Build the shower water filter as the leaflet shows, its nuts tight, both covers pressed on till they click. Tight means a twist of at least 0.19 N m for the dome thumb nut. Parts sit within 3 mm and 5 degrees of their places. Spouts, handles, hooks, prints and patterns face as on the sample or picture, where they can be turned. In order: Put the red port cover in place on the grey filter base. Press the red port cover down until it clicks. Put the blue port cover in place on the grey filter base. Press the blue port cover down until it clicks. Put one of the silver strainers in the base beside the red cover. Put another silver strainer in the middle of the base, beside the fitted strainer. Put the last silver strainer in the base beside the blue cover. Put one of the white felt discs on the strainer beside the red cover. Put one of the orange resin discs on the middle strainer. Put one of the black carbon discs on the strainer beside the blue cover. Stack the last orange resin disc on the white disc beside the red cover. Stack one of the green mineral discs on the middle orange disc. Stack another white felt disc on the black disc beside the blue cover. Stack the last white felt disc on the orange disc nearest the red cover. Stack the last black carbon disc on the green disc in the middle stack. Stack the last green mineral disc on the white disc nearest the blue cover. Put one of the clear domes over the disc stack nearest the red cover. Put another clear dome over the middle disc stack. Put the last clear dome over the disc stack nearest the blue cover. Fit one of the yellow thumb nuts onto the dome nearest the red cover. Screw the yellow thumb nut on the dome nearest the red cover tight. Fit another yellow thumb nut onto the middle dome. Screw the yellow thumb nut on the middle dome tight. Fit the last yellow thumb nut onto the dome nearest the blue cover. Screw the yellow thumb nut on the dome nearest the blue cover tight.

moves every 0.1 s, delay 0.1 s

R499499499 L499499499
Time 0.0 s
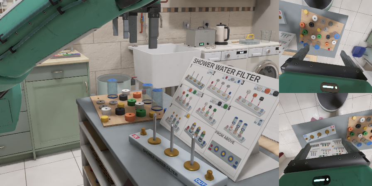C518 R503524429500600500457500590110e501485336 L482532537500600501458499591110e398490577

B500504500
B500515500
B500529500
B500543499
B500553500
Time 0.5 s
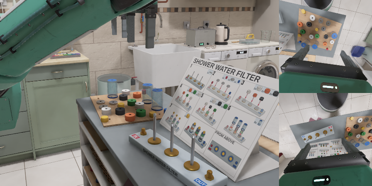C518 R499524438500600500457500590110e496485347 L478532546500600501458499591110e393490587

B500559500
B500560500
B500558499
B500552499
B500543500
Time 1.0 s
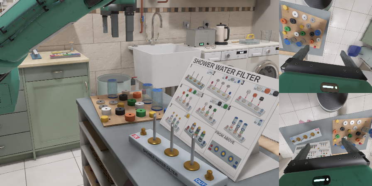C518 R485524467500600499457501590110e483485374 L464532576500600500459500591110e381490615

B500530500
B500516500
L501498495
hold
hold
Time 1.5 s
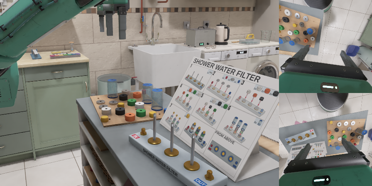C518 R482524474500600500457500590110e479485381 L461532582500600501459499591110e378490622

hold
hold
R498499502
hold
hold
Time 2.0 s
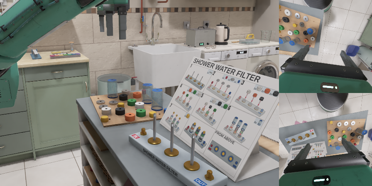C518 R482524475500600499457500590110e479485382 L461532583500600501459499591110e377490622

hold
hold
R499496500 L499496500
R499489500e501491502 L499489500e502491499
R499481499e501483501 L499481499e502483500
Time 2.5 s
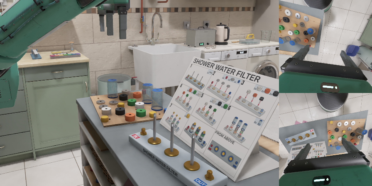C518 R482523474500600500457500590110e479485382 L461531583500600501459499591110e377490622

R498478499e501478501 L498478499e502479500
R498481499e501480501 L498480499e502480500
R499486500e502486502 L499486500e502486500
hold
hold
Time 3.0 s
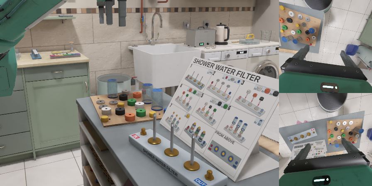C518 R482514474500600500457500590110e479475382 L461522583500600501459499591110e377480622

hold
hold
R498499499
L498498501
L496498506
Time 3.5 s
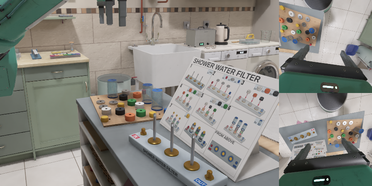C518 R482514474500600500457500590110e479475382 L461522583500600501459499591110e377480623

L492496515
L486492526
L481490533
L480491533e477504508
L483492528
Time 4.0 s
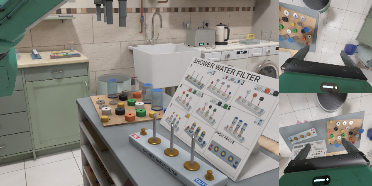C518 R482514474500600500457500590110e479475382 L454519597500600500459500591110e367483626

L488494518
L493497509
L497498503
hold
hold
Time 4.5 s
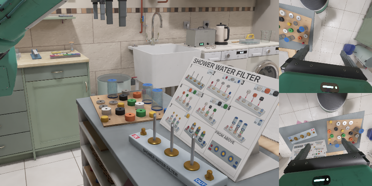C518 R482514474500600500457500590110e479475382 L451517602500600501459499591110e363484628

hold
hold
R498498499 L498498499
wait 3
L499499499
hold
R500499501500502500500
R502499503500505500500
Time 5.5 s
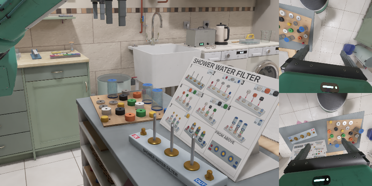C518 R482514474500600500457500590110e479475382 L450517602500600501459499591110e363484628

R504499506500508499500
R506499508500510499500e505501510
R507499511501513499500e507503512
R509500513501516499500e507502514
R511500515501518499500e508502517
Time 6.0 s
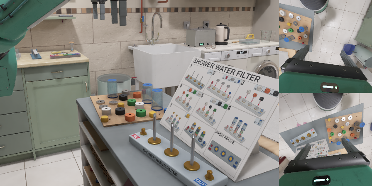C518 R485514479501600500475500597110e481475387 L450517602500600501458499591110e363484628

R511500517501520499500e509503519
R513500520501523498500e509502521
R514502522501525498500e509502524
R514503524501527499500e510504526
R515504526502529499500e510506527
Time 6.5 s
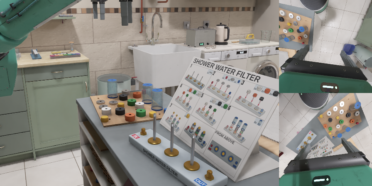C518 R491515489503600500512499599110e485475396 L450517602500600501459499591110e363484628

R516505528502531499500e510507528
R515506529503532499500e510509530
R515507530503534499500e510510531
R514509531503535499500e509511533
R514511532503536499500e508512534
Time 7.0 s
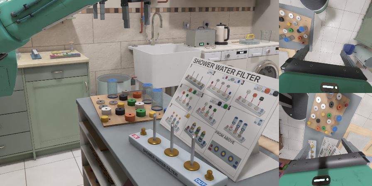C518 R501518507505600502570495571110e491480415 L450517602500600501459499591110e363484628

R513513533503537500500e507515535
R512514533503538500500e506516536
R511515533503538500500e505517536
R509516532503538500500e504518535
R508518532503538501500e502519535
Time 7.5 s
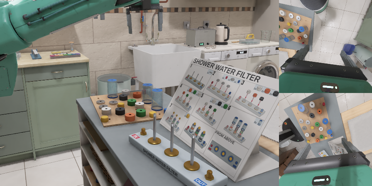C518 R508526525506600502599494509110e494488433 L450517602500600501459499591110e363484628

R507520531503538501500e501521535
R505521530503538501500e499519532
R503521529503537501500e498520532
R502521527502536501500e497522532
R501522525502535501500e496521531
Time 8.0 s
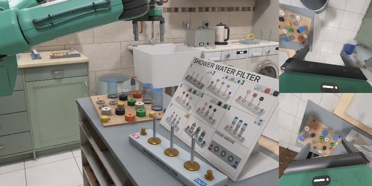C518 R511538543505600503581498442110e493499450 L450517603500600501459499591110e363484628

R499522524501533501500e494520530
R498522522501532501500e493519528
R497521520501530501500e493519526
R496520518501529502500e492517523
R496519516501527502500e492517523
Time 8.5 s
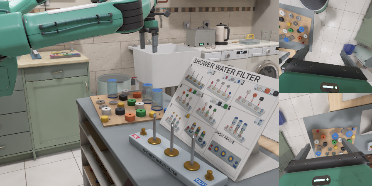C518 R510549555503600502539500408110e491507462 L450517603500600501459499591110e363484628

R496518514500524501500e491516519
R495516512500521500500e492514517
R495515510500519501500e492511516
R495512509500517501500e492511514
R496510507500514500500
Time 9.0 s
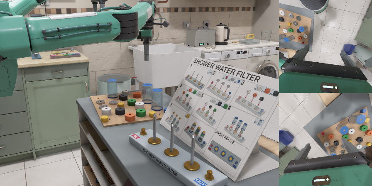C518 R508559563501600501496501400110e487514471 L450517603500600501458499591110e363484628

R496508505500511500500
R497506503500508500500
R498504501500505500500
R498502500500503500500
hold
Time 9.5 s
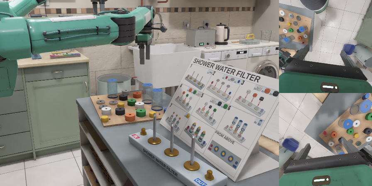C518 R507563566500600500476500403110e485517475 L450517602500600501459499591110e363484628

hold
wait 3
R500498497
hold
hold
hold
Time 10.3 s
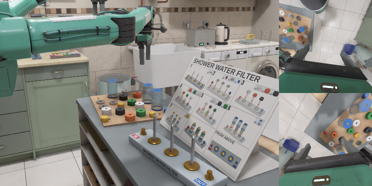C518 R507563566500600500476500403110e485517474 L450517602500600501459499591110e363484628

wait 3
R499504499500499501460
R499511499501499501460
R498522500501498500460
R498530500500498500460
R498538501500498500469
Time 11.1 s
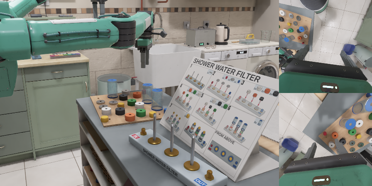C518 R506572567499600500478500402045e485522475 L450517602500600501459499591110e363484628

R498541502500497500500
R498537501
R499529500500498500500
R499519499
R499511499
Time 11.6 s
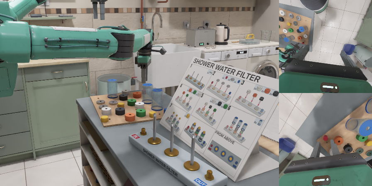C518 R506589568499600500482500402035e483530476 L450517603500600501459499591110e363484628

R499504499
hold
hold
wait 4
R500505498
R500511498
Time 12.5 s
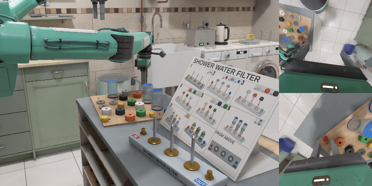C518 R506592568499600500482500402035e483531477 L450517602500600501458499591110e363484628

R499516498
R499518498
R499516498
R499511499
R499506499
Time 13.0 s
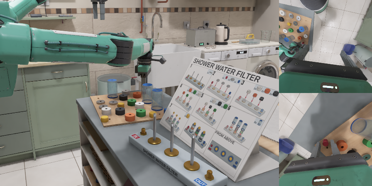C518 R506600568499600500482500402035e482536477 L450517602500600501459499591110e363484628

R499501498
hold
R500498498501500500476
hold
hold
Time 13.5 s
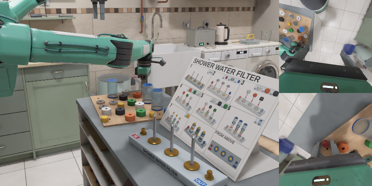C518 R506601568499600501482501402020e482537477 L450517602500600501459499591110e363484628

hold
R498498499
R499493499
R499484499
R499470498
R499459495
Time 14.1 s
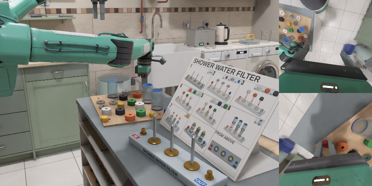C518 R506599568499600501482501402020e483535476 L450517603500600501459499591110e363484628

R500455485
R499459472
R499469459500500500500e521491460
R499480449e521500450
R498492444e519504446
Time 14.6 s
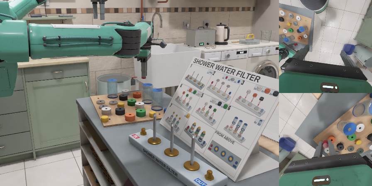C518 R506578558500600501482501402020e491526463 L450517603500600500459500591110e363484628

R498499443500499501500
R498502443499498501500
R498502443
R498502443499499500500
R498502442500498500500
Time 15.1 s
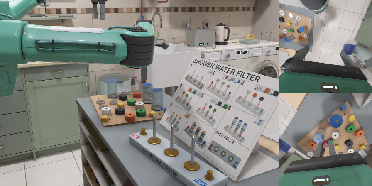C518 R506577528500600501484501401020e499527433 L450517602500600500459499591110e363484628

R498502442
R498503443500499501500
R498503443499499501500
R498503443499498501500
R498502444
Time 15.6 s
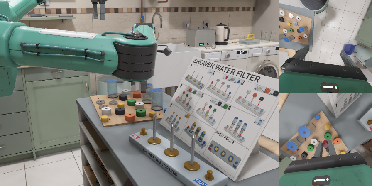C518 R505578495500600501487501401020e496529397 L450517602500600501459499591110e363484628

R498502444500499500500
R498502444500499500500
R498502445500498500500e477496451
R498504446e475496455
R498507448e473497457
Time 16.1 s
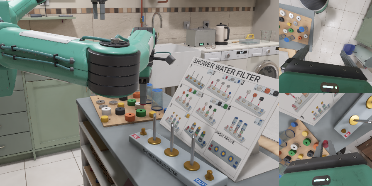C518 R505579468500600501489501401020e487528375 L450517602500600501459499591110e363484628

R498511456
R499514468
R499514483499500500500
R499512495
R499507500
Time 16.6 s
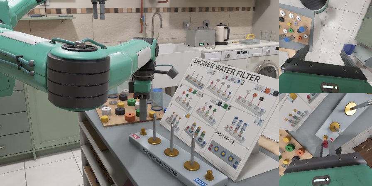C518 R505586448500600501490501401020e476528358 L450517602500600501458499591110e363484628

hold
hold
hold
hold
hold
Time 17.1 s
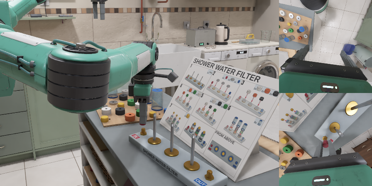C518 R505588448500600501490501401020e476528358 L450517602500600501459499591110e363484628

R500499501
R499499502
R499499501
hold
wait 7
R500503500
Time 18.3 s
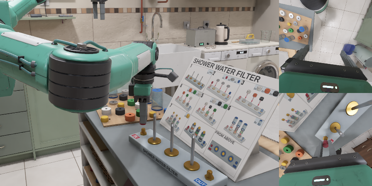C518 R505588448500600501490501401020e476528358 L450517602500600501459499591110e363484628

R500508500
R500510500
R500509500
R499508500
R499506500
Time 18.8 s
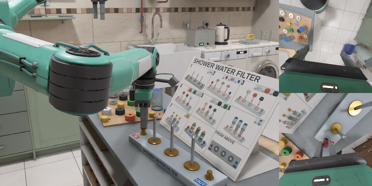C518 R505592448500600501489501401020e476530359 L450517602500600501459499591110e363484628

hold
R499500499
hold
hold
R499502500
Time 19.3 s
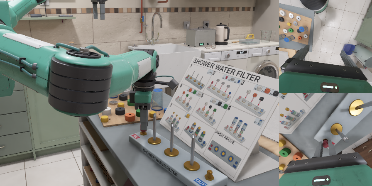C518 R505593448500600501490501401020e476530359 L450517602500600501459499591110e363484628

R499505500
R499507500
R499507500
R499509500
R499512500
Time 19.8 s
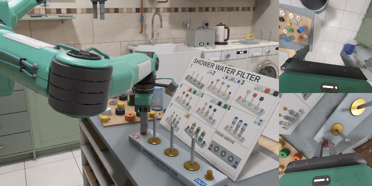C518 R505595448500600501489501401020e476531359 L450517602500600501459499591110e363484628

R499515500
R499517499
R499518499
hold
hold
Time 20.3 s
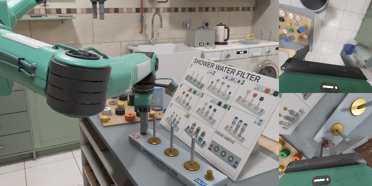C518 R505596449501600501489501401020e476531359 L450517602500600501459499591110e364484628

hold
R499513499
R499510499
R499505500
R499501500
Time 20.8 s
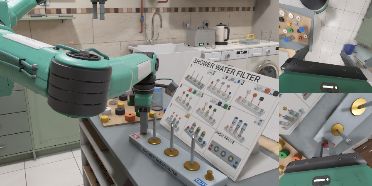C518 R505596449500600501490501401020e476532359 L450517602500600501458499591110e364484628

R499499500
R499497500
hold
hold
hold
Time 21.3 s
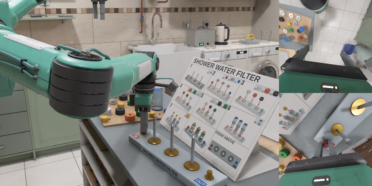C518 R505595449500600501490501401020e476531359 L450517602500600501459499591110e363484628

hold
R499496500
R499493500
R499490500
R499490500
R499491500
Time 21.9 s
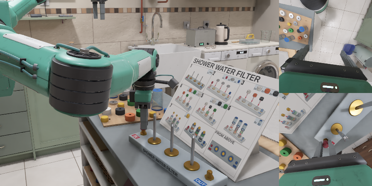C518 R505592449500600501490501401020e476530359 L450517602500600501459499591110e363484628

R499492499e501495500
hold
R499498500
hold
hold
hold
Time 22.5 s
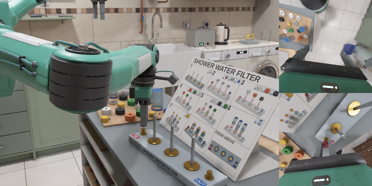C518 R505590449500600501490501401020e476529359 L450517602500600501459499591110e363484628

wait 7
R499502499
R499505499
R499507499
R499506499
R499505500
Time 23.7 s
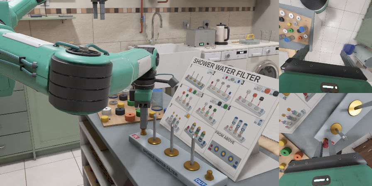C518 R505593448500600501490501401020e476530359 L450517602500600501459499591110e363484628

R499504500
hold
R499500500
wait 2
R499502500
R499505500
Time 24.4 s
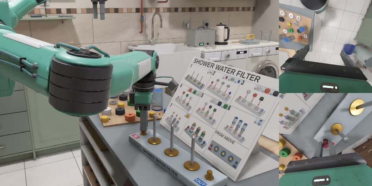C518 R505594448500600501490501401020e476530359 L450517602500600501459499591110e363484628

R499508499
R499509499
R499511499
R499514499
R499518499
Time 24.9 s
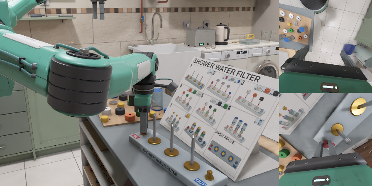C518 R505596449501600501489501401020e476531359 L450517602500600501459499591110e363484628

R499520499
R499520499
hold
hold
hold
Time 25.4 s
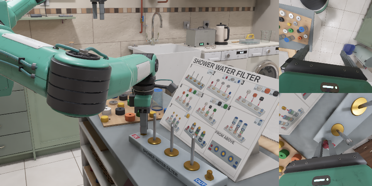C518 R505597449501600501489501401020e476532359 L450517602500600501459499591110e364484628

R499514499
R499511499
R499506499
R499502500
R499499500
R499498500
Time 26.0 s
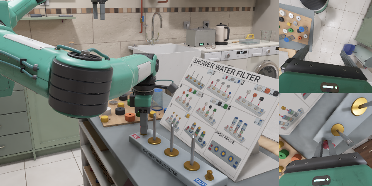C518 R505597449500600501490501401020e476532359 L451517602500600501458499591110e364484628

hold
hold
R499498500
hold
hold
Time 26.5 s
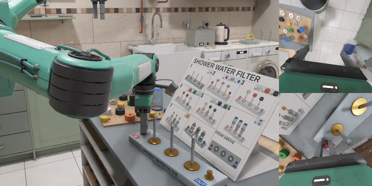C518 R505596449500600501490501401020e476531359 L450517602500600501459499591110e363484628

R499498500
hold
R499498500
hold
hold
hold
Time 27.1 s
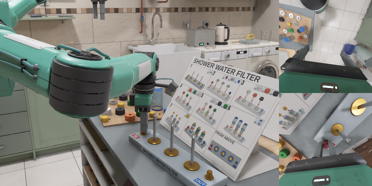C518 R505596449500600501490501401020e476531359 L450517602500600501459499591110e363484628

R499497500
R499494500
R499491500
R498491500
R498492500
R499494500
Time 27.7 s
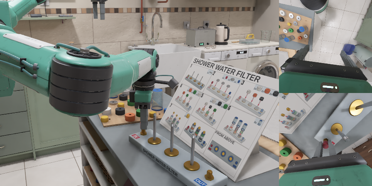C518 R505593449500600501490501401020e476530359 L450517602500600501459499591110e363484628

R500496499
hold
R499499500
hold
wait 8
R499501499
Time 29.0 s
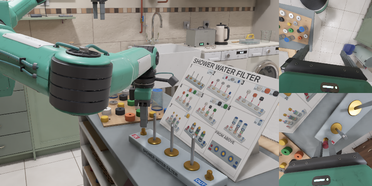C518 R505591449500600501490501401020e476530359 L450517602500600501459499591110e363484628

R500504498
R500506498
R499506499
R499505500
R499504500
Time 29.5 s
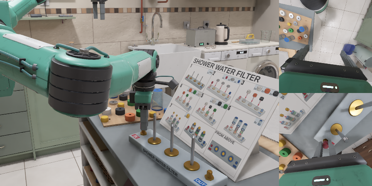C518 R505594448500600501490501401020e476531359 L450517602500600501459499591110e363484628

hold
hold
hold
R499501500
R499503500
R499504500
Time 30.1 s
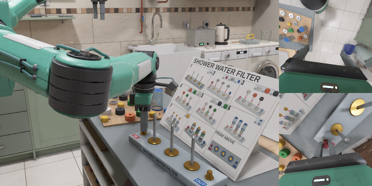C518 R505595448500600501490501401020e476531359 L450517602500600501459499591110e363484628

R499503500500500500511
hold
hold
hold
hold
R499496499
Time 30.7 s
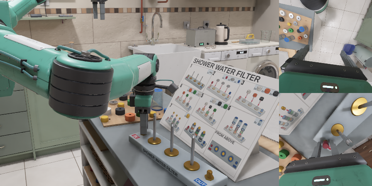C518 R505597449500600501490501401031e476532359 L450517602500600501459499591110e363484628

R499493499
R499489500e502495502
R498486500e502493502
R498488500
R499492500
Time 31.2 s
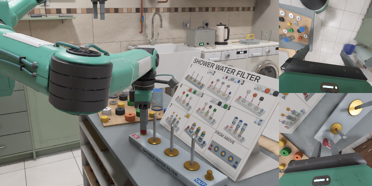C518 R505591448500600501490501401031e476529359 L450517602500600501459499591110e363484628

R499496500
hold
hold
R499499500500500500469
hold
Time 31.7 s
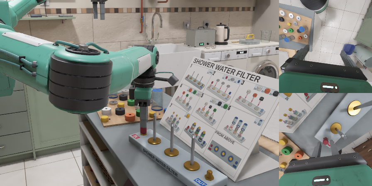C518 R505591448500600501490501401020e476529359 L450517602500600501459499591110e363484628

hold
hold
R499501499
R499504499
R499507499
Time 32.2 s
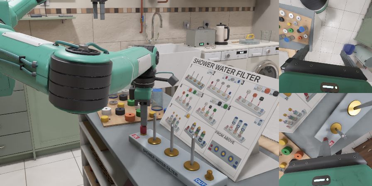C518 R505591448500600501490501401000e476529359 L450517602500600501459499591110e363484628

R499509500
R499510500
R499514500
R499518500
R499521500
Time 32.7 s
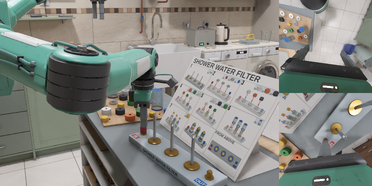C518 R505592448501600501489501401000e476530359 L450517602500600501459499591110e363484628

R499523499
hold
hold
R499524499
R499525500
R499527500
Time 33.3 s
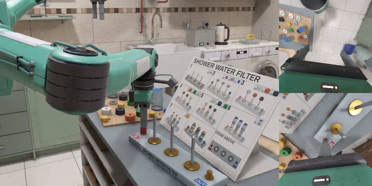C518 R505593448501600501490501401000e476530359 L450517602500600501459500591110e364484628

R499528500
R502501499500500500510 L503500499
R502502499500500500505
R502502500 L501499499
hold
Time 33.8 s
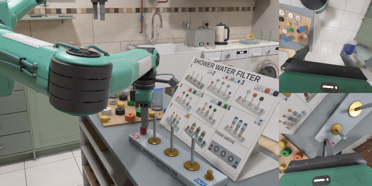C518 R506593449500600500490500401000e476530359 L451518603499600501458499591110e364484628

hold
R498502499
hold
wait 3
R497500499
R497498499
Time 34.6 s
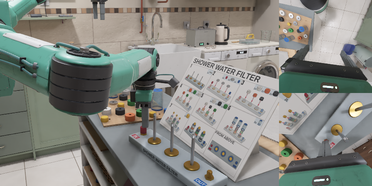C518 R506592449501600501490501401000e476530359 L450517602500600501459499591110e363484628

R496497499
R495496499500500500532
hold
hold
hold
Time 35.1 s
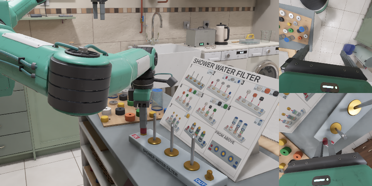C518 R505592448501600501490501401032e476530358 L450517602500600501459499591110e363484628

hold
R499504499
R499508499
R499510500
R499509500
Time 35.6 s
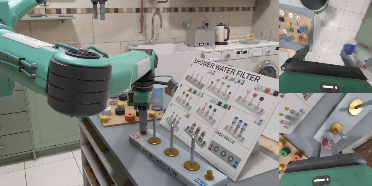C518 R505595448501600500490501401032e476531359 L450517602500600501459499591110e363484628

R499505500
hold
hold
R499500500500500500479
hold
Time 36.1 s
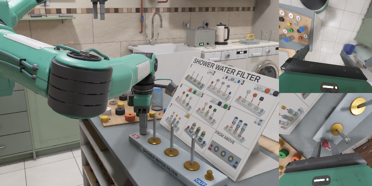C518 R505596448501600501490501401028e476531359 L450517602500600501459499591110e363484628

hold
hold
R499500499
hold
hold
R499499499
hold
hold
R499498499
R499497499
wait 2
R499499499
R499500499500500500513
hold
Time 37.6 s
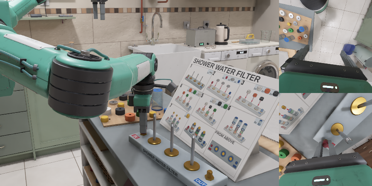C518 R505596448501600501490501401022e476531359 L450517602500600501459499591110e363484628

hold
hold
R499498500
R499493500500499501500
R499485500
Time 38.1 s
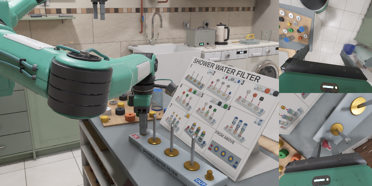C518 R505595448500600501490501401033e476531359 L451517602500600501459499591110e363484628

R499477503
R500472507500499500503
R501476514500494500500
R501485519500488501500
R501492518500484500500e513498518
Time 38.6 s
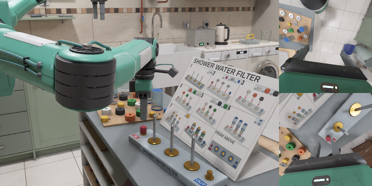C518 R505584454499600501500501400036e479529363 L450517602500600501459499591110e363484628

R501495515500482500500e510498513
R500496513500481500500e509498512
R500497512500481500500
R500497512500481500500
R501497512501481500500
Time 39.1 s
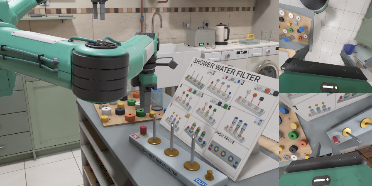C518 R506582461499600500534500406036e484528369 L450517602500600501459499591110e363484628

R501497512501481500500
R500497512500481500500
R500497512500481499500
R500497512500481499500
R500497511500482500500
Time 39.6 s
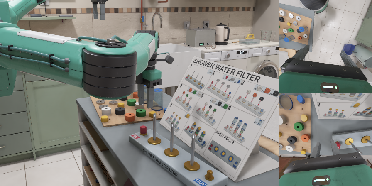C518 R506581468500600500565501424036e487528375 L450517602500600501459499591110e363484628

R500497512500482500500
R501497512500481500500
R501497512500481500500
R501497512501481500500
R500497512501481500500
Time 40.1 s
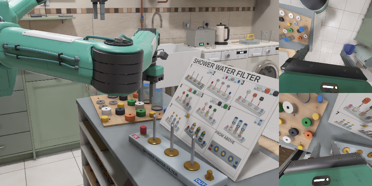C518 R507580474499600500585501448036e490528381 L450517602500600501459499591110e363484628

R500496512500481500500e506496513
R500496512500481500500
R500497512500481500500
R500497512500482500500
R501497512501482500500
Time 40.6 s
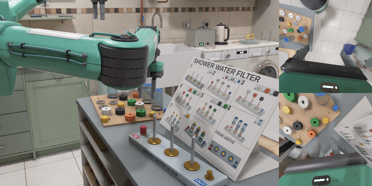C518 R508579481499600500598501482036e493527387 L450517602500600501459499591110e363484628

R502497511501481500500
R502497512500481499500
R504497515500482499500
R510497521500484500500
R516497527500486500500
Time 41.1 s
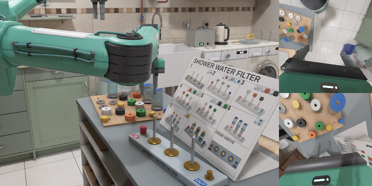C518 R510578488499600500599501516036e495527394 L450517602500600501459499591110e363484628

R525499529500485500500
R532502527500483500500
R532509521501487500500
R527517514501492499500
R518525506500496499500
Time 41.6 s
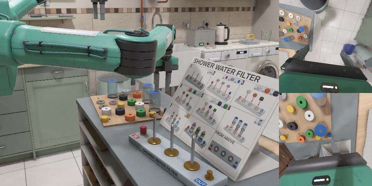C518 R526581503498600500591501542036e499528412 L450517603500600501459499591110e363484628

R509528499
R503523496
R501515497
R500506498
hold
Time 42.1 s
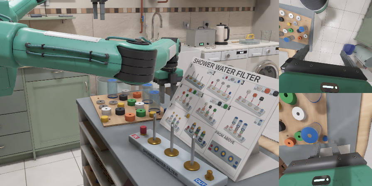C518 R528591503499600500590501543036e498533414 L450517602500600501459499591110e363484628

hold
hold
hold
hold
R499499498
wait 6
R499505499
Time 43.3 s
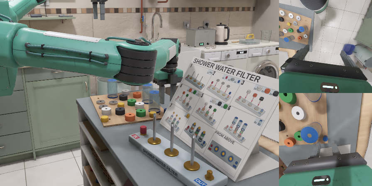C518 R528592503499600500590501543036e498533413 L450517602500600501459499591110e363484628

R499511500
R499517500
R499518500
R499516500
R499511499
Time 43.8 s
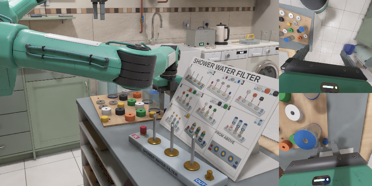C518 R528600503499600500590501543036e498537414 L450517602500600501459499591110e363484628

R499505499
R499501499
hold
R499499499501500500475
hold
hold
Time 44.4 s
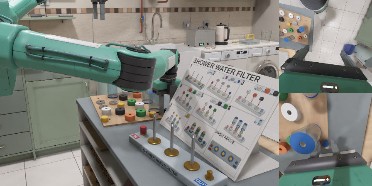C518 R528602503499600501590501543029e498538414 L450517602500600501459499591110e363484628

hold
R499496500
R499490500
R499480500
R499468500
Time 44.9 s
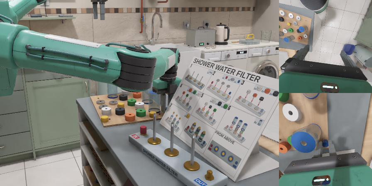C518 R528600503499600501590501543020e498537414 L450517602500600501459499591110e363484628

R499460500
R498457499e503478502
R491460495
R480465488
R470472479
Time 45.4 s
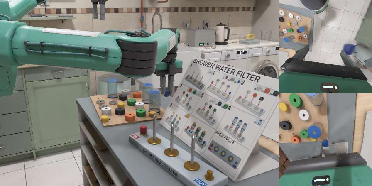C518 R525579502499600501590500543020e499526410 L450517603500600501459499591110e363484628

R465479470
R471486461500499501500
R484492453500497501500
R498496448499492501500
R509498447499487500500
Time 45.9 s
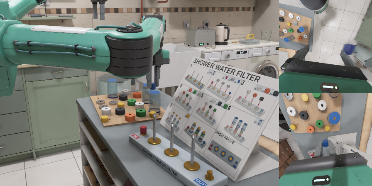C518 R513570486500600501589500545020e495524393 L450517602500600501459499591110e363484628

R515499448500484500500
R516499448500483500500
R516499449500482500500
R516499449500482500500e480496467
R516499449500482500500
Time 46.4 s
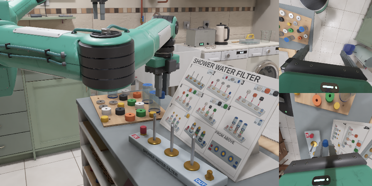C518 R521570458499600501573500569020e485524371 L450517602500600501459499591110e363484628

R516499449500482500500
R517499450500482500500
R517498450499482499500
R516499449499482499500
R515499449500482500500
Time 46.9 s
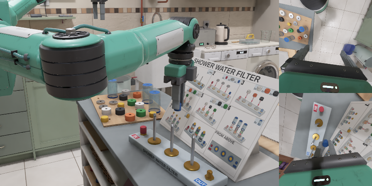C518 R531570428499600501543499590020e472522353 L451517602500600501459499591110e363484628

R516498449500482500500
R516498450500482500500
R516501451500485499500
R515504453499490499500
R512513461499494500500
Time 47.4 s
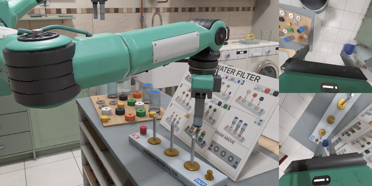C518 R541570401499600502514498599020e463522345 L451517602500600501459499591110e363484628

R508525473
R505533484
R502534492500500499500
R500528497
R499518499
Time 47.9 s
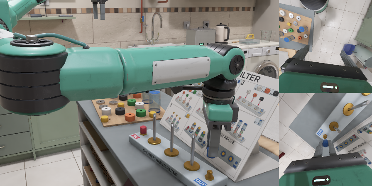C518 R545586390499600501510499599020e462525345 L451517602500600501459499591110e363484628

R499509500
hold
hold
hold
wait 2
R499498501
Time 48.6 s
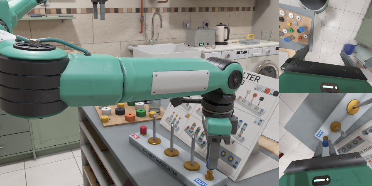C518 R545589390499600502510499599020e462525345 L451517602500600501459499591110e363484628

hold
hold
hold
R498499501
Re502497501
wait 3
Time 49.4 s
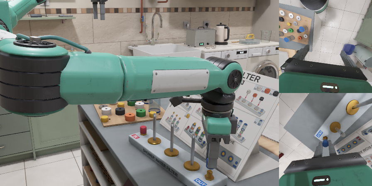C518 R545589390499600502510499599020e462524345 L451517602500600501459499591110e363484628

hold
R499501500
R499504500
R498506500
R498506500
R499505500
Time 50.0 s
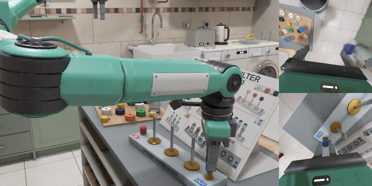C518 R545592390499600501510499599020e463525345 L451517602500600501459499591110e363484628

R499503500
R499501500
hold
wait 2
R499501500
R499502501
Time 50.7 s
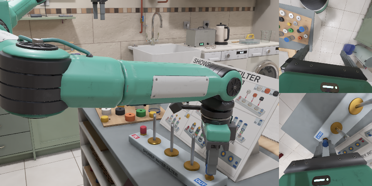C518 R545593390499600502510499599020e463525345 L451517602500600501459499591110e363484628

R499503501
R499502500500500500510
R499501500
hold
hold
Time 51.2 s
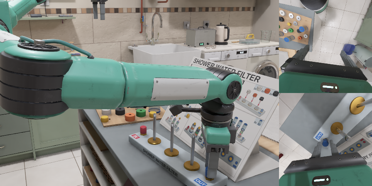C518 R545595390499600502510499599030e463525345 L451517602500600501459499591110e363484628

hold
R498494500
R498489500
R499487500
R499488501
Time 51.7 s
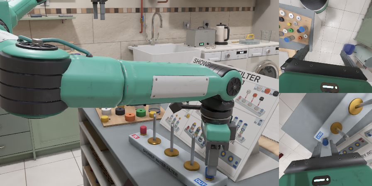C518 R545593390499600502510499599030e463525345 L451517602500600501459499591110e363484628

hold
R499497500
R499499500500500500470
hold
hold
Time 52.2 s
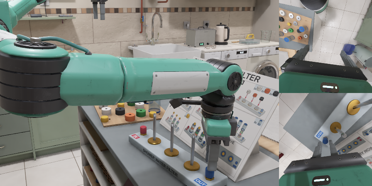C518 R545591390499600502510499599004e463525345 L451517602500600501459499591110e363484628

hold
hold
R499502500
R499505500
R498507500
R498508500
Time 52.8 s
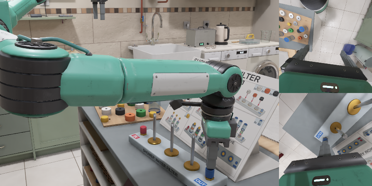C518 R545592390499600502510498599000e463525345 L451517602500600501459499591110e363484628

R498510500
R498514500
R498517500
R498520500
hold
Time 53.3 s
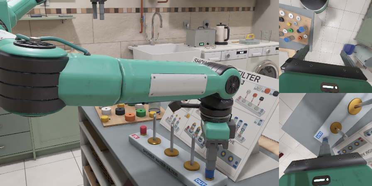C518 R545592390501600501511498599000e463525345 L450517603500600500459500591110e364484628

R498521499
hold
hold
R498517499
R498513499
R498506500
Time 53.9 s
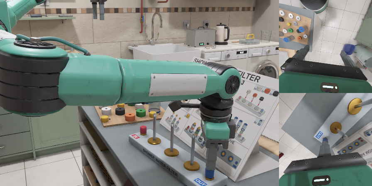C518 R545592390500600501511499599000e463525345 L450518603500600500458500591110e364484628

R498499500
R498495500
R498493500500500500530
R498493500
hold
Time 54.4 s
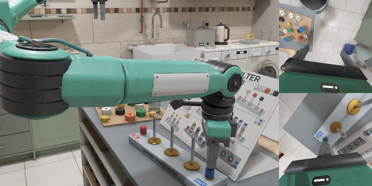C518 R545591390499600501510499599010e463525345 L451517602500600501459499591110e363484628

hold
R499500500
R499505500
R498509500
R498511501
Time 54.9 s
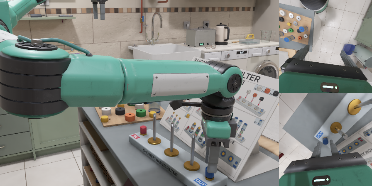C518 R545592390499600501510499599030e463525345 L451517602500600501459499591110e363484628

R499509501
R499505500
hold
hold
R499499500500500500481
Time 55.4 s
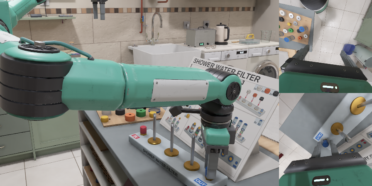C518 R545596390499600501510499599030e463526345 L451517602500600501459499591110e363484628

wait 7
R499500501
hold
hold
hold
R499499500
R499498500
hold
hold
R498498500
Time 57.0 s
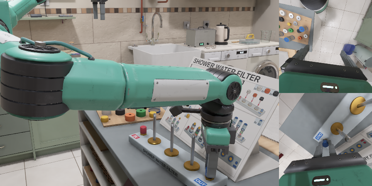C518 R545596390499600501510499599020e463526345 L451517602500600501459499591110e363484628

hold
R499498500
R499497500
hold
hold
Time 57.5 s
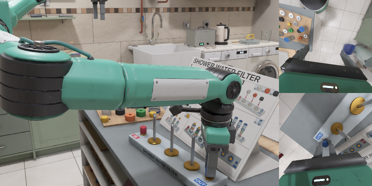C518 R545595390499600501510499599020e463526345 L451517602500600501459499591110e363484628

hold
R499496501
R499493500
R499490500
R499489500
R499490500
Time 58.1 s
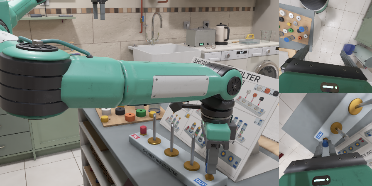C518 R545592390499600501510499599020e463525345 L451517602500600501459499591110e363484628

R499492500
hold
hold
hold
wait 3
R498501501
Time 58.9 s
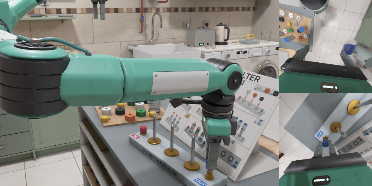C518 R545590390499600501510499599020e463525345 L451517602500600501459499591110e363484628

R498503501
R498505501
R499505500
R499504500
R499503500
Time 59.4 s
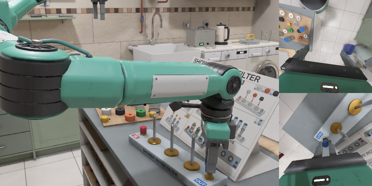C518 R545593390499600501510499599020e463525345 L451517602500600501459499591110e363484628

hold
hold
hold
R499501500
R499502500
R499503501
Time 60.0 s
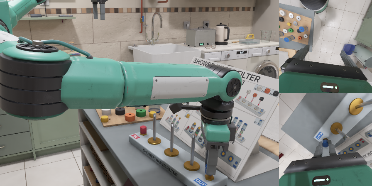C518 R545594390499600501510499599020e463526345 L451517602500600501459499591110e363484628

R499502501
hold
R498499500
hold
hold
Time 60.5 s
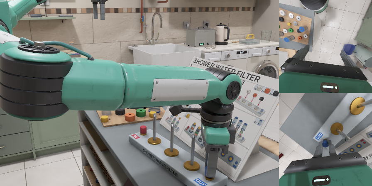C518 R545595390499600501510499599020e463526345 L451517602500600501459499591110e363484628

R499500501
R499502501
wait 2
R498502500
R498504500
hold
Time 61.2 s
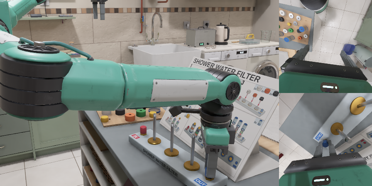C518 R545596390500600501511499599020e463526345 L450517602500600501459499591110e363484628

R498504500500500500500
hold
hold
R498506500
R498508500
R498509500
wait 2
R498511500
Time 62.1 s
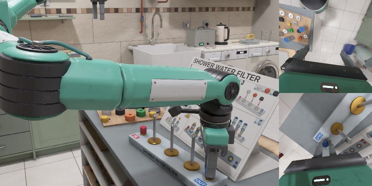C518 R545596390500600501511499599020e463526345 L450517602500600501459499591110e364484628

R498512500
R498514500
R498515500
R498516500
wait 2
R498512500
R498509500
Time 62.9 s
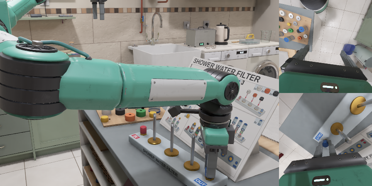C518 R545596390500600501511499599020e463526345 L450517603500600501459500591110e364484628

R498505501
R498501501
R498499501
R498498501
R498497501
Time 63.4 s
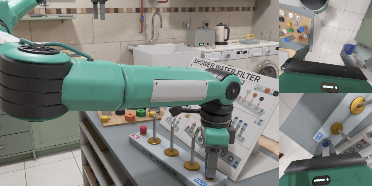C518 R545596390499600501511499599020e463526345 L451517602500600501459499591110e363484628

hold
hold
hold
R498496501
R498492501
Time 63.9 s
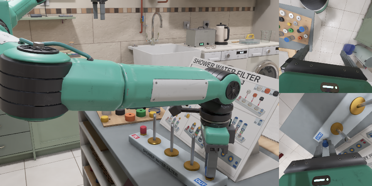C518 R545595390499600501511499599020e463526345 L451517602500600501459499591110e363484628

R499489501e502495501
R499489501
R498490501
R498492500
hold
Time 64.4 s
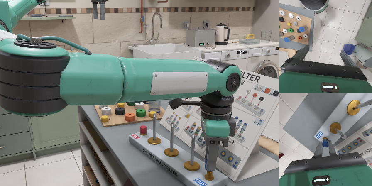C518 R545591390499600501510499599020e462524345 L450517602500600501458499591110e363484628

hold
hold
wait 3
R499501500
R499503500
R499505500
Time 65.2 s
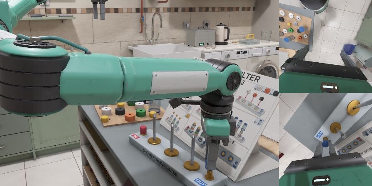C518 R545591390499600501510499599020e462524345 L451517602500600501459499591110e363484628

R499505500
R499504500
R499503500
hold
hold
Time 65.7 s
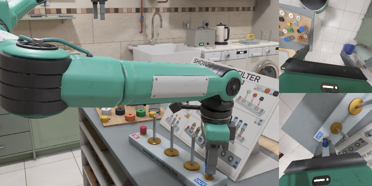C518 R545594390499600501510499599020e463525345 L451517602500600501459499591110e363484628

R498499500
hold
R499499500
R499501500
R499503500
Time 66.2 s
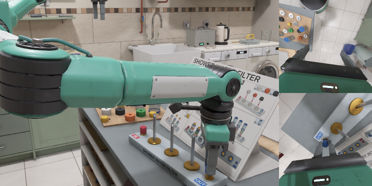C518 R545594390499600501510499599020e463525345 L451517602500600501459499591110e363484628

R499503500
R499503500500500500510
hold
hold
hold
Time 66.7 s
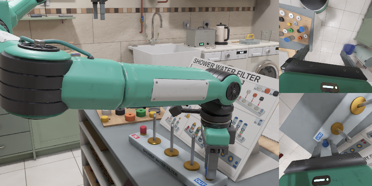C518 R545596390499600501510499599030e463525345 L451517602500600501459499591110e363484628

R498498501
R498493501
R499488500
R499487500
R499488501
R499492501
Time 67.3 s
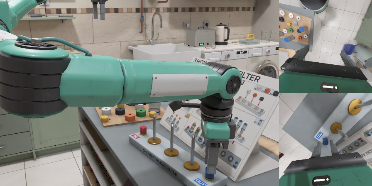C518 R545592390499600501510499599030e463525345 L451517602500600501459499591110e363484628

hold
hold
R499499500500500500470
hold
hold
hold
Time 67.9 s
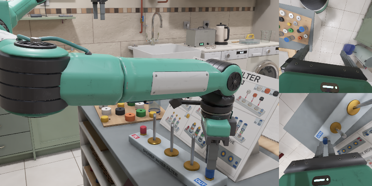C518 R545591390499600501510499599000e463525345 L451517602500600501459499591110e363484628

R499500500
R499503500
R499506500
R499508500
R498509500
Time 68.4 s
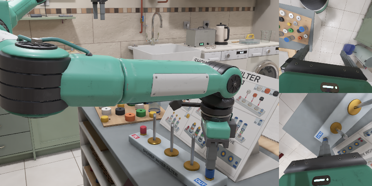C518 R545592390499600501510499599000e463525345 L450517602500600501459499591110e363484628

R498513500
R498517500
R498520500
R498521500
hold
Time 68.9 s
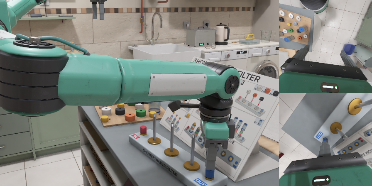C518 R545592390501600501511499599000e463525345 L450517603500600500459500591110e364484628

hold
R498518499
R499513500
R499506500
R498499500
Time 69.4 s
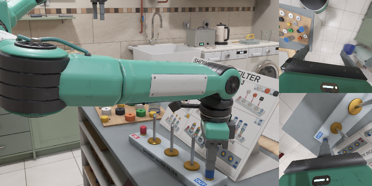C518 R545593390500600501511499599000e463525345 L450518603500600501459499591110e364484628

R498495500
R499492500501500499530
R498493500
R497496500500500500500
hold
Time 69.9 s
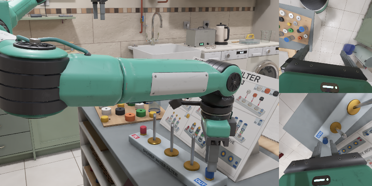C518 R545591390500600502511498599030e462525345 L450517602500600501459499591110e363484628

R500500501
R500504501
R499509500
R498511500
R498510500
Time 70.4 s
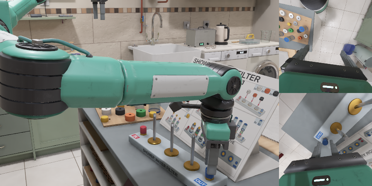C518 R545594390499600501511499599030e463526345 L451517602500600501459499591110e363484628

R499505500
hold
hold
R498499500500500500481
hold
hold
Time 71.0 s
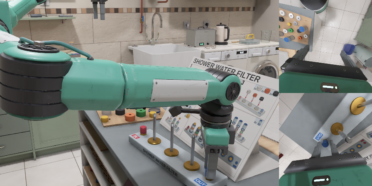C518 R545596390499600501511499599020e463526345 L451517602500600501459499591110e363484628

hold
hold
hold
R499498501
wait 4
R499497500500500500512
hold
hold
hold
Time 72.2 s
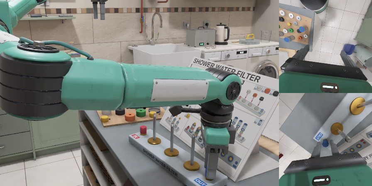C518 R545595390499600502510499599032e463526345 L451517602500600501459499591110e363484628

hold
hold
R499493501
R499484501
R499471500500500499500
R497459501
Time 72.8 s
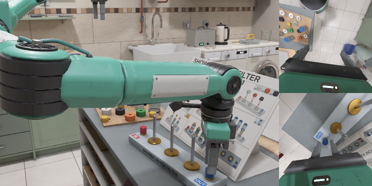C518 R545591390499600501510499599032e463525345 L451517602500600501459499591110e363484628

R494453507
R490453516500500500520
R485463530e507492504
R479476541499499500500
R476489547499498500500
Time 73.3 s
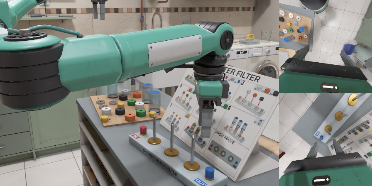C518 R539569401500600501510499600052e463521345 L451517602500600501459499591110e363484628

R475497548500497501500
R475502549500497501500
R475504549501497500500
R474505549501496500500
R474505548500496500500e519501519
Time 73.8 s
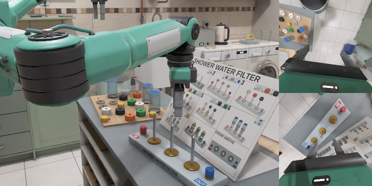C518 R525570428500600501504499600052e470522351 L451517602500600501459499591110e363484628

R474505549500496500500e521499522
R475505549501496500500
R475505549501496500500
R475505548500496500500
R475505548500496500500
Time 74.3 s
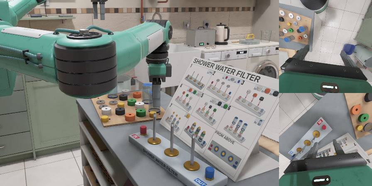C518 R512573454500600500497500600052e481524365 L450517602500600501459499591110e363484628

R475505549500496500500
R474505549500496500500
R474505548500496501500e521503542
R475505548501496500500e519501544
R475505548501496500500
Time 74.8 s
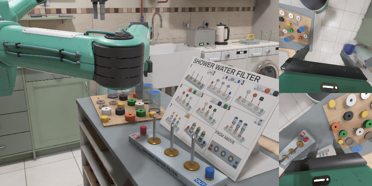C518 R500576477499600500490500600052e491526382 L450517602500600501459499591110e363484628

R475505548501496500500
R475505548500496500500
R475505548500496500500
R475506548501496500500
R475506547501497500500
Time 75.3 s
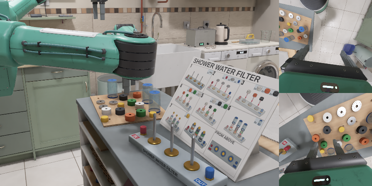C518 R486579504500600500483500598052e498528408 L450517602500600501459499591110e363484628

R475507547500497500500
R476510546
R478515543
R482521533
R488524521
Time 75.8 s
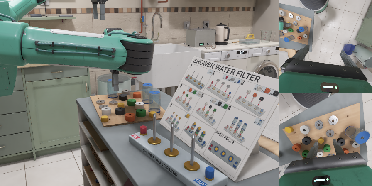C518 R473586529499600499479501598052e498532436 L450517603500600501459499591110e363484628

R494520509
R498514502
R500507499
hold
hold
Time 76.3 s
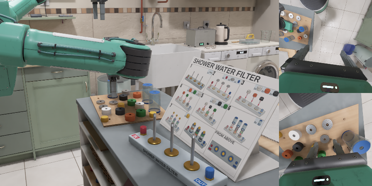C518 R471594533499600500479500598052e496537442 L450517602500600501459499591110e363484628

hold
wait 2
R500499498
R500499497
hold
hold
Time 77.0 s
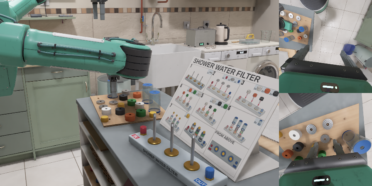C518 R471594532499600500479500598052e496537442 L450517603500600501459499591110e363484628

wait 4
R499503498
R498509498
R498515498
R498517498
R499515498
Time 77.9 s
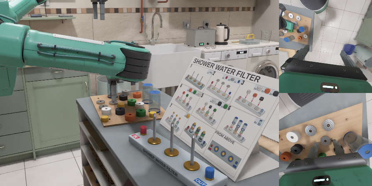C518 R471599532499600500479500598052e496539442 L450517603500600501459499591110e363484628

R500510498
hold
R499501499
R499499499501500500483
hold
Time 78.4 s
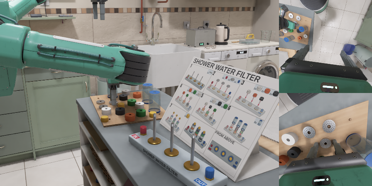C518 R471603532499600500479500598052e495541441 L450517603500600501459499591110e363484628

hold
hold
hold
R500493499500500500497
R500487499
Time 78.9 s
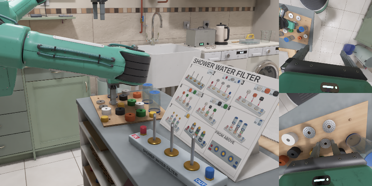C518 R471602532499600500479499598037e495542441 L450517603500600501459499591110e363484628

R501484496
R503484490
R509483478
R514483466500499500500
R517484457500497500500
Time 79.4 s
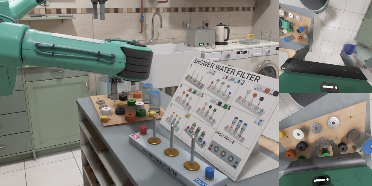C518 R475593524499600500479499598037e498536432 L450517603500600500459499591110e363484628

R519484452500495500500
R520484450500494500500
R520485450500493500500
R520486450499492500500
R520486450499492500500
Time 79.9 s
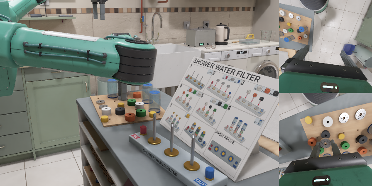C518 R485586500500600501469499595037e498532410 L450517602500600501459499591110e363484628

R521485450500493500500e488488451
R521486450500493500500e486486453
R520486450500493500500
R520486451499493500500
R520484451499492500500
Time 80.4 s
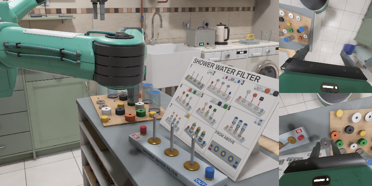C518 R497579474500600501456499590037e491526382 L450517602500600501458499591110e363485628

R520486451500492500500
R520486450500493500500
R519486451499494500500
R518488455499496500500e478492471
R517490460500498499500
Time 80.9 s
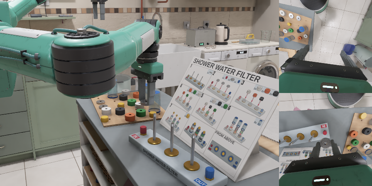C518 R508571448499600501445499583037e478523360 L450517602500600501459499591110e363484628

R513494469
R508499479
R504504490
R500506497
R499504500
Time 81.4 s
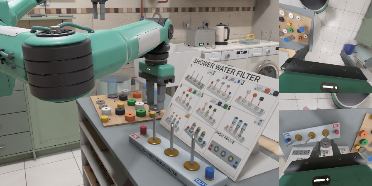C518 R513571436500600501444499583037e470521351 L451517602500600501459499591110e363484628

hold
hold
R498499500
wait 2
R499500501
R498500501
R498499501
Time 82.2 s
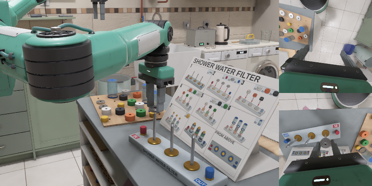C518 R513572436500600501444499583037e470521352 L450517602500600501459499591110e363484628

hold
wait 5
R499502499
R499506499
R499507499
R499507500
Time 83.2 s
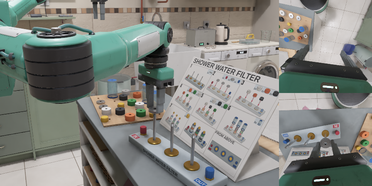C518 R513574436500600501444499583037e470522352 L450517602500600501459499591110e363484628

R499506500
R499504500
hold
R499500500
hold
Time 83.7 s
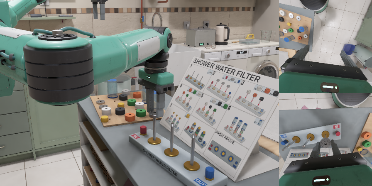C518 R513576436500600501444499583037e470523352 L450517602500600501459499591110e363484628

hold
R499503500
R499508500
R499515499
R499523499
R499526500
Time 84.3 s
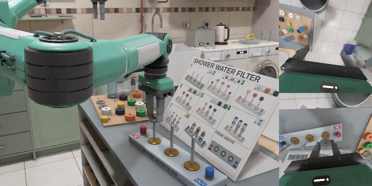C518 R513582436500600501444499583037e470524352 L450517602500600501459499591110e363484628

R499527500
R499524500
R499521500
R499515500
R499508500500500500511
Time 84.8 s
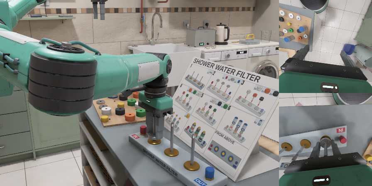C518 R513596436500600501444499583037e471528352 L451517602500600501459499591110e363484628

hold
R499500500
hold
R499498500
R499493500
R499486500
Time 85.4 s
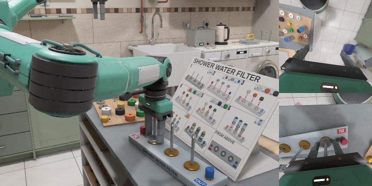C518 R513596436500600501444499583048e471528352 L450517602500600501459499591110e363484628

R499474500
R499462500e501488500
R499456501
R497456503500500500504
R491466512
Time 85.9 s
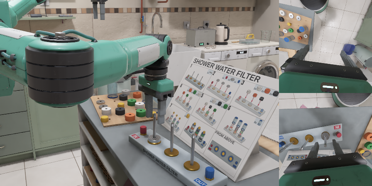C518 R513579436500600501444499583048e470523352 L450517602500600501459499591110e363484628

R485476523
R479489534500499500500
R474499541500498500500
R472506544500497500500e524502530
R472510544500496500500e525501535
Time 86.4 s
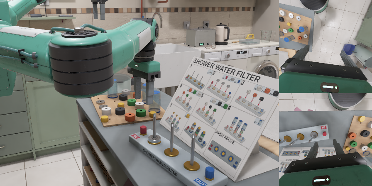C518 R502572455500600501442500581052e480522363 L451517602500600501459499591110e363484628

R472511544500496500500e524506536
R472511544500496500500e524507541
R472511544500496500500
R473512543500495500500
R473511543501495500500
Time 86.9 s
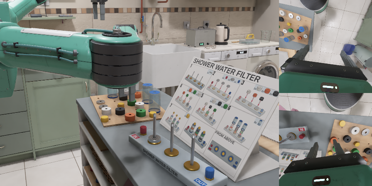C518 R487579478500600500435501576052e492525385 L451517602500600501458499591110e363485628

R473512543501496500500
R473512543501496500500
R473512543500496500500
R472512543500496500500
R473512543501496500500
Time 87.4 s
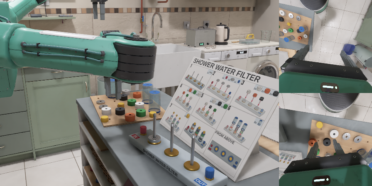C518 R474585500500600500430500572052e498530406 L450517602500600501459499591110e363484628

R475512539
R478511534
R483510525e497506532
R489509517e497504522
R494509507
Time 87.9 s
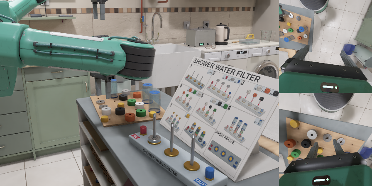C518 R462591518500600500428500570052e498535430 L450517603500600501459499591110e363484628

R498509501
R500504499
hold
R499499499500499500500
hold
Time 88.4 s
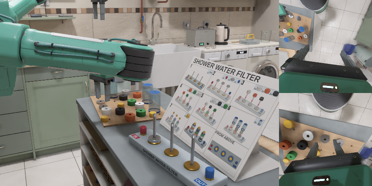C518 R461594519500600500428500569052e498536433 L450517602500600501459499591110e363484628

hold
R500499498
hold
R500499498
R501499497
hold
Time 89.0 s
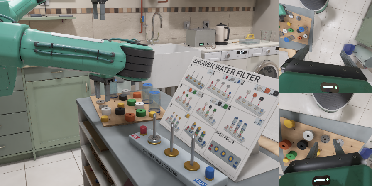C518 R462594519500600500428500569052e498536432 L450517603500600501459499591110e363484628

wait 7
R499500499
hold
hold
hold
R499503499
R499509499
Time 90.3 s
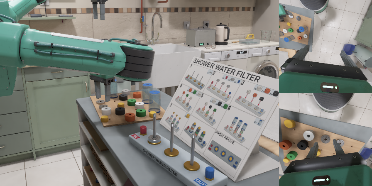C518 R462594519500600500428500569052e498536432 L450517603500600501459499591110e363484628

R499515499
R499517499
R499514499
R499509499
R499505499
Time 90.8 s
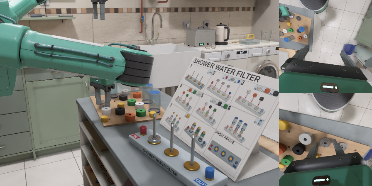C518 R462602519500600500428500569052e497541432 L450517603500600501459499591110e363484628

hold
hold
R500499498500500500483
hold
hold
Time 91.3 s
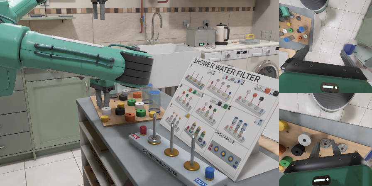C518 R462603519500600500428500569038e497541432 L450517603500600501459499591110e363484628

R499499499
R499498499
R499493499500500500496
R500487499
R501484497
R504483492
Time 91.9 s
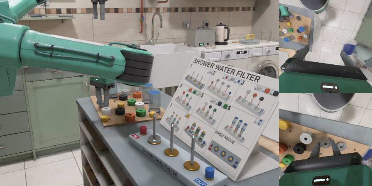C518 R462600519500600500428500569038e497539432 L450517603500600501459499591110e363484628

R511483480
R518484469500501500500
R523484460500502500500
R526484456500504500500
R527485454500506500500
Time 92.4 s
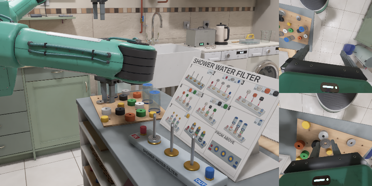C518 R472590502500600501430500571038e498533412 L450517602500600501459499591110e363484628

R527486454500507500500
R527485454500507500500
R527485455499507500500
R527486454499507500500
R527486454500507500500
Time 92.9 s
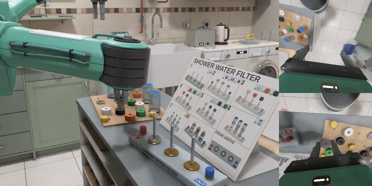C518 R487583478500600500440500580038e492528384 L450517602500600501459499591110e363484628

R527486454500507500500e480488458
R527486455499507500500
R526485455499507500500
R526485455500506500500
R527485455500506500500
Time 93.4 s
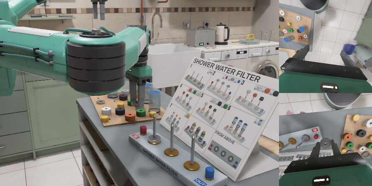C518 R501576456500600500449499586038e482523366 L450517602500600501459499591110e363484628

R527486455500507500500
R527486455500507500500
R527486455500506499500
R526489456499505499500
R524493458499503500500
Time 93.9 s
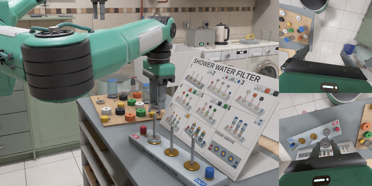C518 R518569430500600501460499592038e468521350 L450517602500600501459499591110e363484628

R520499467
R514505476
R507509487
R501510496
hold
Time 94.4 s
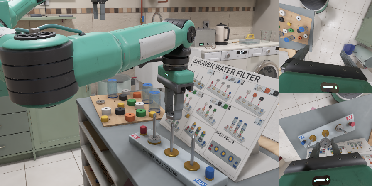C518 R525572419499600501461499592038e464522346 L451517602500600501459499591110e363484628

R498501501
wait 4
R498499501
R498498502
hold
hold
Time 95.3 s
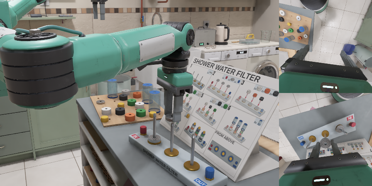C518 R524572419500600501461499592038e465522346 L450517602500600501459499591110e363484628

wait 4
R499503499
R500506498e501498500
R500507498
R499506499
R498506500
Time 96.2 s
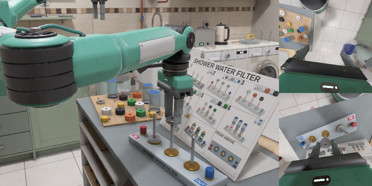C518 R525575419499600501461499592038e464521346 L451517602500600501459499591110e363484628

R499504500
R499502500
hold
hold
R499503500
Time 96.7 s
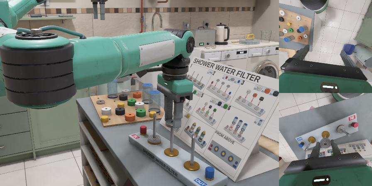C518 R525576419500600501461499592038e464522346 L451517602500600501459499591110e363484628

R499508500
R499515500
R499525500
R499529500
R499527500
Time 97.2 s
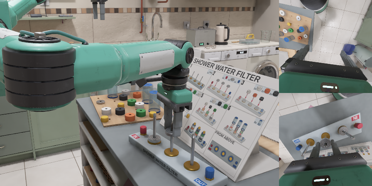C518 R525585419499600501461499592038e464523346 L451517602500600501458499591110e363484628

R498524499
R498520499
R499514500
R499508500500500500510
R499503500
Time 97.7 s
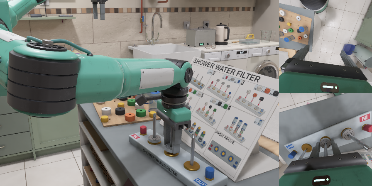C518 R525596419499600501461499592038e465526347 L450517602500600501459499591110e363484628

hold
hold
R499498500
R499492500
R499484501
R499470501
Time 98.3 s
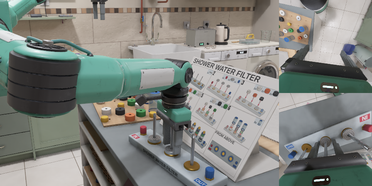C518 R525594419499600501461499592048e465525347 L451517602500600501459499591110e363484628

R499458500
R498453501
R495456506500500500504e504490502
R488467519
R481478532
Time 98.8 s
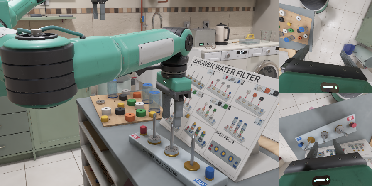C518 R522572423500600501461499592052e465521347 L450517602500600501459499591110e363484628

R475491542
R472500547
R471506548
R471508548e525500528
R471509548500500500500
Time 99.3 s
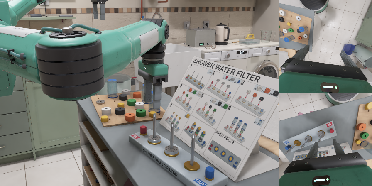C518 R508572447500600500461500592052e476522358 L451517602500600501459499591110e363484628

R471508548
R471509548
R472509548
R472509548
R471509548
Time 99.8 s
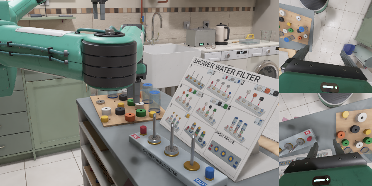C518 R493578473500600500461500592052e490525379 L450517602500600501459499591110e363484628

R471509547e519506549
R472509547e517504551
R472509547
R472509548
R472508548
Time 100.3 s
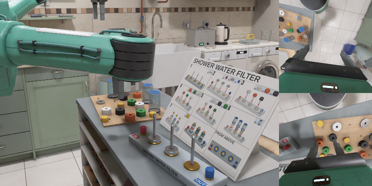C518 R479582496500600500461500592052e497527401 L450517602500600501459499591110e363484628

R471509547
R471509547
R472509546
R473510544
R476510540
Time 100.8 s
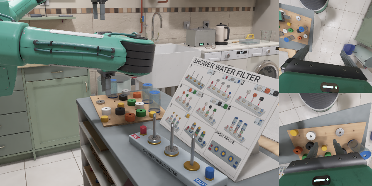C518 R462588524499600500461500592052e498533437 L450517603500600501459499591110e363484628

R481509530
R487508520
R493509509
R498508501
R500505499
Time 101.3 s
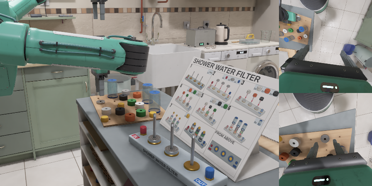C518 R456593534499600500461500592052e495536449 L450517603500600501459499591110e363484628

R500501499
hold
hold
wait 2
R500499498
R500499497
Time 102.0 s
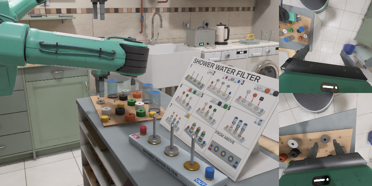C518 R456594535499600500461500592052e495537448 L450517603500600501459499591110e363484628

hold
R500499498
hold
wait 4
R499504499
R499509499
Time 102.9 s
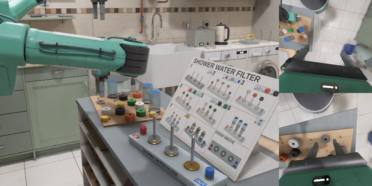C518 R457594534499600500461500592052e495537448 L450517603500600501459499591110e363484628

R499514499
R499517499
R499515498
R499510499
R500504499
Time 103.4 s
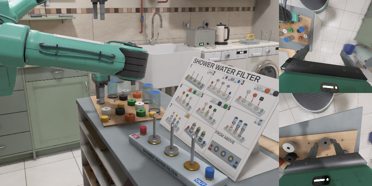C518 R456602534499600500461500592052e494541448 L450517603500600501459499591110e363484628

hold
hold
R499499499500500500483
hold
hold
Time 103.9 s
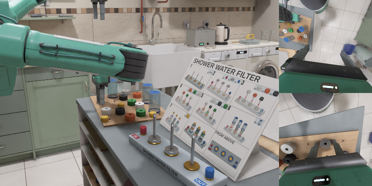C518 R456603534499600500461500592038e494541448 L450517603500600501459499591110e363484628

hold
R500499498500500499496
R500494497
R502489495
R509485484
R516484471
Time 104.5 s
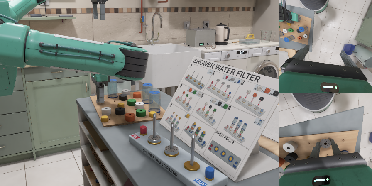C518 R457601533500600500461500592038e494540447 L450517603500600501459499591110e363484628

R522484460501501501500
R526485454500502500500
R528485451500502500500
R527486452499502500500
R527486452499503500500
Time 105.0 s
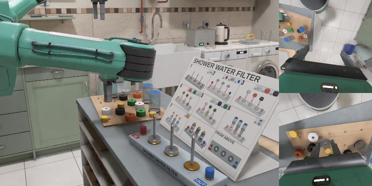C518 R469593513500600501463499593038e499534423 L450517602500600501459499591110e363484628

R527486452500503500500
R527486451500503500500
R527486452500503500500
R527486452499503500500e486488450
R527486452499503500500e484486454
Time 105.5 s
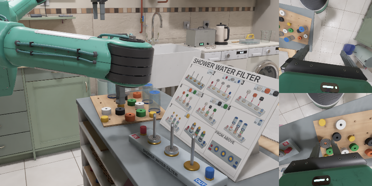C518 R485585488500600501468499595038e495529394 L450517602500600501459499591110e363484628

R527486452500503500500
R527486453500503500500
R527485453
R527486452499502500500
R527486452499503500500
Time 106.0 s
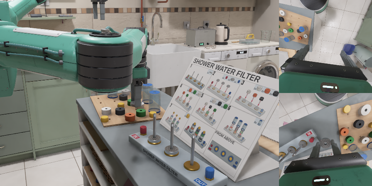C518 R501577460500600501473499596038e481523365 L450517602500600501459499591110e363484628

R527486453500503500500
R526485453500503499500e479493475
R526485452500503499500e480493478
R527486453500503500500e482495481
R527486453499503500500
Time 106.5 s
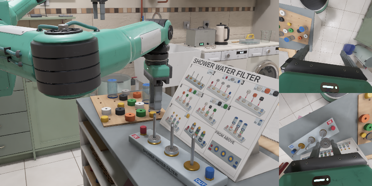C518 R517570434500600501479499598038e469520350 L450517602500600501459499591110e363484628

R527485453499503500500
R526487453
R525490455500501499500
R523495458500501499500
R517507469
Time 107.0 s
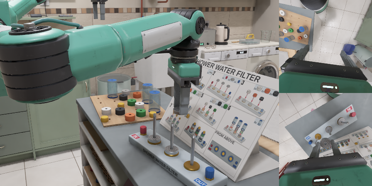C518 R532564409500600501482499598038e462520344 L451517602500600501459499591110e363484628

R511518481
R505520492
R500514498
R498506500
R498501501
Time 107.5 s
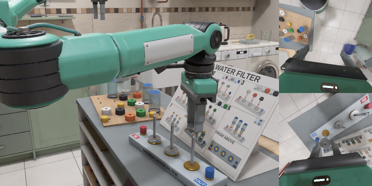C518 R536572402500600501482499598038e461521344 L451517602500600501459499591110e363484628

hold
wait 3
R499498501
R498498502
hold
hold
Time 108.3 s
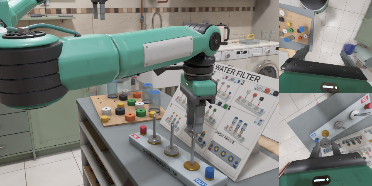C518 R536572402500600501482499598038e461521344 L451517602500600501459499591110e363484628

hold
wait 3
R499502500
R500505499
R500507499
R499506500
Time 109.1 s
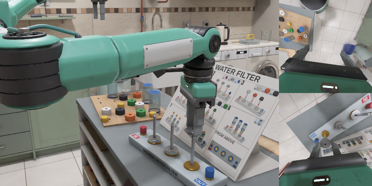C518 R536574402500600501482499598038e461521344 L451517602500600501459499591110e363484628

R499505500
R499504500
hold
hold
hold
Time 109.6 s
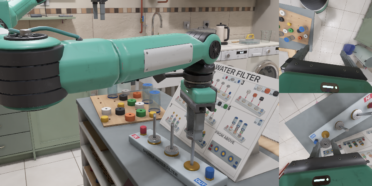C518 R536577402500600501482499598038e461522344 L451517602500600501459499591110e363484628

R498502500
R498507500
R499515500
R499522500
R499526500
R499527501
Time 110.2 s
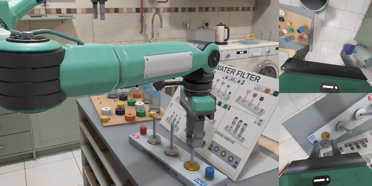C518 R536585402500600501482499598038e462523344 L451517602500600501459499591110e363484628

R499525501e504502503
R499520500e504500503
R499513500
R498508500500500500510
hold
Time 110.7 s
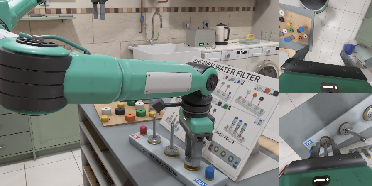C518 R536596402500600501483499598038e463524345 L451517602500600501459499591110e363484628

R499500500
hold
R499498500
R499492501
R499484501
R499471500
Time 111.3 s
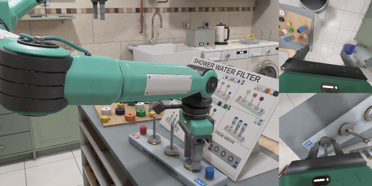C518 R536595403500600501483499598048e462524345 L451517602500600501459499591110e363484628

R498459500
R497453502
R495455506500500500504
R488464517
R479475530
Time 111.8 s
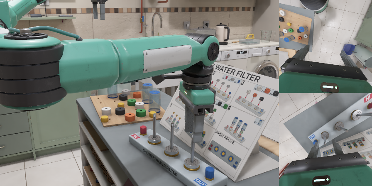C518 R535573404500600501483499598052e462521344 L450517602500600501459499591110e363484628

R472487540499499500500
R469496545500498500500
R468502546500497500500e515499512
R468504547500497500500e518498515
R468505546500497500500
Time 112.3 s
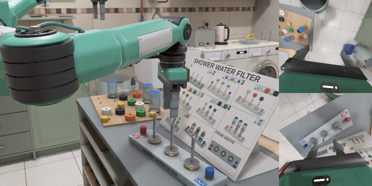C518 R521569424500600500480500598052e466520347 L450517602500600501459499591110e363484628

R468506546500496501500
R468505546501496501500
R468505546501497500500
R468505546500497500500e525502530
R469505546500496500500e526499534
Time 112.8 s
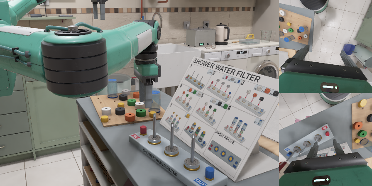C518 R503573451500600500473500596052e479522362 L451517602500600501459499591110e363484628

R469505546501496500500
R468505546501496500500
R468505546500497500500
R468505546500497500500
R469506545500496500500
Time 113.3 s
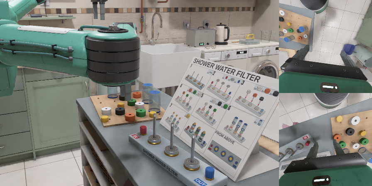C518 R486576476501600500467500594052e492523385 L450517602500600501459499591110e363484628

R469507545501496500500e517504551
R469511544
R471515541
R477521532
R485525522
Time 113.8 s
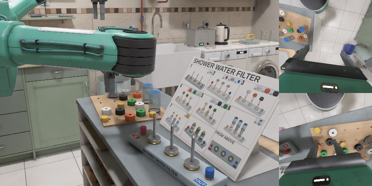C518 R471582497501600500463500593052e498526408 L450517602500600501459499591110e363484628

R492521510
R497514502500499500500
R500507498
R500502498
hold
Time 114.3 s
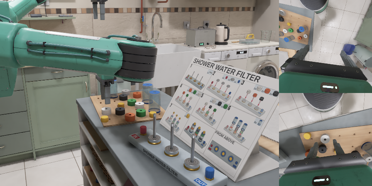C518 R467591504500600500462500593052e499532416 L450517602500600501459499591110e363484628

hold
R499499499
hold
R500500498
hold
hold
R499499498
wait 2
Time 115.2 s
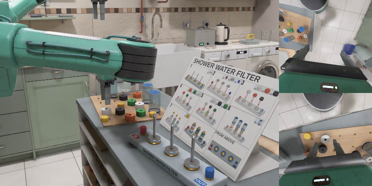C518 R467591503500600500462500593052e499532415 L450517602500600501459499591110e363484628

hold
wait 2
R500505499
R500512499
R500518499
R499520500
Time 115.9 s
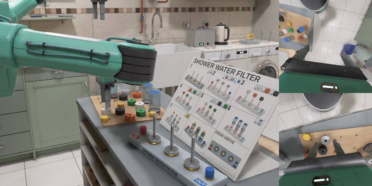C518 R467595503500600500462500593052e498534415 L450517602500600501459499591110e363484628

R499517499
R499512499
R499507499
hold
R500499499
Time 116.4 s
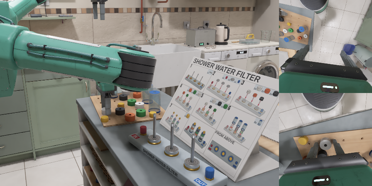C518 R467602503500600500462500593052e498538415 L450517602500600501459499591110e363484628

R500498499500500500484
hold
hold
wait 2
R499494499
R500487498
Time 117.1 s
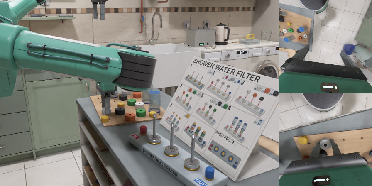C518 R467602503500600500462500593038e498538415 L450517602500600501459499591110e363484628

R505482492
R510479483
R517478472
R523478463501498500500
R527479458500496500500e491482450
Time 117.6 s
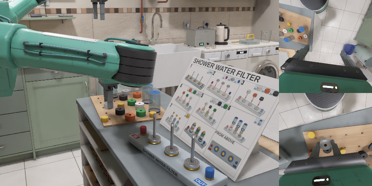C518 R472593497500600500463500593038e498532407 L450517603500600500459499591110e363484628

R528481457500496500500
R527482457500495500500
R527483457500495500500
R527482458499495500500
R527482458499495500500
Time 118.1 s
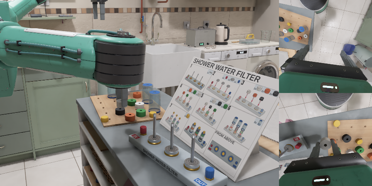C518 R488582472500600501454499589038e488524376 L450517602500600501459499591110e363484628

R527483458500495500500
R527483457500495500500e478490466
R527483457499495500500
R526483459499495500500
R524486462
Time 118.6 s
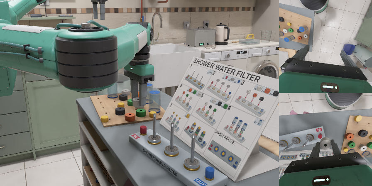C518 R502574452500600501446499584038e478520360 L450517602500600501459499591110e363484628

R522488467500499499500
R516493475
R510498484
R504503492
R501506498
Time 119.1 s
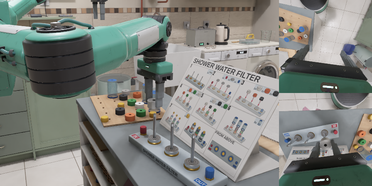C518 R513569436500600501444499583038e470520352 L450517602500600501459499591110e363484628

R499504500
hold
hold
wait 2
R499499501
hold
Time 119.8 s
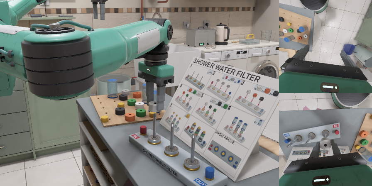C518 R513571436500600501444500583038e470520352 L450517602500600501459499591110e363484628

hold
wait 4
R498503500
R498506499
R498507499
R498507499
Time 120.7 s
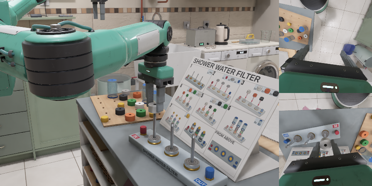C518 R513572436500600501444500583038e470521351 L450517602500600501459499591110e363484628

R498506500
R499504500
R499502500
hold
hold
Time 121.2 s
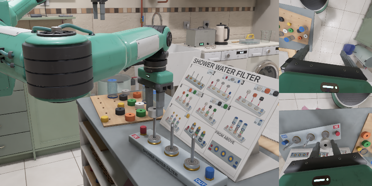C518 R513576436500600501444500583038e470521351 L450517602500600501459499591110e363484628

hold
R499504500
R499511500
R499520500
R499533499500499501497
R499535500500499501500e503506503
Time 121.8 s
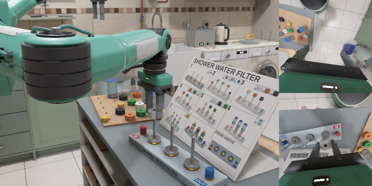C518 R513582436501600501444500583039e470524352 L450517602500600501459499591110e363484628

R499529500
R498519500
R498511500500500500510
R499505500
hold
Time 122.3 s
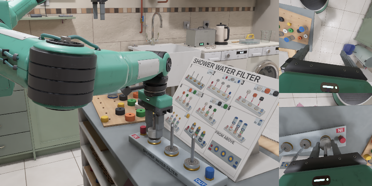C518 R513594436500600501444499583048e471525352 L450517602500600501459499591110e363484628

hold
R499498500
R499493500
R499486501
R499474501
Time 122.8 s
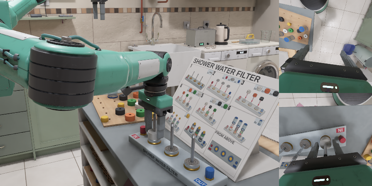C518 R513591436500600501443499583048e471525352 L450517602500600501459499591110e363484628

R499464500
R498461500
R496463504500500500504
R493473515
R489484528500501500500e518494518
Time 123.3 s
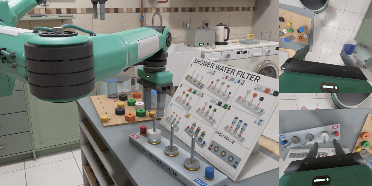C518 R512573439500600501443499582052e472521353 L450517602500600501459499591110e363484628

R484496539500502500500e523496526
R481504545500503500500
R480509547500503500500
R480512547500504500500
R480514547500504500500
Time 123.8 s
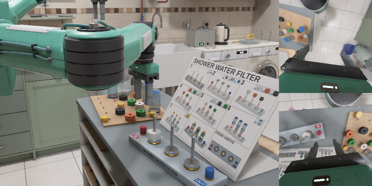C518 R502576462500600500448500586052e485522370 L451517602500600501459499591110e363484628

R481515546501504500500e522507541
R482516545501503500500e520505542
R483518542500502500500
R486520534
R489521523
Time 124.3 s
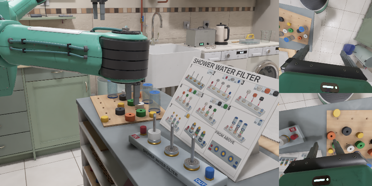C518 R494584484500600500452500588052e493524388 L450517602500600501459499591110e363484628

R494517511
R498511503
R500505499
hold
hold
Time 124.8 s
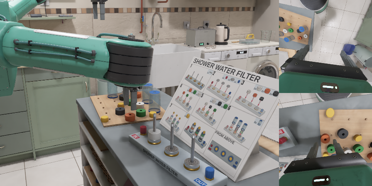C518 R492591488500600500452500588052e495529394 L450517602500600501459499591110e363484628

hold
hold
hold
R499500498
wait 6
R499505499
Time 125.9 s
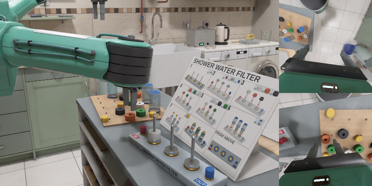C518 R492591488500600500452500588052e495529394 L450517602500600501459499591110e363484628

R499511499
R500517499
R500519499
R499517499
R499513500
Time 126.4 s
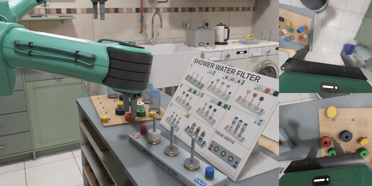C518 R492599488499600500452500588052e495532394 L450517602500600501459499591110e363484628

R499506500
hold
hold
R500499499500500499483
hold
hold
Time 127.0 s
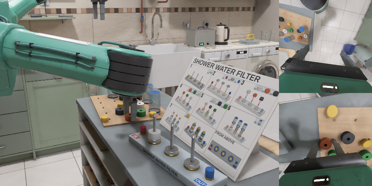C518 R492602488500600500452500588040e495534395 L450517602500600501459499591110e363484628

hold
R499496499
R499490499
R502480494
R506470484
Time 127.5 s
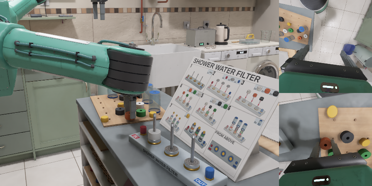C518 R492599488500600500452500588038e495533394 L450517602500600501459499591110e363484628

R511466473501501500500
R516467463
R519471457500502501500
R520475454
R520478453499503500500e480487463 Le503501500
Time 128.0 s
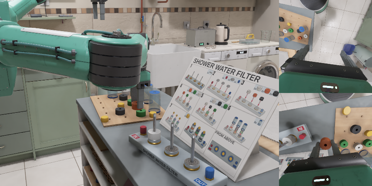C518 R501582468500600501454499589038e487524374 L450517602500600501459499591110e363484628

R520478453
R521479453500503500500
R521479453500503500500
R520479453500503500500
R520479453
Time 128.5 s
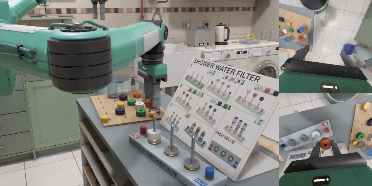C518 R512571445500600501459499591038e477520359 L450517602500600501459499591110e363484628

R521482453499502500500
R520486454499502500500
R517495460
R512507470
R507514483
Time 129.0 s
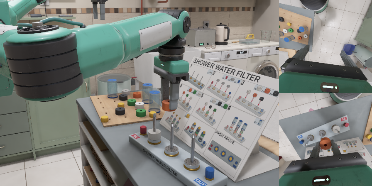C518 R524566420500600501461499592038e465520347 L450517602500600501459499591110e363484628

R503514493
R500509499
hold
R498500501
hold
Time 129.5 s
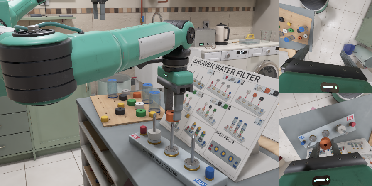C518 R524571419500600501461499592038e464521346 L450517602500600501459499591110e363484628

hold
hold
hold
R499498501
hold
R499499501
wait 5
R499502500
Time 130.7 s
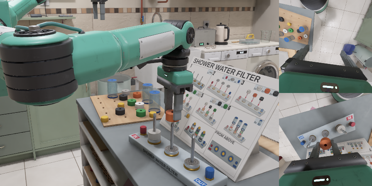C518 R524571419500600501461499592038e464521346 L450517602500600501459499591110e363484628

R499505499
R499506499
R499506500
R498506500
R498504500e502498500
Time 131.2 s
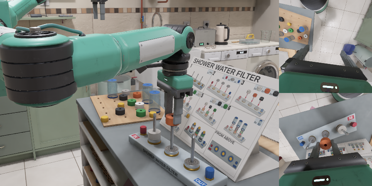C518 R525574419500600501461499592038e464521346 L451517602500600501459499591110e363484628

R499502500e501497500
hold
hold
hold
R499504500
R499510500
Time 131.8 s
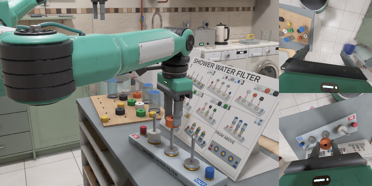C518 R525575419500600501461499592038e464520346 L451517602500600501459499591110e363484628

R499520500
R499527500
R499530500
R499528500
R499520500
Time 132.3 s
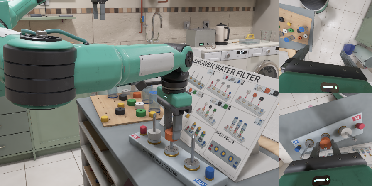C518 R525589419500600501461499592038e465523347 L451517602500600501459499591110e363484628

R498511500500500499510
R498504500
hold
hold
hold
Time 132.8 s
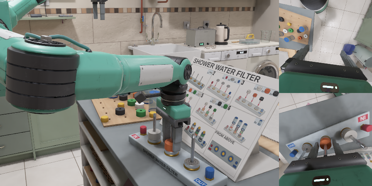C518 R524594419500600501461500592048e465524347 L450517602500600501459499591110e363484628

R500493500
R500485500
R499473500
R498463501
R497460502
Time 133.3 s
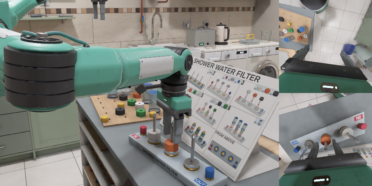C518 R525583419500600501461500592048e464522346 L451517602500600501459499591110e363484628

R496462506500500500504
R490471518e509493507
R484482531e515495513
R479492541500501500500e520498518
R476500546500502500500e523501521
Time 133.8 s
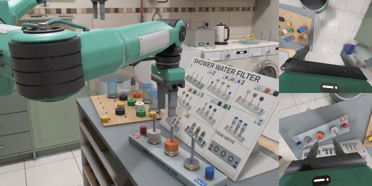C518 R520571429501600501461500592052e467520348 L450517602500600501459499591110e363484628

R475505547500502500500e524501524
R475507547500502500500e524501527
R475508547501502500500e525501530
R475508547501502501500
R475508547500502501500
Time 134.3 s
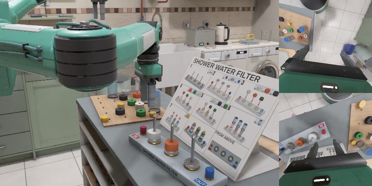C518 R505575456500600500466500594052e481520365 L450517602500600501459499591110e363484628

R476508546500502500500
R476508546501502500500
R475508546501502500500
R475509546500502500500e520503548
R476509546500502500500
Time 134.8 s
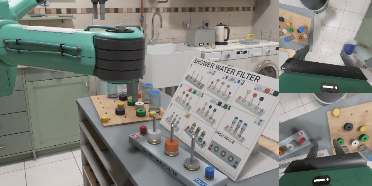C518 R493579479500600500469500595052e491523382 L450517602500600501459499591110e363484628

R477510546501502500500
R477513543
R481516535
R486518525
R493516512
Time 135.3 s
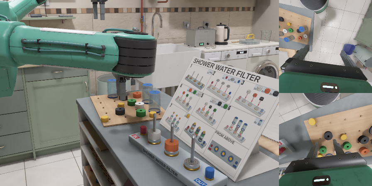C518 R482587501500600500471500596052e498527407 L450517603500600501459499591110e363485628

R497512502
R499506499
hold
R500499499
hold
hold
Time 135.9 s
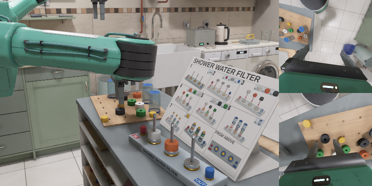C518 R481591503500600501471499596052e498530411 L450517602500600501459499591110e363485628

hold
R500499498
hold
R499500498
hold
hold
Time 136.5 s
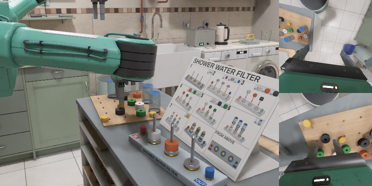C518 R481591503500600501471499596052e498530410 L450517602500600501459499591110e363485628

R500499499
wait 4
R499505499
R499512499
R499518499
R499520499
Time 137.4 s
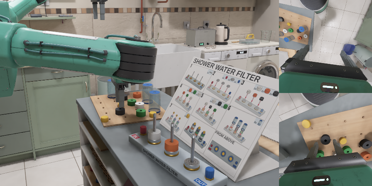C518 R481595503500600501471499596052e498531410 L450517602500600501459499591110e363485628

R499517499
R499512499
R499507499
hold
hold
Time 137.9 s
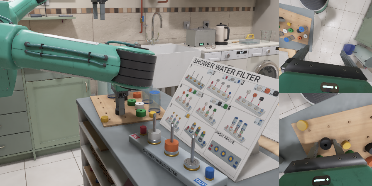C518 R481602503500600501471499596052e498536411 L450517602500600501459499591110e363485628

R499498499500500499484
hold
R499499499500500500500
hold
R500498499
R500492500
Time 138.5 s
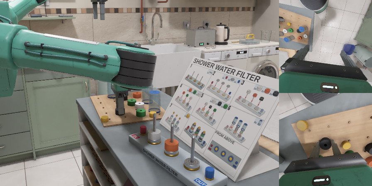C518 R481602503500600500471500596038e498535411 L450517602500600501459499591110e363485628

R500484499
R502472493
R506463485
R513461474e497478474
R518466463500501500500e493480462
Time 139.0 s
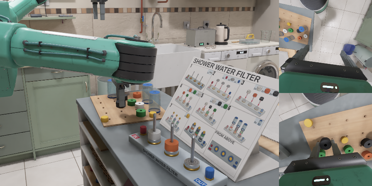C518 R483591500500600501471500596038e498530407 L450517603500600501459499591110e363485628

R522474456e490484455
R524483452500502500500
R525487451
R525487451500502500500
R525490450499502500500
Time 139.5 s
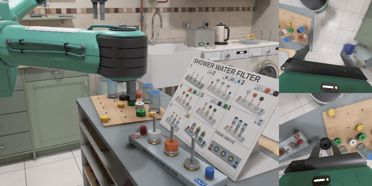C518 R495578478501600501473499596038e491522383 L451517602500600501458499591110e363485628

R525490450499502500500
R525490451500502500500e478494465
R525490451500502500500e477494468
R525490451499502500500e478496471
R525491451499503500500e479498475
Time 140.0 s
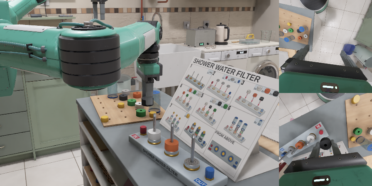C518 R510572449500600501477499597038e476520358 L450517602500600501459499591110e363484628

R525490451
R525489451500502500500
R525489451500502500500
R525491451500502499500
R524493452499502499500
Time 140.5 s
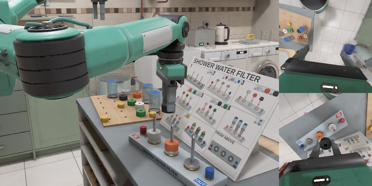C518 R524568425500600501481499598038e467519349 L450517602500600501459499591110e363484628

R523495454
R519501463
R514508473
R507511486500500500500
R501510495
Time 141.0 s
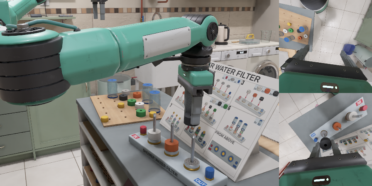C518 R535568403500600501482499598038e462520344 L451517602500600501459499591110e363484628

R498506500
hold
hold
hold
hold
hold
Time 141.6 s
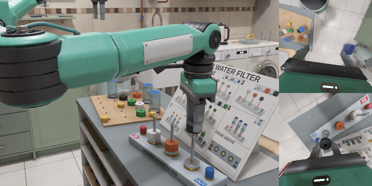C518 R536571402500600501482499598038e461520344 L451517602500600501459499591110e363484628

R499498502
hold
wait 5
R498502500
R498505499
R499506499
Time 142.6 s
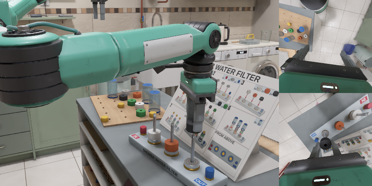C518 R536571402500600501482499598038e461520344 L451517602500600501459499591110e363484628

R499506499
R499506500
R499504500
hold
hold
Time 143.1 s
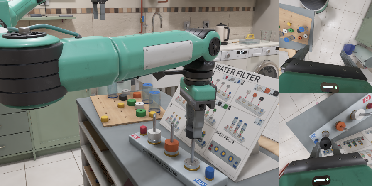C518 R536575402500600501482499598038e461521344 L451517602500600501459499591110e363484628

R498499500
hold
R499500500
R499504500
R499510500
R499519500
R499533500e504502502
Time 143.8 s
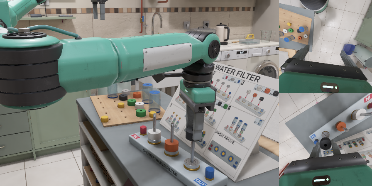C518 R536577402501600501483499598039e461522344 L450517602500600501459499591110e363484628

R499536500
R499528500
R498519500
R498512500500500500510
hold
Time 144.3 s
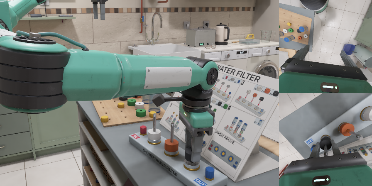C518 R536592402500600501483499598038e462523344 L451517602500600501459499591110e363484628

R499501500
hold
R498498500
R499492501
R499484501
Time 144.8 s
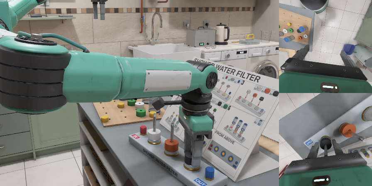C518 R536593402500600501483499598048e462523344 L451517602500600501459499591110e363484628

R499471501
R498459502500500499504
R497452508
R494454517
R491468532
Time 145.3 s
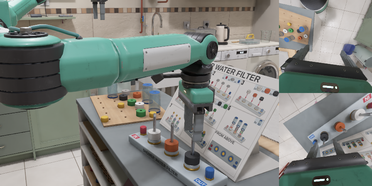C518 R535572406501600501482499598052e462520344 L450517602500600501459499591110e363484628

R489484544
R487495551500499501500e523496521 Le502501500
R486500553500498501500
R486501554500497500500
R485502554500497500500
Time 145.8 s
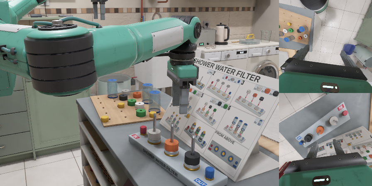C518 R528569432500600500480500598052e474519355 L451517602500600501459499591110e364484628

R486502554500498500500
R486503554500498500500e524500534
R486503554501497500500e525499536
R485502554501497500500e524500538
R485502553500497500500e523502541
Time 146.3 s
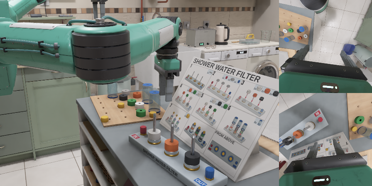C518 R522571459500600500476500597052e484519369 L451517602500600501459499591110e363484628

R486501553500497500500e522502544
R486501554e520501545
R486502554501498499500e517501548
R486502553501497499500e515501548
R486502553500497500500e513502550
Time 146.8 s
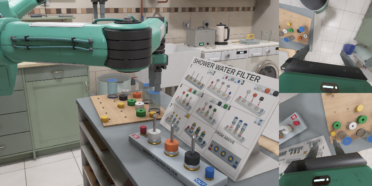C518 R514572488500600500471500596052e495519393 L450517602500600501459499591110e363484628

R486502553500497500500e510501552
R486503553501497500500
R486502553501498500500
R486502553500498500500
R486502553500497500500
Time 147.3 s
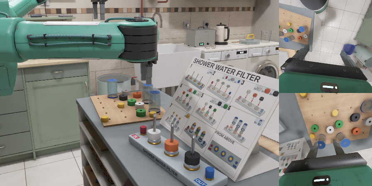C518 R507574517499600500467500594052e500520420 L450517602500600501459499591110e363484628

R486502552501497499500
R486502552501498499500
R487503551
R488510547501499500500
R490519539
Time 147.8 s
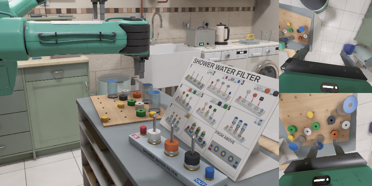C518 R499576546500600500463500593052e496521449 L450517603500600501459499591110e363484628

R493528524
R497531509
R500525500
R500516498
R500506499
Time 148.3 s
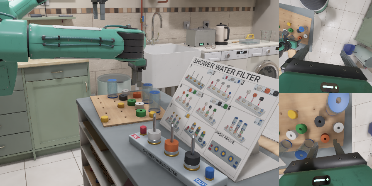C518 R497590555499600501463499593052e492529461 L450517602500600501459499591110e363484628

R499501499
hold
hold
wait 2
R500499498
R500499497
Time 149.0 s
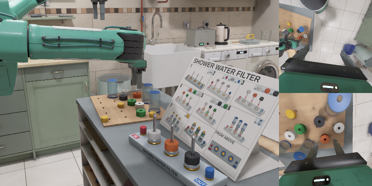C518 R497591555500600501463499593052e492529461 L450517603500600501459499591110e363484628

R500499497
hold
hold
hold
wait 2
R499506498
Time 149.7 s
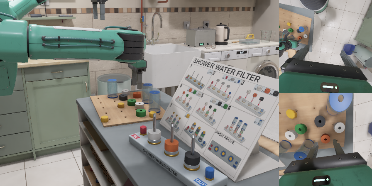C518 R497591555500600501463499593052e492529460 L450517603500600501459499591110e363484628

R499513498
R500518499
R500519499
R499517499
R499512499
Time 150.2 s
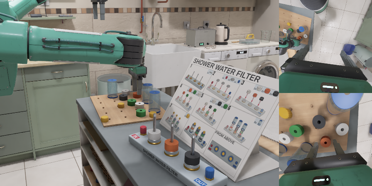C518 R497599555499600501463499593052e491533461 L450517603500600501459499591110e363484628

R500505499
R500501498
hold
R499499498500500500484
hold
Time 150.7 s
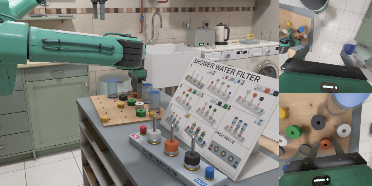C518 R497602555500600501463499593039e491535461 L450517602500600501459499591110e363484628

hold
hold
R500496499
R500490499
R499478499
R499465499
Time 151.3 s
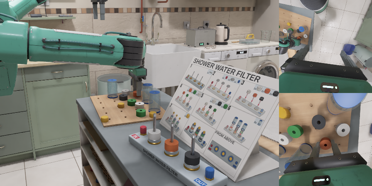C518 R497597555500600501463499593038e491532460 L450517603500600501459499591110e363484628

R499456497
R500453494
R501459483
R503470467
R505481455500499500500
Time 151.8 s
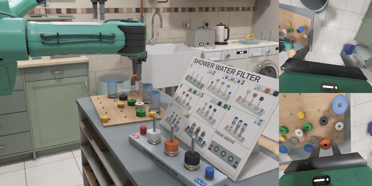C518 R498576548500600501463499593038e495522452 L450517603500600500459500591110e363484628

R506489448500497500500
R507494445500497500500
R506496445499497500500
R506496445499497501500
R506496445500496501500
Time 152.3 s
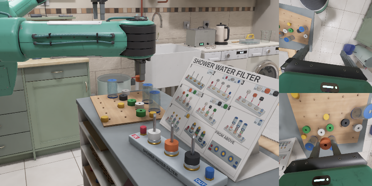C518 R502573519500600501458500591038e500520425 L450517602500600500459499591110e363484628

R506496445500496500500
R506496445499497500500
R506495445499497500500
R506495445500496500500e489496450 Le504500499
R506495446500496500500
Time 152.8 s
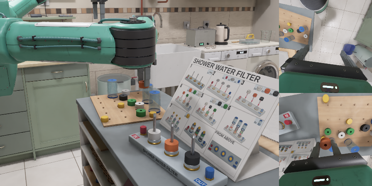C518 R506571490501600501452500587038e496519396 L450517602500600501459499591110e363484628

R506496446499497501500
R506496446499497501500
R506496446500497500500
R505495446500497500500
R505495446500497500500
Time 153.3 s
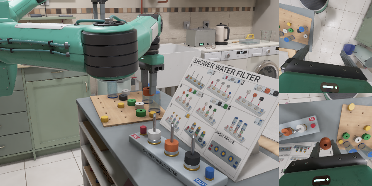C518 R510569461500600501446499584038e485519370 L450517602500600501459499591110e363484628

R505496448499497500500
R505497451499498500500
R504499459e477497475
R503502469
R502504481
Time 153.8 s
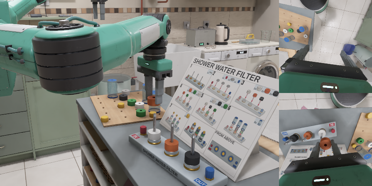C518 R513568439500600501444500583038e473519355 L450517602500600501459499591110e363484628

R500507492
R499507499
hold
hold
hold
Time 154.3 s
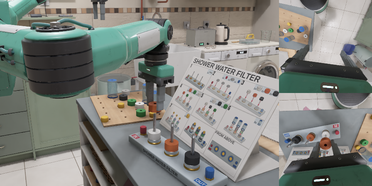C518 R513571436500600500444500583038e470520352 L451517602500600501459499591110e364484628

hold
hold
R499499501
hold
R499499501
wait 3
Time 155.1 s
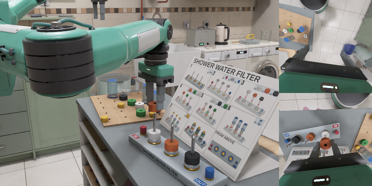C518 R513571436500600500444500583038e470520352 L450517602500600501459499591110e363484628

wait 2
R498502499
R498506499
R499507499
R499506499
R499505500
R499504500
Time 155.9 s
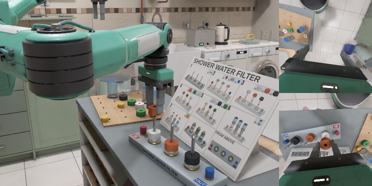C518 R513574436500600500444500583038e470520352 L451517602500600501459499591110e363484628

R499502500
hold
hold
R498503500
R499508500
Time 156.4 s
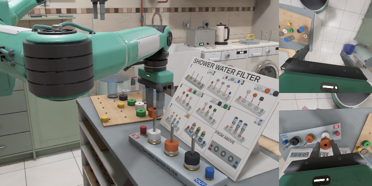C518 R513576436500600500444500583038e470521352 L450517602500600501459499591110e363484628

R499515499
R499523499
R499526500500499500497
R499520500
R498513500
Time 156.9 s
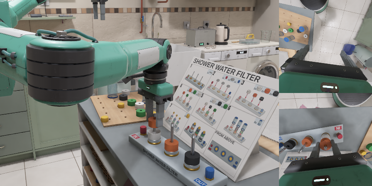C518 R513586436500600500443500582038e470523352 L451517602500600501459499591110e364484628

R499508500500500500511
hold
hold
hold
R498498500
R498493500
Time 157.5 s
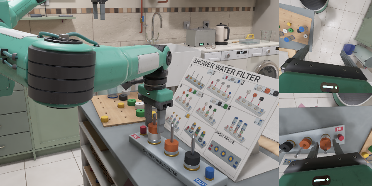C518 R513588436500600500443500582049e470524352 L451517602500600501459499591110e363484628

R499486500
R500476500
R499468501
R498469506
R497476514500501500504e510493509
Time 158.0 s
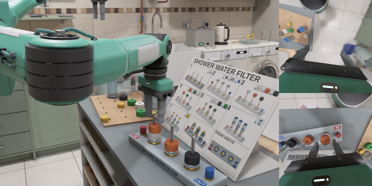C518 R513577436500600500443500582049e471522352 L450517602500600501459499591110e363484628

R494486528e519494520
R492494542500501500500e527497530
R491500550500502500500e529501537
R491504552500503500500e529503540
R491506552500503500500e528503544
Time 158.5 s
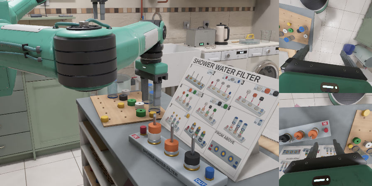C518 R510573453500600500445500584053e480520363 L451517602500600501459499591110e364484628

R490507551501504500500e525503545
R490508551501504500500e523504547
R491509551501503500500e520505548 Le502499499
R492509550500503500500
R492510546
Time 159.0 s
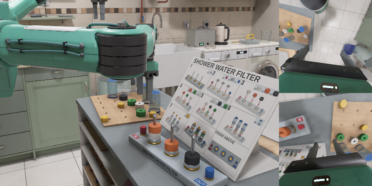C518 R505578484500600500451500587053e495522393 L451517602500600501458499591110e363484628

R492513537
R494514526501500499500
R497518513
R499521504
R500518499
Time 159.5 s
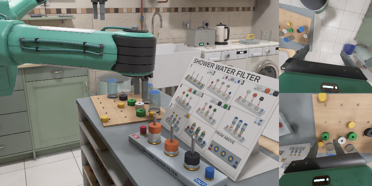C518 R502586499500600500452500588053e498527405 L450517603500600501459499591110e363484628

R499512499
R499506499
hold
hold
hold
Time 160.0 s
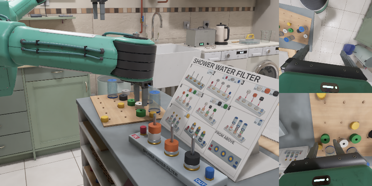C518 R502591499500600500452500588053e498529405 L450517602500600501459499591110e363484628

hold
hold
R500499498
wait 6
R499505499
R499512499
R499518499
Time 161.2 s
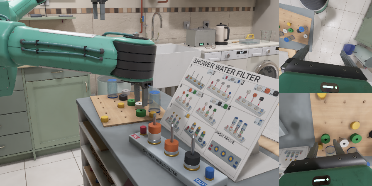C518 R502592499500600500452500588053e498529405 L450517602500600501459499591110e363484628

R499520500
R500517499
R500512499
R499506499
hold
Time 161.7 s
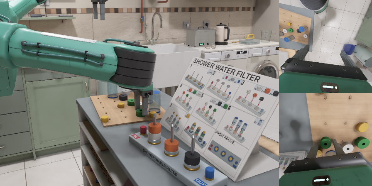C518 R502602499500600500452500588053e497534405 L450517602500600501459499591110e363484628

hold
R500499499500500500483
hold
hold
hold
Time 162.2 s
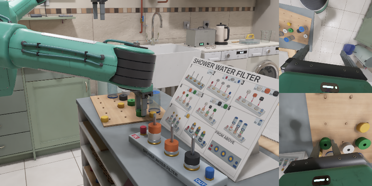C518 R502602499500600500452500588038e497534405 L450517602500600501459499591110e363484628

R499498499
R499494499
R500487498
R502477490
R504470480
R507470468500501500500
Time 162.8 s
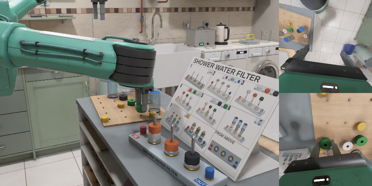C518 R503595496500600500452500588038e497532403 L450517603500600501459499591110e363484628

R510473459e491485463
R511476454500502500500e488486460
R511480453e486487461
R512483452500502500500
R512483452500503501500
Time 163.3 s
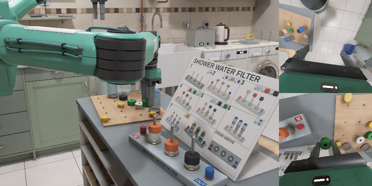C518 R509582474500600501454500589038e491524383 L450517602500600501459499591110e363484628

R512482451
R512483452499502500500
R512483452499502500500
R512483452500503500500
R512484452
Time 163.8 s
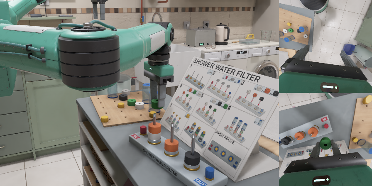C518 R517572445500600501459499591038e477520359 L450517602500600501459499591110e363484628

R512484452500502500500
R511487454499502500500
R510491457
R508498466
R506505477
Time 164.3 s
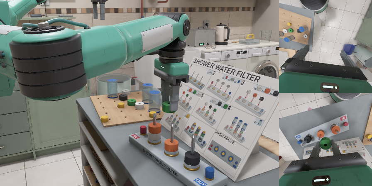C518 R524567422500600501461499592038e466520347 L450517602500600501459499591110e363484628

R502509489
R500509496e500499499
R499505500e502498501
hold
hold
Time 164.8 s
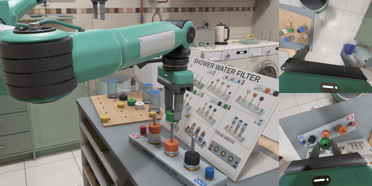C518 R525571419500600500461500592038e464520346 L451517602500600501459499591110e363484628

hold
R499499500
hold
hold
R498499501
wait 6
R499502500
R499506499
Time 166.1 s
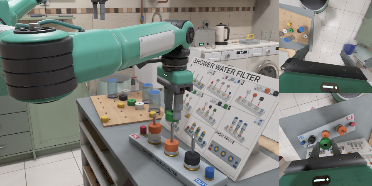C518 R524571419500600500461500592038e464520346 L450517602500600501459499591110e363484628

R499507499
R499506499
R499505500
R499504500
R499502500
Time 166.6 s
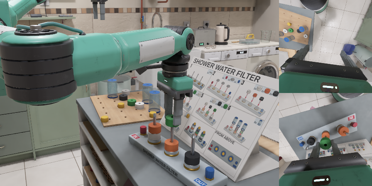C518 R525575419500600500461499592038e464520346 L451517602500600501459499591110e363484628

hold
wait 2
R499502500
R499507500
R499514500
R499520500
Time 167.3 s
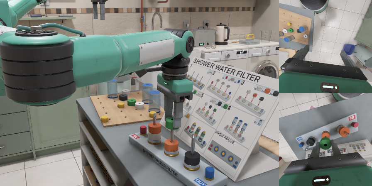C518 R525578419500600500461500592038e464521346 L450517602500600501459499591110e363484628

R499522500
R499519500
R499513500
R499508500500500499511
R498503500
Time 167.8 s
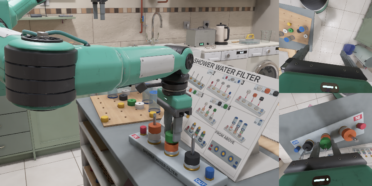C518 R525588419500600500461500592038e465523347 L450517602500600501459499591110e363484628

R498500500
hold
R499498500
R499492501
R500485501
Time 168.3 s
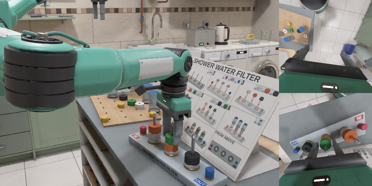C518 R525588419500600500461500592049e464523346 L451517602500600501459499591110e363484628

R499475500
R498467501
R497468508
R494475517500500501504e511494508
R490484532e518495516
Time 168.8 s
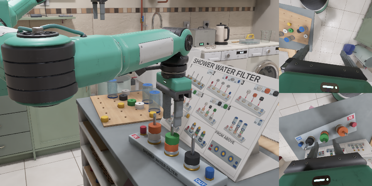C518 R524573423500600501461499592053e466520348 L450517602500600501459499591110e363484628

R487491545e524497523
R485497552500501500500e528500528
R484499553e529500531
R484501552500501500500e528501534
R484502552e528501537
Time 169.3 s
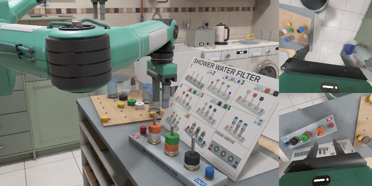C518 R516572449500600500463500593053e479520362 L451517602500600501459499591110e363484628

R484503553501501500500e527501539
R485503553501502500500e525501542
R485503552e524501544
R484503552500501500500e521502546
R484503553500501499500e520501549
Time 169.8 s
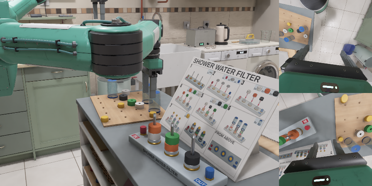C518 R509573475500600500465500594053e490520380 L450517602500600501459499591110e363484628

R485503553501502499500
R485502552501502500500
R485502552
R485503552500501500500
R485503552
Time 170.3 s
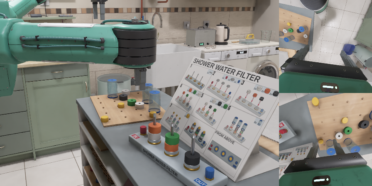C518 R500576506500600500468500595053e499521412 L450517602500600501459499591110e363484628

R484503552501501500500
R484502552501502500500
R485502552
R485503551501501499500
R485503551501501499500
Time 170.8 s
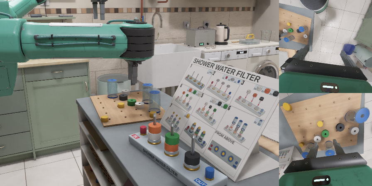C518 R491578535500600500470500595053e498523441 L450517603500600501459499591110e363484628

R485503551501501500500
R485505550
R486507547
R489508539
R492511528
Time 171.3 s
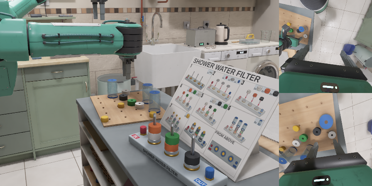C518 R484581561499600500471500596053e489525467 L450517603500600501459499591110e363484628

R496516514
R499520504
R500519498
R499513498
R499506499
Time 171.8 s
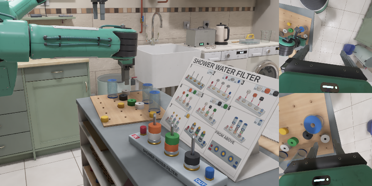C518 R483590565499600500471499596053e487529471 L450517602500600501459499591110e363484628

hold
hold
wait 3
R500499498
R500499497
hold
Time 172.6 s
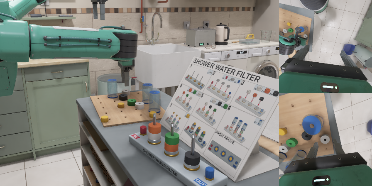C518 R483591566499600501471499596053e486530471 L450517603500600501459499591110e363484628

R500499498
hold
hold
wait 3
R500505499
R500511499
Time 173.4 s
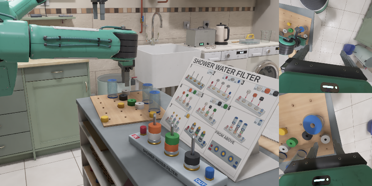C518 R483592565499600501471499596053e487530471 L450517603500600501459499591110e363484628

R499517498
R499519498
R499517499
R500512499
R500506499
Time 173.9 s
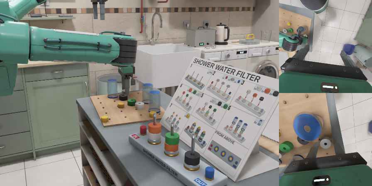C518 R483601565499600501471499596053e486535471 L450517603500600501459499591110e363484628

hold
hold
R499499498500500500483
hold
hold
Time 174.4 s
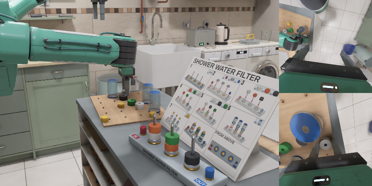C518 R483602565499600501471499596038e486535471 L450517603500600501459499591110e363484628

hold
R499498499
R499492499
R500484498
R502470494
R503459488500501500500
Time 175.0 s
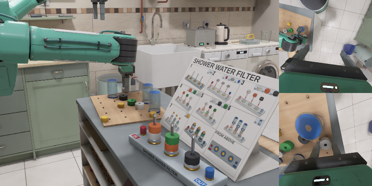C518 R483595564499600501471499596038e487532470 L450517603500600500459499591110e363484628

R506457476
R510462464
R514472454
R516482448
R516489446500501500500
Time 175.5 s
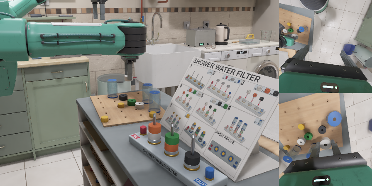C518 R488579548500600501472499596038e494523456 L450517602500600501459499591110e363484628

R516493445
R516496445499502500500
R516496445
R516495445
R517495445500501501500e500495448
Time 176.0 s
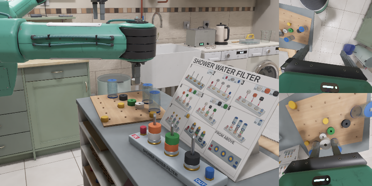C518 R499575516500600501474500596038e500521422 L450517603500600500459499591110e363484628

R516496446500502501500
R516495446500502500500
R516495446
R516495445499501500500
R516496445499502500500
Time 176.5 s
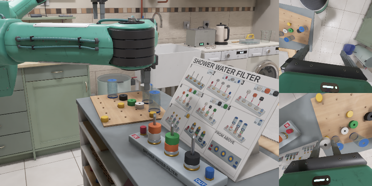C518 R507573490500600501476499597038e497520399 L450517602500600501459499591110e363484628

R516496446
R516496446500501500500
R516495446500501500500e480498460
R516495446499502500500e479497462
R516495447499502500500e479496467
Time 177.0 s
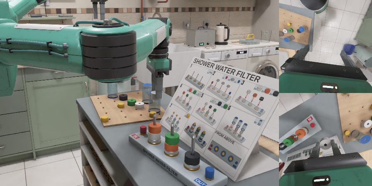C518 R517571461500600501479499598038e487520374 L450517602500600501459499591110e363484628

R516496447
R516495447500501500500
R515495446500502500500
R515495446
R516495447
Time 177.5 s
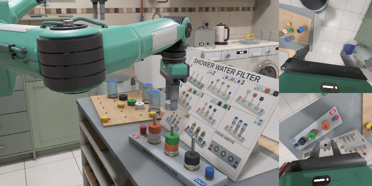C518 R526569433500600501482499598038e474519356 L450517602500600501459499591110e363484628

R516495448500501500500
R514497450
R513498455
R510500466
R506502477
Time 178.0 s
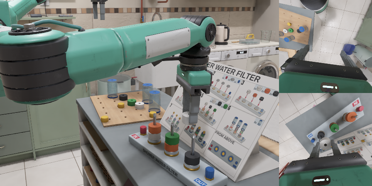C518 R535568406499600502482498598038e463520345 L450517602500600501459499591110e363484628

R503505488
R500507497
hold
hold
R499499500
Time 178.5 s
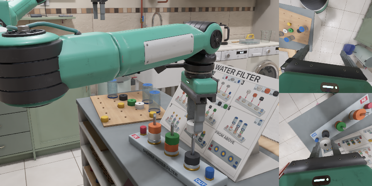C518 R536571402500600501483499598038e461520344 L451517602500600501459499591110e363484628

R499499500
hold
hold
R498499502
R498499503
R498498502
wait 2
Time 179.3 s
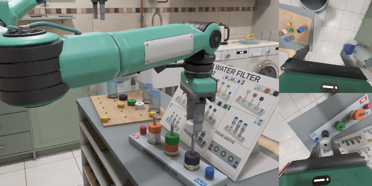C518 R536571403500600501483499598038e462520344 L451517602500600501459499591110e363484628

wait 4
R499503499
R499506499
R499507499
R499506499
R499505500
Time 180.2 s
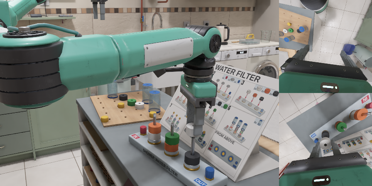C518 R536574402500600501483499598038e461521344 L451517602500600501459499591110e363484628

R499504500
hold
hold
hold
R499503500
R499507500
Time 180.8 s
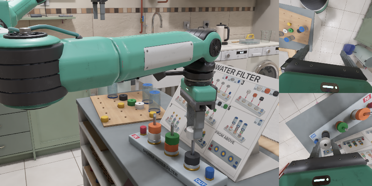C518 R536575402500600501483499598038e461521344 L451517602500600501459499591110e363484628

R498514500e503499501
R498524500499500500500
R499528500
R500522500
R499513500
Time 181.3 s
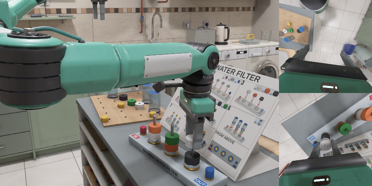C518 R536584402500600500483500598037e462522344 L451517602500600501458499591110e363484628

R498507500500500500511
hold
hold
hold
R499497500
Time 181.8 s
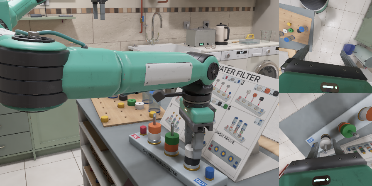C518 R536589402499600500483499598049e462522344 L451517602500600501459499591110e363484628

R499492500
R499486501
R499475501
R498467501
R497468507
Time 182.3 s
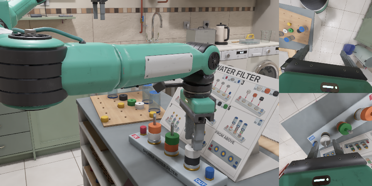C518 R536579402500600501483499598049e462521344 L451517602500600501459499591110e363484628

R494474516500500500504
R490482531500501500500
R486488544
R484494551500502500500e520496518 Le502501500
R483497553500503500500
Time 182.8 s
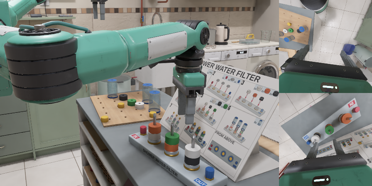C518 R532570417500600500484500599053e466520348 L451517602500600501459499591110e363484628

R483499552500504500500
R484500552501504500500
R484500552501504500500
R484500552500505500500
R483501552500505500500e525498535 Le502501500
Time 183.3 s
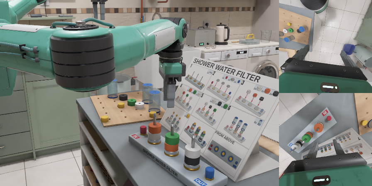C518 R523571445500600500491500600053e478520360 L451517602500600501459499591110e363484628

R483501552501504500500e524497538
R484500552501504500500
R484500552500504500500
R484500552500504500500
R484500552500504499500
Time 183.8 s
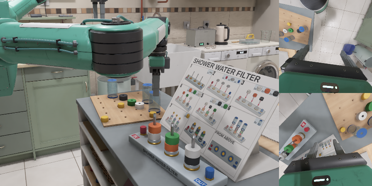C518 R513571477499600500500500600053e492519385 L450517602500600501459499591110e363484628

R484500552501505499500
R484500551501505500500e513499547
R484501551501504500500e511499549
R483503551500503500500e509501550
R484507548e506504549
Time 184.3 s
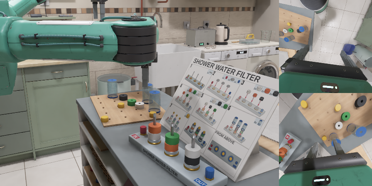C518 R506572502500600500508500600053e498519405 L450517602500600501459499591110e363484628

R486510543e503504544
R490517530501500500500
R494523516
R498529505
R500531500
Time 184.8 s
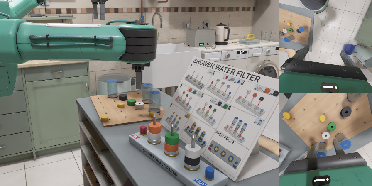C518 R500581519499600500509500600053e500522425 L450517603500600501459499591110e363484628

R500524498
R500515499
R499506499
R499501499
hold
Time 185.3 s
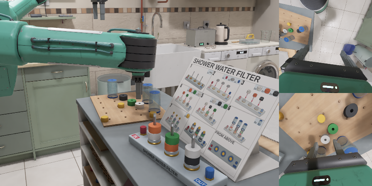C518 R500591520500600500509500600053e499528425 L450517602500600501459499591110e363484628

hold
hold
R500499498
R500499497
R500499497
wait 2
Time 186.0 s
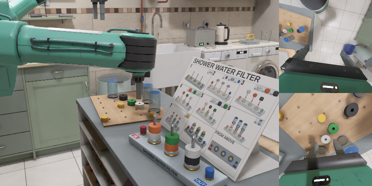C518 R501591519499600500509500600053e499528425 L450517602500600501459499591110e363484628

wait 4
R500506499
R500513500
R499518500
R499519499
R499517499
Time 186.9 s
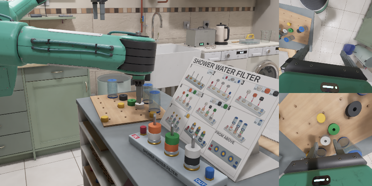C518 R501596519499600500509500600053e499531425 L450517602500600501459499591110e363484628

R499513499
R499506499
hold
hold
R500499499500500500483
hold
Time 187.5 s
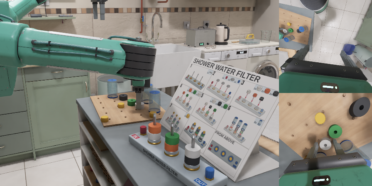C518 R500602519499600500509500600053e499534426 L450517602500600501459499591110e363484628

hold
hold
R499495499
R499489499
R500477499
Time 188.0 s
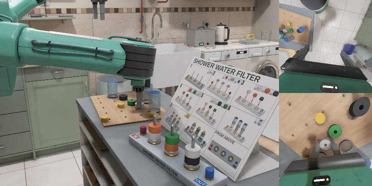C518 R501601520499600500509500600038e499533426 L450517602500600501459499591110e363484628

R500463499
R499453498
R499447497
R500450489
R502458476
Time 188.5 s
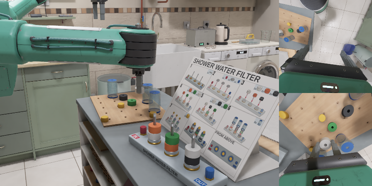C518 R501581519500600500509500600038e499524424 L450517602500600501459499591110e363484628

R505470462500497500500
R506481451500492500500
R507490445500487500500
R507495443500484500500e490498449
R507498443500483500500e487500449
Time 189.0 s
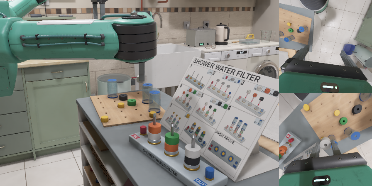C518 R504567499500600501498499600038e498518404 L450517602500600501459499591110e363484628

R507499443499482500500e484501450
R507500443499481500500e481501451
R507500443499482500500
R507499444500482500500
R506500444500482500500
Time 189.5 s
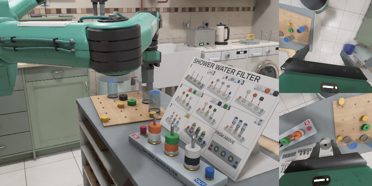C518 R508567468500600501465500594038e488518376 L450517602500600501459499591110e363484628

R506501446499485500500
R506501449499490500500
R505502458500494500500
R504503469
R502505481
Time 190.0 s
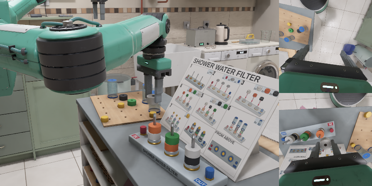C518 R512568441500600501444499583038e473519355 L450517602500600501459499591110e363484628

R500508492
R499507499499500500500
hold
hold
hold
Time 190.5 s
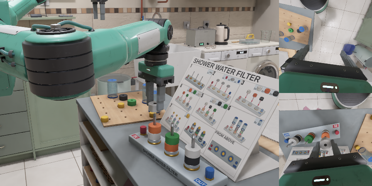C518 R513571436500600500443500582038e470520352 L451517602500600501459499591110e363484628

hold
hold
hold
R499499501
hold
hold
R498499500
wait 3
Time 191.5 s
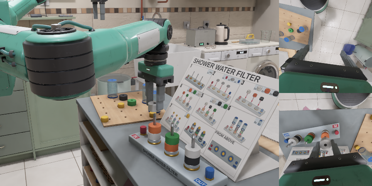C518 R513571436500600500443500582038e470520352 L450517602500600501459499591110e363484628

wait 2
R499502499
R499506499
R499507499
R499506499
R499505500
R499504500
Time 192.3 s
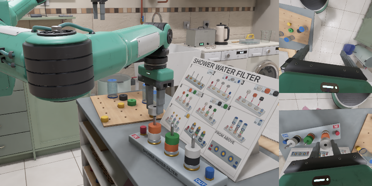C518 R513574436500600500443500582038e470521352 L451517602500600501459499591110e363484628

R499502500
hold
hold
R499503500
R499508500
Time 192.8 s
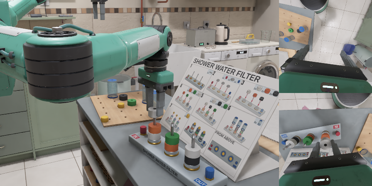C518 R513575436500600501443500582038e470522352 L450517602500600501459499591110e363484628

R499513500e503500503
R499515500
R499512500
R499508499500500500510
R499504499
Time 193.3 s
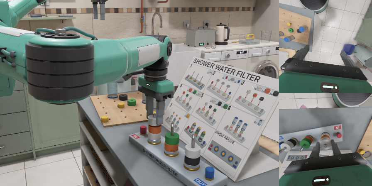C518 R513582436500600500444500583042e470522352 L451517602500600501459499591110e363484628

R499500500
R499493500
R499486501
R498478503
R496473508500500500504
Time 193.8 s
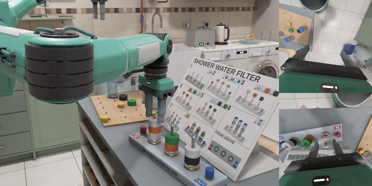C518 R513578436500600500444500583048e470522352 L451517602500600501459499591110e363484628

R493476522
R489484537
R487494547500502500500
R486501550500504500500e529499537
R485505550500505500500e527499539
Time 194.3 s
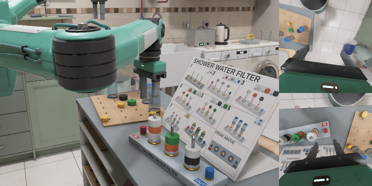C518 R508572456500600500446500584052e482520365 L451517602500600501459499591110e364484628

R484507550501505500500e526500543
R484508550501505500500
R485508550500505500500
R485507550500505500500
R485507550501505500500
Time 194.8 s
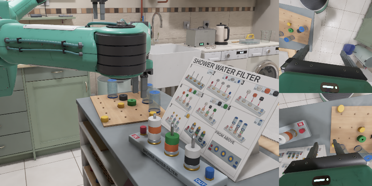C518 R499576483500600500454500589052e494522389 L450517602500600501459499591110e363484628

R485508550501506500500
R485508550501506500500
R485508550500505499500
R486507549500505499500e506502551
R486508549501505500500 Le502498499
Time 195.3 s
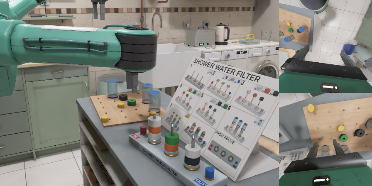C518 R492580508500600500463500593052e499524411 L450517602500600501459499591110e363484628

R486507549501505500500
R485507549501505500500
R485509548500504500500
R487508545501503500500
R488509540
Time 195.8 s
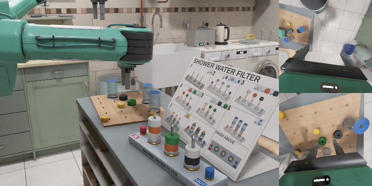C518 R484585535499600500471500596052e498526439 L450517603500600501459499591110e363484628

R491509529
R494508519
R497507508
R499507501
R500505498
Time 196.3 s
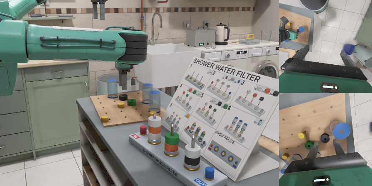C518 R481590547499600501472499596052e494529453 L450517603500600501459499591110e363484628

hold
hold
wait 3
R500499498
hold
R500499498
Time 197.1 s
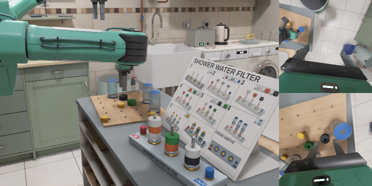C518 R481591547499600501472499596052e494529453 L450517603500600501459499591110e363484628

hold
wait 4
R499505498
R499512498
R500518499
R500519499
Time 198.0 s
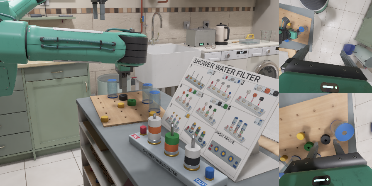C518 R481594546499600501472499596052e494531453 L450517603500600501459499591110e363484628

R499517499
R499513498
R499506499
hold
hold
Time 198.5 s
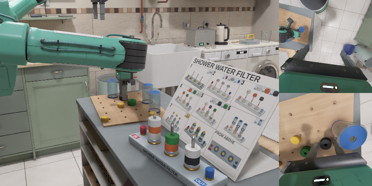C518 R481602546499600501472499596052e494535453 L450517603500600501459499591110e363484628

R500499498500500500484
hold
hold
R499499499
R499498499
R499493499
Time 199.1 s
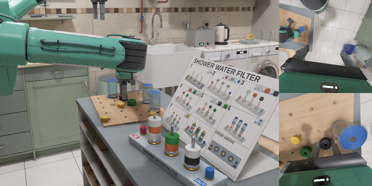C518 R481602546499600501472499596038e494535453 L450517603500600501459499591110e363484628

R501486497
R504477487
R507471475
R511473463
R514478454
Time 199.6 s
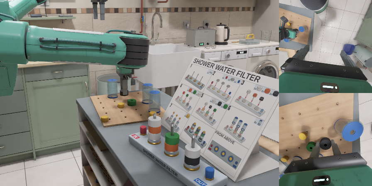C518 R483592539500600501472499596038e497529443 L450517603500600500459499591110e363484628

R515484449499499500500
R516487449
R516489449500498500500
R516490449
R516490448500499500500
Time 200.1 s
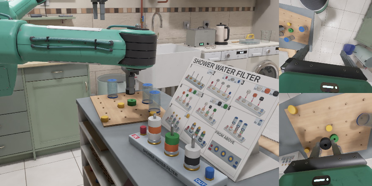C518 R492585516500600501470499595038e499525421 L450517603500600500459499591110e363484628

R516490448499498500500
R516490448
R516490448499499500500
R516490449500498500500
R516490449
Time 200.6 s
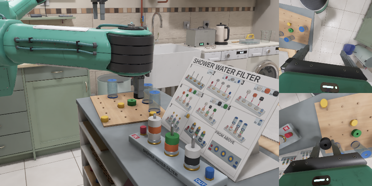C518 R501580488500600500468500595038e495523394 L450517602500600501459499591110e363484628

R516490449500499500500
R516490449499499500500
R515490449499498500500
R515490449e478494463
R516490449500498500500e477494466
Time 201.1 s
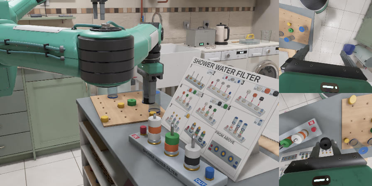C518 R511574458500600501464499593038e482520366 L450517602500600501459499591110e363484628

R516490449e476497469
R515491449e476498472
R515491450499499500500
R514492454
R513493459
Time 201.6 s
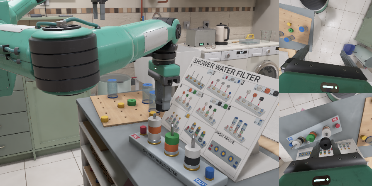C518 R520570433500600501462499593038e471519352 L450517602500600501459499591110e363484628

R509497469
R506501479
R503504490
R500506497
R499505500
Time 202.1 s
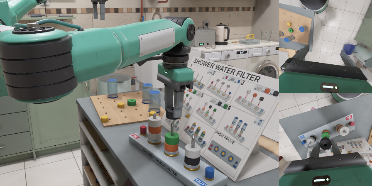C518 R525569419500600501462499592038e464520346 L450517602500600501459499591110e363484628

hold
hold
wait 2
R498498501
R498498502
R498499502
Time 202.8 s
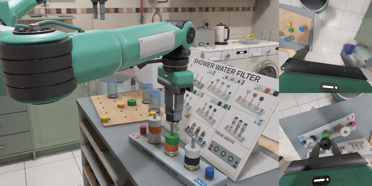C518 R525571419500600500462500592038e464520346 L451517602500600501459499591110e363484628

hold
hold
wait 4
R499502500
R499505499
R499506499
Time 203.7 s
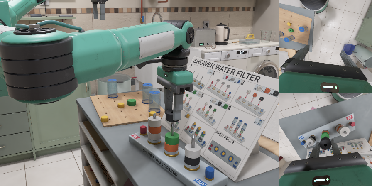C518 R524571419500600500462500592038e464520346 L450517602500600501459499591110e363484628

R499506500
R499506500
R499504500
R499502500
hold
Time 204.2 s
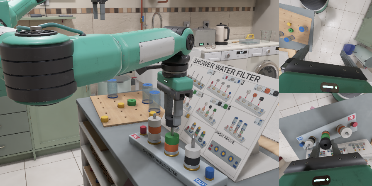C518 R525575419500600500462500592038e464521346 L451517602500600501459499591110e363484628

hold
hold
R499502500
R499506500
R498512500
R499516500
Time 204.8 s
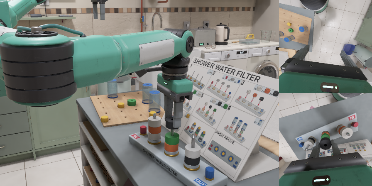C518 R525577419500600500462500592038e464521346 L450517602500600501459499591110e363484628

R499514500
R499508500500500500510
R498503500
hold
hold
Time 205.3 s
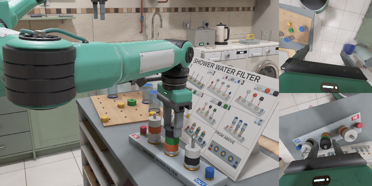C518 R525583419500600500462500592048e464522346 L451517602500600501459499591110e363484628

R499498500
R499492500
R499485501500500500504
R497474507
R495467514
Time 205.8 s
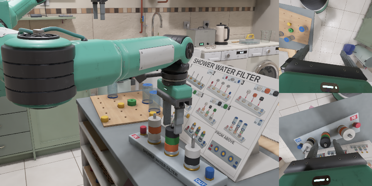C518 R524577420500600500462500592052e465521347 L451517602500600501459499591110e363484628

R491474528e515493512
R487487540e522495520
R485498549500501500500e526498525
R485504552e528501529
R484506553501502500500e529502533
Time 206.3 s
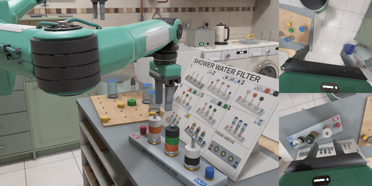C518 R518571441500600500463500593052e475520357 L451517602500600501459499591110e363484628

R484506553e528502536
R483506553500502500500e527502539
R483506553e526502541
R484507553500502500500
R485507553
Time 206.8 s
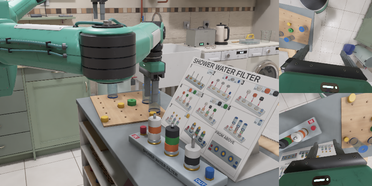C518 R510575467500600500466500594052e487520373 L450517602500600501459499591110e363484628

R484506552501502499500
R484506552
R484506552501502500500
R484507552e512502552
R484507552500502500500
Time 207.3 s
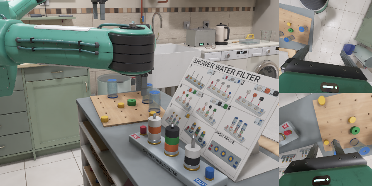C518 R501579499500600500469500595052e498523405 L450517602500600501459499591110e363484628

R484506552
R484508552501501500500
R485509549501501500500
R488514539
R491519528
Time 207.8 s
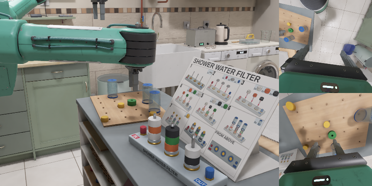C518 R493583524499600500472500596052e499525427 L450517603500600501459499591110e363484628

R495518514
R498513503
R500506498
hold
R499499499
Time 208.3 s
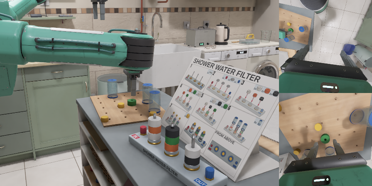C518 R492591529500600500472500596052e498529435 L450517602500600501459499591110e363484628

hold
hold
hold
R500499497
R501500496
hold
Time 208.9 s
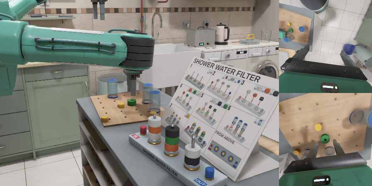C518 R492591529500600500472500596052e498529435 L450517603500600501459499591110e363484628

hold
R499499499
hold
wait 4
R500505499
R500512499
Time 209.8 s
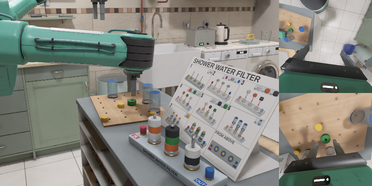C518 R492591529500600500472500596052e498529435 L450517603500600501459499591110e363484628

R499518499
R499519499
R499517499
R500512499
R500506499
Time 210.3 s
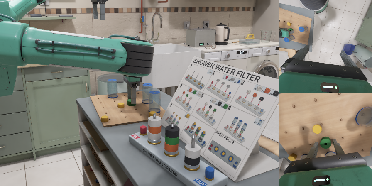C518 R492600529499600500472500596052e498534435 L450517603500600501459499591110e363484628

hold
hold
R499499499500500500483
hold
hold
hold
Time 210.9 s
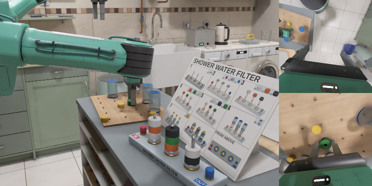C518 R492602529499600500472500596038e498535436 L450517603500600501459499591110e363484628

R499498499
R499492499
R500484499
R500471499
R500458498
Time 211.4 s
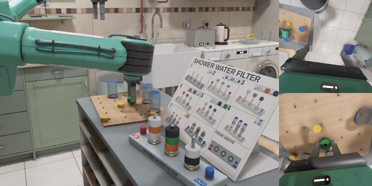C518 R492597529499600500472500596038e498533435 L450517603500600501459499591110e363484628

R500452496
R501454492
R506462478
R511471463
R515481452500501500500
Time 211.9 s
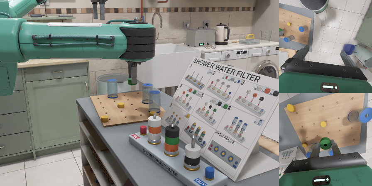C518 R495574521500600500472500596038e499521426 L450517603500600500459500591110e363484628

R517488448
R517493447500501500500
R517496447500502500500e493498451
R517498446e490498450
R517498446500502500500e488499453
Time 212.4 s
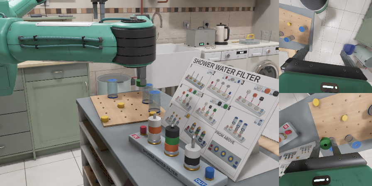C518 R504570495500600501474499597038e498520404 L450517602500600501459499591110e363484628

R517498446e485500453
R517497446499502500500
R517497447499502500500
R517497447500502500500
R517498446
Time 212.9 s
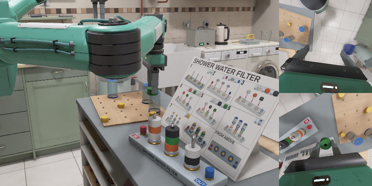C518 R515569464500600501477499597038e487519373 L450517602500600501459499591110e363484628

R517497446500502500500
R517497447
R516497447499502500500
R517497447499502500500e479497474
R517497447
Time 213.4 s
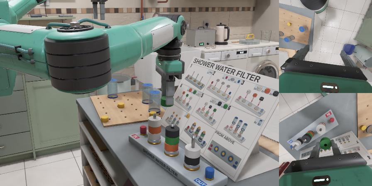C518 R523568438500600501480499598038e476520358 L450517602500600501459499591110e363484628

R517497447500502500500
R516498448
R515498451
R514500456
R511501466
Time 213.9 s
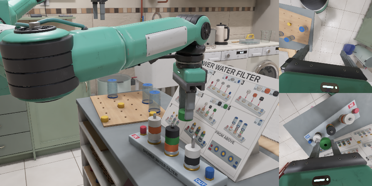C518 R534568408500600501482499598038e463519345 L450517602500600501459499591110e363483628

R507503477
R503505488
R500507497
hold
R498501501
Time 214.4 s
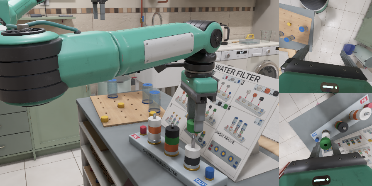C518 R536571402500600501482499598038e461520344 L451517602500600501459499591110e363483628

hold
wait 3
R499498501
R498498502
R498498502
hold
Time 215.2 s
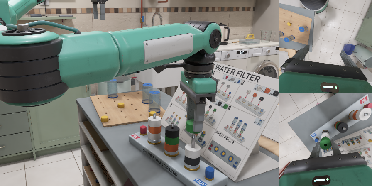C518 R536571402500600501482499598038e461520344 L451517602500600501459499591110e363483628

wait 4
R499502500
R499506500
R499507499
R499506499
R499505500
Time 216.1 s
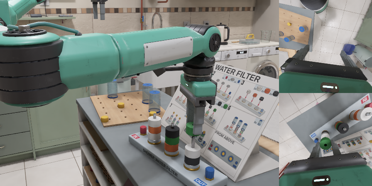C518 R536573402500600501482499598038e461520344 L451517602500600501459499591110e363483628

R499504500
R499502500
hold
hold
hold
R499503500
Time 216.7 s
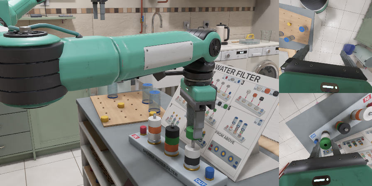C518 R536575402500600501482499598038e461521344 L451517602500600501459499591110e363483628

R499507500
R499512501
R499515501
R499513500
R498508500500500499510
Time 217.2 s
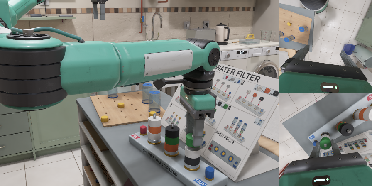C518 R536582402500600501482499598038e462522344 L451517602500600501459499591110e363483628

R499503500
hold
hold
R498497501
R499492501
R499486501
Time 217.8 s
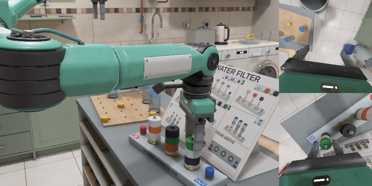C518 R536583402500600501482499598048e461522344 L451517602500600501459499591110e363483628

R498479502
R497475506500500500515
R495479519
R493486534e517496514 Le502500499
R491493546500499500500e523497519
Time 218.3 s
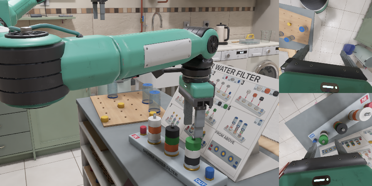C518 R535573408501600501482499598063e464520346 L450517602500600501459499591110e363483628

R490496553500498500500e525499523
R489499555500497500500e527500525
R489499555500496500500e527500529
R489499554500496500500e527500531
R489498554500496500500e526500534
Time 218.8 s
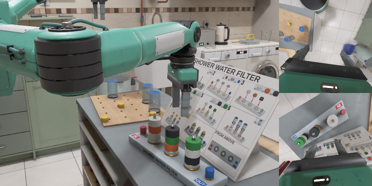C518 R530572436500600500477500597063e478520360 L451517602500600501459499591110e363483628

R489499554500496500500e526500536
R489499555501496500500e525501538
R489499555501496500500e524501540
R489499554500496500500e522500543
R489499554500496500500
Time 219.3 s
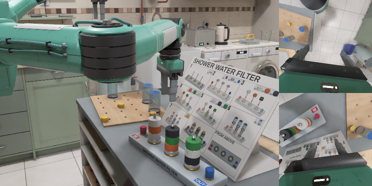C518 R524572466500600500470500595063e490520380 L450517602500600501459499591110e363483628

R490499554501496500500
R490499554501496500500
R490498553500497500500
R490499551500497500500
R490500547
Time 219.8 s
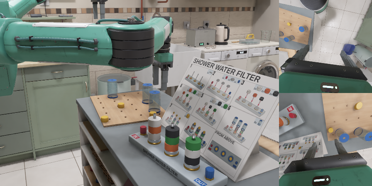C518 R519571492499600500464500593063e497520401 L450517602500600501459499591110e363483628

R492502537
R494505525
R497508512501500499500
R499508503e501500505
R500505499e500500502
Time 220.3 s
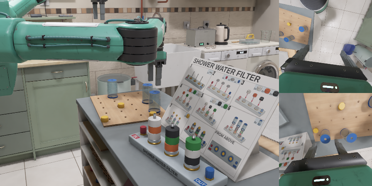C518 R516574510500600500463500593063e499521417 L450517603500600501459499591110e363484628

hold
hold
hold
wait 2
R499500497
R500500497
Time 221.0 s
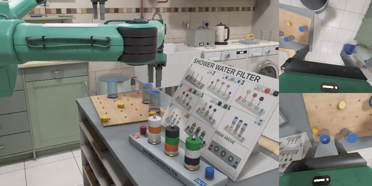C518 R516575510500600501463499593063e499521417 L450517602500600501458499591110e363484627

hold
hold
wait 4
R499504499
R499510499
R499515498
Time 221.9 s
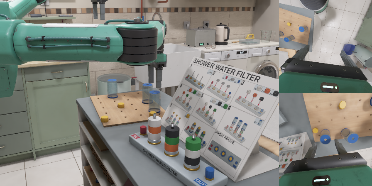C518 R516576510500600501463499593063e499522416 L450517602500600501459499591110e363484628

R500518498
R500520499
R499519499
R499515499
R499510499
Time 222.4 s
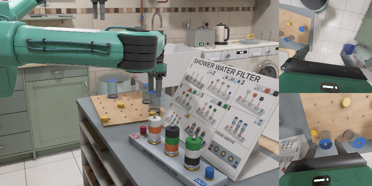C518 R516587510500600501463499593063e499527416 L450517602500600501459499591110e363484628

R499504499
R499501499
hold
R499499499500500500484
hold
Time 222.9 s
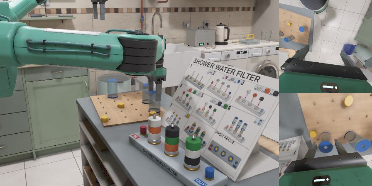C518 R516589510500600501463499593063e499528416 L450517602500600501459499591110e363484628

hold
hold
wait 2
R500498499
R500493499
R499487499
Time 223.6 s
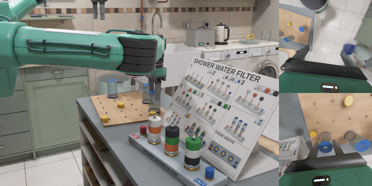C518 R516589510500600501463499593049e499527417 L450517602500600501459499591110e363484628

R499484497
R499483492
R498482480
R498481468500499500500
R498480458500498500500
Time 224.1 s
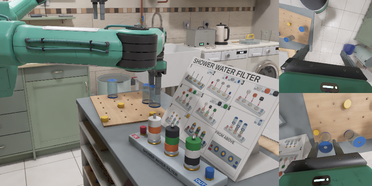C518 R516581506500600500463500593049e499524412 L450517603500600500459499591110e363484628

R497480453500496500500
R496480450500495500500
R496481450500494500500
R497481450500494501500e484491456
R497481450499495501500
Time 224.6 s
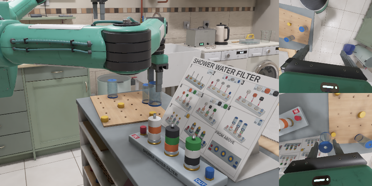C518 R515570479501600501455499589049e492519384 L450517602500600501459499591110e363484628

R497481450499495500500
R496482450500494500500
R496481450500494500500
R497482451499495500500
R497484456499497500500
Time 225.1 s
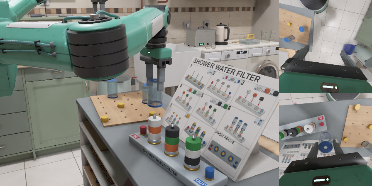C518 R514561454500600501446499584049e482517366 L450517602500600501459499591110e363484628

R497488462
R497493472500499500500
R498498481
R499503491
R499506497
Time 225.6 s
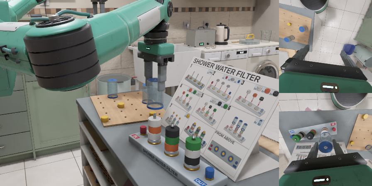C518 R513557436501600501443500582049e471517352 L450517602500600501458499591110e363484628

hold
R499501500
hold
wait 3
R499498501
hold
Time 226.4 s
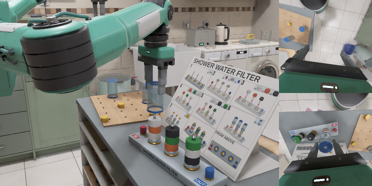C518 R513558435500600501443500582049e471518352 L450517602500600501459499591110e363484628

R498499501
hold
hold
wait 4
R499503500
R499509499
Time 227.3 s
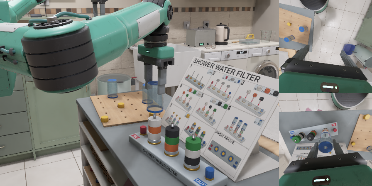C518 R513558436500600501443500582049e471518352 L450517602500600501459499591110e363484628

R499513499e499500499
R498513499
R498511499
R499511500
R499515500
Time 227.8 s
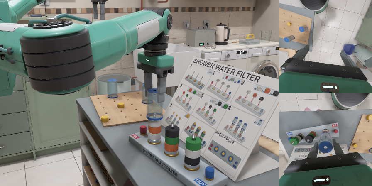C518 R513565436500600501443500582049e470519351 L450517602500600501459499591110e363483628

R499520500
R499523499
R499523499
R499518500
R499512500
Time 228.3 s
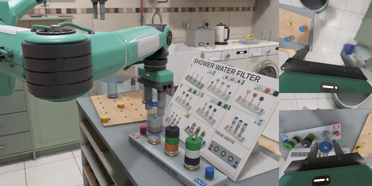C518 R513577436500600501443500582049e470522351 L451517602500600501459499591110e363483628

R499506500
hold
hold
hold
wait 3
R498502500
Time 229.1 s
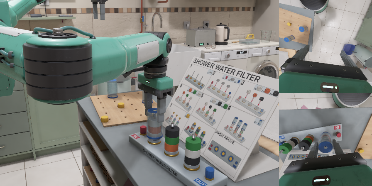C518 R513580436500600501444500583049e470522351 L450517602500600501459499591110e363483628

R498505500
R499507500
R499507500
R499507500
R499506500
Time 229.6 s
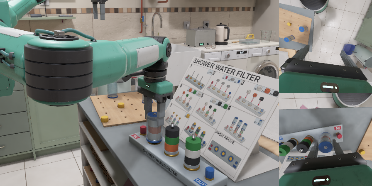C518 R513584436500600501444500583049e470523351 L451517602500600501459499591110e363483628

R499503500
hold
hold
R499499500500500500510
hold
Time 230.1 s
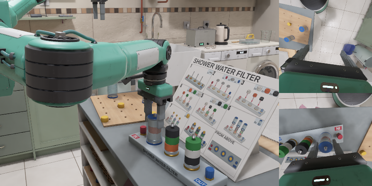C518 R513585436500600501444500583059e470523351 L450517602500600501459499591110e363483628

hold
hold
R499496500
R499490500
R499482500
R498474500
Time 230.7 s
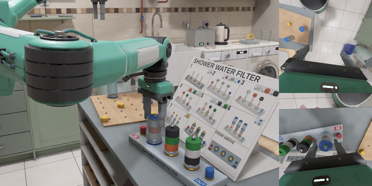C518 R513581436500600501444499583059e470523351 L451517602500600501459499591110e363483628

R498472505
R499477516e513493512
R499485530500500500504e522494523
R498490543e528497533
R498494551500501500500e532499542
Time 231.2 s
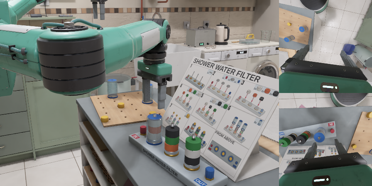C518 R512571447500600501444500583063e478520360 L450517602500600501458499591110e363483628

R498497554500502500500e531498545
R497499554500502500500
R497500554500502500500
R497500554501502500500
R498500554501502500500
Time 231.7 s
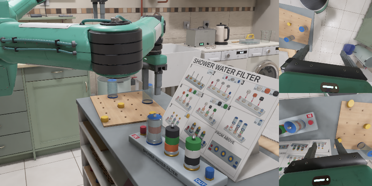C518 R511570477500600500447500585063e492519385 L450517602500600501459499591110e363483628

R498500554500502499500
R497500554500502499500e514497553 Le502501500
R497500553501502500500
R498499553501502500500
R498500553500502500500
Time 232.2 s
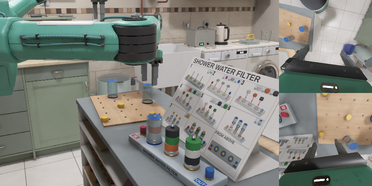C518 R510571506499600500450500587063e499519413 L450517602500600501459499591110e363484628

R498500553500502499500
R498501551501502499500
R498502547
R498503538
R498504526
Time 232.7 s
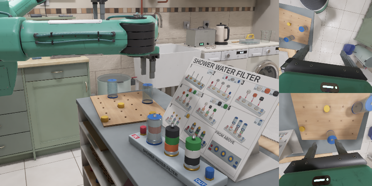C518 R509572531500600500452500588063e499519435 L450517603500600501459499591110e363483628

R499506514
R500508505
R500506500
R500502498
hold
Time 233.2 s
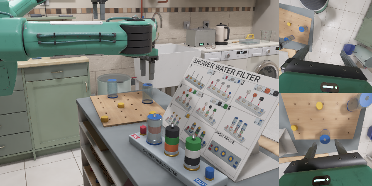C518 R509575537500600500452500588063e497521443 L450517602500600501459499591110e363483628

hold
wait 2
R500499498
R500499497
hold
hold
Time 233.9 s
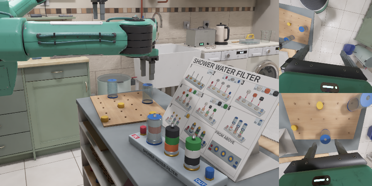C518 R509575537500600501452499588063e498521443 L450517603500600501459499591110e363483628

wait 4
R499504499
R500510499
R500516499
R500519498
R499520498
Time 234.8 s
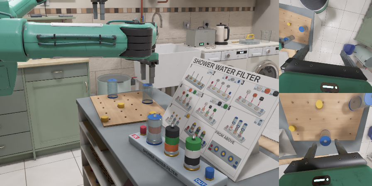C518 R509580537500600500452499588063e497523443 L450517603500600501459499591110e363483628

R499519498
R499516498
R500511499
R500505499
hold
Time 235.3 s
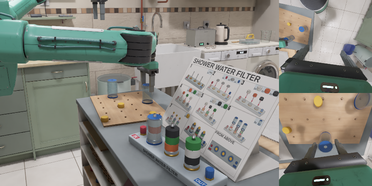C518 R509589537500600501452499588063e497528443 L450517603500600501459499591110e363483628

hold
R499498499500500500484
hold
hold
hold
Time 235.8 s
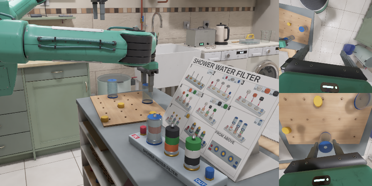C518 R509589537500600500452500588049e497528443 L450517603500600501459499591110e363483628

R500498498
R500493498
R500486497
R500477488
R502471476
R504473462
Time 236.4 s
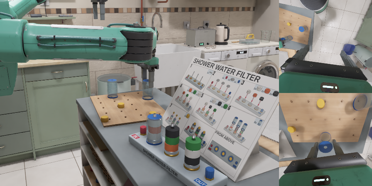C518 R510581532500600500452500588049e498524438 L450517603500600500459500591110e363483628

R505477454500501500500
R505482449
R505486448500501501500
R506488448500502501500
R506489448e494493453
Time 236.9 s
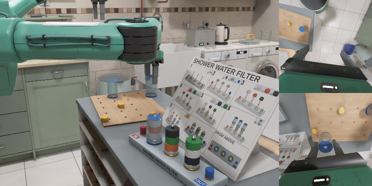C518 R513572509500600501454499589049e499520418 L450517602500600501459499591110e363484628

R505489447499502500500
R505489447
R505489448500502500500
R505489448
R505489448500502500500
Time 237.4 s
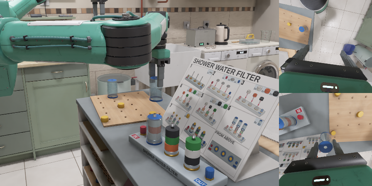C518 R517566478500600501457499590049e493517386 L450517602500600501459499591110e363484628

R506489448
R505489448499501500500
R505489448499502500500
R505489448e477495465
R506489448500502500500
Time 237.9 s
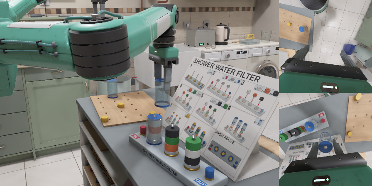C518 R521561450500600500460500592049e481516364 L450517602500600501458499591110e363484628

R505488449
R505489449
R504492453499501500500
R504494460
R503497470
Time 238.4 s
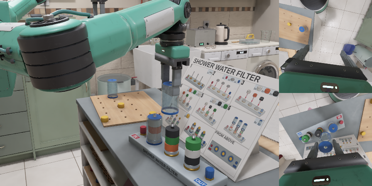C518 R524556424500600501462500592049e468517350 L450517602500600501458499591110e363484628

R501500480
R500504490
R499506497
R499504500
hold
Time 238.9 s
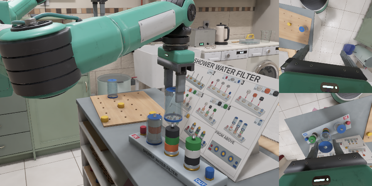C518 R525558419500600500462500592049e465518347 L451517602500600501458499591110e363484628

hold
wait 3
R498499502
hold
hold
hold
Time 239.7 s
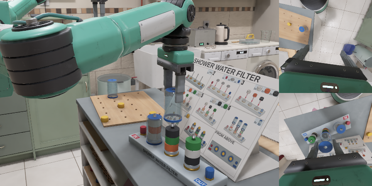C518 R524558419500600500462500592049e465518347 L451517602500600501459499591110e363484628

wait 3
R498504500
R498509499
R499512499
R499513499
R499512500
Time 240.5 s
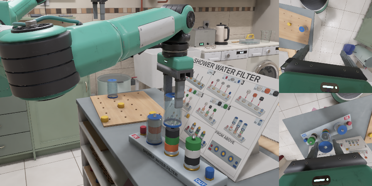C518 R524564419500600500462500592049e465519346 L451517602500600501459499591110e363484628

R499511500
R498515500
R498520500e501501500
R499523500e501501501
R499523500e502502501
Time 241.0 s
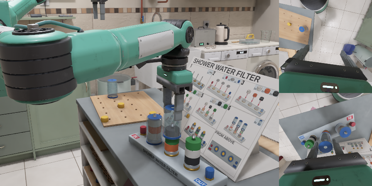C518 R524572419500600500462500592049e464520346 L451517602500600501459499591110e363484628

R499518500
R499512500
hold
R498501500
hold
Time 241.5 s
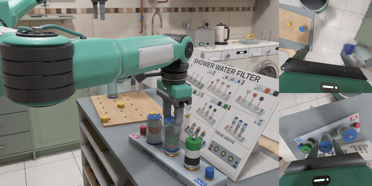C518 R524580419500600500462500592049e464521346 L450517602500600501459499591110e363484628

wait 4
R499501501
R499505501
R499507501
R499507500
R499507500
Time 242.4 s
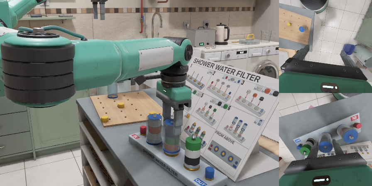C518 R524582419500600500462500592049e464522346 L451517602500600501459499591110e363484628

R499506500
hold
hold
hold
R499499500500500500510
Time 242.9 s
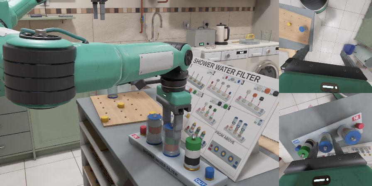C518 R524585419500600500462500592049e464522346 L451517602500600501459499591110e363484628

hold
hold
hold
R499495500
R499490500
R499482500
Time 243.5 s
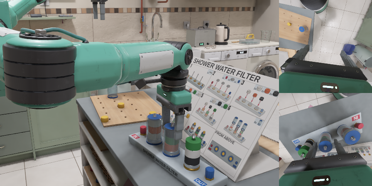C518 R524583419500600500462500592059e464522346 L451517602500600501459499591110e363484628

R499474500
R496472505
R493477515
R488484528500500500504
R483489540
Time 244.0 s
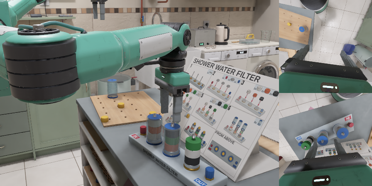C518 R523572423500600500462500592060e465520347 L450517602500600501459499591110e363484628

R480494548e523496523 Le502501500
R479497550500501500500
R478499550
R478500550501501500500
R479500550501502500500
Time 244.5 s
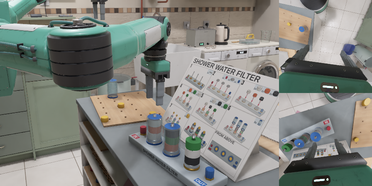C518 R512570449500600500463500593063e477519359 L450517602500600501459499591110e363484628

R479500550e525497539
R479500550500501500500
R479499550500501500500
R478499550
R479500550501502500500
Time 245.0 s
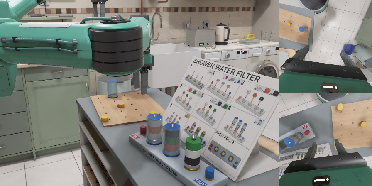C518 R501570476500600500465500594063e490518380 L450517602500600501459499591110e363484628

R479500550
R479500550501501500500e514499551
R479500549500501500500e510497552
R479500549500502500500
R479500549
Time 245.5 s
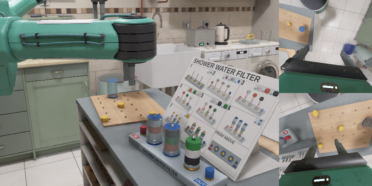C518 R488571506500600499468501595063e499518413 L450518602500600501458499591110e363485628

R479498550501501500500
R479500548501501500500
R479500549501501500500
R479500549501501500500
R479500549501501500500
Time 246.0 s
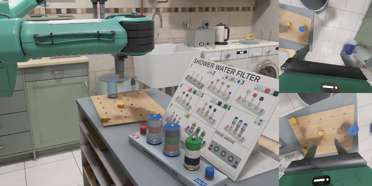C518 R478571531500600500470500595063e499518436 L450517602500600501459499591110e363484628

R480500546
R482501542500501500500
R485503535
R489504525
R494506514
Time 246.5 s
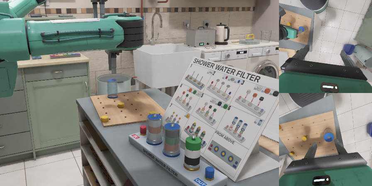C518 R468573555499600499472501596063e491519463 L450517603500600501459499591110e363484628

R498507504
R499506499
hold
R499500499
hold
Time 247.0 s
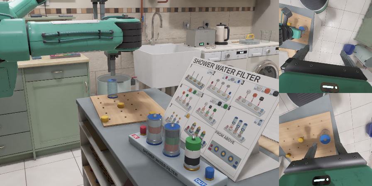C518 R467575556499600500472500596063e490521465 L450517602500600501459499591110e363484628

hold
hold
R500499498
R500499497
R500499497
hold
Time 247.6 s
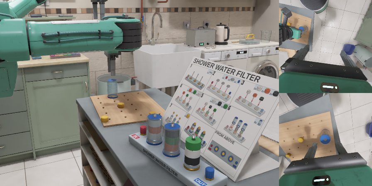C518 R467575556499600500472500596063e490521464 L450517603500600501458499591110e363484628

hold
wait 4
R499505498
R499510498
R500515498
R500518498
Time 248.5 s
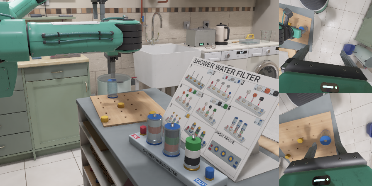C518 R467579556499600500472500596063e490523464 L450517603500600501459499591110e363484628

R500520498
R499519499
R500515499
R500511499
R499505498
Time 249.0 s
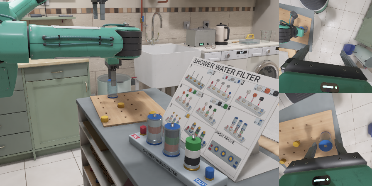C518 R468589556499600500472500596063e490528464 L450517603500600501459499591110e363484628

hold
hold
R500499499501500500484
hold
hold
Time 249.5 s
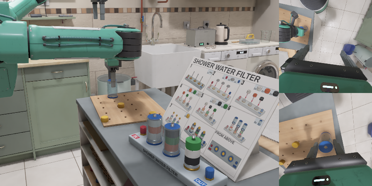C518 R468589556499600501472499596049e490528464 L450517603500600501459499591110e363484628

hold
R499498499
R500494498
R501490495500500499500
R506487484
R511485472500500500500
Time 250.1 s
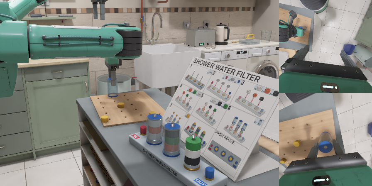C518 R469586553500600500471500596049e492526461 L450517603500600500459499591110e363484628

R517484460
R520485452
R521486449500501500500
R521486448
R521486449499501500500
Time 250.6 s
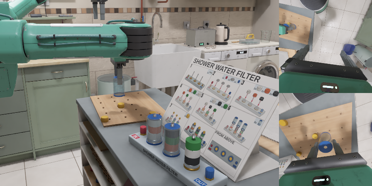C518 R478579532500600501472499596049e498523442 L450517602500600501459499591110e363484628

R521487449499502500500
R521487448
R521487448500501500500
R521487448500501500500
R521487448500502500500
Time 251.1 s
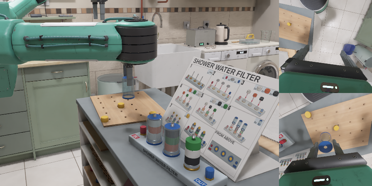C518 R492572502500600501475499597049e498519407 L450517602500600501459499591110e363484628

R521486449
R521486449499501500500e487492455
R521487449499502500500
R521487449
R521487449500501500500
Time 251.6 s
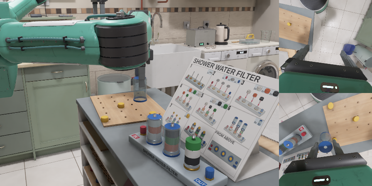C518 R504565474501600501477500597049e490517381 L450517602500600501458499591110e363485628

R521487449500502500500
R521487449
R521487449499501500500
R521486450499501500500e479496471
R521486450500502500500
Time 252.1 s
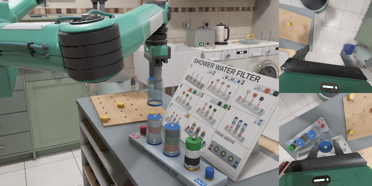C518 R515559450500600501479499598049e481517364 L450517602500600501458499591110e363485628

R521486450500502500500
R521487449
R521488449499501500500
R520488449
R520492450500501500500
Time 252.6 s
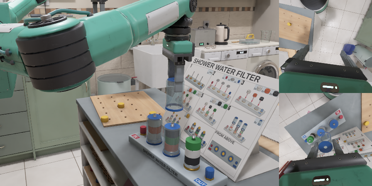C518 R527552422500600501482499598049e470517351 L451517602500600501458499591110e363485627

R520497452e488500489
R516507461e491501492
R510515474e493502494
R505517487
R501512496
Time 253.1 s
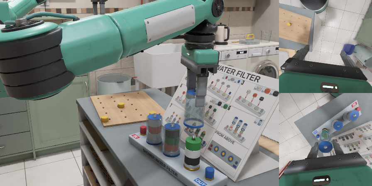C518 R536556402500600501482499598049e463518345 L451517602500600501459499591110e363484628

R498506500
R498501501
hold
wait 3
R498498502
R498498503
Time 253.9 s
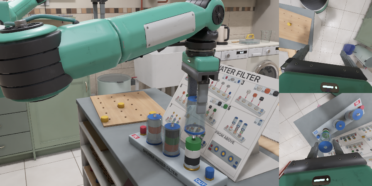C518 R536558402500600501483499598049e462518344 L451517602500600501459499591110e363484628

hold
hold
hold
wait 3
R498504500
R498509500
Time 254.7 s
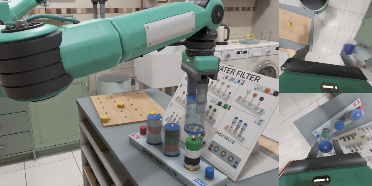C518 R536558402500600501482499598049e463518345 L451517602500600501459499591110e363484628

R498512499
R499513499
R499512499
R498510500
R498514500
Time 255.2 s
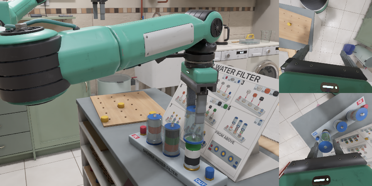C518 R536565402500600501483499598049e462520344 L451517602500600501459499591110e363484628

R499520500
R499524500
R499523500
R498518500
R498512500
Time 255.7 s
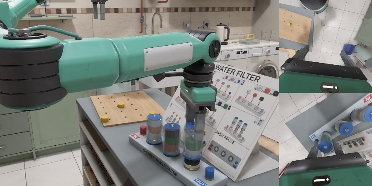C518 R536578402500600501483499598049e461522344 L451517602500600501459499591110e363484628

R499505500
hold
hold
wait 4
R499502501
R499505502
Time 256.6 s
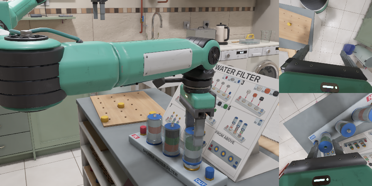C518 R536580402500600501483499598049e461522344 L451517602500600501459499591110e363484628

R499507501
R499507500
R499507500
R499506501
hold
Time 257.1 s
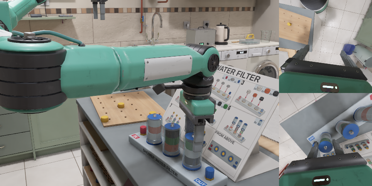C518 R536584402500600501483499598049e462523344 L451517602500600501459499591110e363484628

R498500500
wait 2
R499499500
hold
R499499500500500499510
hold
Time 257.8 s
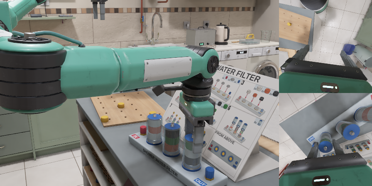C518 R536585402500600501483499598050e461523344 L451517602500600501459499591110e363484628

R499499500500500500500
hold
R499495501
R499490501
R498480501
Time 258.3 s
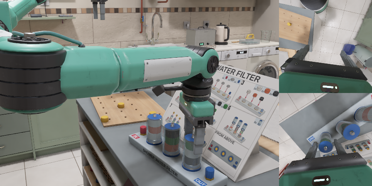C518 R536584402500600501483499598059e462523344 L451517602500600501459499591110e363484628

R496469502
R491467509500500500483
R482473521
R474483531500499500500e504494503 Le502500499
R468493538500497500500
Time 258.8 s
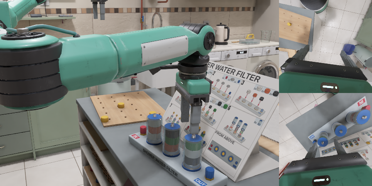C518 R532571407500600501483499598059e461521344 L450517602500600501459499591110e363484628

R466500541500496500500
R465506542500494500500
R465508542500493500500
R465509541500493501500
R466508541501493501500
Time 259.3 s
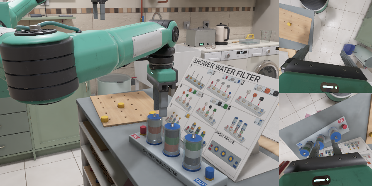C518 R513572430501600500473500596042e467521349 L451517602500600501458499591110e363484627

R466508541501493500500e521501520
R466509541500493500500e523500523
R466508541500493500500e524501527
R466508541500493500500e525503530
R465508541501493500500e525503534
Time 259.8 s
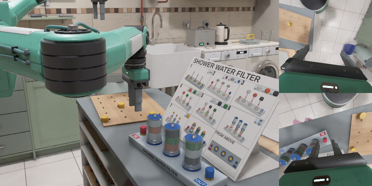C518 R494577452501600500460500592042e479521362 L450517602500600501459499591110e363484627

R465509541501493501500
R466509541500493501500
R467510541500494500500
R467512540501496500500
R470515535501498500500e517509545
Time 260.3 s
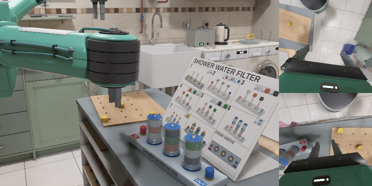C518 R478582472500600500450500587042e490524379 L450517602500600501459499591110e363484627

R477518526e512510536
R485517516e507509523
R493514507
R499508501
R499504498
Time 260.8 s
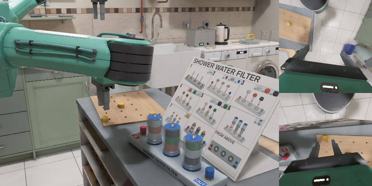C518 R468591485500600500449500586042e496529396 L450517603500600501459499591110e363484627

hold
hold
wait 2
R500499499
R501500498
hold
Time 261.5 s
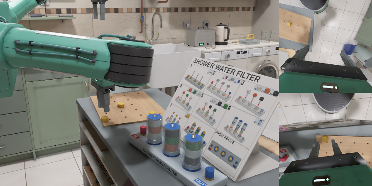C518 R468592485500600501449500586042e495529395 L450517602500600501458499591110e363484627

hold
hold
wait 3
R499504499
R499511499
R499516499
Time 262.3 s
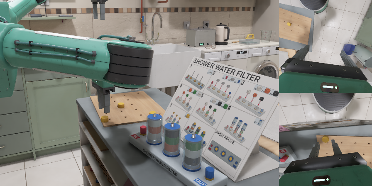C518 R468594484500600501449500586042e495531395 L450517602500600501459499591110e363484627

R499519499
R499516499
R499511499
R499506499
hold
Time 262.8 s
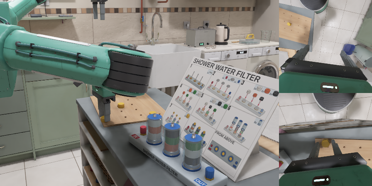C518 R468602484500600500449500586042e495535395 L450517602500600501459499591110e363484627

R500499500
R500499500500500500482
hold
hold
R499499499
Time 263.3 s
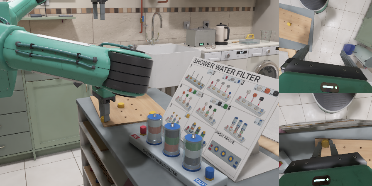C518 R468602484500600500449500586027e495535395 L450517602500600501459499591110e363484627

hold
R500495499
R501490497
R507485491
R514482483
R522480475500497500500
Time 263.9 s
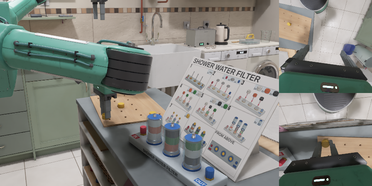C518 R470597482500600501449500586027e494533393 L450517603500600501459499591110e363484627

R527478468500495500500
R529476465500493500500
R530476465499490500500
R531478465499489500500
R531478465500490500500e481487470
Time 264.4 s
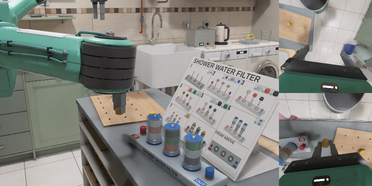C518 R488584463500600500436499577027e484524369 L450517602500600501458499591110e363484627

R530478465500490500500
R530477465500490499500
R530478465499490499500
R530479466499491500500
R527482470500494500500
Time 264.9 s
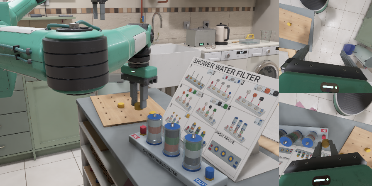C518 R503574447500600500424500565027e476520357 L450517602500600501458499591110e363484627

R523485474500497499500
R516491481
R510497488
R505503494
R501506498
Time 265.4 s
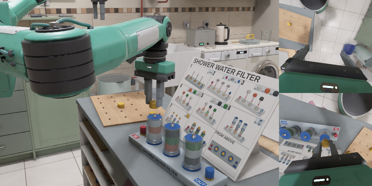C518 R513569436500600501422500562027e470520352 L450517602500600501458499591110e363484627

hold
hold
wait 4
R498499501
hold
R499499500
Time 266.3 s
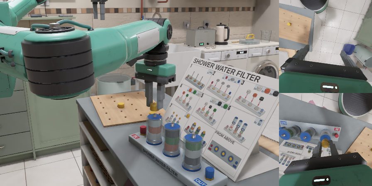C518 R513571436500600501422500562027e470520352 L451517602500600501459499591110e363484627

hold
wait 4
R499503500
R499506499
R499507499
R499507499
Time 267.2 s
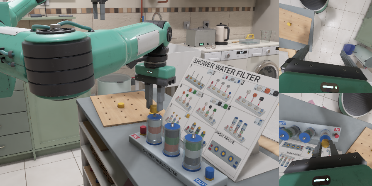C518 R513573436500600501422500562027e470521351 L450517602500600501459499591110e363484627

R499506500
R499504500
R499502500
hold
hold
R499500500500521500500e502497502
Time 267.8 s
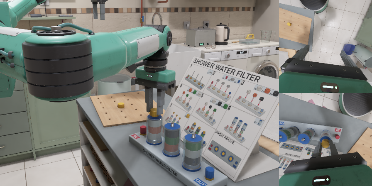C518 R513575436500600500422500562027e470521351 L450517602500600501459499591110e363484627

R499500500500543500500
R499500500500552500500
R499500500500552500500
R499500500500552500500e501499501 Le502500499
R499500500501552500500
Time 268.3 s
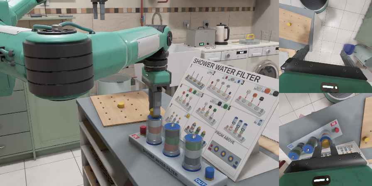C518 R513575436500600500480500598027e470521352 L450517602500600501459499591110e363484628

R499500499501552500500
R499500499500553500500
R499500499500553500500
R499500499501552500500e501498501 Le502500499
R499501499500552500500
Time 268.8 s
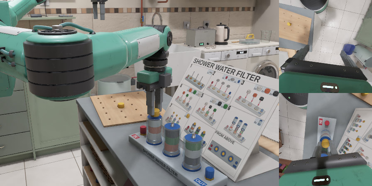C518 R513575436500600500577500564027e470521352 L450517602500600501458499591110e363484627

R499501499500552500500
R499501499500552500500
R499501499500553500500
R498501499500553500500e501498501 Le502501500
R498501499500552500500
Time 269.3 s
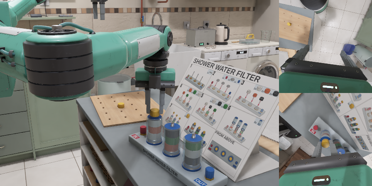C518 R513575436500600501596500473027e470521352 L450517602500600501458499591110e363484627

R498501499500552500500
R498501499500552500500
R498501499500552500500
R498501499500552500500e502499501
R498501499500553500500 Le503502500
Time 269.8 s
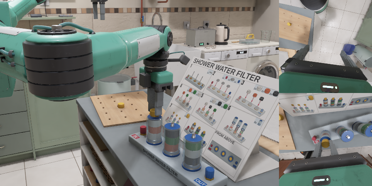C518 R513575436500600501541501409027e470521352 L450517602500600501459499591110e363484627

R498501499500553500500e502499502
R498501500500552500500
R498501500500552500500
R498501500500552501500
R498501500500552501500e501499501 Le502500499
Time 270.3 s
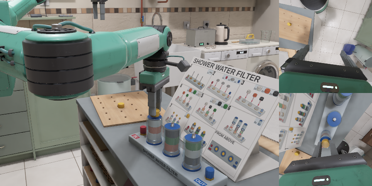C518 R513575436501600500447501415027e470521352 L450517602500600501459499591110e363484628

R498501500500552500500
R498501500500552500500
R498501500501552500500
R498501500501549500500
R498501500500531500500
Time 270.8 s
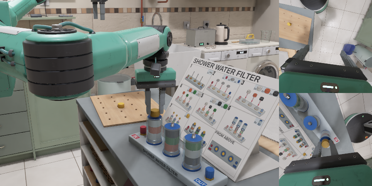C518 R513575436500600500400500505027e470521351 L450517602500600501458499591110e363484627

R498501500500511500500
hold
hold
R499501500500500500510
hold
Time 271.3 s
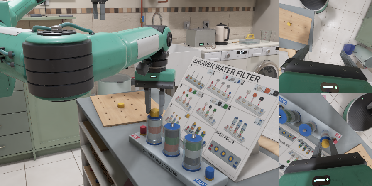C518 R513575436500600500403500523027e470521351 L450517602500600501459499591110e363484627

hold
R499498500
R498498500500488500500e501496502 Le502500499
R498498500500467500500
R499499500500452500500
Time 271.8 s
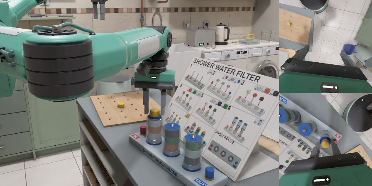C518 R513576436500600500401500517037e470520352 L450517602500600501458499591110e363484627

R499500500500447500500
R499499500500447500500
R499499500500447500500e500499501
R499499499500447500500 Le503503501
R499499499500447500500
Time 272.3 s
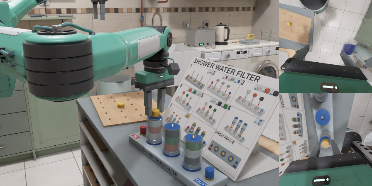C518 R513576436500600501428500430037e470521352 L451517602500600501459499591110e363484627

R499499500500447499500
R499499500500446499500e502498502
R499499500500447500500
R499499500500447500500
R499500500500447500500
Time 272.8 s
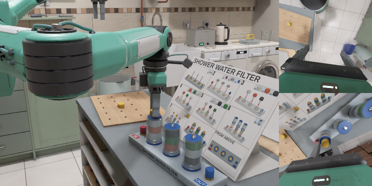C518 R513576436500600501529501404037e470521352 L450517602500600501459499591110e363484628

R499499500500447499500
R499499500500447500500e501498501 Le502500499
R498499500500447500500
R499498500500447500500
R499499499500447500500
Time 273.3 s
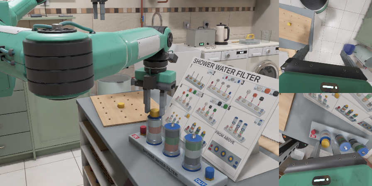C518 R513576436500600501593500462037e470520352 L450517602500600501458499591110e363484628

R499500500500447500500
R499499500500447499500e502499501
R499499500500447499500
R499499500500446500500
R499499500500447500500
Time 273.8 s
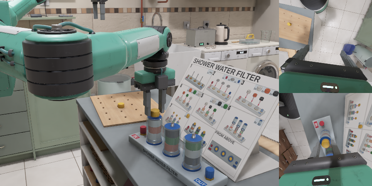C518 R513576436500600501576499565037e470521351 L450517602500600501459499591110e363484628

R499499500500447500500e502498502 Le502500499
R499499499499447500500
R499498500500447500500
R499499500500447500500
R499500500500447500500
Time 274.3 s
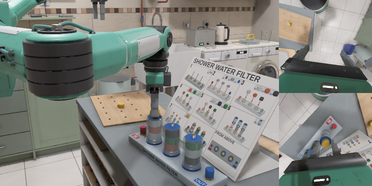C518 R513576436500600501498499600037e470521352 L450517602500600501458499591110e363484627

R499499500500447500500e502498502 Le502500499
R499499500500447499500
R498499500500459499500
R498499500500480500500
hold
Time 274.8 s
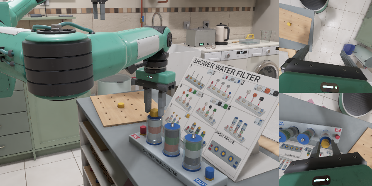C518 R513576436500600501419500558037e470521351 L450517602500600501458499591110e363484627

hold
R499499499500500500487
hold
R499499500
hold
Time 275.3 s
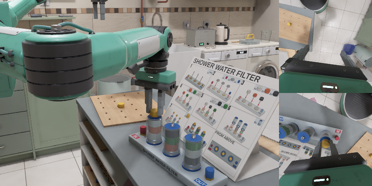C518 R513576436500600501416499554028e470521351 L451517602500600501458499591110e363484627

R499499500500512500500
R499499500500533500500
R499499500500547500500
R499499500500552500500e503499502
R499499500500553500500 Le503503501
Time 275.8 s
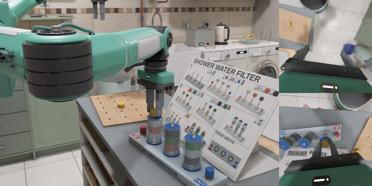C518 R513576436500600501445499583028e470521351 L450517602500600501459499591110e363484627

R499499500500553500500
R499499500500553500500
R499499499500553500500e502498502 Le502500499
R499499499500553500500
R499499499500554500500
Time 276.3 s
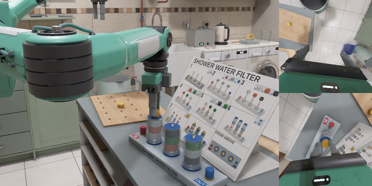C518 R513576436500600501539499592028e470521351 L450517602500600501459499591110e363484628

R499499499500554500500
R499499499500553500500e501499502
R499499499500553500500
R499499499500553500500
R498499499500553500500
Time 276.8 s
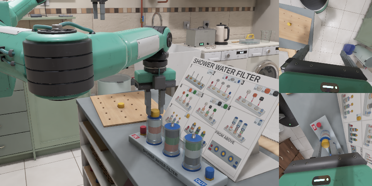C518 R513576436500600501598500517028e470521352 L450517602500600501459499591110e363484628

R498499499500553500500e501498501 Le502500499
R498499499500553500500
R498499499500553500500
R498499499501554500500
R498499499501553500500
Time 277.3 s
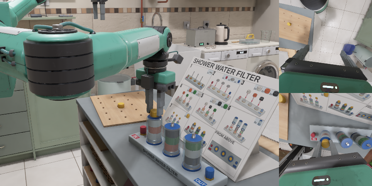C518 R513576436501600500561500421028e470521351 L451517602500600501458499591110e363484627

R498499499500553501500e502498502
R498499499500553501500
R498499499500553500500
R498499500500553500500
R498499500501553500500e501499501 Le502500499
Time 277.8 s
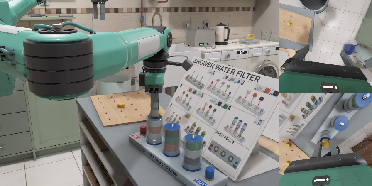C518 R513576436500600500477500403028e470521352 L451517602500600501459499591110e363483628

R498499500501553500500 Le504504499
R498499500500553500500
R498499500500553500500e502500502
R498499500501553500500
R498499500501553500500
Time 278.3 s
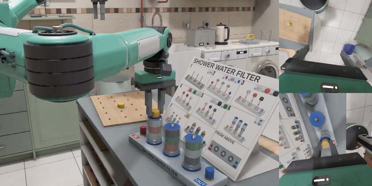C518 R513576436500600500406500466028e470521352 L451517602500600501459499591110e363484628

R498499500500542500500
R498499500500521500500
hold
hold
R498499500500499500510
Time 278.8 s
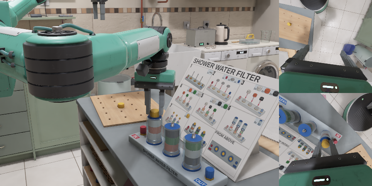C518 R513576436500600500403500523028e470521351 L451517602500600501459499591110e363484628

R498499500500499500509
R499499500
Re502496502 Le502500499
R500499500500496500500
R499499500500478500500
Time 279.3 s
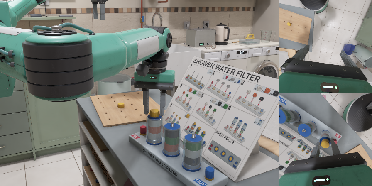C518 R513576436500600500402500522037e470520352 L450517602500600501458499591110e363484627

R498499500500459500500
R499499500500449500500
R499499500500447500500
R499499500500447500500
R499499500500447500500e501498501 Le502501500
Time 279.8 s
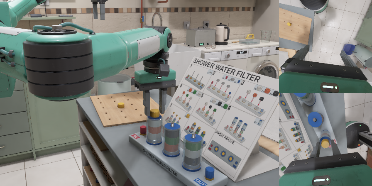C518 R513576436500600500411500454037e470521352 L450517602500600501459499591110e363484627

R499499500500447499500
R499499500500447499500
R499499499500447500500
R499499499500447500500
R499500500500446500500e502498502
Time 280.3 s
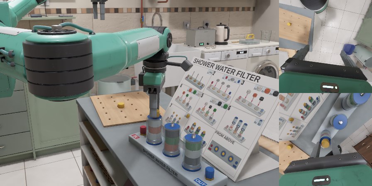C518 R513576436500600501500501400037e470521351 L450517602500600501459499591110e363484628

R499499500500447500500
R499499500500447500500
R498499500500447499500
R499499500500447499500
R499499499500447500500e502498502 Le502500499
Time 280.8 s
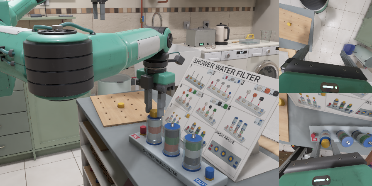C518 R513576436500600501584500445037e470521351 L451517602500600501459499591110e363484628

R499499499500447500500
R499498500500447500500
R499499500500447500500
R499500500500447500500
R499499500500447500500e502498502 Le502500499
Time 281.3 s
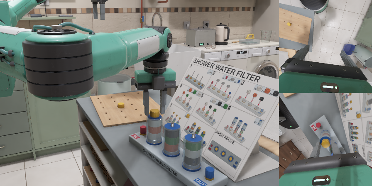C518 R513576436500600501595500531037e470521351 L450517602500600501458499591110e363484628

R499499500500447500500
R499498500500447499500
R499499500500447499500
R499499500499447500500
R499500500499447500500e503499502
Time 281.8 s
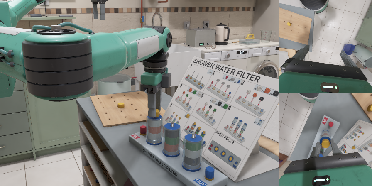C518 R513576436500600501517499599037e470521352 L450517602500600501458499591110e363484627

R499499500500447500500 Le503503500
R499499500500447500500e501499501
R499499499500447500500
R499499500500450500500
R498500500500469500500
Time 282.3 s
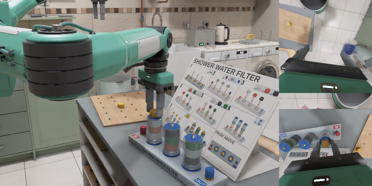C518 R513576436500600501427499569037e470521351 L450517602500600501459499591110e363484628

R499499500500488500500
hold
R499499500500500500487
hold
hold
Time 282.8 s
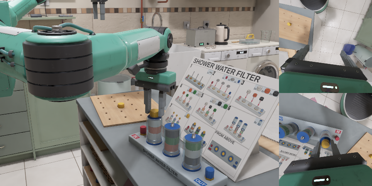C518 R513576436500600501416499554028e470521351 L450517602500600501459499591110e363484628

hold
R499499500500504499500
R499499500500522499500
R499499500500542500500e502498502 Le502500499
R499499500500551500500
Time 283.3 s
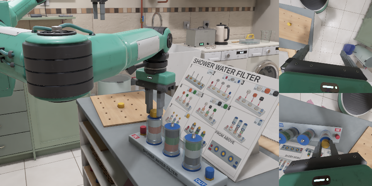C518 R513576436500600501437499578027e470521351 L450517602500600501459499591110e363484627

R499499500500553500500
R499499500500553500500
R499499500500553500500
R499499500500553500500e502498502 Le502501500
R499499499500554500500
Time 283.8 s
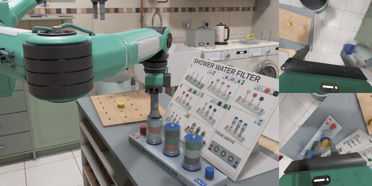C518 R513576436500600501530499595027e470521351 L450517602500600501459499591110e363484627

R499499499500553500500
R499499499500553500500
R499499499500553500500e502499501
R499499499500553501500
R499499499500553500500
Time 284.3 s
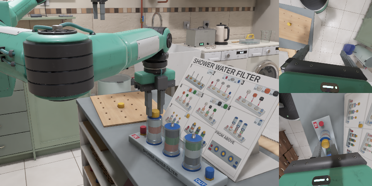C518 R513576436500600500596500528027e470521352 L450517602500600501459499591110e363484628

R498499499500554500500
R498499499500554500500e502499501
R498499499500553500500
R498499499500553500500
R498499499500553500500
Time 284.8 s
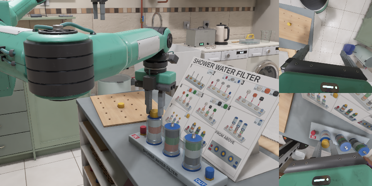C518 R513576436500600500582500442027e470521352 L451517602500600501459499591110e363484628

R498499499500553500500e501498501 Le502500499
R498499499500553500500
R498499499500553500500
R498499499500553500500
R498499500501553500500
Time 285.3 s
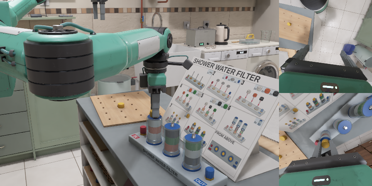C518 R513577436500600500487500401027e470521352 L451517602500600501458499591110e363484627

R498499500501553500500e501498501 Le503500499
R498499500501553500500
R498499500500553500500
R498499500500553500500
R498499500500553500500
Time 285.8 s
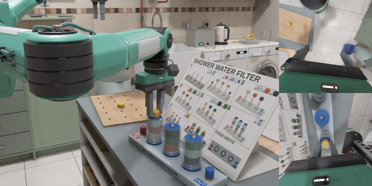C518 R513577436500600500410500456027e470521352 L451517602500600501458499591110e363484627

R498499500500554500500e501498501 Le502501500
R498499500500550500500
R498499500500531500500
R498499500500511500500
hold
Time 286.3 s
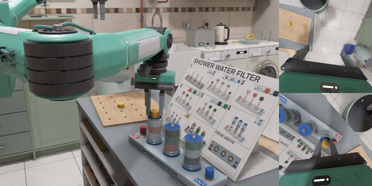C518 R513577436500600500403500522027e470521352 L451517602500600501459499591110e363484627

hold
R498499500500500500510
R498499500500500500509
hold
hold
R500499500500496500500
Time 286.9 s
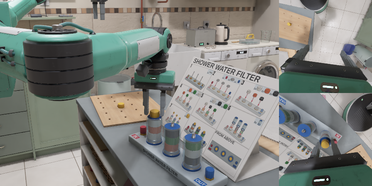C518 R513577436500600500403500523036e470521352 L450517602500600501458499591110e363484627

R500499500500478500500
R499499500500458500500
R498499500500449499500
R499499500500447500500e501498501 Le502501500
R499499499500447500500
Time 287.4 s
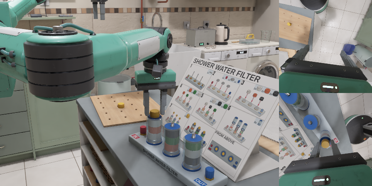C518 R513577436500600500407500463036e470521352 L451517602500600501459499591110e363484627

R499499500500447500500
R499499500500447500500
R499499500500447500500
R499499500500447500500e501498501 Le502501500
R499499500500446500500
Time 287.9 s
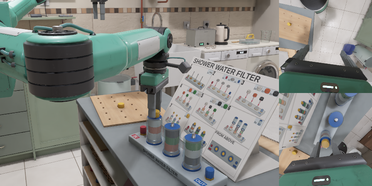C518 R513577436500600500470500404036e470521352 L450517602500600501459499591110e363484627

R499499500500447500500
R499499500500447500500
R499499500500447499500
R499499499500447500500e501498501
R499499499500447500500
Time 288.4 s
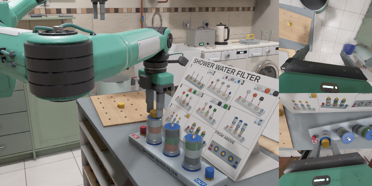C518 R513577436500600500571500430036e470521352 L451517602500600501459499591110e363484628

R499499500500447500500
R498500500500447500500
R499499500500447500500
R499499500500447500500e501498501 Le502500499
R499499500500447500500
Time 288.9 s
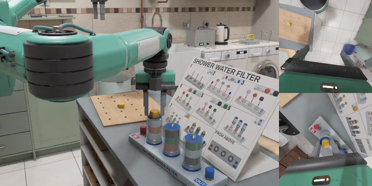C518 R513577436500600500598500521036e470521352 L450517602500600501459499591110e363484628

R499499500500447500500
R499499500500447500500
R499499500500447500500
R499499499500447500500e501498501 Le502500499
R499499499500447500500
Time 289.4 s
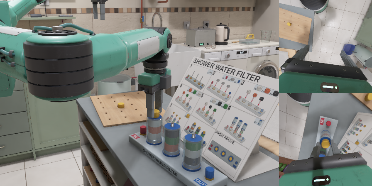C518 R513577436500600501545500589036e470521352 L450517602500600501458499591110e363484627

R499498500500447500500
R499499500500447500500
R499500500500447500500
R499499500500447500500e502498502 Le502500499
R499499500500450499500 Le504503500
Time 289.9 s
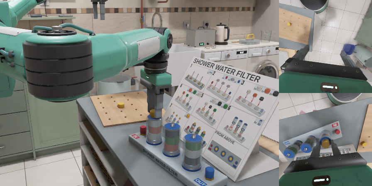C518 R513577436500600501442499582036e470521352 L450517602500600501458499591110e363484627

R499499500500469499500
R498499500500489500500
hold
R499499500500500500488
hold
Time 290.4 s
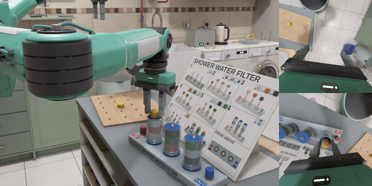C518 R513577436500600501416500554036e470521351 L450517602500600501459499591110e363484627

hold
hold
R499499500500504500500
R499499500500522500497
R499499500500542500500
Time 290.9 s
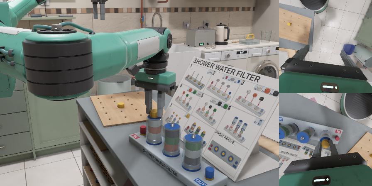C518 R513577436500600501417500556027e470521351 L451517602500600501459499591110e363484627

R499499500500551500500
R499499500500553500500
R499499500500553500500e502498501
R499499500500553500500
R499499500501553500500
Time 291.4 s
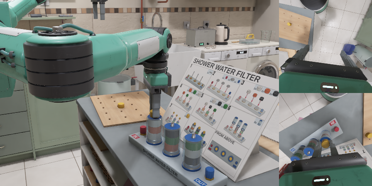C518 R513577436500600500491500600027e470521352 L450517602500600501459499591110e363484628

R499499499501553500500
R499499499500553500500e501498501 Le502500499
R499499499500554500500
R499499499501554500500
R499499499500553500500
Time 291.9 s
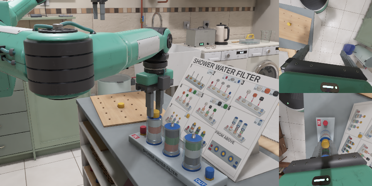C518 R513577436500600500584500554027e470521352 L450517602500600501458499591110e363484627

R499499499500553500500
R499499499500553500500e502499501
R498499499500553500500
R498499499500553500500
R498499499500553500500
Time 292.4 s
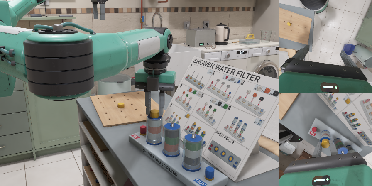C518 R513577436500600501591500459027e470521352 L451517602500600501459499591110e363484628

R498499499500553500500e502499501
R498499499500553500500
R498499499500553500500
R498499499500553500500
R498499499500553500500e502498502 Le502500499
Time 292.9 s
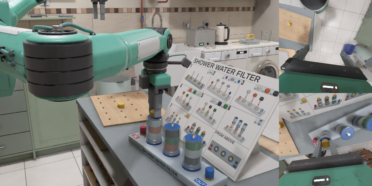C518 R513577436500600501516501401027e470521351 L451517602500600501459499591110e363484628

R498499499500553500500
R498499500500553500500
R498499500501554500500
R499499500501554500500
R499499499500554500505e501498501 Le502500499
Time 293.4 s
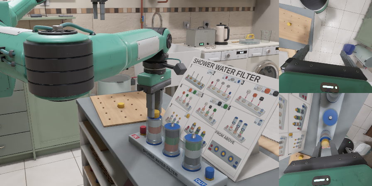C518 R513577436501600500434501425028e470521352 L450517602500600501458499591110e363484627

R499499499500554500500 Le504504500
R499499499501554500500
R498499499501551500500
R498499499500533500500
hold
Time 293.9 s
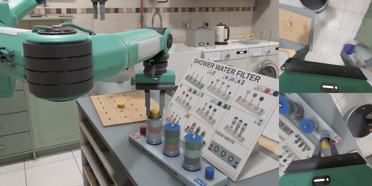C518 R513577436500600501401500512028e470521351 L451517602500600501459499591110e363485627

R498499500500503500500
hold
R499499500500501500510
hold
hold
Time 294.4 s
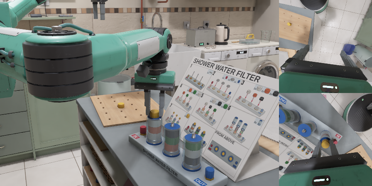C518 R513577436500600500403500522037e470521351 L451517602500600501459499591110e363485627

hold
R499499500
R499493500
R498487501
R497484505
R495486510500499500504
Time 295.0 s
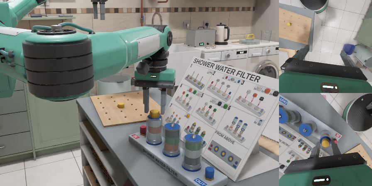C518 R513574436500600500403500523037e470521351 L451517602500600501458499591110e363485627

R492493520500496500500e512495513
R489500529500491500500
R489503529500486500500
R490504524500482500500
R491503519500481500500
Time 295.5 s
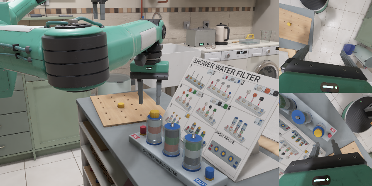C518 R509572447500600500401500511041e476519358 L451517602500600501459499591110e363485627

R492503517500481500500
R493503516501481500500
R493503516501481500500
R493502515500481500500
R493502516500480500500
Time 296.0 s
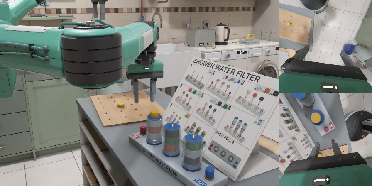C518 R505574456500600501403500475041e481520365 L450517602500600501459499591110e363485627

R494503516500481500500e509499513
R494503516500481499500e509498514
R493502515500481499500
R493502516500481500500
R493502516500481500500
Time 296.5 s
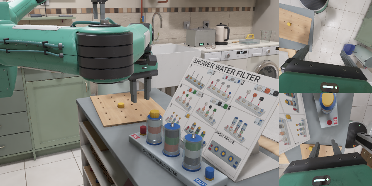C518 R502576465500600500419500442041e486520372 L450517602500600501459499591110e363484628

R493503516500481500500
R493503515500481500500
R493503515501481500500
R493502515501481500500
R494502515500481500500
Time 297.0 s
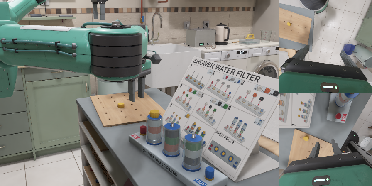C518 R498578475500600501448500415041e491521381 L450517602500600501459499591110e363484628

R494503516500481500500
R493503516500481500500e508498517
R493503516500481500500
R493502515500481499500
R493503515500481500500
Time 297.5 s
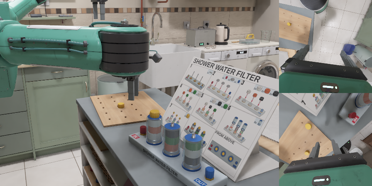C518 R495580483500600500478500403041e494521389 L450517602500600501459499591110e363484628

R493503515500481500500
R494503515500481500500
R493503515501481500500
R493502515501481500500
R493502515500481500500
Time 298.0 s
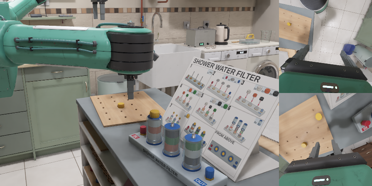C518 R491582492500600501517501401041e497523399 L450517602500600501459499591110e363484628

R493503516500481500500
R494503516500481500500
R494503515500481499500
R493503515500481499500
R493503515501481500500
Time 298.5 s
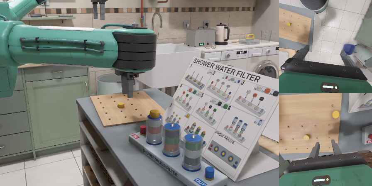C518 R489583500500600500548500412041e498524406 L450517602500600501459499591110e363484628

R493502515501481500500e502499517
R494502515500481500500
R493503518500481500500
R491505522500482500500
R489506526500484500500
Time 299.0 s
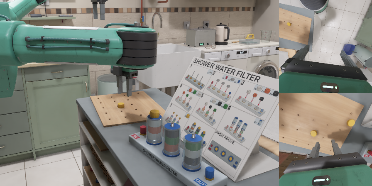C518 R485585509500600500576500435041e499524416 L450517602500600501458499591110e363484628

R489508526500490500500
R491510523501496500500
R494511513501499500500
R498510503
hold
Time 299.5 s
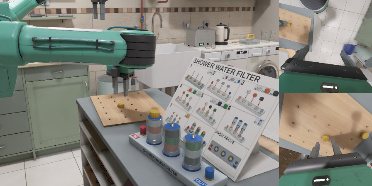C518 R480591522500600500585501448041e499528429 L450517603500600501459499591110e363484628

R500501498
R499499499
hold
hold
hold
hold
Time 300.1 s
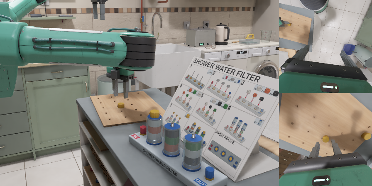C518 R480592521500600501585501448041e499528429 L450517603500600501459499591110e363484628

R500499498
hold
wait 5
R499505498
R499511498
R499516498
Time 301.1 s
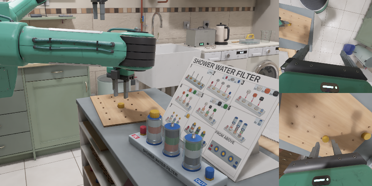C518 R480594521500600501585501448041e499529429 L450517603500600501459499591110e363485628

R500518498
R499517498
R499512499
R500505499
R500501499
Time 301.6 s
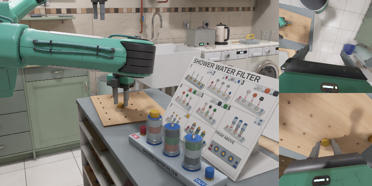C518 R480601521499600501585501448041e499533429 L450517603500600501459499591110e363484628

hold
R499499499500500500482
hold
hold
hold
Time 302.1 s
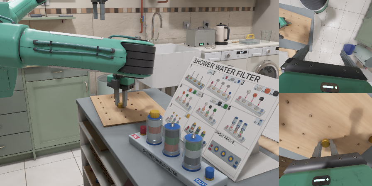C518 R481602521500600500585501448027e499533429 L450517603500600501459499591110e363484628

hold
R500495498
R501490495
R505485485
R510483474500498500500
R513483466500493500500e501486467
R514484464500487500500
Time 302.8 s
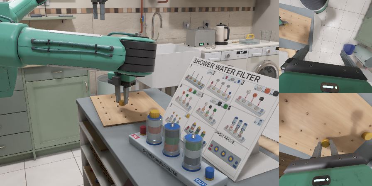C518 R484596514500600501587501450027e499529419 L450517603500600500459499591110e363484628

R512487469500483500500
R509490475500482500500
R508492479499481500500
R508492480499481500500
R507492481500481500500
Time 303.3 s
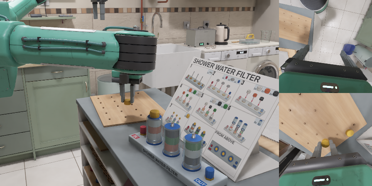C518 R490590499500600500598500480027e498525405 L450517602500600501458499591110e363484628

R507492481500481500500
R507492480500481500500
R506493480500481500500
R506493481500481500500
R507492481500481500500
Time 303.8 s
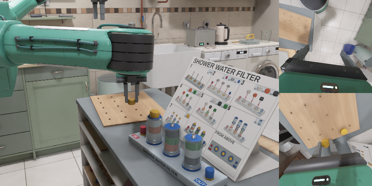C518 R494587490500600501599500512027e496523396 L450517602500600501459499591110e363484628

R508492481500482500500
R507492481500482500500
R507492481500481499500
R507493481500481499500e494494484 Le503500499
R506493481500481500500
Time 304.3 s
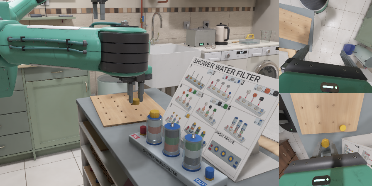C518 R499582479500600501587499549027e492520384 L450517602500600501459499591110e363484628

R507492481499481500500
R507492481499481500500
R507493481500481500500
R507493481500481500500
R507492481500481500500
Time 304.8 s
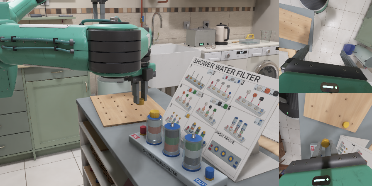C518 R503579469500600501564499577027e488519375 L450517602500600501459499591110e363484627

R507492481500481500500
R506492481500481500500
R506493481500481500500
R507493481499481500500
R507492481499481500500
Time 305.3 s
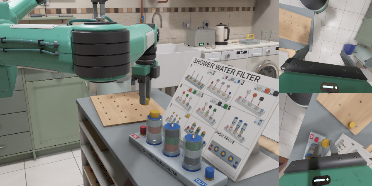C518 R507575459500600501533499594027e483519367 L450517602500600501459499591110e363484627

R507492482500481500500e492497488
R507492481500481500500e491496487
R506493481500481500500e492496490
R506493481500481500500
R507492482500481499500
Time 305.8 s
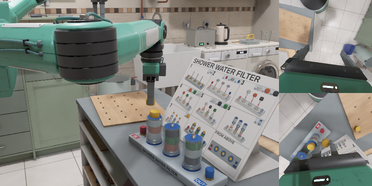C518 R511571449500600501498499600027e478517360 L450517602500600501458499591110e363485627

R507492481500481499500
R507492481499481500500
R507492481499481500500
R507492481500481500500
R507492479500481500500
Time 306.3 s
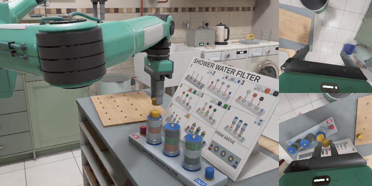C518 R516568439500600500463500593027e473517354 L450517602500600501459499591110e363485627

R509492476500482500500
R512493468500485500500
R514496463500488500500
R513505467500493499500
R509513476
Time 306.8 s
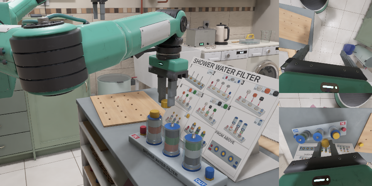C518 R522565425500600501439499580027e467518348 L450517602500600501459499591110e363485627

R504515487
R500512496
R499506500
hold
hold
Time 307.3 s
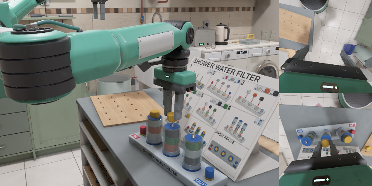C518 R525571419500600501438500578027e464520346 L451517602500600501458499591110e363485627

hold
hold
R499499501
R499499502
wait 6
R498501500
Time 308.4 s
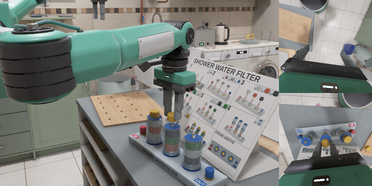C518 R525571419500600501438500578027e464520346 L451517602500600501459499591110e363484627

R499504501
R499506501
R499506500
R499505500
R499503500
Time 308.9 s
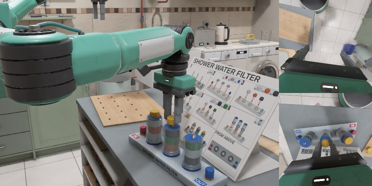C518 R525574419501600501438500578027e464520346 L451517602500600501458499591110e363484627

Re502497503
R498500500
hold
hold
R498499500500521501500
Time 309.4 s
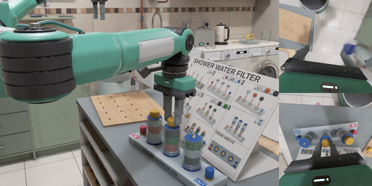C518 R525575419501600501438500578027e464520346 L451517602500600501459499591110e363484627

R498499500500543501500
R498499500500552500500
R498499500500552500500
R498499500501552501500e502499503
R498499500501552501500
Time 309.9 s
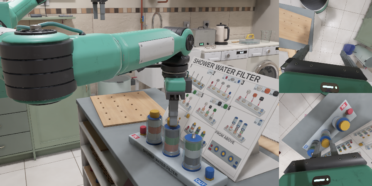C518 R525575419500600500513500599027e464520346 L451517602500600501459499591110e363484627

R498499500500552500500
R498499500500552500500
R498499500501552500500e500498502
R498499500501552500500
R498499500500553500500
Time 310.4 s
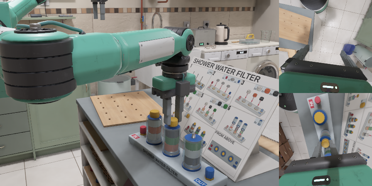C518 R525575419500600501589500546027e464520346 L451517602500600501459499591110e363484627

R498499500500553500500
R498499500500552500500
R498499500500552500500
R498499500500552500500e501497503
R498499500500552500500
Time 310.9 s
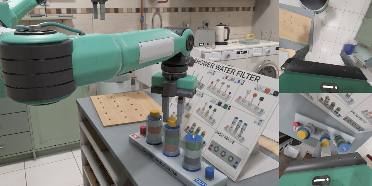C518 R525575419500600501588500452027e464520346 L451517602500600501458499591110e363484627

R498499500500552500500
R498499500500552500500
R498499500500552500500
R498499500500553500500
R498499500500553500500e501499502
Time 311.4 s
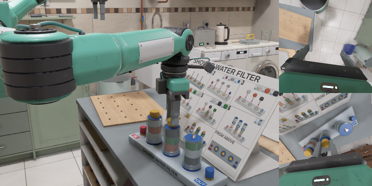C518 R524575419500600500510500401027e464520346 L451517602500600501459499591110e363484627

R498499500501552500500
R498499500501552500500
R498499500500552500500
R498499500500552500500e502498503
R498499500501552500500
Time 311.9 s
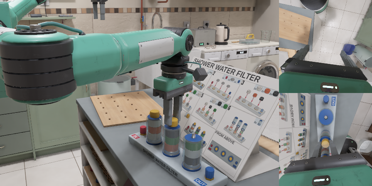C518 R525575419500600500418501443027e464520346 L451517602500600501459499591110e363484627

R498499500500553501500
R498499500500552501500
R498499500500552500500
R498499500500549500500
R498499500500531500500e501498502
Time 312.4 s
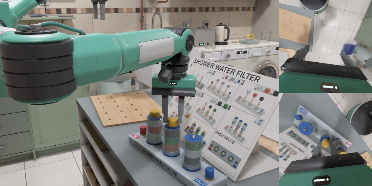C518 R525575419500600500404500527027e464520346 L451517602500600501459499591110e363484628

hold
hold
R498499500500500500500
hold
R498499500500499500510
R498499500500499500509
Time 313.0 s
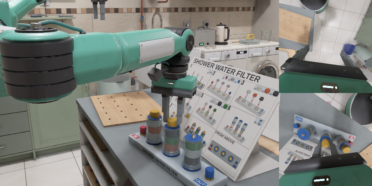C518 R525575419500600501410500544028e464520346 L451517602500600501459499591110e363484628

hold
hold
R499499500500496500500
R499499500500478500500
R499499500500459500500
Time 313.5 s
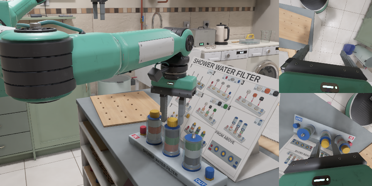C518 R524576419500600501409500542036e464520346 L451517602500600501459499591110e363484628

R499499500500449500500
R499499500500447499500
R499499500500447499500e501497501 Le502500499
R499499500500447500500
R499498500500447500500
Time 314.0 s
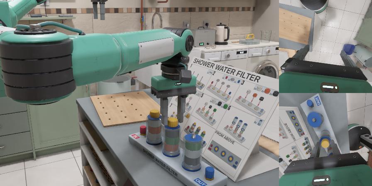C518 R524576419500600501410500456036e464520346 L451517602500600501458499591110e363484628

R499499500500447500500
R499499500500447499500
R499499500500447499500
R499499500500447500500
R499499500500447500500e502497502 Le502500499
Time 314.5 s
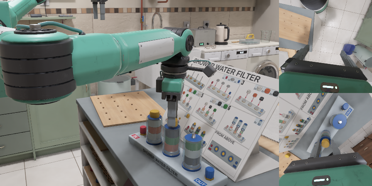C518 R525576419500600501487501401036e464520346 L451517602500600501458499591110e363484627

R499499500500447500500
R499498500500447499500
R499499500500446499500
R498499500500446500500
R498499500500447500500
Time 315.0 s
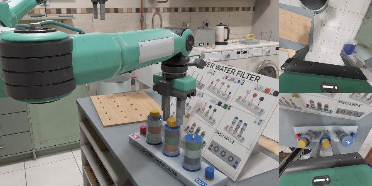C518 R525576419500600501582500443036e464520346 L450517602500600501458499591110e363484627

R499499500500447500500
R499499500500447500500e501497503
R499499500500447500500
R499498500500447499500
R499500500500447500500
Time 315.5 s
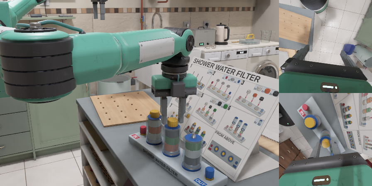C518 R525575419500600501593500538036e464520346 L451517602500600501459499591110e363484627

R499499500500447500500
R499499500500447500500
R499499500500447499500e501498502
R499499500500447499500 Le503502500
R498499500500447500500
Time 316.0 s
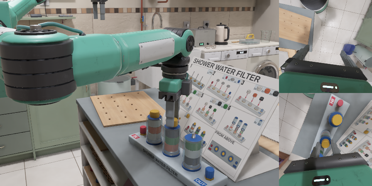C518 R525576419500600501529499596036e464520346 L451517602500600501459499591110e363483627

R498499500499447500500
R499498500500447500500e502497503
R499499500500450500500
R499499500500469499500
R499500500500489500500
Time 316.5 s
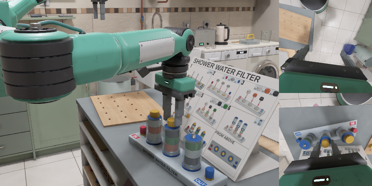C518 R524576419500600501433499574036e464520346 L450517602500600501459499591110e363484628

hold
R499499500500500500488
hold
hold
hold
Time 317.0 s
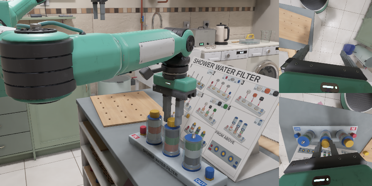C518 R525576419500600501430499571028e464520346 L451517602500600501459499591110e363484628

R498498500500504499496
R498498500500522500500
R498499500500542500500
R498499500499551500500
R498499500500553500500
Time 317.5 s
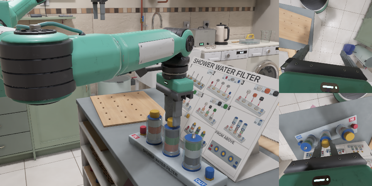C518 R525576419500600501474499597027e464520346 L451517602500600501459499591110e363484628

R498499500500553500500e502497502 Le502500499
R498499500500553501500
R498499500500553501500
R498499500500553500500
R498499500500553500500
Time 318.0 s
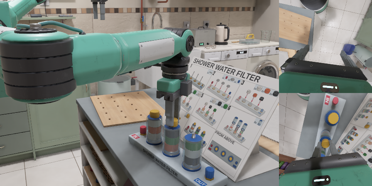C518 R525576419500600501567499575027e464520346 L451517602500600501458499591110e363484627

R498499500500553500500
R498499500500553500500e502498502 Le502500499
R498499500500553501500
R498499500500553500500
R498499500500553500500
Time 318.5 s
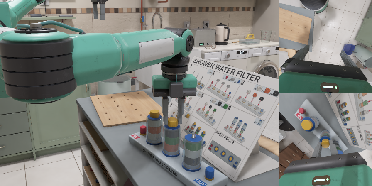C518 R525576419500600500600500495027e464520346 L451517602500600501458499591110e363484627

R498499500501553500500
R498499500501554500500e501499502
R498499500500554501500 Le504504501
R498499500500553501500
R498499500500553500500
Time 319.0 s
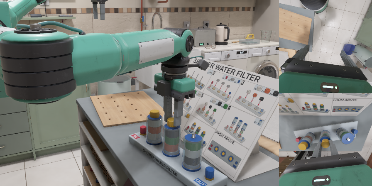C518 R525576419500600500550500414027e464520346 L450517602500600501459499591110e363484627

R498499500500553500500
R498499500501553500500e502497502 Le502501500
R498499500501553500500
R498499500501553500500
R498499500501553500500
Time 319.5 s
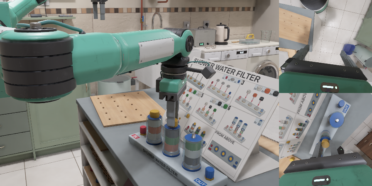C518 R525576419500600500456501410027e464520346 L451517602500600501459499591110e363485628

R498499500501553500500
R498499500500553500500
R498499500500553500500e502498503
R498499500501553500500
R498499500501554500500
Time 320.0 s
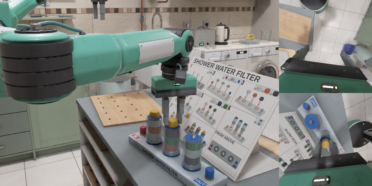C518 R525576419500600501400500497027e464520346 L451517602500600501459499591110e363485628

R498499500500550501500
R498499500500531501500
R498499500500511500500
hold
hold
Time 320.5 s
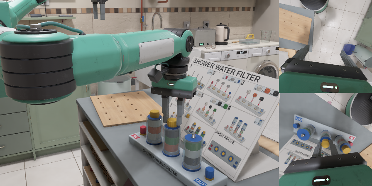C518 R525576419500600501410500544027e464520346 L451517602500600501459499591110e363485628

R498499500500500500510
R498499500500500500509
hold
hold
R500499500500496500500
R500499500500478500500
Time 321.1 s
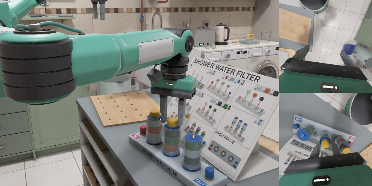C518 R524576419500600501410500544036e464520346 L450517602500600501459499591110e363485628

R499499500500458500500
R498499500500449500500e502497502 Le502500499
R499498500500447499500
R499498500500447499500
R499499500500447500500
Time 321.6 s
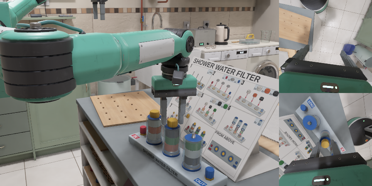C518 R524576419500600501403500475036e464520346 L451517602500600501458499591110e363485628

R499499500500447500500
R499499500500447499500
R499499500500447499500e501498502
R499499500500446500500
R499499501500447500500
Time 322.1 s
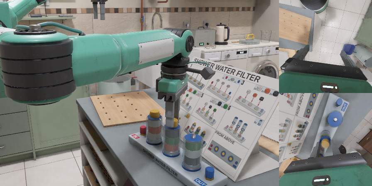C518 R524576419500600501468501405036e464520346 L451517602500600501459499591110e363484628

R499499500500447500500
R499498500500447499500
R499499500500447499500
R498499500500447500500e502498502 Le502500499
R499499500500447500500
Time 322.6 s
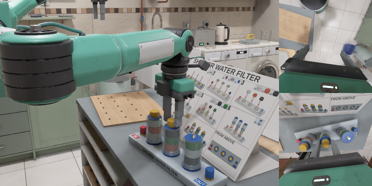C518 R525576419500600501562500421036e464520346 L451517602500600501459499591110e363484628

R499499500500447500500
R499499500500447500500
R499499500500447500500
R499499500500447499500e501498502
R498499500500447499500
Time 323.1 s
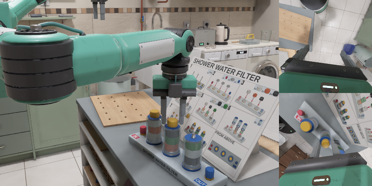C518 R525576419500600501600500508036e464520346 L451517602500600501458499591110e363484627

R498498500500447500500
R499499500500447500500
R500499500500447500500
R499500500500447500500
R498499500500447500500e502497502 Le502500499
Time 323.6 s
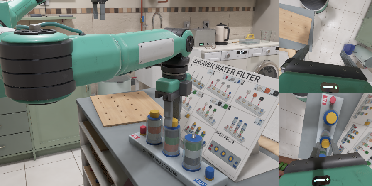C518 R525576419500600501539499592036e464521346 L451517602500600501459499591110e363484628

R498498500500447499500
R499498500500446499500
R499499500499446500500
R499500500499451500500
R499499500500469500500
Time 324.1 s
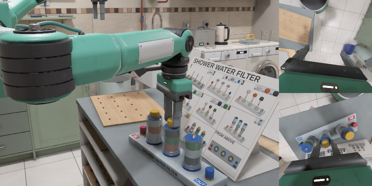C518 R524576419500600501452499588036e464520346 L450517602500600501458499591110e363484627

hold
R499499500
R499499500500500500488
hold
hold
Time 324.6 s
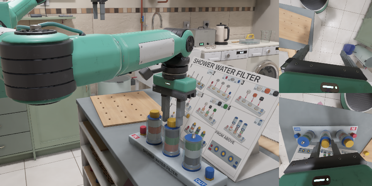C518 R525576419500600501430499572027e464520346 L451517602500600501459499591110e363484627

hold
R499499500500504500500
R499499500500522500497
R499499500500542500500e501497502
R499499500500551500500
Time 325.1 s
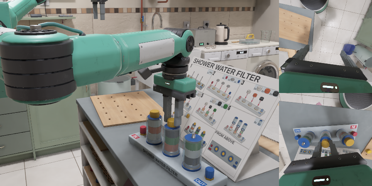C518 R525576419500600501448499585027e464520346 L450517602500600501459499591110e363484627

R499499500500553500500
R499499500500553500500
R499499500500553500500
R499499500500553500500
R499499500500553500500
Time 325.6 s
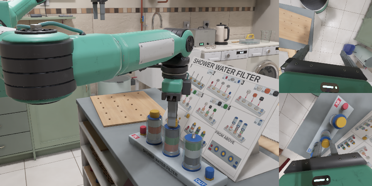C518 R525576419500600501533500594027e464520346 L450517602500600501459499591110e363484627

R499499500500553500500e501497501 Le502500499
R499499500500553500500
R499499500500554500500
R499499500500554500500
R498499500500553499500
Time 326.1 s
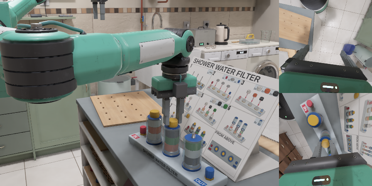C518 R525576419500600500597500524027e464520346 L451517602500600501458499591110e363484627

R498499500500553500500
R498499500500553500500e501498502
R498499500500553500500 Le503503501
R498499500500553500500
R498499500500553500500
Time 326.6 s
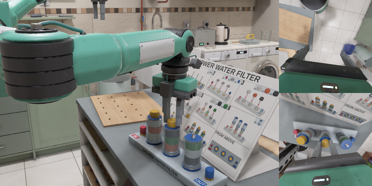C518 R525576419500600501573501432027e464520346 L451517602500600501459499591110e363484628

R498499500500553500500
R498499500500553500500e502497502 Le502500499
R498499500500553500500
R498499500500553500500
R498499500500553500500
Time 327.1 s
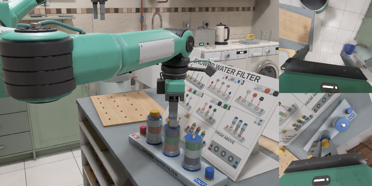C518 R525576419500600501474501403027e464520346 L451517602500600501458499591110e363484627

R498499500500553500500
R498499500500553500500
R498499500500553500500e501498502
R498499500500553501500
R498499500501553501500
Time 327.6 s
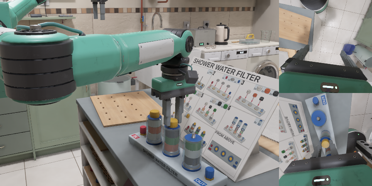C518 R525576419500600500405501468027e464520346 L451517602500600501459499591110e363484627

R498499500500553500500
R498499500500550500500
R498499500500532500500
hold
hold
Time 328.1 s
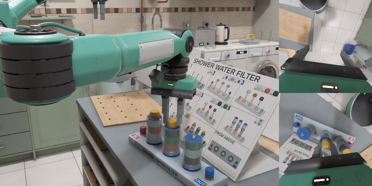C518 R525576419500600501410500543027e464520346 L451517602500600501459499591110e363484628

hold
R498499500500500500509
hold
R499499500
hold
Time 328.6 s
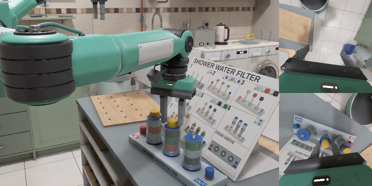C518 R524576419501600500410500544036e464520346 L450517602500600501459499591110e363484628

R499499501500488500500
R499499501500467500500e502497503
R499499500500452500500
R499499500500447500500
R499499500500447500500
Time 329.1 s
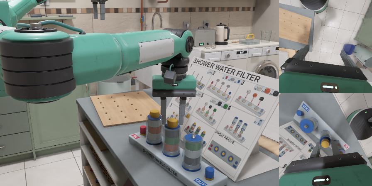C518 R524576419500600501400500494036e464520346 L450517602500600501459499591110e363484628

R499499500500447500500
R499499500500447500500
R499499500500447499500e502497501 Le502500499
R499499500500447499500
R499498500500447499500
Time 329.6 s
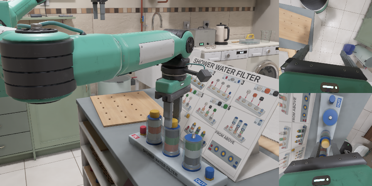C518 R525576419500600501459501409036e464520346 L451517602500600501458499591110e363484627

R499499500500447500500
R499499500500447500500
R499499500500447500500
R498499500500447500500
R499499500500447500500e502497501 Le502500499
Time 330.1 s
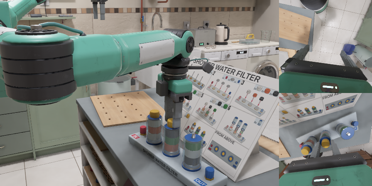C518 R524576419500600501554501416036e464521346 L451517602500600501459499591110e363484627

R499498500500447499500
R499498500500447499500
R499499500500447500500
R499500500500447500500
R499499500500447500500
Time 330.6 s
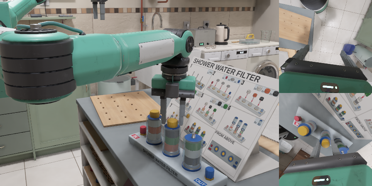C518 R525576419500600501600500498036e464520346 L451517602500600501458499591110e363484627

R499499500500447500500
R498499500500447500500e501498502
R498499500500447500500 Le503503501
R499498500500447499500
R499499500500447500500
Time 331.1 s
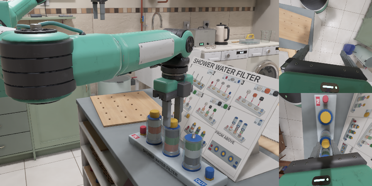C518 R524576419500600501556499583036e464520346 L450517602500600501459499591110e363485628

R499499500500447500500e502498502
R499499500500446500500
R499499500500447499500
R499499500500447499500
R499499500500447500500
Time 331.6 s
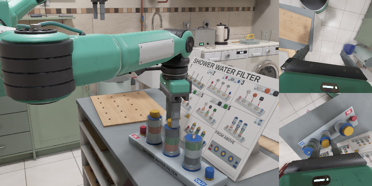C518 R525576419500600501462499592036e464520346 L450517602500600501459499591110e363484628

R499499500499459500500
R499499500500480500500
R499499500500494500500
hold
R498499500500500500488
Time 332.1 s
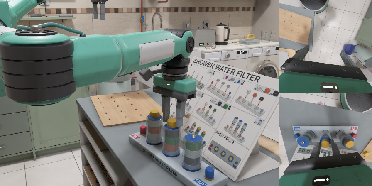C518 R525576419500600501430499571036e464521346 L450517602500600501459499591110e363484628

hold
hold
hold
R499499500500513500500
R499499500500535500500e502497502 Le502500499
R499499500500550500500
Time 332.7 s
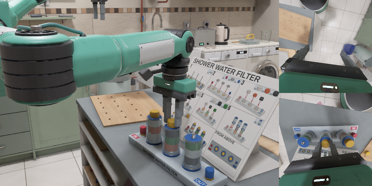C518 R525576419500600501441499581028e464520346 L450517602500600501459499591110e363484628

R499499500500555500500
R499499500500556500500
R498499500500556500500
R498499500500555500500e502498502 Le502500499
R498499500500555500500
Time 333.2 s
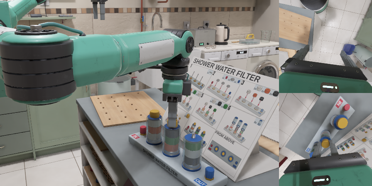C518 R525576419500600501528499596028e464520346 L451517602500600501459499591110e363484628

R498499500500556500500
R498499500500556500500
R498499500500556500500
R498499500500555500500e502498502 Le502501500
R498499500501555500500
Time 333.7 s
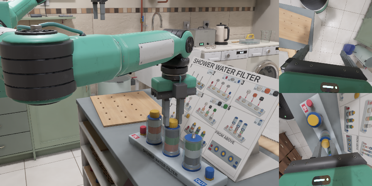C518 R525577419500600500597500524028e464520346 L451517602500600501458499591110e363484627

R498499500501556500500
R498499500500556500500
R498499500500556501500
R498499500500555501500
R498499500500555500500e502497502 Le502501500
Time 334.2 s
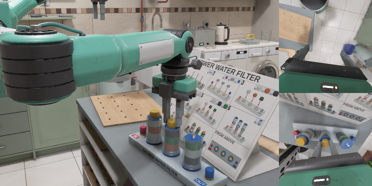C518 R525577419500600501570500429028e464520346 L451517602500600501459499591110e363484628

R498499500500556500500
R498499500500556500500
R498499500501556500500
R498499500501556500500
R498499500501555500500
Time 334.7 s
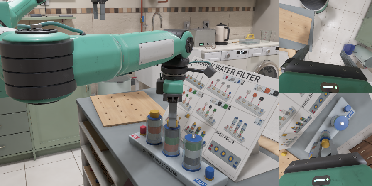C518 R525577419500600500475500403028e464520346 L451517602500600501459499591110e363484628

R498499500500555501500e502498503
R499499500500556501500
R499499499500557500500
R499499499500557500500
R499499499500557500500
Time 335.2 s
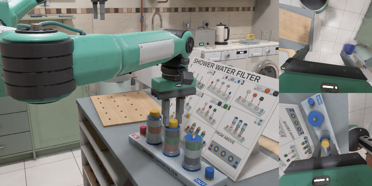C518 R524577419500600501404500471028e464520346 L450517602500600501459499591110e363484628

R498499499500544500500e502498502 Le502500499
R498499500500523500505
hold
hold
hold
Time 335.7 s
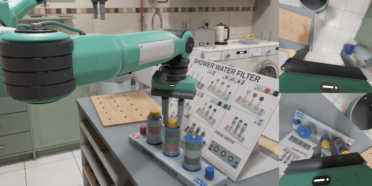C518 R525577419500600501405500532027e464520346 L451517602500600501459499591110e363484627

hold
R498499500500499500510
hold
hold
hold
R500499500500487500500
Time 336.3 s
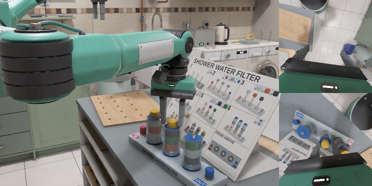C518 R524577419500600501405500531037e464520346 L450517602500600501459499591110e363484627

R500499500500466500500
R499499500500450500500
R499498500500445500500
R499498500500444499500
R499499500500444499500e502497501 Le502500499
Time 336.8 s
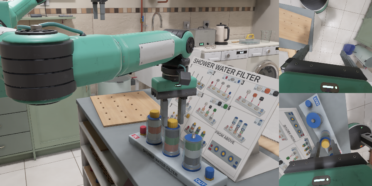C518 R525577419500600501409500459037e464520346 L451517602500600501459499591110e363484628

R498499500500445500500
R499499501500445500500
R499499500500444500500
R499499500500444499500
R499499500500445499500
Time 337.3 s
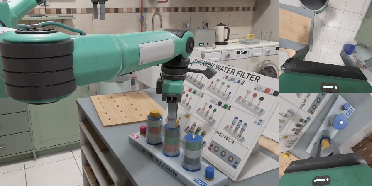C518 R525577419500600501489501401037e464520346 L451517602500600501458499591110e363484627

R499499500500445500500e501498503
R499499500500444500500
R499498500500444500500
R498499500500444500500
R499499500500445499500
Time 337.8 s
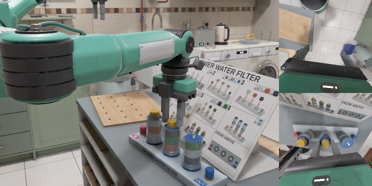C518 R524577419500600501586501449037e464520346 L451517602500600501459499591110e363484627

R499499500500445499500
R499499500500444500500e501498502
R499499500500444500500
R499499500500444500500
R498500500500444500500
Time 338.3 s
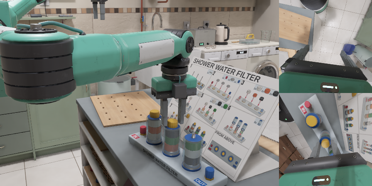C518 R525577419500600501588500548037e464520346 L450517602500600501459499591110e363484627

R499499500500445500500
R499498500500445500500e502497502 Le502500499
R499499500500444500500
R499498500500444499500
R499499500500444499500
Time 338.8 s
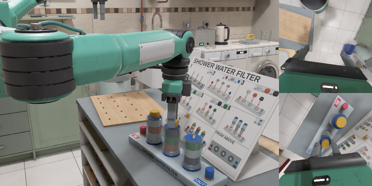C518 R525577419500600501514499599037e464520346 L450517602500600501458499591110e363484627

R499499500500445500500
R499499500499445500500
R498499500500457500500
R498499500500478500500
R499499500
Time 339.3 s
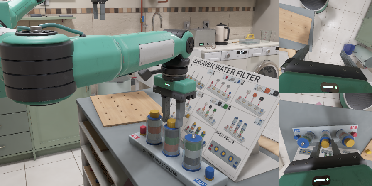C518 R524577419500600501430499572037e464521346 L451517602500600501459499591110e363484627

hold
R499499500500501500485
hold
hold
hold
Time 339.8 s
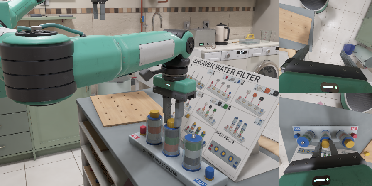C518 R525577419500600501430499572027e464521346 L451517602500600501459499591110e363484627

R499499500500511500500e502496501 Le502501500
R499499500500531500500
R499499500500545500500
R499499500500551500500
R499499500500552500500
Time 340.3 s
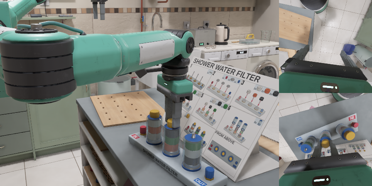C518 R525577419500600501470499595028e464520346 L450517602500600501459499591110e363484627

R499499500500552500500
R498499500500551500500
R498499500500552500500e501497501 Le502501500
R499499500500541500500
R499499500500520500500
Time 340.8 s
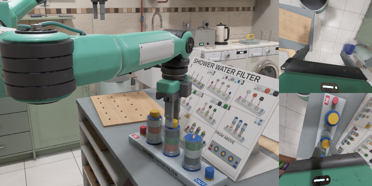C518 R524577419500600501561500579028e464520346 L450517602500600501459499591110e363484627

R499499500500507500500
hold
hold
R499499500500501499510
hold
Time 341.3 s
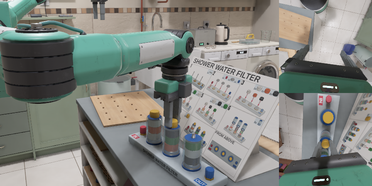C518 R524577419500600501566500576037e464520346 L451517602500600501459499591110e363484627

R499499500500501500500
hold
R499495500
R499489500
R498481505
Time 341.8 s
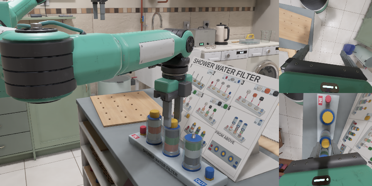C518 R525576419500600501566500575037e464520346 L451517602500600501459499591110e363484627

R497475514
R495478529500498500504
R493490543500495500500
R493503552500491500500
R493511554500487500500e530499534
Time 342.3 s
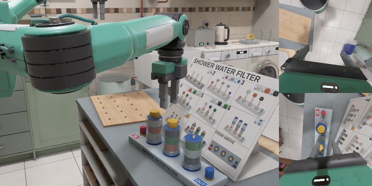C518 R522568436500600500561500580041e474518355 L450517602500600501458499591110e363484627

R493515553500485500500e529499536
R492517552500484499500e527501537
R492518552500484499500e526503540
R492517552500484500500
R493516553501484500500
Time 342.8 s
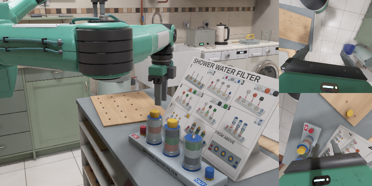C518 R518578465500600500535500594041e488519376 L450517602500600501458499591110e363485627

R493517553501484500500
R493517550501487500500
R493517547500491500500
R494516540500495499500
R495514529
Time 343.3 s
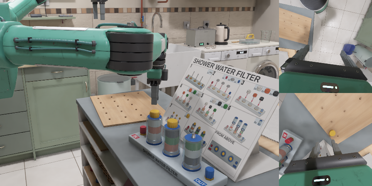C518 R515587491500600500515500599041e497523399 L450517602500600501459499591110e363484627

R497511517501500500500
R498510506
R499507500
R500503499
R500500499
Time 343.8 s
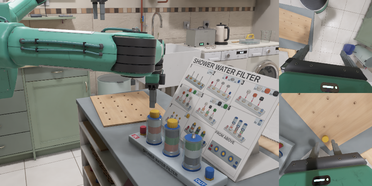C518 R514592496500600500515500599041e498526404 L450517602500600501459499591110e363484627

hold
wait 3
R500499498
hold
hold
R499499499
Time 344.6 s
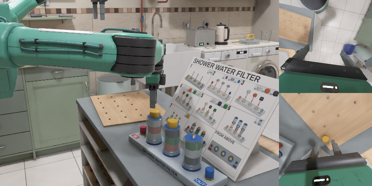C518 R514592496500600501515500599041e498526403 L450517602500600501459499591110e363485627

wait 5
R499505499 Le502496501
R498511499
R498516500
R499519500
R500515500
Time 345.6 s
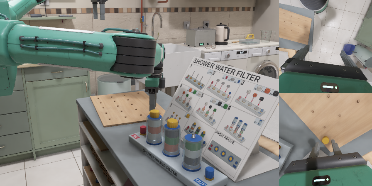C518 R514597496500600500515500599041e498527404 L450517602500600501459499591110e363483628

R499511499
R499505499
R499501499
hold
R499499499500500500483
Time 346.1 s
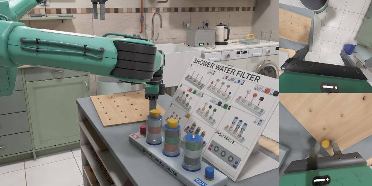C518 R514602496500600501515500599041e497530404 L450517602500600501459499591110e363483628

hold
hold
hold
R499496500
R500490500500500500497
R500481495
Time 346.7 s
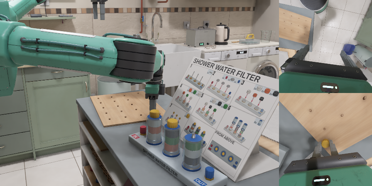C518 R514601496500600500515500599027e497529404 L450517602500600501459499591110e363483628

R502470488
R504465477500499500500
R507467465500498500500
R508473456500495500500
R510478451500492500500
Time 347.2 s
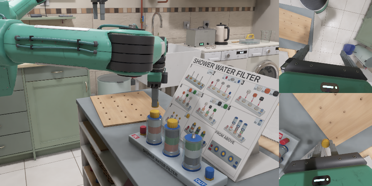C518 R517586485500600501512499599027e494522390 L450517602500600501459499591110e363483628

R510483449500489500500
R510486449500488500500e483492462 Le503500499
R510487450500488500500
R510487450499488500500
R510487449499488500500
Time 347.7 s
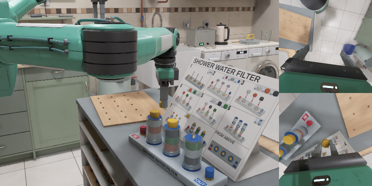C518 R523577458500600501492499600027e484518369 L450517602500600501458499591110e363483628

R511487449500488500500
R511486449500488500500
R510486449499487500500
R510487450499487500500
R510487450500488500500
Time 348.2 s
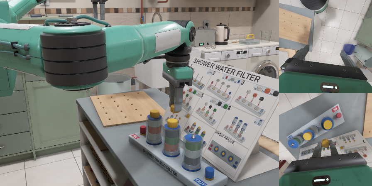C518 R529571430500600501468499595027e472518353 L450517602500600501459499591110e363483628

R510489450500490500500e481498482
R509492452499494500500e482497484
R508497459499497500500
R506503468
R504508480
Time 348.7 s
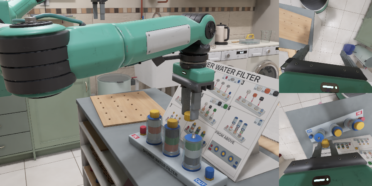C518 R535567406500600501456499590027e462518344 L450517602500600501459499591110e363483628

R501510492
R499508499
hold
hold
hold
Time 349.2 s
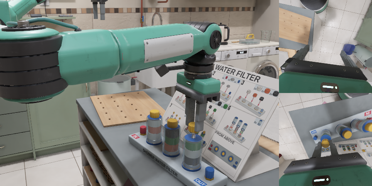C518 R536571402500600500457499590027e461519344 L451517602500600501459499591110e363483628

hold
hold
R498499502
hold
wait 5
R499502500
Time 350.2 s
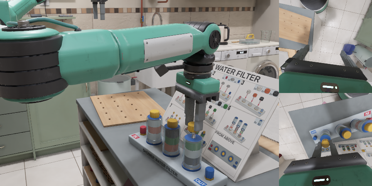C518 R536571402500600500457499590027e462519344 L451517602500600501459499591110e363483628

R500505499
R500506499
R499505500
R499504501
R499503500
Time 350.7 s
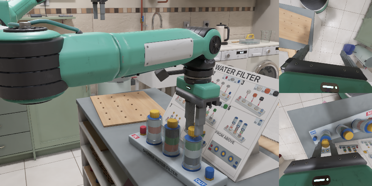C518 R536574402500600500457499590027e462519344 L451517602500600501459499591110e363483628

R499501500
hold
R499499500
hold
R499499500500503499500
R499499500500521499500
R499499500500541500500
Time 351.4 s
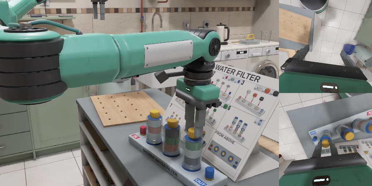C518 R536575402500600500462500592027e461519344 L450517602500600501459499591110e363483628

R499499500500550500500
R499499500500552500500
R499499500500553500500e501498501
R499499500500553500500
R499499500500552500500
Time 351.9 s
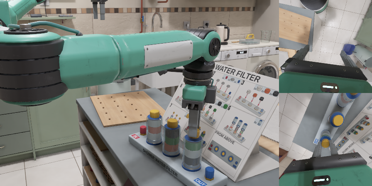C518 R536575402500600501552500586027e462519344 L451517602500600501459499591110e363483628

R499499500500552500500
R499499500500552499500
R499499500500552499500
R499499500500552500500e502497501 Le502500499
R499499500501552500500
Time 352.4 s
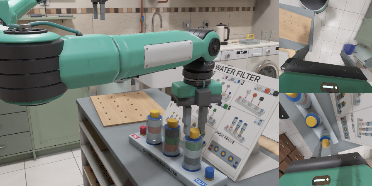C518 R536575402500600500599500516027e462520344 L451517602500600501459499591110e363483628

R499499500500552499500
R499499500500552500500
R499499500500552500500
R499499500500552500500
R499499500500553500500
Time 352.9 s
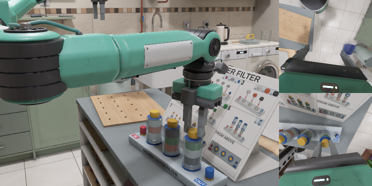C518 R536575402500600501569500427027e462520344 L450517602500600501459499591110e363483628

R499499500500553500500
R499499500500552500500e502497501 Le502500499
R499499500500552500500
R499499500500552500500
R499499500500552500500
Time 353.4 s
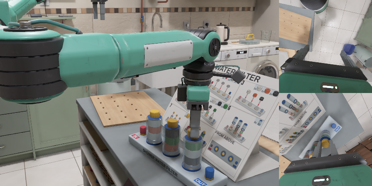C518 R536575402500600501478501402027e462519344 L450517602500600501458499591110e363483627

R499499500500552500500
R499499500500553500500
R499499500500553500500
R499499500500552500500e501497501 Le502501500
R499499500500552500500
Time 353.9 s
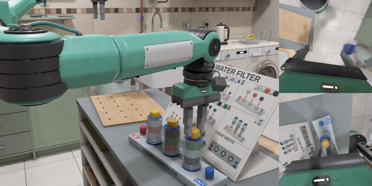C518 R536575402500600501407500463027e462520344 L450517602500600501459499591110e363483627

R499500500500552500500
R499500500500552500500
R499500500500549500500
R499499500500531499500
hold
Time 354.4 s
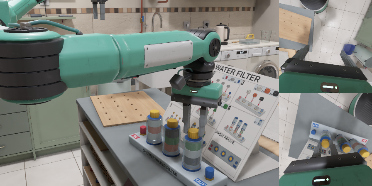C518 R536575402500600501416500554027e462519344 L450517602500600501459499591110e363483627

R499499500500502500500
R499499500500500500500
R499499500500500500509
hold
hold
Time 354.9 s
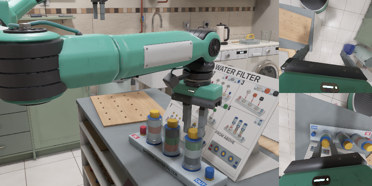C518 R536575402500600501422500563036e462520344 L450517602500600501459499591110e363483627

hold
R498499500500496500500
R498499500500478500500
R499499501500458500500
R499499501500449499500e502498503
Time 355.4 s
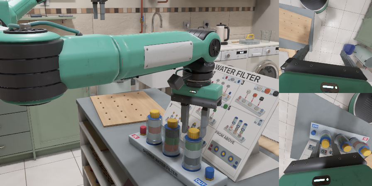C518 R536576402500600501406499535036e462520344 L450517602500600501459499591110e363483627

R499499500500447499500
R499498500500447500500
R499499500500447500500
R499499500500447500500
R499499500500447500500
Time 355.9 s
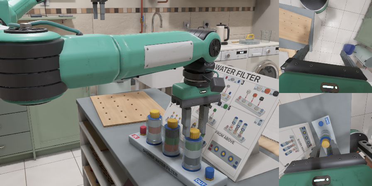C518 R536576402500600501419500441036e462520344 L451517602500600501459499591110e363483628

R499498500500447499500
R499499500500447499500e501497501 Le502500499
R498499500500447500500
R499498501500447500500
R499499501500447500500
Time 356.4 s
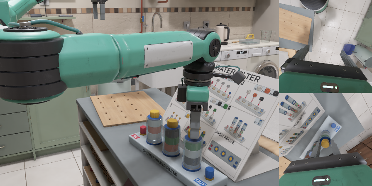C518 R536575402500600501505501400036e462519344 L450517602500600501458499591110e363483627

R499499500500447499500
R499499500500447499500
R498498500500447500500
R498499500500447500500e502498502 Le502500499
R499499500500447500500 Le504503500
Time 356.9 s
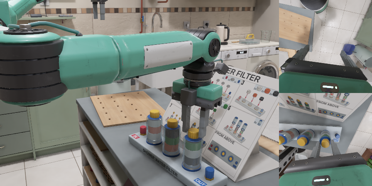C518 R536576402500600501586500449036e461519344 L450517602500600501459499591110e363483627

R499498500500447500500
R499499500500447500500
R499499500500447500500
R499499500500447499500
R499499500500447499500
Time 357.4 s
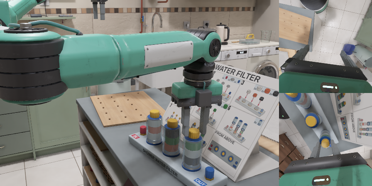C518 R536576402500600501590499544036e461520344 L451517602500600501459499591110e363483628

R498499500500447500500
R499498501500447500500e503497502 Le502501500
R499499501500447500500
R499498500500447500500
R498499500499447500500
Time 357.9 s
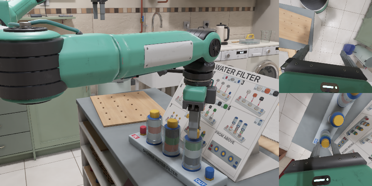C518 R536576402500600501522499597036e461519344 L451517602500600501459499591110e363484628

R499499500500447499500
R499499500500450500500
R498499500500469500500
R499498501500489500500
hold
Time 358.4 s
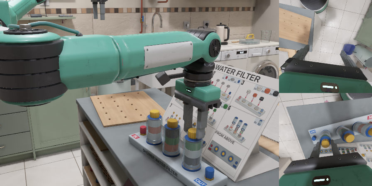C518 R536576402500600501448499585036e462520344 L451517602500600501459499591110e363484628

R499499500500500500488
hold
hold
hold
R498499500500504500500
R498499500500522500500
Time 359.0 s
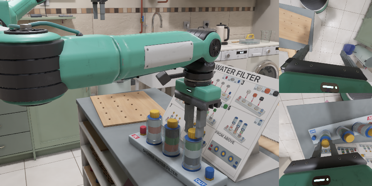C518 R536575402500600501448499585028e462520344 L450517602500600501459499591110e363484628

R498499500500542500500e502498502
R498499500500551500500
R498499500500553500500
R498499500500553500500
R498499500500553500500
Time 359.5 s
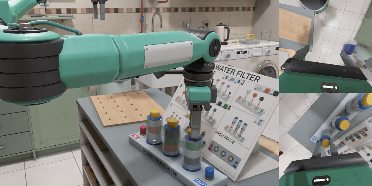C518 R536576402500600501526499596028e461520344 L451517602500600501459499591110e363483628

R498499500500553500500
R498499500500553501500e503497502 Le502500499
R499499500500553501500
R499499501500553500500
R499499501500553500500
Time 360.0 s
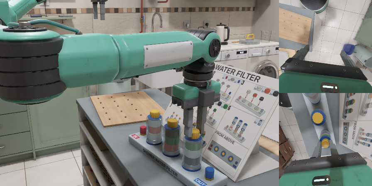C518 R536576402500600501595500531028e461519344 L450517602500600501458499591110e363483628

R499499501500553500500
R499499500500553500500
R499499500500553500500
R499499500500553500500e502498502 Le502500499
R499499501500553500500
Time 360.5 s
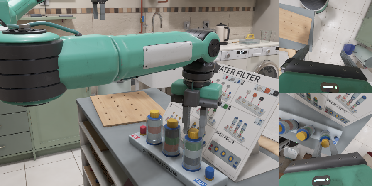C518 R536576402500600501578500438028e461519344 L450517602500600501459499591110e363483627

R499499501500554500500
R499499500501553500500
R499499500501553500500
R499499500500553500500
R499499500500553500500e503498502
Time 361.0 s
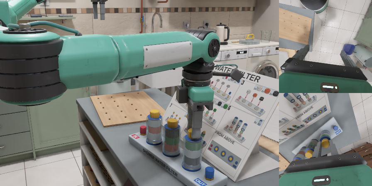C518 R536576402500600500491500400027e461520344 L450517602500600501458499591110e363483627

R499499500501553500500
R499499500501553500500
R499499500500554500500
R499499500500554500500
R499499500500553500500
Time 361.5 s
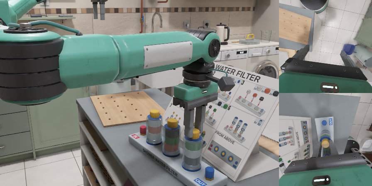C518 R536576402500600501417500445027e462520344 L450517602500600501459499591110e363483628

R499499500500553500500e502497502 Le502500499
R499499500500553500500
R499499500500553500500
R499499500500549500500
R499499500500531500500
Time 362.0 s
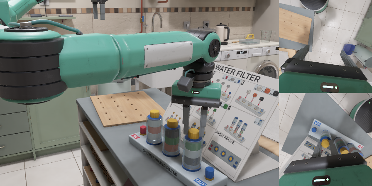C518 R536576402500600501412500547027e462519344 L451517602500600501458499591110e363483627

R499499500500512500500
hold
hold
R499499500500500500510
R499499500500500500509
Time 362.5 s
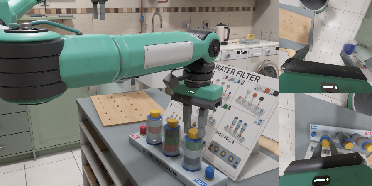C518 R536576402500600501423500563027e462519344 L450517602500600501459499591110e363483627

hold
R498499500
R498499500500496500500
R499499500500478500500
R499499500500458500500
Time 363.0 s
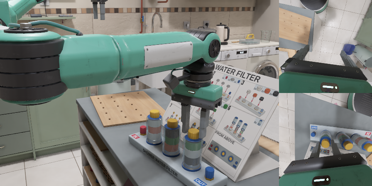C518 R536576402500600501421500562036e462520344 L451517602500600501459499591110e363483627

R499499500500448500500
R499499500500447500500
R498499500500447499500e502497501 Le502500499
R498498500500447499500 Le503503500
R499498500500447500500
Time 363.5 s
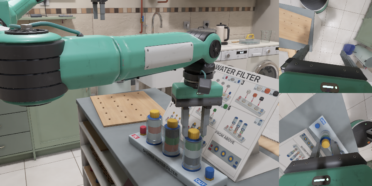C518 R536576402500600501405500468036e461519344 L451517602500600501459499591110e363483627

R499499501500447500500
R499499501500447500500
R499499500500447499500
R499499500500447499500
R498499500500447500500
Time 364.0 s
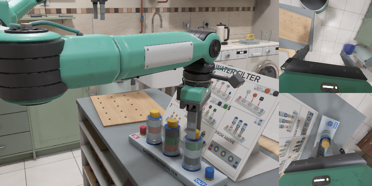C518 R536576402500600501465501406036e462520344 L451517602500600501459499591110e363483628

R499498500500447500500e502498502
R499498500500446500500
R499499500500446500500
R498500500500447500500
R499499500500447499500
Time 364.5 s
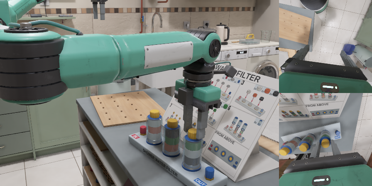C518 R536576402500600501568501426036e462520344 L450517602500600501459499591110e363483628

R499498500500447499500
R499498500500447500500e502497502 Le502500499
R498499500500447500500
R499498501500447500500
R499499500500447500500
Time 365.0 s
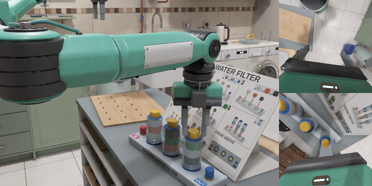C518 R536576402500600501600500506036e461519344 L451517602500600501458499591110e363483627

R499499500500447500500
R499499500500447500500
R499499501500447500500
R498499500500447499500
R498499500500447499500e501497501 Le502500499
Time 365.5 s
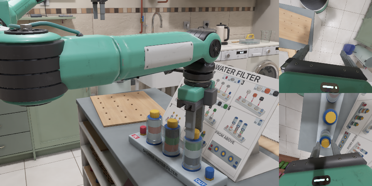C518 R536576402500600501541499591036e461520344 L451517602500600501459499591110e363483627

R499498500500447500500
R499498501500446500500
R499499500499450500500
R499499500499469500500
R499499500500489500500
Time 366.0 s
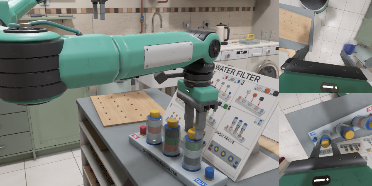C518 R536576402500600501456499590036e462520344 L451517602500600501458499591110e363483627

hold
R498499500500500500487
hold
R499499500
hold
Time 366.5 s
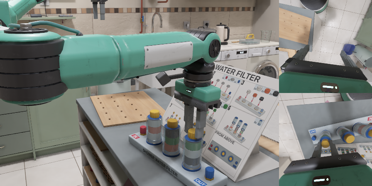C518 R536576402500600501447499585028e462520344 L451517602500600501459499591110e363483627

R499499500500504499500
R499499500500522500500
R499499500500542500500
R499499500500551500500
R499499500500553500500e502498501
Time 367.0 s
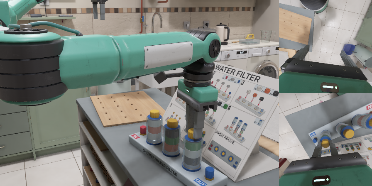C518 R536576402500600501486499599027e462520344 L450517602500600501459499591110e363483627

R499499500500553500500 Le503503501
R499499500500553500500
R499499500500553500500
R499499500500553500500e502497502 Le502501500
R499499500500553500500
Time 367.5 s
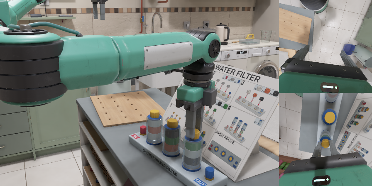C518 R536576402500600501575499566027e461520344 L450517602500600501459499591110e363484628

R499499500500553500500
R499499500500553500500
R499499500500554500500
R499499500500553500500
R499499500500553500500
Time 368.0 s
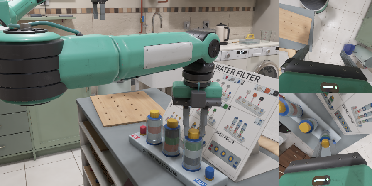C518 R536576402500600501599500483027e461520344 L450517602500600501459499591110e363484628

R499499500500553500500e502497502 Le502501500
R499499500500553500500
R499499500501553500500
R499499500501553500500
R499499500500554500500
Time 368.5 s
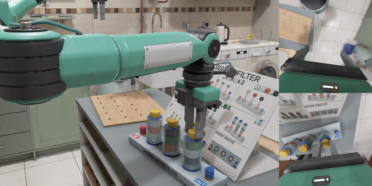C518 R536576402500600501531500405027e461520344 L450517602500600501459499591110e363484628

R499499500500554500500
R499499500500553500500
R499499500500553500500e502497501 Le502501500
R499499500501553500500
R499499500501553500500
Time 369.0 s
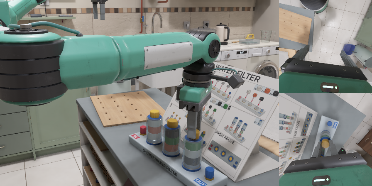C518 R536576402500600500445500417027e462519344 L451517602500600501459499591110e363484628

R499499500500553500500
R499499500500553500500
R499499500500553500500
R499499500500553500500
R499499500500553500500e502497502 Le502501500
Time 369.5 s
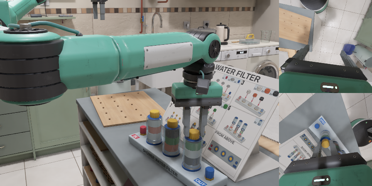C518 R536576402500600501400500500027e461520344 L450517602500600501459499591110e363484628

R499499500500550500500 Le501498499
R499499500500531500500
R499499500500511500500
R499499500500502500500
hold
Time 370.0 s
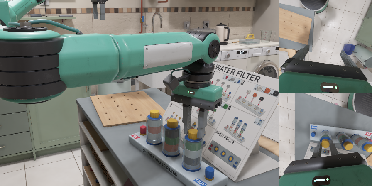C518 R536576402500600500422500562027e461519344 L450517602500600501459499591110e363484628

R499499500500500500510
R499499500500500500509
hold
hold
R499499501500496500500
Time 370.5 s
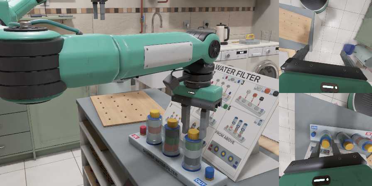C518 R536576402500600500422500563036e461519344 L451517602500600501459499591110e363484628

R499499501500478500500
R499499500500458500500
R498499500500448500500
R498499500500446500500
R499498500500447500500
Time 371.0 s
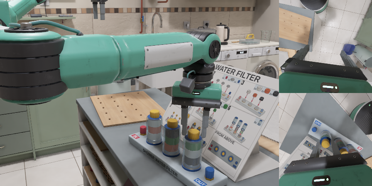C518 R536576402500600501400500506036e462520344 L451517602500600501459499591110e363484628

R499498500500447500500
R499499500500446499500
R499499500500446499500e501497501 Le502501500
R499499500500447500500
R499498501500447500500
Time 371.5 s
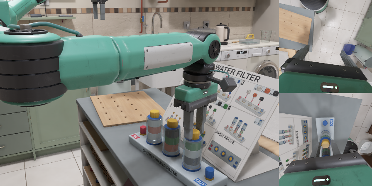C518 R536576402500600501433501425036e461520344 L451517602500600501459499591110e363484628

R498499500500446500500
R499499500500446499500
R499499500500446499500
R498499500500447500500
R498499500500447500500e502497502 Le502501500
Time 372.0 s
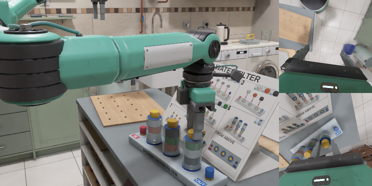C518 R536576402500600501536501407036e461520344 L451517602500600501459499591110e363484628

R499499500500446500500
R499498501500446500500
R499499500500447500500
R499499500500446499500
R499499500500446499500
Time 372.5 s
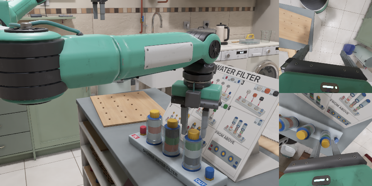C518 R536576402500600501595500470036e462520344 L451517602500600501459499591110e363484628

R499498500500447500500
R499498500500447500500
R499499501500446500500e502497502 Le502501500
R498499500500446500500
R499498500500446500500
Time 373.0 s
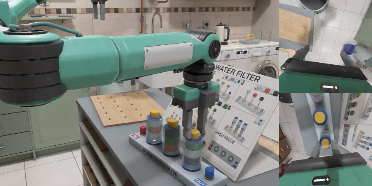C518 R536576402500600501577499564036e461520344 L451517602500600501459499591110e363484628

R499499500499450500500
R499499500500469500500
R498499501500489500500
hold
R499499500500500499488
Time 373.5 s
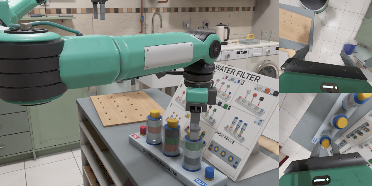C518 R536576402500600501519499598036e462520344 L451517602500600501459499591110e363484628

hold
hold
hold
R499499500500504500500
R499499500500522500496
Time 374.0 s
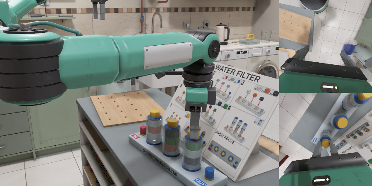C518 R536576402500600501520499598028e461520344 L450517602500600501459499591110e363484628

R499499500500542500500
R499499500500552500500
R499499500500553500500e502497502 Le502501500
R499499500500553500500 Le501497499
R499499500500553500500
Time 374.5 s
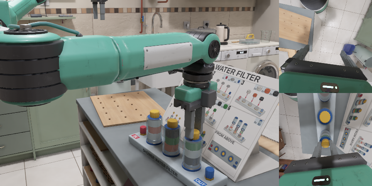C518 R536576402500600500584499554027e461519344 L450517602500600501459499591110e363484628

R499499500501554500500
R499499500501554500500
R499499500500553500500
R499499500500553500500
R499499500500554500500
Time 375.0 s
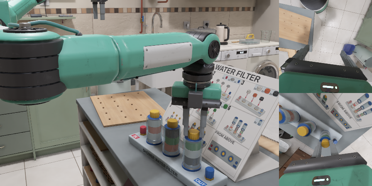C518 R536576402500600501591500458027e461520344 L450517602500600501459499591110e363483628

R499499500500554500500
R499499500501553500500
R499499500501553500500e502497502 Le502500499
R499499500500554500500
R499499500500554500500
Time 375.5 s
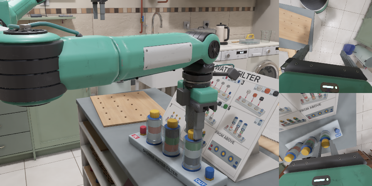C518 R536576402500600500514500401027e462519344 L450517602500600501458499591110e363484628

R499499500501553500500
R499499500501553500500
R499499500500553500500
R499499500500553500500
R499499500500554500500e502498502
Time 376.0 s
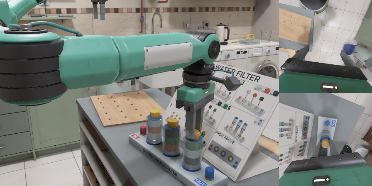C518 R536577402500600501425501434027e461520344 L450517602500600501459499591110e363483628

R499499500500554500500
R499499500500554500500
R499499500500550500500
R499499500500531500500
R499499500500512500500
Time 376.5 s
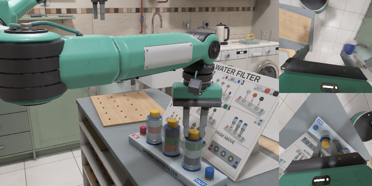C518 R536577402500600500401500515028e462520344 L451517602500600501459499591110e363483628

hold
hold
R499499500500500500510
R499499500500500500509
hold
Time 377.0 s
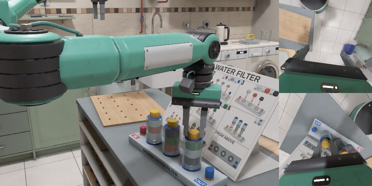C518 R536577402500600500403500525036e462520344 L450517602500600501459499591110e363483628

hold
R499498500500497500500
R499498500500478500500
R498499501500458500500
R498499501500449499500e501497501 Le502500499
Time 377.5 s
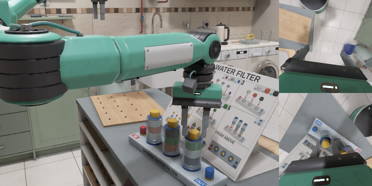C518 R536577402500600501400500504036e462520344 L451517602500600501459499591110e363483628

R499499500500448499500
R499498500500448500500
R498499500500447500500
R499499500500447500500
R499499500500447500500
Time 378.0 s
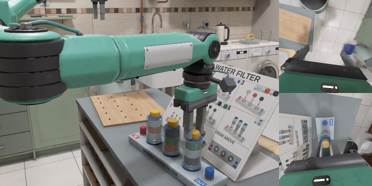C518 R536577402500600501441501419036e461520344 L451517602500600501458499591110e363483627

R499499500500447500500
R499499500500447500500
R499499500500447499500e502497501 Le502500499
R499499500500447499500
R499498500500447500500
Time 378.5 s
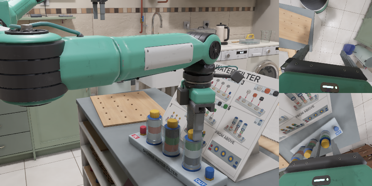C518 R536577402500600501525501403036e462520344 L451517602500600501459499591110e363483627

R498499500500448500500
R499499501500448500500
R499499500500447500500
R499498500500447500500
R498498500500447500500
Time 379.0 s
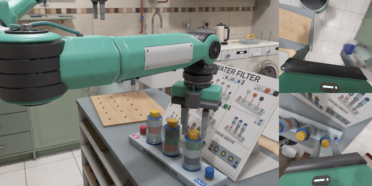C518 R536577402500600501595500468036e462520344 L451517602500600501459499591110e363483627

R498499501500447500500e502498501
R499499500500447499500 Le503503501
R499499500500447499500
R499499500500447500500e502499502
R499498501500447500500
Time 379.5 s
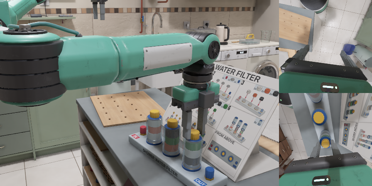C518 R536577402500600501573499569036e461520344 L450517602500600501459499591110e363483628

R499499500500448500500
R498499500500448500500
R499499500500447500500
R499499500499447500500
R499499500499451499500
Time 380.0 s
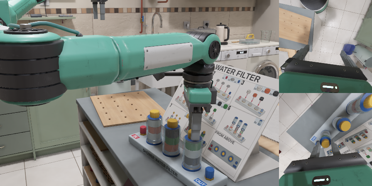C518 R536577402500600501483499599036e462520344 L451517602500600501459499591110e363483628

R499499501500469500500
R499499500500489500500
hold
R498498500500500500488
hold
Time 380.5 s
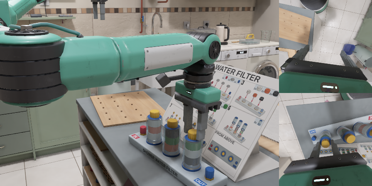C518 R536577402500600501448499586036e462520344 L451517602500600501459499591110e363483628

hold
R499499500
R499499500500504500500
R499499500500521500496e502497501 Le502500499
R499499500500540500500
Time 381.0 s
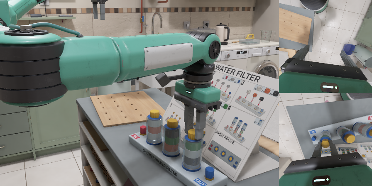C518 R536577402500600501450499586028e462520344 L450517602500600501459499591110e363483628

R499499500500549500500
R499499500500551500500
R499499500500551500500
R499499500500552500500
R499499500500552500500
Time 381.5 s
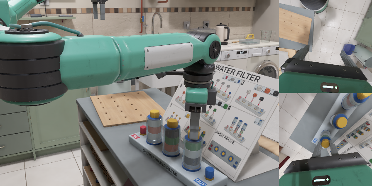C518 R536577402500600501530500595028e462520344 L451517602500600501459499591110e363483628

R498499500500547499500e501497501 Le502500499
R498499501500531499500
R499499500500512500500
hold
hold
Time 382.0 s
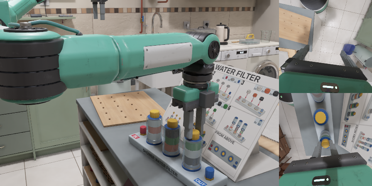C518 R536577402500600501582500557027e462519344 L450517602500600501458499591110e363483627

R499498500500521500500
R499498500500541500500
R499499500500550500500
R499499500500552500500
R499499501500552500500
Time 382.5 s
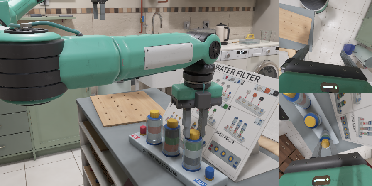C518 R536577402500600501600500504028e462520344 L450517602500600501459499591110e363483627

R499499501500551500500
R499499500500551500500e502497502 Le502501500
R499499500500548500500
R499498500500531500500
hold
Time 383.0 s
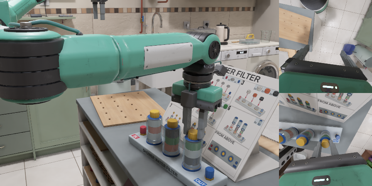C518 R536577402500600501571500430028e462519344 L451517602500600501459499591110e363483628

hold
hold
R499499500500521500500
R499499500500542500500
R499499500500550500500
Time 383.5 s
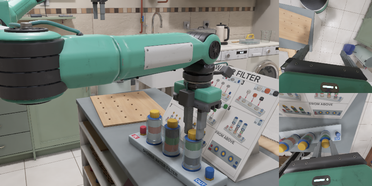C518 R536577402500600501546501411028e462520344 L450517602500600501459499591110e363483628

R499499500500552500500
R499499500500552500500
R499499500500551500500
R498499500500551500500e502497501 Le502501500
R498499500500548500500
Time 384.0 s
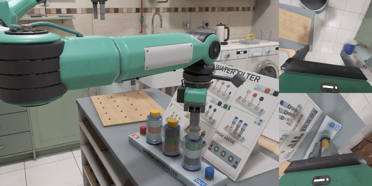C518 R536577402500600501456500410028e462520344 L451517602500600501459499591110e363483628

R499498500500530500500
R499498500500512500500
hold
hold
R499498500500521500500
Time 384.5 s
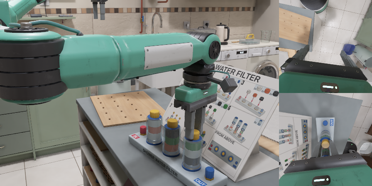C518 R536577402500600501428500431028e462519344 L451517602500600501459499591110e363483628

R499498500500541500500
R498499501500548500500
R498499501500549500500
R499499500500550500500
R499499500500549500500
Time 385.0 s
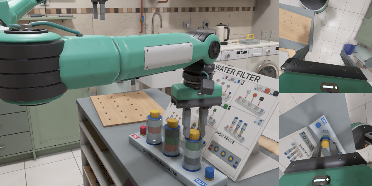C518 R536577402500600501401500488028e462520344 L451517602500600501459499591110e363483628

R499499500500549500500e502497502 Le502501500
R499499500500547500500
R499498500500530500500
hold
hold
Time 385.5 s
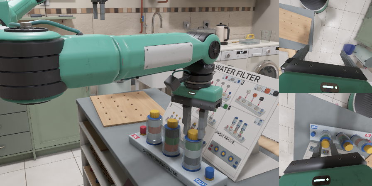C518 R536577402500600501422500563028e462519344 L451517602500600501459499591110e363484628

hold
R499499500500501500510
R499499500500501500509
hold
hold
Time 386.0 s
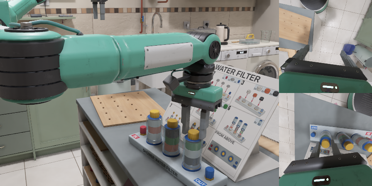C518 R536577402500600501423499563036e462519344 L451517602500600501459499591110e363484628

R499499500500489500500
R498498500500467499500
R498498501500452499500
R499499501500448500500
R499499500500447500500
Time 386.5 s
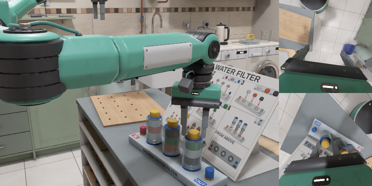C518 R536577402500600501402500517036e461520344 L450517602500600501459499591110e363484628

R499499500500447500500
R499499500500447500500e502497502 Le502501500
R499499500500447500500
R499498500500447499500
R498499500500447499500
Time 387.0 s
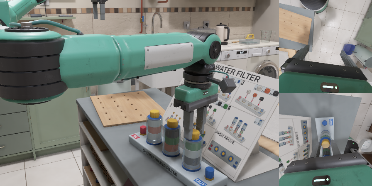C518 R536577402500600501439501421036e462519344 L451517602500600501459499591110e363484628

R498499500500447500500
R499499500500447500500
R499498501500446499500
R499498501500447499500
R499499500500447500500e502497502 Le502501500
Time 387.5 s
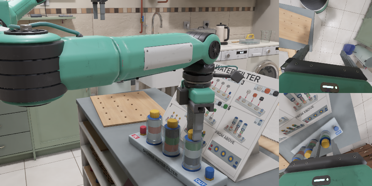C518 R536576402500600501533501405036e461520344 L451517602500600501459499591110e363484628

R499499500500447500500
R499498500500447500500
R498499500500447500500
R499499500500447499500
R499499500500447499500
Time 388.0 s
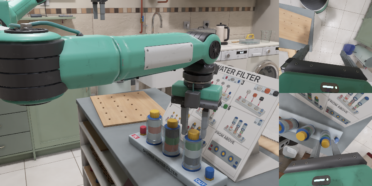C518 R536577402500600501597500475036e461520344 L451517602500600501459499591110e363484628

R499499500500447500500
R499499500500447500500e503497502 Le502501500
R499499500500447500500
R498498500500446500500
R498499500499447500500
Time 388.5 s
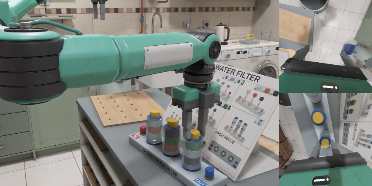C518 R536577402500600501580499560036e461519344 L451517602500600501459499591110e363484628

R499499500500447499500
R499499501500447500500
R499499500500447500500
R499499500500447500500
R499498500500447500500e502497502 Le502501500
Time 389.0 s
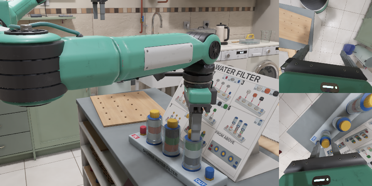C518 R536577402500600501484499599036e461520344 L451517602500600501459499591110e363484628

R499498501500459500500
R499498501500479499500
hold
hold
R498499500500501500486
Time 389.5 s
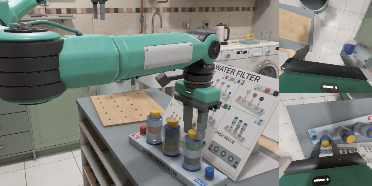C518 R536576402500600501448499586036e461519344 L451517602500600501459499591110e363484628

hold
hold
hold
R499499500500511500495
R499499500500531500500
R499499500500547500500
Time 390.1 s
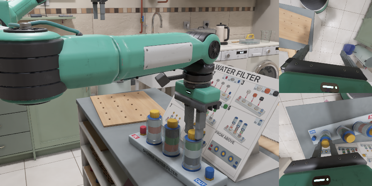C518 R536577402500600501453499588027e461519344 L451517602500600501459499591110e363484628

R499499500500552500500
R499499500500552500500
R499499500500551500500
R499499500500552500500e502497502 Le502501500
R499499500501552500500 Le502496498
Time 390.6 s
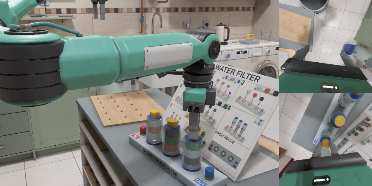C518 R536577402500600500548500588028e462520344 L451517602500600501459499591110e364484628

R499499500501540500500
R499499500500521500500
hold
hold
R498499501500522500500
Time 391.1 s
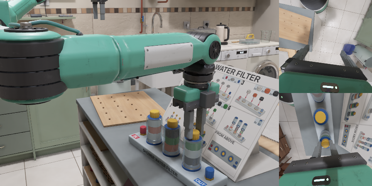C518 R536577402500600501582500558027e462519344 L451517602500600501459499591110e363483628

R498499501500542500500
R499499500500550500500
R499499500500552500500
R499499500500552500500
R499499500500551500500
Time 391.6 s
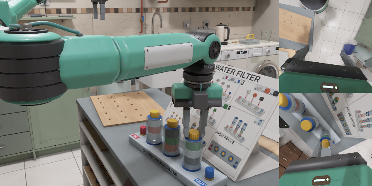C518 R536577402500600501600500494028e462520344 L450517602500600501459499591110e363483628

R499499500500552500500e502498501
R499498500500549500500
R499498500500531500500
hold
hold
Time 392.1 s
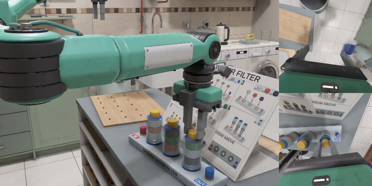C518 R536577402500600501564501423028e462520344 L451517602500600501459499591110e363483628

hold
R499499500500522499500
R499499500500543500500
R499499500500550500500
R499499500500551500500
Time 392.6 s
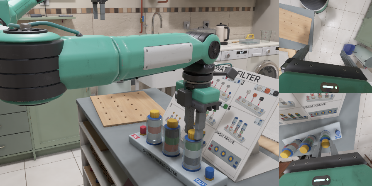C518 R536577402500600501530501404028e462520344 L450517602500600501459499591110e363483628

R499499500500552500500e502497502 Le502500499
R498499500500552500500
R499498500500552500500
R499499500500549500500
R499499500500531500500
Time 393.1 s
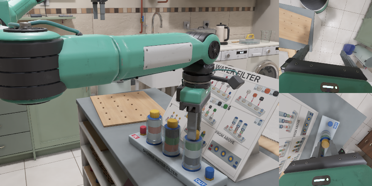C518 R536577402500600501448501415028e461519344 L451517602500600501458499591110e363483628

hold
hold
hold
R499499500500521500492
R499499500500542500500
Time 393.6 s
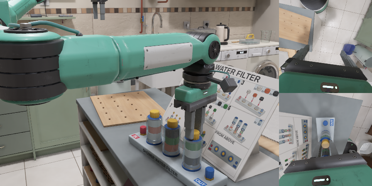C518 R536577402500600501428501431027e461520344 L450517602500600501459499591110e363483628

R498499501500549500500
R498499501500549500500
R499499500500551500500e502497502 Le502500499
R499498500500552500500
R499498500501551500500
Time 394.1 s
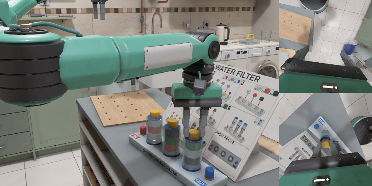C518 R536577402500600500400500506028e462519344 L451517602500600501458499591110e363483627

R499498500501546500500
R499499500500531500500
hold
R499499500500503500500
hold
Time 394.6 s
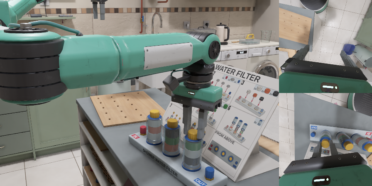C518 R536577402500600501423500563027e462520344 L450517602500600501459499591110e363483627

R499499500500501500510
hold
hold
hold
R498498500500496500500
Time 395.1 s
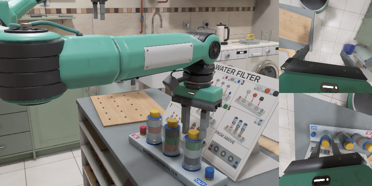C518 R536577402500600501423499564037e462520344 L451517602500600501459499591110e363483627

R498498500500478500500
R499499500500458500500
R499499500500449499500
R499499501500447499500
R499499500500447500500e502497502 Le502501500
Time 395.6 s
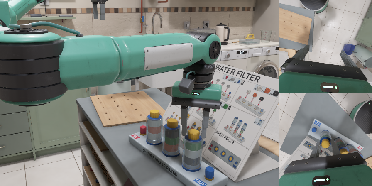C518 R536577402500600501402500518037e461520344 L451517602500600501459499591110e363483627

R499499500500447500500
R499498501500447499500
R498499500500447499500
R499499500499447500500
R499499500499447500500
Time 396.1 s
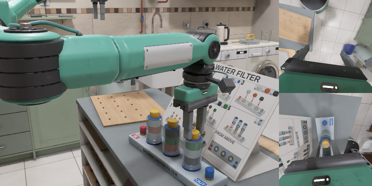C518 R536577402500600501438501421037e462520344 L451517602500600501459499591110e363483627

R499498501500447500500
R498498500500447500500e501499501
R499499500500446500500
R499499500500446500500
R499499500500447500500
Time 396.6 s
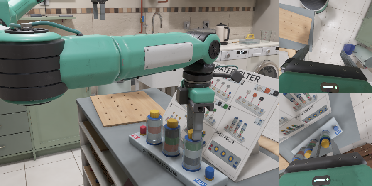C518 R536577402500600500533500405037e462520344 L450517602500600501459499591110e363483628

R499499500500447500500
R499499500500447500500e501497501 Le502500499
R499499500501447500500
R499498501501447500500
R498499500500447500500
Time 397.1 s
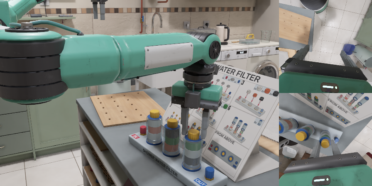C518 R536577402500600501597501475037e462520344 L450517602500600501458499591110e363483627

R498499500500447499500
R499499500500447499500
R499498500500447500500
R499498500500447500500e503497502 Le502501500
R499499501500447500500
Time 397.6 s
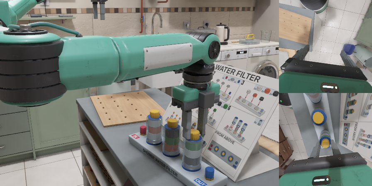C518 R536577402500600501580499560037e461520344 L450517602500600501459499591110e363483627

R499499501500447500500
R498499500499447500500
R499499500500447499500
R499499500500447500500
R498499500500450500500
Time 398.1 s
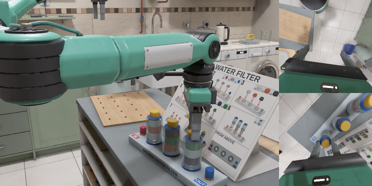C518 R536577402500600501494499600037e462520344 L451517602500600501459499591110e363483627

R499499500500468500500
hold
hold
R498498500500500500480
hold
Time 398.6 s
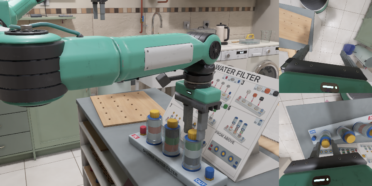C518 R536577402500600501449499586036e462520344 L451517602500600501459499591110e363483627

hold
hold
R499498500500504499500
R499498500500521499500
R499498500500541500500e503497502 Le502501500
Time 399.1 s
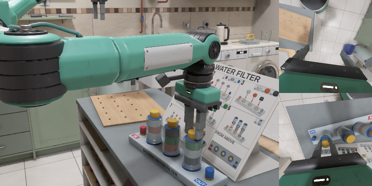C518 R536577402500600501452499588027e461520344 L451517602500600501459499591110e363483627

R499499500500551500500
R499499500500552500500
R499499500500553500500
R499499500500554500500
R499499500500553500500
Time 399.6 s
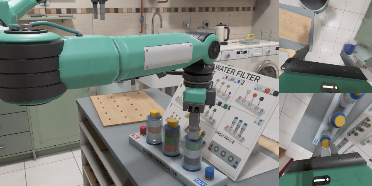C518 R536577402500600500539499592027e461520344 L450517602500600501459499591110e363483627

R499499500500550500500
R499499500500533500500
hold
hold
hold
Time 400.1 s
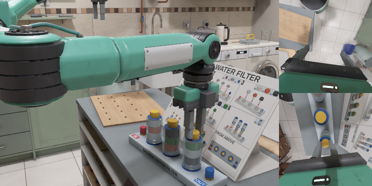C518 R536577402500600500581500559026e462520344 L451517602500600501459499591110e363483627

R499499501500525500500e502496501 Le502501500
R499499501500544500500
R499498500500535500500
hold
hold
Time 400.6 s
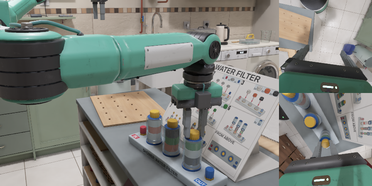C518 R536577402500600500598500521027e462519344 L451517602500600501459499591110e363483628

hold
R499498501500522499500
R499498501500542499500
R499499500500551500500
R499499500500554500500
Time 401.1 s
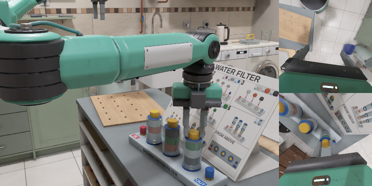C518 R536577402500600500599500484028e462520344 L451517602500600501459499591110e363483628

R499499500500553500500
R499499500500552500500e501498501
R499499500500554500500
R499499500500550500500
R498499500500532500500
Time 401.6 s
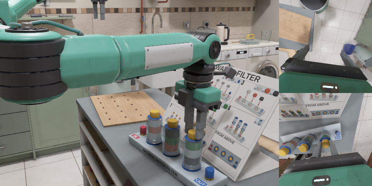C518 R536577402500600501538501408028e462520344 L450517602500600501459499591110e363483628

R498499500500514499500
hold
hold
R499499500500522500500
R499499500500543501500
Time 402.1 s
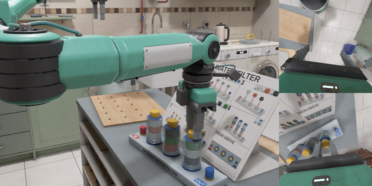C518 R536577402500600501516501401027e461520344 L451517602500600501459499591110e363483628

R499499500500550500500
R499499500500553500500
R499499500500553500500e502497502 Le502500499
R499498500500552500500
R499498500500554500500
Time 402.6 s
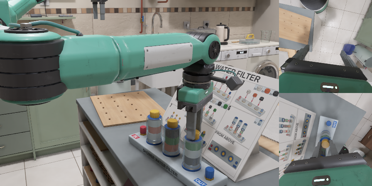C518 R536577402500600501439501421028e462520344 L450517602500600501458499591110e363483628

R499498500500550500500
R499499501500531500500
R499499501500514500500
hold
hold
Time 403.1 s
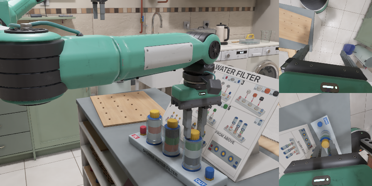C518 R536577402500600500406500465027e462520344 L450517602500600501459499591110e363483627

R499499500500502500510
hold
hold
hold
R498498500
R498494500
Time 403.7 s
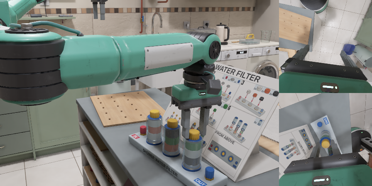C518 R536577402500600500406500466037e462520344 L451517602500600501459499591110e363483628

R499488500
R499477501
R497468500500500500533
R490462497
R482460493
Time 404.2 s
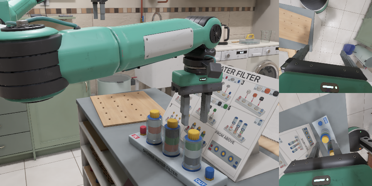C518 R536566402500600501406500467052e462519344 L451517602500600501459499591110e363483628

R473465488
R468473486
R470480487
R475486490
R482491494
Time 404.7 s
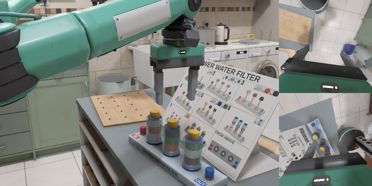C518 R521550395500600500406500466070e450518336 L450517602500600501458499591110e363483628

R489494496
hold
R498498500
hold
hold
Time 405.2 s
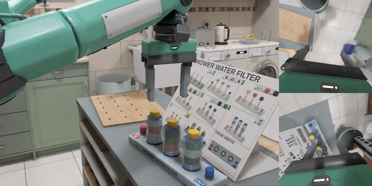C518 R518549394500600500406500466070e448518335 L451517602500600501459499591110e363483628

hold
hold
hold
hold
hold
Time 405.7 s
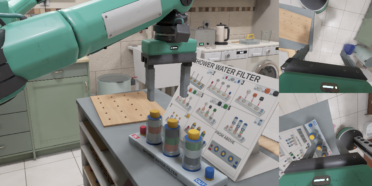C518 R518549394500600500406500466070e448518335 L451517602500600501459499591110e363483627

done
